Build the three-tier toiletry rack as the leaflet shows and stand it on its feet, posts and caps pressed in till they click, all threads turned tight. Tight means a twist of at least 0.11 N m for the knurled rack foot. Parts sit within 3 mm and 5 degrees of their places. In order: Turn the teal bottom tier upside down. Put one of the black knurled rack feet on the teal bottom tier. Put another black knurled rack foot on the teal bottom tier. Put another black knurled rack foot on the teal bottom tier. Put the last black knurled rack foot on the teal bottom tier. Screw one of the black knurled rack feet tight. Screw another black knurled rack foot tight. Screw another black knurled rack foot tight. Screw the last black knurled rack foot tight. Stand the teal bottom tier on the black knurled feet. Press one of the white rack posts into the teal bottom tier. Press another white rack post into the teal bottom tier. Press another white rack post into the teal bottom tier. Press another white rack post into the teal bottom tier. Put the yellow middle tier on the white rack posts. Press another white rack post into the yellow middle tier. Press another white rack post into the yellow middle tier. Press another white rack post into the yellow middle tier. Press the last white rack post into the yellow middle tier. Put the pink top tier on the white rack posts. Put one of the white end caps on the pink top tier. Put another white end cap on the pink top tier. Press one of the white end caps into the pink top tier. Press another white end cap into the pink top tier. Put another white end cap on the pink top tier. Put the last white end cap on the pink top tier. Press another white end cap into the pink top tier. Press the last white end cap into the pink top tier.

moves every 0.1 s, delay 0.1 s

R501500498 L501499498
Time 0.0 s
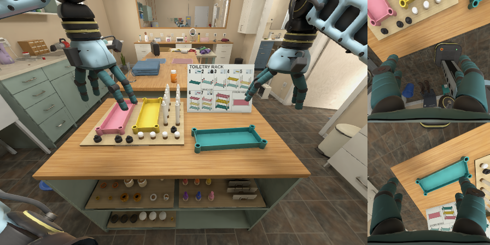C537 R568546343500600500407500536112t519434631i519566631m481566631r481434631e568520271 L452541333500600500594500465112t519566631i519434631m481434631r481566631e404511278

R501497498e499500500 L501497498
R501491498e500492501 L500491499e501491501
R500483497e500483500 L500482499e501482501
R500474497e495482504 L500473498e502475501
R500468497e489486508 L501467498e503471501
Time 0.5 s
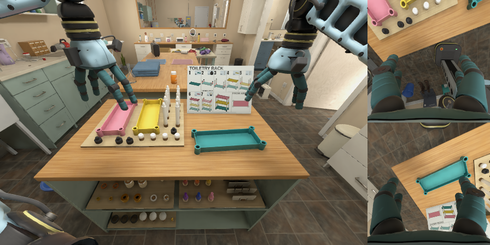C537 R568546342500600500407500536112t519434631i519566631m481566631r481434631e568521271 L452541333500600500594500465112t519566631i519434631m481434631r481566631e404511278

R500467498e489484508 L501467498e503470501
R500469498e493479506 L501468499e502470501
R501471498e498473502 L501469499e501470501
R501471498e500471500 L501470498e501470501
R501474497e508462494 L501474498e499472501
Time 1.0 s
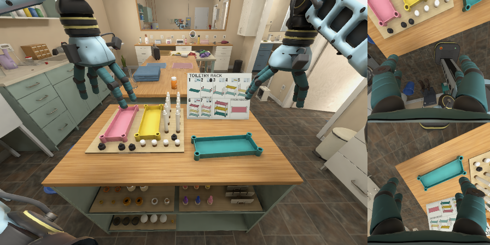C537 R568544342500600500407500536112t519434631i519566631m481566631r481434631e565525273 L452540333500600500594500465112t519566631i519434631m481434631r481566631e404511278

R501481497e511465493 L500481498e499478501
hold
hold
hold
hold
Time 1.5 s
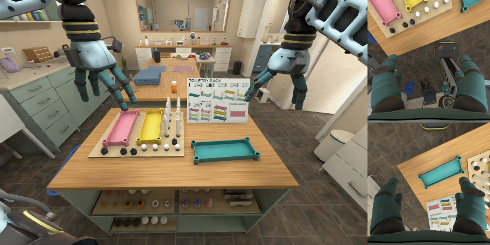C537 R568546343501600500407500536112t519434631i519566631m481566631r481434631e568520272 L452541333500600500594500465112t519566631i519434631m481434631r481566631e403511278

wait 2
Lt500501500i500499500m500499500r500501500
Lt500508496i500492496m500492496r500508496
Lt500518490i500482490m500482490r500518490
Lt500524484i500475484m500475484r500525484
Lt500521485i500478484m500478484r500522484
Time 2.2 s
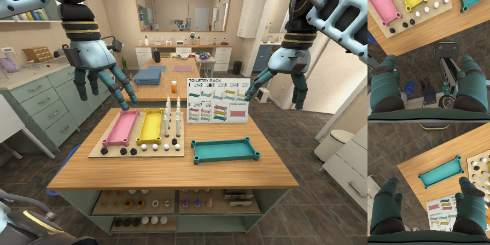C537 R568546342500600500407500536112t519434631i519566631m481566631r481434631e568520271 L452541333500600500594500465112t519573628i519428628m481428628r481572628e404511278

Li500486489m500486489r500514489
hold
hold
hold
L501500499
L501505504501502498500
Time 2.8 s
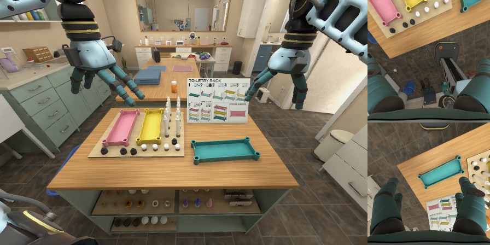C537 R568546342500600500407500536112t519434631i519566631m481566631r481434631e568520271 L452541333500600500594500465112t519594613i519406613m481406613r481593614e404511278

L501514513503505494500
L501527524505509489500
L502541535508514484500
L504554543512517479500e472554520
R500500498 L508565548516520476500e470569520
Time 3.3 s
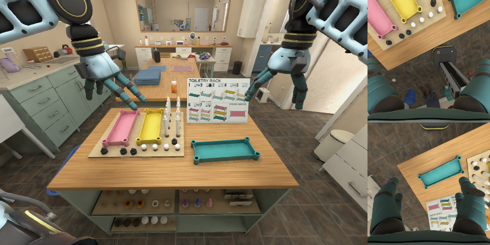C537 R568546343500600500407500536112t519434631i519566631m481566631r481434631e568520272 L452551341513599504589491454112t519594613i519406613m481406613r481594614e400516281

L514571549521521473500e470583516
L519574546525520472500
L523572541529518472500
L525566534532514474500
L525557526533511476500e496592486
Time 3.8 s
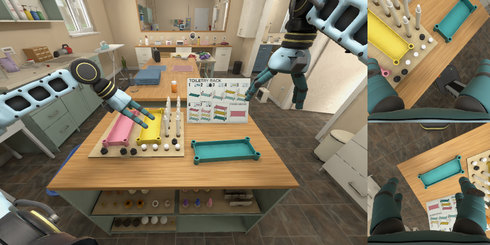C537 R568546342500600500407500536112t519434631i519566631m481566631r481434631e568520271 L459579361551583523566480428112t519594613i519406613m481406613r481594613e389547287

L524546519532507479500e502583480
L520535513529503483500e506570477
L515525508524500487500e508556478
L510516504518499491500e508541482
L506509501511499495500
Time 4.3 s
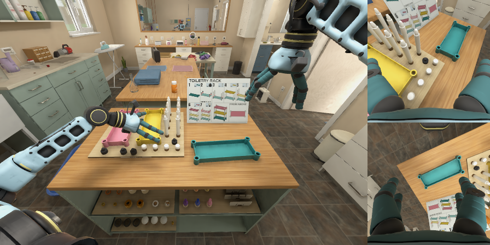C537 R568546342500600500407500536112t519434631i519566631m481566631r481434631e568520271 L468595369571554546556496418112t519594613i519406613m481406613r481594613e389579280

L503504500506499497500
hold
hold
L501499498
hold
hold
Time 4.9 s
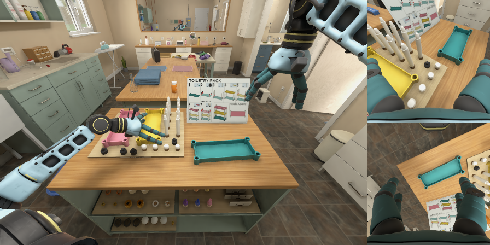C537 R568546342500600500407500536112t519434631i519566631m481566631r481434631e568520271 L469597369572548550557500418112t519594613i519406613m481406613r481594613e391585277

Rt500496498i500504498m500504498r500496498
Rt500488494i500513494m500513494r500487494
Rt500478487i500522487m500522487r500478487
Rt500476484i500525484m500525484r500476484
Rt500482487i500519486m500519486r500481486
hold
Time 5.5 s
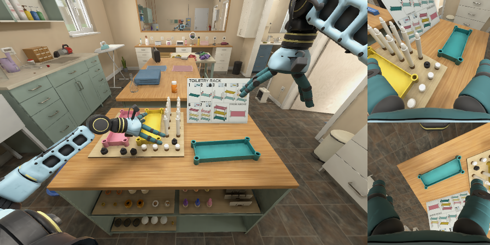C537 R568546342500600500407500536112t519411618i519587619m481587619r481413619e568520271 L469597369572548550557500418112t519594613i519406613m481406613r481594613e391585277

hold
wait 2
R500502499501499501500
R496507502501497504500
R491515507503492508500
R483524513505488514500
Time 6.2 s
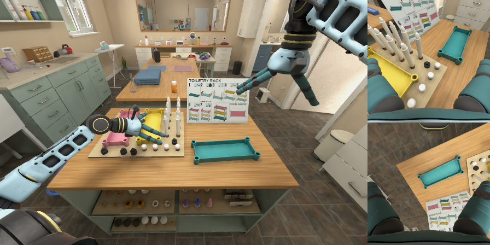C537 R568546343499600501406499535112t519405613i519594613m481594613r481405613e568520271 L469597369572548550557500418112t519594613i519406613m481406613r481594613e391585277

R473532519508483521500
R462536523511480528500
R450536525515479535500e525518503
R441531525520480541500e531519501
R434520523524484547500e537522498
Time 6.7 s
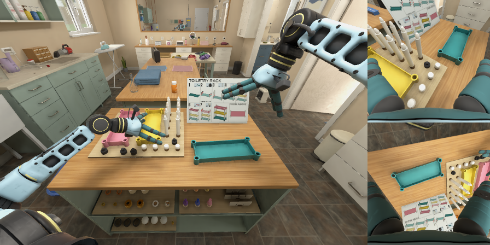C537 R555559351469595507406469511112t519405613i519595613m481595613r481405613e575525272 L469597369572548550557500418112t519594613i519406613m481406613r481594613e391585277

R433506521528490551500e542526496
R439488520530498554500e544530493
R452473519530509554500e546533489
R471462519527519551500e546536485
R492461518521529546500e545538482
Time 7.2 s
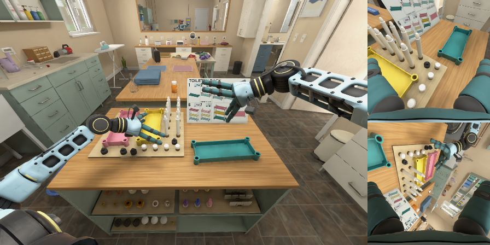C537 R528560361416547527446418478112t519405613i519595613m481595613r481405613e590534271 L469597369572548550557500418112t519594613i519406613m481406613r481594613e390585277

R509470517512537537500e541539480
R521488514501541528500e534536481
R525508510491542519500
R525526504482541511500e517529489
R526537496475539506500e513525490
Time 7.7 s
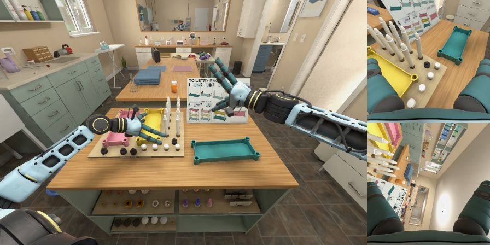C537 R529550370429500570480404480112t519405613i519595613m481595613r481405613e606548264 L469597369572548550557500418112t519594613i519406613m481406613r481594613e390585277

R529541487471537504500e509522493
R535538478470535503500e509519492
R541532469470534503500e509514491
R547524460471533503500e509512489
R551517453472532503500e511509487
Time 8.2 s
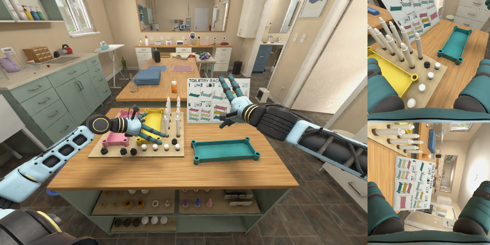C537 R543565366472528592489404525112t519405613i519595613m481595613r481405613e611556259 L469597369572548550557500418112t519594613i519406613m481406613r481594613e391585277

R552511448474530502500e510509486
R550508445477528501500e510508486
R547505445479525500500e510506486
R542504447482522499500e508507488
R536502452484519498500e506503490
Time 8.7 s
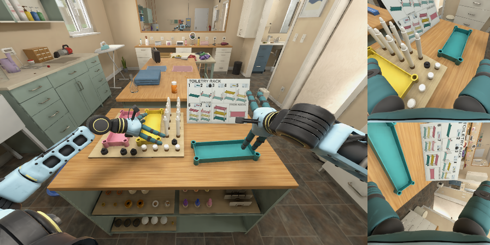C537 R563571346506558581508419557112t519405613i519595613m481595613r481405613e616561253 L469597369572548550557500418112t519594613i519406613m481406613r481594613e390585277

R529500459487515497500e505502492 L500498499
R522500467490512498500e503500494
R516500476493509498500e502502497
R509499485
hold
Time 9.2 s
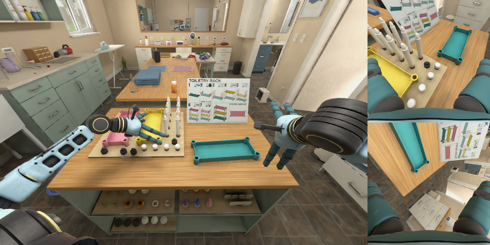C537 R575572330523570567519429568112t519405613i519595613m481595613r481405613e618562249 L469597369572548550557500418112t519594613i519406613m481406613r481594613e390585277

R502499497499501500500
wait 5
R500499498
hold
hold
B503498503
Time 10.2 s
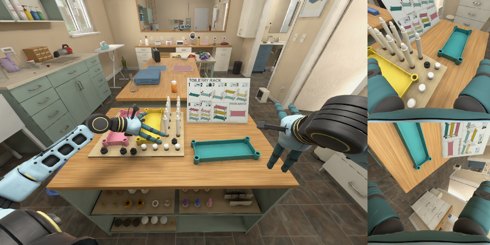C537 R576571328525572565520430569112t519405613i519595613m481595613r481405613e618561249 L469596369572548550557500418112t519594613i519406613m481406613r481594613e390585277

B511492514
B523485528
B534477542
B543472552
B549468559
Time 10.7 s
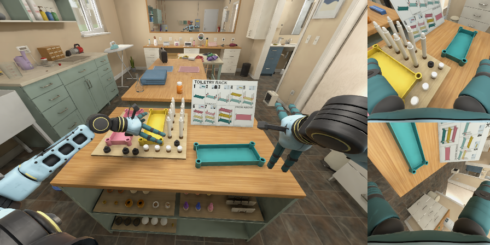C537 R577571329525572565520430569112t519405613i519595613m481595613r481405613e620561250 L469596370572548550557500418112t519594613i519406613m481406613r481594613e392585279

B552467562
R499499499 B552467562
B547470557
B540475548
B530481536
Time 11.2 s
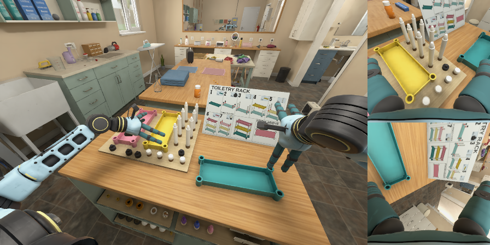C537 R576571328525572565521431569112t519405613i519595613m481595613r481405613e618561249 L468596369572548550557500418112t519594613i519406613m481406613r481594613e390585277

B518488523
hold
hold
hold
hold
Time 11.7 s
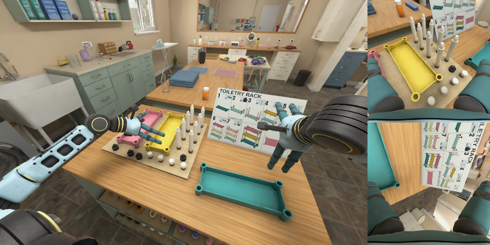C537 R576571327525572565520430569112t519405613i519595613m481595613r481405613e618561248 L468596369572548550557500418112t519594613i519406613m481406613r481594613e390585277

hold
hold
hold
hold
hold
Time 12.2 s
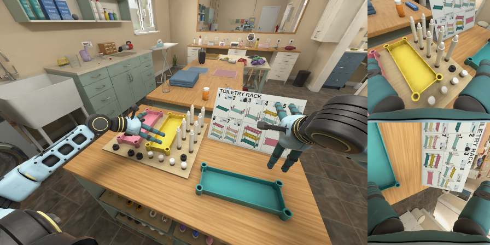C537 R576571328525572565521431569112t519405613i519595613m481595613r481405613e618561249 L469596369572548550557500418112t519594613i519406613m481406613r481594613e390585277

hold
hold
R493518495492498507500t500510506i500491506m500490506r500510506
R485536491483497514500t500514509i500486509m500486509r500514509
R479550489476496519500
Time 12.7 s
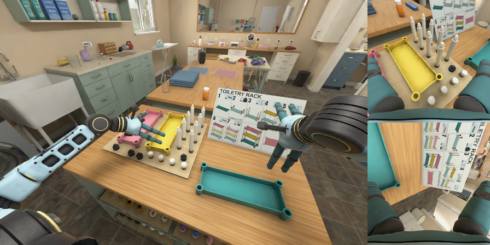C537 R576572328523573564521432570112t519407614i519593614m481593614r481407614e618561249 L469596369572548550557500418112t519594613i519406613m481406613r481594613e390585277

R478555488473495521500t500512507i500489506m500489507r500513508
R477557488472495522500t500505503i500491505m500496502r500505503
R477558488472495522500t500505504i500496503m500496503r500504503
R477558488473495521500t500502501i500494503m500493504r500506503
R479558488475496519500t500516506i500475508m500472510r500526509
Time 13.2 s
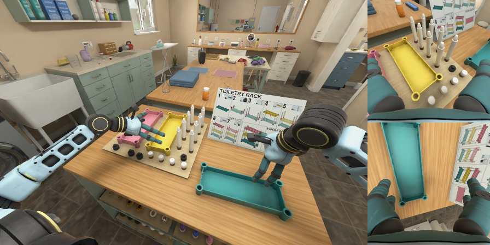C537 R566594323497594534530469590112t519423624i519577624m481579623r481422624e616570251 L469596369572548550557500418112t519594613i519406613m481406613r481594613e390585277

R484555491481497515500t500507503i500490505m500490505r500510505e491522502
R489551493487498510500t500516506i500475507m500475507r500524507
R495547496t500492497i500512496m500512495r500489496
R498542497m500513495
R500529498
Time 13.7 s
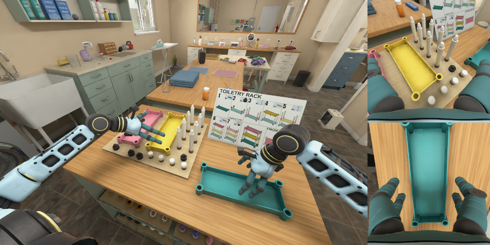C537 R560617319477597508529499596106t519436630i519558632m481558632r481441632e612580252 L469596369572548550557500418112t519594613i519406613m481406613r481594613e390585277

hold
hold
Rr500498499
hold
hold
R501507501500499500500
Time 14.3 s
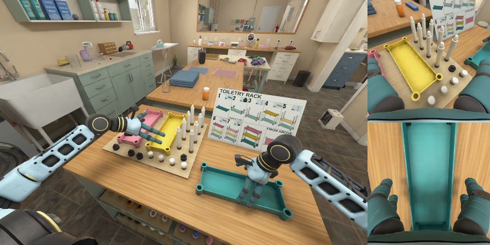C537 R559624319477597507529500596112t519425626i519575626m481575626r481426626e612582250 L469596369572548550557500418112t519594613i519406613m481406613r481594613e390585277

R502515502
R502521502500499501500
R501521501
R501521500
R500519499
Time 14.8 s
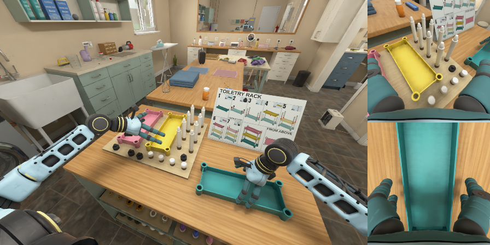C537 R560630320476597507528500596112t519425626i519575626m481575626r481425626e611584250 L469596369572548550557500418112t519594613i519406613m481406613r481594613e390585277

R500514499
hold
hold
hold
hold
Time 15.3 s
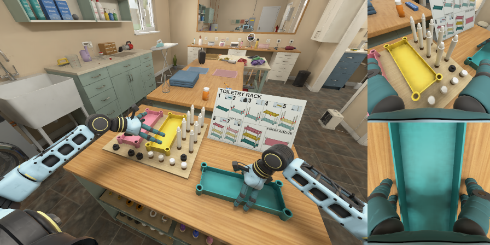C537 R560635320476597507528500596112t519425626i519575626m481575626r481425626e610586249 L469596369572548550557500418112t519594613i519406613m481406613r481594613e390585277

Rt500504503i500493504m500493504r500505503 Lt500493505i500507505m500507505r500493505
R501499499t500510505i500487505m500487505r500511505 Lt500487509i500513509m500513509r500487509
Rt500511505i500487505r500511505 Lt500487509i500513509m500513509r500487509
Rt500511503i500489502m500493502r500511503 Lt500488508i500513508m500513508r500487508
Ri500487501m500503499r500497499 Lt500499500i500502501m500502501r500498501
Rt500515504i500479505m500475506r500517505 Lt500487505i500519508m500519508r500481508
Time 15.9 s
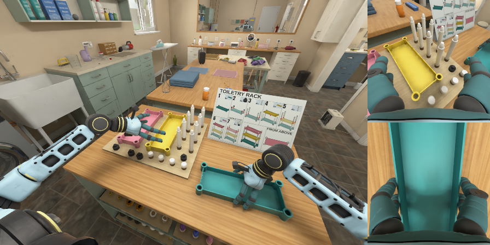C537 R560635320476597507528500596112t519435630i519564630m481568629r481431629e610586249 L469596369572548550557500418112t519579624i519420623m481420623r481580623e390585277

Rt500528505i500458504m500452505r500538507 Lt500491504i500511505m500511505r500489505
Rt500540504i500442499m500435499r500557503 Lt500481508i500527510m500527510r500473510
Ri500442498m500439499 Lt500473507i500540507m500540507r500459507
Rt500540504 Lt500506498i500492497m500492497r500508497
hold
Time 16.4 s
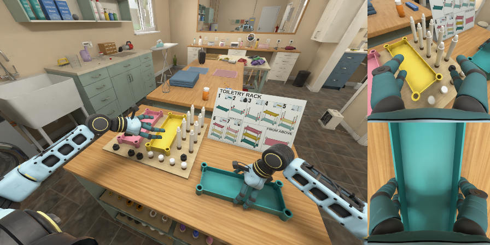C537 R560635320476597507528500596109t519436630i519561631m481564630r481433629e610586250 L469596369572548550557500418088t519555632i519451634m481451634r481548634e390585277

hold
hold
hold
hold
hold
R500499499
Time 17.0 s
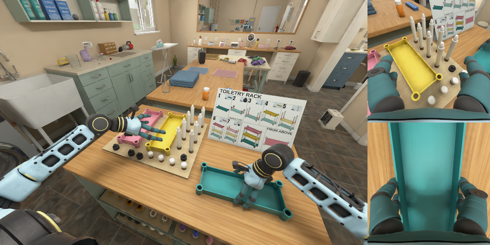C537 R560635320476597507528500596109t519436630i519561631m481564630r481433629e610586250 L469596369572548550557500418112t519574626i519426626m481426626r481574626e390585277

R500489499
R500478499 L503497497498500498500
R501468499 L516489491488500488500
R501462498500502501500 L532479483476500476500
R499453500502512508500 L544472478466501468500
R497444501503525517500e513490488 L550469476461502465500
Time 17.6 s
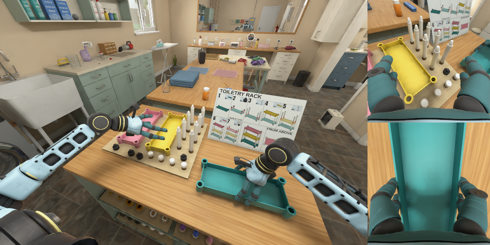C537 R560627320476597507529500596109t519436630i519561631m481564630r481433629e611584250 L473594367577545545557485419112t519574626i519426626m481426626r481574626e391585279

R496437502502534525500e516492481 L552468475458504466500
R495433501501537530500e515494479 L552467474455506468500
R495432502499537533500e513496479 L552466474454509470500
R494432502497536535500e511498480 L553467475453511473500
R494433503495533537500e509499482 L555468475453514476500
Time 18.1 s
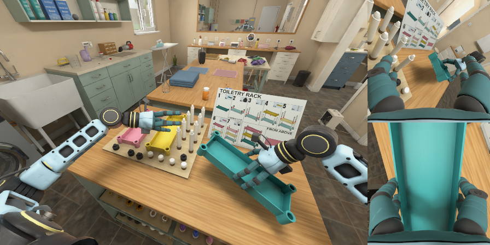C537 R557602322453585524564513576109t519436630i519561631m481564630r481434629e616580244 L494581358595524521531422446112t519574626i519426626m481426626r481574626e397588287

R494433503493531539500 L558470476456515480500
R494434502491528540500 L561476479465513485500
R494434502490526542500 L563483483476510491500
R493436502489523543500 L563490488486506495500
R491442503488521544500 L559495491
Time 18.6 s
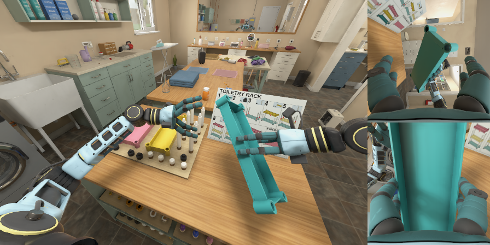C537 R554575324430557543571558540109t519436630i519561631m481564630r481434629e619580238 L517570349600502496502400494112t519574626i519426626m481426626r481574626e412595299

R487461506486517545500 L542498494
R482484509485514546500 L524499496
R477513512485511546500
R474532514486508544500
R480532510490505532500
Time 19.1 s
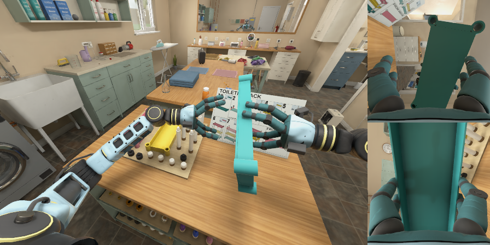C537 R548561327418518555528596510109t519436630i519561631m481564630r481434629e617588234 L533569347600500493500400500112t519574626i519426626m481426626r481574626e422596306

R488521506494503518500
R495508501
hold
hold
hold
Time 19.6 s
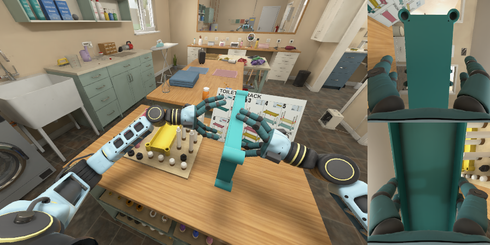C537 R543569330418500558500600500109t519436630i519561631m481564630r481434629e611598231 L533569347600500493500400500112t519574626i519426626m481426626r481574626e422596305

hold
hold
R499498499 L499499498
hold
hold
L499499498
R499499498
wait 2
L509500500
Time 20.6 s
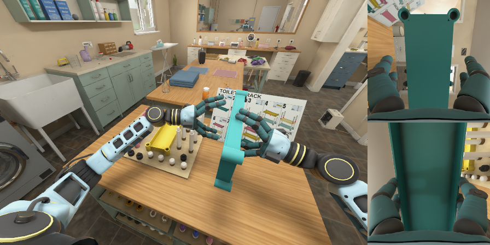C537 R543569330418500558500600500109t519436630i519561631m481564630r481434629e611598231 L533569347600500493500400500112t519574626i519426626m481426626r481574626e422596305

L518500501500501500500
L525500501499502500500
L527499500
L527499499
L524499497
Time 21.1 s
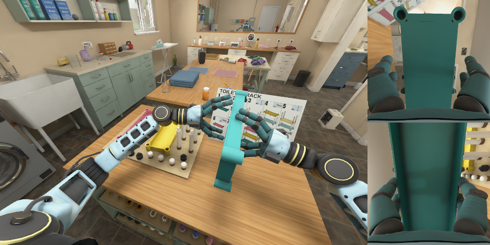C537 R543569330418500558500600500109t519436630i519561631m481564630r481434629e611598231 L539569347600500492500400501112t519574626i519426626m481426626r481574626e428596308

L517499497
hold
hold
hold
L499499499
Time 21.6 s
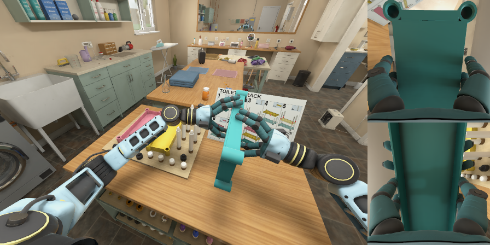C537 R543569330418500558500600500109t519436630i519561631m481564630r481434629e611598231 L546569347600500492500400501112t519574626i519426626m481426626r481574626e433596310

hold
Rt500541503m500442498 Lt500489505i500511505m500511505r500489505
Lt500488505
Lt500489504i500511504m500511504r500489504
Li500509502m500497498r500503498
Lt500491503i500514504m500508503r500492503
Lt500477505i500535506m500530508r500471508
Lt500463504i500554502m500552506r500448506
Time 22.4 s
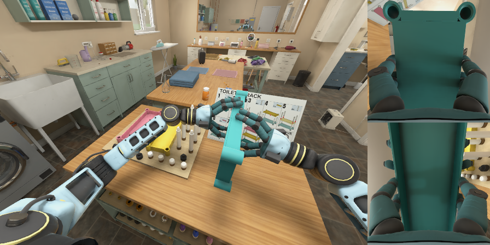C537 R543569330418500558500600500109t519436630i519561631m481564630r481434629e611598231 L546569347600500492500400501112t519565630i519435630m481429627r481571628e433596310

Lt500460503i500559499m500556504r500445503
Li500559498
Lm500554503
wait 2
Rt500520504i500470504m500470505r500527506
Rt499500500i500499500m500501500r500499500
Rt500498500i500502500m500502500r500498500
Rt500496500i500503501m500503500r500496500
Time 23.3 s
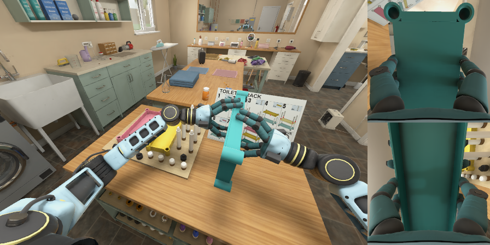C537 R543569330419500558500600499111t519436630i519563631m481566630r481433629e611598231 L546569347600500491500400501110t519562631i519436630m481432629r481566630e433596310

Rt500491496i500509497m500507497r500492496
Rt500489495i500512495m500508496r500491495
Rt500493496i500511494m500508495r500494496
Ri500505497m500504497r500498499
Ri500500499m500500499r500501501
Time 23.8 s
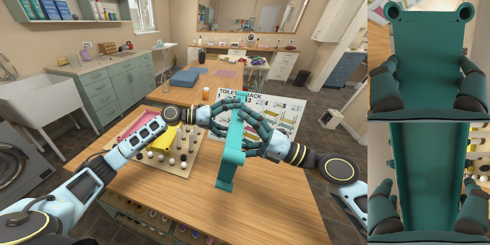C537 R543568330418500558500600500112t519424626i519575626m481576626r481424625e611598231 L546569347600500491500400501110t519562631i519436630m481432629r481565630e433596310

Rt500501500m500498501 L499499499500500500500
hold
Rr500501500
R508500493
R522499483 L497498499
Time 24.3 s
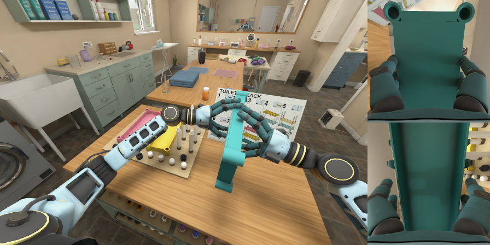C537 R543569330418500558500600500112t519425626i519575626m481576625r481425626e611598231 L546569347600500492500400500110t519562631i519436630m481432629r481565630e433596310

R537499473501500499500 L494495496503500502500
R547497467503501496500 L492489490508501505500
R554494468507502488500 L498480479518503511500
R560488473513504477500 L511471466528505517500i500560498r500450502
R562483481519505465500 L522470459536508521500
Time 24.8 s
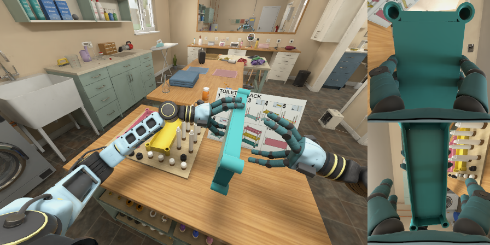C537 R559568320420503560507600504112t519425626i519575626m481575625r481425626e615596219 L545566344599508490507401488110t519562631i519436630m481432629r481565630e430593311

R562479488523504457500 L527479458540511523500
R561477493524502451500 L525498462541514524500
R560476495523500448500 L521520468540517524500
R559475496522498447500 L517539473539520524500
R558475496520495447500 L514554477537524524500
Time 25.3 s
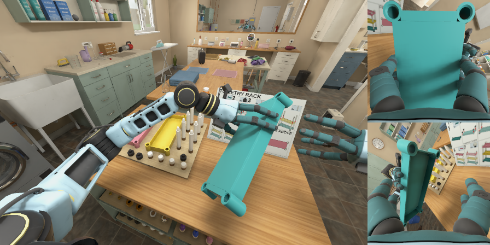C537 R584560317432530567562572531112t519425626i519575626m481575625r481425626e622584213 L554564329589545488528429436110t519562631i519436630m481432629r481565630e438576321

R557475497517492447500 L513562479535527524500
R557475497515490446500 L513566479532529524500e534490503
R547479497511490455500 L513567480530531524500
R530487497506494471500 L513567480528533524500
R513493498502497486500 L513567480525536524500
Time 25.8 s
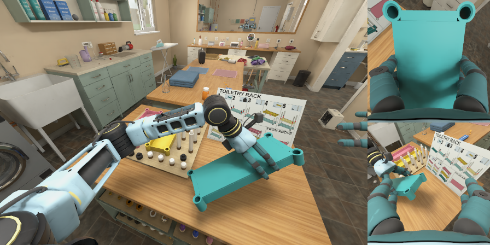C537 R607552316454554570586507551112t519425626i519575625m481575626r481425626e626572219 L560591320563577488511476404110t519562631i519436630m481432629r481565630e451572323

L513568479522537524500
L511565482518534522500
L508560486513526517500
L504554491508517511500e526509489
L501548495e514513491
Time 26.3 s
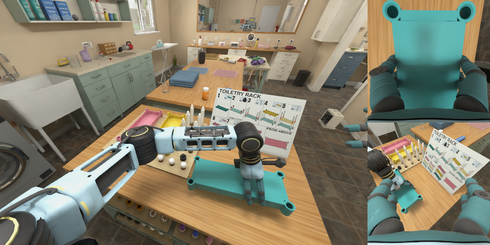C537 R609551316457557570586500552112t519425626i519575625m481575626r481425626e625570220 L565619313532594489468499405110t519562631i519436630m481432629r481565630e469572319

L499537497e506512494
hold
L498509499
hold
hold
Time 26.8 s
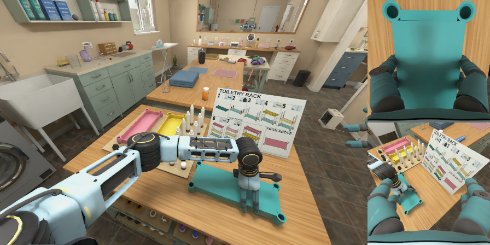C537 R609551316457557570586500552112t519425626i519575625m481575626r481425626e626570220 L565631313529595489464500407110t519562631i519436630m481432629r481565630e473576317

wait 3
R498500499
R497500499 L498498500501500501500
hold
hold
Lt500461503m500555503r500451503
hold
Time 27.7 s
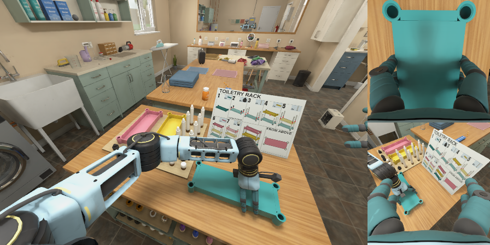C537 R609551316457557570586500552112t519425626i519575626m481575626r481425626e626571220 L565631313528595490464501407110t519562631i519436630m481432629r481565630e472576317

hold
L498501499501500503500
L498503499502500504500
L498506499502499504500
L498507499
L499506499
L499503499501500501500
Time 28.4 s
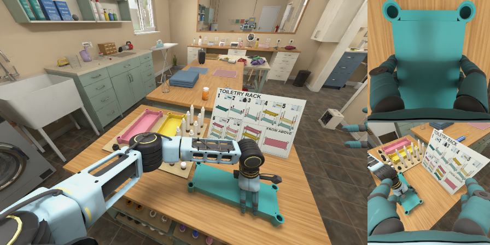C537 R609551316457557570586500552112t519425626i519575626m481575626r481425626e626571220 L565632313525596491464501407110t519562631i519436630m481432629r481565630e474576316

hold
hold
hold
L498498499500500500500t500471504i500546503m500542506r500463505
L498497499t500490503i500515504m500514505r500488504
L498495499t500501500i500499500m500499500r500501500
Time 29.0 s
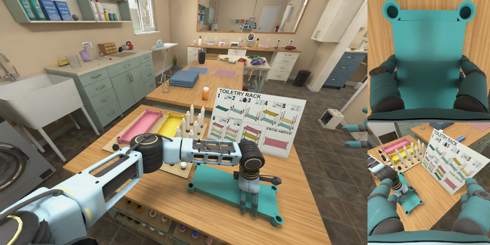C537 R609551316457557570586500552112t519425626i519575625m481575626r481425626e626571220 L565634313524597492465501406110t519562631i519436630m481432629r481565630e474577316

L499491499t500503500i500497500m500497500r500503500
L499479500t500504500i500496499m500496499r500504499
L497466502500499500500t500510496i500491496m500493497r500508497
L490454512500495500500t500508496i500494497m500497498r500506497
L481447523500489501500m500499499r500503498
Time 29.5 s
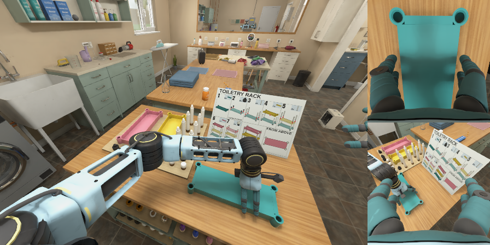C537 R609551316457557570586500552112t519425626i519575625m481575626r481425626e626571220 L565628313525597492465501406112t519568630i519431629m481427628r481571629e474575317

R498499500 L472444536500483502500t500501499m500502500e478473513
L465444545500478502500r500499500e473472513
L461445550500476502500e471471512
L459445552500474501500
L459445553500474501500i500501500
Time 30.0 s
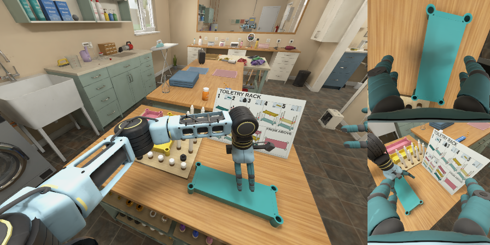C537 R609551316457557570586500552112t519425626i519575625m481575626r481425626e626571220 L554607327524597497487501401112t519573627i519426627m481427627r481573627e465565322

L459445554500474500500
L459445554501474500500
L459445554501474500500
L459445554501474499500
L461448551501475499500
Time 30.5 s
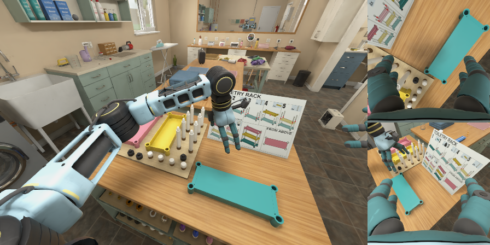C537 R609551316457557570586500552112t519425626i519575625m481575626r481425626e626571220 L539585349524597506523501403112t519573627i519427627m481427627r481573627e455554324

L471462536501482499500
L483479520
L492492507
L497498502500498500500
hold
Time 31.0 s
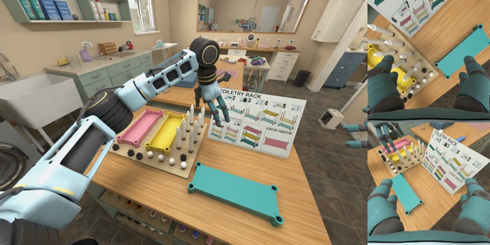C537 R609551316457557570586500552112t519425626i519575626m481575626r481425626e626571220 L528571362523597512544501410112t519573627i519427627m481427627r481573627e453548324

hold
hold
hold
B500501500
B500510500
B501524500
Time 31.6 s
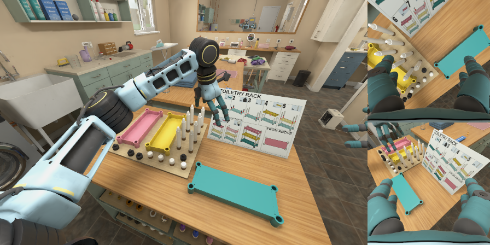C537 R609551316457557570586500552112t519425626i519575625m481575626r481425626e626571220 L528571363522597512545501411112t519573627i519427627m481427627r481573627e453548324

B502534500
B502535500
B501524500
hold
hold
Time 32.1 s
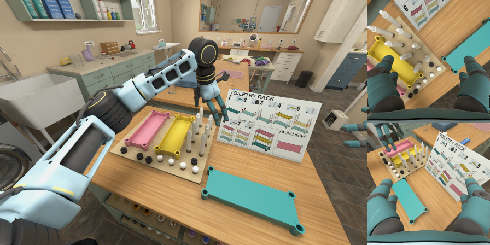C537 R609550316458558570586500552112t519425626i519575626m481575626r481425626e628570219 L529571363523597512545500411112t519573627i519427627m481427627r481573627e455548322

hold
hold
hold
hold
hold
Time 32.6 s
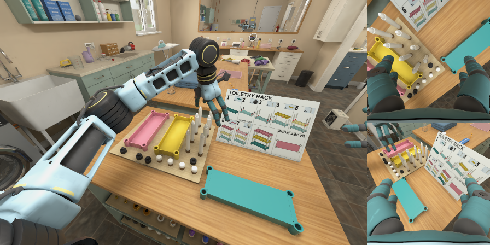C537 R609551316457557570586501552112t519425626i519575625m481575626r481425626e625571221 L528571363522597512545501411112t519573627i519427627m481427627r481573627e452548324

hold
hold
hold
hold
hold
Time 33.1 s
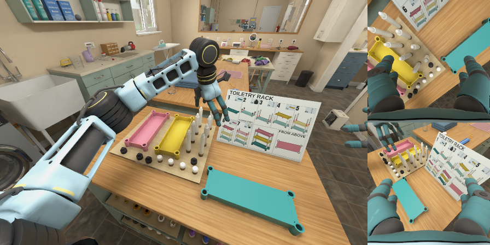C537 R609551316457557570586500552112t519425626i519575625m481575626r481425626e626571220 L528571363522597512545501411112t519573627i519427627m481427627r481573627e453548324

hold
L479501481503492497500t500496502i500503502m500503502r500497502
L461506464507483495500t500489504i500510504m500510504r500489504
L453525457510475492500i500510504m500510504
L458546462511472490500t500491503i500510503m500509503r500490503
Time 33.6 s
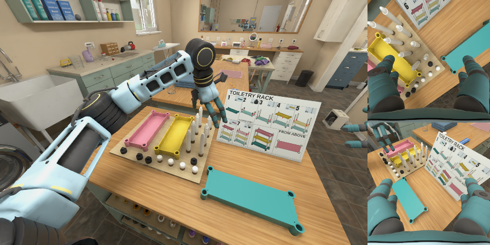C537 R609551316457557570586501552112t519425626i519575626m481575626r481425626e625571220 L524571359524596517551502414112t519569629i519430628m481429628r481570628e445550324

L472566473510472488500t500486501i500514501m500513501r500486501
L485578484509474488500t500487501i500513501m500514501r500486501e461535487
L494580491507478488500t500489500i500512500m500513500r500487500
L498576495506482490500t500489500i500511500m500512500r500488500
L500565499504489492500t500490500i500511500m500512500r500488500
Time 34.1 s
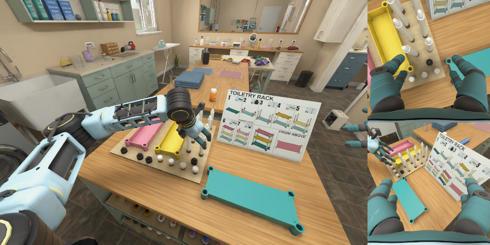C537 R609551316457557570586500552112t519425626i519575626m481575626r481425626e626571220 L513596350527588540580504440087t519551632i519448631m481447631r481552631e424563320

L501553503502494496500t500489500i500511500m500512500r500488500
L502534504501498498500t500489500i500511500m500512500r500488500
Lt500489500i500511500m500512500r500488500
L500506501t500489500i500511500m500512500r500488500
Lt500488500i500512500m500512500r500488500
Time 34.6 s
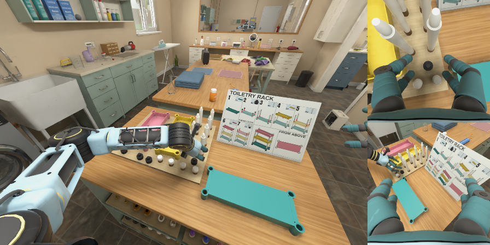C537 R609551316457557570586500552112t519425626i519575626m481575626r481425626e626571220 L514616350528584546586500448056t519535632i519463631m481464631r481535631e423572317

Lt500494500i500511500m500510500r500495500
Lt500495500i500506500m500505500r500495500
Lt500497499i500502499
L500504502t500491497i500510497m500510497r500488497
L502512506500499500500t500499500i500502500m500502500r500498500
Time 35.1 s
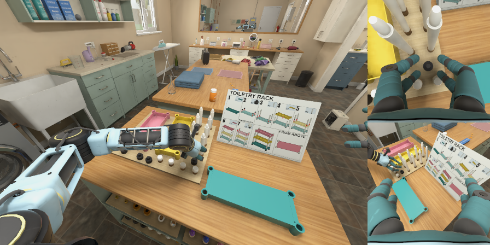C537 R609551316457557570586500552112t519425626i519575625m481575626r481425626e626571220 L514616351528584546585500448033t519524632i519475631m481475631r481525631e423573317

L503519508e506505501
L503522509t500504501e506506501
L503522508500499500500e506506501
L502522506
L501517504
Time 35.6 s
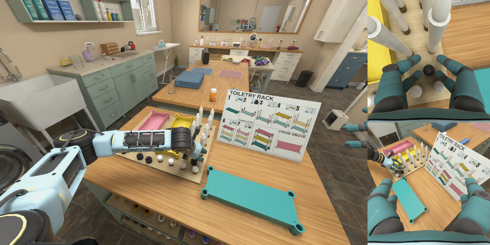C537 R609551316457557570586500552112t519425626i519575626m481575626r481425626e626571220 L515623354527584546586500449029t519523631i519477631m481478631r481522631e424574318

hold
L500504501
hold
hold
hold
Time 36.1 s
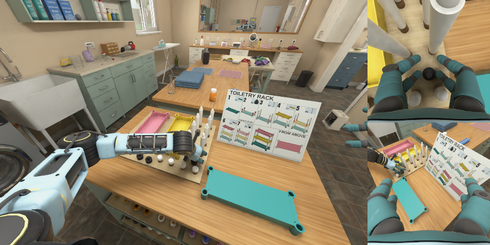C537 R609551316457557570586500552112t519425626i519575626m481575626r481425626e626570220 L516627355527584546586500449030t519523631i519477631m481478631r481523631e425576318

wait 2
Rt500510506i500490506m500488506r500512506 Lt500495500i500506500m500505500r500495500
hold
Rt500510505i500489505m500489505r500511505 Lm500505500r500495500
Rt500511501i500489502m500491502r500510502 Lt500495500i500506500m500505500r500495500
Rt500512500i500487500m500487500r500513500 Lt500495500i500506500m500505500r500495500
Rt500511500i500488500m500488500r500512500 Lt500495500i500506500m500505500r500495500
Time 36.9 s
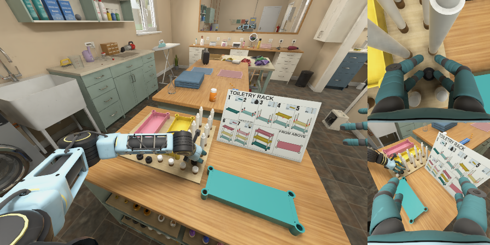C537 R609551316457557570586500552110t519437632i519564631m481564631r481437631e626571220 L516627355527584546586500449018t519518631i519483631m481483631r481518631e425576318

Rt500511500i500489500m500489500r500511500 Lt500495500i500506500m500505500r500495500
Rt500511500i500488500m500488500r500511500 Lt500495500i500506500m500501500r500499500
Rt500511500i500488500m500488500r500511500 Lt500495500i500506499m500500499
Rt500511500i500488500m500488500r500511500 Lt500495500i500506499m500500499
Rt500511500i500488500m500488500r500511500 Lt500495500i500504500
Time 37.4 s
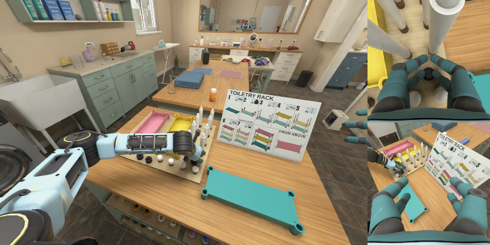C537 R609551316457557570586500552075t519455631i519546631m481546631r481454631e626571220 L516627355527584546586500449002t519510631i519492631m481485632r481515632e425576318

Rt500511500i500488500m500488500r500511500 Lt500499500i500501500m500502500r500497499
Rt500512500i500488500m500488500r500511500 Lt500496498i500507497m500509498r500490497
Rt500512500i500488500m500488500r500512500 Lt500498498i500505497m500506498r500493497
Rt500506500i500493500m500493500r500511500 Lt500493496i500512493m500513494r500486494
Rt500505500i500494500m500494500r500506500 Lt500499499i500503498m500505498r500494498
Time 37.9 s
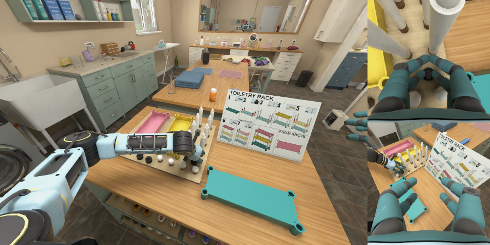C537 R609551316457557570586500552045t519470631i519531631m481531631r481467632e626571220 L516627355527584546586500449000t519507631i519494631m481486631r481514631e425576318

Rt500502499i500498499m500498499r500502499
Rt500507498i500491498m500491498r500508498
Rt500501500i500498500m500498500r500502500
Rr500501500
hold
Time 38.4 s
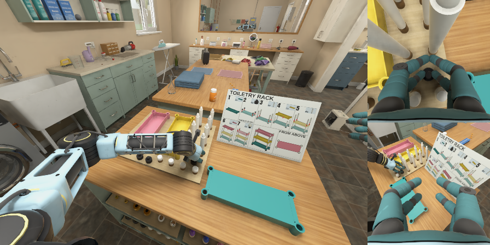C537 R609551316457557570586500552026t519479630i519521630m481521630r481478631e626571220 L516627355527584546586500449000t519508630i519494630m481486631r481513631e425576318

hold
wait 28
R487500502506493496500 L499495499
R465500506517481488500 L499487499
R445500511527471481500 L499479499501500499500
R433501513535466476500 L499475499
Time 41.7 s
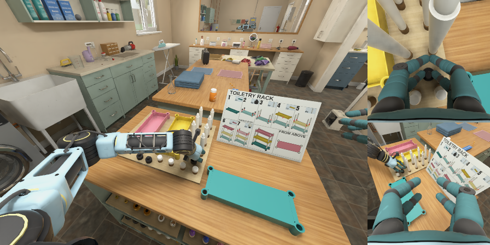C537 R603551317453553571579489560029t519477631i519523631m481523631r481477631e626572221 L516625355527584546586500449000t519508630i519494630m481486631r481513631e425576318

R428500514539466475500 L500466498498499492500
R427501514542467475500 L503452497494497481500e480487495
R428503514544469475500 L506439496489496470500e470487490
R430506513547471475500 L508431495485496463500e470487488
R438517511548473476500 L508429495482496461500e471489487
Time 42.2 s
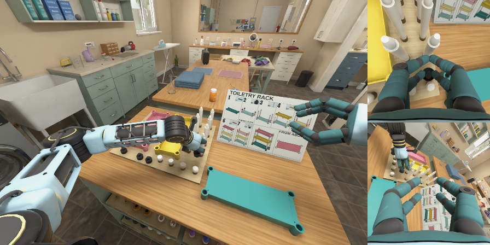C537 R575552323436534569534431565029t519477631i519523631m481523631r481477631e620584229 L518608354543580542586478453000t519508630i519494630m481486631r481513631e420572317

R450532509550476477500 L509428496480497461500
R459542511546481480500 L509427496477498462500
R462543515538486484500 L510427496475499463500
R468533516526491489500 L510428495474501464500
R479519511 L511431496472503465500
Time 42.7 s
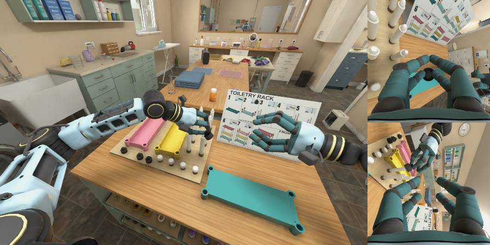C537 R555564329423512562496401515029t519477631i519523631m481523631r481477631e608601233 L523579352579557524562427471000t519508630i519494630m481486631r481513631e411568312

R490508505506498497500 L514443495471505466500
L519465492470507467500
L526493490469509469500
L532522488468511470500
L530533489473510475500
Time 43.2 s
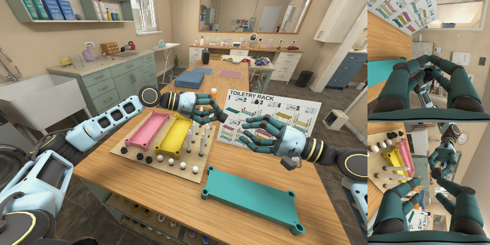C537 R551567331421510561492400506029t519477631i519523631m481523631r481477631e604605234 L531562348598522499522402504000t519508630i519494630m481486631r481513631e414574312

L520527493
L509514496492502492500
hold
hold
hold
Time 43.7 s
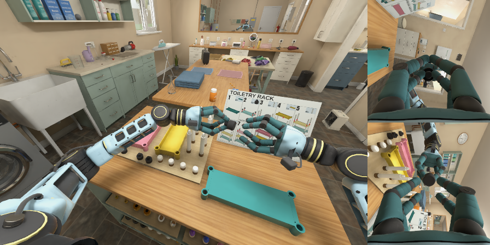C537 R551567331421510561492401506029t519477631i519523631m481523631r481477631e604605234 L537570346599502490504403522000t519508630i519494630m481486631r481513631e421589310

hold
hold
R501500499 L501499498
L502500497
R502500499
hold
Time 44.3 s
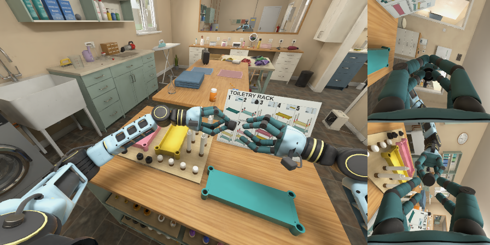C537 R552568331421510561492400506029t519477631i519523631m481523631r481477631e604605234 L537570346599502490504403522000t519508630i519494630m481486631r481513631e421589310

hold
hold
hold
R492499503500501499500
R485500507499501498500
R481500511
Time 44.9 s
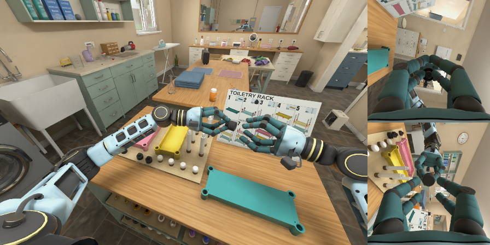C537 R551568331422511561492401507029t519477631i519523631m481523631r481477631e604605234 L538571346599502490505403522000t519508630i519494630m481486631r481513631e421589310

R481501512499501498500
R482501512
R484502510
R489501507
L500499499
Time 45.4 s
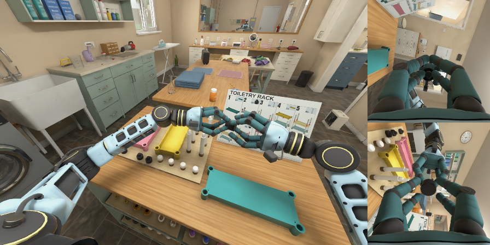C537 R544568336422513562490401508029t519477631i519523631m481523631r481477631e602604240 L538571346599502490504403522000t519508630i519494630m481486631r481513631e421589310

hold
hold
hold
Rt500505500i500495500m500495500r500510500
hold
Rt500506500i500495500m500495500r500505500
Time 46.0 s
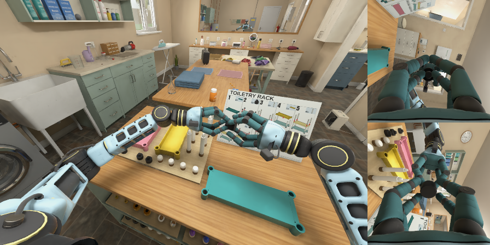C537 R543568337422513562490401508026t519479631i519521631m481521631r481480631e601604241 L538571346599502490504403522000t519508630i519494630m481486631r481513631e421589310

Rt500506500i500495500m500495500r500504500
Ri500495500m500495500
Rt500509497i500486495m500486495r500515495
Rt500519490i500471485m500471485r500529484
Rt500513493i500480490m500481490r500521489
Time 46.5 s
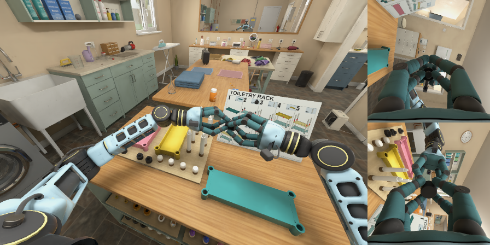C537 R543569337422513562490401508008t519488630i519512630m481512630r481489630e601604241 L538570346599502490504403522000t519508630i519494630m481486631r481513631e421589310

Rt500503499i500493497m500494498r500508497
Rt499500500i500495498m500497499r500505498
Rt499502500i500493497m500495498r500508497
Rt499504499m500494497r500509496
hold
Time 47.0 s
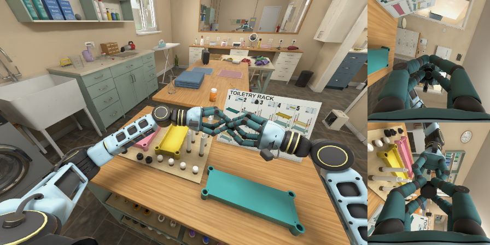C537 R543569337422513562490401508007t519489630i519511630m481510630r481490630e601604241 L538570346599502490504403522000t519508630i519494630m481485631r481513631e421589310

Rt500504498
hold
Rt500502499i500494498m500496498r500507497
Rm500495498r500508496
Rt499504498i500491496m500492497r500511495 Lt500502500i500498500m500502499r500498499
Rt499505498i500490495m500491496r500512495 Lt500510501i500489501m500496500r500505500
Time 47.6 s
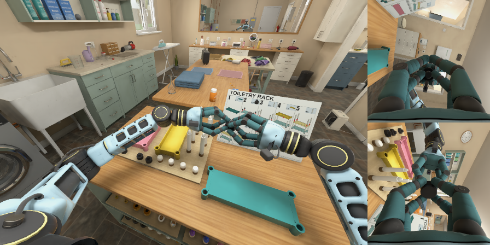C537 R543569337422513562490401508007t519489630i519512630m481511629r481490630e601604241 L538570346599502490504403522000t519508630i519494630m481485631r481513631e421589310

Ri500489495 Lt500514501i500484501m500492500r500509500
Rt500506498i500488495m500489496r500513494 Lt500513501i500485501m500492500r500509500
Rt500507497i500487494m500488495r500514493 Li500490500
Lt500503500
Lm500499500
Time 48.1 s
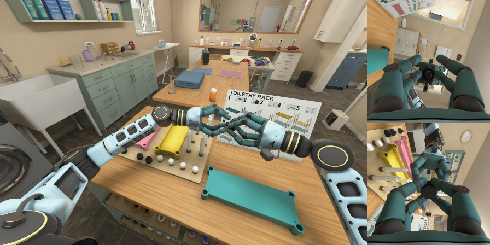C537 R543568337422513562490401508005t519490629i519511629m481510629r481491630e601604241 L538571346599502490504403522028t519523632i519478631m481477631r481522631e421589310

R500499498t499506498i500488495m500490495r500513494 L497499499
R505498494 L486499500
R513498488500499498500 L471500502502500501500
R527503480502498490500 L455506503509500503500e469492485
R539508475505497480500t499505498i500490495m500491496r500512494 L443512505518500505500
R543516475508494469500t499504498i500490496m500492496r500511495 L435519506528500508500
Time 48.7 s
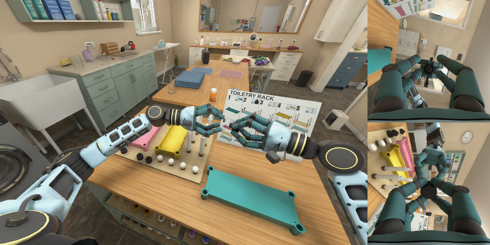C537 R547569334422515561487401507005t519490629i519511629m481510629r481491630e603603238 L530571347599504491506402520030t519523632i519477631m481477631r481523631e416588307

R542522478509490461500i500491496m500492497 L430524507535500511500
R540527482509486457500 L428528507540502513500
R538529485508483455500t500505498i500489495m500490496r500512494 L428529507541504514500
R538530485507481455500t500507497i500487494m500487494r500515493 L428530507541506515500
R538529485506478456500i500486493 L428530507541507515500e467461472
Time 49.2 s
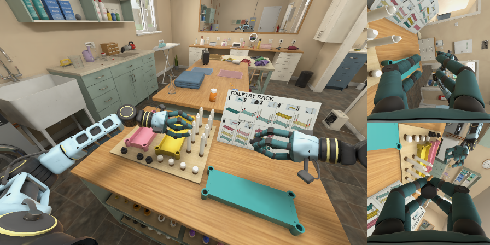C537 R563578326430545555441420491006t519489629i519511629m481511629r481491629e613595232 L503581350598521496519405474030t519523632i519477631m481477631r481523631e399581296

R538529485505475458500 L428530507540509516500e472465472
R538529486503473459500 L429529506540511517500e482487474
R538530486501471461500r500516492 L429529506539513517500e490510474
R538530486499469462500t499507497 L428530507538513518500
R538530486497467463500m501487494 L426531507537515519500
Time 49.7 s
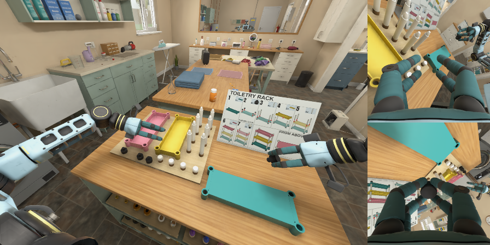C537 R579591321450578539415465460005t519490629i519511629m481510629r481491629e618586233 L474594353591542502530439426030t519523632i519477631m481477631r481523631e389573284

R537530485495466465500 L427531507536516519500
R537531485493464467500 L432533507533517519500
R536532486490463469500 L441535507529516517500
R535534487488463472500e502485509 L464538505521512513500e500505495
R532536488487466476500e502487507 L486537503512507508500
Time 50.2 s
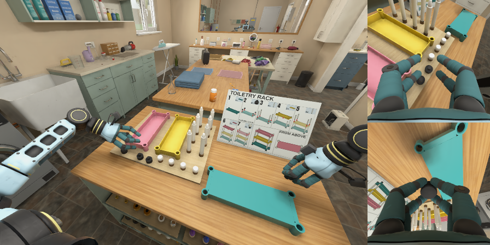C537 R595604315479597516436499423005t519490629i519511629m481510629r481491629e620580236 L446607357579560509520489403030t519523632i519477631m481477631r481523631e388581277

R524539490490475483500 L499528501
R515539493494486490500
R507529496498494495500
R503517497
hold
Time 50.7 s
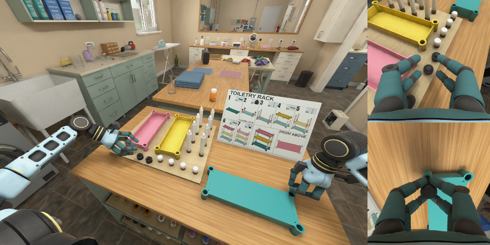C537 R604619311499600500464499407005t519490629i519511629m481510629r481491629e620579237 L443617358576564511514500401030t519523632i519477631m481477631r481523631e388582276

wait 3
R500499499
hold
hold
Ri501486493r501517491 L500498499
hold
hold
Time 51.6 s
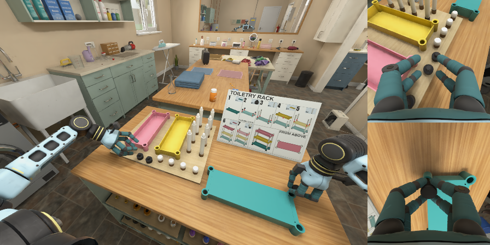C537 R605621311500600500464500407005t519490629i519511629m481510629r481491629e620579237 L443617358576565511515500401030t519523632i519477631m481477631r481523631e388582276

L501499499
hold
Ri501485493m501486493r501517491
R501501499 L503503499
R501503500 L508510500
R502505500 L512516501500501500500
R503507501 L514519502
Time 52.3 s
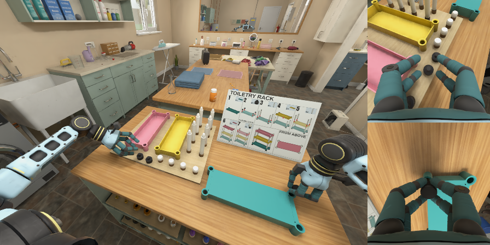C537 R605621311500600500464500407005t519490629i519511629m481510629r481491629e620579237 L444618358576565511514500401030t519523632i519477631m481477631r481523631e389582277

R503507501 L513520502
R502508500 L511519501
R501508499 L508515500
R500508499500500500500
R500506499500512500500 L502504499
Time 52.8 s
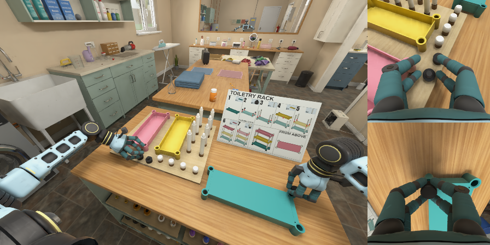C537 R605624312500600500464500407005t519490629i519511629m481510629r481491629e620580237 L448626359576564510514500401030t519523632i519477631m481477631r481523631e390584279

R500504499500534500500
R500502498500554500500
R500501498500567500500
R500501498500572501500
R500501498500573501500
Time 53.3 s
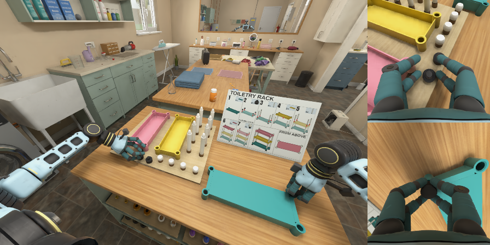C537 R606626312500600500425500434004t519490629i519510629m481510629r481491629e619582237 L449627359576565510514500401030t519523632i519477631m481477631r481523631e391585279

R500501498500573500500
R500501498500573500500
R499501498499574500500
R499501499500574501500
R499501499500574501500
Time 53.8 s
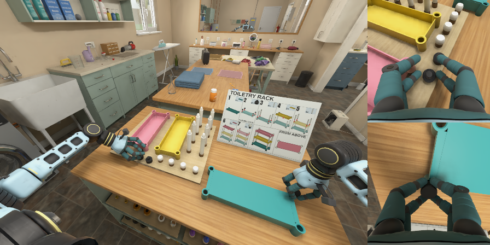C537 R606626311500600500404500529004t519490629i519510629m481510629r481491629e617586237 L449627359576565510514500401030t519523632i519477631m481477631r481523631e391585279

R500501499500573500500i501486493m501486493r501517491e497505501
R499501499500573500500e499501501
R499501499500573500500
R499501500500574501500e500500501
R499501500500574501500t499507498i501486493m501486493r501518490
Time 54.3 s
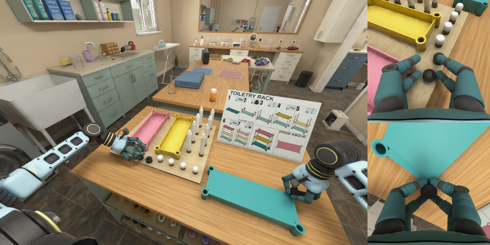C537 R605626311500600500476500597004t519490629i519510629m481510629r481491629e616588237 L449627359576565510514500401030t519523632i519477631m481477631r481523631e391585279

R500501500500574500500e499501501
R500501500500573500500i501485493m501486493r501518490e500499501
R500501500500573500500t499506498i501486494m501487494r501517491
R500501500500573500500t499505498i501488494m501488494r501515492e500500500
R500501500500574500500t499504498i501490495m501490495r501514493e500499500
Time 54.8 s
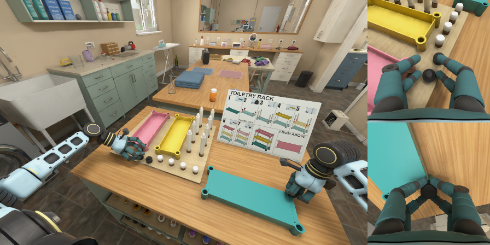C537 R605626312500600500570500571004t519490629i519510629m481510629r481491629e616588238 L449627359576565510514500401030t519523632i519477631m481477631r481523631e391585279

R501501499500574500500t499503499i501491496m501491496r501512494
R501501499500574500500t499502499i501491496m501491496r501512494e500499500
R501501499500573500500t499504499i501490496m501490496r501513494
R501501499500573499500i501489495m501489495r501514493e499502501
R501501499500573499500i501488495m501488495r501515493
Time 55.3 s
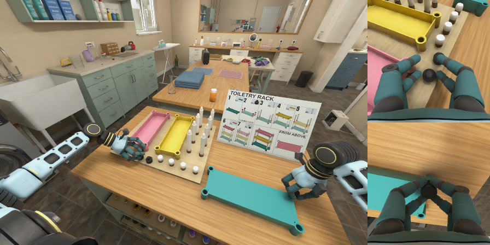C537 R605627312500600500597500476005t519489629i519510629m481510629r481491629e616589238 L449627359576565510514500401030t519523632i519477631m481477631r481523631e391585279

R501501499500562500500i501489495m501489495r501515493
R501501499500540500500i501489495m501489495r501514493
Ri501490496m501490496r501513494
Rt499503499i501491496m501491496r501512494
Ri501492496m501491496r501512494
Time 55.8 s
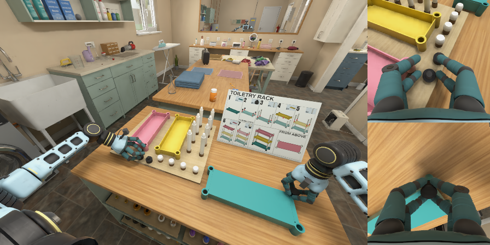C537 R605626312500600500555500417004t519490630i519510629m481510629r481491629e614590238 L449627359576565510514500401030t519523632i519477631m481477631r481523631e391585279

Ri501492496m501492496r501512494
Rt500502499i501494497m501494497r501509496 Lt500494500i500505500m500505500r500494500
Rt500501500i500498499m500498499r500503499
Rt500499500i500501500m500501500r500499500 Lt500494500i500505500m500505500r500494500
Rt500496500i500503500m500503500r500497500 Lt500494500i500505500m500506500r500494500
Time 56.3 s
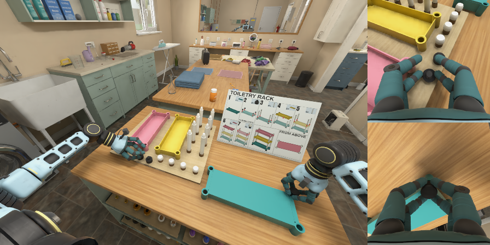C537 R605626312500600500554500416006t519490629i519511629m481511629r481491629e614590238 L449627359576565510514500401021t519518632i519481631m481480631r481519631e391585279

Rt500494500i500505500m500505500r500495500 Lt500494500i500505500m500505500r500494500
Rt499488501i500511501m500511501r500488501 Lt500494500i500505500m500505500r500494500
Rt499488502i500513502m500513502r500486502 Lt500494500i500505500m500506500r500494500
Rt500493502i500509502m500509502r500487502 Lt500494499i500505500m500501499r500499499
R501499499t500498501i500503501m500504501r500495501 L500499498t500494499i500505500m500500499
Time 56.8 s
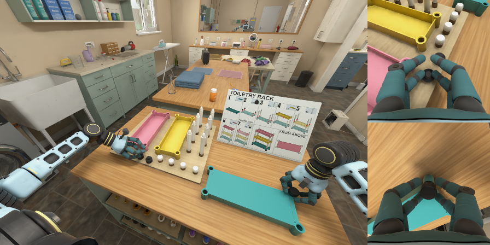C537 R605627312500600500554500416028t518477631i519522630m481521630r481479630e614590238 L449627359576565510514500401006t519510632i519487631m481485632r481514632e391584279

Li500505500m500500499
Rr500502500 L500498498t500497500i500505500
R500498499 L500491499i500505500r500499500
R500494499r500501500 L500483499t500498499i500504498m500504498r500496498
R498482499501498501500 L500476499t500497498i500505497m500506498r500494498
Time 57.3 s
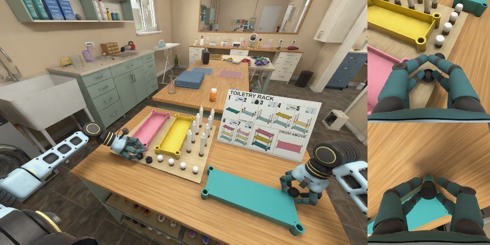C537 R605627312500600500554500416030t518477631i519523631m481524631r481477631e614590238 L449626359576565510514500401000t519505631i519492632m481484631r481514631e391584279

R495469499502494502500 L502472498498498499500i500504497
R483465500506479505500e509483500 L510464495487490493500t500497499i500505498m500506499
R471468501511464509500e510485496 L520458491474480487500t500497499
R461476502515451511500e508491491 L532460485464474482500e496494496
R456481502519446511500 L542469481458472480500e497497495
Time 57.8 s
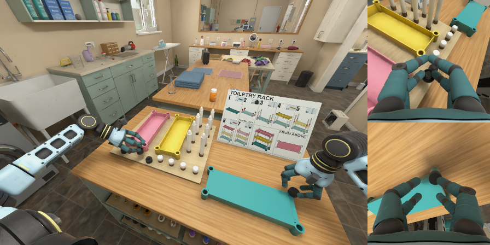C537 R599616312494600506573509432030t518477631i519523631m481524631r481477631e616586238 L453613358579560510526482405000t519505631i519492631m481485631r481513631e389581278

R454484502523444510500 L550481478455473479500e498500495
R453485502525444508500 L556491477453475478500r500494498e500503497
R453486502528445506500 L559497476452477478500e501503500
R452486502531446504500 L560500475451479478500i500504498
R452486502534448502500 L560501475450481479500t500498499
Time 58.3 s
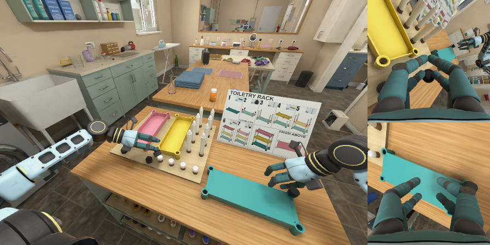C537 R580609314471593524596528508030t518477631i519523631m481524631r481477631e618587234 L474606350591541509540424449000t519505631i519492631m481485631r481513631e388581277

R453486502536450500500 L561501475449483479500
R453486502538452498500 L561501475448485480500
R453486503541453496500 L561501475447487480500
R452486503543455494500 L561501475447490480500
R452486503545458493500 L558501475450493480500
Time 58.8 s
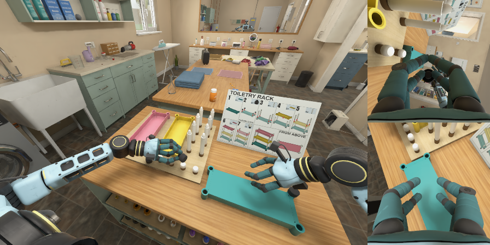C537 R561603316450577540565503576030t518477631i519523631m481524631r481477631e616592230 L499606341598520509518404522000t519505631i519492631m481485631r481513631e391585281

R452486503547461491500 L543501482464496486500
R452487503549463490500 L525500489479498492500
R452487502551466489500
R452488503551469488500 L502500497
R451493509545476489500
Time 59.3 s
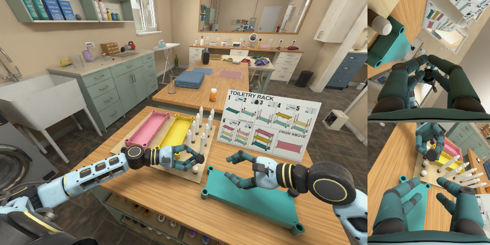C537 R541598318434554552516442580030t518477631i519523631m481524631r481477631e612598228 L512606336599508508501419558000t519505631i519492631m481485631r481513631e398593283

R453499514536482491500
R465502512523489494500
R480502507
Lt500498499
hold
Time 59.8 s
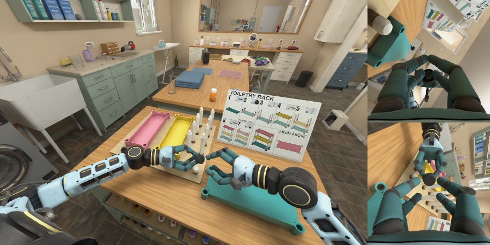C537 R527597322427540556495415553030t518477631i519523631m481524631r481477631e606604231 L512606335599508508501419558000t519505631i519492631m481485631r481513631e398593283

hold
Li500503498
hold
R497501502
R491503507499499500500
R486505510
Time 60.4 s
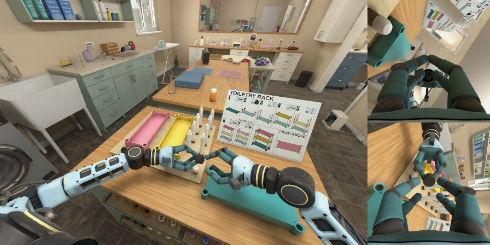C537 R526597323427539556495415552030t518477631i519523631m481524631r481477631e606604232 L512606335599508508501419558000t519505630i519492630m481485631r481513631e398594283

R484506512499499500500
R484507511
R485507510
R488506508
hold
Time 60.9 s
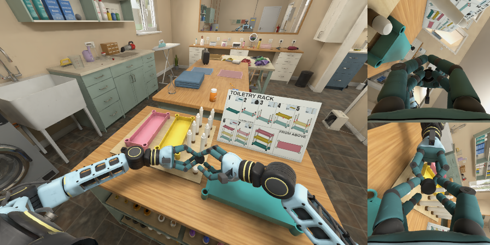C537 R520600327427540555494415553030t518477631i519523631m481524631r481477631e601606238 L512606335599508508501419558000t519505630i519492630m481485631r481513631e398593283

hold
R499500499
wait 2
Rt500506500i500494500m500495500r500505500
Ri500490500m500490500
Rt500506500i500495500r500505500
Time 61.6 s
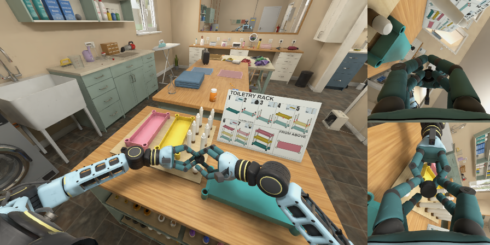C537 R518601328427540555494415553028t518478631i519522631m481523631r481478631e599607239 L512606335599508508501419558000t519505630i519492630m481485631r481513631e398594283

Rt500506500i500495500m500496500r500505500
Ri500497500m500497500r500505500
Rt500504499i500495499m500496499r500504499
Rt500510496i500484494m500484494r500515494
hold
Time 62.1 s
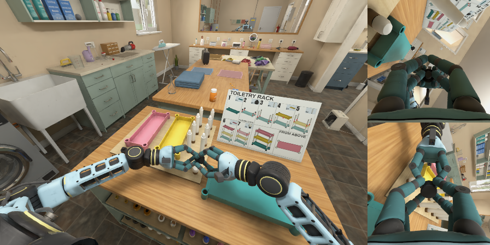C537 R518601328427540555494415553012t518486632i519514631m481514631r481485631e599607239 L512606335599508508501419558000t519505630i519492630m481485631r481513631e398594283

Rt500509496
Rt500507497i500490496m500490496r500510496
Rt500505498i500492497m500492497r500507497 Lm500506498
Rt500504499i500493498m500494498r500506498
Ri500494498
Rt499503499i500494498m500495498r500505498
Ri500496498m500496499r500504499
Rt499501500i500498499m500498500r500501500 Lt500500499i500502499m500504498r500496499
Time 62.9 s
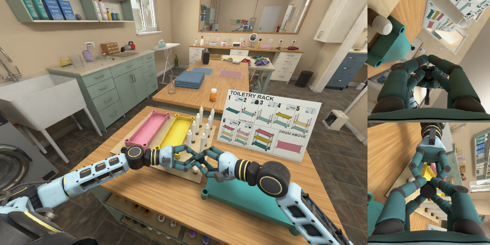C537 R518601328427540555494415553006t519489630i519511630m481510630r481488630e599607239 L512606335599508508501419558000t519505630i519492630m481485632r481513631e398594283

Rm500498499 Lt500508501i500495501m500499499r500501500
Lt500516501i500487501m500494500r500508501
Rt500501499i500499499m500498499 Lt500518501i500485501m500492500r500510500
Rt500501500m500499500r500501500 Lt500512500m500493500r500509500
Ri501500500m501500500r501500500 Lr500505500
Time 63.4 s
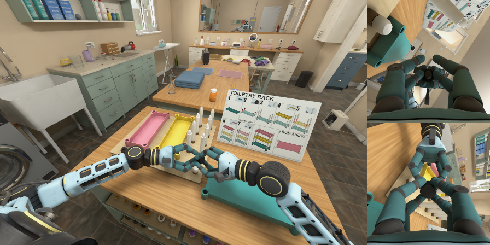C537 R518601328427540555494415553007t519488631i519511630m481511630r481487630e599607239 L512606335599508508501419558019t519518631i519483631m481481631r481518631e398594283

Ri500498499m500498499r500502499
Rt500502499m500497499 Li500500499
R503497497t500501499m500498499 L492499498501500500500
R509494493i500499500m500499500r500501500 L478498497502500501500e489495485
R521492484502498495500t499500500 L462497499511499505500e482487478
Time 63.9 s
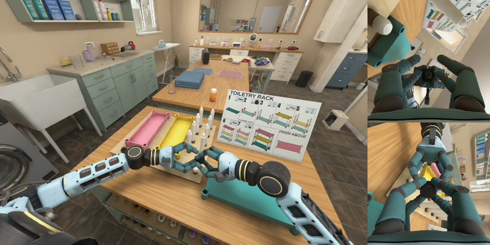C537 R518601328427540555494415553007t519488631i519512630m481511630r481487630e599607239 L512606335599507508501419558030t519523631i519477631m481477631r481523631e398593283

R536491474506493487500t499502499i500497499m500497499r500503499 L450498503525498511500
R546494469511487476500t499503499i500496498m500495498r500504498 L446499508540499518500i500500501
R551499469515481466500r500505498 L447500511549501523500
R551504471517476460500i500495499m500495498 L449501513554503527500
R550507473518471457500t500504498i500494498m500493497r500506497 L450502514555506529500
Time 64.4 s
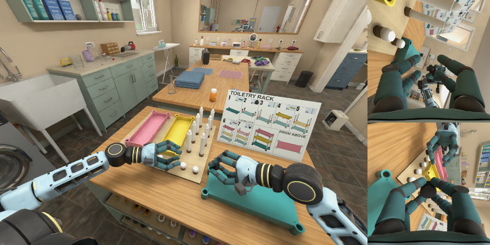C537 R532599320430549552471414543007t519488630i519511630m481511630r481487630e611599232 L493606338597520515515405526030t519524631i519477631m481477631r481523631e389585273

R550509473517468457500t500505498i500493498m500492497r500507497 L450502514554508532500
R550509473515465458500 L450502514553511534500
R550509472513462460500i500493497 L450502515551513535500
R549509473510460461500i500492497m500492497r500508498 L450502515549516536500
R549509473508458463500 L450503516547519538500e498497489
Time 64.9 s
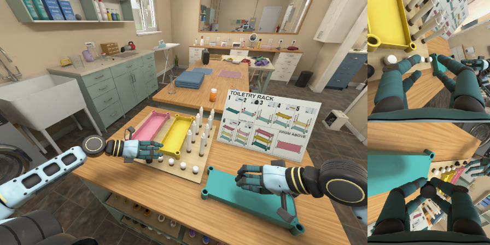C537 R550602310445573541422438504006t519488630i519511630m481510630r481488630e621586226 L475607343587542526549422461030t519524631i519477631m481477631r481523631e386583263

R549509473506457464500i500493497r500508497 L451505516545521540500e498496493
R550510473504455466500 L461513516537519535500e497494498
R550510473502453468500t499503499i500495498m500494497r500506497 L480524514525514525500e498494506
R550510473499452470500i500496498m500495498r500505498 L494527511513508514500e498494509
R550510474496451472500r500504498 L501520506
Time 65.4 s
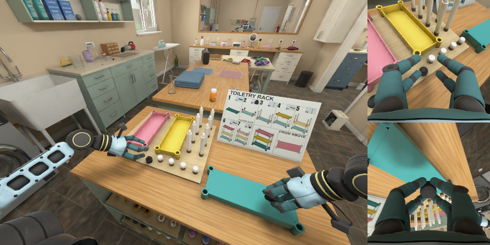C537 R573607298470593523419487444006t519488630i519510630m481510630r481488630e625577221 L456612350568563538554493416030t519524631i519477632m481477631r481523631e385581260

R549512474494451474500t500503499
R547515474492451477500t500504499i500494498m500493498r500506498 L500503500501500501500
R539522477492459481500i500493498m500492497r500507498
R526530484493472488500t500505498i500492497r500508497
R514530491t500504498i501494497r501507497
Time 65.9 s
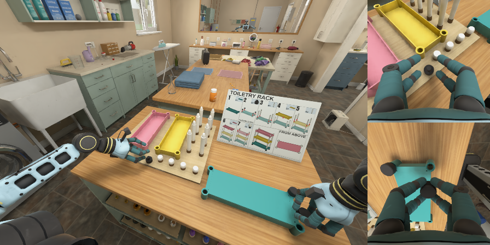C537 R592613288495600504469502405006t519488630i519511630m481510630r481488630e626573217 L456617352565565540552500414030t519524631i519477632m481477631r481523631e385580262

R506521496498494497500t499502499i501496498m501495498r501504498
R502510498t499501500i501498499m501497499r501503499
hold
hold
hold
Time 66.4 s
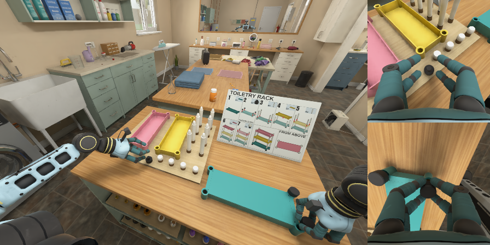C537 R596621286500600500482500402007t519488631i519511630m481511630r481487630e626574216 L456617352565565540552500414030t519524631i519477632m481477631r481523631e385580262

R499504499i501499500m501498499r501503499 L505507501
R499508499i501499500m501498499 L509514504500499500500
R499510499i501499500r501503499 L511519505
R500510499t500501500m501497499 L511519505
R500509499m501498499r501501500 L509519504
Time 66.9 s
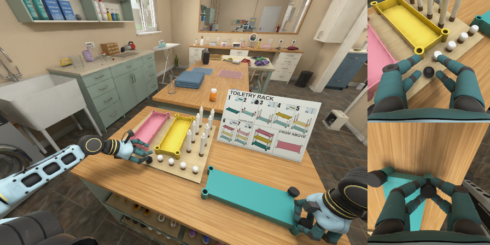C537 R595623286500600500482500402007t519488631i519512630m481511630r481487630e626574216 L458621354565565540552500415030t519524631i519477632m481477631r481523631e385579265

R500508499501504500500i501499500 L507517503
R500505499501523500500i501500500m500499500r501500500 L505512502
R500502499500545500500t499500500
R499501499500562500500i501501500
R499501499500570500500m500499500
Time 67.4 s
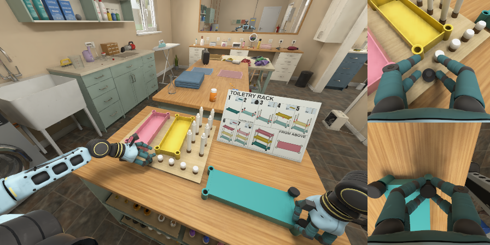C537 R596625286500600500455500411008t519487631i519512630m481512631r481487630e626575216 L461627355565565540552500415030t519524631i519477632m481477631r481523631e385578269

R500501499500573500500r500499500
R500501499500574500500m500500499
R500501499500574500500
R500501499500574500500
R500501499500574500500t500502499i500498499m500497499r500503499
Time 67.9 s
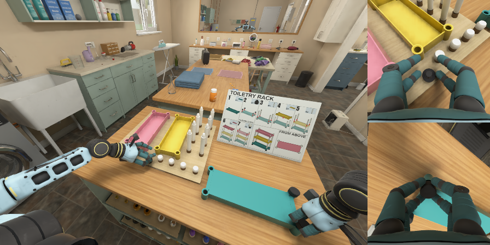C537 R595626286501600500400501490009t518487631i519512630m481512630r481486630e625577216 L461627355565565540552500415030t519524631i519477632m481477631r481523631e385578269

R500501499500573501500t500504498i500495498m500494498r500506498
R500501499500573501500t500505498i500493498m500492498r500507498
R500501499500573500500t500506498i500491497m500490497r500509497e499502501
R500500499500573500500t500507497i500490496m500488495r500510496
R500500500500573500500t500506498i500492497m500490496
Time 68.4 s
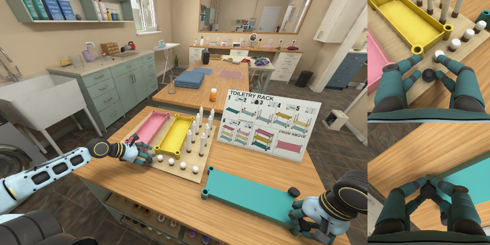C537 R595626286500600499440501580006t518488630i519510630m481511630r481488630e624579216 L461627355565565540552500415030t519524631i519477632m481477631r481523631e385578269

R500500499500574500500t500504499i500494498m500492497r500507498
R500500499500574500500t500503499i500495498m500494498r500505498
R500501499500573500500t500503499i500497498m500495498r500504498
R501501499500573500500t500502499i500498499m500496499r500503499
R501501499500573500500t500501500i500499500m500497499r500502499
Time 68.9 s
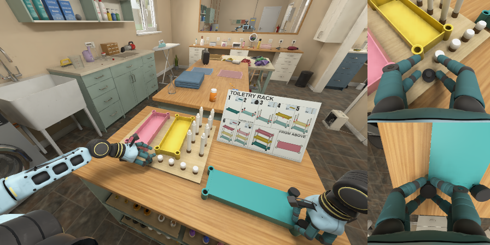C537 R595626286500600499537501593006t519488630i519511630m481511630r481488630e624581216 L461627355565565540552500415030t519524631i519477632m481477631r481523631e385578269

R501500499500573500500
R500500499500573500500t500502499i500497499m500495498r500504499
R500501499500573500500m500496499r500504499
R500501499500574500500i501498499m500497499r500503499
R500501499500574500500t499502500
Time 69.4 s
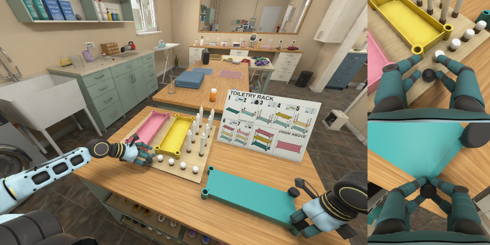C537 R596626286499600500599501517007t519488630i519511630m481511630r481487630e623584216 L461627355565565540552500415030t519524631i519477632m481477631r481523631e385578269

R500501499500574499500t499503499i501496499m500494498r500505498
R500500499500569499500t499504499i501495498m500493497r501507498
R500501499500550500500m500494498r501505498e498504500
R500500499500528500500t500502499i501497499m500495498r501504499
Ri501498499m500496498r501502499
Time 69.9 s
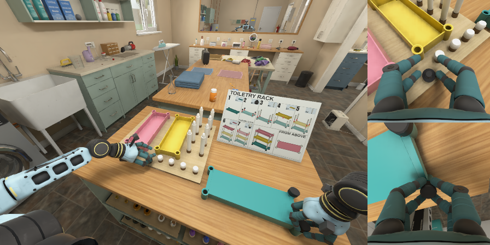C537 R596626286500600500574500433006t518488630i519511630m481511630r481488630e621588215 L461627355565565540552500415030t519524631i519477632m481477631r481523631e385578269

Rt500501500i501499500m500497499
R500500499500501500500i501499500
hold
Ri501498499
Ri500499499m500498499r500501499 Lt500495500i500506500m500505500r500494500
Rt500500499i500500499m500499500r500499500
Rt500498500i500502500m500502500r500498500 Lt500495500i500506500m500505500
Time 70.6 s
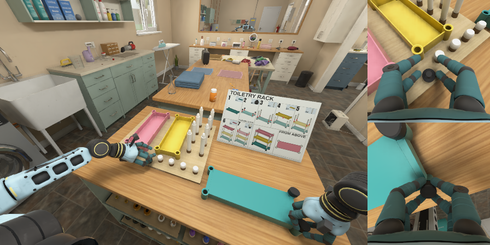C537 R596626286500600500570500429007t519488631i519511630m481511630r481487630e621587215 L461627355565565540552500415029t519523631i519478632m481477631r481523631e385578269

Rt500495500i500505500m500505500r500496500 Lt500495500i500506500m500505500r500494500
Rt500490500i500511500m500510500r500490500 Lt500495500i500506500m500505500r500494500
Rt500489500i500512501m500512500r500488501 Lt500495500i500506500m500505500r500494500
Rt500493501i500508501m500508501r500492501 Lt500495500i500506500m500505500r500494500
Rt500498501r500498501 Lt500495500i500506500m500501500r500499500
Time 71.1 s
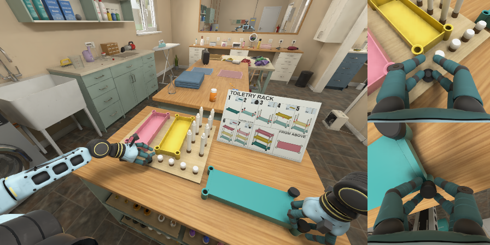C537 R595626286500600500570500429024t519479631i519520630m481519630r481479630e621587215 L461627355565565540552500415011t519515631i519487632m481484631r481514632e385578269

Lt500495500i500506499
Rt500501500 Lt500495500i500506499m500500499r500500499
Lt500495500
Lt500499499i500502499m500504498r500495498
R500499499 L500495499t500495497i500509496m500512496r500487496
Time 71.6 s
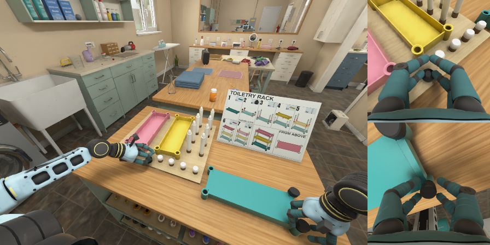C537 R595626286500600500570500429030t519477631i519523631m481524631r481477631e621587215 L461627355565565540552500415000t519508631i519494631m481484631r481514632e385578269

R500498499 L500487499t500498498i500505498m500507498r500492498
R500489499 L500479499i500504498
R499476500501498500500 L500475499
R492467503503488503500e506486507 L503470498494496494500
R482467508507473507500e506486507 L509463495484490483500
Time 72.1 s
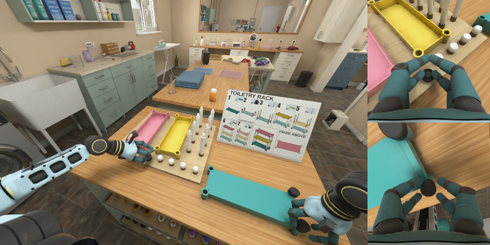C537 R595623286500600500570501429030t519477631i519523631m481524631r481477631e621587216 L461622355565565540553500415000t519508631i519495631m481485631r481513632e385578268

R472473512512459509500 L517461492473485473500
R467480515516450510500 L526464489466482468500e501501504
R464484517519447509500 L534473486463483467500e501498508
R464486518521446508500 L541484483461484467500e501496511
R463487518524446507500 L546492481459486468500
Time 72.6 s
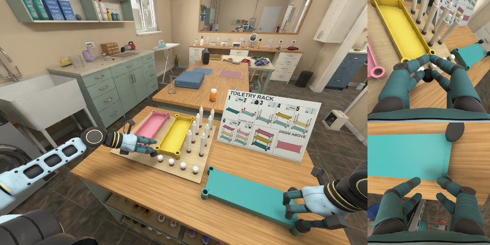C537 R585613291486598512595517475030t519477631i519523631m481524631r481477631e623584219 L469608352577554533560455434000t519508630i519495631m481485631r481513632e385579269

R463487518526447505500 L548497480457487469500
R463487518529448503500 L549500480455489471500
R463487517531450501500 L550501480454491472500
R463487517534451500500 L550502480453494474500
R463488517536453498500 L550502480452496475500
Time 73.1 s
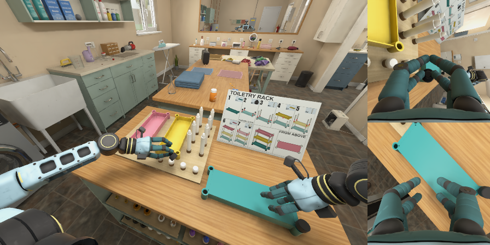C537 R570607299465590527584517552030t519477631i519523631m481524631r481477631e621587221 L489606345592534522537408487000t519508630i519495631m481485631r481513632e387577277

R463488518538454496500 L550502480452498476500t500498499
R463488518539456495500 L551501479451501478500
R463488518541458493500 L543501482459502482500i500503498
R463488518543460492500 L529500487474503489500
R462487518545463490500
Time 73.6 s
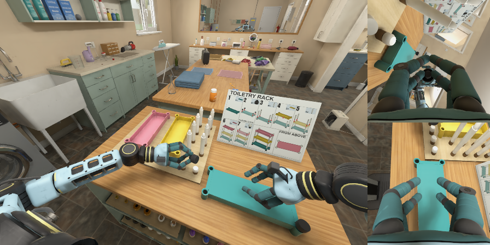C537 R554602307447574541535475590030t519477631i519523631m481524631r481477631e618592223 L508606337599512510506413550000t519508630i519495630m481485631r481513632e395589284

R462487518547465489500
R462488518548467488500 Li500503499
R463488518550470487500 L500500499500500500500
R461492520546474488500
R459498523539481489500
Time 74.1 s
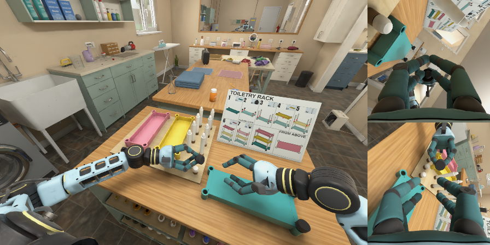C537 R539597315433553552486422561030t519477631i519523631m481524631r481477631e613598226 L512606335599509507503419559000t519508630i519494630m481485631r481513632e398592285

R464503521528487492500
R476503514
hold
hold
hold
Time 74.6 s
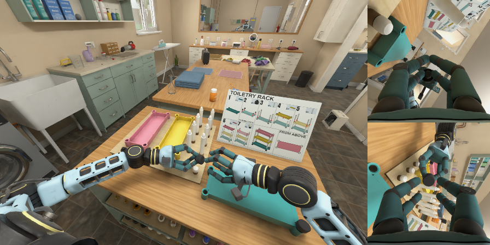C537 R526597322427540556469408525030t519477631i519523631m481524631r481477631e606604232 L512606335599509507503419559000t519508630i519494630m481485631r481513632e398592284

Li500504498
L500499499
R499500500
R494503504 Li500504499
R489506508
R485509511
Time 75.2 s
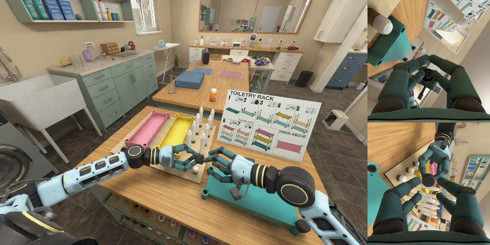C537 R526597323427540556469408524030t519477631i519523631m481524631r481477631e606604233 L512606335599509507503419559000t519508630i519495630m481485631r481513632e397592285

R484509511 Li500503498
R484508510
R486507509
R490505506
Li500503499
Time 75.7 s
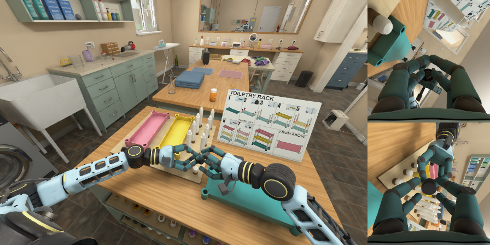C537 R520601327427540556469408525030t519477631i519523631m481524631r481477631e601606238 L512606335599509507503419559000t519508630i519495630m481485631r481513632e398592284

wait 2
Li500504499
hold
Rt500506500i500490500m500494500r500505500
hold
Rt500506500i500495500r500505500
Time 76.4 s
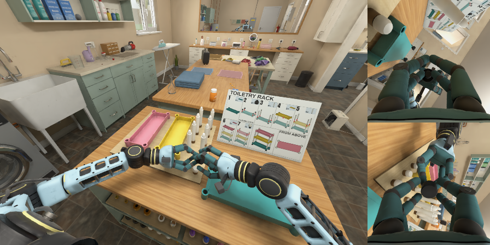C537 R518601328427540556469408524028t519478631i519522631m481523631r481478631e600607239 L512606335599509507503419559000t519508630i519495631m481485631r481513632e398592284

Rt500506500i500496500m500494500r500505500
Rt500504500m500495500r500505500
Rt500509496i500486495m500486495r500513495
Rt500513494i500478490m500479491r500520491
Rt500508496i500485494m500488494r500512495
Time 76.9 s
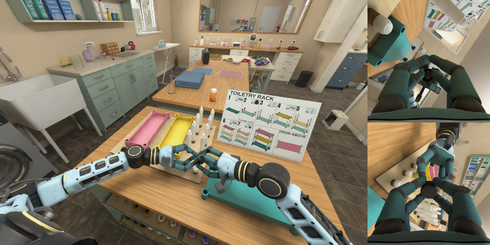C537 R518601328427540556469408524011t519487631i519514631m481514631r481486631e600607239 L512606335599509507503419559000t519508630i519495631m481485631r481513632e398592284

R501499499t500506498m500491496
Ri500489496
Rm500492497r500509497
Rt499505499i500489496r500508497
Rt499504498i500490496m500493497
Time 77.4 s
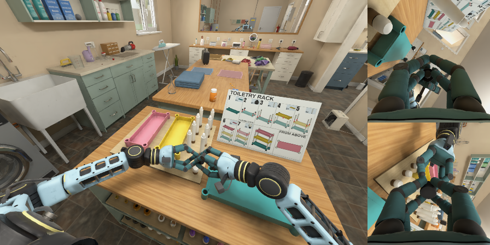C537 R518601328427540556469408525005t519490629i519511630m481510629r481488630e600607239 L512606335599509507503419559000t519508630i519495631m481484631r481512632e398592284

Rt499503499i500491497m500494498r500506498
Rt499502500i500493498m500497499r500504499 Li500503498
Ri500495498m500498499r500503499
Rt500501499i500496498m500498499r500503499 Lt500499500
Rt500501499m500499499r500502499 Lt500503500i500498500m500503499r500498498
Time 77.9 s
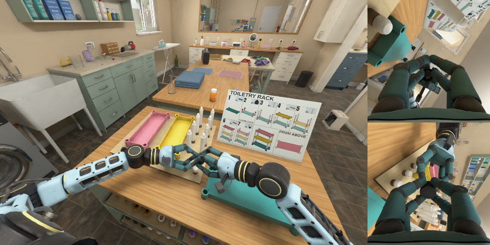C537 R518601328427540556469408525006t519489631i519511631m481511630r481488630e600607239 L512606335599509507503419559000t519508630i519495630m481484631r481512632e398592284

Ri500497499m500499500 Lt500510501i500489501m500497499r500505499
Rr500501500 Lt500514501i500483501m500493500r500510500
Rt499503499i500493497m500496498r500505498 Lm500493500r500510500
Rt499504499i500492497m500494498r500506498 Lt500507500i500490500
hold
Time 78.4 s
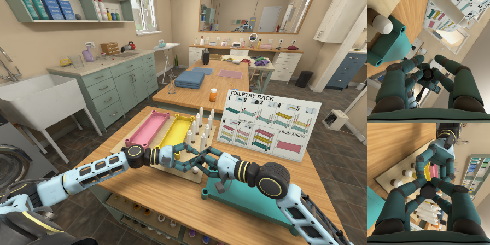C537 R518601328427540556469408525007t519488630i519511631m481512630r481487630e600607239 L512606335599509507503419559022t519520631i519482631m481479631r481520631e398592284

hold
R501499498t500503499i500494498m500496498r500505498 L498499499
R507496493t500502499i500495498m500498499r500503499 L485498498501500500500e494500489
R514492489502499498500t500501500i500497499m500499500r500502500 L471497498504501502500e489499479
R521491487506494487500m500499500r500501500 L458497501516504507500e485492478
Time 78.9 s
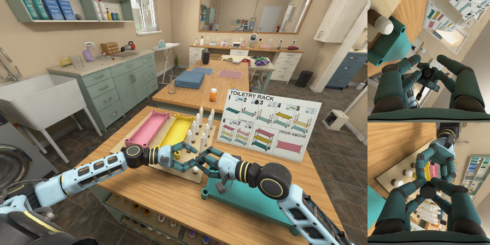C537 R519601327427540556469408524006t519488630i519511630m481511630r481488630e600606238 L510606335599509507503419558029t519523631i519477631m481477631r481523631e397592283

R523493490512487474500i500498499m500499500 L452497507530508514500e484483486
R519499498516479463500t499500500m500501500r500501500 L452498512542513519500e486477497
R513504505519474457500i500499500 L455499516548517521500e489475505
R509507510518469455500r500500499 L458499517550521522500e493478509
R506508511517466455500 L459499517550524521500e496480511
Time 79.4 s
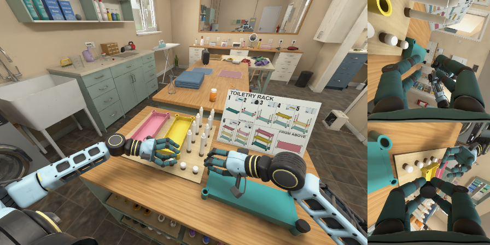C537 R527600326435558550432427497008t519488631i519512631m481512630r481487631e607598242 L491605339596527501527405514030t519523631i519477631m481477631r481523631e391585279

R505508512515463457500m500501500r500499500 L459498516548528520500
R505509512513460458500 L459498516547531520500
R506509512511457460500m500499500r500501500 L459498516546534519500
R506509512509455462500i500498499 L459498517544536518500
R505509512506453464500i500497499 L460498517542539517500
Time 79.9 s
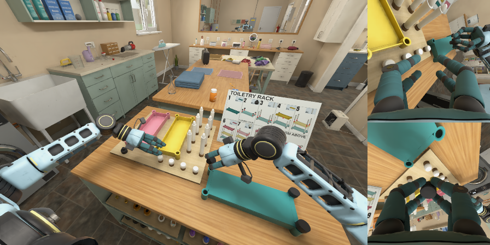C537 R529605331455583533420479443008t518488631i519511631m481513630r481486631e604585258 L475606346583555492540430441030t519523631i519477631m481477631r481523631e390579283

R505509512504451466500i500498499 L460498516540542516500
R505509512501450468500m500499500 L460499516537545515500
R505510512498449470500i500499500r500501500 L460499516535547514500
R505513512495448473500m500500499 L460499516532549514500
R504517511493449476500 L460498516529550513500
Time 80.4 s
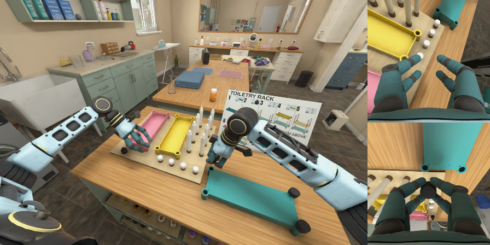C537 R532610336481597513474507404008t518487631i519511631m481513631r481486631e594573271 L458606353562577484500479402030t519523631i519477631m481477631r481523631e394577291

R503526508493459482500m500501500 L461498516526552512500e517495525
R502533505494471488500r500500499 L461498516523554512500e515489523
R502527502497484493500i500498499m500499500r500501500 L462499515520556511500e513483522
R502516500t500501500 L461499515517557510500e512479521
Ri500497499m500497500r500502500 L461499516513558510500e514481520
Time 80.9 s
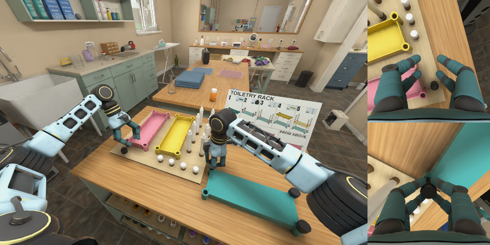C537 R533620339499600499521499402008t518487631i519511631m481513630r481487630e580569278 L442607359534591477434506425030t519523631i519477631m481477631r481523631e400574299

Rm500498500 L460499516510558509500e514482518
Ri500498499m500499500 L461504515507558509500e514485517
Ri500499499r500501499 L464510513504554508500e512490513
L473521507502540506500e507498507
Rm500500499 L484529501501524504500e502504501
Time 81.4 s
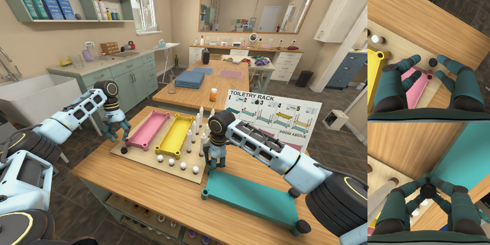C537 R533621339500600499522499402008t518488631i519511631m481513631r481486631e580570278 L426609365504596473400502494030t519523631i519477631m481477631r481523631e404567306

Ri500499500 L492525498e499504498
Rr500501500
Rt500500499r500500501
Rm500500501
hold
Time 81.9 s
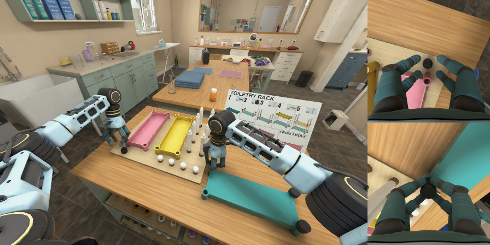C537 R533621339500600499522499402008t518488631i519512631m481513630r481486631e580570278 L422616365498596473400500508030t519523631i519477631m481477631r481523631e404568306

Rt500502499i500496498m500497499r500504498
R501501499t500504499i500494497m500494498r500506497 L502504497
R502505500 L503513495
R502509500501500500500i500493498m500494498r500506498 L504521494500501500500
R502510499i500494498 L503524494
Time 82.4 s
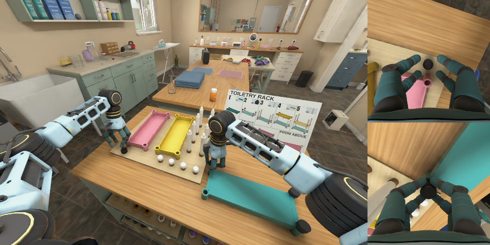C537 R534622339500600499522499402006t519489630i519510630m481512630r481487630e580570278 L423619365498596473400500508030t519523631i519477631m481477631r481523631e404568306

R501509499m500495498r500505498 L503523495
R501508499t500502499i500496498m500496498r500504498 L502522495
R501506499500512500500t500501500i500497499m500498499r500503499 L501517495
R501504498500533500500
R500501498500552500500r500504499
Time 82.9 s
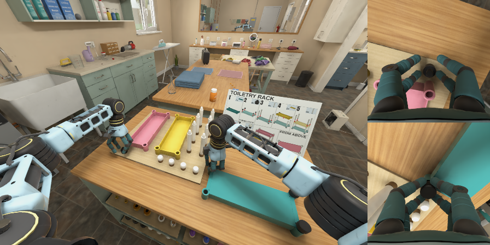C537 R534626339500600500516500401006t519488630i519510630m481512630r481487630e580572277 L424628363497596473400500509030t519523631i519477631m481477631r481523631e403571304

R500501498500564500500
R501501498500568500500e497505500
R501501498500570500500
R501501498500570500500i500498499r500503499
R501501498500570500500t499500500i500499499m500499500r500502499
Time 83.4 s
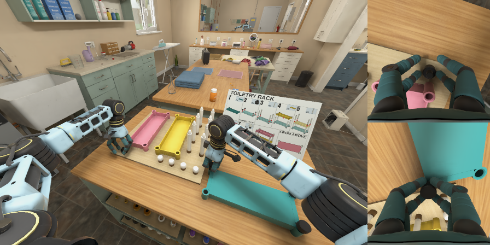C537 R534626339500600500434500425005t519488630i519510630m481512630r481487630e580574277 L424629363498596473400500509030t519523631i519477631m481477631r481523631e403571304

R501501498500570500500 L501499499
R501501498500570500500i500499500m500500501r500501500
R501501498500570500500m500498500r500502500e495506500
R501501498499570500500t500501500i500496499m500496499r500503499
R500501498499571500500i500497499m500497499
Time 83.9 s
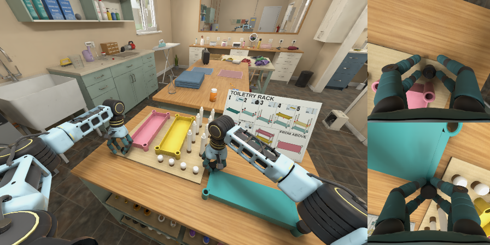C537 R534626339500600501401500513006t518488630i519511631m481513631r481488630e579577276 L424629363497596473400500509030t519523631i519477631m481477631r481523631e403571304

R500501498500571500500i500498499m500498499r500501499
R500501498500570500500t500499500
R501501498500570500500i500499500m500499500r500501500
R501501498500570500500r500500501e495507499
R501501499500570500500t500501500i500498499m500498499r500501500
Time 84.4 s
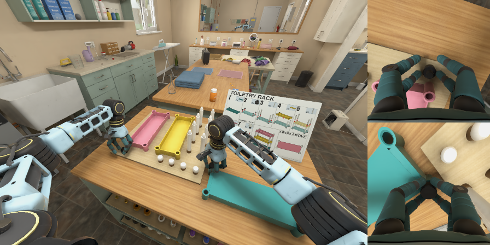C537 R534626339500600500455500590007t518488631i519510630m481513630r481487630e577581276 L424629363497596473400500509030t519523631i519477631m481477631r481523631e403571304

R500501499500570500500t500502499i500496498m500496498r500503499
R500501499500570500500m500496499
R500501498500571500500i500498499m500498499r500502499
R500501498500571500500i500496499m500496499r500504499
R500500498500570500500t500504499i500493497m500492497r500507497e492508498
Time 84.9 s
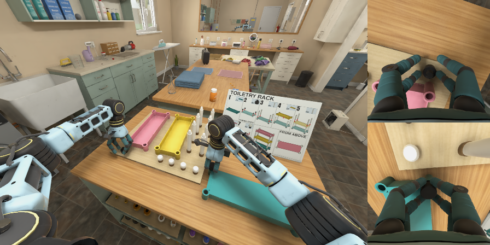C537 R534626339500600499550500587006t519488630i519510630m481513630r481488630e574584275 L424628363497596473400500509030t519523631i519477631m481477631r481523631e403571304

R500500498500570500500t500505498i500491496m500490496r500509496
R500500499500570500500
R500500499500570500500t500504499i500492497m500492497r500507497
R500500499500570500500i500493498m500493498
R501500499500570499500t500503499e490508497
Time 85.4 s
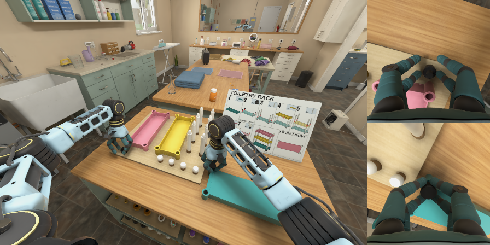C537 R534626339499600499600501507004t519489630i519509630m481511630r481488630e571588274 L423629363497596473400500509030t519523631i519477631m481477631r481523631e403571304

R501500499500558499500t500502499i500494498m500494498r500506498
R501500499500538499500t500501500i500496499m500496499r500504499
Rt499500500i500497499m500498499r500502499
Ri500499499m500499499r500502499
Rr500501500
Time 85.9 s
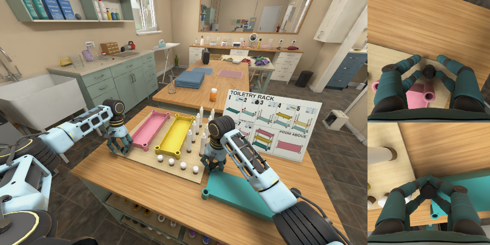C537 R534626339500600500585500448005t519488630i519510630m481512630r481487630e568590273 L424628363497596473400500509030t519523631i519477631m481477631r481523631e403571304

Rt500499500i501500500m500499500r500501500
Rt500499500m500499500 Lt500495500i500505500m500506500r500495500
Rt500500501r500501500
Rt500499500i500501500m500501500r500499500 Lt500495500r500495500
Rt500497500i500503500m500503500r500497500 Lt500495500i500505500m500506500r500494500
Rt500495500i500505500m500506500r500494500 Lt500495500i500505500m500506500r500495500
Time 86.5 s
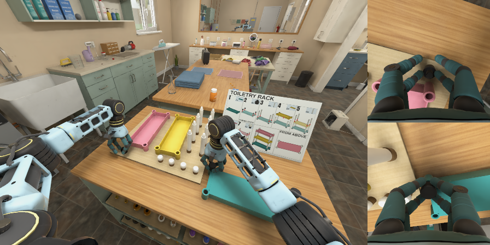C537 R534626339500600500585500447007t519487631i519510630m481513630r481487630e568590273 L424628363497596473400500509021t519518631i519481631m481482631r481519631e403571304

Rt500489500i500513500m500511500r500488500 Lt500495500r500495500
R500500498t500492500i500514500m500511500r500487500 Lt500495500i500505500m500506500r500494500
Ri500509500m500506500r500494500 Lt500495500i500505500m500501500r500499500
Ri500503500r500499500 Lt500495500i500505500
Rm500499501r500502501 Lt500495500i500505500m500500499r500500499
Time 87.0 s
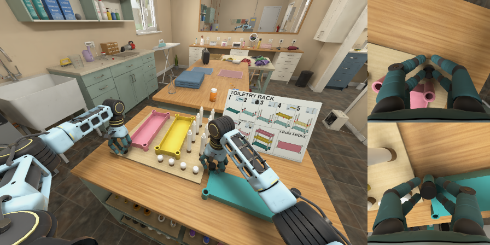C537 R534627339500600500585500447030t519477631i519523631m481524630r481475630e568590273 L424628363497596473400500509007t519511631i519488631m481486632r481515632e403571304

Lt500495500i500505500
Lt500496500i500505500
L500498499t500499499i500501499m500503499r500497499
R501498499 L501491498t500496498i500507497m500509497r500491497
R501494499 L501483498t500497498i500504498m500507498r500493498
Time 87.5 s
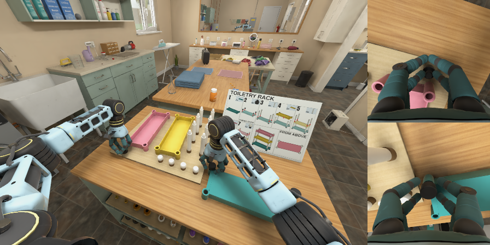C537 R534627339500600500585500447030t519477631i519523630m481523631r481477631e568590273 L424628363497596473400500509000t519506632i519492631m481486631r481516631e403571304

R501481498501498501500 L501476498i500504498r500494498
R500468497502494503500 L504473498499502498500
R501459493508482507500 L520470492495512489500
R502456489513469512500e531500493 L541467485491524478500
R502459486519459514500i500500501e549499487 L557465479489533469500e513498510
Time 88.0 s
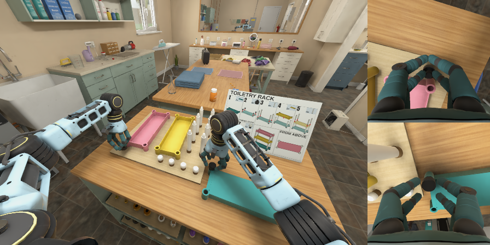C537 R534620339498600501587502450030t519477631i519523630m481523631r481477631e569589273 L424621363498596473401501510000t519505631i519493631m481487631r481515631e403569304

R502463484523454514500e553499483 L564464476489536463500e513494512
R502467482526453513500e548503478 L566464475491536460500e512493511
R501469482528454511500e540508475 L566463475494535458500
R500469482531455509500 L566464475497533456500
R500469483534456507500 L567464475499531454500
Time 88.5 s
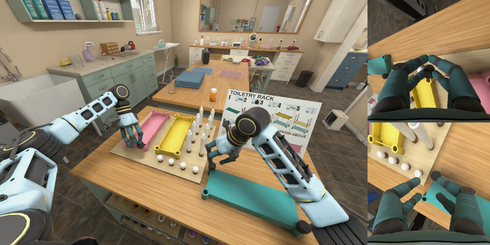C537 R533604334472593524595525516030t519477631i519523631m481523631r481477631e588591266 L450606354526585454430550551000t519505631i519493631m481487631r481515631e407568308

R501468483537458505500 L567464474502529452500
R501469483539461503500 L567464474504527451500t500498499i500503498
R501469483542463501500 L567464474506524449500
R500470484544466500500 L567465474508521449500e516518505
R501470484546469498500 L567465474510517448500i500503499
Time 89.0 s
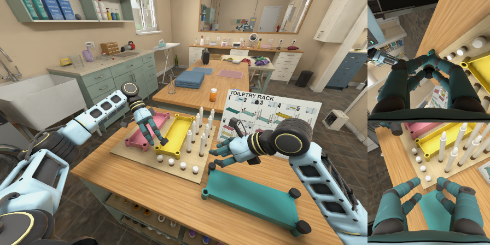C537 R533591328447573543567506574030t519477631i519523631m481523631r481477631e599596254 L477592344552560440497572569000t519505631i519492630m481487631r481515631e412573311

R501470484548471497500 L567465474512514447500
R500470484549475495500 L567465474514510447500
R500470484551478494500 L564467475514507449500
R500470484552481493500 L546475482511504463500
R498471486552485493500 L526485490506501478500
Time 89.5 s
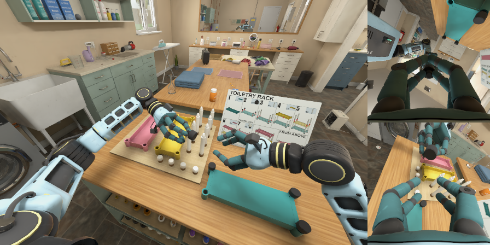C537 R532578322429542556533450580030t519477631i519523631m481523631r481477631e605601240 L504577335570527434555539574000t519505630i519492630m481487631r481515631e420582312

R490475494547489494500
R482481503539493495500
R483488506526496497500
Li500504499
hold
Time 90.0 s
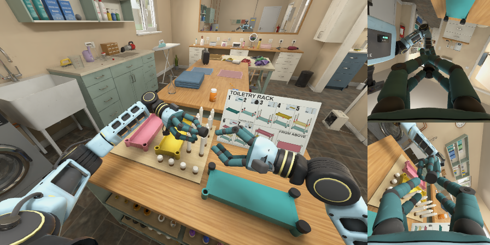C537 R528568321422512561517410540030t519477631i519523631m481523631r481477631e603606234 L511573332574516435561524575000t519505630i519492630m481487631r481515631e423586312

hold
R500499499500500500500
hold
hold
hold
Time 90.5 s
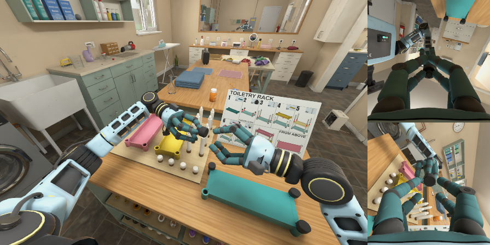C537 R527567321422510561516408536030t519477631i519523631m481523631r481477631e602607234 L511573332574516435561524575000t519505631i519492631m481487631r481515631e423586312

hold
R494499504500499499500
R488499509
R483500512
R483500513500499499500
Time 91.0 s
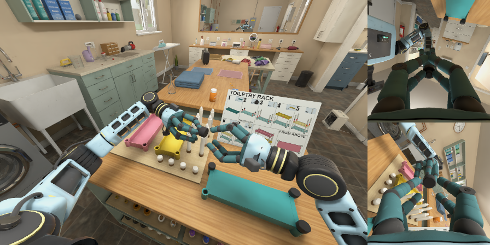C537 R525567323421511561516408536030t519477631i519523631m481523631r481477631e601607236 L511573332574516435561524575000t519505631i519492631m481487631r481515631e423586312

R483501511
R485501510
R489501507 Li500503498
hold
hold
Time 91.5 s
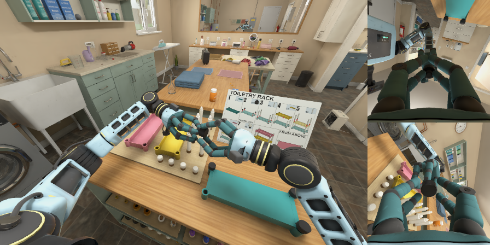C537 R519568328421511560514408537030t519477631i519523631m481523631r481477631e597606243 L511573332574516435561524575000t519505631i519492630m481487631r481515631e423586312

Lt500499499
Li500503499
hold
Rt500510501i500494500m500494500r500505500
hold
Rt500505500i500494500m500494500r500506500 Lt500498499i500503499
Rt500503500i500494500m500494500r500506500 Lt500497499i500504499
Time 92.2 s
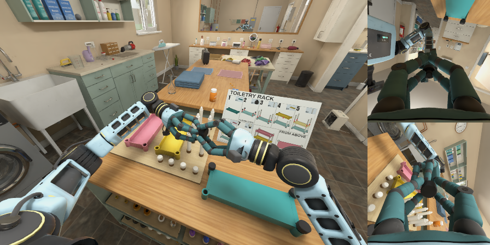C537 R518568328421511560514408537018t519485632i519519631m481518631r481481631e596606243 L511573332574516435561524575000t519506630i519492630m481487631r481515631e423586312

Ri500495500r500505500
Rt500508498i500491497m500491497r500508497
Rt500501500i500498500m500498500r500502500
Ri500499500
Rt500499500
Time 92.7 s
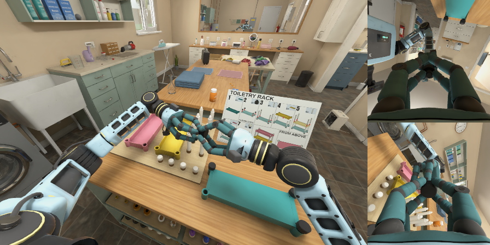C537 R518568328421511560514408537011t519487631i519514631m481513631r481487631e596606243 L511573332574516435561524575000t519506630i519493631m481487631r481515631e423586312

Lt500498499i500503498
Rr500501500
Rt500501499
Rm500499499 Li500503499
hold
Ri500499499
Rr500501500 Lt500503501i500499500m500502499r500498499
Lt500512501i500490501m500495500r500504500
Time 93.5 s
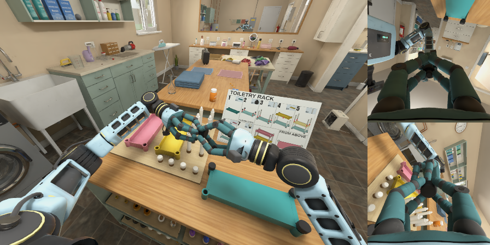C537 R518568328421511560514408537011t519486631i519514631m481514631r481486631e596606243 L511573332574516435561524575000t519505630i519492630m481487631r481515631e423586312

Rt500501500i500498500 Lt500516501i500485501m500491500r500508500
Lt500514500m500490500r500508500
Lm500493500
Lm500497500
Lr500501500
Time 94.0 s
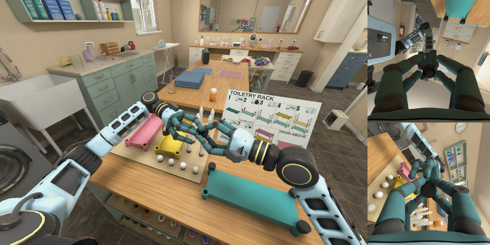C537 R518568328421511560514408537011t519486631i519513631m481514631r481486631e596606243 L511573332574516435561524575028t519522631i519478631m481477631r481523631e423586312

R501499498t500502499i500499499 L499499499
R507498494r500501499 L493498504
R513495488501500498500 L486497511
R520484482505498489500t499502500 L481495516
R522471479511496478500 L480495517
R517458483517492466500r500501500 L485496512
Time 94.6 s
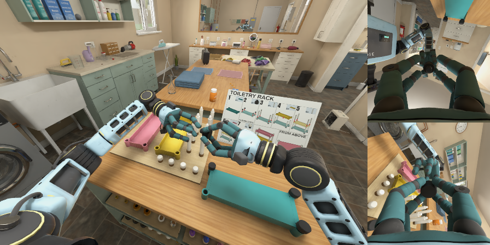C537 R522567325421513560512407536011t519487631i519514631m481514631r481487631e599605241 L507573335574516435561524575029t519523631i519477631m481477631r481523631e423585312

R508451487521489458500t500501500
R500452487523485454500
R495460483523482453500m500498500
R493483480522479454500i500498500
R493507480521476454500
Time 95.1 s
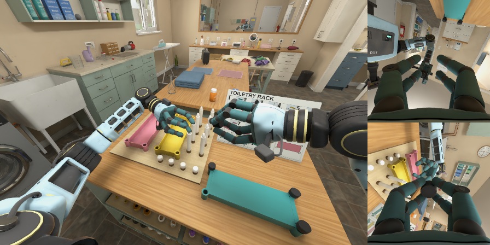C537 R525550319426540555456410506011t518487631i519514631m481514631r481487631e608583255 L504572339574516435561524575029t519523631i519477631m481477631r481523631e423584313

R495529486519472456500
R497541492517469457500t500501499
R499548497515467458500
R499550498514464459500m500498499
R499551498512462461500i500498499
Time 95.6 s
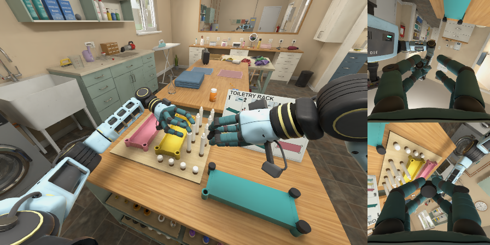C537 R524561315441568544420455461011t518487631i519513631m481513631r481487631e607572261 L504572339574516435561524575029t519523631i519477631m481477631r481523631e423584313

R499551498510460462500r500502500
R498552498508458464500
R498552498506456466500
R498552498503454468500
R499552499501453470500
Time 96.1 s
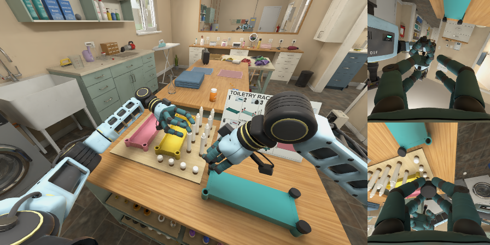C537 R523582314463589527444502417010t518486631i519513631m481513631r481487631e603570266 L504572339574516435561524575029t519523631i519477631m481477631r481523631e423584313

R499552499498452472500r500501499
R499552498496451474500
R498553498493452477500t500502500
R499554498492457480500
R499551499494469486500
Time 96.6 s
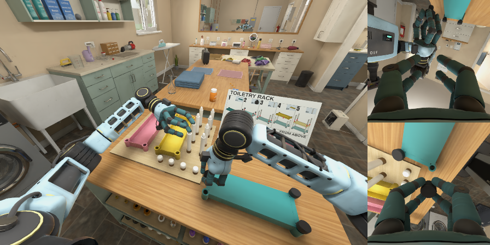C537 R523604314488599507511509401010t518486631i519513631m481513631r481487631e594569272 L504572339574516435561524575029t519523631i519477631m481477631r481523631e423584313

R500545499497482492500
R501531498499492497500
hold
hold
R500501499
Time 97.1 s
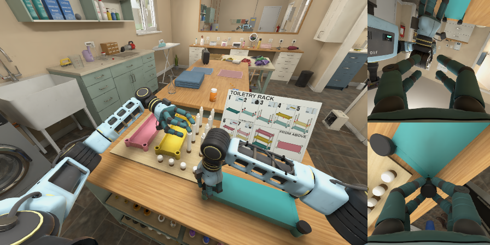C537 R523621313500600500539500408010t519487631i519513631m481513631r481487631e588573274 L504572339574516435561524575029t519523631i519477631m481477631r481523631e423584313

hold
Rm500499499
hold
R501501499
R501505499
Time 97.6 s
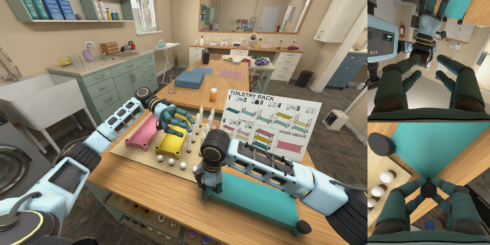C537 R523621313500600500539500408010t519487631i519513631m481514631r481487631e588573274 L504572339574516435561524575029t519523631i519477631m481477631r481523631e423584313

R501508500i500499500
R501508500t500501499
R500508499m500498500
R500508499
R500507499500512500500
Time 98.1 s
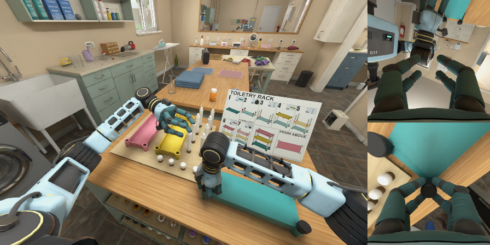C537 R523624314500600500539500408011t519487631i519514631m481514631r481487631e588575273 L504572339574516435561524575029t519523631i519477631m481477631r481523631e423584313

R501504499500534500500
R501502499500554500500i500498499
R500501499500566500500
R500501499500570500500
R500500499500572500500
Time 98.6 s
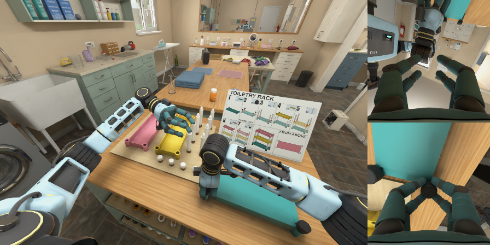C537 R523626314500600500483500401009t519487631i519513631m481513631r481487631e588578273 L504572339574516435561524575029t519523631i519477631m481477631r481523631e423584313

R500500499500573500500
R501500499500573499500
R501500499500573500500t500500501
R501500499500573500500i500500501r500500501e497506499
R501500499500573500500e500500500
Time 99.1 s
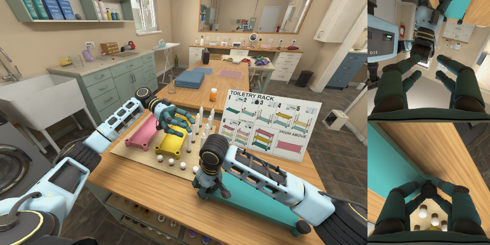C537 R523626314500600500407500463010t519487631i519513631m481513631r481487631e586583271 L504572339574516435561524575029t519523631i519477631m481477631r481523631e423584313

R501500499499573500500
R501501499499573500500e500498501
R501501499500573500500i500501499
R501500499500573500500e500501499
R501500498500573500500t500500499e501498500
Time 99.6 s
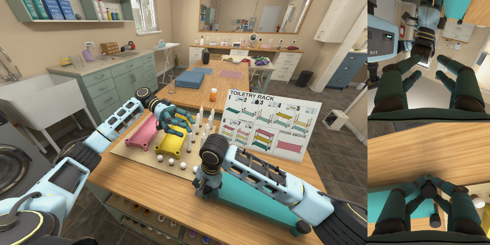C537 R524626314500600500420500559010t519487632i519513631m481513631r481487632e586583271 L504572339574516435561524575029t519523631i519477631m481477631r481523631e423584313

R501500498500573500500r500499500
R501500498500573500500e499503499
R501500498500573500500r500499499e500500500
R501500499500572500500
R501500499500572500500i500500501e500500500
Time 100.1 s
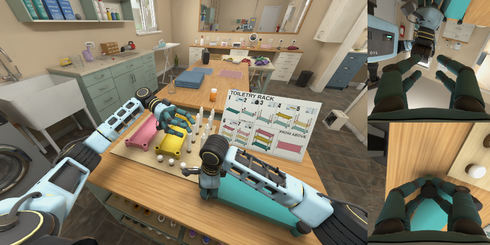C537 R524626314500600500508500600011t519486631i519514631m481513631r481486631e586584271 L504572339574516435561524575029t519523631i519477631m481477631r481523631e423584313

R500500499500573500500e500499501
R500500498500573500500t500501500
R500500498500573500500r500501500e501498501
R500500498500573500500e500499500
R500500499500573500500
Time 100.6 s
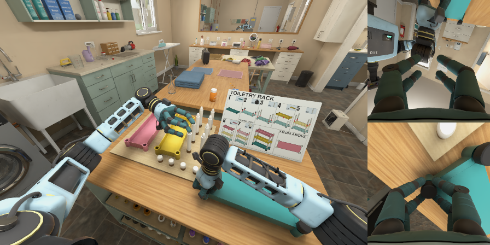C537 R523626314500600500584500554011t519486631i519514631m481513631r481486631e586584271 L504572339574516435561524575029t519523631i519477631m481477631r481523631e423584313

R500500499500561500500r500501501
R500500499500539500500i500499500
hold
hold
hold
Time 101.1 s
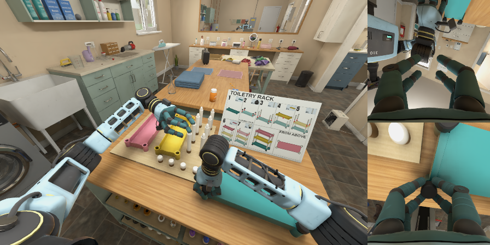C537 R523627314500600500599500483011t519487631i519514632m481513631r481487632e585586270 L504572339574516435561524575029t519523631i519477631m481477631r481523631e423584313

Ri500499499
Rr500500499
Rt500495500i500505499m500504499r500494499 Lt500506500i500494500m500494500r500506500
Rt500482500i500517499m500517499r500482499
Rt500482500i500520499m500519499r500479499
Rt500489500i500514500m500514500r500487500
R501499498i500505500m500505500r500496500
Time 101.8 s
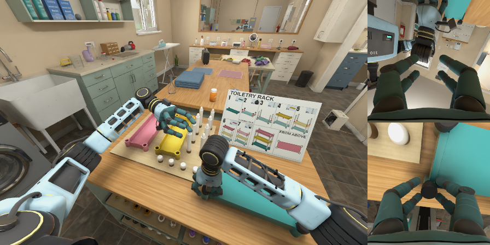C537 R523627314500600500598500483036t519473631i519525631m481524631r481474631e585586270 L504572339574516435561524575040t519528631i519472631m481472631r481528631e423584313

Rt500501500i500499500
Rr500502500 L501501498499500503500
R501498499 L504507494495496516500
R501494499 L508515489491492532500
R502482498500499500500 L511521485487487543500
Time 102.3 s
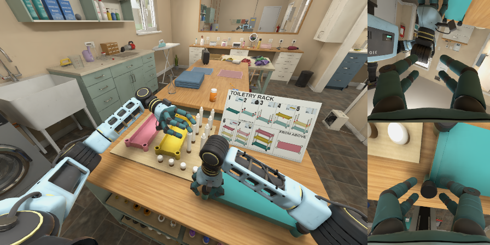C537 R523627314500600500598500483043t519471631i519530631m481530631r481470631e585586270 L504572339574517435561526575041t519529631i519471631m481471631r481529631e423584313

R507470496500494500500e507483505 L512523484486483548500
R525469490501477499500e528470499 L513524484487479548500
R546475484501458499500e548462488 L513524485488476548500
R563485477501443498500e560467473 L513524484489473546500
R572491474500435498500e561476461 L513524484490470545500
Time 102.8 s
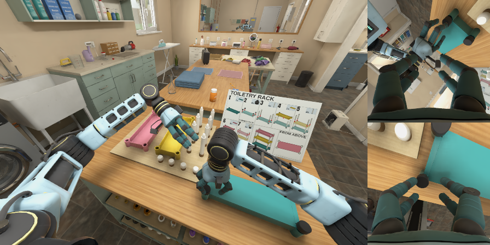C537 R530617312501600501600499503042t519471631i519529631m481530631r481471631e593578270 L509583333565552445511566574041t519529631i519471631m481471631r481529631e419577314

R574495472500432497500e556483453 L513524483492467543500
R574496472499431496500e552485447 L513525484494464541500
R574497472499431496500e546486442 L513525484496461539500
R575497472498430496500e541485438 L513525484498459537500
R575496472498430495500e535484435 L513525484501457535500
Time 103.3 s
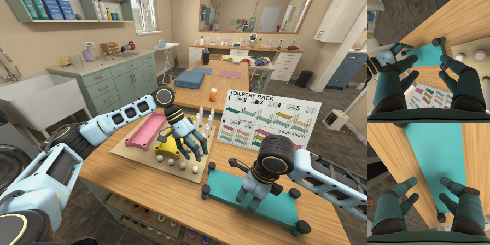C537 R558615302503600503558496581042t519471631i519529631m481530631r481471631e615570251 L513594328546581463440559554041t519529631i519471631m481471631r481529631e421571317

R575496472498430495500 L513525484503456533500
R575496472498431495500 L513525484506454530500
R572499473498433494500 L513525484508453528500
R558510478498446495500 L513526484511452525500
R540521485498463496500 L512528484514453522500e545493508
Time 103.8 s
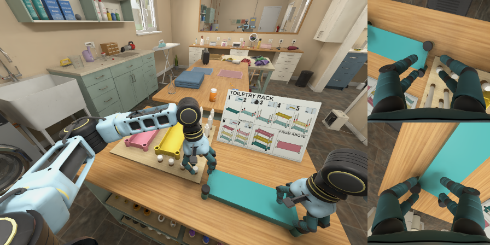C537 R588613291505600505466497594042t519471631i519529631m481530631r481471631e627564224 L518605322519597487402520504041t519529631i519471631m481471631r481529631e433567322

R522521491498480497500 L509533487513461517500e539500504
R509512496499491498500 L506537491511472511500e529506501
R502504498 L503529495506484506500
L500517497503492502500
hold
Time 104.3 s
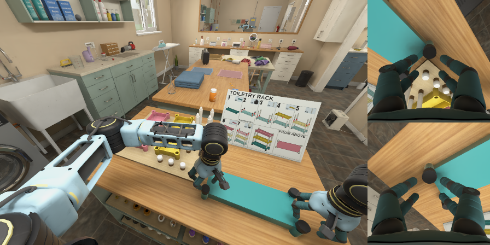C537 R598619288506600505437500578042t519471631i519529631m481530631r481471631e627564216 L521617318498600506409500459041t519529631i519471631m481471631r481529631e447567324

hold
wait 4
R498499500 L498500500
hold
R498499500 L498500500
hold
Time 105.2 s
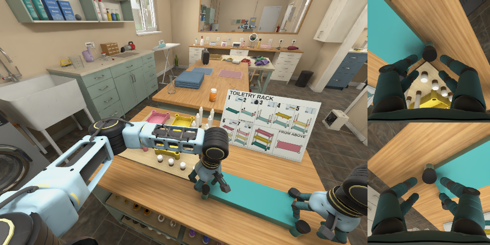C537 R598620288507600505437501577042t519471631i519529631m481530631r481471631e627564216 L521620318496600507411500455041t519529631i519471631m481471631r481529631e447568324

hold
R500505501 L498505500
R500512502501500501500 L498511500
R500516501 L498515500
R500516500 L499515500
R499511499 L499511499
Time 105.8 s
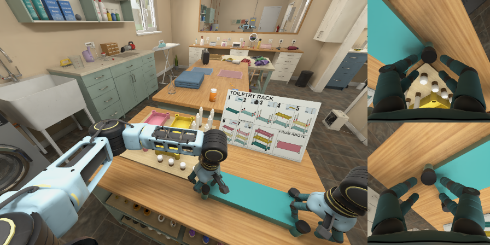C537 R599622289506600505437500578042t519471631i519529631m481530631r481471631e627564216 L521623318496600507411500455041t519529631i519471631m481471631r481529631e447569324

hold
hold
hold
hold
Rt500506500i500495500m500495500r500506500 Lt500494500i500507500m500507500r500494500
Rt500512500i500489500m500489500r500512500 Lt500496500i500507499m500507499r500494499
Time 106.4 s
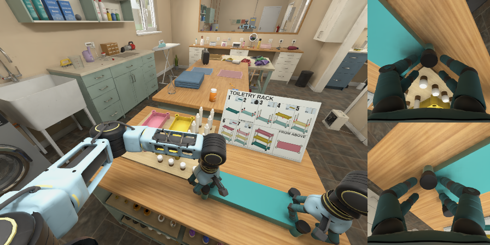C537 R599625288506600506437499577042t519471631i519529631m481529631r481471631e627565216 L521626318496600507411500455041t519529631i519471631m481471631r481529631e447570323

Rm500489500r500511500 Lt500483495i500527491m500527491r500474491
Rt500510497i500485496m500485496r500515496 Lt500495500i500506500m500506500r500495500
Rt500522489i500467483m500468484r500532483 Lt500501501i500498501m500503501r500497501
Rt500534479i500452465m500456467r500544466 Lt500492498i500514496m500506499r500494499
Rm500465473r500535472 Lt500475489i500537480m500530482r500470483
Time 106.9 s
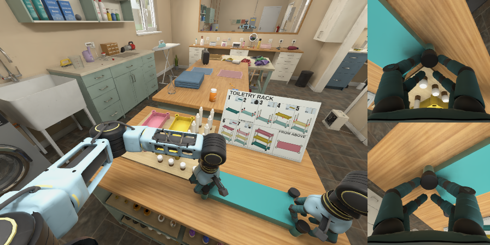C537 R599626288506600506437499577025t519480630i519521630m481506625r481495625e627565216 L521625318497600507411500455029t519524631i519478631m481485630r481517630e447570323

Rt500534481i500452466m500470478r500530477 Lt500463478i500550460m500544462r500455463
Rt500533482m500471478r500529478 Li500549459m500536466r500463467
Ri500453467m500471479r500528478 Lt500465480i500549462m500533472r500467473
R499499500t500532483i500453468m500472479r500528479 Lt500466481i500548463m500531474r500468474
Rt500531484i500454470m500473480r500527480 Lt500467482i500547464m500531475r500469475
R499499499500503499500t500530485i500455471m500474481r500526481 L500499500500504501500i500547465m500530475
R500499497500521499500i500456472m500475482r500525481 L502499500500522501500t499468483i500547466m500530476r500470476
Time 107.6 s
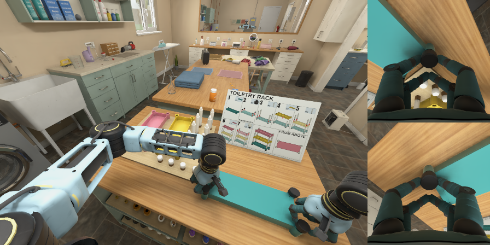C537 R599626289506600506437499578024t519481630i519521630m481505625r481496625e627565216 L521626318497600507411500455024t519521630i519481631m481496625r481505625e447570323

R502499494499541500500t500529486i500457473r500525482 L505500501500543500500
R502499491499557500500m500476483r500524483 L508500500500559500500t500468484i500546467m500529477r500471478
R501499490500564500500i500457474 L509500499500567500500e500491502
R499499490500566500500 L509500497500570500500t500469484i500545468m500529478
R497499490500567500500t500528486i500458474m500477484 L509500496501571500500
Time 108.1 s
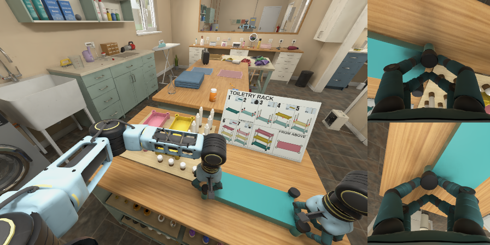C537 R600625286508600501494500600024t519481630i519521630m481505625r481495625e627566216 L524625318501600508402500519024t519521630i519481631m481496625r481505626e447569323

R495499490500568500500i500458475r500523484 L508499494500570500500
R494499491500568500500 L506499492500570500500
R492499492500568500500e499500504 L505500491500570500500t500469485i500544469m500528478r500472479
R491499493500567500500e500499502 L503500490501571500500
R490499495499567500500 L501500489501571499500
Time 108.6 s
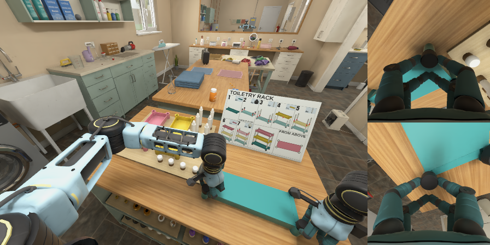C537 R598625282506600494577499563024t519481630i519521630m481505625r481495625e627567216 L527625316507600503461500592024t518521630i519481631m481496626r481506626e447567324

R489499497500567500500 L499500489500571499500t500470485i500544470m500527479r500472480
R489499499500567500500 L497499489500571500500e500494501
R489499500500568500500 L495499490500570500500
R489499502500568501500 L493499491501570500500t500470486i500543471m500527480r500473480
R490499503500564501500t500527487m500477485 L492500492500570500500
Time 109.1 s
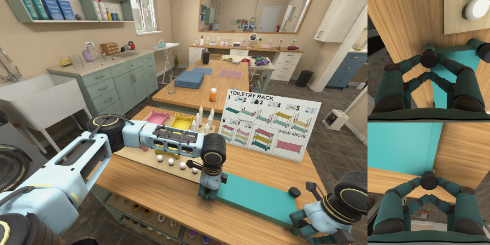C537 R594626281499600492597499475024t519481630i519521630m481505625r481495625e627567216 L527626311507600495556500583024t518521630i519481631m481496626r481506626e447565324

R493499503500546500500 L490500493500571499500
R496499501500526500500 L490500495500567499500t500471486i500543472m500526481r500473481
L492499497500549499500e502497500
L495499498500528500500r500474481e502497500
Le502498500
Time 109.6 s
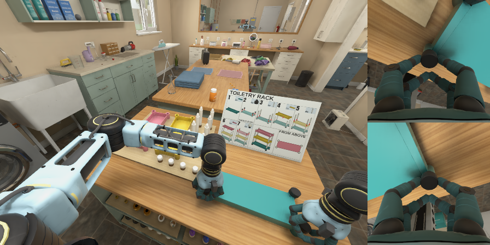C537 R592626282495600493573499431024t519481630i519521630m481505626r481495625e627568216 L523626309501600491599500511024t518521630i519481631m481496626r481506626e447564324

hold
Ri500459475m500478485r500522485
hold
Rt500514495i500477491m500488493r500512493 Lt500485495i500524490m500514492r500486492
Rt500499500i500499500m500499500r500501500 Lt500501500i500501500m500499500r500499500
Rt500498500i500502500m500502500r500498500 Lt500502500i500498500m500498500r500502500
Rt500496500i500504500m500504500r500496500 Lt500504500i500496500m500496500r500504500
Rt500492500i500508500m500514502r500486502 Lt500508500i500492500m500486502r500514502
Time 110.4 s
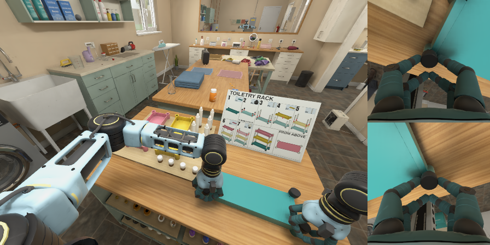C537 R592626282495600493573499431027t519479630i519523631m481507626r481494626e627568216 L523626309500600491600500505027t518523630i519479631m481494627r481507627e447564324

Rt500491501i500509500m500517504r500483504 Lt500509500i500492499m500482503r500517503
Rt500495500i500505500m500516504r500483504 Lt500504501i500494500m500483504r500516504
Rt500499500i500501500m500511503r500488503 Lt500499501i500498500m500488503r500511503
Rt500501500i500498500m500507501 Lt500498501m500493502r500507502
Rm500504501r500496501 Lm500496501
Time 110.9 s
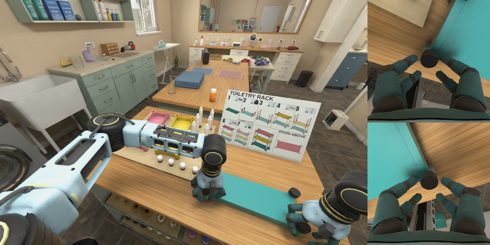C537 R592626282494600494573500431044t519471631i519531631m481524630r481476630e627568216 L523626309500600491600500505044t518530631i519471631m481476630r481524630e447564324

R500499499500488500500m500503501r500497501 L501500500500488500500m500497500
R503499497500467500500 L504500501500466500500r500502500
R506499496500446500500 L507500502500446500500e499502500
R508500496500434500500 L508499504500434500500e499502500
R509500497500429500500 L507499506501429500500e499501500
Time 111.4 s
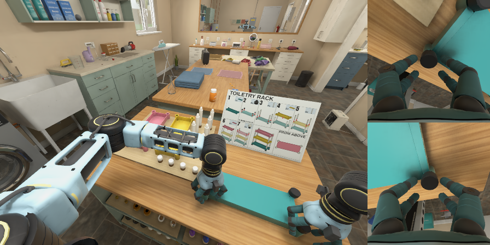C537 R593626282496600492589500454042t519471631i519529631m481529631r481471631e627568216 L524626310503600492594500533042t518529631i519471631m481471631r481529631e447565324

R510499499500428500500 L506499507501428500500e499502500
R510499501500428500500 L504500508500427500500e499501500
R509499504500428500500 L502500509500427499500
R507499506501427500500e500496502 L500499510500427499500
R506499507501427500500e500496501 L498499510500428500500
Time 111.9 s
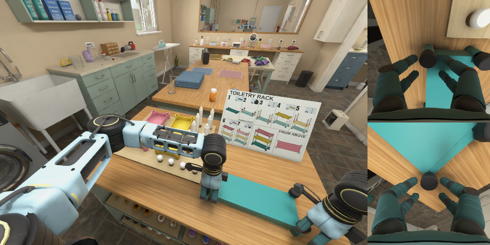C537 R597626282503600492591500541042t519471631i519529631m481529631r481471631e627567216 L527626313508600497533500594042t518529631i519471631m481471631r481529631e447565324

R504499508501427500500e500496501 L496499510500428500500
R503500509500428500500e500498502 L495500509500427500500
R500500510500428499500e500498503 L493500507500427500500
R499499511500428499500 L491500506500427500500
R496499510500427500500 L490499504500427500500
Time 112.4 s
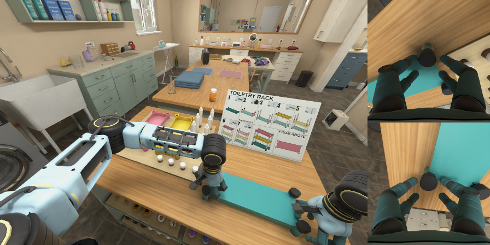C537 R600626286508600500504500600042t519471631i519529631m481529631r481471631e627566216 L526626317506600506429500571042t518529631i519471631m481471631r481529631e447566324

R494499509500427500500 L489499502501427500500
R492499507501427500500 L488500500500428500500
R491499506501427500500 L488500498500428500500
R490499504501428500500 L489500496500428500500e500506499
R489499502500428500500 L490500494500427500500
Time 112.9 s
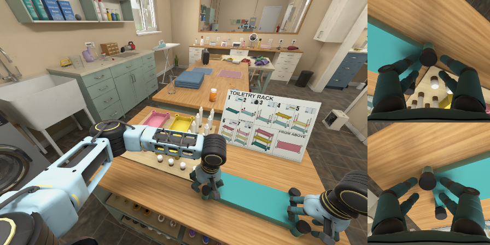C537 R598626289504600507417500555042t519471631i519529631m481529631r481471631e627566216 L522626318498600508403500477042t518529631i519471631m481471631r481529631e447570323

R488499500500428500500 L491499493501427500500
R488499498500427500500 L492499491500427500500
R489500496501427500500e500497502 L495499490500427500500
R490500494501427500500 L497500489500427500500
R492499493501427500500 L499500489500427500500
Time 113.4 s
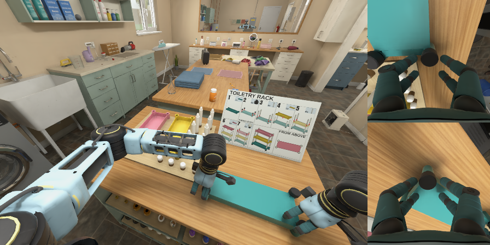C537 R593626290496600507409499459042t519471631i519529631m481529631r481471631e627566216 L519626315492600502468500405042t518529631i519471631m481471631r481529631e447573323

R493499491500428500500 L501500489500428500500e501510497
R495499490500428500500 L503500489500428500500
R496499489500428500500 L505500490500428500500
R498499491501439500500 L504500492500439500500
R498499494500461500500 L503499495500461500500
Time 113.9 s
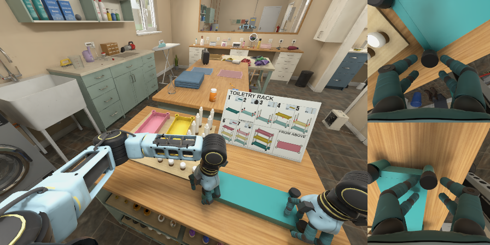C537 R591626286491600500487499401042t519471631i519529631m481529631r481471631e627565216 L520626311494600494564500423042t518529631i519471631m481471631r481529631e447578321

R499500497500481500500 L501499498500481500500
hold
R499500499
R499499499
Rt500506500i500495500m500494500r500506500 Lt500494500i500506500m500506500r500494500
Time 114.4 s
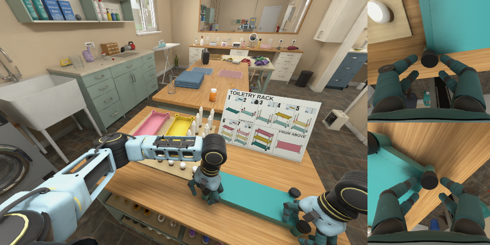C537 R591626285492600498522499402042t519471631i519529631m481529631r481471631e627565217 L521626310496600493586500449042t518529631i519471631m481471631r481529631e447580321

R500499499t500504500i500497500m500497499r500503499 L499500498t500495499i500506499m500505499r500494499
Rt500511497i500483496m500482495r500518495 L499500497t500482495i500526492m500526492r500474492
R500499499t500504500i500496500m500495500r500505500 Lt500495500i500505500m500504500r500495500
Rt500504501i500497501m500496501r500504501 L499499498t500502501i500498501m500502501r500497501
Rt500499501i500500501m500500502r500500502 Lt500493499i500510498m500504500r500496500
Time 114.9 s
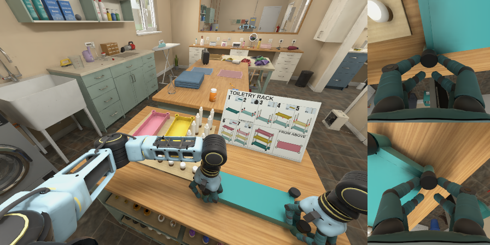C537 R591626285492600498521499402029t519478630i519523630m481518630r481482630e627565216 L521626310496600493586500449028t518523631i519478630m481485628r481515629e447580320

R499499500500504500500t500516494i500474490m500477490r500523490 L498500499500504500500t500477490i500534483m500529485r500471485
R499500503500523500500t500530483i500455471m500458471r500542471 L496500501500523500500t500464479i500549463m500545465r500455464
R500500506500545500500t500537477i500449459m500454460r500546460 L494500504500544500500t500463477i500550459m500540465r500460464
R501499508500561499500t500533480i500452463m500468473r500532473 L493499507500561500500t500464479i500549462m500533472r500467471e500488504
R502499509500569499500t500534481i500451464m500468474r500532474 L493499509500569500500t500466481i500548465m500531475r500469474e500485505
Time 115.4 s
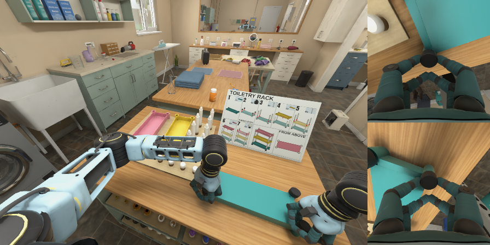C537 R591626286491600500493499400024t519480629i519521630m481505625r481496625e627565216 L520626310494600494568500427024t518520630i519480630m481495625r481504625e447580321

R505499509500572499500t500533482i500452465m500469475r500531475e500498500 L495499510500571500500t500467482i500547466m500530476r500470475e499485505
R506499508501573500500e500498500 L496499511500572500500t500468483i500546468m500530478r500471477e498486504
R508499506501574500500t500532483i500453466m500470476r500530476e500498499 L499499511500572500500i500545469m500529479r500471478e500488503
R509499504500573500500t500531484i500453468m500470477r500530477e500499500 L501500510500573500500t500469484i500545470m500528479r500472479e500488503
R510499502500573499500 L503500509500573500500i500544471m500528479
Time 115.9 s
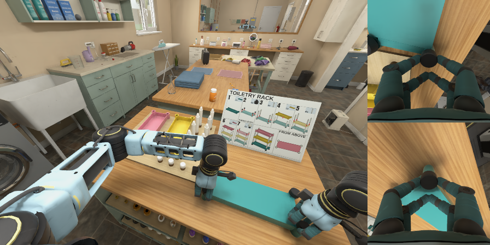C537 R593626289495600507412499452024t519480629i519521630m481505625r481496625e627565216 L519626314492600502476500403024t518520630i519480630m481495626r481505626e447574322

R510499500500573499500i500454469m500471478r500529478 L505500508500573500500t500470485i500544472m500527480r500473480
R510499498500573499500t500530485i500455469m500472478r500528478 L507499506500572500500t501471486i500543473m500526481
R509499496500573500500t500529485i500455470m500472479r500528479 L508499505500572500500r500474481
R508500494500573500500t500529486i500456472m500473480r500527480 L509500503500573500500t500472487i500542474m500525482e500490502
R507499493500573500500 L509500501500573500500r500474482
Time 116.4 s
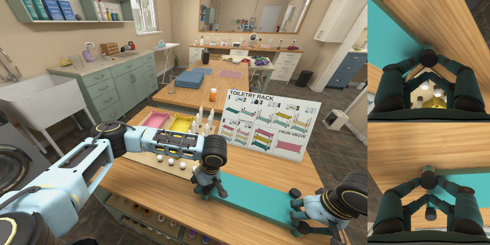C537 R598626289503600507413499550024t519480630i519521630m481505626r481495626e627565216 L522626318497600508405500469024t519520630i519480630m481495626r481505626e447570323

R505499491500573499500 L509500498500573500500
R503499490500573500500 L509499496500572500500
R500499489500573500500t500528486i500457473m500474481r500526481 L508500494500572500500
R498499489500573500500e500500502 L507499492500572500500t500472487i500541475m500524483r500475482
R496499489499573500500e500500504 L506500491500573500500
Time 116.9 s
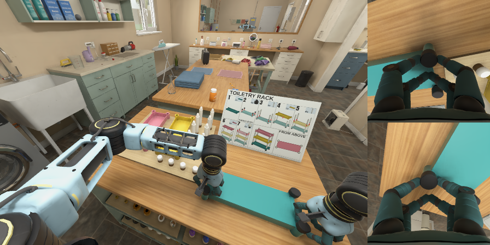C537 R600626286508600501497499600024t519480630i519521631m481505626r481495626e627566215 L526626317505600506423500564025t518521630i519480630m481495626r481505626e447567324

R494499490499573500500e500500504 L504499490500573499500
R492499491499573500500e500501503 L502499489500573499500t500473488i500540476m500524484r500476483
R490499492500573500500 L500499489500572500500
R489500494500573500500 L498500489500572500500
R488500496500573500500 L496500489500572500500e501494501
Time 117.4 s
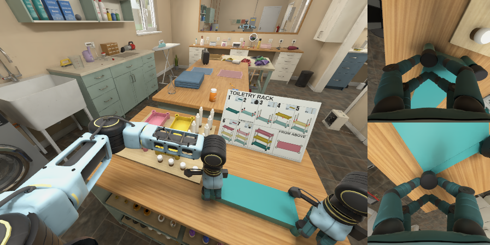C537 R598626282505600493583499555024t519480630i519521631m481505626r481495626e627566216 L527626313508600499514500599025t518521630i519480630m481495626r481505626e447566324

R488500498500573501500 L493500490500572499500
R488499500500573501500 L492499491500573499500t500474488i500539477m500523484r500477484
R488499502500573500500 L490500493500573500500m500523485
R489499503500569500500 L490500495500569500500m500522485
R493499503500550500500 L492500497500550500500
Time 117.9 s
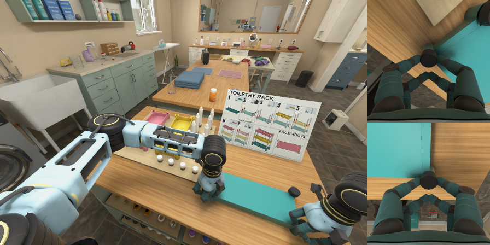C537 R594626281497600492591500458024t519480630i519521631m481505626r481495626e627568216 L525626309503600492592500540025t518521630i519480630m481495626r481505626e447564324

R496499501
R498499500500511500500 L497499499500511500500
Rt500523491i500463480m500480488r500520488
Rt500517494i500471486m500488493r500512493
Rt500514496i500475490m500492496r500508496
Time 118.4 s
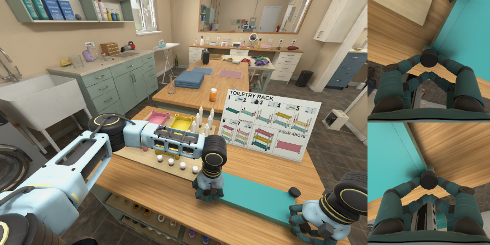C537 R592626282495600494571499430025t519479630i519521631m481506626r481495626e627568216 L523626309500600491600500507025t518521630i519480630m481495626r481505626e448564324

Rt500508498i500487496m500495498r500505498 Lt500486495i500522491m500512493r500487493
Rt500501500i500499500m500499500r500501500 Lt500501500i500501500m500499500r500499500
Rt500499500i500502500m500501500r500499500 Lt500502500i500498500m500498500r500502500
Rt500497500i500504500m500503500r500497500 Lt500504500i500496500m500496500r500504500
Rt500492500i500508500m500514502r500485502 Lt500508500i500492500m500486502r500515502
Rt500490500i500508500m500517503r500482503 Lt500509500i500491500m500483503r500518503
Rt500494500i500504500m500517503r500483503 Lt500505501i500495501m500483504r500517504
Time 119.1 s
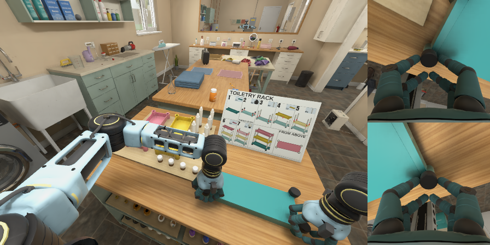C537 R592626282495600494571499430034t519475631i519525631m481510627r481490627e627568216 L523626309500600491600500508034t518526630i519475631m481490627r481510627e448564324

Rt500499500m500512502r500488502 Lt500500501r500512503
Rt500502500 Li500501500m500493501
Rm500504501r500496501 Li500501500m500496501
Lr500502500
hold
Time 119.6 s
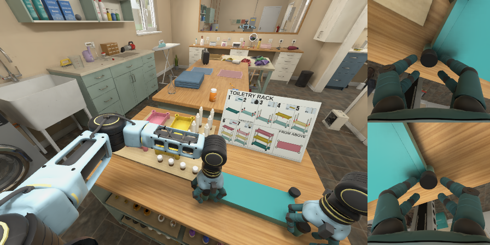C537 R592626282495600494571499430043t519471631i519529631m481528631r481472631e627568216 L523626309500600491600500508042t518529631i519471631m481472631r481528631e448564324

R500499499500489500500r500499500e500498503 L501500500500489499500
R503499497500468500500m500501500 L504500501500468500500e500500500
R506499496500448500500 L506500502500449500500e500499500
R508499496500436500500 L507500503500438500500
R509499497500432500500 L507499505500434500500
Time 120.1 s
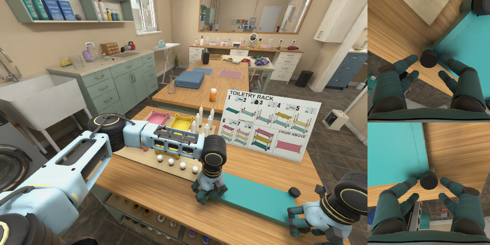C537 R594626282497600492592500460042t519471631i519529631m481529631r481471631e627568216 L525627309503600492591500542042t518529631i519471631m481471631r481529631e448564324

R509500498500431500500 L506499507500432500500
R509500501500430500500 L504499508500432500500
R508500503500430500500 L502500509501431500500
R508499505500430500500 L501499509501431500500e500501500
R506499506500430500500 L499500509500431500500e500501500
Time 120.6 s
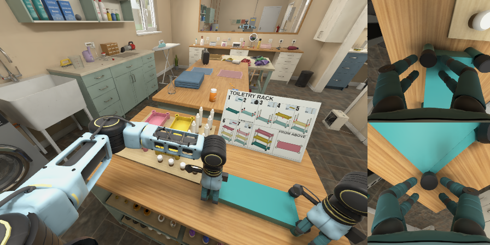C537 R598627282504600493585500553042t519471631i519529631m481529631r481471631e627567216 L527627313508600498519500598042t518529631i519471631m481471631r481529631e447566324

R505499507500430500500 L497500509500432500500e500501500
R503499509500430500500 L495500509500432500500e499502500
R502499510501430500500 L494499508500432500500
R500499510501430499500e501495500 L492499506500431500500
R497499509501429499500 L491499505500431500500
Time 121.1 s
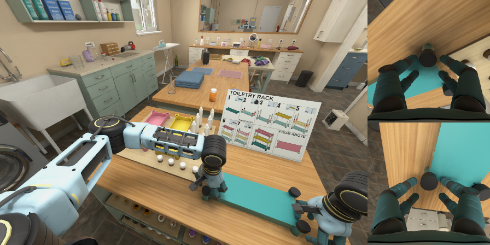C537 R600626286508600500503500600042t519471631i519529631m481529631r481471631e627567216 L526626317506600506431500572042t518529631i519471631m481471631r481529631e447566324

R495499508500429499500 L490500503501431500500
R493499508500430500500 L489500502501432500500
R492499507500430500500 L489500500501432500500
R491499506500430500500 L489499498500432500500e500506499
R490500504500430500500 L490499496500431500500e500506499
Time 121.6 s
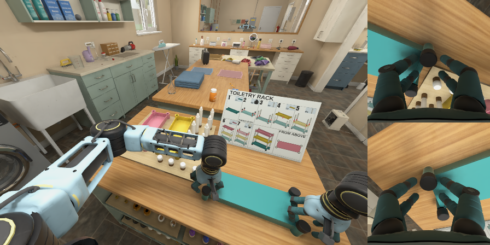C537 R598626289504600507419500558042t519471631i519529631m481529631r481471631e627566216 L522626318498600508401499485042t518529631i519471631m481471631r481529631e447569323

R489499502500430500500 L490500494500431500500e499506499
R489499500501430500500 L492500493500431500500
R489499498501430500500 L493500492501432500500
R489499496501430500500 L495500490500432500500
R490500494500430500500 L496499489500432500500
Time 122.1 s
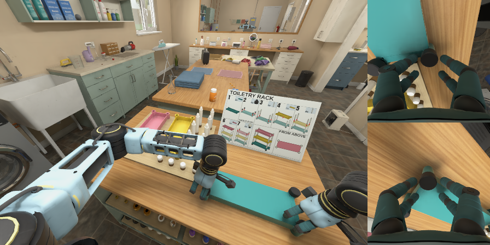C537 R594626290497600508406500465042t519471631i519529631m481529631r481471631e627566216 L519626315492600503456500410042t518529631i519471631m481471631r481529631e447572323

R491499492500430500500e500497503 L498499489500432500500
R493499491500430500500 L499499491500443500500
R495499490501430500500 L499500494500463500500
R497500491500442500500 L499500497
R498500494500462500500
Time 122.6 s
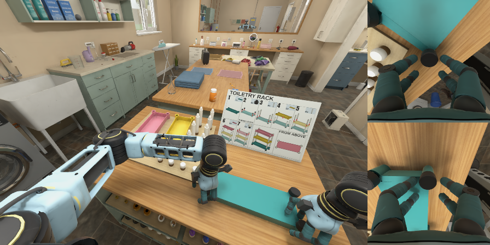C537 R591626287492600502477500403042t519471631i519529631m481529631r481471631e627565216 L519626312492600497531499405042t518529631i519471631m481471631r481529631e447577322

hold
hold
hold
hold
R499499500t500505500i500494500m500494500r500506500 Lt500494500i500506500m500506500r500494500
R500499500t500511500i500488500m500488500r500511500 L499499498t500495499i500506499m500506499r500494499
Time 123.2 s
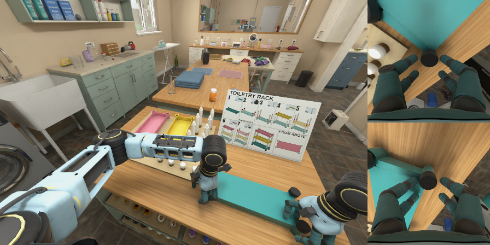C537 R591627286491600499501499400042t519471631i519529631m481529631r481471631e627565216 L519627312492600497534500406042t518529631i519471631m481471631r481529631e447577322

Rt500506500i500494500m500494500r500505500 Lt500482494i500526491m500526491r500474491
Rt500510497i500484495m500484495r500516495 Lt500495500i500505500m500505500r500495500
Rt500523490i500465482m500466482r500534482 Lt500502501i500498501m500502501r500498501
R499499500501504500500t500535479i500450462m500453463r500548463 Lt500493498i500513496m500505499r500495499
R500499503500521500500t500536478i500449459m500461466r500540466 Lt500476489i500536481m500530483r500470483
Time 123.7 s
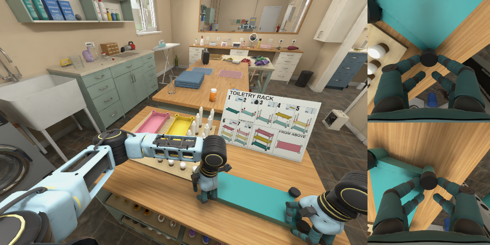C537 R591627286491600499500499400026t519479630i519521630m481511627r481489627e627565216 L519626311492600497534500406029t518523631i519478631m481484629r481516629e447577322

R501498506500542500500t500538477i500448457m500466470r500534470 Lt500464478i500550461m500545463r500455463
R502499508500558499500 Lt500463477i500550458m500538465r500462465
R503499508500565499500 L499500500500503500500t500463478i500550459m500535469r500465469
R505499507500568499500t500537478 L498500503500522500500t500464479m500534470r500466470
R507499506501569500500e500498500 L498500507500545500500i500550460m500534471r500466471e500490503
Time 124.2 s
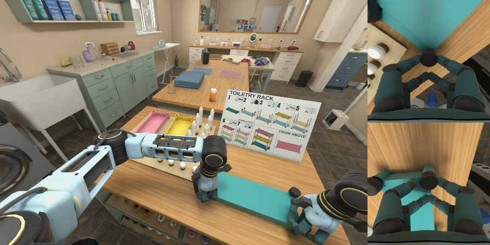C537 R592627288493600503449499414024t519480629i519520630m481504625r481495624e627566216 L519626311492600497533500406024t519520629i519480630m481495625r481504625e447577321

R508499505501569500500t500536479i500449459m500467472r500533472 L499500509500562500500t500465480i500549461m500533471r500467471e500487504
R508499503500569500500 L500499510500570500500e500486504
R509499501500568500500t500535480i500450460m500468473r500532473 L503500509500572500500e500488503
R509499499500568499500 L504500508500573500500t500466481i500549462m500533472r500468472
R508499497500569499500t500534481i500451462m500469474r500531474 L506500507500574500500
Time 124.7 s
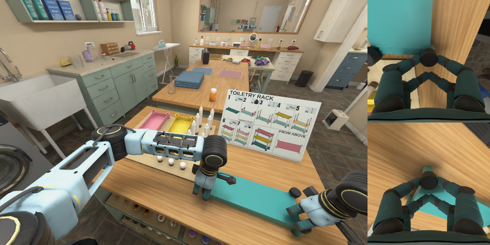C537 R596626290498600508400499493024t519480629i519520630m481504625r481495625e627565216 L519626315492600504458500409024t518520629i519480630m481495625r481504625e447573323

R507499495500569499500i500451463 L508500505500574500500
R506499494500569500500 L509499503500574500500i500548463r500468473
R505499493500569500500m500470475r500531475 L510499502500574500500m500532473e501490502
R504499491500569500500 L510500499500573500500
R502499490499569500500 L510500497500573500500
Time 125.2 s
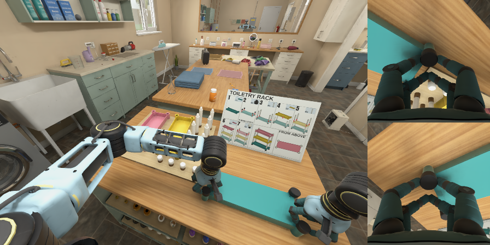C537 R599627289506600506437499577024t519480629i519520630m481505625r481495625e627566216 L522627318499600509401500490024t518520629i519480630m481495625r481505625e447570323

R500499490500569500500 L509500495500573500500
R498499490500569500500e500500503 L508500493500574500500
R496499490500569500500 L506500492500574500500
R495499490499569500500 L504500490500573500500e501494501
R493499491499569500500t500533482i500452464 L502500489500573500500e501493501
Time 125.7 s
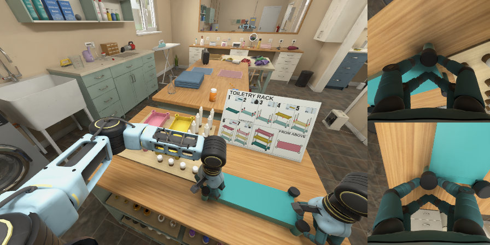C537 R600627285508600499527499596024t519480629i519520630m481505625r481495625e627566216 L527627316507600505440500580024t518520629i519480630m481495625r481505625e447567324

R492499492499568500500 L500500489501573500500
R491499493500568500500 L498500489501574500500
R490499495500569500500 L496499490500574499500
R489499497500569500500 L494500490500574500500
R489499498500566501500 L492500492500570500500
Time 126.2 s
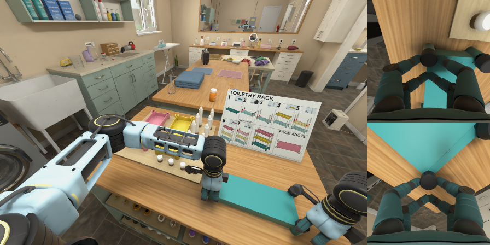C537 R598627282504600493591499542024t518480629i519520630m481505625r481495625e627567216 L527627312508600498527500596024t518520629i519480630m481495625r481505625e448565324

R492499499500548500500 L493500494500551500500e502497500
Le501497500
R498498500500511500500
hold
hold
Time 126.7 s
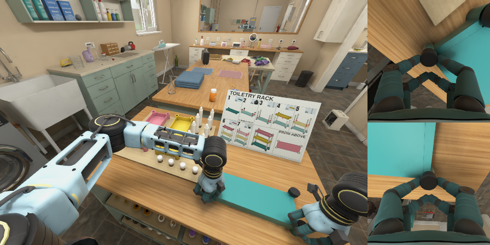C537 R594628281499600492596499474024t518480629i519520630m481505625r481495625e627568216 L525627309504600492585501552024t519520629i519480630m481495625r481505625e448565324

Lt500467482
L498499499500503499500
L497499499500509499500
L497499498500511499500
hold
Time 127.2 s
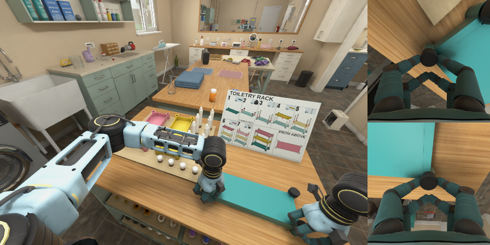C537 R594628281498600491596499473024t518480629i519520630m481505625r481495625e627568216 L525627309504600492588500547024t519520629i519480630m481495625r481505625e448565324

hold
L498500499501502500500
hold
hold
L497499499500511500500
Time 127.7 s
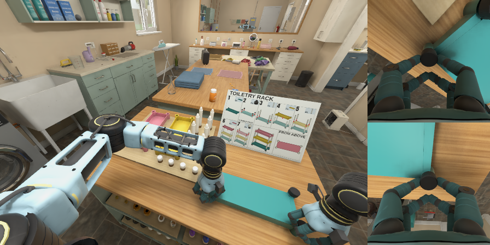C537 R594628281498600492596499473024t518480629i519520630m481505625r481495625e627568216 L525628309504600492590500543024t519520629i519480630m481495625r481505625e447565324

L496499499500521500500
L496499499500520500500
L497500499500513500500
Ri499452463r500530475
Ri499452463
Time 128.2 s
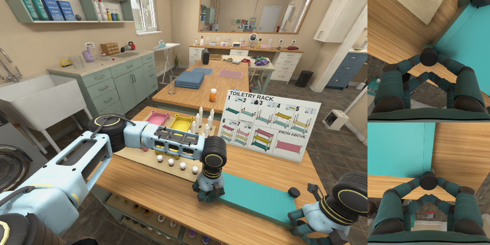C537 R594628281498600491596499473024t518480629i519520630m481505625r481495625e627568216 L524627309502600491597500526024t520520629i519480630m481495625r481505625e448565324

Ri499452463
Ri499452463
R501499499500499500500t501518493i499471486m500483489r500517489 L498499499500499499500t499482493i501529486m500518489r500482489
R501499499500494500500t500501500i500501500m500501500r500501500 L499499499500495499500t501500500i500499500m500499500r500499500
R501499499500493500500t500498500i500502500m500502500r500498500 L499499499500493500500t500502500i500498500m500498500r500502500
R500498499501494500500t500497500i500504500m500504500r500496500 Lt500503500i500496500m500496500r500504500
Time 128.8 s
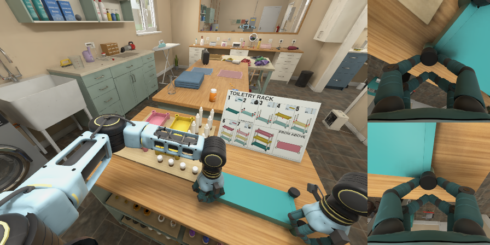C537 R595628281498600491597500477027t518478630i519521630m481506626r481494626e627568216 L524627309502600491596500528027t521522630i519479630m481494626r481506626e447565324

R500497499t500493500i500507500m500513502r500486502 L499498500501497500500t499507500i500492500m500487502r500514502
Rt500491500i500508500m500516504r500483504 L499497500t499508501i500492501m500484504r500517504
R500489501500496500500t501494500i500505500m500517504r500483504 L500489501500496500500t498507501i500495501m500483504r500517504
R500476504500490501500t501499501m500512503r500488503 L500477503500489501500t499501501m500488503r500512503
R502470509501476501500m500508502r500493502 L501471508500475502500r500508501e502485501
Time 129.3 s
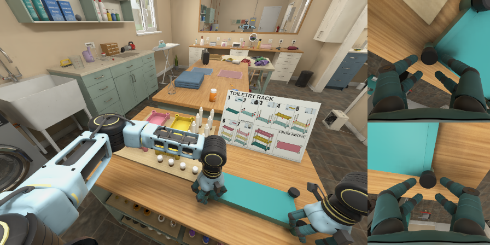C537 R595626281499600492598500482044t518469630i519529631m481523629r481477629e627568216 L525626309503600492594500533044t519531631i519471631m481477630r481523630e448565324

R504474516503458502500t500502501r500496502 L501475514501458504500m500496501r500505501e503486501
R507483522504443503500r500497501 L502483519502443505500e504488501
R508491525504434503500e499501517 L503491521502435505500m500498500e505492501
R508494527504431502500 L504494523502431505500
R508494527504430501500 L504495523502430504500
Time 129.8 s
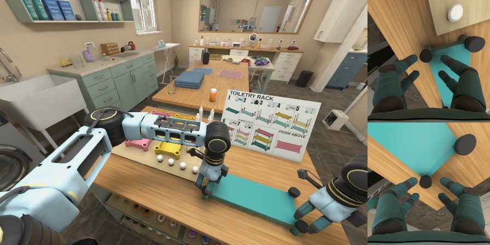C537 R598617289499600495589503546042t519471631i519529631m481528631r481471631e627566220 L526617316501600495554504584042t519529631i519471631m481472631r481529631e448559325

R508494526504429501500 L503495523503430504500
R508495526504429500500 L502496522504430503500
R509495526504429499500 L503496522504430502500e507495500
R509495527504429498500 L503496522504430502500e507494500
R508495527504429498500 L503496523504430501500e508494500
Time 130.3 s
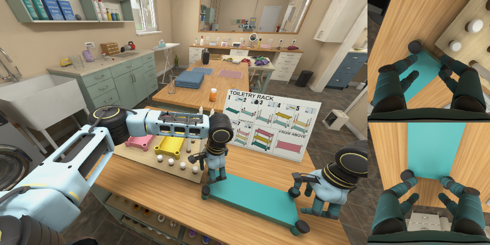C537 R601615300500600500510500599042t518471631i519529631m481528631r481471631e626567227 L527616325499600499460500592042t519529631i519471631m481471631r481529631e451558324

R508495527504429497500 L503496523504430501500
R508495527503429496500 L503496523505430500500
R508496526503429495500e495496519 L503495523505430499500
R507503523503436495500 L503496523506430499500
R506515519502449496500 L503496523506430498500e510497499
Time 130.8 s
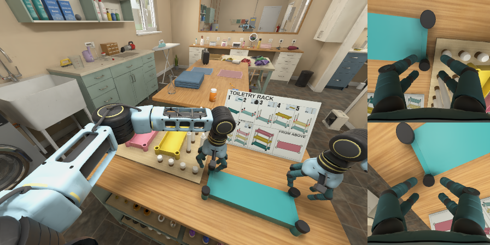C537 R605614311501600505422498563042t518471631i519529631m481528631r481471631e624566234 L529614335497600503402496518042t519529631i519471631m481471631r481529631e454557324

R504520512502465497500 L503504520506437498500e510500499
R502515506 L502515516505449498500e509504499
R500507502 L501520511503465498500e506510499
L500515505e503507500
Re499500502 L498508502501492499500e501505501
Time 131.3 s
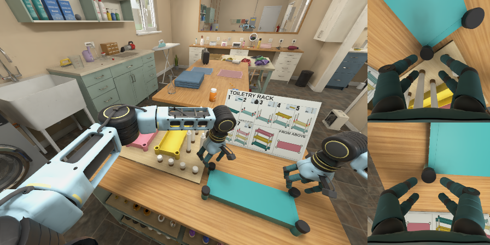C537 R607619316502600508404499528042t518471631i519529631m481528631r481471631e623567236 L530618342495600506416499446042t519529631i519471631m481471631r481529631e457557324

hold
hold
L499500499
R499501499 L499501499
R499506499500500499500 L500506500
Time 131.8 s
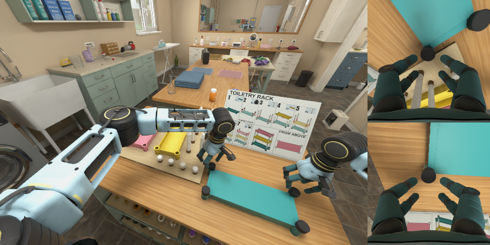C537 R607619316502600508404499528042t518471631i519529631m481528631r481471631e623567237 L530619342495600507418500443042t519529631i519471631m481471631r481529631e458558324

R499512499 L500511501
R498515499 L500515501
R498515500 L500515501
R498511499 L499511500
R499506499
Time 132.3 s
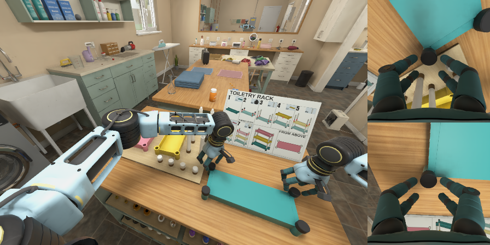C537 R607624316502600508404500528042t518471631i519529631m481528631r481471631e623569236 L530624343495600507418500443042t519529631i519471631m481471631r481529631e458560324

hold
hold
hold
Rt500511500i500489501m500489501r500511500 Lt500488500i500511500m500511500r500489500
Lt500495500i500508499m500508499r500492499
Rt500503500i500498500m500498500r500502500 Lt500482494i500528490m500528490r500472490
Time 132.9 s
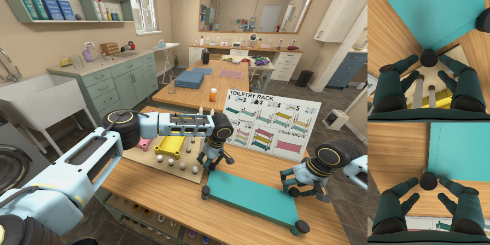C537 R607626316503600508404500528033t518476631i519525631m481525631r481475631e622569236 L530625343495600507418500443033t519524631i519475631m481475631r481525631e458561324

Rt500510496i500485494m500485494r500516494 Lt499500500i500501500m500504500r500495500
Rt500522489i500466482m500469482r500532483 Lt500497499i500504499m500501500r500499500
Rt500533481i500453468m500455468r500545468 Lt500482494i500527489m500515494r500484493
Rt500536478i500450461m500462467r500539467 Lt500467483i500545470m500537474r500463474
Rt500536478i500449460m500467472r500533472 Lt500461476i500551457m500543462r500457461
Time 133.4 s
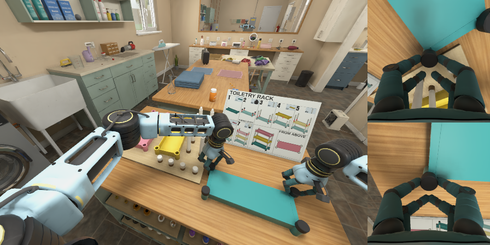C537 R607626316502600508404500528025t518480630i519521630m481505624r481495625e622569236 L530625343495600507418500443027t519522630i519479631m481487628r481513629e458561324

Rt500535479m500468473 Lt500463478i500550459m500534470r500467470
Ri500450461r500532473 Lt500464479i500549461m500533472r500468472
Rt500534480i500451463m500469474r500531474 Lt500466482i500547465m500530476r500470476
Rt500534481i500451464m500469475r500531475 Lt500471486i500542473m500525482r500476483
R500498499500511499500t500533482i500452465m500470476r500530476 L501499500500511500500t500476490i500535481m500518489r500483489
R503498497499531499500i500452466m500471477 L503499501500531500500t500482494i500527488m500510495r500490495
R505499495499550500500t500532483i500453467r500529477 L506499502500550500500t500483495i500526489m500509496r500492496
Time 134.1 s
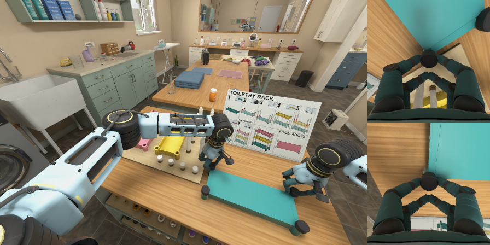C537 R607626316503600508406500534024t518481630i519521630m481505625r481495625e622569236 L531625343496600507415500448025t519521630i519480630m481494626r481505625e458561324

R506499494500562500500i500453468m500472478r500528478 L508499501500561500500t500481493i500528487m500512494r500489494e503498500
R505499492500567500500t500531484i500454469m500472479 L509500500500565500500t500478492i500532484m500516491r500485491e503496500
R504499491500568500500e499501503 L509499498500566500500t500475490i500535481m500519488r500481489
R502499490499568500500e499500503 L508500496500567500500t500473488i500538478m500522486r500479486
R500499490499568500500m500473479r500527479 L508499494500567499500t500472486i500541475m500524483r500476483
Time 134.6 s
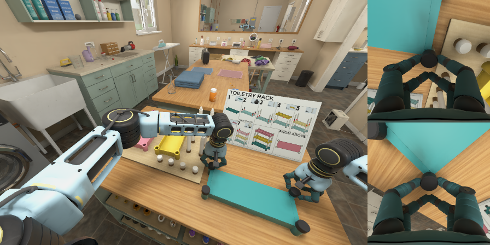C537 R609625313507600503464500593024t518481630i519521630m481505625r481495625e622570236 L534625343502600508404500529025t519521630i519480631m481494626r481505626e458560324

R498499489499569500500 L507499493500568499500t500470485i500542472m500526481r500475481
R496499489500569500500t500530485i500455470m500473480r500527480 L506499492500567499500t499471486i500541474m500525482r500476482
R494499490500569500500 L504499491500567500500t499472487i500541475m500524483r500476483
R493499491499568500500 L502500489500567500500r500477484e502503499
R491499492499568500500t501530485i500455471m500474481 L501500489500567500500e501501499
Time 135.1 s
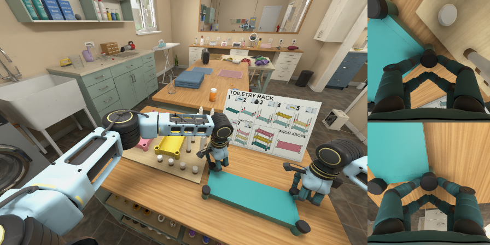C537 R609626309506600496556500583024t518480630i519521630m481505625r481495625e622571236 L537625341508600503467500594025t518521630i519480631m481495626r481504626e458561324

R490499494499568500500r500526481 L499499489500567499500e501500500
R489499495500568500500i500456471 L497499489500567499500i500540476m500523484e501501500
R488499497500568500500 L495499490500568500500e502500500
R488498500500569501500e498505502 L494499491500568500500
R488499501500569501500e498504502 L492500492500567500500t500473488r500478485
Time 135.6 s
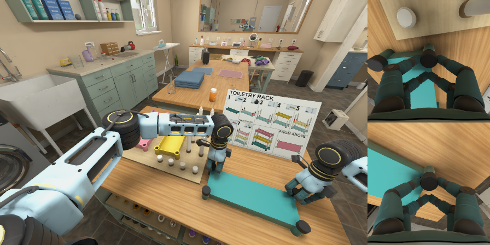C537 R606626307500600492600500503024t519481630i519521630m481505625r481495625e622573236 L537625337507600495557500582025t518521630i519480631m481495626r481504626e458561324

R489498503500568501500t500529486i500456472m500475482e498502502 L492499493500556500500
R489499505500568500500e498504501 L494500495500536500500
R491499505500557500500
R494499503500537500500
Rt500528486r500525482 Lt500474488i500539476m500522485
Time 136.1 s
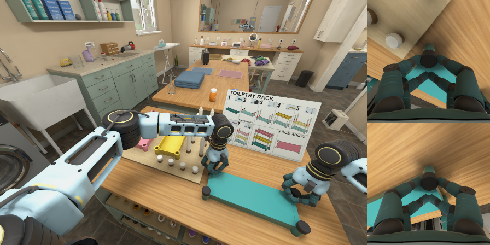C537 R602626308494600495564500423024t519481630i519521630m481505625r481495625e621575236 L535626335503600492593500537025t519521630i519480631m481495626r481505626e458561324

hold
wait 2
Rt500522491i500465482m500481488r500520488 Lt500480492i500531484m500517489r500483489
Rt500508498i500487496m500493497r500507497 Lt500493498i500512496m500506497r500494497
Rt500499500i500501500m500501500r500499500 Lt500501500i500499500m500499500r500501500
Rt500497500i500503500m500503500r500497500 Lt500503500i500497500m500497500r500503500
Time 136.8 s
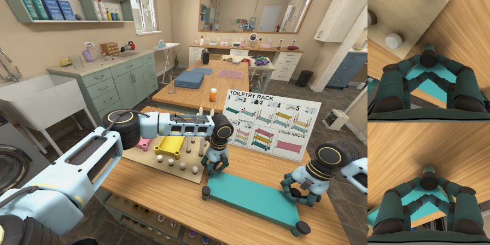C537 R602626309493600495556500417026t519480630i519522631m481505626r481494626e621576236 L535626335503600492593500536026t519521630i519479631m481494626r481505626e458561324

Rt500495500i500504500m500505500r500496500 Lt500505500i500496500m500495500r500505500
Rt500491500i500508500m500516503r500485503 Lt500510500i500492500m500484503r500516503
Rt500493501i500508500m500518504r500483504 Lt500508501m500483504r500518504
Rt500496501i500503500m500516504r500483504 Lt500503501i500496500m500484504r500517504
Ri500499501m500510503 Li500499500m500490502
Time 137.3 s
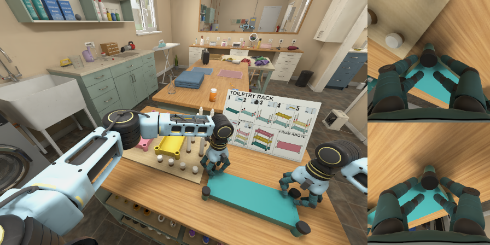C537 R601626309493600495557500418043t519471631i519531631m481520629r481480629e621576236 L535626335503600492593500536044t519531631i519471631m481479629r481520629e459561324

Ri500498500m500506501r500493501 Lm500494501r500506501
Rm500504501r500496501
Lr500502501
R499499499500496500500 L499499500500497500500
R501499497500477500500 L502499501500478500500
R504499495500456500500 L505499503500456500500
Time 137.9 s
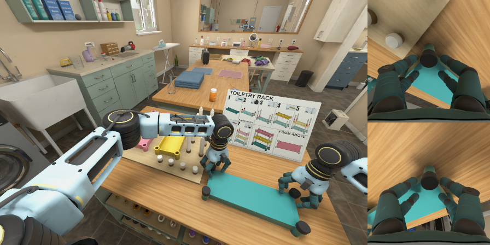C537 R602626309493600495557500418042t519471631i519529631m481529631r481471631e621576236 L535626335503600492593500537043t519529631i519470631m481472631r481528631e458561324

R507499494501439500500 L506500505500438500500
R508499495501431500500 L506500507500430499500
R509499497500429500500e501493502 L504499509500428499500
R509499498500428500500e501493503 L502499510500427499500
R510500500500428500500e501493503 L500499510500427500500
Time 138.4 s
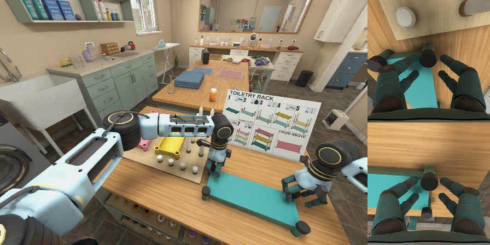C537 R604626307498600492598501481042t519471631i519529631m481529631r481471631e621575236 L537626337507600496541500591043t519529631i519470631m481472631r481529631e458562324

R509500502500427500500e501494502 L498499510500427500500
R508499505500427500500 L496499509500427500500
R507499506500427500500 L494499508500427500500e502496500
R505499508500428500500 L492500507500427500500e502496500
R504499509500428499500 L491499506500427500500
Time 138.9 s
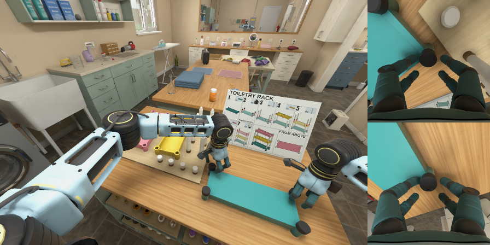C537 R608626308505600494568501573042t519471631i519529631m481529631r481471631e622572237 L537626342507600504444500583043t519529631i519470631m481472631r481529631e458562324

R502499510501428499500 L489500504500427500500
R500499510501427500500 L489499502500427500500
R497499510500427500500 L488500500500427500500e502499500
R495499509500427500500e500495503 L488500498500427500500
R493499508500427500500 L489500496500427500500
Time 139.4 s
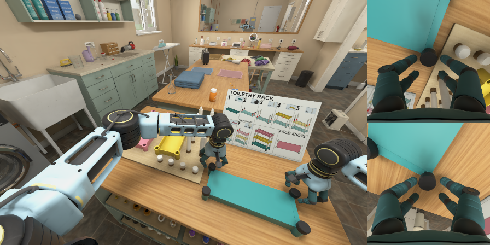C537 R610626313508600502474500596042t519471631i519529631m481529631r481471631e622571237 L533626344500600508400500495043t519529631i519470631m481472631r481529631e458561324

R491499507500428500500 L490499494501427500500
R490499505501428500500 L491499492500427500500
R489499504501428500500 L493499490500427500500
R489499501501427500500 L495500490500427500500
R488499499501427500500 L497499489500427500500e501505499
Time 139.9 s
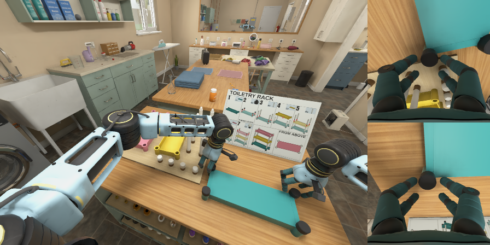C537 R606626316502600508404500529042t519471631i519529631m481529631r481471631e622570237 L529626341493600504452500412043t519529631i519470631m481472631r481529631e458562324

R489499497500427500500 L499500489500427500500e503503500
R489499495500428500500e500496502 L501499488500427500500e501503500
R490499493500428500500 L503500489500427500500e502503500
R492499492501428500500 L505499490500427500500
R494499490501427500500 L506500492500427500500
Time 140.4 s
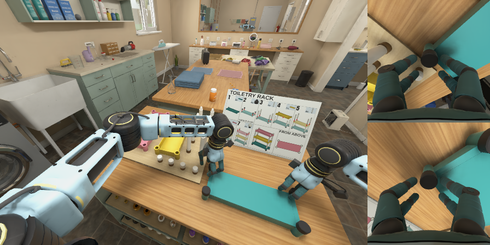C537 R602626315495600506425500434042t519471631i519529631m481529631r481471631e623569237 L529625337493600496550500413043t519529631i519470631m481472631r481529631e458563323

R495499490501431500500 L507499494500431500500
R497499492500450500500 L505499496500450500500
R498499495500472500500 L503499498500472500500
hold
hold
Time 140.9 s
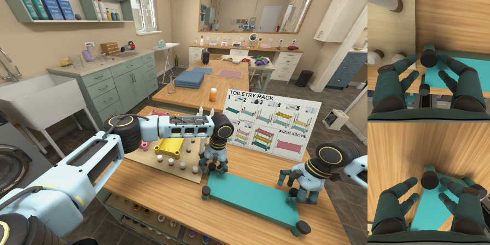C537 R601625312491600501497500400042t519471631i519529631m481529631r481471631e623568236 L532625335498600492597500478043t519529631i519470631m481472631r481529631e458565323

hold
hold
R499500498t500511500i500488500m500489500r500511500 L499500498t500488500i500512500m500511500r500489500
R500500497t500510497i500485496m500485496r500516496 L500500497t500494499i500508499m500508499r500491498
Rt500504500i500497500m500496500r500504500 Lt500481494i500528490m500528490r500471489
Rt499500500m500496500r500504500 Lt500499500i500501500m500505500r500495500
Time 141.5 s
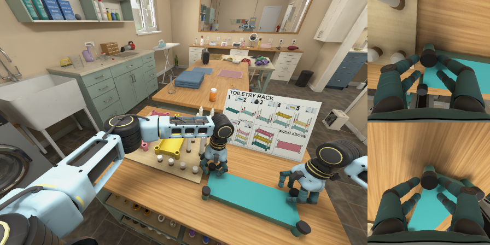C537 R601626311491600500500500400029t519478631i519523631m481522631r481478631e623568236 L532625334498600492598500480030t519522631i519477631m481477631r481523631e458565323

Rt500513497i500482495m500485495r500515495 Lt500488496i500518494m500515495r500485495
R499499499500503500500t500528487i500460478m500463478r500538478 L498499499500503500500t500473488i500538479m500526484r500474484
R499499502500522500500t500538476i500448458m500453459r500548459 L496500501500522500500t500462476i500552458m500541464r500459463
R500499506500544500500t500536477i500450459m500465469r500535468e499499502 L493500502500544500500t500465479i500549462m500533472r500467471e501496500
R502499508500561499500t500535480i500450462m500468474r500532473e499499502 L491500504500561500500t499466481i500548466m500530476r500470475e501495500
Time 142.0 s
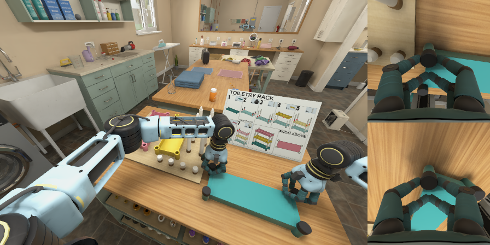C537 R601626311491600501495500400024t519480630i519521630m481505625r481495625e623568236 L532626334497600492597501474024t519520630i519479630m481495625r481505625e459565323

R504499509500569499500t500533481i500451464m500470476r500531475e499499502 L490499506500569500500t499468483i500546468m500529478r500471478e502494501
R506499507500572499500t500532482i500452465m500470477r500530476 L491499508500572500500t499469484i500545470m500528479r500472479e500496500
R507499506500573500500t500531483i500453467m500471478r500529477 L493499509500573500500i500544471m500527480r500473480e499497500
R508499504501573500500t500531484i500454468m500472479r500528478 L495499510500573500500t500470485i500544472m500526481r500474481e500497500
R509499502500573500500t500530484i500454469m500473479r500528479 L498500510499573500500t501471486i500543473m500525482r500475482e501496500
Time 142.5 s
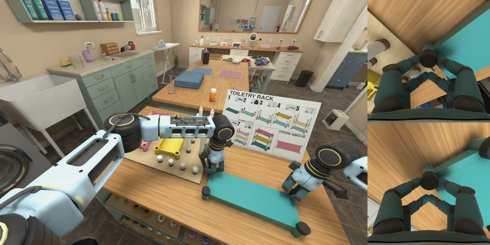C537 R603627314495600507417500444024t518481630i519521630m481505625r481495625e623569236 L529626337492600497538501408024t518519630i519479630m481495626r481505626e459564323

R509499500500573499500t500530485i500455470m500473480r500527480 L500500510499573500500e500496500
R509499498500573499500t500529485i500455471m500474481 L502500509499573500500i500542474m500524483e500497500
R508499497500572499500 L504499508500573500500t500472487r500476483e500497500
R507499495500572500500t500529486i500456472m500474482r500526481 L506499507500573500500i500542475m500524484e501497500
R506499493500572500500 L508499505500573500500e502497500
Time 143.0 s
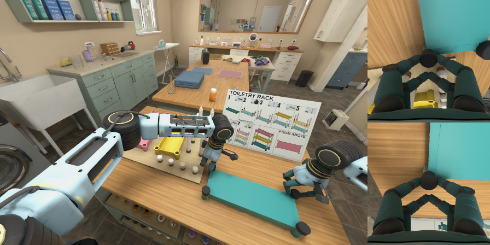C537 R607626315504600507409500541024t518480630i519521630m481505625r481495625e623569236 L529626341493600505441500419024t519520630i519479630m481495626r481505626e458562323

R504499491500573500500 L510499503500573500500e503497500
R503499489500573500500t500529486i500458473m500475482r500525482 L510500501500573500500i500541476m500523484r500477484
R501499489500573500500t500528486i500458474m500476483r500525483 L511499499500573500500
R498499489500573500500t500528487i500459475r500524484 L510499497500573499500t499472487i500539477m500522485r500478485
R496499489499573500500m500477484e498503503 L510499495500572499500e501501499
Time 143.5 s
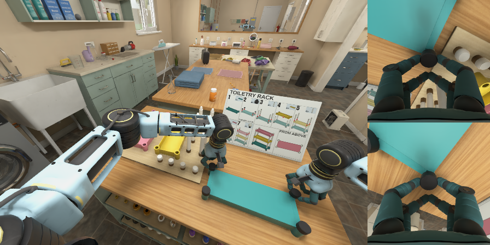C537 R610626311508600501486500599024t518480630i519521630m481505626r481495626e623570235 L533626343500600509400500508024t519520630i519480630m481495626r481505626e458560324

R493499490499573500500e498502503 L509500493500572499500e501500499
R491499490499573500500t501527488i500460476m500478485r500523484 L507500491500572500500e502501499
R490499492500573500500t501526488i500460477r500523485 L505500490500573500500t500473487e501503499
R489499494500572500500m500478486r500522485 L504499489500573500500e501502499
R488499496500572501500i500461477m500479486 L502500488500573500500e503502500
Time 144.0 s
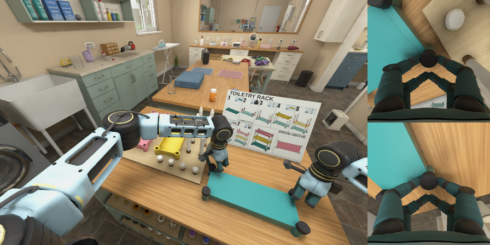C537 R609627307505600493577500564024t519480630i519521630m481505626r481495626e622572236 L537627341507600504454500589024t518520630i519479630m481495626r481505626e458562323

R487499497500572501500 L500499488500573500500e501502499
R487499499500573501500 L497499488500573500500e503501500
R488499502500573500500 L495499489500573500500
R488500504500573500500t500525489i500461478r500521486 L493500490500573499500
R490499505500569500500 L492499492500569499500
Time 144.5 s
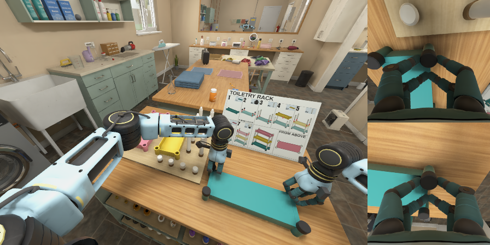C537 R604627306497600493595500468024t519480630i519521630m481505626r481495626e622574235 L537626336507600496551500586024t518520630i519479630m481495626r481505626e459562323

R493499504500550501500 L493500494500550500500
R496499502500528501500 L496499497500528500500
hold
hold
hold
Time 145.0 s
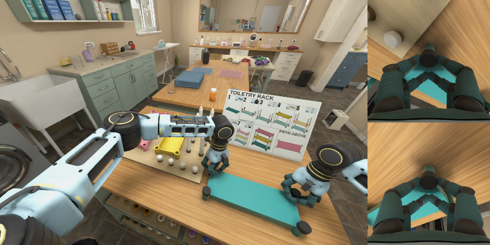C537 R602626308493600496557501418025t519480630i519521631m481505626r481495626e621576235 L535626334503600492592501538024t518520630i519479630m481495626r481505626e459562323

hold
Rt500513496i500479492m500489494r500511494 Lt500486495i500522491m500512493r500488493
Rt499500500i500501500m500499500r500499500 Lt501500500i500501500m500499500r500499500
Rt500498500i500502500m500502500r500498500 Lt500502500i500498500m500498500r500502500
Rt500496500i500504500m500504500r500496500 Lt500504500i500496500m500496500r500504500
Rt500491500i500508500m500515502r500486502 Lt500509500i500492500m500487502r500515502
Rt500490500i500509500m500517503r500483503 L498500499t500510501i500491500m500484504r500517504
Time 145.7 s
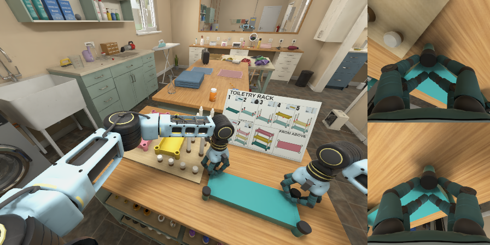C537 R602626308492600496557501418032t519477630i519524631m481508626r481491627e621576235 L535626334503600492593500538031t519523630i519476631m481491626r481508626e459562323

Rt500496501i500504500m500517504r500484504 Lt500504501i500496500m500484504r500517504
Rm500512503r500489503 Lm500488503r500512503
Rr500493502
Ri500499500m500504501 Li500501500m500495501r500504501
R500499498500489499500 L501499500500488500500e503496500
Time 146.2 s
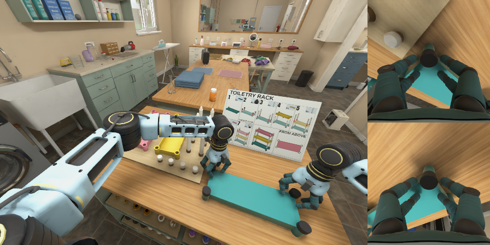C537 R602626308492600496557501418043t519471631i519530631m481527631r481473631e621576235 L535626334503600492593500538043t519529631i519470631m481473631r481527631e459562323

R502499496500468499500m500502500 L504499502500466500500r500502500
R505499494500448500500r500499500e501493502 L506499505500446500500
R507499494500437500500 L506500507500433500500
R508499495500433500500 L505500508500428499500
R509500497500431500500 L503500509500427499500
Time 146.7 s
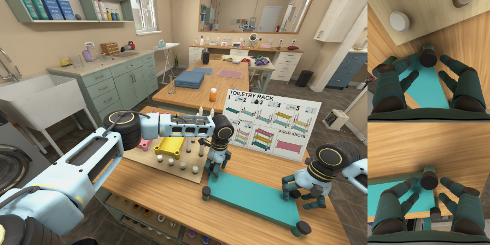C537 R604627307496600493591501459042t519471631i519530631m481529631r481471631e621575236 L537626336506600495557501582042t519529631i519471631m481471631r481529631e459562323

R509499499500430500500 L501499509500426499500e499499500
R509499501500430500500 L499499510500426500500e502497500
R508499503500431500500 L496499510500426500500e501497500
R508499504500431500500 L494499509500426500500e501498500
R507499506500431500500 L492499508500426500500e502499500
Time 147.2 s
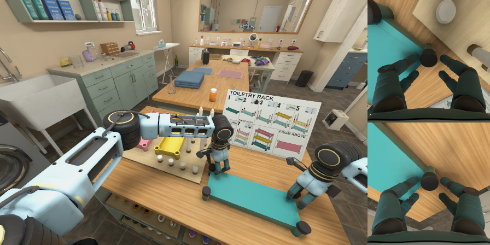C537 R608627307504600492585501552042t519471631i519530631m481529631r481471631e622573236 L537627341508600503458500591042t519529631i519471631m481471631r481529631e459561324

R505499507500430500500 L491499507500426500500e503498500
R503499508501430500500 L490500505500426500500
R501499509501430500500e501495500 L489500503500426500500
R499499509501431500500e500495503 L488499500500426500500
R497499510500431499500e500494502 L488499498500426500500
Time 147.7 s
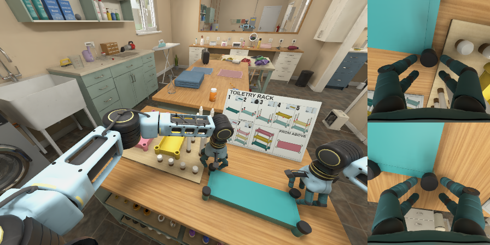C537 R610626310508600499505500600042t519471631i519530631m481529631r481471631e622571236 L534626343501600508401500511042t519529631i519471631m481471631r481529631e459561324

R496499509500431499500 L489499496500426500500
R494499508500430500500 L490499494500426500500
R492499507500430500500 L491500492500426500500
R491499506501430500500 L492500491500426500500e502503500
R490499504501431500500 L494500490500426500500
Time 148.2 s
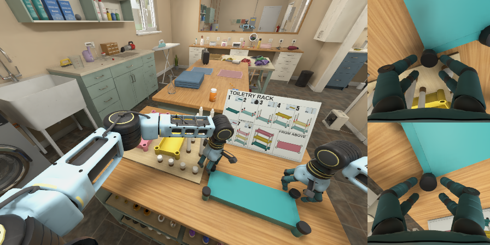C537 R608627314505600506420501560042t519471631i519530631m481529631r481471631e622570236 L530627341493600505440500420042t519529631i519471631m481471631r481529631e459562323

R489499502501431500500e500497502 L496499489500427500500
R489499500500431500500e500496501 L499499488500427500500
R489499498500430500500e500496501 L501499489500426500500
R491499497500442500500 L501500490500438500500
R494499497500463500500 L501500494500460500500
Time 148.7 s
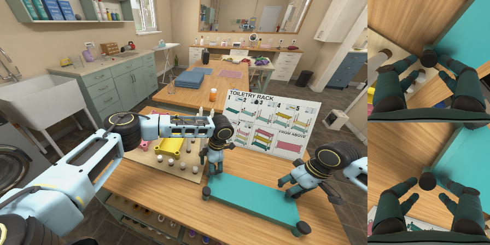C537 R604627315498600508405500468042t519471631i519530631m481529631r481471631e623569236 L529626337492600497537500407042t519529631i519471631m481471631r481529631e459563323

hold
hold
L499499499
hold
Rt500507500i500494500m500495500r500506500 Lt500494500i500506500m500506500r500494500
R499499500t500511500i500488500m500489500r500511500 L499499499t500496500i500503500m500503500r500497500
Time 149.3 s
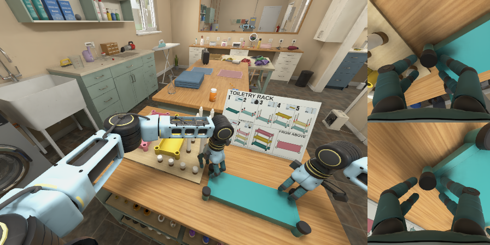C537 R603627314496600507415500448042t519471631i519530631m481529631r481471631e623569236 L530627336493600495559500419042t519529631i519471631m481471631r481529631e458564323

R500499500t500503500i500497500m500497500r500503500 Lt500488497i500517496m500518495r500483496
Rt500510496i500485495m500485495r500516495 Lt500495500i500504500m500504500r500496500
Rt500523489i500466483m500467484r500533483 Lt500496500i500504500m500504500r500496500
Rt500535479i500451464m500453465r500547464 Lt500502501i500498501m500500502r500499502
R500499500501503500500t500535478i500450460m500460467r500539466 L499500499500504500500t500485494i500524490m500522491r500478491
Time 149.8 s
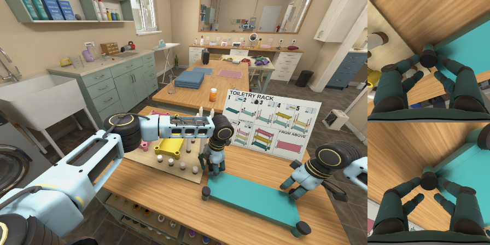C537 R603627315496600507415500448026t519480630i519522630m481513627r481488627e623569236 L530626336493600495559500419029t519522631i519476631m481481630r481520630e458564323

R502499501500521500500t500537477i500448458m500466471r500533471 L498500502500522500500t500471485i500544474m500541474r500459474
R505499502500541499500t499536478m500467472r500533472 L496500505500544500500t500463476i500552458m500546459r500454459
R507499501500557499500 L496500508500561500500t500466479i500549462m500533471r500467471
R508499500500564499500 L497499509500569500500t500467481i500549464m500531474r500469474e501496500
R508499498500567499500t501535479i500449460m500468473r500532472 L499499510500572500500t500468482i500548466m500530476r500470476e501495500
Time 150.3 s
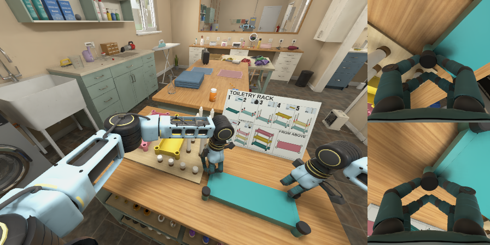C537 R605627315498600508402500480024t518481629i519521630m481505624r481496625e623569236 L529627337492600498525500403024t519519629i519479630m481496625r481505625e459564323

R508499497500568499500t501535480i500450462m500468474r500531473 L502499510500573500500t499469483i500547467m500529477r500471477e502494500
R508499495500568499500 L504500508500573500500t499469484i500546469m500529478r500471479e502496500
R507499493500568500500t500534481i500451463m500469475r500530474 L506499507500573500500t499470484r500472479e502497500
R505499492500568500500t500533482i500452465m500470476r500530476 L507499506500573500500i500545470m500528479e502498500
R504499491500568500500i500452466m500471477r500529477 L508499504500572500500t501471485i500545471m500527480r500473480e502498500
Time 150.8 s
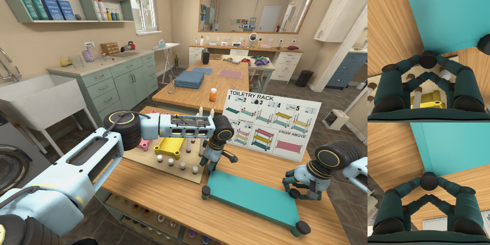C537 R609627314506600506426500567024t519481629i519521630m481505625r481496625e622570236 L530627341494600506432500427024t518519629i519479630m481495625r481505625e459562323

R501499490500568500500i500453466 L509499502500572500500i500544472e502498500
R500499490499568500500t499532483i500453467m500472478r500528478e499501502 L510499500500572500500
R497499489499568500500e499501502 L510499498500573500500t500472486i500543473m500526481r500474481
R496498490499568500500e498502504 L510499496500573500500
R493498490499568500500e498503503 L509499494500573500500
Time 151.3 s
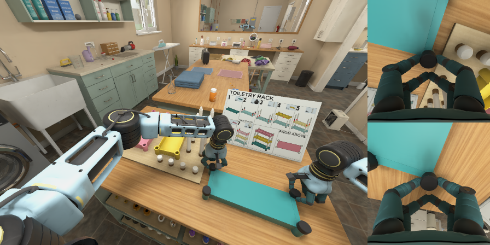C537 R611627310508600499512500599024t518481630i519521630m481505625r481496625e622571235 L534627343501600508402500519024t519519630i519479630m481495626r481505625e459561323

R492499491499568500500 L508499492500573500500
R490499492500568500500t501531484i500454468m500472479r500527479 L506499490500572499500i500543474m500525482r500475482
R489499494500568500500 L504499488500572500500
R488499496500568500500 L502499488500572500500
R487499498500568501500 L500500488500573500500t499472487i500542474e501502499
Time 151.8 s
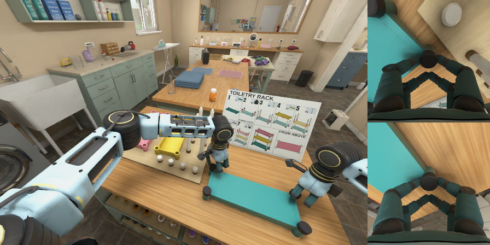C537 R608627307504600493588500548024t518481630i519521630m481505625r481496625e622573235 L538627340508600503465500594024t519519630i519479630m481495626r481505626e458562323

R487499500500568501500m500473479 L498500488499573500500e501501499
R488499501500565501500 L497499489499569500500e501500499
R491499501500547501500i499454469m500473480 L497499491500550500500
R494499501500527501500 L498499494t500473487i500542475m500524483r500476483
L499499496500512500500
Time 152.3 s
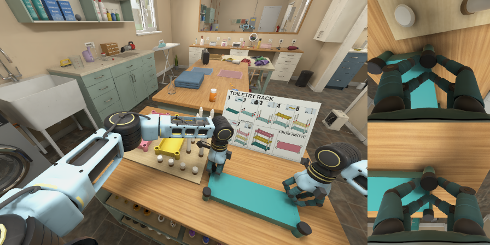C537 R604628306497600492592500462024t518481630i519521630m481505625r481496625e621576235 L537628336507600495556500583024t519519630i519479630m481495626r481505626e459563323

L499499497
hold
Li501541476m500524484r500476484
Rt501530485i499455469r500526480
R498498500500498500500t501516494i499474488m500485491r500515491 L499499498500498500500t499486495i500523491m500513493r500487493
R499498499500494500500t501500500i500500501m500501500r500501500 L500499499500494500500t500501500i500501500m500500499r500500499
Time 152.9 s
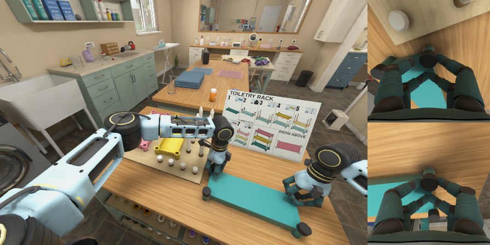C537 R604628306496600492588500453024t517481630i519521630m481505625r481496625e621576235 L537628336506600495564500577024t520519630i519479630m481495626r481505626e459563323

R499498499500492500500t500498500i500502500m500502500r500498500 L500499499500492499500t500502500i500498500m500498500r500502500
Rt500496500i500504500m500504500r500496500 L500498499t500504500i500496500m500496500r500504500
R499498500t500491500i500507499m500513502r500486502 Lt499510501i500490500m500484503r500515503
R499497500t500491501i500508500m500516504r500483504 L499497499t499525500i500475499m500469504r500530504
R499489500501499501500t501495501i500505500m500516504r500483504 L499489498500497500500t499533501i500468500m500458505r500542505
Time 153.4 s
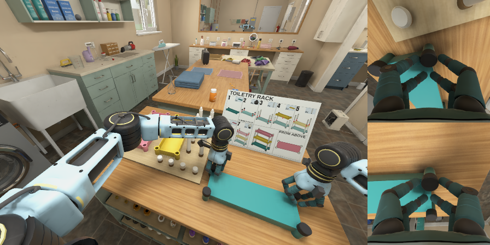C537 R604627307497600492592500460037t518474630i519528630m481513627r481488627e621576236 L537627336507600495558500582039t520527631i519472631m481486628r481514627e459563323

R499476499i500500501m500512504r500488504 L499475495499492500500t499533500i500462498m500454503r500546503
R500460500506495503500r500492502e506485495 L500468487498479500500t499532494i500466493m500457495r500543495
R502446501513488506500e506487495 L501471475496461500500t499521494i500478494r500530493e497486501
R503437503521481509500m500502500e511481477 L503479466494446501500e497489502
R504433504526476510500m500502500r500498500e511481471 L504485460493437501500m500493497e498491501
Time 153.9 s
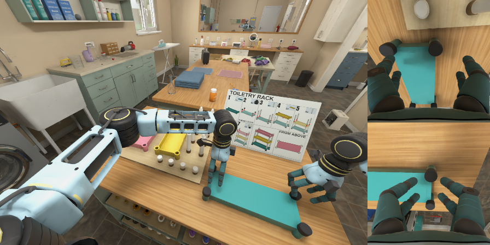C537 R604614307493600500594507467042t519471631i519529631m481527631r481473631e623572234 L538618331509599495534502594112t519573627i519428627m481430628r481570628e457559324

R505431505530474510500e510480469 L504488458492434501500e499494500
R505431505532474508500e508482469 L504489458491433501500i500499500m500498499e500494501
R505431506533474506500e506485469 L504490459490432501500
R505431506534475504500 L505490461490432501500
R505431506535476502500 L507490465489432501500
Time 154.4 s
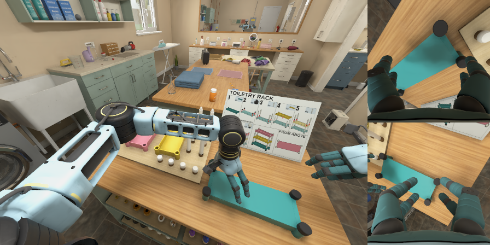C537 R606586311475590535597524509042t519471631i519529631m481529631r481471631e627564221 L540613315513599494445512583112t518575626i519425626m481425626r481574626e457555324

R505431506536478500500 L511491471489432501500
R505431506538480498500 L515493479488432501500
R505432507538481497500 L520495487487433501500e516496497
R504443506533485497500 L524496495487433501500e520499496
R502464503521491498500 L528497503486433502500e522499495
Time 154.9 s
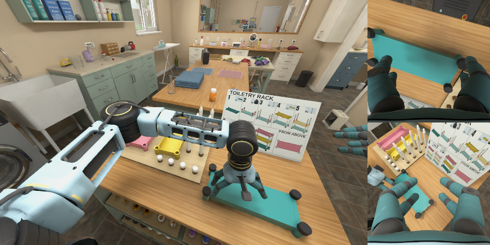C537 R608558314460565565588508546042t519471631i519529631m481529631r481471631e627560212 L547610305517598493402517501112t518575626i519425626m481425626r481574626e461554324

L532498510486433502500e524502494
Re500500499 L534500514486433502500e527502492
R499498500 L533507516486437502500e525506492
L529519515488445501500e524511492
L522530512491460501500
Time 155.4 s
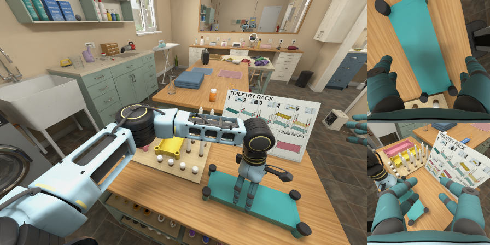C537 R609552315457557571586500552042t519471631i519529631m481529631r481471631e627560210 L560611310521597491440505420112t518575626i519425626m481425626r481574626e471555321

L512538507495476500500
L505534503
L500523500
hold
L498503499
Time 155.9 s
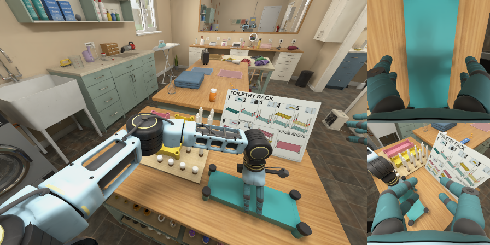C537 R609552315457557571586500551042t519471631i519529631m481529631r481471631e627560210 L564623312523597491465499406112t518575626i519425626m481425626r481574626e476561319

hold
hold
L499508499500501499500
L500516498
L500521498
L499522498500501500500
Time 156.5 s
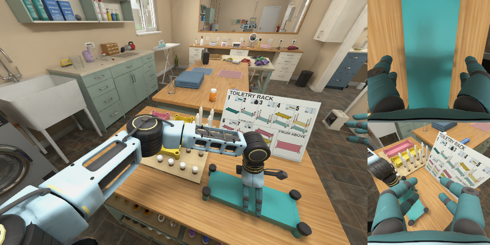C537 R609552315457557571586500551042t519471631i519529631m481529631r481471631e627560210 L565626312523597491464500407112t518575626i519425626m481425626r481574626e475563319

L499521499
L499519499
L499514499
hold
hold
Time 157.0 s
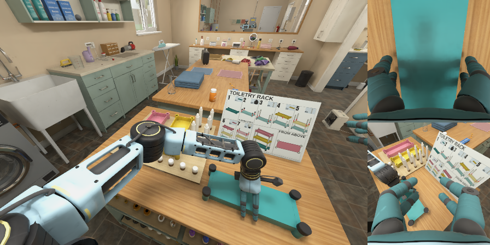C537 R609552315457557571586500551042t519471631i519529631m481529631r481471631e627560210 L565634312523597491463500407112t518575626i519425626m481425626r481574626e476567318

hold
hold
Rt500494500i500506500m500506500r500494500 Lt500494504i500506504m500505504r500496503
Rt500482500i500518500m500518500r500482500 Lt500488505i500512505m500511505r500490505
Rt500471500i500529500m500529500r500471500 Lt500488505i500513505m500512505r500490505
Rt500464497i500537497m500537497r500463497 Lt500488503i500512503r500501500
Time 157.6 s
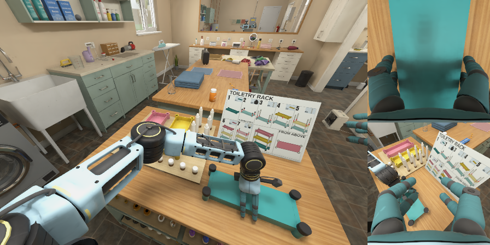C537 R609552315457557571586500551052t519465631i519534632m481534631r481466631e627560210 L565635312523597491463500407112t518570629i519429628m481428628r481572628e476568318

Rt500469494i500532494m500533494r500467494 Lt500500501i500506502m500499500r500501500
Lt500485504i500521505m500518506r500481506
Rr500489496 Lt500470505i500542505m500539507r500457508
Rm500504498 Lt500458503i500558499m500557503r500441504
Ri500502499 Li500559499r500444503
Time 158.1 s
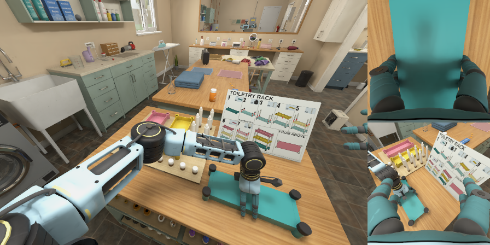C537 R609552315457557571586500552112t519425626i519573627m481574627r481426626e627560210 L565634312523597491463500407112t518564631i519436631m481432630r481569629e476567318

Li500560498r500446502
L499500500
L498490500r500447502e501493501
L498480499e500487502
L498469499
L498462498500498498500
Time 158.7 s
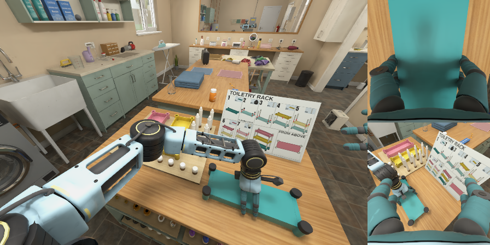C537 R609552315457557571586500552112t519425626i519574626m481575626r481425626e627560210 L565632312523597491463500407110t519562631i519436631m481433630r481566630e476566318

L497450500496488492500
L496438501490476484500
L495429503485467479500e456486515
R497496500500501502500 L494425503481464476500e452487513
R496478502497504516500 L495424502477465476500e454490510
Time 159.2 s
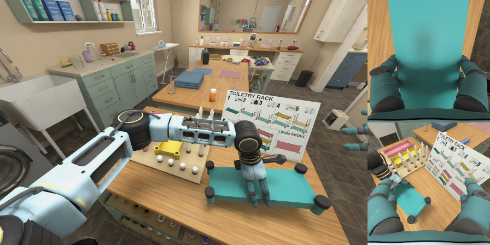C537 R609552315457556571586501552112t519425626i519574626m481575626r481425626e627560210 L564609312541591490488494401110t519562631i519436631m481433630r481566630e467559322

R494459505494509531500e500502512 L496424502474466475500e457493506
R489449511490511544500e500500532 L496424502472468476500
R484450517487511549500 L496425503470470476500
R475464527484509551500 L495426503467473476500r500449502
R468481534482506551500 L495428505465475476500
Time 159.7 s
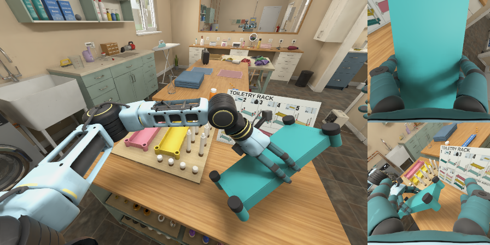C537 R605536319442540571580546538112t519425626i519574626m481575626r481425626e627560218 L564578313574566488525456414110t518562631i519436631m481433630r481566630e449555325

R467504535481504551500 L494434510463478476500e474508498
R470523532479501551500 L492444519462481476500e474513497
R475541527478499549500 L490459531461484476500
R477551523478497546500 L487472545460487476500
R472547524482497536500 L484486558459490476500
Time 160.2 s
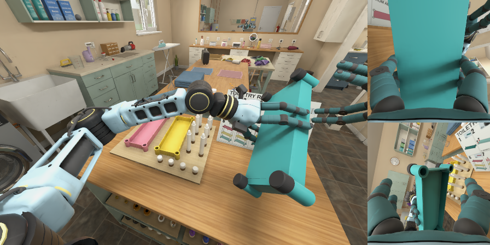C537 R594539331426516566535592517112t519425626i519574626m481575626r481425626e625567228 L563556319593534487525416452110t519562631i519436631m481433630r481566630e439560324

R464534528488497525500 L482495563461492477500
R458518532494498513500 L485500549472495483500
R457508531 L490501528484497490500
R468502522499500501500
hold
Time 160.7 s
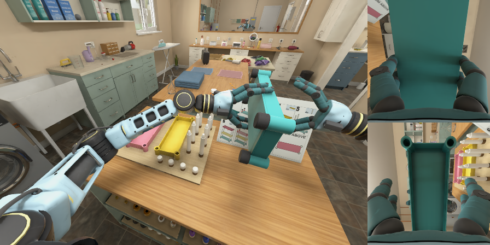C537 R579553343421500561500600500112t519425626i519575626m481575626r481425626e621577235 L557553339599501489501400500110t519562631i519436631m481433630r481565630e435577319

R493498502
hold
hold
L499499499
R495499502500500500500
R488499507500499501500
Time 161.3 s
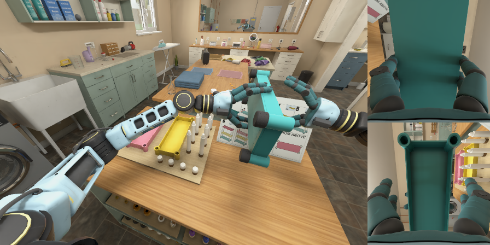C537 R576552345421500562500600500112t519425626i519575626m481575626r481425626e619578239 L557553340599500489500400500110t519562631i519436631m481433630r481565630e435578319

R482500511499498501500
R479500513 Lt500462503m500556502r500450503
R479499514
R479499513
R483499510
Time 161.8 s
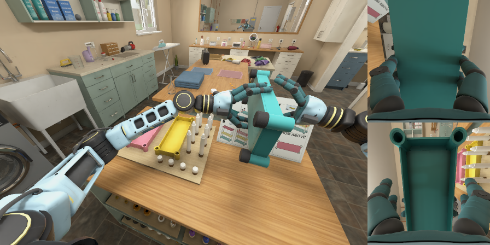C537 R570553350420500560499600499112t519425626i519575626m481575626r481425626e617578244 L557553340599500489500400500110t519562631i519436631m481433630r481565630e435578319

R489499506
hold
hold
hold
hold
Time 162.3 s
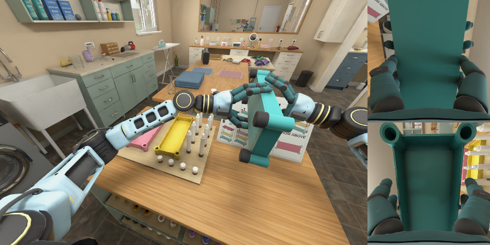C537 R566553353420500560499600499112t519425626i519575626m481575626r481425626e615578247 L557553340599500489500400500110t519562631i519436631m481433630r481565630e435578319

hold
R500499498
hold
hold
R499499498 Li500561498m500557502r500451503
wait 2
Rt500511505i500488505m500488505r500513505
hold
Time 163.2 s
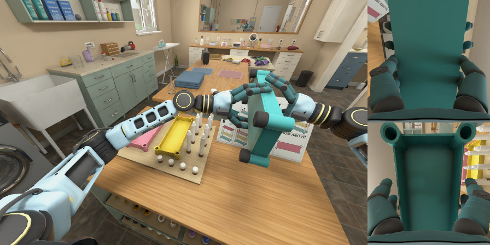C537 R566552353420500560499600499112t519425626i519575626m481575626r481425626e615578247 L557553340599500489500400500110t519562631i519436631m481433630r481566630e435578319

Rt500511505
Rt500510502i500490502m500504498r500495498
Rt500510503i500488504m500495502r500515505
Rt500521504i500467505m500473507r500537506
Rt500534504i500446501m500449506r500559502
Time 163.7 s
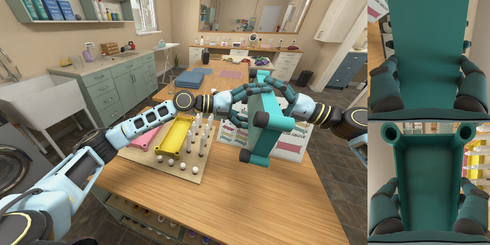C537 R566552353420500560499600499112t519436630i519565630m481571628r481431629e615578247 L557553340599500489500400500110t519562631i519436631m481433630r481566630e435578319

Rt500538502i500438497m500442503r500561498
Ri500437497
Rm500445503
Ri500439498
Lr500452503
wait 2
Lt500481504i500531505m500529506r500476505
Lt499500500i500500501m500499500r500499500
Lt500502500i500498500m500498500r500502500
Lt500504500i500497499m500497499r500504499
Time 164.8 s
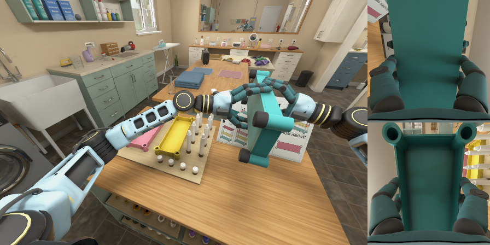C537 R566552353420500560499600499109t519440631i519565630m481569629r481437630e615578247 L557553340599501489501400500112t518563631i519433630m481429628r481566629e435578319

Lt500511496i500493496m500494496r500509496
Lt500512494i500492495m500494495r500510495
Rm500444503r500557498 Lt500508495i500492495r500506496
Lt500503498i500497498m500498498r500502499
Li500501500m500502502
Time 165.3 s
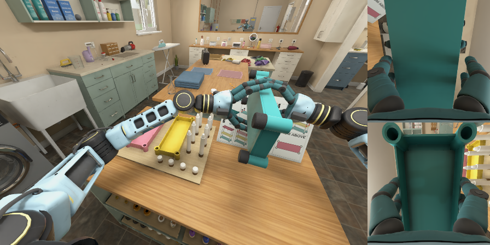C537 R566553353420500560500600500109t519440631i519565630m481569628r481437630e615578247 L557552340599500489500400500112t518575626i519423625m481421623r481576625e435578319

Lm500504502
R500499498 L489500500i500502501m500504502
R502499497 L471500502m500502502
R503498489501500498500 L452499505502500500500m500501501
R504497477502499492500i500438497m500443503r500556498 L440499507504499501500
R498497461505498482500 L433498510512498503500
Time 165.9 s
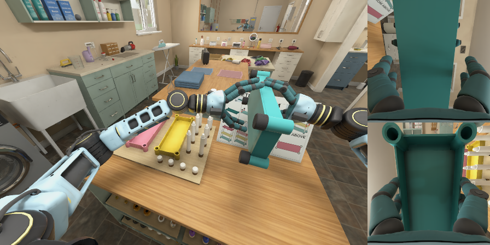C537 R567553352420500560500600500109t519440631i519565630m481569629r481437630e615578246 L550553340599501489501400500112t518575626i519425625m481425626r481575626e429579318

R488497446509495470500e522478467 L429498513523496507500
R478500440512492461500e521473467 L427497518535495512500e451481479
R474505441514489456500e516472474 L426497522545496516500e455475479
R477516453514485454500e509478486 L426497525550497520500
R483529468513482454500 L427497527553500523500
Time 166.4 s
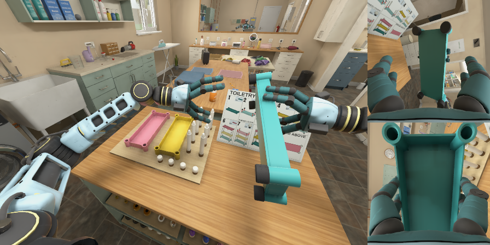C537 R563553333421525557539591514109t519440631i519565630m481569629r481437630e624570234 L523552347599514497512406467112t518575626i519425625m481425626r481575626e410574309

R490543485512478455500 L428497527553502525500
R496555500511476457500 L428497528552505527500
R501564511509473459500 L427497527550508530500
R503568517507471460500 L427497527549511532500
R504571519505468461500 L439498521540510528500
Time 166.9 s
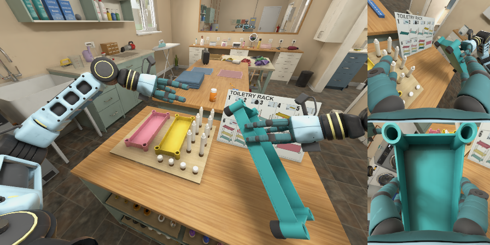C537 R559571327434561543575548546109t519440631i519565630m481569629r481437630e623567238 L494551359589542515533460415112t518575626i519425625m481425626r481575626e398565301

R504572520504466462500e477502542 L460498513525507518500
R504572520502465464500t500535502i500437497m500442503r500555499e474501542
R504572520500463467500e470501542 L493499501504501504500
R504569518499467472500
R503563513498474479500
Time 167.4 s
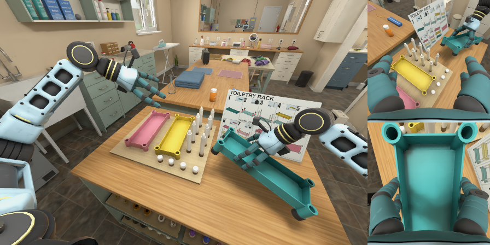C537 R561598334455586524561510579109t519440631i519565630m481569629r481437630e614568254 L478551364579556524530499405112t518575626i519425625m481425626r481575626e396561299

R502556507498484486500
R501549503499492492500
R501538500
R501523499
hold
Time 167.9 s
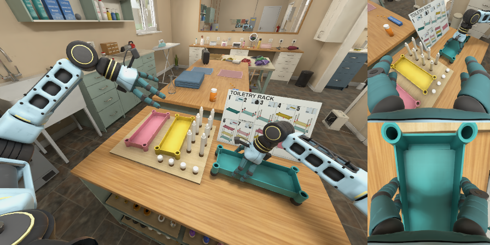C537 R562625339472595511535500593109t519440631i519565630m481569629r481437630e606573261 L478551364579557525530500405112t518575626i519425625m481425626r481575626e396561299

hold
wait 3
Ri500436496m500441502r500554499
R501497498 L501499498
R502497498 L502499497
hold
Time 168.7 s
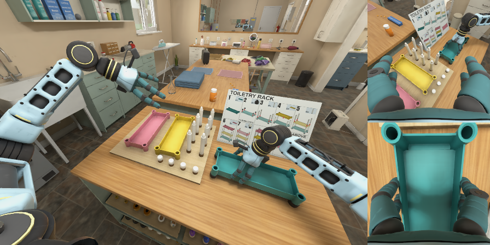C537 R562627339472595511536500593109t519440631i519565630m481568629r481437630e606575261 L478551364579557525530500405112t518575626i519425625m481425626r481575626e396561299

hold
R501498499
hold
hold
R500501499499500498500
R500504499499500497500
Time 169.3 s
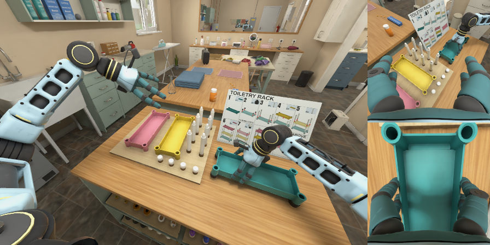C537 R563627339472595511536500593109t519440631i519565630m481568629r481437630e606574261 L478551364579557525530500405112t518575626i519425625m481425626r481575626e396561299

R500506499499500497500
R500507498
R500505498i500435496m500440501r500553499
hold
hold
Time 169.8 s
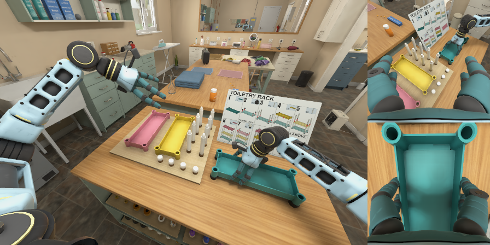C537 R562630339474596510536500593109t519440631i519565630m481568629r481437630e605575261 L478551364579556525530500405112t518575626i519425625m481425626r481575626e396561299

hold
Rt500526503i500450502m500455505r500540503 L514499520502500496500t500494504i500504503m500505504r500493504
R501498499t500509502i500483504m500485505r500513503 L527501540503500491500t500488505i500510505m500512505r500487505
R501496499t500499500i500501500m500501500r500499500 L536515550505500486500t500488505i500510505m500512505e532520529
R501492500t500497500i500503500m500503500r500497500 L535532545506499483500t500489503i500510504m500513503r500489503e522527515
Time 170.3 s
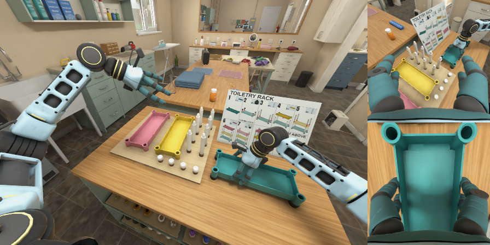C537 R563630339474596510536499593111t519438630i519565630m481569628r481436630e605575262 L483551372582552525530500404112t518567630i519430628m481431629r481568629e400564303

R501480498t500496501i500505499m500505499r500496501 L523551521506498483500t500486501i500509502m500513501r500487501e498528491
R503467496500501500500t500488496i500510495m500508496r500491497 L509565496506497484500t500488500i500514501m500513500r500486501
R517460489502506500500t500490496i500506497m500503498r500493497 L498573478506497485500t500489499i500512500m500511500r500488500
R534459482505511500500t500494496m500500499r500496497 L495576469505498486500t500490500i500511500m500511500r500488500
R553465475508516501500t500499499r500499499e539486455 L495577467505499486500t500488500i500511500m500512500r500489500
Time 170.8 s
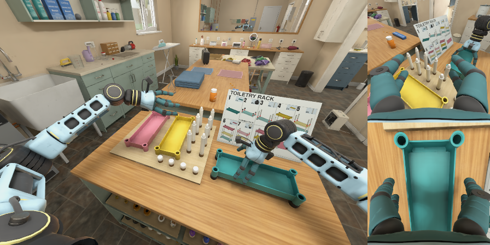C537 R565620337475596512539499592112t519427627i519574627m481576626r481427628e607572260 L490574376591530530531501405087t518550631i519447631m481449631r481551631e399573299

R566471469510520502500i500499500m500498501 L496578467504499487500t500488500i500511500m500512500r500488500
R573476466511522503500 L494580468504499487500t500489500i500511500m500511500r500488500
R574478464512523504500 L495577470504498488500t500494500i500511500m500512500r500488500
R575478464512523505500 L508563480503498490500t500495500i500511500m500505500r500495500
R575479464512523506500 L523544492502499493500t500496500i500505500m500505500r500495500
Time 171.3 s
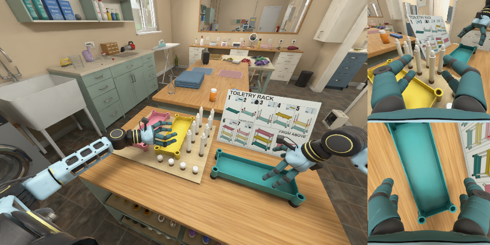C537 R592609326478592533563488576112t519427627i519573627m481574627r481427627e623568237 L488604364594510533533501406057t518535631i519461631m481465631r481534631e395590283

R575479465512523507500 L526524499i500505500m500503500e521522505
R575479465512522507500 Lt500497499i500504499m500505499r500495499e511508507
R574478465513521508500 Lt500489497i500517496m500517496r500483496
R574478464513521508500 Lt500499500i500502500m500501500r500499500
R574478464514521509500 Lt500502501r500503501
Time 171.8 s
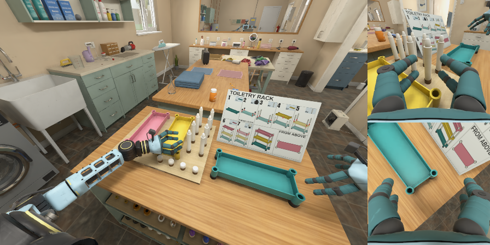C537 R622600313482582555585485550112t519427627i519573627m481573627r481427627e627562209 L495612364594506533533500406037t518526630i519473630m481475630r481525630e402601281

R574478465514520510500
R575479465514520511500
R575479465514519512500 Lm500498500r500502500
R575478465515518512500
R570479467515517512500
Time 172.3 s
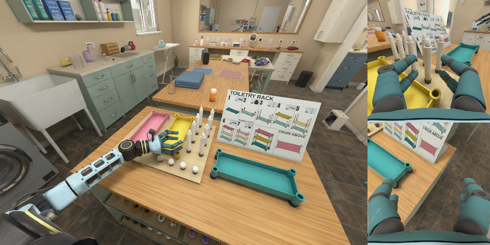C537 R649592301488569572596491525112t519427627i519573627m481573627r481427627e624554192 L495612364594506533533500406045t518531631i519469631m481470631r481531631e402600281

R550485475511512509500
R528491486
hold
hold
R499499500500501499500
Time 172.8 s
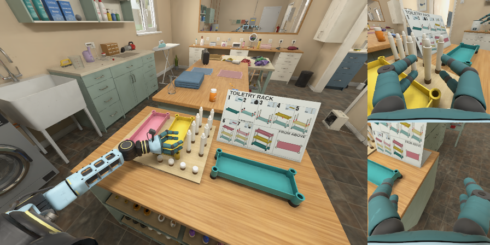C537 R669587293492557582600500510112t519427627i519573627m481573627r481427627e623553190 L495612364594506533533500406045t518531631i519469631m481469631r481531631e402600281

L499500499
hold
R498499499500500500500
hold
hold
R499499499 L498500500
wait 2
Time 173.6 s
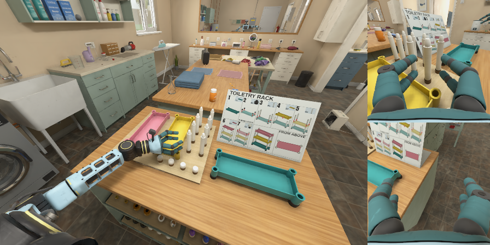C537 R669586293493557582600500509112t519427627i519573627m481573627r481427627e623553189 L495613364594506533533500406045t518531631i519469631m481469631r481531631e402601281

hold
L507500504t500495500i500505500m500505500r500495500
L516501508500499500500t500492498i500512497m500512497r500488497
L523502510t500496500i500504500m500504500r500495500
L525502509t500489497i500516496m500516496r500484496
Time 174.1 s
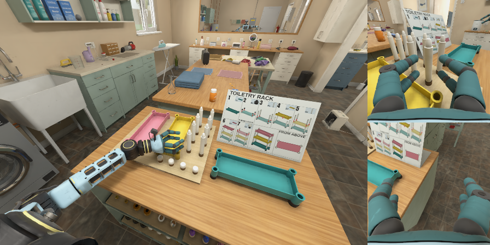C537 R669586293493557582600500509112t519427627i519573627m481573627r481427627e623553189 L497613366594506534534501406034t518525630i519475630m481475630r481525630e404601283

L524502508t500501501i500498501m500498501r500502501
L523501507i500497501m500497501
L516500505
hold
Lt500501500
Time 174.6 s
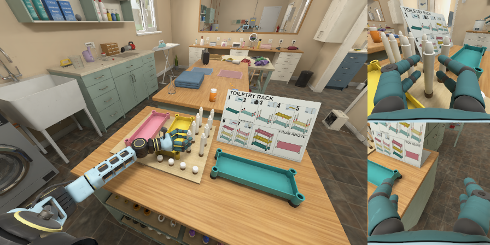C537 R669587293493557582600500509112t519427627i519573627m481573627r481427627e623553189 L507614369594506534534500406034t518525631i519475631m481475631r481524631e410604288

hold
Lr500501500
hold
Lt500488500i500512500m500511500r500488500
Lr500488500
Lt500488500i500512500m500512500r500488500
Lt500497500i500502500m500505500r500495500
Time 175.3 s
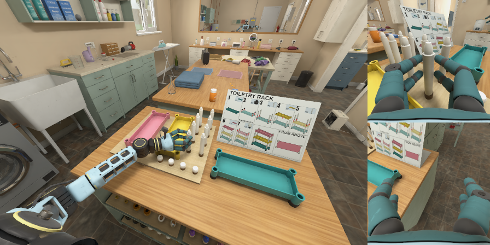C537 R669586293493557582600500509112t519427627i519573627m481573627r481427627e623553189 L507614369594506534534500406019t518517632i519482632m481482631r481517631e410604289

Lt500491496i500513494m500512495r500488495
Lt500477487i500536479m500534480r500466480
Lt500465476i500549459m500548460r500453460
Lt500463473i500551453m500550454r500451454
L499495500t500465475r500452455
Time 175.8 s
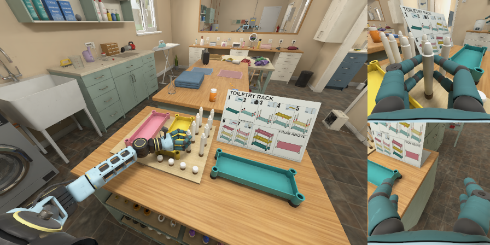C537 R669586293493557582600500509112t519427627i519573627m481573627r481427627e623553189 L507614369594506534534500406014t518514630i519484631m481484631r481515630e410604289

L499486500
L499477499
L499471499
L505462502500501500500
L517449506499502500500
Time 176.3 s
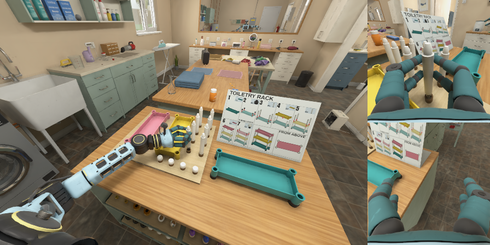C537 R669586293493557582600500509112t519427627i519573627m481573627r481427627e623553189 L507607369594506534534500406014t518513630i519484631m481484631r481514630e408601290

L529438510500503500500e507468538
L538432511500504499500e514465543
L546435506500504500500e521467542
L554443497500504500500e528470540
L563457485500504500500e531473535
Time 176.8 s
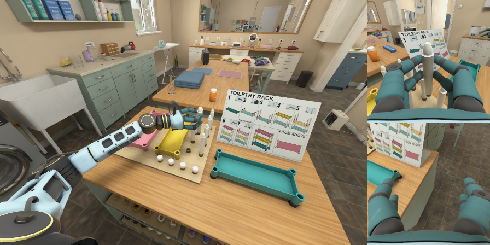C537 R669586293493557582600500509112t519427627i519573627m481573627r481427627e623553189 L521583373595506530530500405014t518513630i519484631m481484631r481514630e411589303

L569472474500504500500
L572485466500504500500t500466476i500550453m500549453r500453456
L573494461501504500500
L573499458501505500500
L573501457501505500500
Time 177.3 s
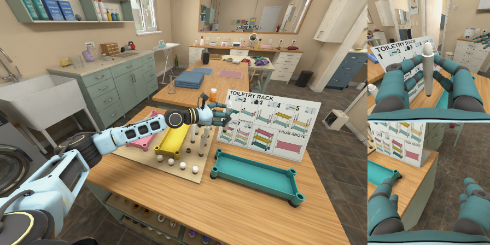C537 R669586293493557582600500509112t519427627i519573627m481573627r481427627e623553189 L549574363597507525525500403013t518513630i519484631m481484631r481514630e424578316

L574503458500504500500
L574507460500503500500
L574512463500503500500
L573517465500503500500e571517488
L573523467500504500500e570509485
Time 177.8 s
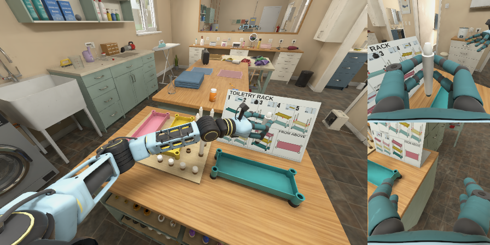C537 R668587293493557582600500509112t519427627i519573627m481573627r481427627e623553189 L579576347598507519519501402013t518513630i519484631m481484631r481514630e449585319

L573527469500504500500e569501482
L572532471500504500500e570491480
L571535471499503500500e571476479
L558538476500502500500e563470479
L538540484e549475480
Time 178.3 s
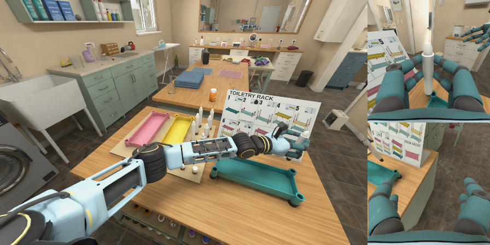C537 R668587293493557582600500509112t519427627i519573627m481573627r481427627e622553189 L609589335599506513513499401013t518513630i519484631m481484631r481514630e476584313

L518534494e532486484
L506521499e517494489
Le509498494
hold
hold
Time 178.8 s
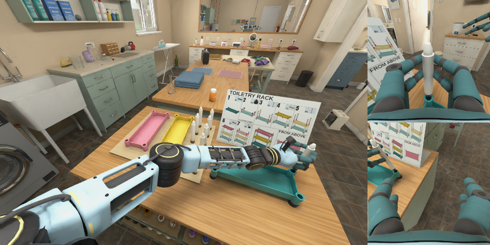C537 R668586293493557582600500509112t519427627i519573627m481573627r481427627e622553189 L616599333599506513513500401013t518513630i519484631m481484631r481514630e489578307

hold
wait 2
L497499498t500466477i500550452m500549452
hold
L497498498
L497498498
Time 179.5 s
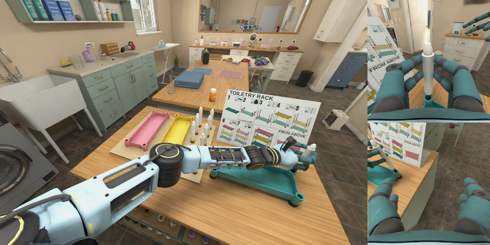C537 R668586293493557582600500509112t519427627i519573627m481573627r481427627e622553189 L616599333599507513513500401013t518514630i519484631m481484631r481514630e489578307

hold
hold
hold
L500502498500501503500
L501505499501500505500
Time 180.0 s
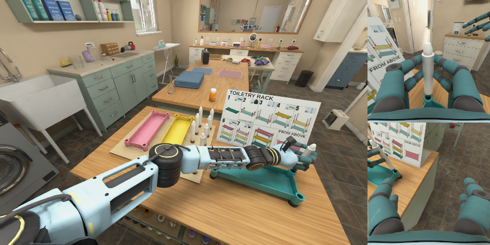C537 R668586293493557582600500509112t519427627i519573627m481573627r481427627e622553189 L616599333599507513513500401013t518514630i519484631m481484631r481514630e488578307

L501507499
L500510499
L498511499500500501500
L498513499
L498513499
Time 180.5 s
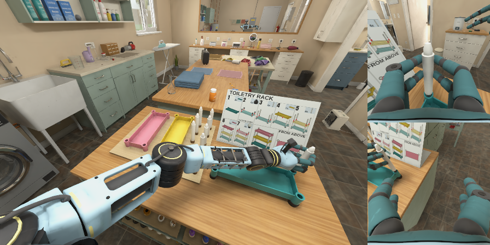C537 R668586293493557582600500509112t519427627i519573627m481573627r481427627e622553189 L617603333599511513513501401013t518514630i519484631m481484631r481514630e490577307

L498514500
L498514501
L498516501
Lt500465475i500550454m500549455
L500515502
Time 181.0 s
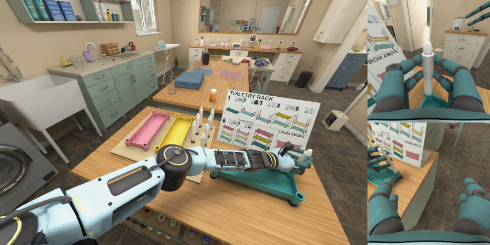C537 R669586293493557582600500509112t519427627i519573627m481573627r481427627e624553190 L618606334599509512512502401013t519514630i519484631m481484631r481514630e494577305

hold
hold
hold
hold
L500509501
L499503500
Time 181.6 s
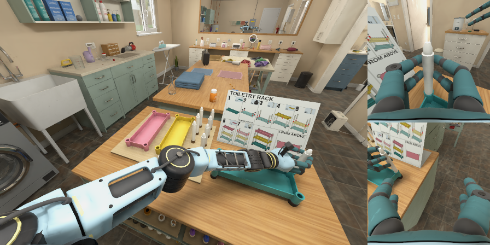C537 R669586293493557582600500509112t519427627i519573627m481573627r481427627e624553191 L618606334599509513512502401013t519513630i519484631m481484631r481514630e496577304

L499498500
L499493499
L498492499
L498492498
hold
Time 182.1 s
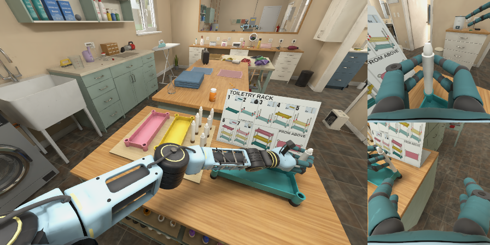C537 R668587293493557582600500509112t519427627i519573627m481573627r481427627e622553189 L617605333599511513513501401013t519513630i519484631m481484631r481514630e491577305

hold
hold
hold
L498499498
hold
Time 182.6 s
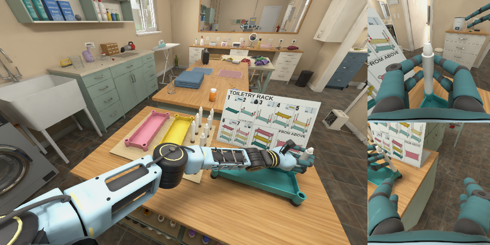C537 R668586293493557582600500509112t519427627i519573627m481573627r481427627e622553189 L617604333599510513513501401013t519513630i519484631m481484631r481514630e491577306

Lt500469480i500546463m500545463r500456464
L498501498t500486493i500523489m500523489r500478489
L498504498t500501500i500499500m500499500r500501500
L498505498t500503500i500497500m500497500r500503500
L497503499t500504500i500496500m500496500r500504500
Lt500514501i500486500m500487500r500515500
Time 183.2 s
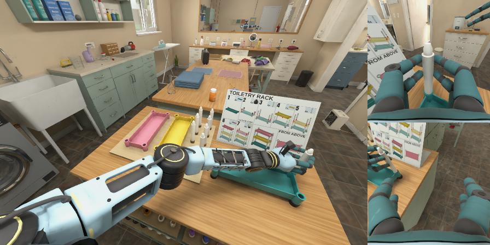C537 R668586293493557582600500509112t519427627i519573627m481573627r481427627e622553189 L617605333599511513513501401018t519516630i519481631m481481631r481517631e491577305

L496500498t500516501i500486500m500487500
L486500496t500512501i500490500m500490500r500511500
L472498492t500505500i500496500
L458490484499501500500m500499500e446561503
L448480479500500499500e442572488
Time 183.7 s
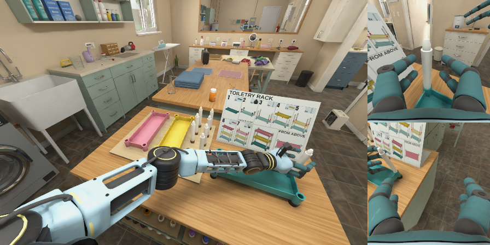C537 R668586293493557582600500509112t519427627i519573627m481573627r481427627e622553189 L612606331598512513513501401047t519531631i519469631m481469631r481531631e487581307

L440470475e443568477
L434464474502498498500e446556475
L430463487502497498500e444535486
L427467505501497498500
L427472523
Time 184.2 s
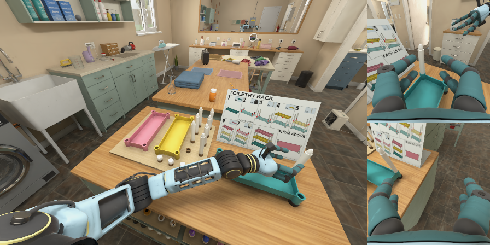C537 R668586293493557582600500509112t519427627i519573627m481573627r481427627e622553189 L588595323598511514514501401047t519531631i519469631m481469631r481531631e464607301

L427476534500499498500
L428477539500499498500
L428477540
L428477541500499499500e430454518
L428477542500499499500
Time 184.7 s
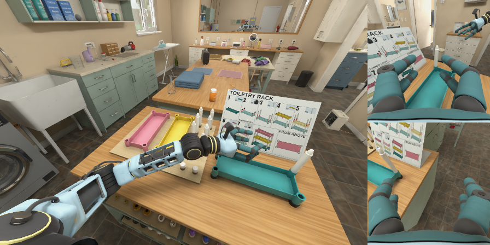C537 R668586293493557582600500509112t519427627i519573627m481573627r481427627e623553189 L560585337598509516516501401047t519531631i519468631m481469631r481531631e437601307

L426480542499498499500
L425486542499498498500
L425500537499498498500
L426516532500498498500
L431535523500498498500
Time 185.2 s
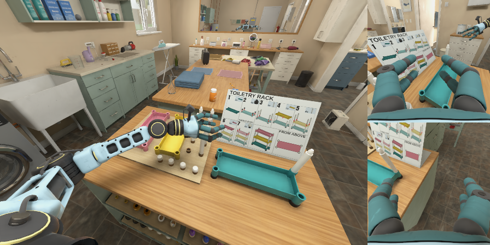C537 R669586293493557582600500509112t519427627i519573627m481573627r481427627e623553189 L530580353598509519519501402047t519531631i519468631m481469631r481531631e413587306

L438551515500498498500
L445563509500498498500
L450570504
L470563504500498499500
L496551506499498499500
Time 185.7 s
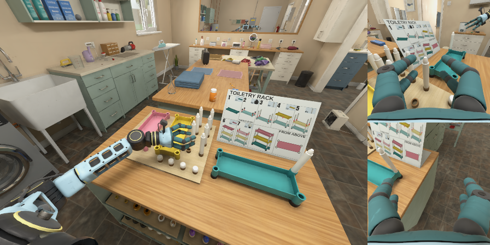C537 R669586293493557582600500509112t519427627i519573627m481573627r481427627e623553189 L507602358598507520520501402047t519531631i519468631m481469631r481531631e405597289

L511533507
L512518505
L506507501
hold
L499500499500500500500
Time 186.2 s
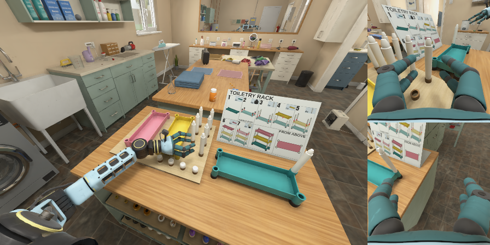C537 R669586293493557582600500509112t519427627i519573627m481573627r481427627e623553189 L509612360597506522522500402047t519531631i519468631m481469631r481531631e410605286

hold
hold
L509500502t500495500i500505500m500505500r500495500
L519501504
L526501506i500505500
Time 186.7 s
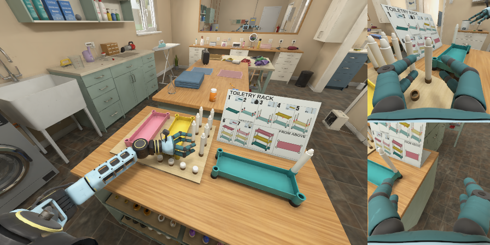C537 R669586293493557582600500509112t519427627i519573627m481573627r481427627e623553189 L511613360597506522522500402043t519529631i519470631m481470631r481530631e411605287

L527501507500499500500t500491498i500515496m500515496r500486497
L526501506t500499500i500502499m500502499r500499500
L524501505i500499500m500499500
L517500503
hold
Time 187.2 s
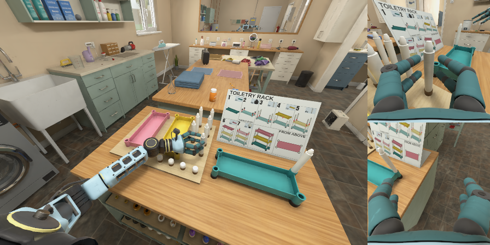C537 R669586293493557582600500509112t519427627i519573627m481573627r481427627e623553189 L521613363597506522522500402033t519525631i519476630m481476630r481524630e418607292

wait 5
L499500500
hold
hold
L499500500
hold
hold
hold
Lt500489500i500511500m500512500r500489500
hold
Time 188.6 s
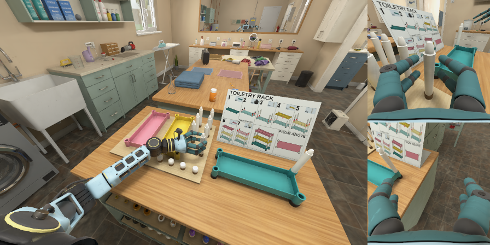C537 R669586293493557582600500509112t519427627i519573627m481573627r481427627e623553189 L523614364597506522522500403036t519526631i519474631m481474631r481526631e420607293

Lt500488500i500511500m500512500r500489500
Lt500497500i500503500m500502500r500497500
Lt500486494i500522490m500523489r500478490
Lt500472483i500541471m500542470r500460472
Lt500464473i500550454m500550453r500451455
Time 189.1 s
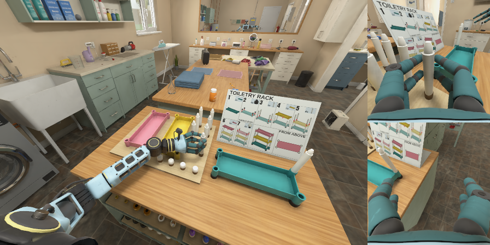C537 R669586293493557582600500509112t519427627i519573627m481573627r481427627e623553189 L523614364597506522522500403017t519516631i519483631m481483631r481517631e420607293

Lt500466475i500548455m500549454r500452456
L500496499t500467477i500548457r500453458
L500489499t500468478i500548456
L500483499e494491506
L499479499
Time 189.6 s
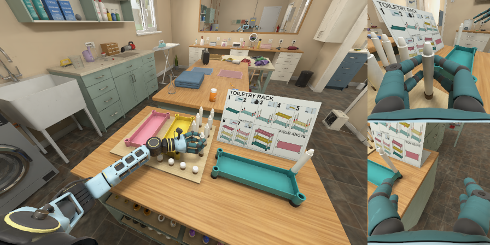C537 R669586293493557582600500509112t519427627i519573627m481573627r481427627e623553189 L523613364597507522522500403013t519513629i519484630m481485631r481515630e420607293

L499478498
L498478498
L509475492501502499500
L527470481501505499500
L544466470500507499500
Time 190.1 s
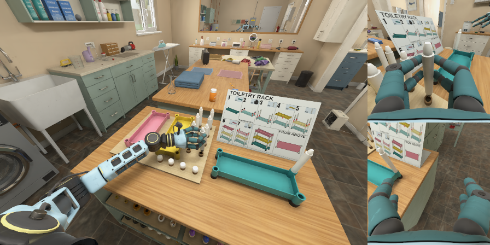C537 R669586293493557582600500509112t519427627i519573627m481573627r481427627e623553189 L524604363597506522522500402012t519513629i519485630m481485631r481515630e417603296

L554462463500508500500
L558462460500509500500e522480531
L559462458500509500500
L560466458500510500500
L562471457500510500500
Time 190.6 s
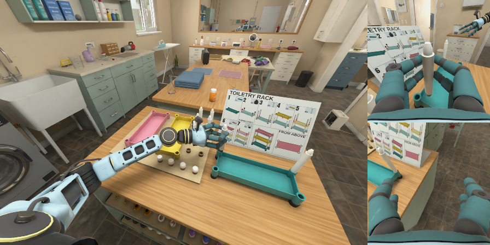C537 R669586293493557582600500509112t519427627i519573627m481573627r481427627e623553189 L545590350599506512512500401012t519513629i519485630m481485631r481515630e423596306

L564479456500510500500
L566486455500510500500
L567495454500510500500e558494511
L567503454500509500500e561498504
L566511454500509500500
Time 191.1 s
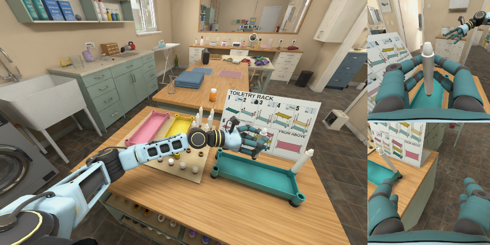C537 R669586293493557582600500509112t519427627i519573627m481573627r481427627e623553189 L571582332600506498498500400012t519513629i519485630m481485631r481515630e443592315

L565516455500509500500
L564520456500509500500
L563523457501508500500t499469479m500548453
L553528463500507500500
L535535474
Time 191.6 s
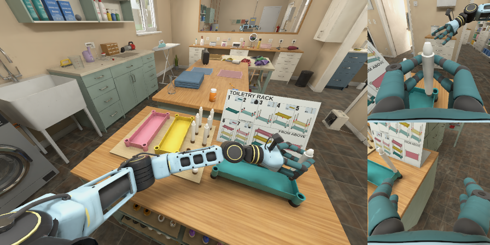C537 R668586293493557582600500509112t519427627i519573627m481573627r481427627e622553189 L598588315599505485485500401012t519513629i519485630m481485631r481515630e468595310

L518533485
L506523493
L501511497500500500500
hold
hold
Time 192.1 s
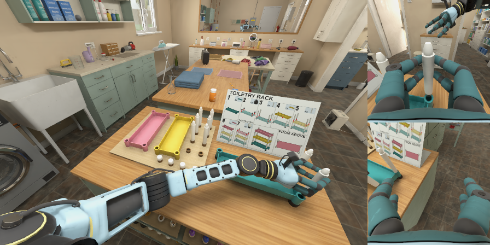C537 R668586293493557582600500509112t519427627i519573627m481573627r481427627e622553189 L607599308598505481481500402013t518514629i519485630m481485631r481515630e478600300

hold
L500501498502500505500
L502503498504500508500
L501507498504500508500
L500510499502500505500
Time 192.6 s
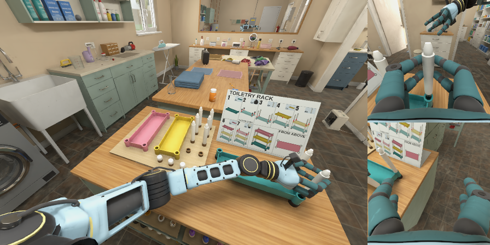C537 R668586293493557582600500509112t519427627i519573627m481573627r481427627e622553189 L608600308598510481481501402013t518514629i519485630m481485631r481515630e479598302

L499512499
L499512499
L499512500
L499511500
L499510501
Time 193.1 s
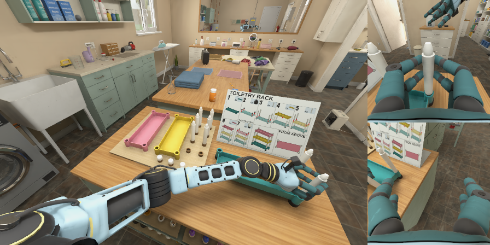C537 R668586293493557582600500509112t519427627i519573627m481573627r481427627e622553189 L608605308597514482481501402012t518514629i519485630m481485631r481515630e479598301

L498511501
L499514502
L499516502
L500516502t500467477i500547457m500548455r500453457
hold
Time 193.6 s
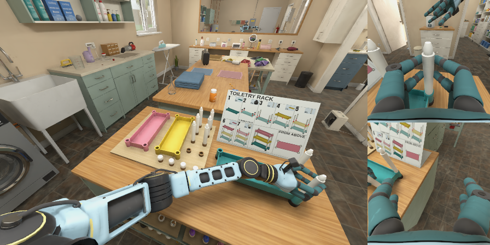C537 R669586293493557582600500509112t519427627i519573627m481573627r481427627e624553190 L609607309597513482481502402012t518514629i519485630m481485630r481515630e482600300

hold
hold
L500509502e498498504
L499503501
L499497501
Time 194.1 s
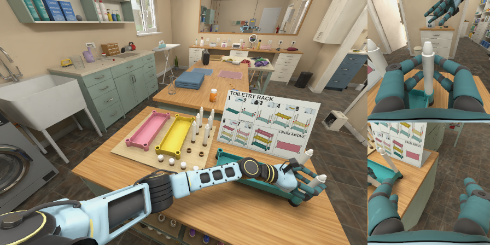C537 R669586293493557582600500509112t519427627i519573627m481573627r481427627e624553191 L609606309598512482481502402012t519513629i519485630m481485630r481515630e482599300

L499492500
L499492499
L498492498
hold
L497496498
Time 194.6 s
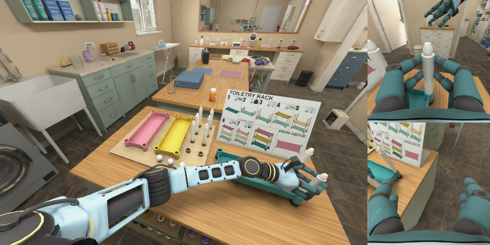C537 R668587293493557582600500509112t519427627i519573627m481573627r481427627e622553189 L608605308597514482481501402012t519513629i519485630m481485630r481515630e479597302

hold
hold
hold
hold
L498502499t500481490i500532481m500533480r500468481
L499505499t500498499i500503499m500503499r500497499
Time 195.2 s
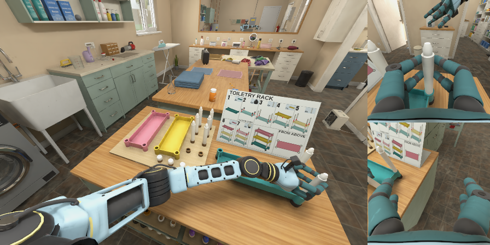C537 R668586293493557582600500509112t519427627i519573627m481573627r481427627e622553189 L608604308597514482481501402012t519513629i519485630m481485631r481515630e479597302

L499505499t500502500i500498500m500498500r500502500
Lt500503500i500496500m500496500r500504500
L498501500t500509501i500491500m500490500r500509500
L495499501t500516501i500486500m500485499r500515500
L484498503i500488501m500488500r500512501
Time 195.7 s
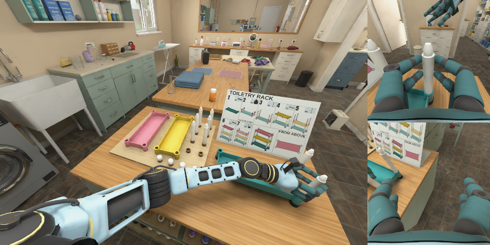C537 R668586293493557582600500509112t519427627i519573627m481573627r481427627e622553189 L608606308597514482481501402022t519518629i519480630m481480631r481519630e479598302

L470496506t500508501i500493501m500494500
L455496512500498500500
L445497518500495500500r500501500e444500522
L437499526500490499500
L432502533500485499500
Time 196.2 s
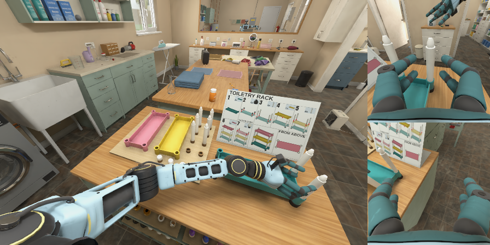C537 R668586293493557582600500509112t519427627i519573627m481573627r481427627e622553189 L596605311598514484484502401046t519531631i519469631m481469631r481531631e467599307

L430503537500483499500
L429503539500482498500
L429503539500481498500
L429505540500480498500
L429506541500480499500
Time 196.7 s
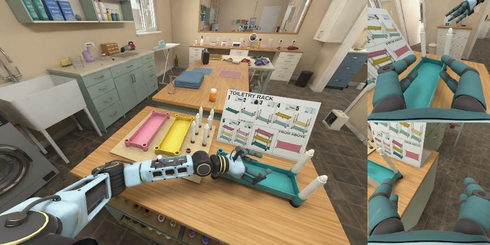C537 R668587293493557582600500509112t519427627i519573627m481573627r481427627e623553189 L572606325599513504504502400046t519531631i519469631m481469631r481531631e440602307

L428506542500480498500
L428506543501480498500
L428506543501480498500
L429506542501480498500
L429506542501480498500
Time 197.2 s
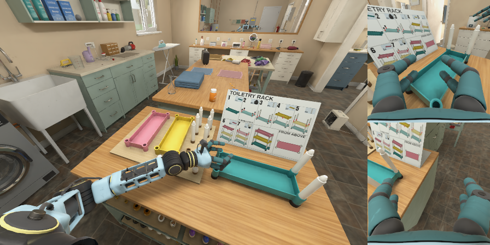C537 R669587293493557582600500509112t519427627i519573627m481573627r481427627e623553189 L541609344594511533533502406046t519531631i519469631m481469631r481531631e420606294

L429506542501480498500
L429506543501480498500
L429506543500480498500
L433507544500480497500
L456507545501484498500
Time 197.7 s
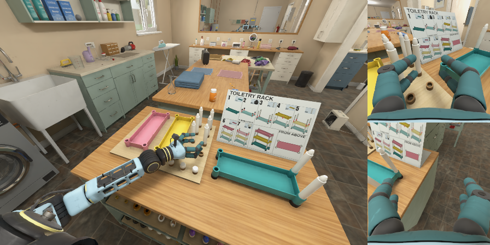C537 R669587293493557582600500509112t519427627i519573627m481573627r481427627e623553189 L513611361582509556556501417046t519531631i519469631m481469631r481531631e408605283

L482506544501488498500
L499504533
hold
hold
hold
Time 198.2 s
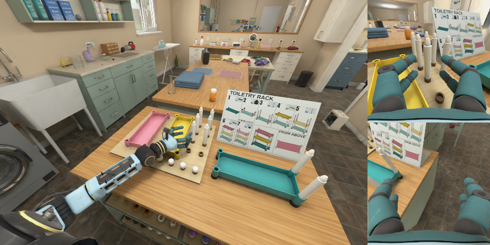C537 R669587293493557582600500509112t519427627i519573627m481573627r481427627e623553189 L504613376573506568568500427046t519531631i519469631m481469631r481531631e411607283

hold
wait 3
L499500500
hold
hold
L506501506t500495500i500505500m500505500r500495500
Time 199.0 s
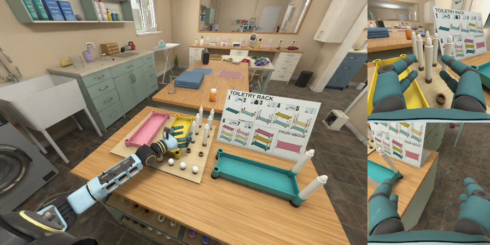C537 R669587293493557582600500509112t519427627i519573627m481573627r481427627e623553189 L504613377573506568569500427046t519531631i519469631m481469631r481531631e412608283

L513502512
L518502517t500499500i500502499m500502500r500498500
L519502518t500490498i500517496m500516496r500484496
L519501517t500499500i500502500m500502500r500499500
L517500516t500491498i500514496m500514496r500486496
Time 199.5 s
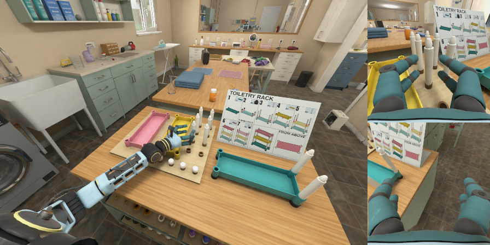C537 R669587293493557582600500509112t519427627i519573627m481573627r481427627e623553189 L508614381573506568568500427039t519527631i519473631m481473631r481527631e417609288

L512500511t500504501i500494501m500494501r500505501
L506500506t500503501r500505501
Li500492502m500492502
hold
hold
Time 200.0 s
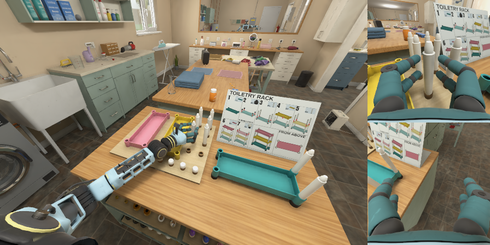C537 R669587293493557582600500509112t519427627i519573627m481573627r481427627e623553189 L514614386573506568569500427033t519525631i519476630m481476630r481524630e422609292

hold
hold
hold
hold
Lt500490500i500509500m500509500r500491500
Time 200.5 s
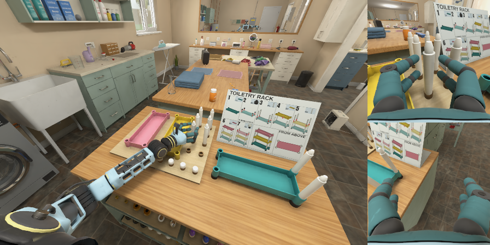C537 R669587293493557582600500509112t519427627i519573627m481573627r481427627e623553189 L514614386573506568569500427035t519526631i519474631m481474631r481526631e422609292

Lt500488500i500512500m500512500r500489500
Lt500488500i500512500m500512500r500489500
Lt500495500m500510500r500490500
Lt500495498i500506498m500506498r500495498
Lt500479490i500530484m500529484r500472485
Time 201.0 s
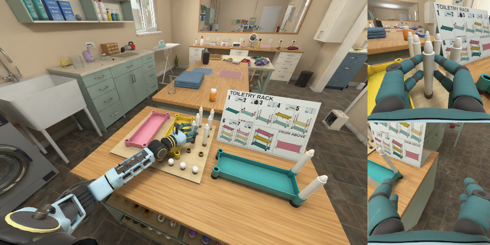C537 R669587293493557582600500509112t519427627i519573627m481573627r481427627e623553189 L514614386573506568569500427018t519517632i519482632m481483632r481517632e422609292

Lt500467478i500546464m500546464r500456465
Lt500462472i500551452m500550452r500451454
L499497499t500463473i500550453r500452456
L499491499500499499500t500464475
L499484499t500465475r500453457
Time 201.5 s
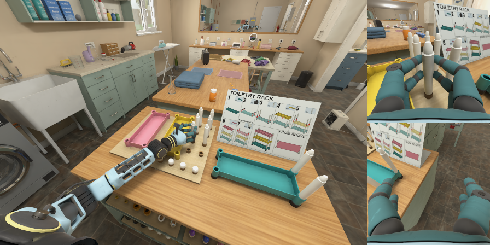C537 R669587293493557582600500509112t519427627i519573627m481573627r481427627e623553189 L514614386573507568569500427013t519514630i519484631m481484631r481514630e422609292

L499480499
L499479499
L499478500e499498504
L502478492500502500500e495496503
L509479474500508500500e487492502
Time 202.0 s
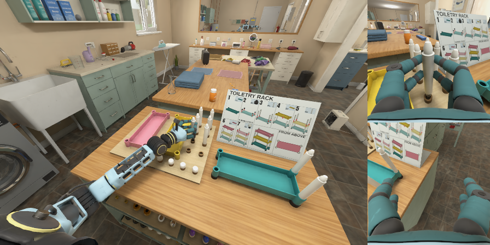C537 R669587293493557582600500509112t519427627i519573627m481573627r481427627e623553189 L514607386572506569569500428013t519514630i519484631m481484631r481515630e423610291

L519480456500513500500e483490501
L530481446500517500500
L538481445500519500500
L544481448500520500500
L549482457500520500500
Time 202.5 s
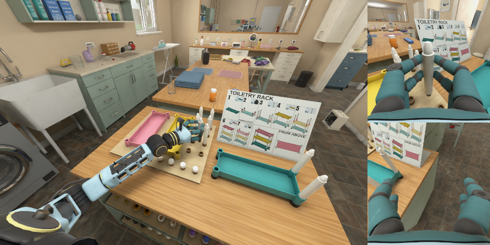C537 R669586293493557582600500509112t519427627i519573627m481573627r481427627e623553189 L523599371582507557557500418013t519514630i519484631m481484631r481515630e418606293

L556484474500520500500
L553493490500518500500
L538508500500513500500
L519519503
L505517503
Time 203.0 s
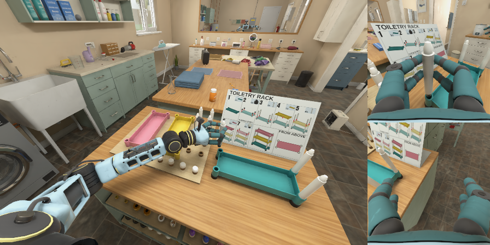C537 R669586293493557582600500509112t519427627i519573627m481573627r481427627e623553189 L544595360594506534534500406013t519514630i519484631m481484631r481515630e424596306

hold
L499503500
hold
hold
hold
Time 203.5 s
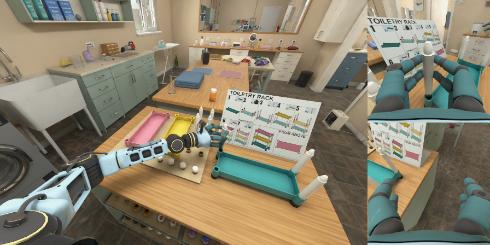C537 R669586293493557582600500509112t519427627i519573627m481573627r481427627e623553189 L545599361594507532532500405013t519514630i519484631m481484631r481514630e425593309

L500501498500500502500
L501503497501500504500e501495504
L501506497e501492506
L500509498e500489507
L500512498t500465476i500550452m500550451e500484511
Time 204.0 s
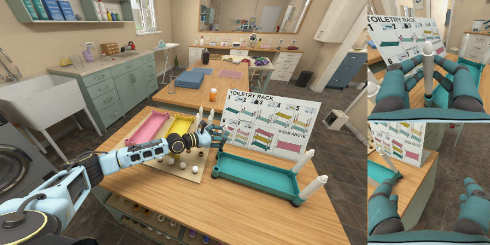C537 R669586293493557582600500509112t519427627i519573627m481573627r481427627e623553189 L546600361594509532532501405013t519514630i519484631m481484631r481514630e425592310

L499513499e499478512
L499512500e502478512
L498512501
L498511501
L498510501
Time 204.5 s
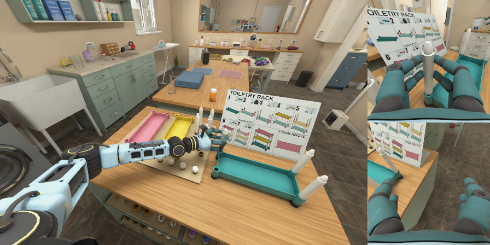C537 R669587293493557582600500509112t519427627i519573627m481573627r481427627e623553189 L546606361594510532532502405013t519514630i519484631m481484631r481515630e425585314

L499512501
L499515501
hold
Lt500464474i500549453m500549453r500452456
hold
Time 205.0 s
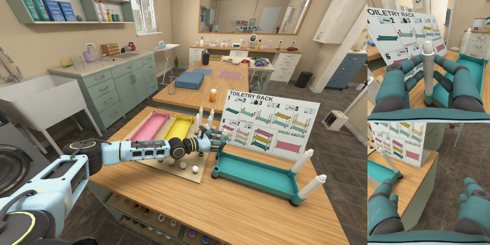C537 R669587293493557582600500509112t519427627i519573627m481573627r481427627e623553191 L546607362594508532532502405013t519514630i519484631m481484631r481515630e426583317

hold
L499508501
L499503501
L499497500
L498492499
L498491499
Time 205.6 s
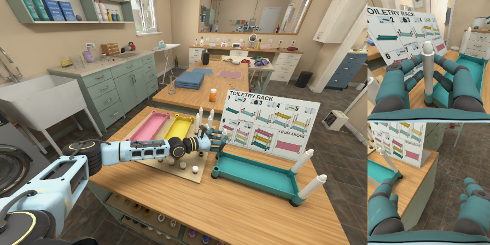C537 R669587293493557582600500509112t519427627i519573627m481573627r481427627e623553190 L546606362594509532532502405013t519514630i519484631m481484631r481515630e425583316

hold
hold
hold
hold
hold
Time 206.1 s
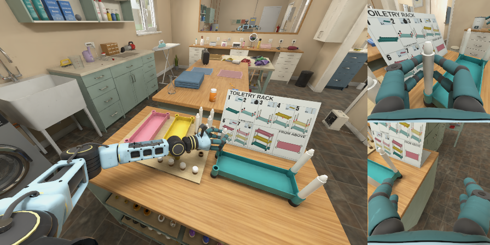C537 R669586293493557582600500509112t519427627i519573627m481573627r481427627e623553189 L546605361594510532532502405013t519514630i519484631m481484631r481514630e424586313

L500502498t500480489i500531482m500532482r500470483
L499504497t500501500i500501500m500501500r500501500e502495504
L499505497t500502500i500498500m500498500r500502500e502494504
Lt500504500i500496500m500496500r500504500e501495503
Lt500510500i500490499m500490499r500510500
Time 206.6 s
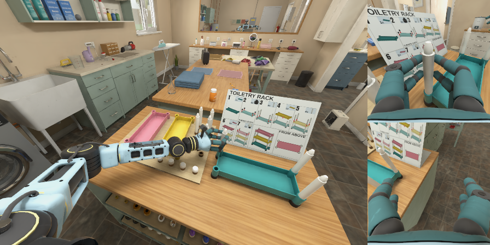C537 R669586293493557582600500509112t519427627i519573627m481573627r481427627e623553189 L546605361594510532532502405018t519516630i519482631m481482632r481517630e425585314

L497499498t500516500i500485499m500485499r500516500
L485498494t500512501i500488500m500488500r500512501
L471494491i500494500m500494499
L462480492500499500500m500499500
L459464498500498499500
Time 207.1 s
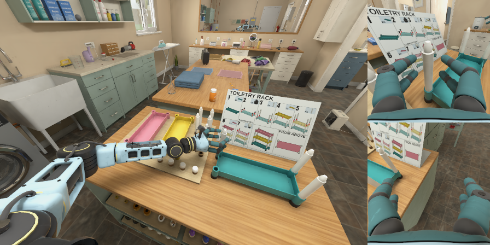C537 R669587293493557582600500509112t519427627i519573627m481573627r481427627e623553189 L542605360594510532532502405046t519531631i519469631m481469631r481531631e421583313

L464454514500496499500e472486488
L469454530500494498500e484503488
L473476546500494498500e503534485
L470503556500494498500e517554481
L461527556500494498500
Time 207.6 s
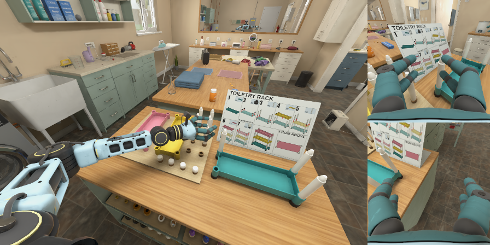C537 R669586293493557582600500509112t519427627i519573627m481573627r481427627e623553189 L529591367592509538538501407046t519531631i519469631m481469631r481531631e412582308

L451540552500493497500
L443546545500493497500
L442547539501493498500
L462541536501494498500
L487531534500495499500
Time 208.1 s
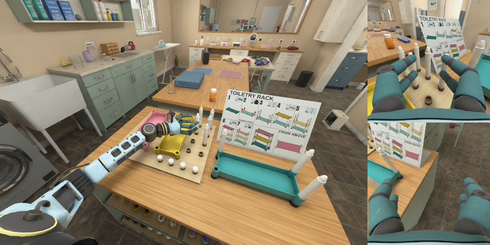C537 R669586293493557582600500509112t519427627i519573627m481573627r481427627e623553189 L510604388589507545545500411046t519531631i519469631m481469631r481531631e419601299

L504519525
L508509515
L504504505
hold
hold
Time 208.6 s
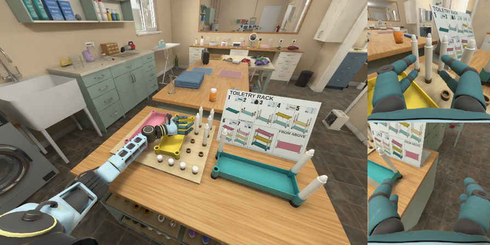C537 R669587293493557582600500509112t519427627i519573627m481573627r481427627e623553189 L508613397587506548548500412046t519531631i519469631m481469631r481531631e428604301

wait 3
L500499499
hold
hold
L499499499
hold
hold
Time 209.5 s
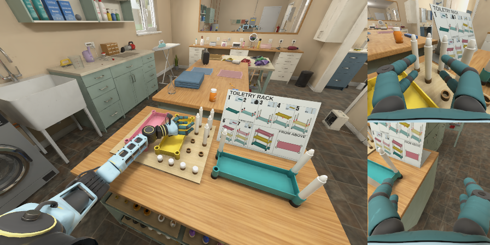C537 R669586293493557582600500509112t519427627i519573627m481573627r481427627e623553189 L508613397587506548548500413046t519531631i519469631m481469631r481531631e428604301

L507500504t500495500i500504500m500505500r500495500
L515501509i500505500
L521501512
L523502513t500491498i500514497m500514497r500486496
L523501512t500499500i500502500m500501500r500499500
L521500511r500501500
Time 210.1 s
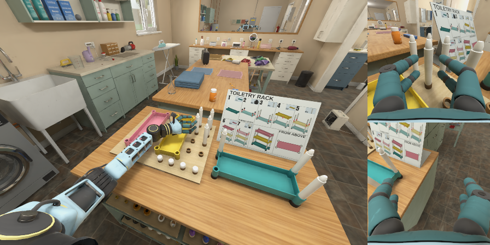C537 R669586293493557582600500509112t519427627i519573627m481573627r481427627e623553189 L514613401587506548548500412035t519525631i519474631m481475631r481525631e434603304

L514500508
L507500504i500497501
L502500501
hold
hold
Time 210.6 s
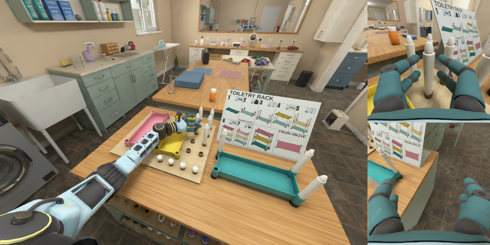C537 R669586293493557582600500509112t519427627i519573627m481573627r481427627e623553189 L520614404587506548548500413035t519526631i519474631m481474631r481526631e441602307

hold
hold
L498499499
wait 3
Lt500494500i500506500m500506500r500494500
Lt500488500i500512500m500512500r500488500
Lt500488500i500512500m500512500
Lt500489500i500512500m500511500r500488500
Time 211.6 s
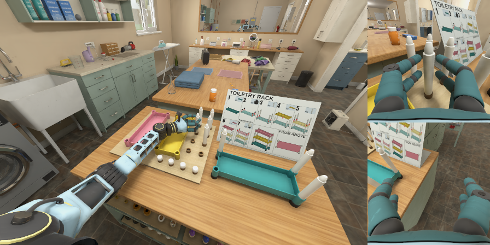C537 R669586293493557582600500509112t519427627i519573627m481573627r481427627e623553189 L520614404587506548548500413021t519518631i519481631m481481631r481519631e441602307

Lt500490495i500516493m500515493r500485494
Lt500476486i500537476m500536477r500465478
L499498500t500465474i500550454m500549456r500453457
L499490500t500465475m500548456r500453457
L499480499501499499500i500549454m500548455r500453457e491494504
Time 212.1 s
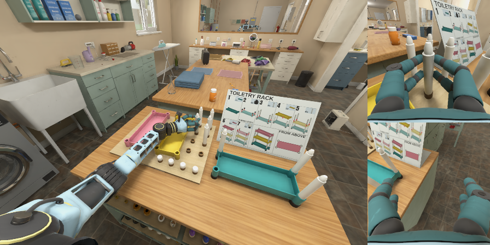C537 R669586293493557582600500509112t519427627i519573627m481573627r481427627e623553189 L520613404587506548548500413014t519514630i519484631m481484631r481515630e441602307

L499472499e487492505
L497470495501501499500
L490475478500508500500
L483481457500516500500
L483486440500522501500
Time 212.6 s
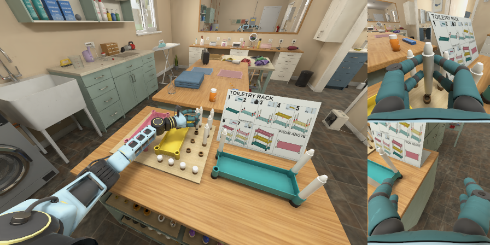C537 R669586293493557582600500509112t519427627i519573627m481573627r481427627e623553189 L518604401589506546546500411014t519514629i519484631m481484631r481514630e435599308

L490486432500526500500
L504487429500528500500
L516486430500528500500
L524487432500527500500e495497499
L528486432500527500500
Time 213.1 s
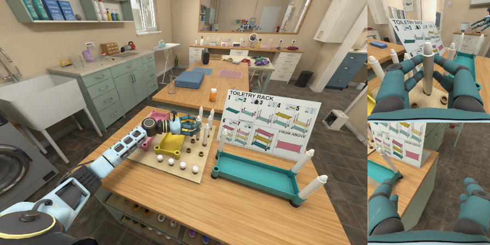C537 R669586293493557582600500509112t519427627i519573627m481573627r481427627e623553189 L519598374599507513513500401014t519514629i519484631m481484631r481514630e422600303

L529486433500527500500
L529486433500527500500
L529489433500526500500t499467477i500549453m500548454
L528493437500525499500
L521507452500519499500
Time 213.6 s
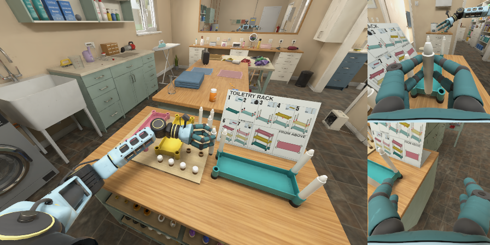C537 R669587293493557582600500509112t519427627i519573627m481573627r481427627e623553189 L531594346597507478478500402014t519514629i519484631m481484631r481514630e424599304

L513519471500512499500
L505520486
L501513494
hold
hold
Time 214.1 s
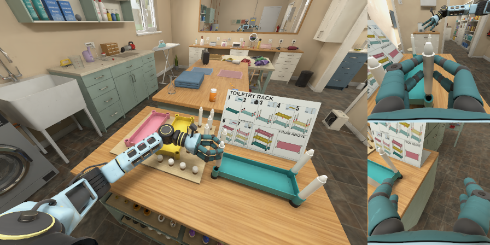C537 R669587293493557582600500509112t519427627i519573627m481573627r481427627e623553189 L536599336593506465465500406014t518514629i519484631m481484631r481514630e429603303

hold
hold
L499502500501500503500
L498504499502500505500
L498508499502500505500
L498510499
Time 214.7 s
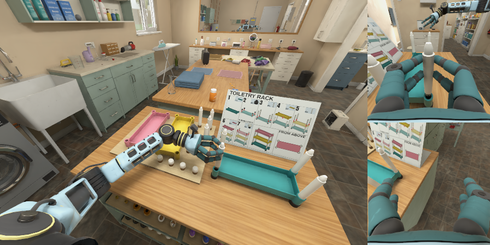C537 R669587293493557582600500509112t519427627i519573627m481573627r481427627e623553189 L536600336593510465465500406014t518514629i519484631m481484631r481514630e428602304

L499512499
L499513499t500467478
L499514500
L499514501
L499513502
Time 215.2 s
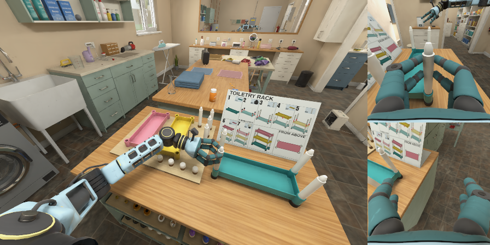C537 R669587293493557582600500509112t519427627i519573627m481573627r481427627e623553189 L536605336593512465465500406014t519514629i519484631m481484631r481515630e429603303

L500514501e503501501
L500514502
Lt500466476i500548455m500548456
hold
hold
L500508501
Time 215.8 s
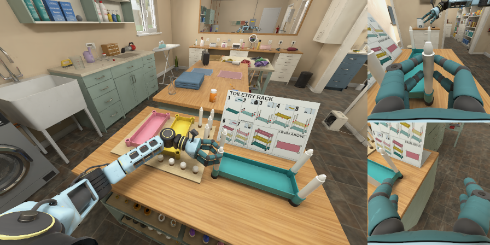C537 R669586293493557582600500509112t519427627i519573627m481573627r481427627e624553191 L536606338593510465465501406014t520514629i519484631m481485631r481515630e430603305

L500502500
L500497500
L499493499
L499492499
hold
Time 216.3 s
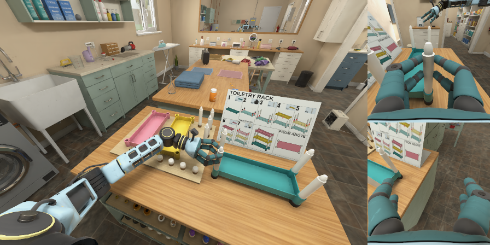C537 R669586293493557582600500509112t519427627i519573627m481573627r481427627e623553189 L536605336593512465465500406014t519514629i519484631m481484631r481515630e429602303

hold
hold
hold
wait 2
L499502499t500481491i500531483m500530483r500471483
L499505499t500501500i500499500m500499500r500499500
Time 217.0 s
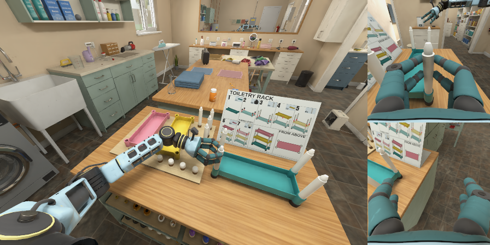C537 R669586293493557582600500509112t519427627i519573627m481573627r481427627e623553189 L536604336593512465465500406014t519514629i519484631m481484631r481515630e428602303

L499505499t500502500i500498500m500498500r500502500
Lt500504500i500496500m500496500r500504500
L499501500t500510501i500490500m500490500r500511500
L497500500t500526501i500475499m500475499r500526499
L489499503t500535501i500468500m500467500r500534500
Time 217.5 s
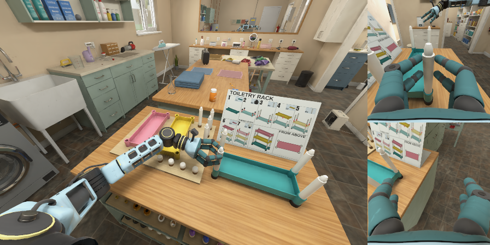C537 R669586293493557582600500509112t519427627i519573627m481573627r481427627e623553189 L536605336593512465465500406024t519519630i519479631m481479631r481519631e428603303

L480498506t500539501i500462500m500462500r500539500
L472496509t500536494i500462494m500462494r500538494
L468495508r500527494
L462491501
L460489493500501500500
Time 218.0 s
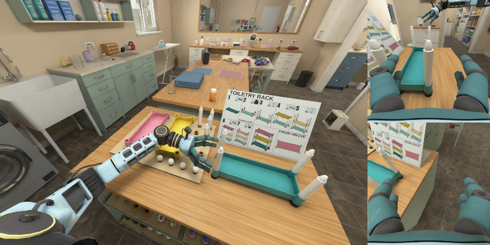C537 R669586293493557582600500509112t519427627i519573627m481573627r481427627e623553189 L528605339593512465465500406112t519571628i519431629m481432629r481568628e424601302

L468491491
hold
hold
L498499499
hold
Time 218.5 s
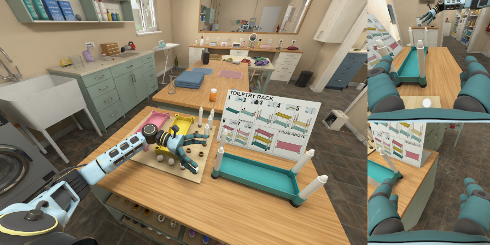C537 R669586293493557582600500509112t519427627i519573627m481573627r481427627e623553189 L518602337593512465465500407112t519575625i519425626m481425626r481575626e416599299

hold
R498497499 L499498499e499496502
R498492499e500497501 L499493499e499491502
R499485499e500489501 L499486499e499484501
R499476500e501481501 L498477499e500478501
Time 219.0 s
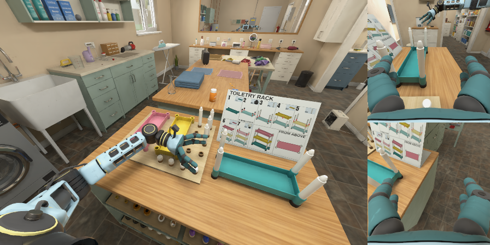C537 R669586293493557582600500509112t519427627i519573627m481573627r481427627e623553189 L518601337593512465464500407112t519575625i519425626m481425626r481575626e416599299

R499469499e501476501 L498470499e500473501
R499466499e500473501 L498466500e500471501
R499467499e500472501 L499468500e501471501
R499470500e500472501 L499470500e501471501
R498470500e500472501 L499471499e501472501
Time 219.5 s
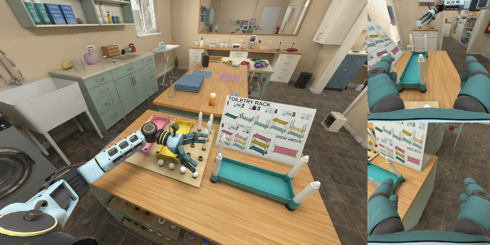C537 R669585293493557582600500509112t519427627i519573627m481573627r481427627e623552189 L518600337593512465464500407112t519575625i519425626m481425626r481575626e415597300

R498471500e500473501 L499471499e500472500
R498472499e500473501 L499472499e501473500
R499473499e500473501 L499473499e501473500
R499472499e500473501 L499473499e501473500
R499471499e500473501 L498472499e501472500
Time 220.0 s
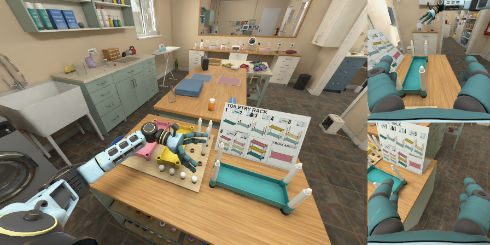C537 R669585293493557582600500509112t519427627i519573627m481573627r481427627e623554189 L518600337593512465464500407112t519575625i519425626m481425626r481575626e415598300

R499474500e500472501 L498474499e501472500
R498480500e500474501 L498480499e501476499
R498488499
L499495500
hold
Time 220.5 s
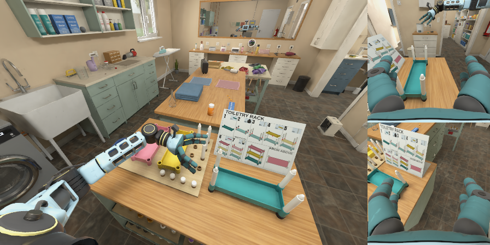C537 R669586293493557582600500509112t519427627i519573627m481573627r481427627e623554189 L518601337593512464464500407112t519575625i519425626m481425626r481575626e415598299

hold
hold
hold
B500496500
B500485499
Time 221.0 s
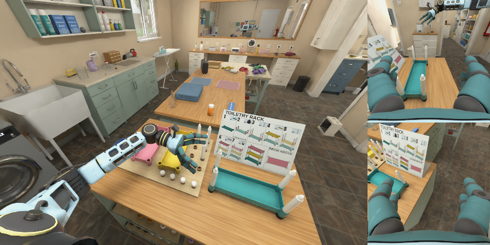C537 R669586293493557582600500509112t519427627i519573627m481573627r481427627e623553189 L518601337593512464464500407112t519575625i519425626m481425626r481575626e415599299

B500471499
L504499497 B500459499
L507499496501500501500 B500454499
L504499497 B500457498
B500466498
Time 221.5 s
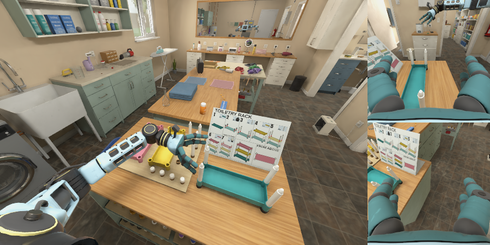C537 R669587293493557582600500509112t519427627i519573627m481573627r481427627e620553190 L518601337593512464464500407112t519575625i519425626m481425626r481575626e413599300

B501481499
hold
hold
hold
hold
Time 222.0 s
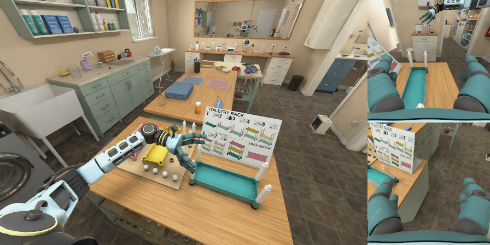C537 R668586293493557582600499509112t519427627i519573627m481573627r481427627e623553188 L517602337593512465464500407112t519575625i519425626m481425626r481575626e416598299

hold
R503501498
hold
hold
hold
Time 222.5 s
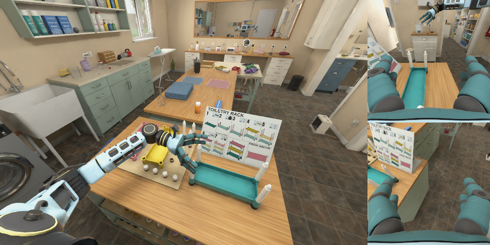C537 R669587293493557582600500509112t519427627i519573627m481573627r481427627e622553189 L518602337593512465464500407112t519575625i519425626m481425626r481575626e415598300

hold
hold
hold
hold
L486508514495496512500
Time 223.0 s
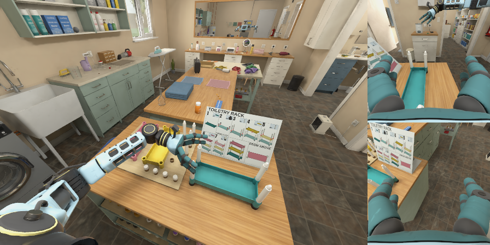C537 R669586293493557582600500509112t519427627i519573627m481573627r481427627e623553189 L518602337593512465464500407112t519575625i519425626m481425626r481575626e415598299

L473516528490491524500
L462522540486486533500
L459524544485482536500
L458525545485479536500
L459525546486477535500
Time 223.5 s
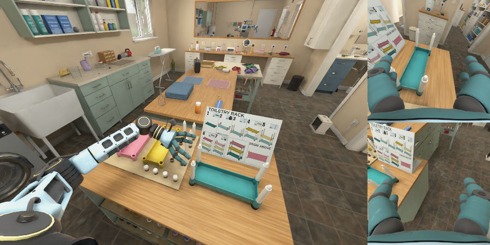C537 R669586293493557582600500509112t519427627i519573627m481573627r481427627e623553189 L507609349588540474483476404112t519575625i519425626m481425626r481575626e411591303

L459525545487475534500
L459525545488473533500
L459526545490471532500
L460526545492469531500
L461526545494467530500
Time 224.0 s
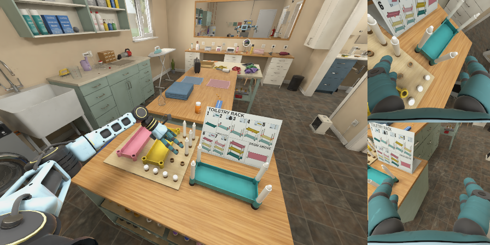C537 R669586293493557582600500509112t519427627i519573627m481573627r481427627e623553189 L490621368568573492531461413112t519575625i519425626m481425626r481575626e411582308

L461526545496466529500
L461527545498465528500
L461527545500464527500
L462528544503463525500e524495515
L464530542505464523500
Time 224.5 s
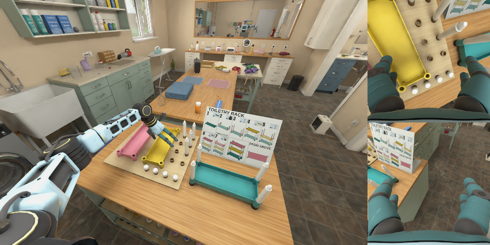C537 R669586293493557582600500509112t519427627i519573627m481573627r481427627e623553189 L473632387533594511579479443112t519575625i519425626m481425626r481575626e417579313

L471535534506471518500
L480539523505480513500
L489542512
L495541504
L499531500
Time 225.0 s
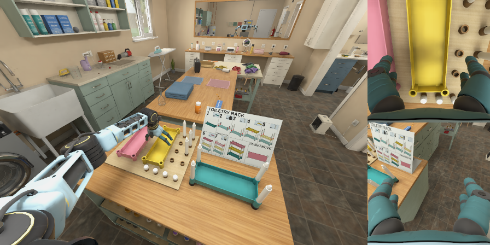C537 R669586293493557582600500509112t519427627i519573627m481573627r481427627e623553189 L463647399508597523596499472112t519575625i519425626m481425626r481575626e427580317

L500517499501500500500
hold
hold
hold
hold
L500500499
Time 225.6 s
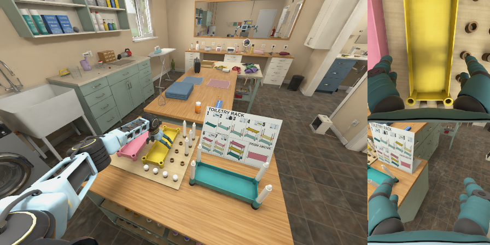C537 R669586293493557582600500509112t519427627i519573627m481573627r481427627e623553189 L463653399507597524596500472112t519575625i519425626m481425626r481575626e430583317

hold
L500500498
L500500498
hold
L500500499
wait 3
L500508499
L500516498
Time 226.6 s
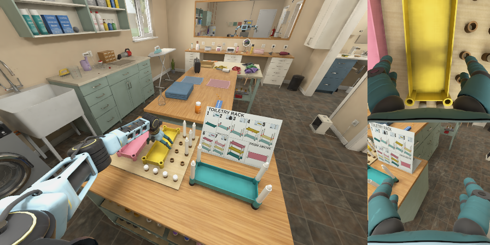C537 R669586293493557582600500509112t519427627i519573627m481573627r481427627e623553189 L463654399507597524596500472112t519575625i519425626m481425626r481575626e430583317

L500521498
L499522499
L500521499
L499520499
L499514499
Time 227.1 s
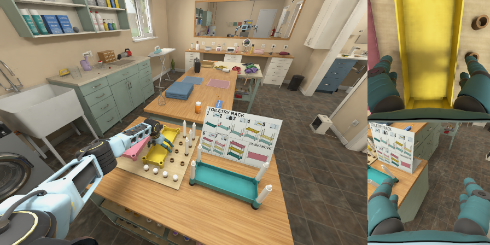C537 R669586293493557582600500509112t519427627i519573627m481573627r481427627e623553189 L464662399507597524596500472112t519575625i519425626m481425626r481575626e434586317

hold
hold
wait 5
L498499499
hold
hold
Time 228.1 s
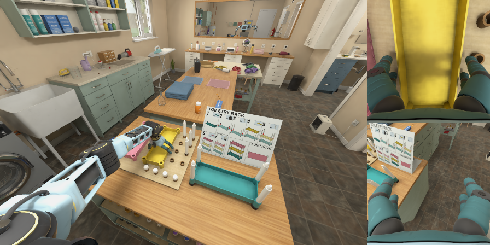C537 R669586293493557582600500509112t519427627i519573627m481573627r481427627e623553189 L464665399507597524596500472112t519575625i519425626m481425626r481575626e437587316

hold
Lt499496502i500506503m500505503r500495503
Lt499490505i500512505m500511505r500489505
Lt500491505m500511505r500489505
Lt500492504i500509503m500510503r500501499
Lt500488502i500509502m500496499
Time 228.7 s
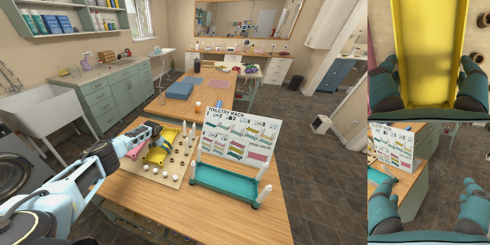C537 R669586293493557582600500509112t519427627i519573627m481573627r481427627e623553189 L463665399507597524596500472112t519567630i519434630m481431629r481569629e436587317

Lt500490503i500513504m500515505r500492503
Lt500477505i500533505m500537507r500470508
Lt500465504i500555500m500560502r500449506
Lt500459503i500560497m500563498r500446503
L500500499500500500500i500558497m500561498r500446503
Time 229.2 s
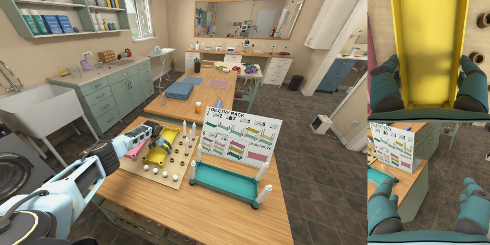C537 R669586293493557582600500509112t519427627i519573627m481573627r481427627e623553189 L463664399507597524596500472109t519564630i519439631m481436631r481567629e437587317

L500499499m500559498
L499490498
L499479498
L500469498
L498463498500501500500e483485502
L488450498499508501500e477479502
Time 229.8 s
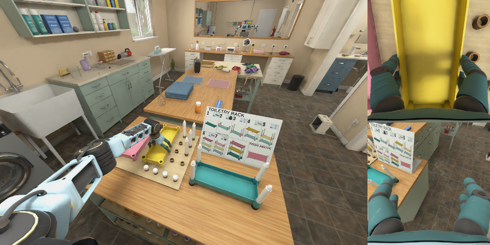C537 R669586292493557582600500509112t519427627i519573627m481573627r481427627e623553188 L464660398507597524596500472109t519564630i519439631m481436631r481567629e433585316

L477438498498516502500e472474501
L468428498498523502500e469471499
L468424496497527503500e474470498
L481424488497531502500e479472499
L501429480497535502500e486475500
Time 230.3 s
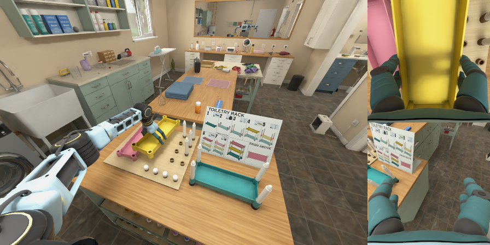C537 R669586292493557582600500509112t519427627i519573627m481573627r481427627e623553188 L456636398509598520588502452109t519564630i519439631m481436631r481567629e422576316

L527443471497535502500
L548459465498534501500
L563473461498531500500
L570481460498528500500
L572486460498527499500
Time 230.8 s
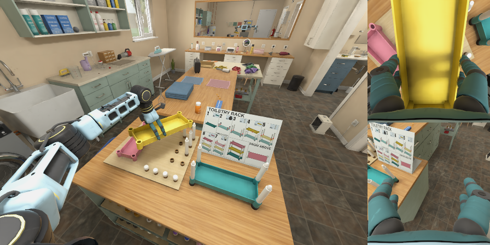C537 R669586293493557582600500509112t519427627i519573627m481573627r481427627e623553189 L466615387513598511557502418109t519564630i519439631m481436631r481567629e419569316

L573488460498527499500e528500511
L573488459499527498500
L573488459499527497500
L573488459499526497500
L573488460499526497500
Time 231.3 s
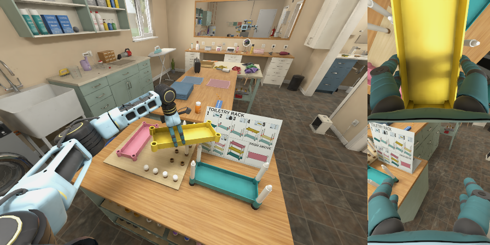C537 R669586292493557582600500509112t519427627i519573627m481573627r481427627e623553188 L496610372517599504523500403109t519564630i519439631m481436631r481567629e429569320

L573487460500526496500
L572488460500526496500e550496505
L571491461500526495500e551496502
L570495463500525495500e554495499
L560506468500521496500e546501495
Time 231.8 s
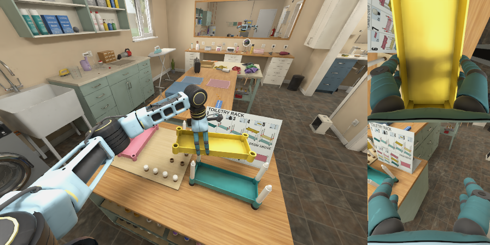C537 R669586292493557582600500509112t519427627i519573627m481573627r481427627e622553188 L526606356520598496486499401109t519564630i519439631m481436631r481567629e448569323

L547517476500517496500t500458503m500558499e538505494
L528527485
L512530493
L502523498
hold
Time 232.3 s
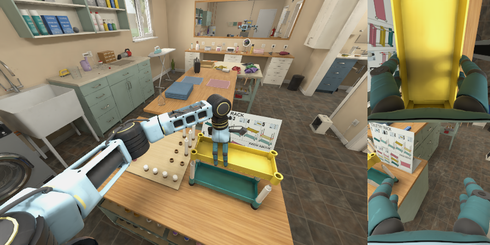C537 R668586293493557582600500509112t519427627i519573627m481573627r481427627e622553189 L544613347522597491465499406109t519564630i519439631m481436631r481567629e461571322

hold
hold
hold
hold
L497502500
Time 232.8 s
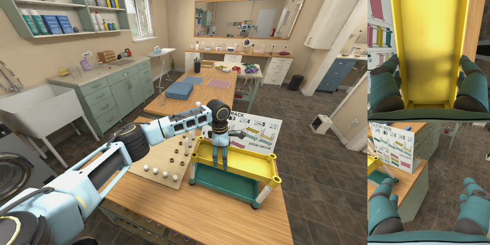C537 R668586293493557582600500509112t519427627i519573627m481573627r481427627e622553189 L544616347523597491465500406109t519564630i519439631m481436631r481567629e461573321

L496506500500501500500
L496509500
L497510500
L498510500500500500500
L498511499
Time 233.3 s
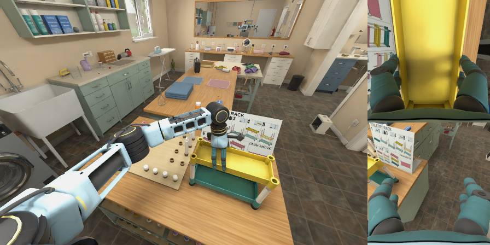C537 R668586293493557582600500509112t519427627i519573627m481573627r481427627e622553189 L544620347522597491464500407109t519564630i519439631m481436631r481567629e461574321

L498511499
L498511499
hold
Lm501557499
L498501499
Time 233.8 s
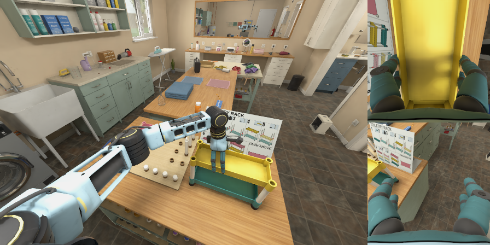C537 R668586293493557582600500509112t519427627i519573627m481573627r481427627e622553189 L544624347522597491464500407109t519564630i519439631m481436631r481567629e461576321

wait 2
Lt500479504i500529504m500529505r500474506
L498499499t500499500i500499500m500499500r500499500
L498497499t500502500i500498500m500498500r500502500
L498493499t500504500i500497500m500497500r500504499
L499484499t500509497i500492497m500494497r500507497
L499474499i500491497m500494497
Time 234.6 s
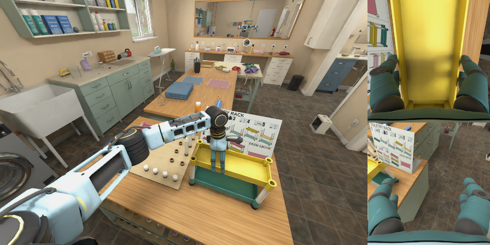C537 R668586293493557582600500509112t519427627i519573627m481573627r481427627e622553189 L543623347522597491464499407112t519567630i519435630m481432629r481570628e461576321

L499468499t500504498i500494497m500496498r500502499
L498467499m500499500r500499501
L498475499t500499500
Lr500498501
Lm500501500
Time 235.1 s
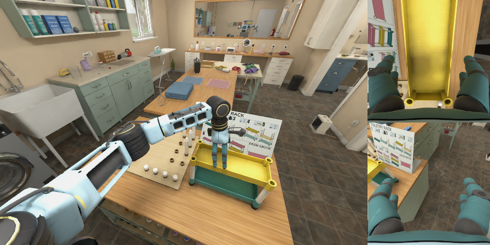C537 R668586293493557582600500509112t519427627i519573627m481573627r481427627e622553189 L544612347522597491464500407112t519573627i519428628m481427628r481573627e462571322

L499498499
hold
hold
R498500499
R498502499
R498505499e501507502 L498499499e502500501
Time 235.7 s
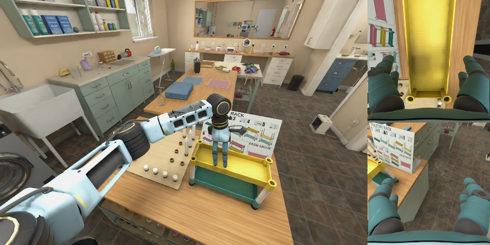C537 R668586293493557582600500509112t519427627i519573627m481573627r481427627e622553189 L544611347522597491464499407112t519572627i519428627m481428628r481572628e462571322

R499508499e501512502 Le502502501
R499512500e501516502 Le503506502
R499516500e501519502 L499498500e504508501
R498520499e501521502 Le505510501
R498521499e501524502 Le505511501
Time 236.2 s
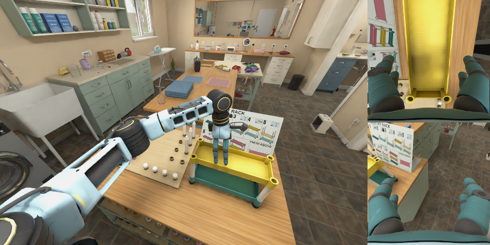C537 R669587293493557582600500509112t519427627i519573627m481573627r481427627e623553189 L544606347522597491464500407112t519572627i519428627m481428628r481572628e462568322

R498523499e501526502 Le505512501
R498525499e501528502 L498499499e506513500
R498527499e501527502 Le506513500
R498527499e501525502 Le506512500
R499528499e501524502 Le506511500
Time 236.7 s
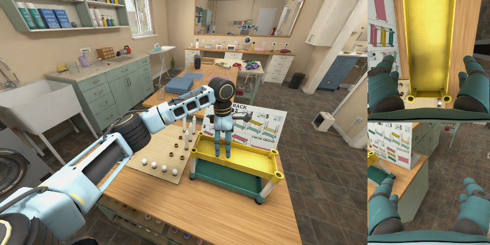C537 R668587293493557582600500509112t519427627i519573627m481573627r481427627e622553189 L544596347522597491464499407112t519572627i519428627m481428628r481572628e463563323

R499526499e501524502 Le506511499
R499523500e501523502 Le506511500
R498521500e501523502 Le506510499
R498520500e501523502 L499500499e507510499
R498518499e501523502 Le507510498
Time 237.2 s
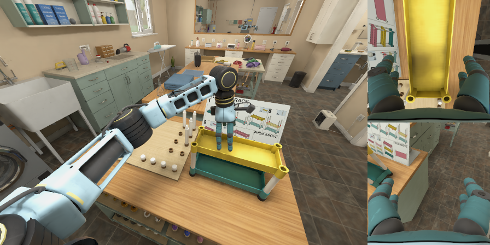C537 R668588293493557582600500509112t519427627i519573627m481573627r481427627e623553189 L544587347522597491464499407112t519572627i519428627m481428628r481572628e465558323

R499516499e501523502 Le507509498
R499513499e501520502 L498500499e506508498
R499509499e501515502 L498500499
R498505499
hold
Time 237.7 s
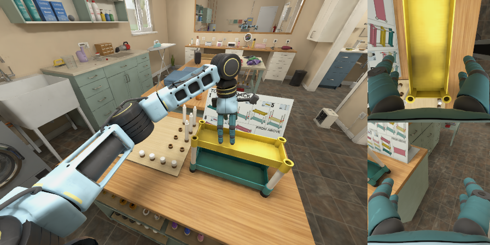C537 R668586293493557582600500509112t519427627i519573627m481573627r481427627e622553189 L544579347522597491464499407112t519572627i519428627m481428628r481572628e466554322

hold
hold
L478491512500497491500t500494504i500506504m500506504r500493504
L458482526499494482500t500489504i500511504m500511504r500488504
L440475537499491474500t500488503i500511503m500512503r500488503
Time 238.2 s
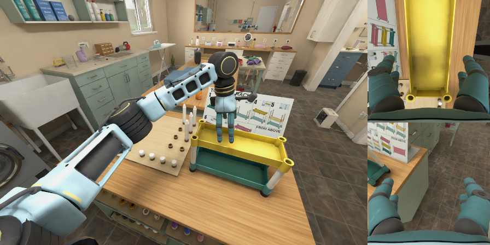C537 R668587293493557582600500509112t519427627i519573627m481573627r481427627e622554189 L541578349527596491465501406112t519570629i519430629m481430629r481570629e465555323

L433475541498490471500t500488501i500511501m500512501r500489501
L431484542497490469500t500488500i500513500m500512500r500488500
L433496542496489468500t500488500i500512500m500511500r500489500e429531487
L436516541496490467500t500489500i500512500m500511500r500489500
L439533538496490467500t500488500i500512500m500511500r500489500
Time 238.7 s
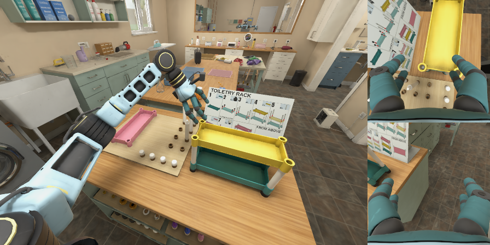C537 R669586292493557582600500509112t519427627i519573627m481573627r481427627e623554189 L517571366564576494481509402086t519550631i519448631m481448631r481552631e436565323

L445548534495491467500t500488500i500512500m500511500r500489500
L450558531495492469500t500489500i500512500m500511500r500489500
L454564529495492470500t500489500i500512500m500511500r500489500
L456566528495493471500t500495500i500505500m500510500r500490500
L457568528494493471500t500496500i500505500m500505500r500495500
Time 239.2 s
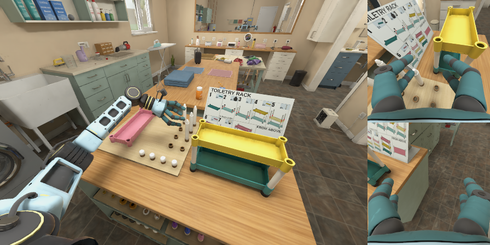C537 R669586293493557582600500509112t519427627i519573627m481573627r481427627e623554189 L497590379591540499496507400053t519534631i519464631m481463631r481537631e418582312

L461566526494494472500t500499500i500501500m500501500r500499500
L485555520495496477500t500492498i500512498m500510498r500490498
L509540513497497483500t500499500i500503500m500502500r500498500
L520523506t500492499i500512498m500512498r500487498
Lt500503501i500497501m500498501r500502501
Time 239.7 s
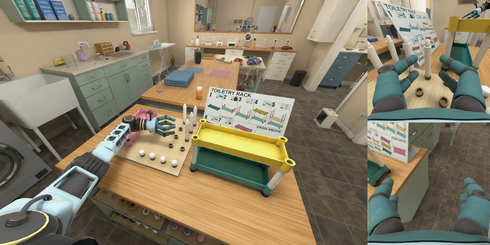C537 R669586292493557582600500509112t519427627i519573627m481573627r481427627e623554189 L488612388600508504504500400041t519529631i519471631m481471631r481529631e428593310

Lm500498500r500503500
Li500495501
Lm500497500
R499499500
L505499500t500496499i500505499m500505499r500495499
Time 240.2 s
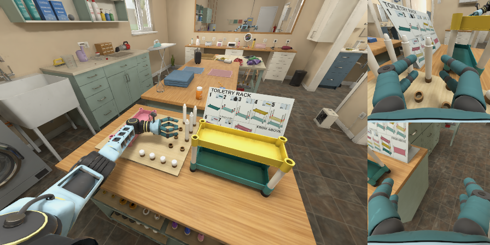C537 R669586292493557582600500509112t519427627i519573627m481573627r481427627e623554189 L491613389600506504504500400045t519531631i519470631m481470631r481531631e432593312

L515500500t500486497i500521495m500521495r500479495
L523500501500501499500t500496499i500506499m500505499r500495499
L527501501t500485496i500522493m500521494r500479494
L527501500t500504501i500493502m500493502r500507502
L527501500i500492502
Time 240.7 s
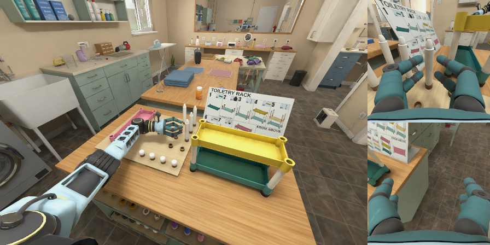C537 R669586293493557582600500509112t519427627i519573627m481573627r481427627e623554189 L498613390600506503503500400017t519519629i519485628m481484628r481516628e436592313

L522500499
hold
L505500499t500501501
hold
hold
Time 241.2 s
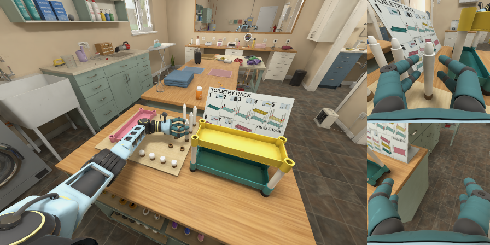C537 R669586293493557582600500509112t519427627i519573627m481573627r481427627e623554189 L505614390600506503503500400035t519526631i519475631m481475631r481526631e440592314

hold
Lt500494500i500505500m500505500r500495500
Lt500488499i500511500m500511500r500489500
Lt500487499i500511500m500511500r500489500
Lt500489500i500511500m500511500r500489500
Lt500501500i500499500m500499500r500496500
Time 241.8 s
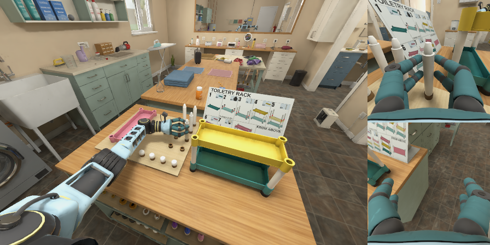C537 R669586293493557582600500509112t519427627i519573627m481573627r481427627e623554189 L505614390600506503503500400018t519516631i519482631m481482631r481518631e441592314

Lt500487494i500523490m500522490r500479491
Lt500472483i500542471m500541472r500460473
Lt500463473i500551453m500551453r500451454
L499498499t500465474m500550454r500452455
L499490499t500466475i500549454r500453456
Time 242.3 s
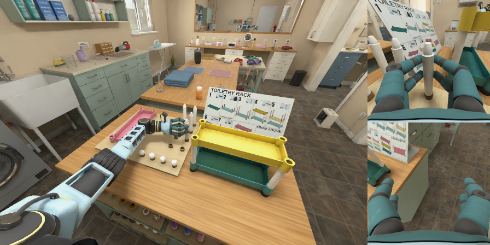C537 R669586293493557582600500509112t519427627i519573627m481573627r481427627e623554189 L505614390600506503503500400013t519513629i519484631m481484631r481514630e441592314

L499480498t500467476
L498472498500499500500
L501468497e483500497
L517460498
L537451498500500500500
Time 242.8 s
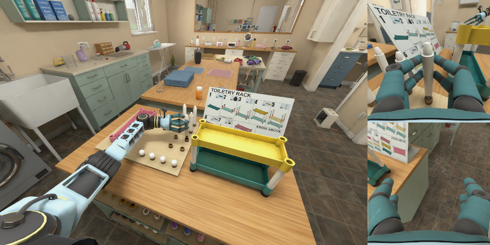C537 R669586293493557582600500509112t519427627i519573627m481573627r481427627e623554189 L505605390600506504504500400013t519513629i519484631m481484631r481514630e436593313

L553444498
L559441497
L561440497
L561440497
L561440496
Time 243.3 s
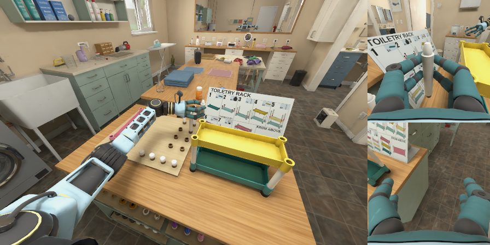C537 R669586293493557582600500509112t519427627i519573627m481573627r481427627e623554189 L527583390600507504504500400013t519513629i519484631m481484631r481514630e441589316

L562442493
L563445486t499467477e535471509
L564450477e533475506
L564458466e527482503
L563466457
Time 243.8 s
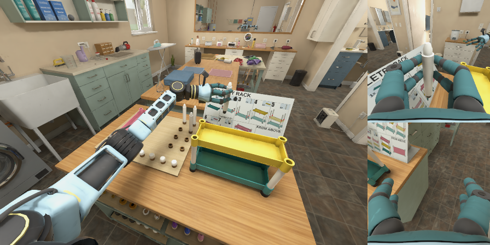C537 R669586293493557582600500509112t519427627i519573627m481573627r481427627e623554189 L553562385600506504504500400013t518513629i519484631m481484631r481514630e455578321

L561476448
L558483441
L555490435
L552495432500501499500
L550498431e516498496
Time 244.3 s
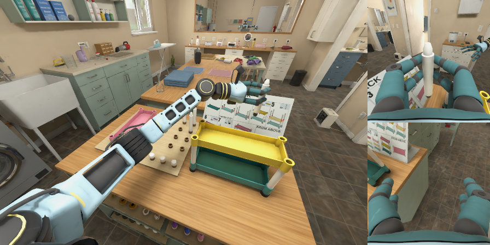C537 R668586293493557582600500509112t519427627i519573627m481573627r481427627e622554189 L577553364600507505505500400013t518513629i519484631m481484631r481514630e463576320

L546502434
L535514448
L521525466
L509524483
hold
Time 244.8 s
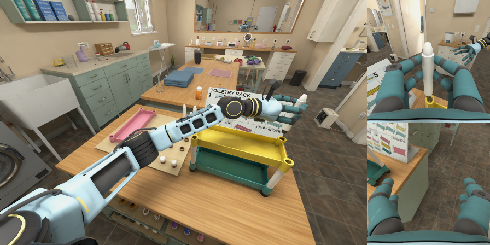C537 R668587293493557582600500509112t519427627i519573627m481573627r481427627e622554189 L593558343600506504504500400013t518513629i519484631m481484631r481514630e468577319

Lt500467478m500549453r500454457
hold
hold
hold
L500502499501500502500
L501505499502500504500
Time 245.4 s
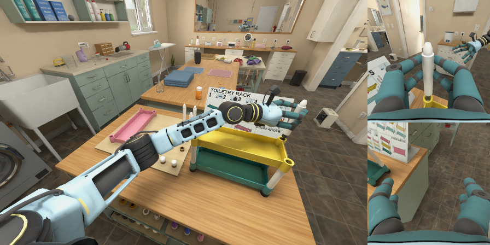C537 R668586293493557582600500509112t519427627i519573627m481573627r481427627e622554189 L594561342600506503504500400013t518513629i519484631m481484630r481514630e468579318

L501509499
L500511499
L499513499
L499513499
L499512500
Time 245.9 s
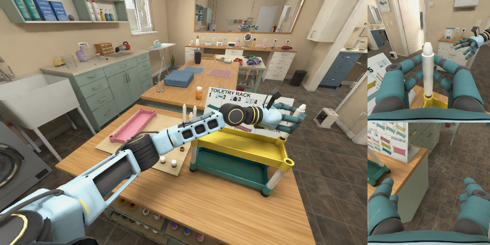C537 R668586293493557582600500509112t519427627i519573627m481573627r481427627e622554189 L594565342599509504503502400013t518513629i519484631m481484630r481514630e469579318

L499511500
L499510500
L499512500
L500515501
L500517502t500466476i500549455m500549455
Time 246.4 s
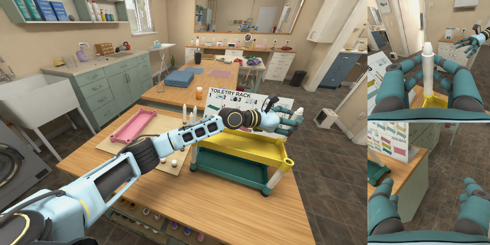C537 R669586293493557582600500509112t519427627i519573627m481573627r481427627e623554190 L595567343600508504504502400013t519513629i519484631m481484630r481514630e470581318

L500518502
hold
hold
hold
L500510502
L500504501
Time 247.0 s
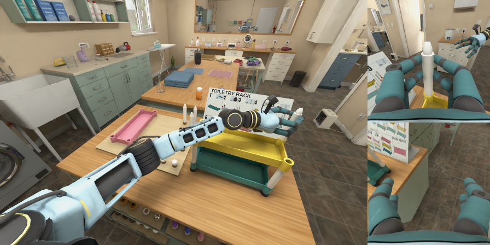C537 R669586293493557582600500509112t519427627i519573627m481573627r481427627e624554191 L595568343600507504504503400013t519513629i519484631m481484630r481514630e471582318

L500498500e498491505
L499493500e498490505
L499492499
hold
hold
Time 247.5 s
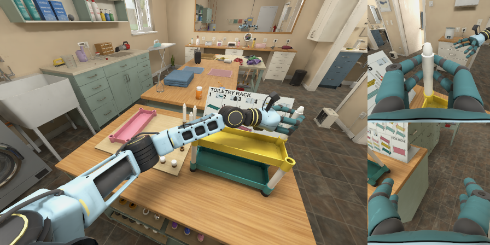C537 R669586293493557582600500509112t519427627i519573627m481573627r481427627e622554189 L595566342600509504504501400013t519513629i519484631m481484631r481514630e468580317

hold
hold
hold
L499502499t500481491i500531483m500531483r500471483
L499505499t500501500i500501500m500499500r500499500
L498505499t500502500i500498500m500498500r500502500
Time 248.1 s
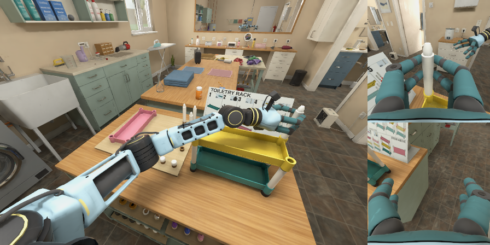C537 R668586293493557582600500509112t519427627i519573627m481573627r481427627e622554189 L594566342600508504504502400013t519513629i519484631m481484631r481514630e468579318

L498503499t500504500i500496500m500496500r500504500
Lt500510501i500490500m500491500r500511500
L495500499t500516501i500486500m500486500r500516500
L483498499t500513501i500489500m500489500r500512500
L469497499t500507501i500494500m500494500r500507500
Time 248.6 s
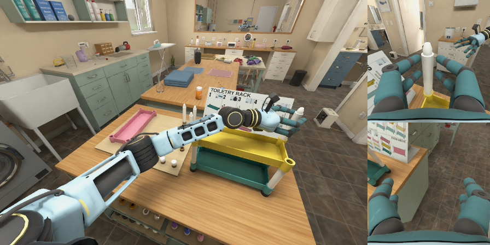C537 R668586293493557582600500509112t519427627i519573627m481573627r481427627e622554189 L594567342600509504503502400033t519524630i519475631m481475631r481524631e468580318

L452495504500498500500
L441493510500496500500
L432490519500494500500e441500505
L428490527500492500500e438498501
L425489532500490500500e438496497
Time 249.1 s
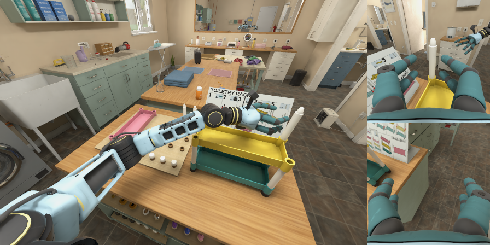C537 R668586293493557582600500509112t519427627i519573627m481573627r481427627e623554189 L577565345599509508507502400046t519531631i519469631m481469631r481531631e451582320

L424489535500489499500e440495493
L424489535500489499500
L424489536500489499500
L424490536500489499500
L424494537500488499500
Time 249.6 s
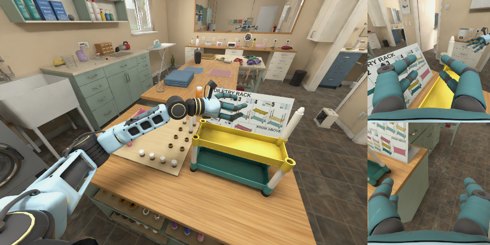C537 R669586293493557582600500509112t519427627i519573627m481573627r481427627e623554189 L547561359597509522522501402046t519531631i519469631m481469631r481531631e427580317

L425503537500488499500
L428514537500487499500
L433528536500486499500e464500474
L439541535501486499500
L449555532501486499500
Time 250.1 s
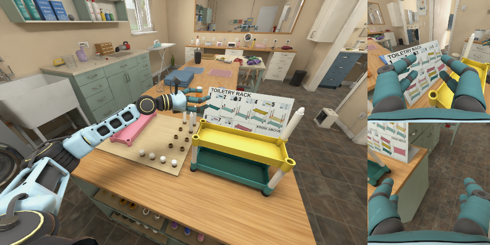C537 R669586293493557582600500509112t519427627i519573627m481573627r481427627e623554189 L518564374592508538538501408046t519531631i519469631m481469631r481531631e409579308

L458565528500486499500
L466572525500487499500
L471577522500487500500
L474579521500487500500
L478578521500488499500
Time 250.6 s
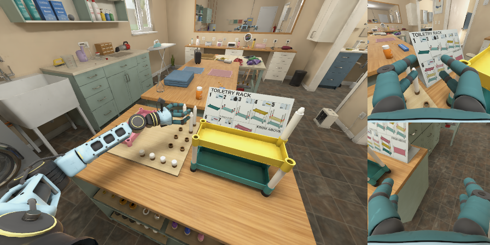C537 R669586293493557582600500509112t519427627i519573627m481573627r481427627e623554189 L501588386584506554554501416046t519531631i519469631m481469631r481531631e405590298

L494564526500490499500
L510546529500493499500
L516526523
hold
hold
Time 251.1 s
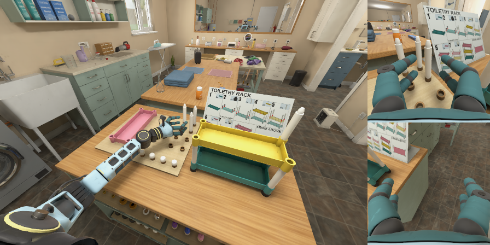C537 R669586293493557582600500509112t519427627i519573627m481573627r481427627e623554189 L499612396577505563563500422046t519531631i519469631m481469631r481531631e421606294

hold
hold
hold
hold
L500500500
hold
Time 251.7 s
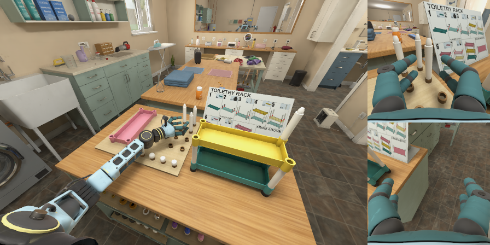C537 R669586293493557582600500509112t519427627i519573627m481573627r481427627e623554189 L501613398577506564564500423046t519531631i519469631m481469631r481531631e422607295

hold
L499500500
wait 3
L507500505t500495500i500505500m500505500r500496500
L514500511499499500500t500490498i500516497m500516497r500485497
L519500516t500496500i500504500m500505500r500496500
L520500517t500487497i500518495m500519495r500482496
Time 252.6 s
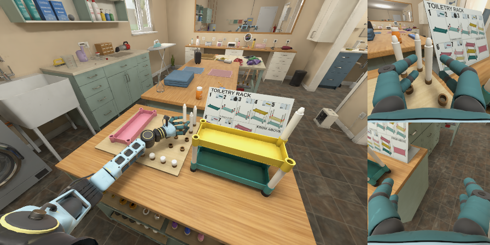C537 R669586293493557582600500509112t519427627i519573627m481573627r481427627e623554189 L503613399577506564564500423037t519527631i519473631m481473631r481527630e425607297

L520501516t500502501i500496501m500496501r500504502
L518501515r500504501
L513500510
hold
hold
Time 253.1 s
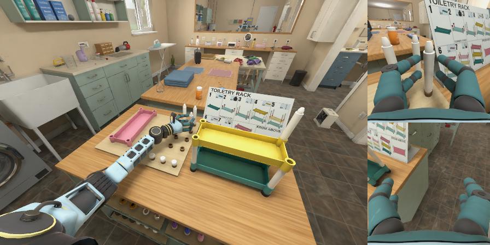C537 R669586293493557582600500509112t519427627i519573627m481573627r481427627e623554189 L511614406576506564564500423032t519525631i519476631m481476631r481524631e434606302

L499499500t500501500
hold
hold
Lt500488500i500512500m500512500r500489500
hold
Lt500487500i500512500m500512500r500489500
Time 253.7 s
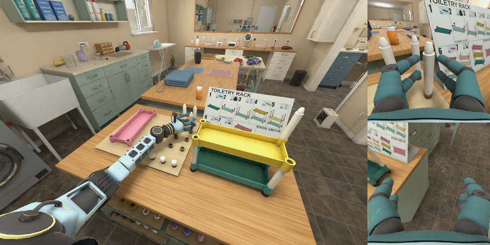C537 R669586293493557582600500509112t519427627i519573627m481573627r481427627e623554189 L511614407576506564564500424026t519521631i519479631m481479631r481522631e435606302

Lt500497500i500505500m500502500
Lt500491496i500512495m500513495r500489496
Lt500476487i500535479m500535479r500468481
Lt500465476i500549459m500549459r500454462
Lt500463472i500550452m500551452r500452455
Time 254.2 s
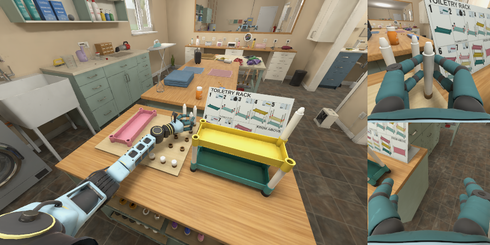C537 R669586293493557582600500509112t519427627i519573627m481573627r481427627e623554189 L511614407576506564564500424015t519515631i519484631m481484631r481515631e435606302

L499494499t500464474i500550453m500550453e496495504
L498485499r500453457
L498476499t500465475
L498471499501501500500
L507464495501504500500
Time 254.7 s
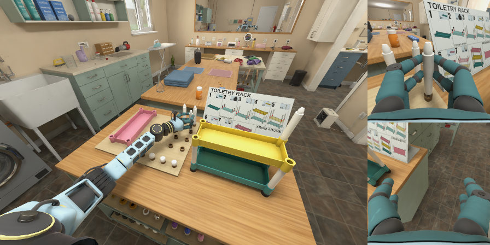C537 R669586293493557582600500509112t519427627i519573627m481573627r481427627e623554189 L511609406576506564565500424014t519514630i519484631m481484631r481514630e432603304

L523454488500508500500
L539445481500513500500
L548441476500515501500
L551440474500517501500e512468525
L551439474500517501500
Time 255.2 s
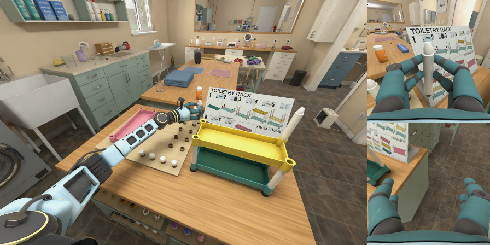C537 R669586293493557582600500509112t519427627i519573627m481573627r481427627e623554189 L524590401584506554554500416014t519514630i519484631m481484631r481514630e429594310

L551439472500517501500
L552440469500517500500
L552444464500518500500
L551449457500518500500
L548456450500519500500
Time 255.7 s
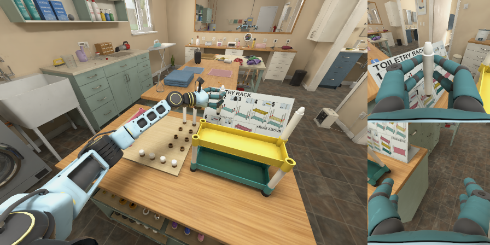C537 R669586293493557582600500509112t519427627i519573627m481573627r481427627e623554189 L546566389594507532532500405014t519514630i519484631m481484631r481514630e438582319

L546463442500519500500
L542472436500519500500e522489504
L539480430500518500500e519492503
L535488426500518500500t500465476i500550452m500550452e515496501
L533493423500518500500
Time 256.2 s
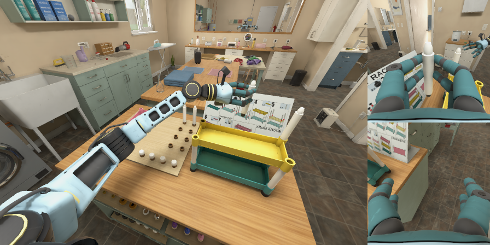C537 R669586293493557582600500509112t519427627i519573627m481573627r481427627e623554189 L563554367599508510510500400014t519514630i519484631m481484631r481514630e448576322

L531497422500517500500
L530499422500517500500
L529500422500517500500
L529501422499517499500
L524508433500515499500
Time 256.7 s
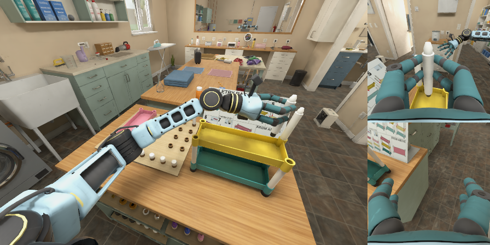C537 R669586293493557582600500509112t519427627i519573627m481573627r481427627e623554189 L578553333598508484484500401014t519514630i519484631m481484631r481514630e454577321

L517521453500510499500
L508526474500506500500
L502520489
hold
hold
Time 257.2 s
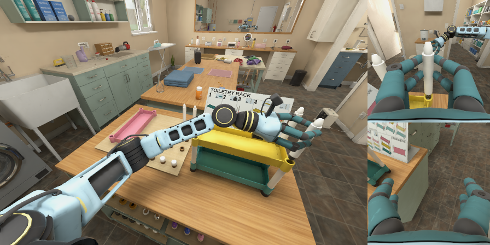C537 R668586293493557582600500509112t519427627i519573627m481573627r481427627e622554189 L584560317596507473472500404014t519514630i519484631m481484631r481514630e460583319

hold
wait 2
Lt499466477i500550451
hold
L497498499
hold
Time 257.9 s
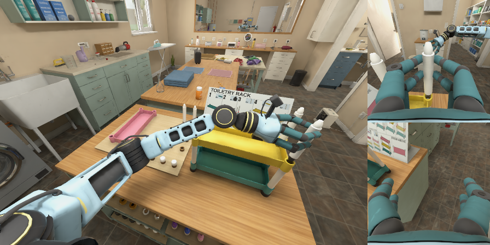C537 R668586293493557582600500509112t519427627i519573627m481573627r481427627e623554189 L584561317596507472472500404014t518514630i519484631m481484631r481514630e460583318

hold
hold
hold
L501502499500500501500
L503505499501500502500
L503509499
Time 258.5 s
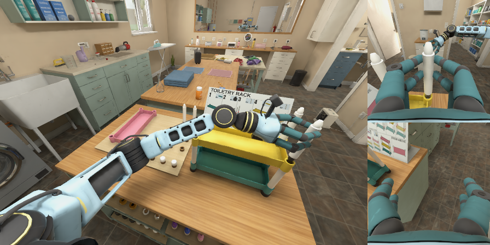C537 R668586293493557582600500509112t519427627i519573627m481573627r481427627e623554189 L584561317596508472472500404014t518514630i519484631m481484631r481514630e460583318

L501511499
L500513499e499504498
L499513499
L499514500
L499514501
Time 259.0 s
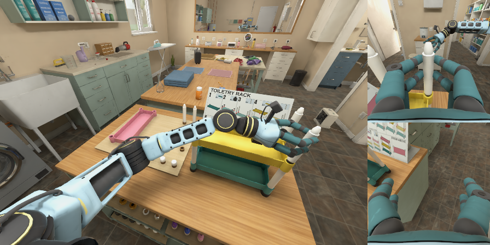C537 R668586293493557582600500509112t519427627i519573627m481573627r481427627e623554189 L585566317596509472472500404014t518514630i519484631m481484631r481514630e461584318

L499514501
L499516502
L500516502
Lt500464475i500549454m500550454
hold
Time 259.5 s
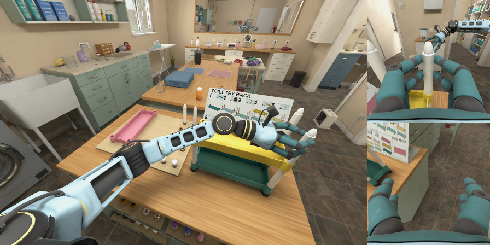C537 R669586293493557582600500509112t519427627i519573627m481573627r481427627e624554190 L585568318596507472472501404014t518514630i519484631m481484631r481514630e462587318

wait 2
L501509501
L501503501
L501497500
L500493499
L499492499
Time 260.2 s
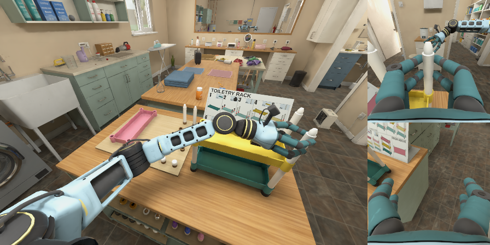C537 R669586293493557582600500509112t519427627i519573627m481573627r481427627e623554190 L585567318596509472472501404014t519514630i519484631m481484631r481514630e461586318

hold
hold
hold
hold
hold
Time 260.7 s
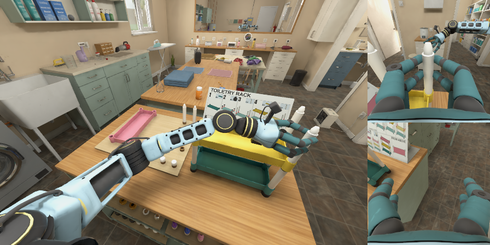C537 R668586293493557582600500509112t519427627i519573627m481573627r481427627e623554189 L585566317596509472472500404014t518514630i519484631m481484631r481514630e460585318

hold
L499502499t500480490i500532482m500532482r500470483
L499505498t500501500i500501500m500499500r500499500
L499505499t500502500i500498500m500498500r500502500
Lt500504500i500496500m500496500r500504500
Lt500510500i500490499m500490499r500510499
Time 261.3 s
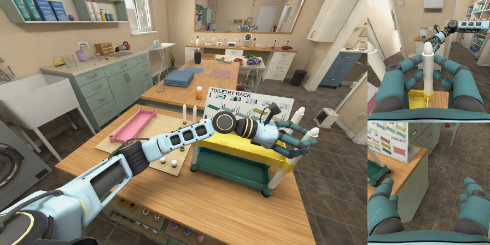C537 R668586293493557582600500509112t519427627i519573627m481573627r481427627e623554189 L585567317596509472472500404018t518516630i519482631m481482631r481516631e460585317

L496500500t500516500i500485499m500485499r500516500
L484499504t500513501i500489500m500489500r500513501
L470497509500499500500t500507501i500494500m500494500r500507501
L456493518500497500500m500499500e462500504
L448490528500494500500e454497504
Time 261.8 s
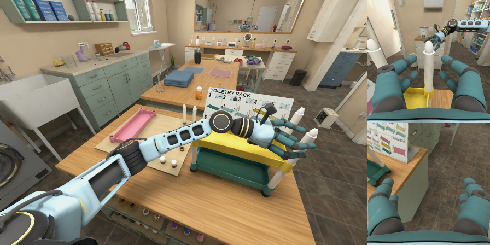C537 R668587293493557582600500509112t519427627i519573627m481573627r481427627e622554189 L581567318596509473473500404046t518532631i519469631m481469631r481531631e457586318

L444485540500489500500t500499500e449493503
L443483549500485500500e450490501
L443481554500483500500e451486499
L443480557500482500500
L443482558500481500500
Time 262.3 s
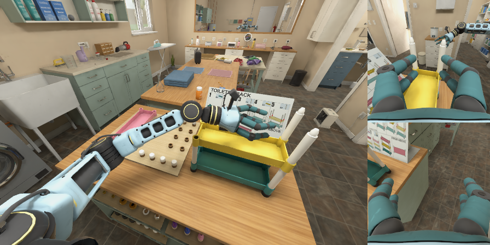C537 R669586293493557582600500509112t519427627i519573627m481573627r481427627e623554189 L560562334599510488488500401046t518531631i519469631m481469631r481531631e437583319

L443486559500480500500
L443495559501479500500
L443503559501478500500
L444515558501478499500
L446525556500478499500e470499484
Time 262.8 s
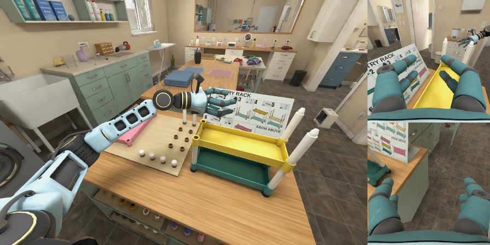C537 R669586293493557582600500509112t519427627i519573627m481573627r481427627e623554189 L537557359598510515515500401046t518531631i519469631m481469631r481531631e421578315

L448536553500478499500e473502483
L451544550500478499500e478504484
L455551547501479499500e484509485
L457556545501480499500
L458559543501480500500
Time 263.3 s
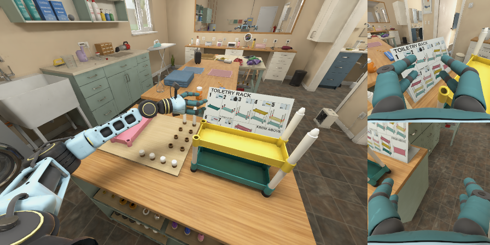C537 R669586293493557582600500509112t519427627i519573627m481573627r481427627e623554189 L517571381590508544544500410046t518531631i519469631m481469631r481531631e410580308

L459560543500480500500
L459560543500480499500
L460560543501480499500
L459561544501480499500
L462559544501480499500
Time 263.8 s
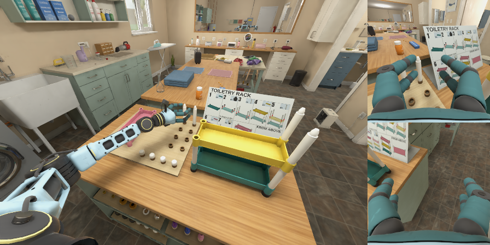C537 R669586293493557582600500509112t519427627i519573627m481573627r481427627e623554189 L501594399575507566566501425046t518531631i519469631m481469631r481531631e411589303

L477550546500484499500
L496537545499489499500
L507523533
hold
hold
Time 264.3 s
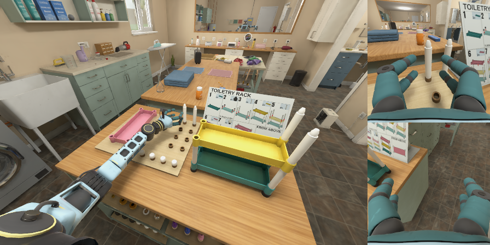C537 R669586293493557582600500509112t519427627i519573627m481573627r481427627e623554189 L492612417561506579579500439046t518531631i519469631m481469631r481531631e432605302

L501500500500499500500
hold
hold
L500500500
hold
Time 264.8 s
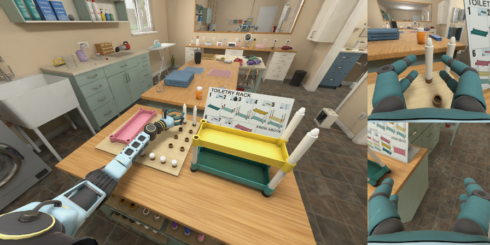C537 R669586293493557582600500509112t519427627i519573627m481573627r481427627e623554189 L494613419560506580580500440046t518531631i519469631m481469631r481531631e434605303

hold
hold
L505500506t500495500i500505500m500505500r500495500
L511500514
L515501519
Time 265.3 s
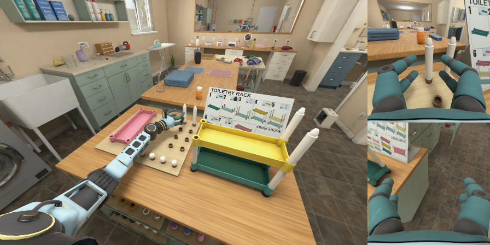C537 R669586293493557582600500509112t519427627i519573627m481573627r481427627e623554189 L494613420560506580580500440042t518529631i519470631m481471631r481529631e435605304

L516501521t500491498i500514497m500514497r500486497
L515501520t500499500i500501500m500501500r500499500
L515501518t500501500
L511500512
hold
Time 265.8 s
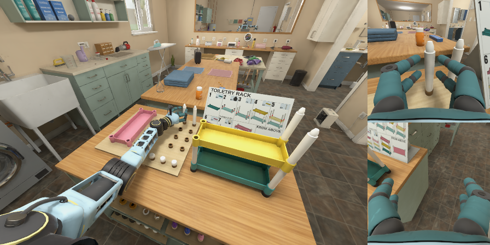C537 R669586293493557582600500509112t519427627i519573627m481573627r481427627e623554189 L501614429560506580580500440033t518525631i519476631m481476631r481524631e449599310

L502500501
hold
hold
hold
Lt500489500i500512500m500512500r500488500
hold
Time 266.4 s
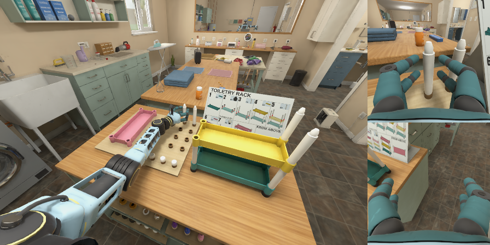C537 R669586293493557582600500509112t519427627i519573627m481573627r481427627e623554189 L502614430560506580580500440035t518526631i519474631m481474631r481525631e452596312

Lt500488500i500512500m500512500r500487500
Lt500496499i500506498m500506498r500493498
Lt500483492i500527486m500527486r500472485
Lt500470481i500544466m500544466r500456466
Lt500464474i500550454m500550453r500451453
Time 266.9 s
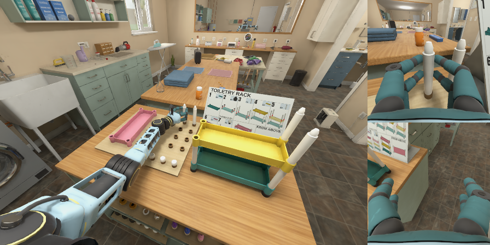C537 R669586293493557582600500509112t519427627i519573627m481573627r481427627e623554189 L502614430560506580580500440016t518515630i519483631m481483631r481515631e452596312

Lt500466476i500549455m500549454r500452455
L498493499
L498484499
L498475499
L498470499
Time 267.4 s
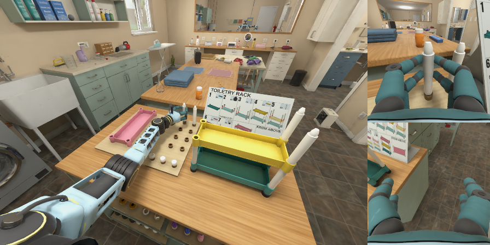C537 R669586293493557582600500509112t519427627i519573627m481573627r481427627e623554189 L502611430560506580580500440014t518514629i519484631m481484631r481514630e451596312

L501464489500504499500e471497501
L507458472500510499500e454497498
L513454454500516500500
L517452442500520500500
L519452437499522500500
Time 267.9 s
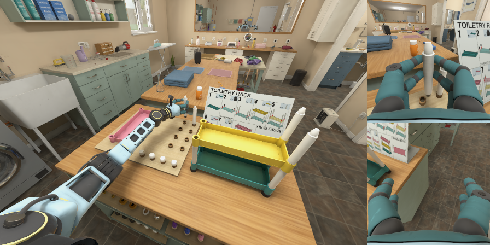C537 R669586292493557582600500509112t519427627i519573627m481573627r481427627e623554189 L504595422568506573574500432014t518514629i519484631m481484631r481514630e437595312

L519450437499522500500
L519449438500522500500
L519449439500523500500
L518448439500523500500
L518448439501523500500e488485502
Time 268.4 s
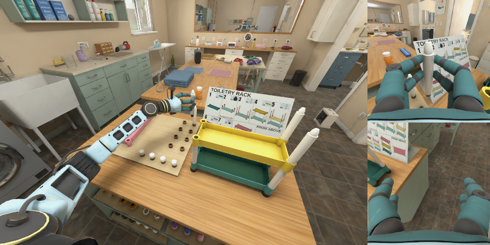C537 R669586293493557582600500509112t519427627i519573627m481573627r481427627e623554189 L513576397586507551551499414014t518514629i519484631m481484631r481514630e421590309

L518447439501522500500
L518447440501522500500
L515462448500519500500
L510487462501515499500t500467478i500549454
L505506476
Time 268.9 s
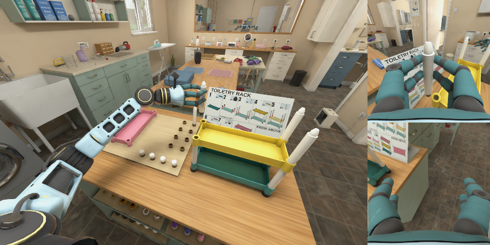C537 R669586293493557582600500509112t519427627i519573627m481573627r481427627e623554189 L521558374597507525525500403014t518514629i519484631m481484631r481514630e417584311

L502510488501505499500
hold
hold
hold
hold
L501502500499500502500
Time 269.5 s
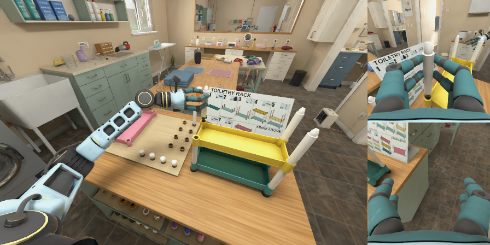C537 R669586293493557582600500509112t519427627i519573627m481573627r481427627e623554189 L522560369598506519519500402014t518514629i519484631m481484631r481514630e417587309

L503505500499500503500
L503509500499500503500
L501512500
L499513499
L499513499
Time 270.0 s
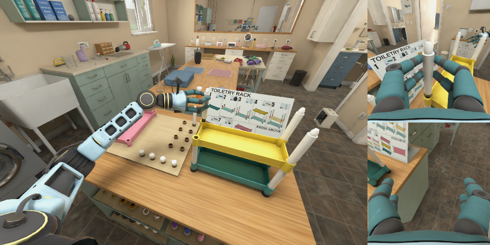C537 R669586293493557582600500509112t519427627i519573627m481573627r481427627e623554189 L523563370598509519519500402014t518514629i519484631m481484631r481514630e418587310

L499512500
L499511500
L499510501
L499511501
L500514502t500468479m500549453r500453456
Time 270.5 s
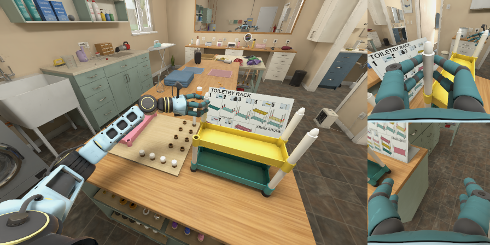C537 R669586293493557582600500509112t519427627i519573627m481573627r481427627e623554189 L523567370598509519519500402014t518514629i519484631m481484631r481514630e418589309

L500516502
L501516502t500467476i500549455m500549455r500453455
hold
hold
hold
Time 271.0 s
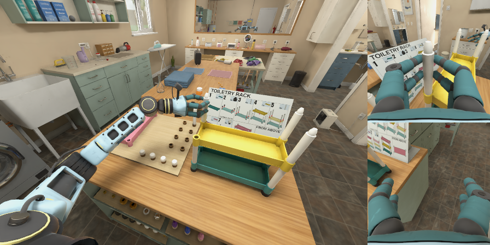C537 R669586293493557582600500509112t519427627i519573627m481573627r481427627e624554191 L523568371598507520520501402014t519514629i519484631m481484631r481514630e419590310

hold
L501509502
L500503501
L500498500
L500493500
L500492499
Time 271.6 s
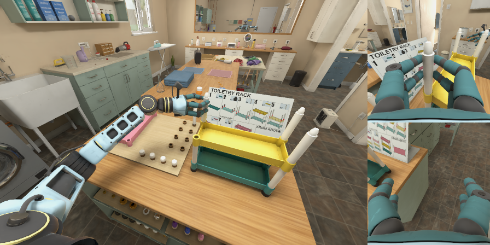C537 R669586293493557582600500509112t519427627i519573627m481573627r481427627e623554190 L523567370598509519519500402014t519514629i519484631m481484631r481514630e419589309

hold
hold
L498497498500500500500
hold
hold
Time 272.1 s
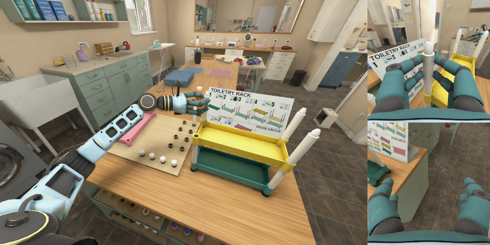C537 R669586293493557582600500509112t519427627i519573627m481573627r481427627e623554189 L523566370598510519519500402014t518514629i519484631m481484631r481514630e418588309

L498502499t500481491i500530483m500531483r500470483
L498505499t500501500i500501500m500499500r500499500
L498505499t500502500i500498500m500498500r500502500
Lt500504500i500496500m500496500r500504500
L499501499t500511501i500490500m500490500r500513500
L497500498t500516502i500486500m500486500r500517500
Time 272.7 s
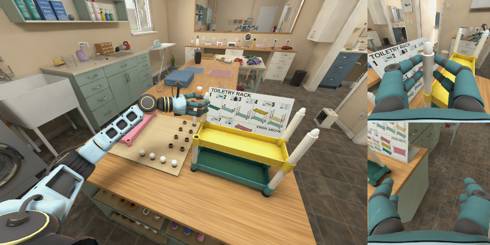C537 R669586293493557582600500509112t519427627i519573627m481573627r481427627e623554189 L523567370598510519519500402020t518517629i519481631m481480631r481517631e418589309

L485499496t500511502i500489500m500489500r500513500
L472499496500499500500i500494500m500495500r500506500
L463508503500495500500t500501500e475498484
L462521514500491500500e476501482
L470537528501485499500
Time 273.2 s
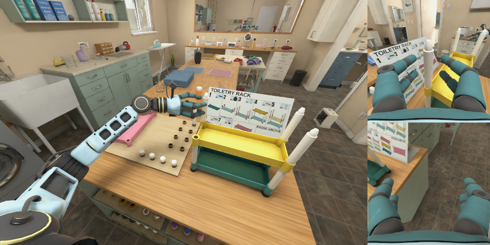C537 R669586293493557582600500509112t519427627i519573627m481573627r481427627e623554189 L516567369597510521521500402045t518530631i519469631m481469631r481531631e413588306

L479549540501481499500
L485556547501478499500
L488559549500476499500
L489561549500476499500
L490561550501475499500
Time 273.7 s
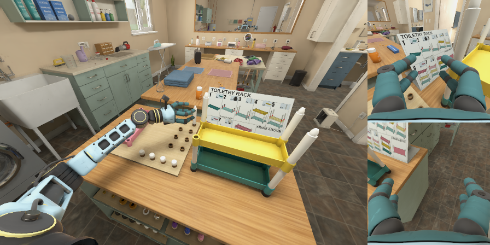C537 R669586293493557582600500509112t519427627i519573627m481573627r481427627e623554189 L507586385589508544544500410046t518531631i519469631m481469631r481531631e412594301

L491560550501476499500
L493557551501477499500
L504545549501482499500
L515531545500487500500
L518517531
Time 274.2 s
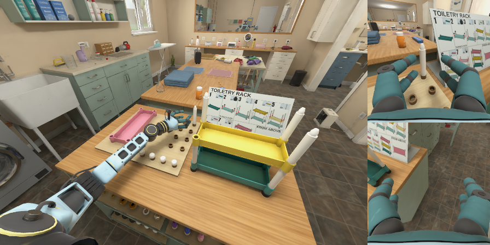C537 R669586293493557582600500509112t519427627i519573627m481573627r481427627e623554189 L504608406572506569569500428046t518531631i519469631m481469631r481531631e427604301

hold
hold
L501500501
hold
hold
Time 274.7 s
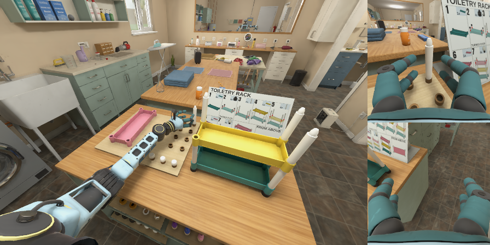C537 R669586293493557582600500509112t519427627i519573627m481573627r481427627e623554189 L508613414568506574574500432046t518531631i519469631m481469631r481531631e439605304

hold
L506500506t500497500i500506499m500506499r500494499
L512500513t500483496i500526492m500527492r500474492
L517500518t500495500i500508499m500508499r500493499
L519501519t500480494i500528490m500528489r500472490
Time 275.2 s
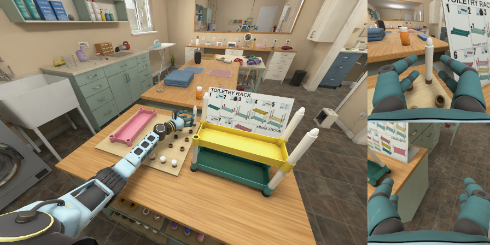C537 R669586293493557582600500509112t519427627i519573627m481573627r481427627e623554189 L510613416567506574574500432035t518526630i519475630m481475630r481525630e442604305

L518501519t500506502i500490503m500490503r500510503
L517501517
L513501511m500483505r500517505
hold
L502500501
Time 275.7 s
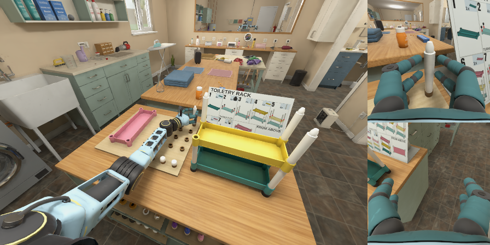C537 R669586293493557582600500509112t519427627i519573627m481573627r481427627e623554189 L517614423568506573573500432031t518525631i519477630m481478630r481522630e456597311

hold
hold
hold
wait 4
Lt500488500i500511500m500511500r500488500
L499499498
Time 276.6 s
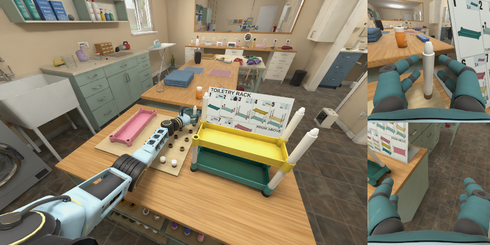C537 R669586293493557582600500509112t519427627i519573627m481573627r481427627e623554189 L518614424567506574574500432036t518526631i519474631m481475631r481526631e458596312

Lt500488500i500511500m500512500r500488500
Lt500495500i500510500m500505500r500495500
Lt500492497i500511496m500512496r500489496
Lt500477488i500533481m500534480r500467481
Lt500465476i500547460m500548460r500453460
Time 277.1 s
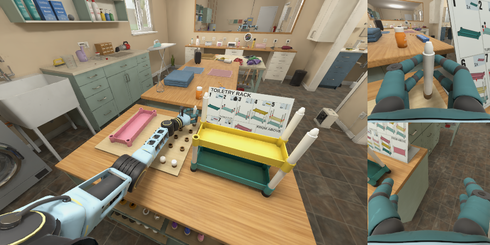C537 R669586293493557582600500509112t519427627i519573627m481573627r481427627e623554189 L518614424567506574574500432016t518516632i519483632m481483632r481516631e458596312

Lt500463473i500549454m500550453r500451454
L498495499
L498489499t500465475r500452456
L498483499501500499500i500549454
L498479498
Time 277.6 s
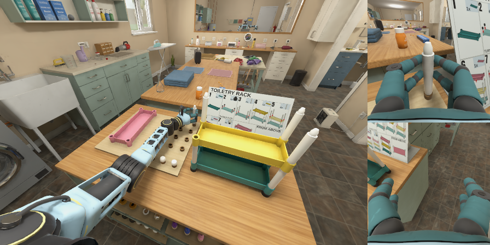C537 R669586293493557582600500509112t519427627i519573627m481573627r481427627e623554189 L518613424567507574574500432013t518513630i519484631m481484631r481514630e457596312

L498478498
L498478498
L488477489500504500500e470501500
L470477472500511500500e445507492
L458476453500518500500e427510484
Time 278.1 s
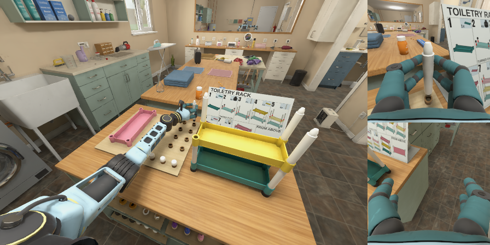C537 R669586293493557582600500509112t519427627i519573627m481573627r481427627e622554189 L516603423569506573573500431013t518513630i519484631m481484631r481514630e451597312

L455473438500524500500
L465467431500526500500
L481460429500527501500
L495454429500527501500
L505451430500527501500
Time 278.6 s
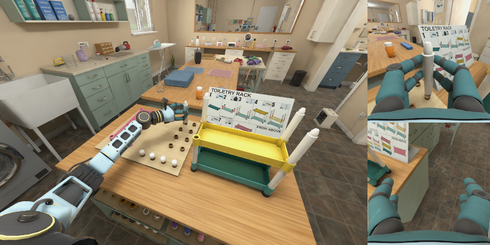C537 R669586293493557582600500509112t519427627i519573627m481573627r481427627e623554189 L504591398587507549549500413013t518513630i519484631m481484631r481514630e424599304

L509450430500526500500
L510450431500526499500
L511450431500526499500e486485501
L511449431500526499500t500466476i500549453e490485504
L511449431501525499500
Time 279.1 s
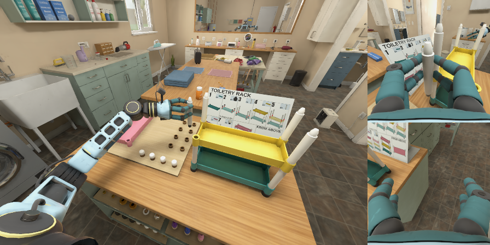C537 R669586293493557582600500509112t519427627i519573627m481573627r481427627e623554189 L508572370598507516516499401013t518513630i519484631m481484631r481514630e413594302

L511449431500525499500
L510463439500523499500
L507488455500517499500
L504506472501511499500
L501510486
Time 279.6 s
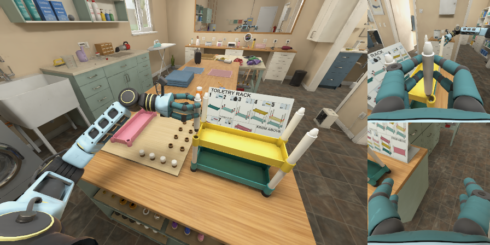C537 R669586293493557582600500509112t519427627i519573627m481573627r481427627e623554189 L513558346599507487487499401013t518514630i519484631m481484631r481514630e412590304

hold
hold
L498500499500501500500
hold
hold
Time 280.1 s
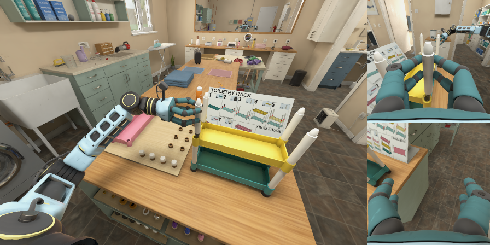C537 R669586293493557582600500509112t519427627i519573627m481573627r481427627e623554189 L513560344598506484484500401013t518514630i519484631m481484631r481514630e412591303

L499502501501500502500
L499505502502500504500
L499509502502500504500
L499511500501500503500
L499513499t500466477i500549452m500549453
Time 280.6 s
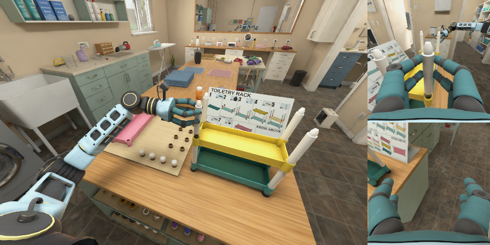C537 R669586293493557582600500509112t519427627i519573627m481573627r481427627e623554189 L513562345598510484483501401013t518514630i519484631m481484631r481514630e412591303

L499513499
L499513500
L499513501
L499512501
L499513501
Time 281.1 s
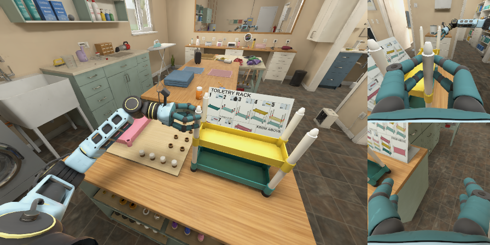C537 R669586293493557582600500509112t519427627i519573627m481573627r481427627e623554189 L513567345598510484484501401013t519514630i519484631m481484631r481514630e412592302

L500513502
Lt500465475i500549455m500549455r500452455
hold
hold
L500507502
L500502501
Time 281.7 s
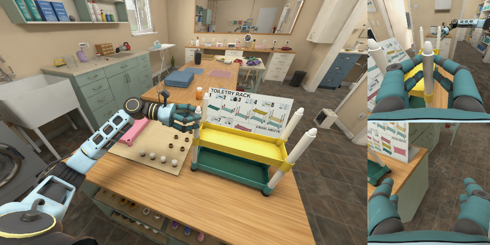C537 R669586293493557582600500509112t519427627i519573627m481573627r481427627e623554191 L513568346598509484484502401013t519513630i519484631m481484631r481514630e413593303

L499497500
L499493499
L499492499
hold
hold
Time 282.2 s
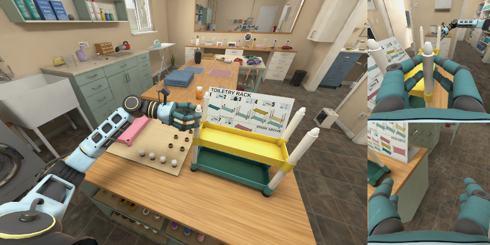C537 R669586293493557582600500509112t519427627i519573627m481573627r481427627e623554189 L513566345598511484484500401013t519513630i519484631m481484631r481514630e412592302

hold
hold
hold
L498503499t500480490i500531482m500531482r500470482
L498505499t500501500i500501500m500499500r500499500
L498505499t500502500i500498500m500498500r500502500
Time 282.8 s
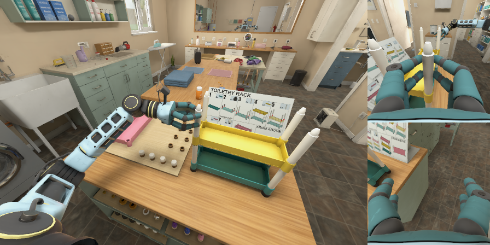C537 R669586293493557582600500509112t519427627i519573627m481573627r481427627e623554189 L513566345598511484484501401014t519514630i519483631m481483631r481515630e412592302

L498503499t500504500i500496500m500496500r500504500
Lt500510501i500490500m500491500r500511500
L497500500t500517500i500485499m500486499r500517499
L487499501t500513501i500489500m500489500r500513500
L475498503m500494500r500507500
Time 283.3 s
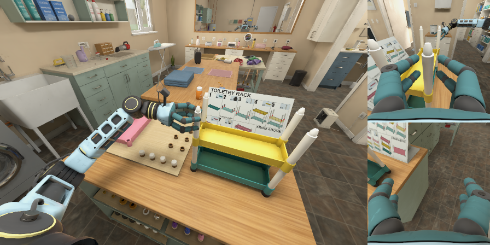C537 R669586293493557582600500509112t519427627i519573627m481573627r481427627e623554189 L513567345598511484483501401039t519527631i519472631m481472631r481527631e412592302

L467497504i500499500e483492491
L465496505
L474497504
L485498502
hold
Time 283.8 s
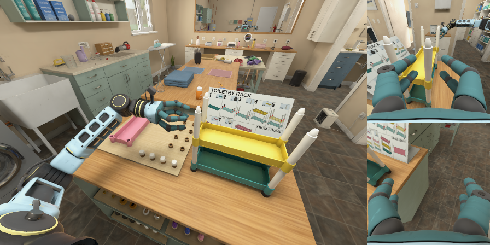C537 R669586293493557582600500509112t519427627i519573627m481573627r481427627e623554189 L502566347598511484484501401047t519532631i519469631m481469631r481531631e406590299

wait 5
L499500500
hold
hold
L499500499
hold
hold
R499498499 L499498499
R499493499e500493501 L499493499e500494500
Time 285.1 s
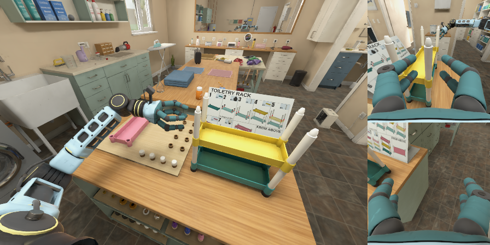C537 R669586293493557582600500509112t519427627i519573627m481573627r481427627e623554189 L501566347598511484484501401047t519532631i519469631m481469631r481531631e406590298

R499485499e500485501 L499485499e500486500
R499476499e500478501 L499477499e500478500
R499468499e500474501 L498469499e501473502
R499467499e500473501 L498468499e501472502
R499469500e500473501 L499469499e501472502
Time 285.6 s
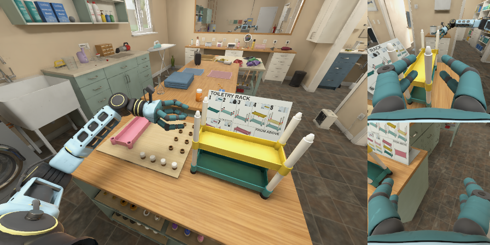C537 R669585293493557582600500509112t519427627i519573627m481573627r481427627e623553189 L501565347598511484484501401047t519532631i519469631m481469631r481531631e406590299

R499471500e500474501 L499472499e501473501
R499472500e500474501 L499473499e501473500
R499471499e500472501 L499472499e501472500
R499470499e500471501 L499471499e500471500
R498471499e500471501 L499471499e500471501
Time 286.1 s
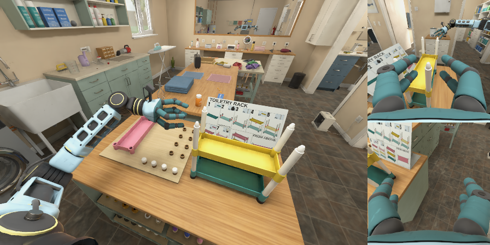C537 R669584293493557582600500509112t519427627i519573627m481573627r481427627e623554189 L501564347598511484484501401047t519532631i519469631m481469631r481531631e406589299

R499473499e500473501 L499473500e500473501
R499474499e500475501 L499474500e501475500
R499476499e500475501 L498476500e501475499
R499480499e500475501 L498480499e500477498
R498487499 Le500484498
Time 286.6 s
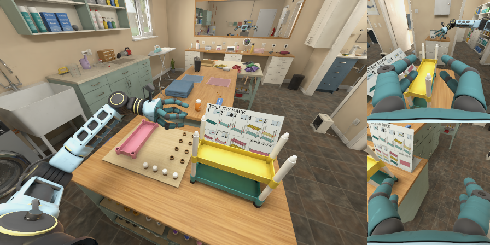C537 R669585293493557582600500509112t519427627i519573627m481573627r481427627e623553189 L501565347598511484484501401047t519532631i519469631m481469631r481531631e406589299

L499494499
hold
R499498500
hold
hold
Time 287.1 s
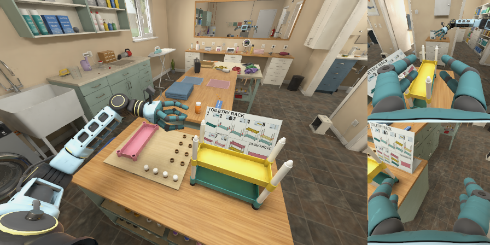C537 R669587293493557582600500509112t519427627i519573627m481573627r481427627e623553189 L501566347598511484484501401047t519532631i519469631m481469631r481531631e406590298

R499498499
L492504502498498503500t500509500i500490500m500490500r500510500
L476518512494494511500t500521500i500478500m500478500r500522500
L459533523489489519500t500532500i500467500m500468500r500532500
L448542530486486524500t500535494i500463494m500464494r500536494
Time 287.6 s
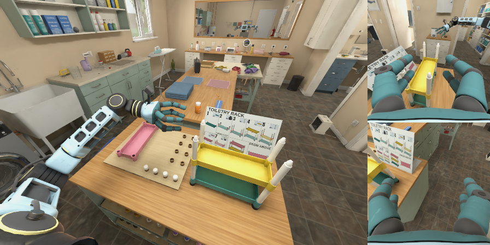C537 R669586293493557582600500509112t519427627i519573627m481573627r481427627e623553189 L497569349598516487487496401072t519545632i519457632m481457632r481543631e404589298

L443546532485484526500t500525494r500527494
L442546533486482526500i500485494m500484494
L443547533486480526500
L443547533487479525500
L443547533488478524500
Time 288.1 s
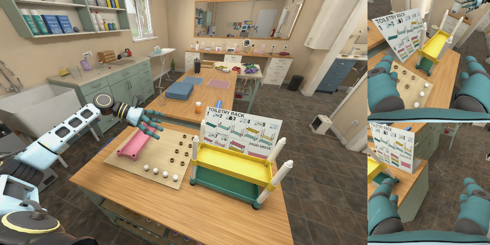C537 R669586293493557582600500509112t519427627i519573627m481573627r481427627e623553189 L475589363588548502515476404112t519575626i519426626m481426626r481575626e395578294

L443547533489476524500
L443548533490475523500
L443548533491474523500
L443548534492473522500
L444548534493472521500
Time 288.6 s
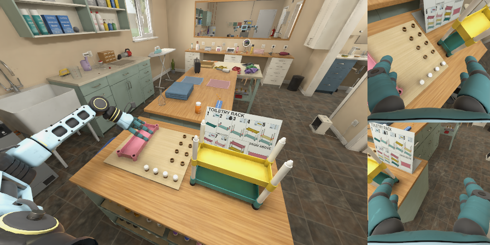C537 R669586293493557582600500509112t519427627i519573627m481573627r481427627e623553189 L452609377565574518553473420112t519575626i519425626m481425626r481575626e394573293

L444548534494471521500
L444548533496470520500
L445548533498470520500
L447549532499471519500
L452549530500473517500
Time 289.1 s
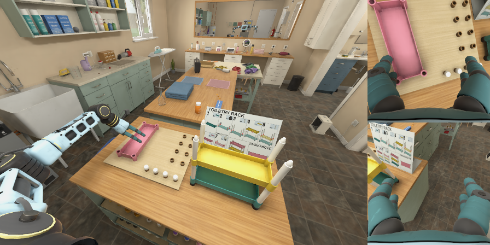C537 R669586293493557582600500509112t519427627i519573627m481573627r481427627e623553189 L428629391533589531585486450112t519575626i519425626m481425626r481575626e398577297

L464549522501479513500
L477549515502486509500
L489547507
L496541503
L499527500
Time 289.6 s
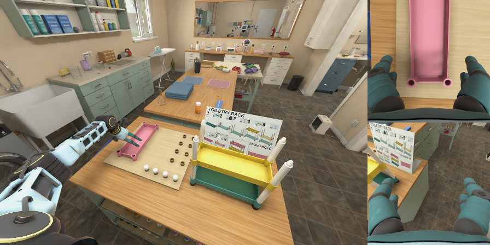C537 R669586293493557582600500509112t519427627i519573627m481573627r481427627e623553189 L416648398512592537596499471112t519575626i519425626m481425626r481575626e406584302

hold
hold
hold
hold
hold
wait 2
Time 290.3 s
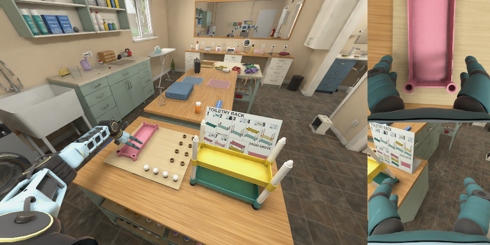C537 R669586293493557582600500509112t519427627i519573627m481573627r481427627e623553189 L416654398511592537596500471112t519575626i519425626m481425626r481575626e408586303

L501499499
hold
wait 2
L501508499
L502516499
L503522498
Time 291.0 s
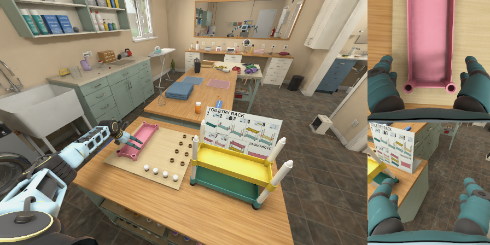C537 R669586293493557582600500509112t519427627i519573627m481573627r481427627e623553189 L416654398511592537596500471112t519575626i519425626m481425626r481575626e408586303

L502523498
L501523499
L500521499
L500515499
L499507499500500500500
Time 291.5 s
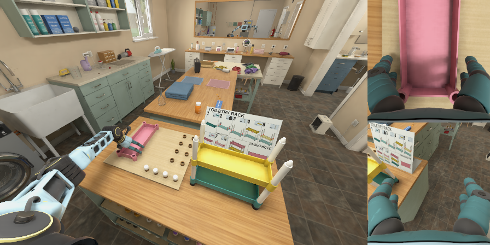C537 R669586293493557582600500509112t519427627i519573627m481573627r481427627e623553189 L417663398511592537596500471112t519575626i519425626m481425626r481575626e413590304

hold
hold
hold
Lt500493504i500505503m500505503r500494504
Lt500487505i500511505m500511505r500488505
Lt500487505i500511505m500511505r500487505
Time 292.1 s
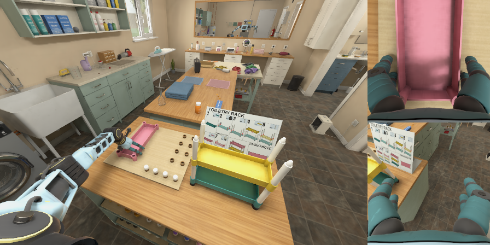C537 R669586293493557582600500509112t519427627i519573627m481573627r481427627e623553189 L417665398511592537596500471112t519574627i519426626m481426626r481575626e414591305

Lt500489502i500511503m500499499r500500499
Lt500496501i500512501r500502499
Lt500492503i500513504m500509504r500492504
Lt500478505i500533506m500533509r500468508
Lt500463504i500553502m500550507r500446506
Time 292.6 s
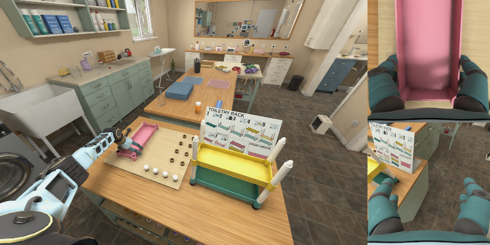C537 R669586293493557582600500509112t519427627i519573627m481573627r481427627e623553189 L417665398511592537596500471112t519564630i519436629m481428627r481571628e414590305

Lt500460502i500559499m500553504r500443503
L500501499i500559498m500553504
L500499499r500446502
L500490499
L499479499e487490497
L499469499
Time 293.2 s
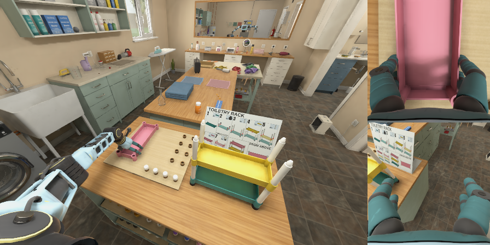C537 R669586293493557582600500509112t519427627i519573627m481573627r481427627e623553189 L417665398511592537596500471109t519561631i519436631m481431629r481566630e414590305

L502463499500502500500
L516453499499507501500
L532443499498514502500
L544435500497519503500
L549432499497522503500
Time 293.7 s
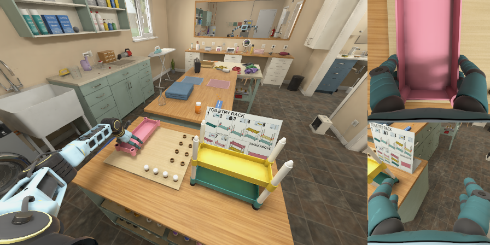C537 R669586293493557582600500509112t519427627i519573627m481573627r481427627e623553189 L421649398512593535594501465109t519561631i519436631m481431629r481566630e408585304

L551431499497523503500
L552431499498523502500
L552431500498523501500
L551431500498522501500
L552431500498523501500
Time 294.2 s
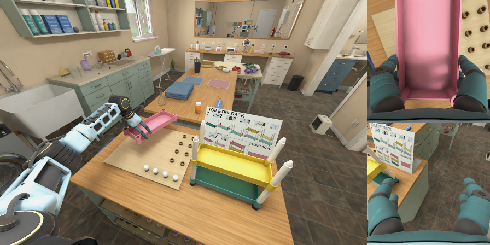C537 R669586293493557582600500509112t519427627i519573627m481573627r481427627e623553189 L441623398517595526579502439109t519561631i519436631m481431629r481566630e412578310

L552431499498523501500
L552431499498523500500
L552432498498523500500
L554434495499524499500t500461502i500560498m500552504
L556437490499524499500
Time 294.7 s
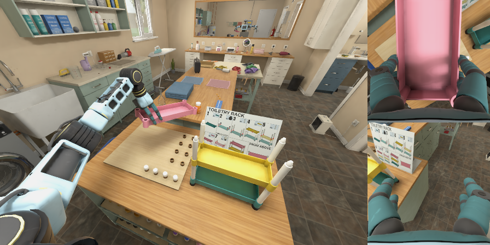C537 R669586292493557582600500509112t519427627i519573627m481573627r481427627e623553188 L462596398522596515556501417109t519561631i519436631m481431629r481566630e427567320

L558443483499525498500
L560449476500525497500e539467505
L562458468500526497500e532476501
L563467461500525496500
L562478453500525496500
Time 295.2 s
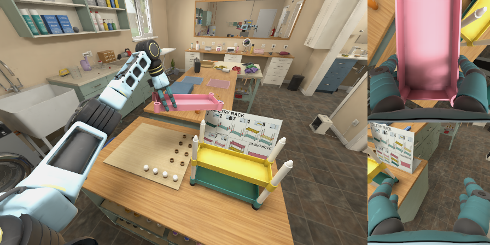C537 R669586292493557582600500509112t519427627i519573627m481573627r481427627e623553188 L486574392527596505523498403109t519561631i519436631m481431629r481565630e444553324

L561486448500524495500e512504501
L560493445500523495500e507505500
L559497442499523494500e506502500
L558500441499522494500e510503500
L557502442499522493500e515504500
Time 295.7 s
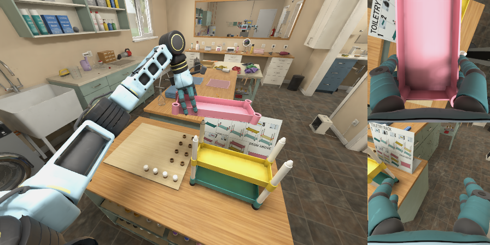C537 R669586292493557582600500509112t519427627i519573627m481573627r481427627e623553188 L512568372531595495490499401109t519561631i519436631m481431629r481565630e450553324

L549509449499519494500i500561498m500551505r500448502
L539517459499515494500
L523526474499509496500
L510529487
L502523495
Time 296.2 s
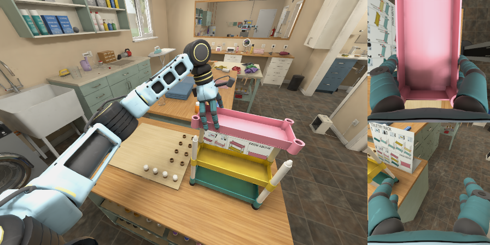C537 R668586293493557582600500509112t519427627i519573627m481573627r481427627e622553189 L531572353534593487465500406109t519561631i519436631m481431629r481565630e454556324

hold
hold
hold
hold
L498499499499500498500
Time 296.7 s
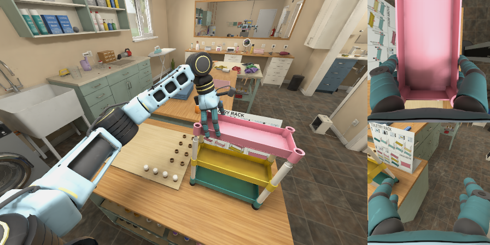C537 R669586292493557582600500509112t519427627i519573627m481573627r481427627e623553188 L532578352535593486464500407109t519561631i519436631m481431628r481565630e454560324

hold
hold
L496503497500500497500
L494506495499500496500
L494509496i500562497m500550504
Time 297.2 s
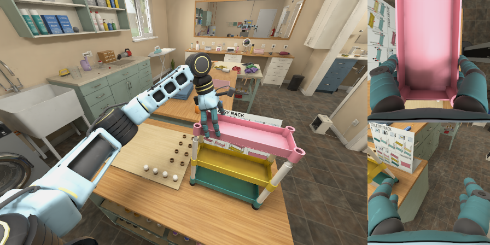C537 R668586293493557582600500509112t519427627i519573627m481573627r481427627e622553188 L532578352536592486464500407109t519561631i519436631m481431628r481565630e453561324

L495510498
L497511499
L499511499
L499511499
L498511499
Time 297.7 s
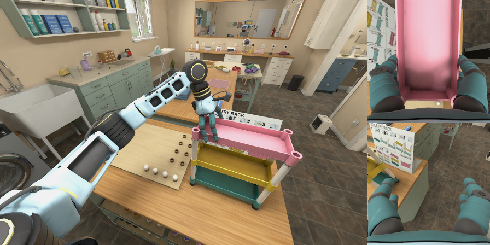C537 R669586292493557582600500509112t519427627i519573627m481573627r481427627e623553189 L531583351538591485464500407109t518561631i519436631m481431628r481565630e450565324

hold
L497503499
L498502498
L498502499500499499500
hold
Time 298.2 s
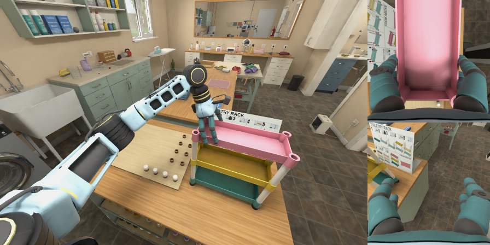C537 R668586293493557582600500509112t519427627i519573627m481573627r481427627e622553189 L531585351538591485464500407109t518561631i519436630m481431628r481565630e449566324

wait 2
L498501499t500480503i500532505m500525506r500474505
L498500499t500501500i500501500m500501500r500501500
L498498499t500502500i500498500m500498500r500502500
L498494499t500504500i500497500m500497500r500504500
L498482499500499500500t500509497i500492497m500494498r500507497
L497468499500497500500t500510496i500492496m500497499
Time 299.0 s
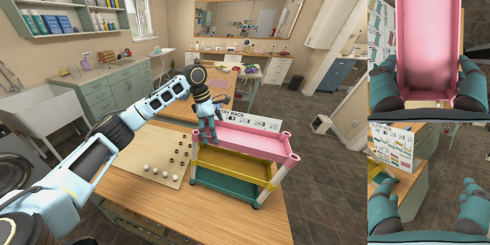C537 R668586293493557582600500509112t519427627i519573627m481573627r481427627e622553189 L531585351539591485464500407112t518564631i519432630m481427627r481569629e449566324

L496456504501487501500t500506497i500496498m500501500r500503498
L495449509501475502500m500503501
L493449515501461502500i500502501r500498501
L491452519501452501500m500502501e499469500
L489456521501446499500
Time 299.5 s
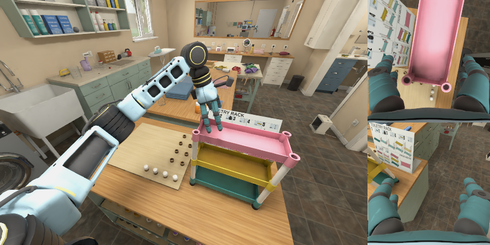C537 R669586293493557582600500509112t519427627i519573627m481573627r481427627e623553189 L531571354539592492480500402112t518572628i519427627m481426627r481573627e451557325

L489459521501447497500
L492470515501461496500
L495483508501478497500
hold
hold
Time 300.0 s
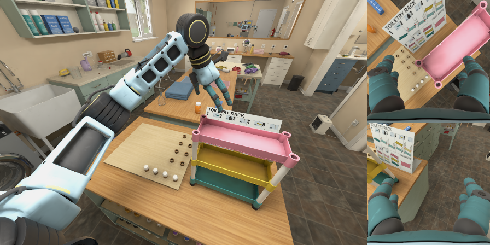C537 R669586293493557582600500509112t519427627i519573627m481573627r481427627e623553189 L527555362537591519546500411112t518572628i519428628m481428627r481572628e451549324

hold
hold
B500504500
B500515500
B499531501
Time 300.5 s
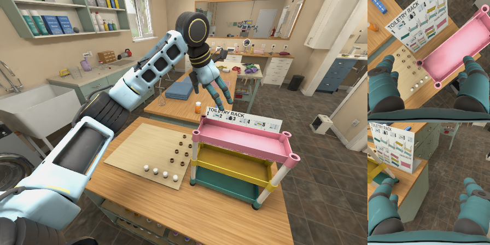C537 R668587293493557582600500509112t519427627i519573627m481573627r481427627e622553189 L527554363537591521548500412112t518572628i519428628m481428627r481572628e450549324

B499545501
B499554501
B499557501
B499553501
B500544501
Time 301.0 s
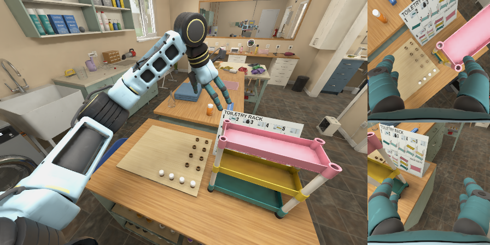C537 R668586293493557582600499509112t519427627i519573627m481573627r481427627e623553188 L526554363537591520548500412112t518572628i519428628m481428627r481572628e450549324

B500530500
B500513500
hold
hold
hold
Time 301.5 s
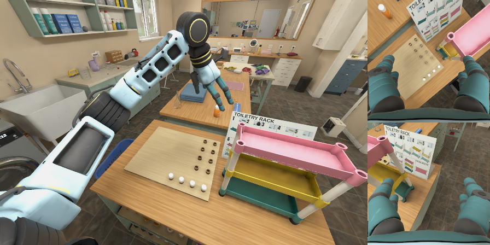C537 R669586292493557582600500509112t519427627i519573627m481573627r481427627e623553189 L528554362537591520548500412112t518572628i519428628m481428627r481572628e451549324

hold
hold
hold
hold
hold
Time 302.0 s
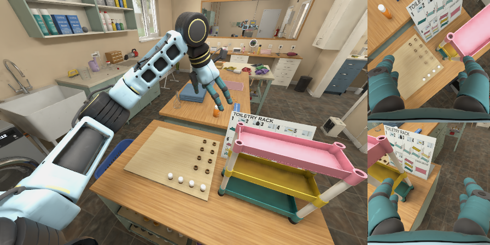C537 R669586293493557582600500509112t519427627i519573627m481573627r481427627e623553188 L527554362537591520548500412112t518572628i519428628m481428627r481572628e451549324

R487482513500498500500t500505503i500497502m500495503r500505503 L487521496500506498500t500496503i500505503m500504503r500496503
R471463528499496500500t500512504i500490504m500488504r500513504 L472544495499511495500t500489503i500512503m500511503r500488503
R453451539499495499500t500512504i500490504m500488504 L459563494498516492500t500488503i500512503m500511503r500488503
R442451541498495499500t500511502i500491503m500489502r500511502 L455569494498517491500t500489502i500511502m500511502r500488502
R433463534499495499500t500513501i500487502m500486501r500514501 L455570492499518491500t500487501i500513501m500514501r500487501
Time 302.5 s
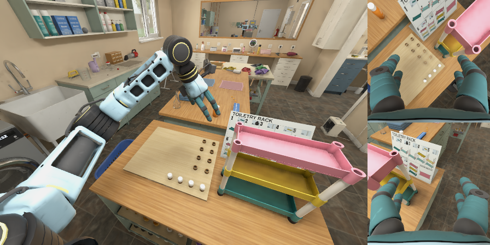C537 R659576301490558581599500513111t519438631i519565630m481564631r481437631e623554192 L519568361544589515538497407107t518561631i519438631m481437630r481562631e440558324

R427475526499494499500t500511500i500486501m500487501r500513501 L458570491499518491500t500488500i500512500m500513500r500488500
R422486519499494500500t500511499i500488500m500488500r500512500 L459570490500518491500t500489500i500511500m500512500r500489500e444532470
R418491516499494500500t500510500i500489500m500489500r500511500 L458570490500518491500t500490500i500510500m500512500r500489500
R415493516499494500500t500511500i500489500m500489500r500511500 L457570491500517490500t500489500i500511500m500512500r500489500
R414494516499494500500t500512500i500489500m500489500r500511500 L457571492500517490500t500489500i500511500m500512500r500489500
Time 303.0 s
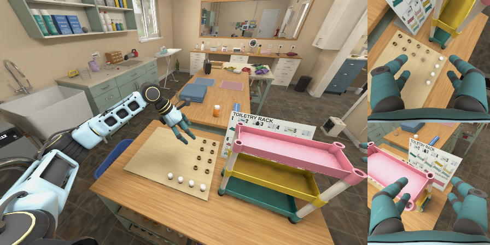C537 R630568312485560578598499520078t519455631i519549631m481547631r481454631e625554195 L504596358557582502513494401075t518545632i519453632m481454631r481546631e416575314

R414495516499494500500t500511500i500489500m500489500r500511500 L458571493501516489500t500489500i500511500m500512500r500489500
R415496515499494500500t500511500i500489500m500489500r500511500 L458571493502516489500t500490500i500511500m500512500r500489500
R416495515500493500500t500505500i500489500m500490500r500510500e506510542 L459570492503516489500t500495500i500510500m500505500r500495500
R416495515500493500500t500504500i500495500m500495500r500505500e504509549 L460570491503516489500t500496500i500505500m500505500r500495500
R416495515500494500500i500495500m500496500r500504500e501507557 L464568492503514489500t500496499i500504499m500504499r500495499
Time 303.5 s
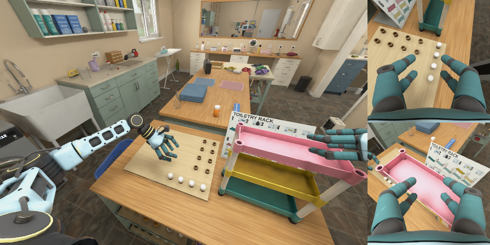C537 R595566318479561576596499528048t519469631i519534631m481532631r481468631e627558205 L487625354568572489489495401046t518531632i519468632m481468631r481533631e403582301

R416495515499494500500t500504499i500495499m500495499r500505499 L470566492503512490500t500488497i500515496m500517496r500482496
R416495515499494500500t500510498i500485497m500485497r500515497 L485558493502508493500t500499500i500501500m500502500r500498500
R416495514499494500500t500501500i500498500m500499500r500501500 L498548493
R416496514499494500500r500497500 L505531495501502499500t500506501i500494501
R417498514500494501500t500495501e470495571 Lm500496501
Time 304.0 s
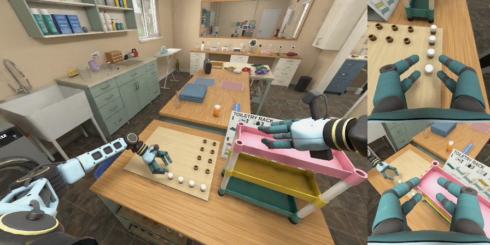C537 R561564325473563573593499536034t519475631i519525630m481524630r481477630e626560231 L480649351574564481475500403038t518527631i519473631m481474631r481527631e405591296

R417504514500493501500 Lr500501500
R419513513500493500500
R427530512500492500500
R439546511500492500500e469520535
R455563508500492501500e479528519
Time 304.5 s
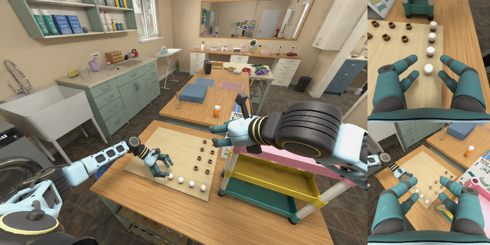C537 R529570331467564570590499544041t519471631i519529631m481529631r481471631e613561257 L481653351574564481475500403042t518529631i519471631m481471631r481529631e407593296

R470574505500492501500
R484581502499493501500
R492584500499493500500e498541489 L501499498
R497586499499494500500e499540485
R499587499500494500500e498538484
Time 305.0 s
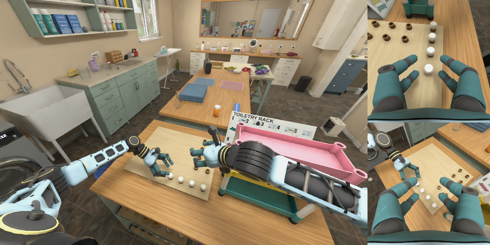C537 R518599333460564565585499553041t519471631i519529631m481529631r481471631e606573261 L481651351574565481475500403042t518529631i519471631m481471631r481529631e407593296

R500588499500494500500e496537484
R501588499500494500500e493535486
R500585500500495500500e489532489
R499580501500495500500
R496569504
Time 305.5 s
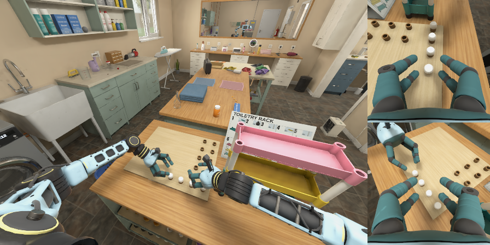C537 R516634334455564562581500559041t519471631i519529631m481529631r481471631e604588256 L481651351574565481475500403042t518529631i519471631m481471631r481529631e407593296

R495556507
R496536506
R499519503
hold
hold
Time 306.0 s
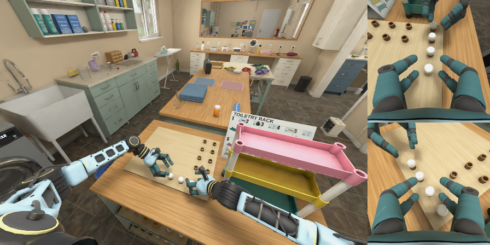C537 R514651336453564561579500561041t519471631i519529631m481529631r481471631e597596255 L481652351574564481475500403042t518529631i519471631m481471631r481529631e407593296

hold
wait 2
R501500499
R501501499
hold
hold
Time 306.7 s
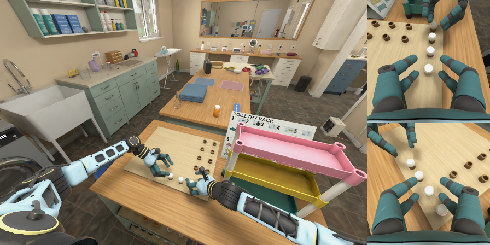C537 R515652337453564561579500561041t519471631i519529631m481529631r481471631e597597255 L481652351574564481475500403042t518529631i519471631m481471631r481529631e407593296

hold
R498506504 L505506498
R495513508 L510513496
R493518510 L513518496
R493519510 L513519496
R495518508500500501500 L511519496
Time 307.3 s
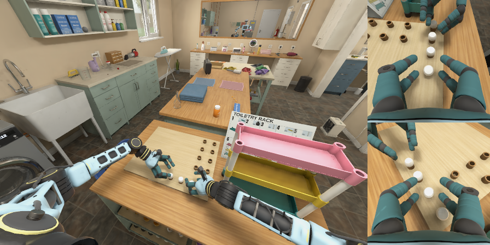C537 R513655339453564561579500561041t519471631i519529631m481529631r481471631e594598257 L483655350574564481475500403042t518529631i519471631m481471631r481529631e409595296

R496516506e488501508 L509517496
R497511503500500500500e492499507 L506512497
Re495499505
hold
hold
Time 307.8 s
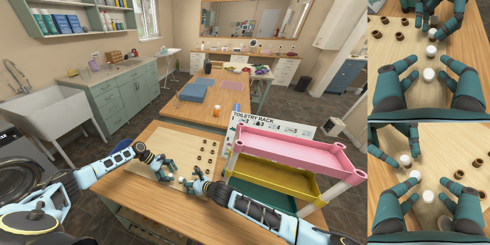C537 R512661342453564560579500561041t519471631i519529631m481529631r481471631e590599259 L486661349574564481475500403042t518529631i519471631m481471631r481529631e412598296

hold
hold
Rt500506500i500494500m500494500r500505500 Lt500494500i500506500m500506500r500494500
Rt500512500i500488500m500488500r500511500 Lt500488500i500512500m500512500r500488500
Rt500512500i500487500m500488500r500511500 Lt500488500m500512500r500488500
Rt500505500i500494500m500494500r500510500 Lt500499500i500502500m500503500r500497500
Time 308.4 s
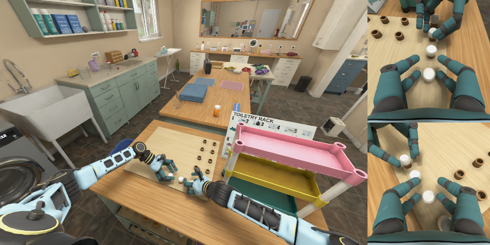C537 R511661342453565560579500561027t519479631i519522631m481522631r481477631e589599259 L486661350574564481475500403028t518522631i519477631m481478631r481522631e412598296

Rt500502500i500498500r500501500 Lt500496498i500507498m500508497r500492497
Rt500503499i500495498m500493497r500505498 Lt500493497i500513495m500515494r500485494
R501499499t500508497i500489496m500486495r500512496 Lt500488496i500518493m500520492r500480492
Rt500511495i500482492m500479491r500519492
Rt500509496 Li500507497
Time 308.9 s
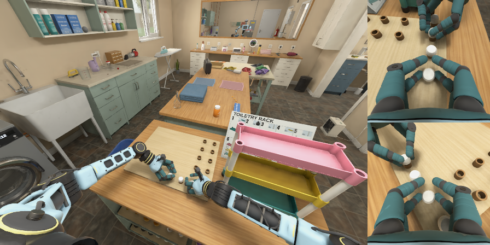C537 R511661342453565560579500561013t519485630i519514630m481519631r481479631e589599259 L486661350574564481475500403007t518513628i519490627m481481631r481519631e412598296

Rr500519493
Rt499500500i500499500m500484494r500515495 Lt500499500i500501500
Rt500494503i500509504m500495499r500504499 Lt500505502i500493503m500510497r500490497
Rt500493503i500510504m500496499r500503499 Lt500509503i500487505m500503499r500497499
Rt500496502i500506502m500492498r500507498 Lt500504501i500494502m500510496r500490496
Rt500504498i500495497m500485494r500515495 Lt500496498i500505498m500518493r500482493
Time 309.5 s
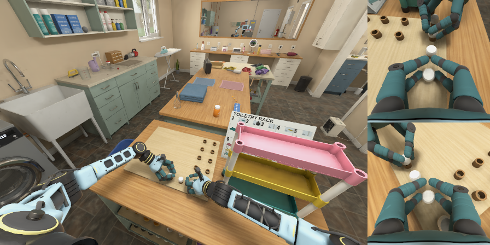C537 R511661342453564560579500561002t518489629i519507628m481519631r481479631e590599259 L486661350574564481475500403002t518511628i519493626m481481631r481520631e412598296

Rt500509496i500488494m500480491r500520492 Lt500493497i500511496m500519493r500481493
Rm500480492 Li500509496m500519493r500481493
Rt500504498i500493497m500481492
Rt500499500i500499500m500485494r500515494 Lt500499500i500501499
Rt500493503i500509504m500495499r500505499
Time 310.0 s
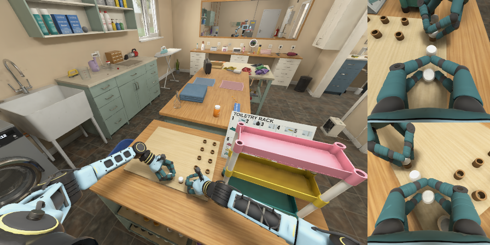C537 R511661342453564560579500561000t519492627i519504626m481518631r481480631e590599259 L486661350574564481475500403000t518510627i519496625m481481631r481519630e412598296

Rt500493503i500510504m500496499r500504499 Lt500501501i500499501m500516494r500483494
Rt500496502i500506503m500493498r500507498 Lt500499500i500501500m500519493r500481493
Rt500504498i500495498m500485494r500515495
Rt500509496i500487494m500480492r500520492 Li500502499
Rr500520493
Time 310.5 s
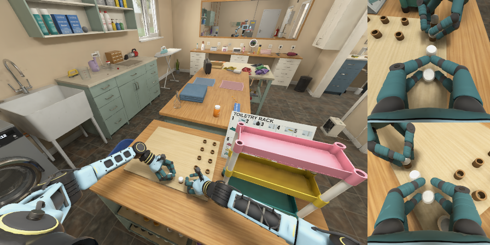C537 R511661342453564560579500561005t519488629i519509628m481518631r481479631e590599259 L486661350574564481475500403000t518509627i519495626m481481631r481519630e412598296

Rt500504498i500493497
Rt500500501i500499500m500485494r500515495
Rt500493503i500509504m500495499r500505499
Ri500510504m500496499r500504499
Rt500496501i500506502m500493498r500507498
Rt500504498i500495497m500485494r500515495
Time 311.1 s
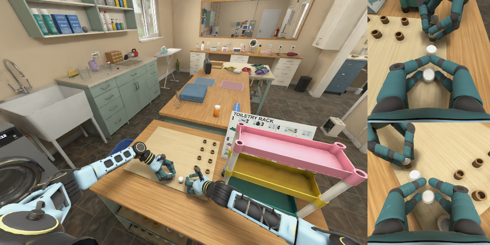C537 R511661342453564560579500561006t519487630i519509628m481518631r481479631e590599259 L486661350574564481475500403000t518509627i519495626m481481631r481519630e412598296

Rt500509496i500488494m500480491r500520492
Rm500481492r500520493
Rt500504498i500493497
Rt500500501i500500501m500485495r500515495
Rt500493503i500509504m500495499r500505499
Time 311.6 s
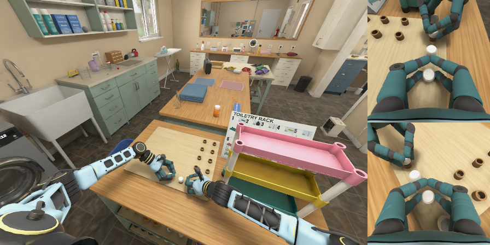C537 R511661342453564560579500561000t519492627i519504626m481518631r481479631e590599259 L486661350574564481475500403000t518509627i519495626m481481631r481519630e412598296

Ri500510504m500496499r500504499
Rt500496501i500506502m500493498r500507498
Rt500504498i500495497m500485494r500515495
Rt500509496i500487494m500480491r500520492
Ri500488495m500480492
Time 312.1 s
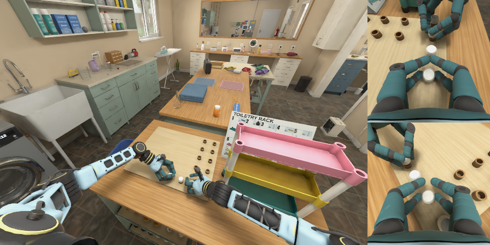C537 R511661342453564560579500561008t519487629i519511629m481518631r481479631e590599259 L486661350574564481475500403000t518509627i519495626m481481631r481519630e412598296

Rt500504498i500493497m500481492
Rt500500501i500499500m500485494r500515495
Rt500493503i500509504m500495499r500505499
Ri500510504m500496499r500504499
Rt500496501i500506502m500493498r500507498
Rt500504498i500495497m500485494r500515495
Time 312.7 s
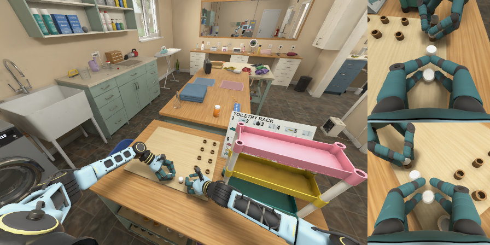C537 R511661342453564560579500561009t519486630i519511629m481518631r481479631e590599259 L486661350574564481475500403000t518509627i519495626m481481631r481519630e412598296

Rt500509497i500488495m500480492r500520493
Rt500508497i500489495
Rt500504498
R500498499t500499500i500499500m500485495r500515495
R500491499t500493503i500509504m500495499r500505499
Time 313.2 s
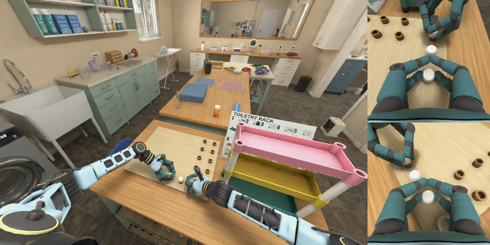C537 R511661342453564560579500561000t519492627i519504626m481518631r481479631e590599259 L486661350574564481475500403000t518509627i519495626m481481631r481519630e412598296

R501483499i500510504m500496499r500504499
R501477498t500497501i500506502m500493497r500507498
R501471498t500504498i500495497m500485494r500515495 L500497498
R504456498t500509496i500488494m500480492r500520492 L500491498
R507439498t500507497e521472506 L500483498
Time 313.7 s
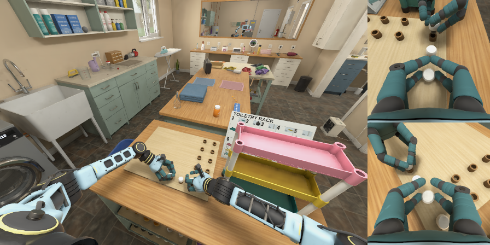C537 R512654342453564561579500561005t519488629i519509628m481518631r481479631e592597259 L486661349574564481475500403000t518509627i519495626m481481631r481519630e412598296

R510426498500501500500i500493497e525465506 L500476498
R510420498500502500500t500499500i500499500m500485494r500515494e523461507 L503471499
R511418497t500493503i500509504m500495499r500505499e521461506 L518460500
R511418497500502500500i500510504m500496499r500504499e518460506 L535448502
R511418497t500497502i500506503m500493498r500507498e515460505 L548439502
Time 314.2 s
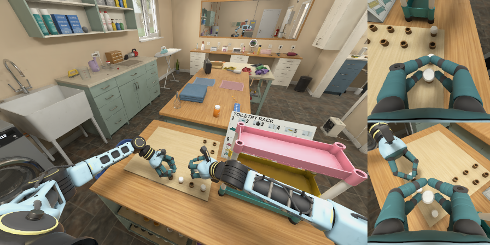C537 R515624341455564561580500559003t519488629i519507627m481518631r481479631e601584261 L489650350574565481475500403000t518509627i519495626m481481631r481519630e409594297

R511418497500502501500t500504498i500495498m500485494r500515495e512459505 L554435503
R512418498t500509496i500488494m500480492r500520492 L555434502500499500500
R514418497500502500500r500520493 L555433502e527489527
R519420496500502500500i500493497 L555433502e532487528
R527423495500502500500t500499500i500499500m500485494r500515495 L555433502500499499500e537485529
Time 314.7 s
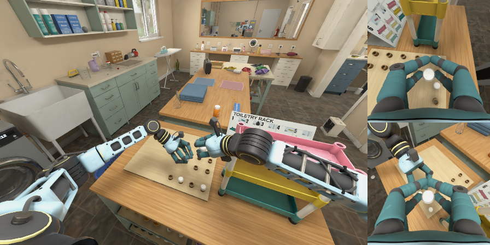C537 R520591341456564563582500557000t519492627i519504626m481517631r481479631e606568263 L510624352574565482476500403000t518509627i519495626m481481631r481519630e415590305

R539431494500502500500t500493503i500509504m500495499r500505499 L556433502
R551440493500502500500t500493503i500510504m500496499r500504499 L556433503
R563455492500502500500t500496502i500506502m500493498r500507498 L556433502
R572468491500502500500t500504499i500495498m500485495r500515495 L556433502500499500500
R577480491500502500500t500509496i500487494m500480492r500520492 L555433502
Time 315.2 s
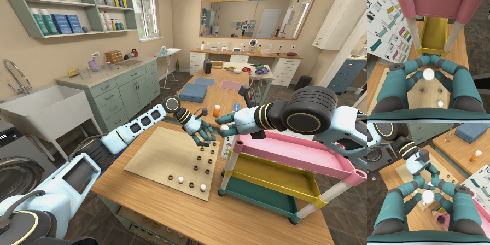C537 R538567339458565564584500555010t519486630i519512629m481518631r481479631e613557256 L532598353574565482476500403000t518509627i519495626m481481631r481519630e432584316

R580489491500502500500 L555433502
R581495491500503500500i500493497m500481492e522503456 L555434502
R582499491t500499500i500499500m500485494r500515495e518503458 L553438502501499499500
R582500490t500493503i500509504m500495498r500505499e514502462 L544458501
R581500490500502500500i500510504m500496499r500504499e511502465 L533480501
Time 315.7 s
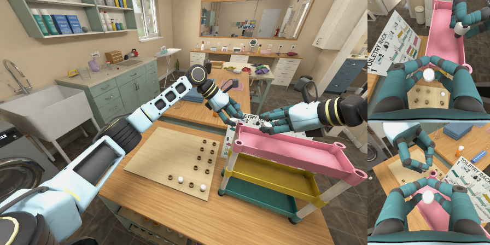C537 R570563336460564565585501552000t519491628i519505626m481518631r481479631e623557238 L554571355574565482477499403000t518509627i519495626m481481631r481519630e455568323

R580499490500503499500t500497501i500506502m500493497r500507498e507502473 L518496501
R579499491500503499500t500504498i500495497m500485494r500515495e505503478 L507501501
R579500491t500509496i500488494m500480491r500520492e503502485 L500501500500499500500
R579500491500502500500t500507497m500481492r500520493e502500490 L498501499500499500500
R580500491500503500500i500493498 L499500499
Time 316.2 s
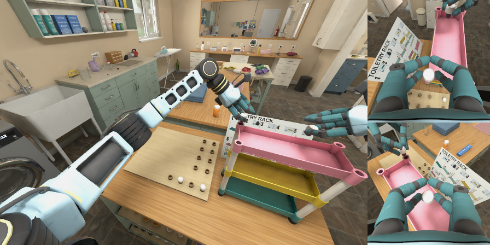C537 R603563333461564566586501550000t519491627i519505626m481517630r481479631e626559226 L561569356574565483478500403000t518509627i519495626m481481631r481519630e463563322

R577502491t500500501i500500501m500485495r500516495
R560512493500502499500t500493503i500509504m500495499r500505499
R540522495i500510504m500496499r500504499
R520521497t500496501i500506502m500493498r500507498
Rt500504498i500495497m500485494r500515495 L497499499
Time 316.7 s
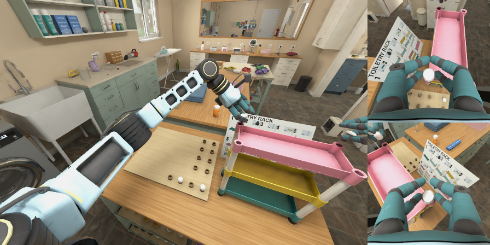C537 R629567330462564567587501548009t519486630i519511629m481518631r481479631e626559225 L561569356574565483478500402000t518509627i519495626m481481631r481519630e463563322

Rt500509496i500487494m500480492r500520492
hold
Ri500493497
Rt500500501i500499500m500485494r500515495
Rt500493503i500509504m500495499r500505499
Ri500510504m500496499r500504499
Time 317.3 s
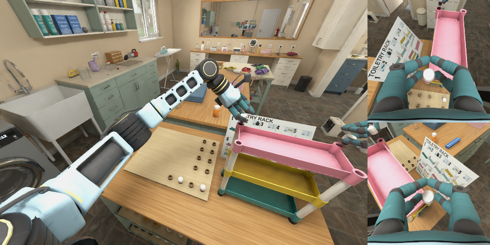C537 R631570330463564567588500548000t519491628i519505626m481518631r481479631e626560224 L561569356574565483478500402000t518509627i519495626m481481631r481519630e463563322

R496498500t500496501i500506502m500493498r500507498 L497499499
R495498500t500504498i500495497m500485494r500515495
Rt500509496i500488494m500480492r500520492
Rr500520493
Rt500504498i500493497
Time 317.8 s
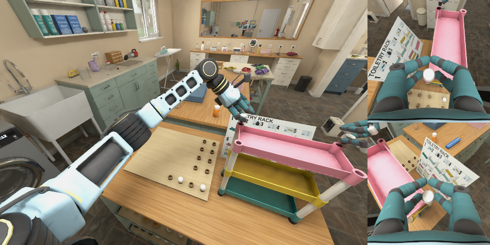C537 R630569330463564567588500548000t519491627i519505626m481518631r481479631e626560225 L561569356574565483478500402000t518509627i519495626m481481631r481519630e463563322

Rt500500501i500499500m500485494r500515495
Rt500493503i500509504m500495499r500505499
Rt500493503i500510504m500496499r500504499
R499502500t500496501i500506502m500493498r500507498 L498502499
R499505502t500504498i500495498m500485494r500515495 L499505500500500499500
R499508502t500509496i500488494m500480491r500520492 L499508500
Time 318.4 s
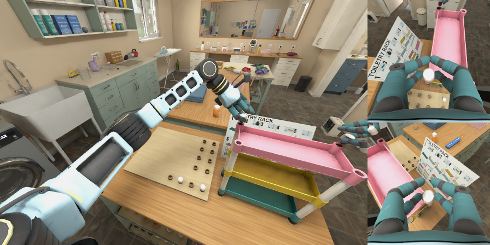C537 R630570330463564567588500548010t519486630i519512629m481518631r481479631e626560225 L561570356574565483478500402000t518509627i519495626m481481631r481519630e463563322

R498509501m500481492 L499510500
R498510500i500493497 L498510499
R498510499t500500501i500499501m500485495r500515495 L498510499
R498510498t500493503i500509504m500495499r500505499 L498510498
R498509498t500493503i500510504m500496499r500504499 L498510499
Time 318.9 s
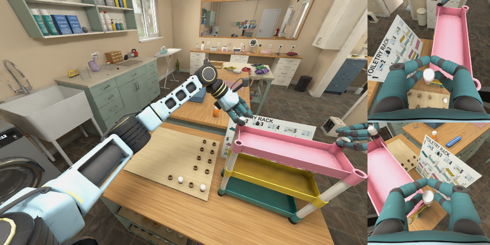C537 R630574331463564567588500548000t519491628i519505626m481518631r481479631e626561224 L561573356575564483478500402000t518509627i519495626m481481631r481519630e462566322

R499506499t500496501i500506502m500493498r500507498
Rt500504498i500495497m500485494r500515495 L499504499r500482493
Rt500509496i500487494m500480491r500520492
Rm500481492r500520493
Rt500504499i500493497
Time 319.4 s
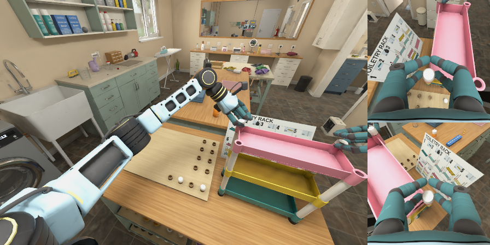C537 R630576331463564567588500548000t519491627i519505626m481517631r481479631e626562224 L561576356575564483478500402000t518509627i519495626m481481631r481519630e462568322

Rt500500501i500499500m500485495r500516495
Rt500498501i500502501m500487496r500514496 Lt500501500i500499500m500517494r500484494
Rt500492502i500510503m500496498r500506498 Lt500507502i500491503m500507497r500493498
Rt500485503i500518505m500505500r500497500 Lt500514503i500482505m500497500r500504500
Rt500484502i500520504m500509500r500494500 Lt500516503i500480505m500493500r500508500
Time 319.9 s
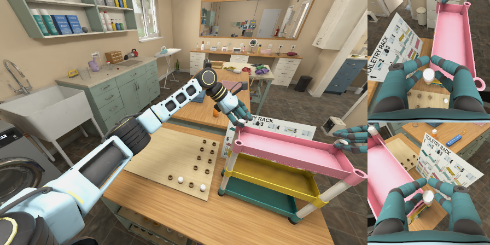C537 R630576331463564567588500548005t519487629i519509628m481519631r481479631e627562224 L561576356575564483478500402005t518513628i519492627m481480631r481519630e462568322

Rm500509500r500494500 Lm500493500r500508500
Rm500506500 Lr500506501
Rm500502500r500498500 L498499499r500502500
Lm500499500
Li500499500
Lm500501500
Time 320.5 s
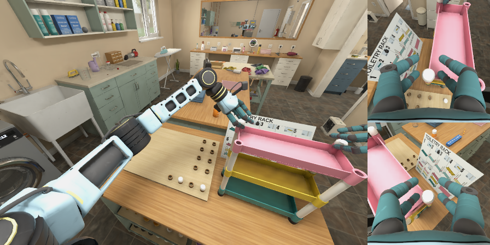C537 R630576331463564567588500548037t519473631i519526631m481527631r481473631e626562224 L561576356575564483478500402037t518527631i519474631m481473631r481527631e462568322

R498496499 L498496499
R498489499 L498490499
R498483499 L498483499
R498479499 L498480498
R498482499 L498482498
R498488499
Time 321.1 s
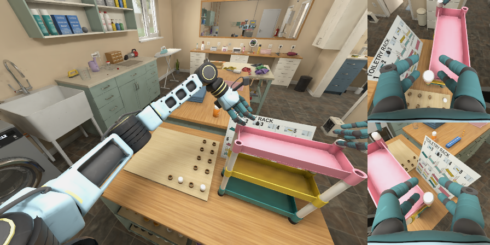C537 R630571331463564567588500548037t519473631i519526631m481527631r481473631e626561225 L561571356575564483478500402037t518527631i519474631m481474631r481527631e463565322

hold
hold
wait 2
R498500499t500511500i500489500m500489500r500511500 Lt500489500i500512500m500511500r500489500
Rr500512500 L498500499
R498501499t500511500i500488500m500488500r500512500 L498501500t500488500i500512500m500511500r500489500
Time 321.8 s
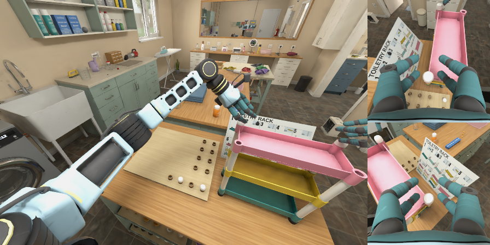C537 R630569331463564567588500548034t519475631i519525631m481525631r481474631e626560225 L561569356575564483478500402034t518525631i519475631m481475631r481525631e463564322

R499501498t500503500i500497500m500497500r500503500 Lt500495500i500502500m500505500r500495500
R499501498t500510497i500484494m500484494r500516494 L498501500t500490496i500516493m500516494r500485494
R498501498t500504500i500496500m500496500r500504500 L498501499t500496500i500504500m500504500r500497500
Rt500503501i500497501m500497501r500503501 L498501499m500503501r500497501
R498501499t500502500i500496499m500496499r500504499 L497502499t500498500i500503499m500504499r500497499
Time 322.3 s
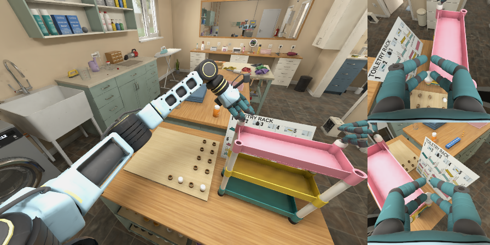C537 R630570330463564567588500548003t519490629i519508629m481509629r481491629e626560225 L561570356575564483478500402001t518510629i519492628m481492628r481509628e463564322

R499504500t500518491i500473484m500473484r500527484 L498504500t500482490i500527484m500527484r500473484
R499507501t500507497i500490496m500490496r500510496 L499507501t500495498i500508497m500508497r500493497
R499509502t500514493i500480488m500479488r500521488 L499509502t500488494i500518490m500518490r500482490
R500512503t500496502i500505502m500504502r500496502 L500511503t500494497i500510495m500511494r500489495
R500515504t500497501i500503501m500502501r500498501 L500513504t500504502i500496502m500496502r500504502
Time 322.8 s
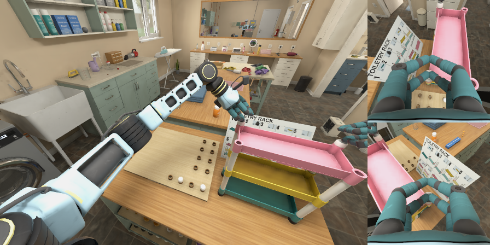C537 R630571331463564567588500548000t519493629i519504628m481506629r481495628e627561225 L561571357575564483478500402000t518507629i519495628m481495628r481506628e464565323

R501518506t500495502i500508503m500506502r500492503 L501516505t500506502i500492503m500493503r500506503
R502517506r500490504 Lt500505502m500492503r500507503
Rt500499501i500504502m500504502r500489506 L502516506i500495502m500491504r500504502
Rr500488507 Lt500500501r500501501
Rr500486507 Lm500491505
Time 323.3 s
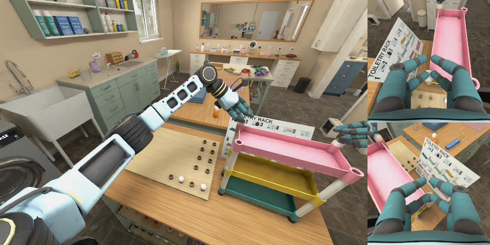C536 R631572333463563568588499548006t519488631i519510631m481509630r481496627e628562229 L562572359576563484478502402006t518512631i519489631m481494628r481511631e466566325

R503517506m500501501r500485508 Lt500499500i500501500m500490506
Rm500499500r500483508 Li500501500m500489506r500499500
R503518506r500482509 L502516506m500488507
R503519506r500480509 L502517506r500499500
R503520506i500499500r500479509 Lm500487507
Rr500478509 L503518507m500487506
Rr500476509 Lm500486506
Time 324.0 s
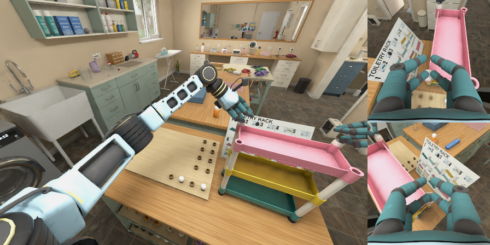C536 R632572333463563568588499548006t519489631i519511631m481512631r481497628e628562229 L562572359576563484478502402006t518511631i519489631m481493630r481511631e466566325

Rr500474509
Rr500472509 Lm500485506
Rr500471509 Lm500484506
R502520507t500495500i500506500m500505500r500463507 L504518507t500506500i500494500m500477505r500506500
R502514506t500483500i500518500m500517500r500447502 L503513505t500518500i500482500m500461502r500518500e497501501
R501508504t500483500i500518500r500442500e501497496 L502506504m500456501e496496502
R499501502r500438498 L501499502m500456499e496495502
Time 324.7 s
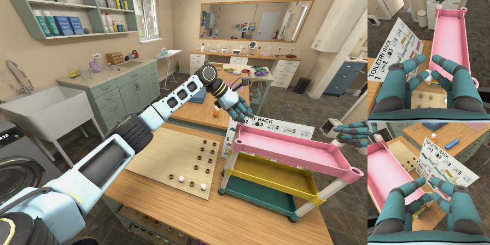C536 R632571333464563569588499548015t519484631i519515631m481516632r481495629e628562230 L562572359576563484478502402016t518517631i519484631m481489631r481516631e466566325

R495493496498500500500r500439496 L497481497m500494498r500507500
R497473486r500492499 L486472495m500513499
R495465478r500523502 L475469494m500519500r500501500
R477478487500503500500r500532503 L462489496501499500500
R454498502499507500500r500523501 L454518496500498500500
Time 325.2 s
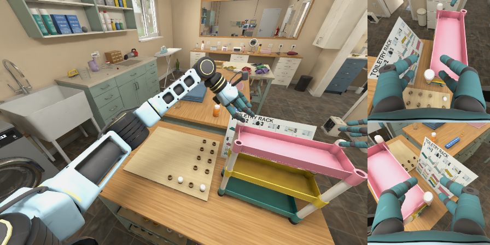C537 R630567328464565567588500547041t519471631i519529631m481528632r481447631e626559223 L558567357575564484478500402041t518529631i519471631m481464632r481529631e461562323

R434515515499509500500r500512499 L449544496500497500500
R424523519499510500500 L446557494499497500500
R420526517499509500500e499504507 L445563490499497500500
R418527513500509500500 L446565488499497500500
R418528509500510500500r500501500 L447566487500497501500
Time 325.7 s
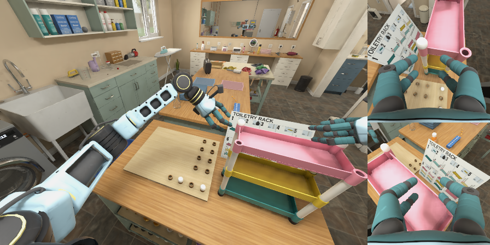C537 R608571332472566570593500537042t519471631i519529631m481529631r481470631e627560221 L539581355576564487483500402042t518529631i519471631m481470631r481529631e440576321

R418528505500510500500 L448566488500497501500e444523472
R418528501500510500500 L448566489500497501500
R418528496500510500500 L448566490499497501500
R418528491500510500500e487511541 L447565489499497500500
R419529487500510501500 L448565489500497500500
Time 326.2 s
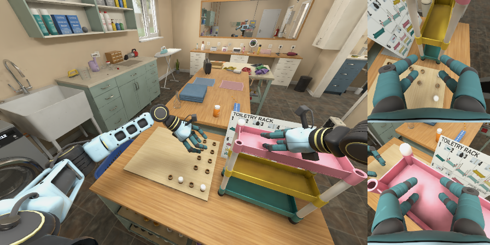C537 R576582335483567572597499523042t519471631i519529631m481529631r481471631e625563232 L519607351576564491488500401042t518529631i519471631m481470631r481529631e417585309

R420538484500510501500 L448565489500496500500
R501500502500500500500t500499500i500501500r500494501 L501499501500500500500
R513501510499499502500m500476501r500490501 B500500500
Rm500474500r500490501
R513501508501499503500m500472499r500489501
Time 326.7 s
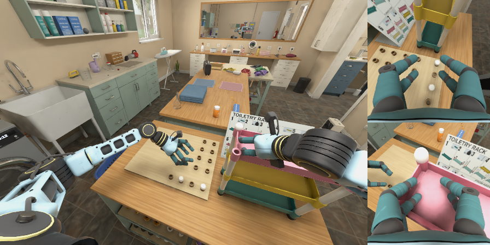C537 R560583333492567574599495515043t519471631i519529631m481547630r481476630e622564245 L509620350577563493490501401042t518529631i519471631m481470631r481529631e410588305

Rm500478498r500492500 L501496500
Rr500495500
hold
Rm500497500r500498500
Rm500502501r500499500
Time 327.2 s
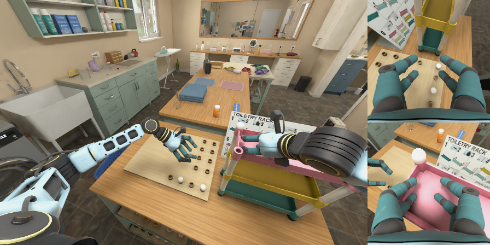C537 R562583333490566575599497516043t519470631i519530631m481519630r481467631e622563241 L511617349577564492489500401042t518529631i519471631m481470631r481529631e411587304

Rm500505501r500501500
Rm500508501r500502500
Rm500510501r500503500
Rm500511502
R502501501m500510501r500502500
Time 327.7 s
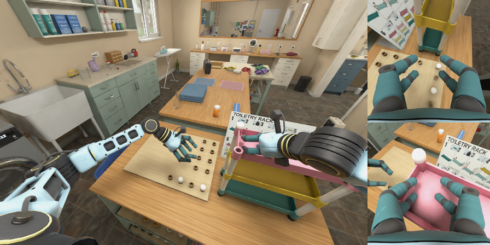C537 R562583333490566575599498516043t519470631i519530631m481521630r481468631e622564240 L511617349577564492489500401042t518529631i519471631m481470631r481529631e411587304

R503501503m500509501r500502500
R505501506m500509501
R506500508
R506500510r500501500
R506499511m500501500
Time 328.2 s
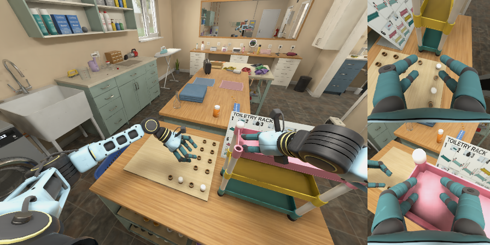C537 R563583335490566574599498516043t519470631i519530631m481532631r481470631e622564241 L511617350577564492489500401042t518529631i519471631m481470631r481529631e411587304

R506499511m500497500r500502500
R506498510
R505498508
R504496507m500498500
R503493505
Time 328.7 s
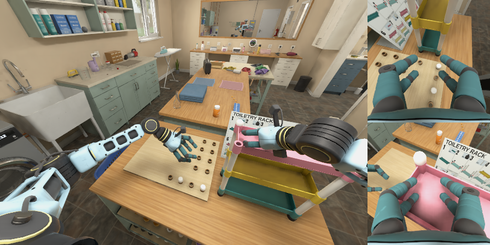C537 R565582340490566574599498516043t519470631i519530631m481531631r481471631e621564244 L511617349577564492489500401042t518529631i519471631m481470631r481529631e411587304

R503488504r500499500
R502480502
R501472501e497486507
R501465500
R500466499
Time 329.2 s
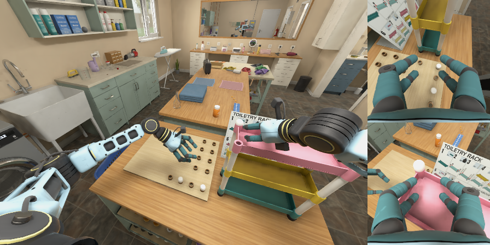C537 R566577342490566575599498516043t519470631i519530631m481530631r481471631e620562245 L511617349577564492489500401042t518529631i519471631m481470631r481529631e410587304

R500476499
hold
R500496499
hold
hold
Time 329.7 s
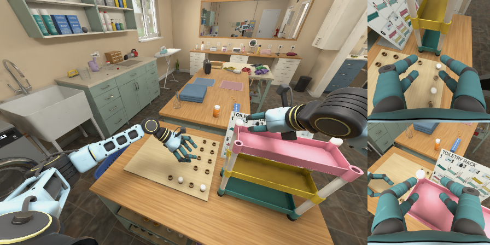C537 R566569342490566575599497516043t519470631i519530631m481530631r481470631e619558247 L511618350577564492489500401042t518529631i519471631m481470631r481529631e411587304

hold
hold
R501500498
R502500498
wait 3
R474500490499505500500t500501500i500499500m500499500r500501500 L487518500500511501500
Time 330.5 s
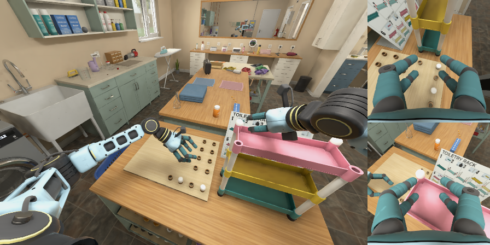C537 R566569342490566575599497516043t519470631i519530631m481530631r481470631e619558247 L511618349577564492489500401042t518529631i519471631m481470631r481529631e411587304

R447500482499509500500 L473537501501523502500
R426501476498513500500e466486547 L462553502500532502500
R418504475499515500500 L459558502500534501500
R421517476499517500500 L464557500499532500500
R429532477499518501500 L472554497499528499500
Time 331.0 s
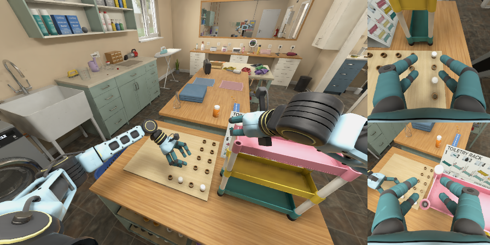C537 R547569336499567574600498504042t519471631i519529631m481530631r481471631e611555259 L501632350570565471462500408042t518529631i519471631m481470631r481529631e415591305

R446552481500519501500e444533541 L487548493500519499500e527508509
R463567486500518501500e448567526 L499541491e524509504
R478577490501517501500e455590508 L504527492
R487582493501516501500e462594491 L504514494500501501500
R492585494502515500500e465587479
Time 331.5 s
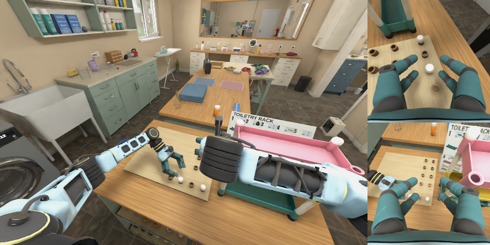C537 R526590330517568572598498479042t519471631i519529631m481530631r481471631e590570273 L495650348562564454440501420042t518529631i519471631m481470631r481529631e426595307

R494586495502515500500e466580469
R495587496502515499500e465573462
R495587496502515499500e462567456
R496584498502513499500e460559452
R499580499502511499500e459549451
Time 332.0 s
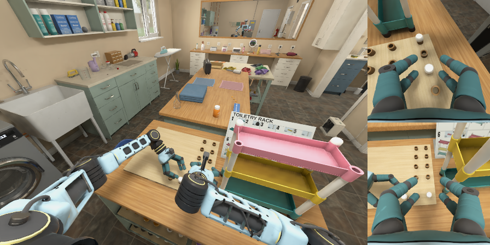C537 R523624329532566568591499458042t519471631i519529631m481530631r481471631e575602262 L495652347561564454440500420042t518529631i519471631m481470631r481529631e427596307

R503570503502507499500e467534459
R507557507e477522470
R507537506501501500500
R506520504
hold
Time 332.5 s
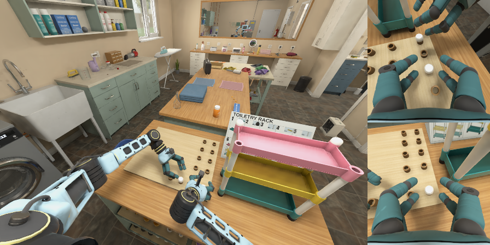C537 R524650331540565565586500448042t519471631i519529631m481530631r481471631e563616248 L495652347561564454440500420042t518529631i519471631m481470631r481529631e427596308

hold
hold
hold
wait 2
R501499500 L502499499
hold
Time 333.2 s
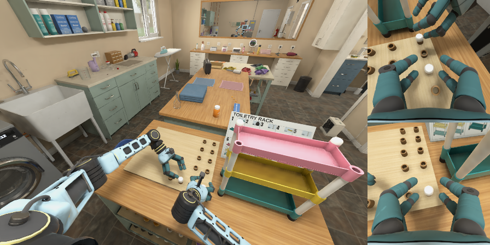C537 R525652331539565565586500449042t519471631i519529631m481530631r481471631e563617247 L495652347561564454440500420042t518529631i519471631m481470631r481529631e427596308

R501499500
hold
R501499499
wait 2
R504506503 L504507494
R507513508 L508514491501501501500
R508518511e495501499 L510519489
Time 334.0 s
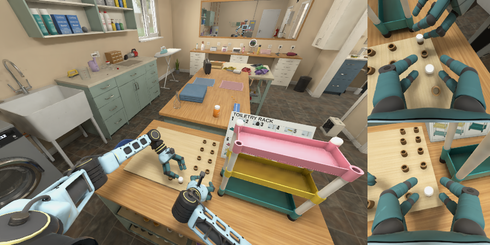C537 R525652332539565566586500449042t519471631i519529631m481530631r481471631e563617247 L496652347561564454440500420042t518529631i519471631m481470631r481529631e427596308

R508519510e493502497 L509519491
R507519508e491502496 L508518491
R506518506e492502496 L507516492
R503512504 L505511494
L503506497
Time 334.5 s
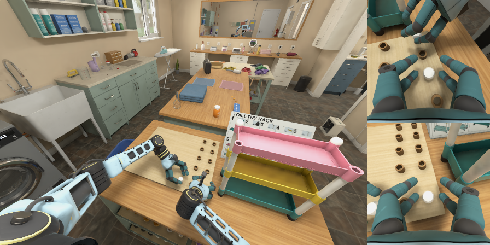C537 R528660336540565565586500448042t519471631i519529631m481530631r481471631e560617246 L499660344560565453439500421042t518529631i519471631m481470631r481529631e430599306

R501502500
hold
hold
hold
Rt500512500i500488500m500487500r500512500 Lt500488500i500512500m500513500r500487500
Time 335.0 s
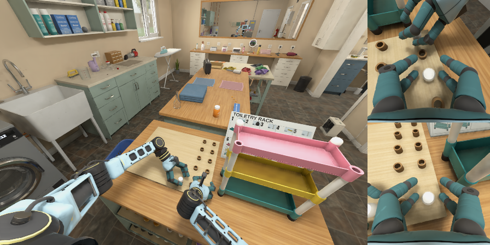C537 R528662337539565566586500449042t519471631i519529631m481530631r481471631e559617246 L500662343560565453439500421042t518529631i519471631m481470631r481529631e431599306

hold
Rt500511500i500488500m500488500r500512500 Lt500488500i500512500m500513500r500488500
Rt500504499i500494498m500493498r500507498 Lt500496499i500506498m500506498r500493498
Rt500505497i500490496m500489495r500512495 Lt500495497i500510496m500512495r500488495
Rt500509496i500485493m500482492r500519492 Lt500492496i500515493m500519492r500481492
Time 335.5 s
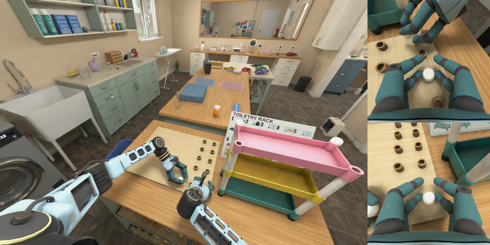C537 R528662337539565566586500449017t519484631i519516631m481519632r481480632e559617246 L500662343560565453439500421016t518516631i519484631m481480632r481520632e431599306

R501494499t500508496i500486494m500481492r500520492 Lt500492497i500515494m500520492r500480492
R500486498m500482493e496503495 Lt500494498i500510496
R500479498500499500500t500502499i500496498e493504491 Lt500498499i500504498
R500475498t500499501i500502501m500487495r500515494e490505489 L500499498t500501500i500498501m500515494r500484494
R499471498498492500500t500492503i500511504m500497499r500505498e499505490 Lt500507502i500489504m500505498r500495498
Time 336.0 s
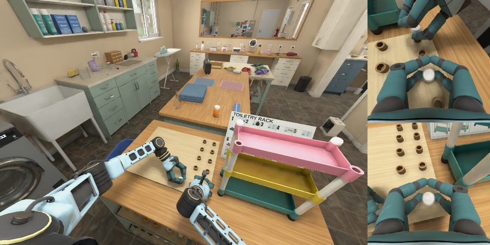C537 R528658337539565566586500449000t519491627i519504625m481518631r481481631e559618244 L500662343560565453439500421000t518509627i519496625m481481631r481519631e431599306

R494466497495479501500t500492503i500512505m500498499r500504499e515504491 Lt500508503i500488505m500504499r500496499
R490460497493466502500t500498501i500504502m500490497r500511497e531502494 Lt500502501i500497501m500511496r500489496
R487457496493458502500t500506497i500492496m500482493r500518493e540498499 Lt500494498i500508496m500518493r500481493
R486455495495454502500t500508497i500488495m500481493r500519493e544493503 Lt500492497i500512495m500520493r500480492
R485453495498452502500e545488507 Lm500519493
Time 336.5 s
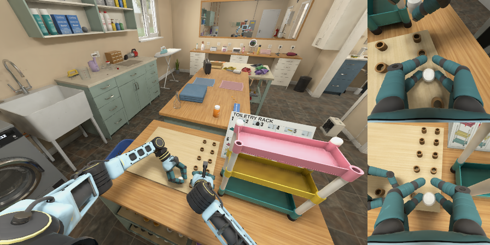C537 R524643336513571570599499483004t519488628i519509627m481519631r481482631e565619241 L500662343560565453439500421004t518512628i519492627m481481631r481519631e431599306

R485450495501452502500i500496498m500482493r500518493e544484511 L500495499i500504498
R486445496504452503500i500498499e543479515 L500487499t500501500i500499500m500515494r500485494
R489437496506455503500t500496502i500506503m500491497r500509497 L500479499t500507503i500489504m500505499r500495498
R492427497507459504500t500492503i500512504m500497499r500503499 L500474499t500508503i500488504m500504499r500496499
R497419498507467504500t500494502i500509503m500494498r500506498 L507465497500498499500t500502501i500496502m500510497r500489496
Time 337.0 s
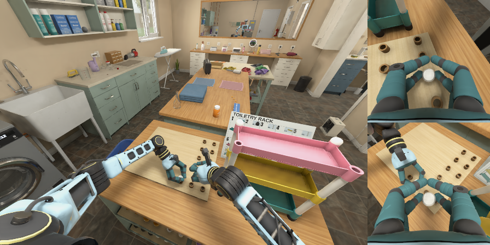C537 R517622335466569564589501546001t519489628i519506627m481519631r481481631e582613245 L500658343560565454439500421005t518513629i519492627m481481631r481520631e429599306

R503414500505477503500t500501499i500498499m500486495r500514495 L520450493500495500500t500494497i500508497m500518493r500481493
R508413501503487502500t500508497i500489496m500481493r500519493 L531436489500492500500t500492496i500512495m500519492r500480492
R511413501501493501500e510457538 L539428487500491500500e489485506
R513414501500496500500t500504498i500493497r500518493e509452537 L541425486500490500500t500498500i500505498e495484509
R515414500500497500500e507449535 L542425486500490500500t500501501i500499501m500515495r500485494e501483512
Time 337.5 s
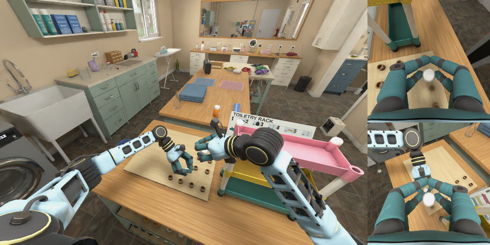C537 R519588335449564557574500567000t519491627i519504626m481518630r481482631e589600258 L509636341564566459446500416000t518509627i519496625m481481630r481519631e423595307

R519415499500499500500t500495502i500506502m500491497r500509497 L542425486499490500500t500507503i500489504m500504499r500495498
R526418497499501500500t500492503i500512504m500498499r500503499 L542425486499490499500t500508503i500488504m500503499r500496499
R537427492499504500500 L542424486500490499500t500502501i500496501m500510497r500489496
R552441487499509499500t500499500i500502501m500490497r500510497 L543424485500490499500t500494497i500508496m500518493r500481493
R565459482498514499500t500507497i500490496m500482493r500517493 L543425486500490499500t500492497i500512495m500519493r500480493
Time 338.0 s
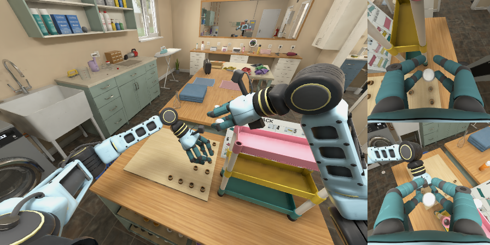C537 R529556335449565556574500567014t519484630i519514629m481520631r481481631e592580269 L527606336568566469458500409011t518515630i519488629m481480631r481519631e426588312

R574477478498518499500t500509497i500487495m500481493r500518493e542484475 L543425485499490499500r500481493
R579494476498520499500t500506498i500490496e547493464 L543425485500490499500m500519493
R580506474498521498500i500496498e546502456 L542425486500489499500t500501501i500499501m500515495r500485495
R580513474498521498500t500499500i500502500m500486495r500514495e543506450 L538438487500490499500t500507503i500489505m500505499r500495499
R580517474499522498500t500492503i500511504m500497499r500503499e539509445 L530462489500492499500t500508503i500488505m500504499r500496499
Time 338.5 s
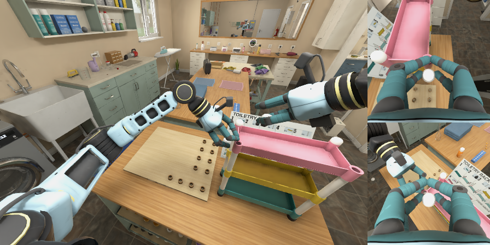C537 R559549327465567565589501546000t519491627i519504626m481518630r481482630e606574260 L544575332572566479472500404000t518510628i519495626m481481631r481519631e439577320

R579519474499522499500t500492503i500512504r500502499 L520484492500495499500t500502500i500496501m500511496r500489496
R579519474500522499500t500498501i500504502m500491497r500509497 Lt500494497i500508496m500518493r500482493
R578519475500522499500t500506498i500492497m500483494r500517494 Lt500492496i500512494m500520492r500480492
R578519475501522499500t500508497i500488495m500482493r500519493 L500500499t500494498i500510496m500519493
R578519474502522499500r500518493 Li500504498
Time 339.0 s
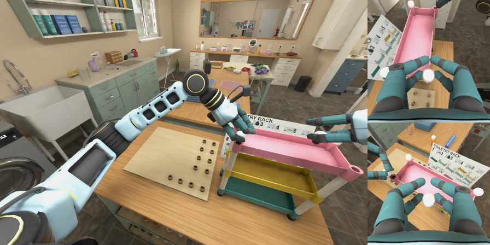C537 R591556317486567573598501518005t519488628i519509628m481518630r481482630e619579238 L550569330574565483477500403000t518509627i519495625m481481630r481519631e446572323

R579519474502522499500i500495498 Lt500501501i500499501m500515495r500485494
R569523477502520499500i500498499 Lt500508503i500489504m500505499r500495499
R551530483502515499500t500496502i500506503m500492498r500508498 Li500489504m500504499r500496499
R531530490501510498500t500492503i500512505m500498500r500502500 Lt500502501i500497502m500511497r500489497
R515522495t500494502i500509503m500495498r500505498 Lt500494497i500508496m500518493r500482492
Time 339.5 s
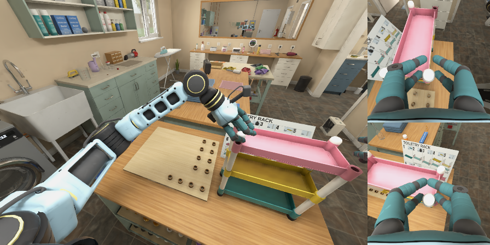C537 R618563309504565576600501494000t519490628i519505626m481518630r481482630e622584216 L551569330574565483477500403009t518515629i519489628m481480631r481519631e446572323

Rt500501499i500498499m500487495r500513495 Lt500492497i500512495m500520493r500480492
Rt500508497i500489495m500482493r500518493 Lm500519492
Rm500482493 Li500504498
Rt500504498i500493497r500517493 Lt500501501i500499501m500515495r500485495
Ri500497499 Lt500507503i500489505m500505499r500495499
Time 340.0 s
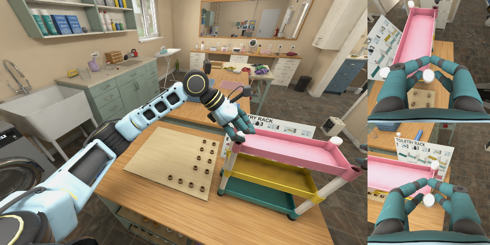C537 R622569308508564576599500490000t519491627i519504626m481518630r481483630e621587212 L551569330574565483477500403000t518509627i519496625m481481631r481518631e446572323

R498500499t500495502i500506503m500492498r500508498 Lt500508503i500488504m500504499r500496499
Rt500492503i500512504m500498499r500502499 L497499499t500502500i500496501m500511496r500489496
Rt500494502i500509503m500495498r500505498 L497499500t500494497i500508496m500518493r500482493
Rt500502499i500498499m500487495r500513495 Lt500492496i500512494m500519492r500480492
Rt500508497i500489495m500482493r500518493 Lt500494498i500510496r500481492
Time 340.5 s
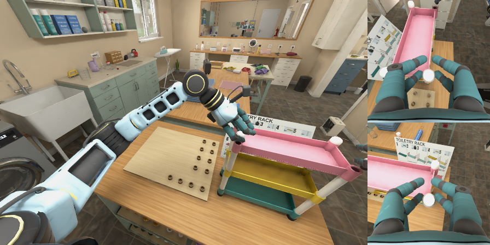C537 R622569308508564576599500490012t519484629i519513629m481519630r481482630e621587212 L550569330574565483477500403004t518512628i519492627m481481631r481519631e446572323

L498500499i500504498
Ri500493497 Lt500501501i500499501m500515495r500485494
Rt500501500i500498499 Lt500508503i500489505m500504499r500495499
Rt500495502i500506503m500492498r500508498 Lt500508503i500489504m500503499r500496499
Rt500492503i500512505m500498500r500502500 Lt500502500i500497501m500511496r500489496
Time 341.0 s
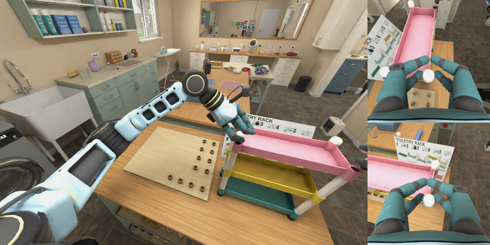C537 R622569308508564576599500490000t519491627i519504625m481518630r481483630e621587212 L550569330574565483477500403005t518513629i519492628m481480631r481519631e446572323

R498501500t500494502i500509503m500495499r500505499 Lt500493497i500509496m500519493r500481492
R497502502500500501500t500502499i500498499m500487495r500513495 Li500512495
R497503503t500508497i500489495m500482493r500518493 L500502500i500509496m500519493
R497504503 L501506500499500499500
R497506502i500493497 L501509500t500501501i500499501m500515495r500485495
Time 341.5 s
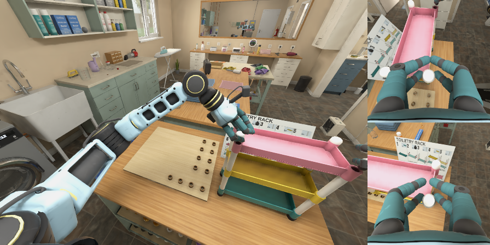C537 R622570309508565576599500490000t519490628i519506626m481518630r481483630e620587212 L550569330574565483477500403000t518509627i519496626m481481630r481518631e446572323

R498508501t500501499i500498499 L500510500t500508503i500489504m500505499r500495499
R498509500t500495502i500506503m500492498r500508498 L499510499i500488504m500504499r500496499
R498509499t500492503i500512505m500498500r500501500 L499510499t500502501i500496502m500511497r500489497
R498509499t500494502i500509503m500495498r500505498 L499510499t500494497i500508496m500518493r500482493
R499509499t500502499i500498499m500487495r500512495 L498510499t500492497i500512495m500519492r500481492
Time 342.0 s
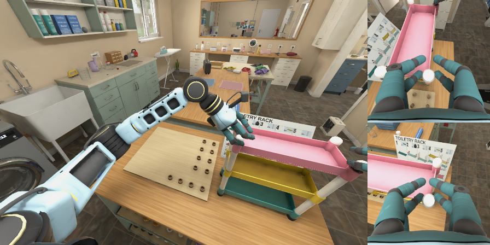C537 R622573310508565576599501490009t519486629i519511629m481519631r481482631e619589211 L551574330575564482477500403011t518515630i519488629m481480631r481519631e445575322

R499507499t500508497i500489495m500482493r500517493 L498507499
Li500504498m500519493
Lt500501501i500499501m500515495r500485495
Rt500501499i500497498 L499500499t500507503i500489504m500504499r500496499
Rt500495502i500506503m500492498r500507498 Lt500508503i500488504r500497499
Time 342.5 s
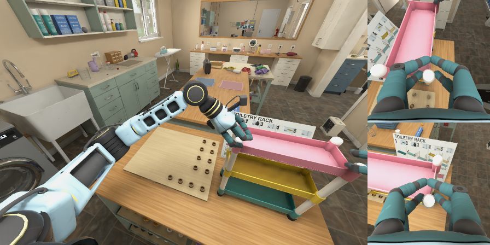C537 R622576310508565576599501490000t519491627i519504626m481517630r481483630e619591210 L551576330575564482477499403000t518510628i519495626m481481631r481518631e445576321

Rt500491503i500512504m500498499r500501499 Lt500502500i500496501m500511496r500490496
Rr500501500 Lt500494497i500508496m500518493r500482492
Ri500509503m500499500r500501500 Lt500494498i500509497m500516495r500484494
Rt500494501i500508502m500502500r500498500 Lt500503501i500498501m500506498r500494498
R498499498t500492501i500510502m500506501r500494501 Lt500513503i500484504m500496500r500505500
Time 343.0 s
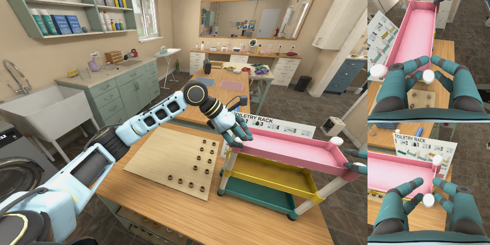C537 R622576310508565576599501490017t519482630i519516630m481519631r481481631e618591210 L551576330574564482477499403000t518510628i519494626m481481631r481518630e445576321

Rt500492501i500510501m500507500r500492500 Lt500516503i500480505m500493501r500508501
Rm500507500 Li500484503m500492501r500509501
Rm500504500r500496500 Lr500506501
Lm500498500r500503500
hold
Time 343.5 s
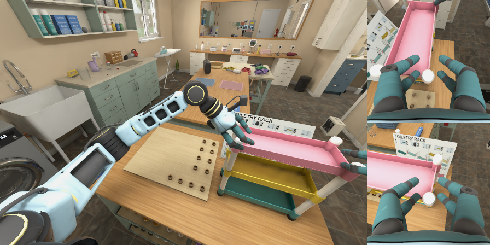C537 R621576310508565576599501490036t519474631i519526631m481526631r481474631e619591210 L551576330574564482477500403036t518526631i519475631m481473632r481527631e445576322

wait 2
R499496499 L498496499
R499489499 L498489499e501492502
R499483499 L498483499
R498480499 L499480499
R498483499 L499483499
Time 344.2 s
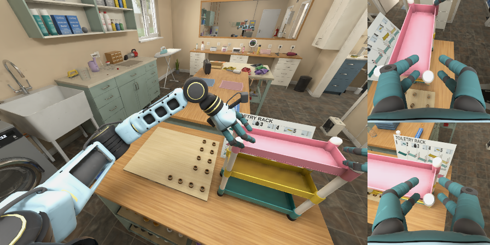C537 R622573310508565576599500490036t519474631i519526631m481526631r481474631e619589211 L551573330574564482477500403037t518527631i519474631m481473631r481527631e445575322

R498488499
R499494499
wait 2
L498499499
hold
R497500499
R496500499
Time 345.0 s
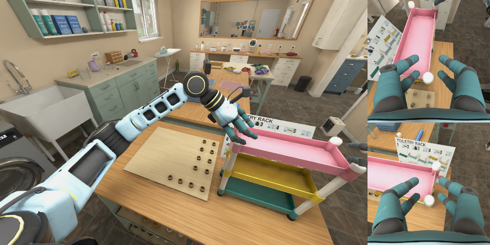C537 R622569310508565576599501490036t519474631i519526631m481526631r481474631e621587213 L551570330574564482477499403037t518527631i519474631m481473631r481527631e446572323

hold
R497499499
hold
hold
R499500498t500503500i500498500m500498500r500502500 Lt500498500i500502500m500503500r500498500
Rt500512500i500488500m500488500r500512500 L498500500t500488500i500512500m500512500r500488500
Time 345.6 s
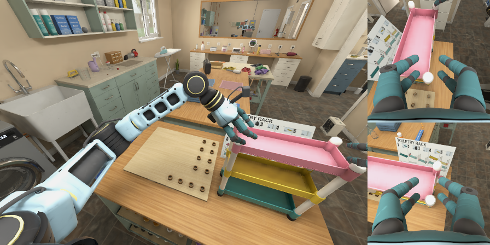C537 R621569310508565576599501490036t519474631i519526631m481526631r481474631e621587213 L551570330574564482477499403037t518527631i519474631m481473631r481527631e446572323

R500501497t500512500 L497501500m500513500
R500501497t500512500i500488500m500488500r500512500 Lt500488500i500512500m500513500r500488500
R500501497t500506500i500495500m500495500r500505500 L497501500t500496499i500506498m500507498r500493498
R500501497t500504500i500495500m500495500r500505500 L497501500t500484492i500525488m500525487r500475488
R500501497t500504498i500494498m500494498r500506498 L497502500t500496499i500507498m500507498r500493498
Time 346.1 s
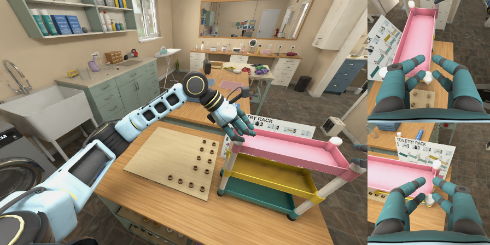C537 R621570309508565576599501490010t519488631i519514631m481514631r481486631e620588212 L551570331575564482477499403011t518513631i519486631m481487631r481515631e445573323

R500502497t500511495i500483493m500483493r500518493 L497502500t500484492i500523487m500524486r500476487
R500504499t500504499i500495498m500495498r500505498 L498504501t500503503i500494504m500495503r500504503
R500507500t500507497i500489495m500489495r500511495 L499507502t500504502i500496503m500497502r500503502
R500509502t500496502i500504502m500504502r500495502 L500510503t500504503i500493504m500494503r500505503
R500511502i500504502 L500511503t500497499i500505498m500506498r500494498
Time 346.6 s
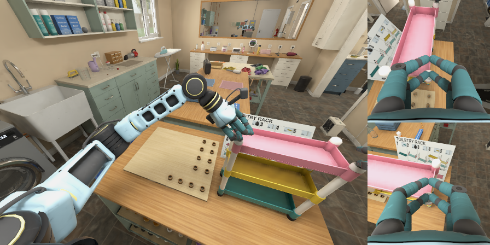C537 R622571309507564576599501490000t519494629i519507629m481507629r481494629e620589211 L550571331575564482477500403000t518509630i519493629m481493629r481508629e445573322

R501515504r500494503 L501514504t500486493i500521488m500521488r500479489
R502517505m500503502r500493504 L502516505t500479488i500531480m500530480r500470481
R502517506 L502516506t500504502i500494503m500496502r500503502
Rr500491505 Li500492503m500494503r500504503
Rr500490506 Lt500505503i500492503m500492504
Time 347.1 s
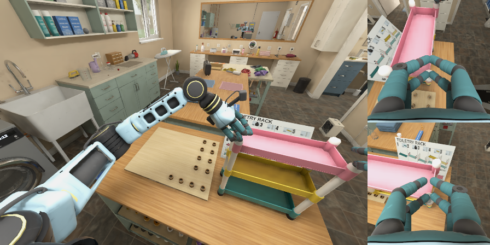C536 R623572310508563577599500489004t519490631i519510631m481511631r481494628e621590213 L551572333576563483477501403000t518507629i519496628m481495629r481508629e447575325

Rr500489506 Lt500503501r500505503
Rm500499500r500487507 Lt500501500m500492504
Rr500486507 Li500499500m500497501r500505503
R504514508t500487500i500513500m500512499r500471506 L503513506t500512500i500488500m500489499r500519503
R503508506t500475500i500524500m500524500r500455503 L502508504t500524500i500476500m500478498r500536501
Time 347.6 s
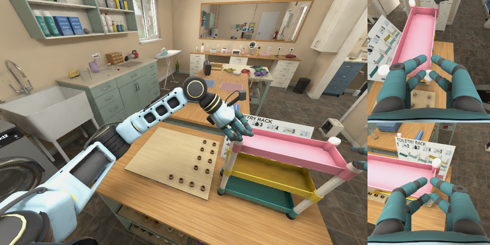C536 R623572311508563577599501489004t519490631i519510631m481511631r481494628e621590214 L552572334576563482477500403007t518512631i519489631m481487633r481509630e447575325

R502503505t500466500i500535500m500535500r500437497 L502502503t500533500i500466500m500468499r500553498
R500493503t500473500i500529500m500529500r500442493 L501495500t500527500i500472500m500472500r500557495
R496479493r500483497 L493479497m500482499r500527496
R493472482r500507501 L483470495r500501500
R488467479r500517504 L470467499r500488503
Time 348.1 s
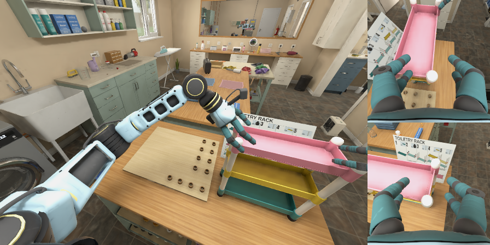C537 R622572308507565576599501490074t519454631i519545631m481544632r481435627e619588210 L550571331574564482477499403075t518546632i519455632m481455632r481561628e444573321

R481466484501499500500 L457471509r500488504
R469467493501498500500 L444478519r500492502
R456469501502497500500 L434486524500500500500
R456474504 L427490525e452498489
R469484502 L424491524500500499500e451496486
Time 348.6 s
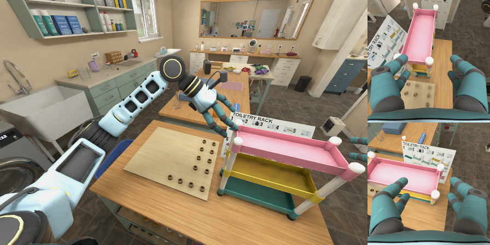C537 R614559304507564577600501491079t519453631i519548631m481548631r481451631e623582214 L533561336575564483478500403080t518548631i519452631m481452631r481549631e435570322

R484492500 L424492524
L425492524
L425493525
L425493525500501500500
L424493525
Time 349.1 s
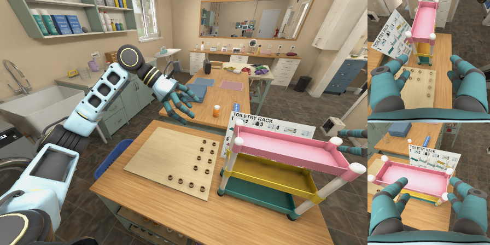C537 R606554305506563578600501492079t519453631i519548631m481548631r481451631e624578218 L504557346576563483478500402080t518548631i519452631m481452631r481548631e417569315

L424492525
L437493520501500500500
L460496512
L481499505500500500500
hold
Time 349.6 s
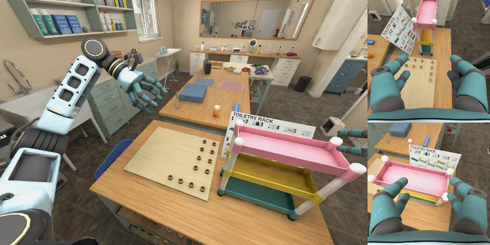C537 R606554305505563578600501492079t519453631i519548631m481548631r481451631e625578218 L477555355576563483478501403080t518548631i519452631m481452631r481548631e408566310

hold
hold
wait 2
R500500498 L500500498
L501500498
hold
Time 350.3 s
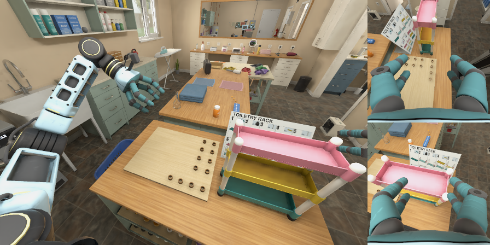C537 R607555305505563578600501492079t519453631i519548631m481548631r481451631e625578217 L476555356576563483478500403080t518548631i519452631m481452631r481548631e408566310

hold
hold
hold
hold
hold
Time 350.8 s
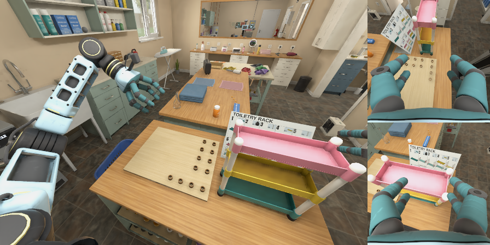C537 R607555305505563578600501492079t519453631i519548631m481548631r481451631e624578217 L476555356576563483478500403080t518548631i519452631m481452631r481548631e408566310

hold
hold
hold
hold
hold
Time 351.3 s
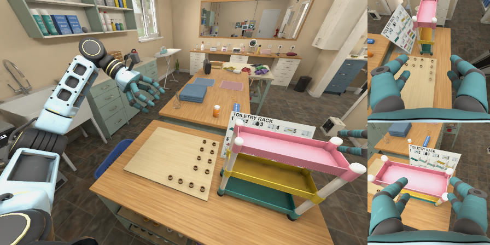C537 R607555305505563578600501492079t519453631i519548631m481548631r481451631e624578217 L476555356576563483478500403080t518548631i519452631m481452631r481548631e408566310

done
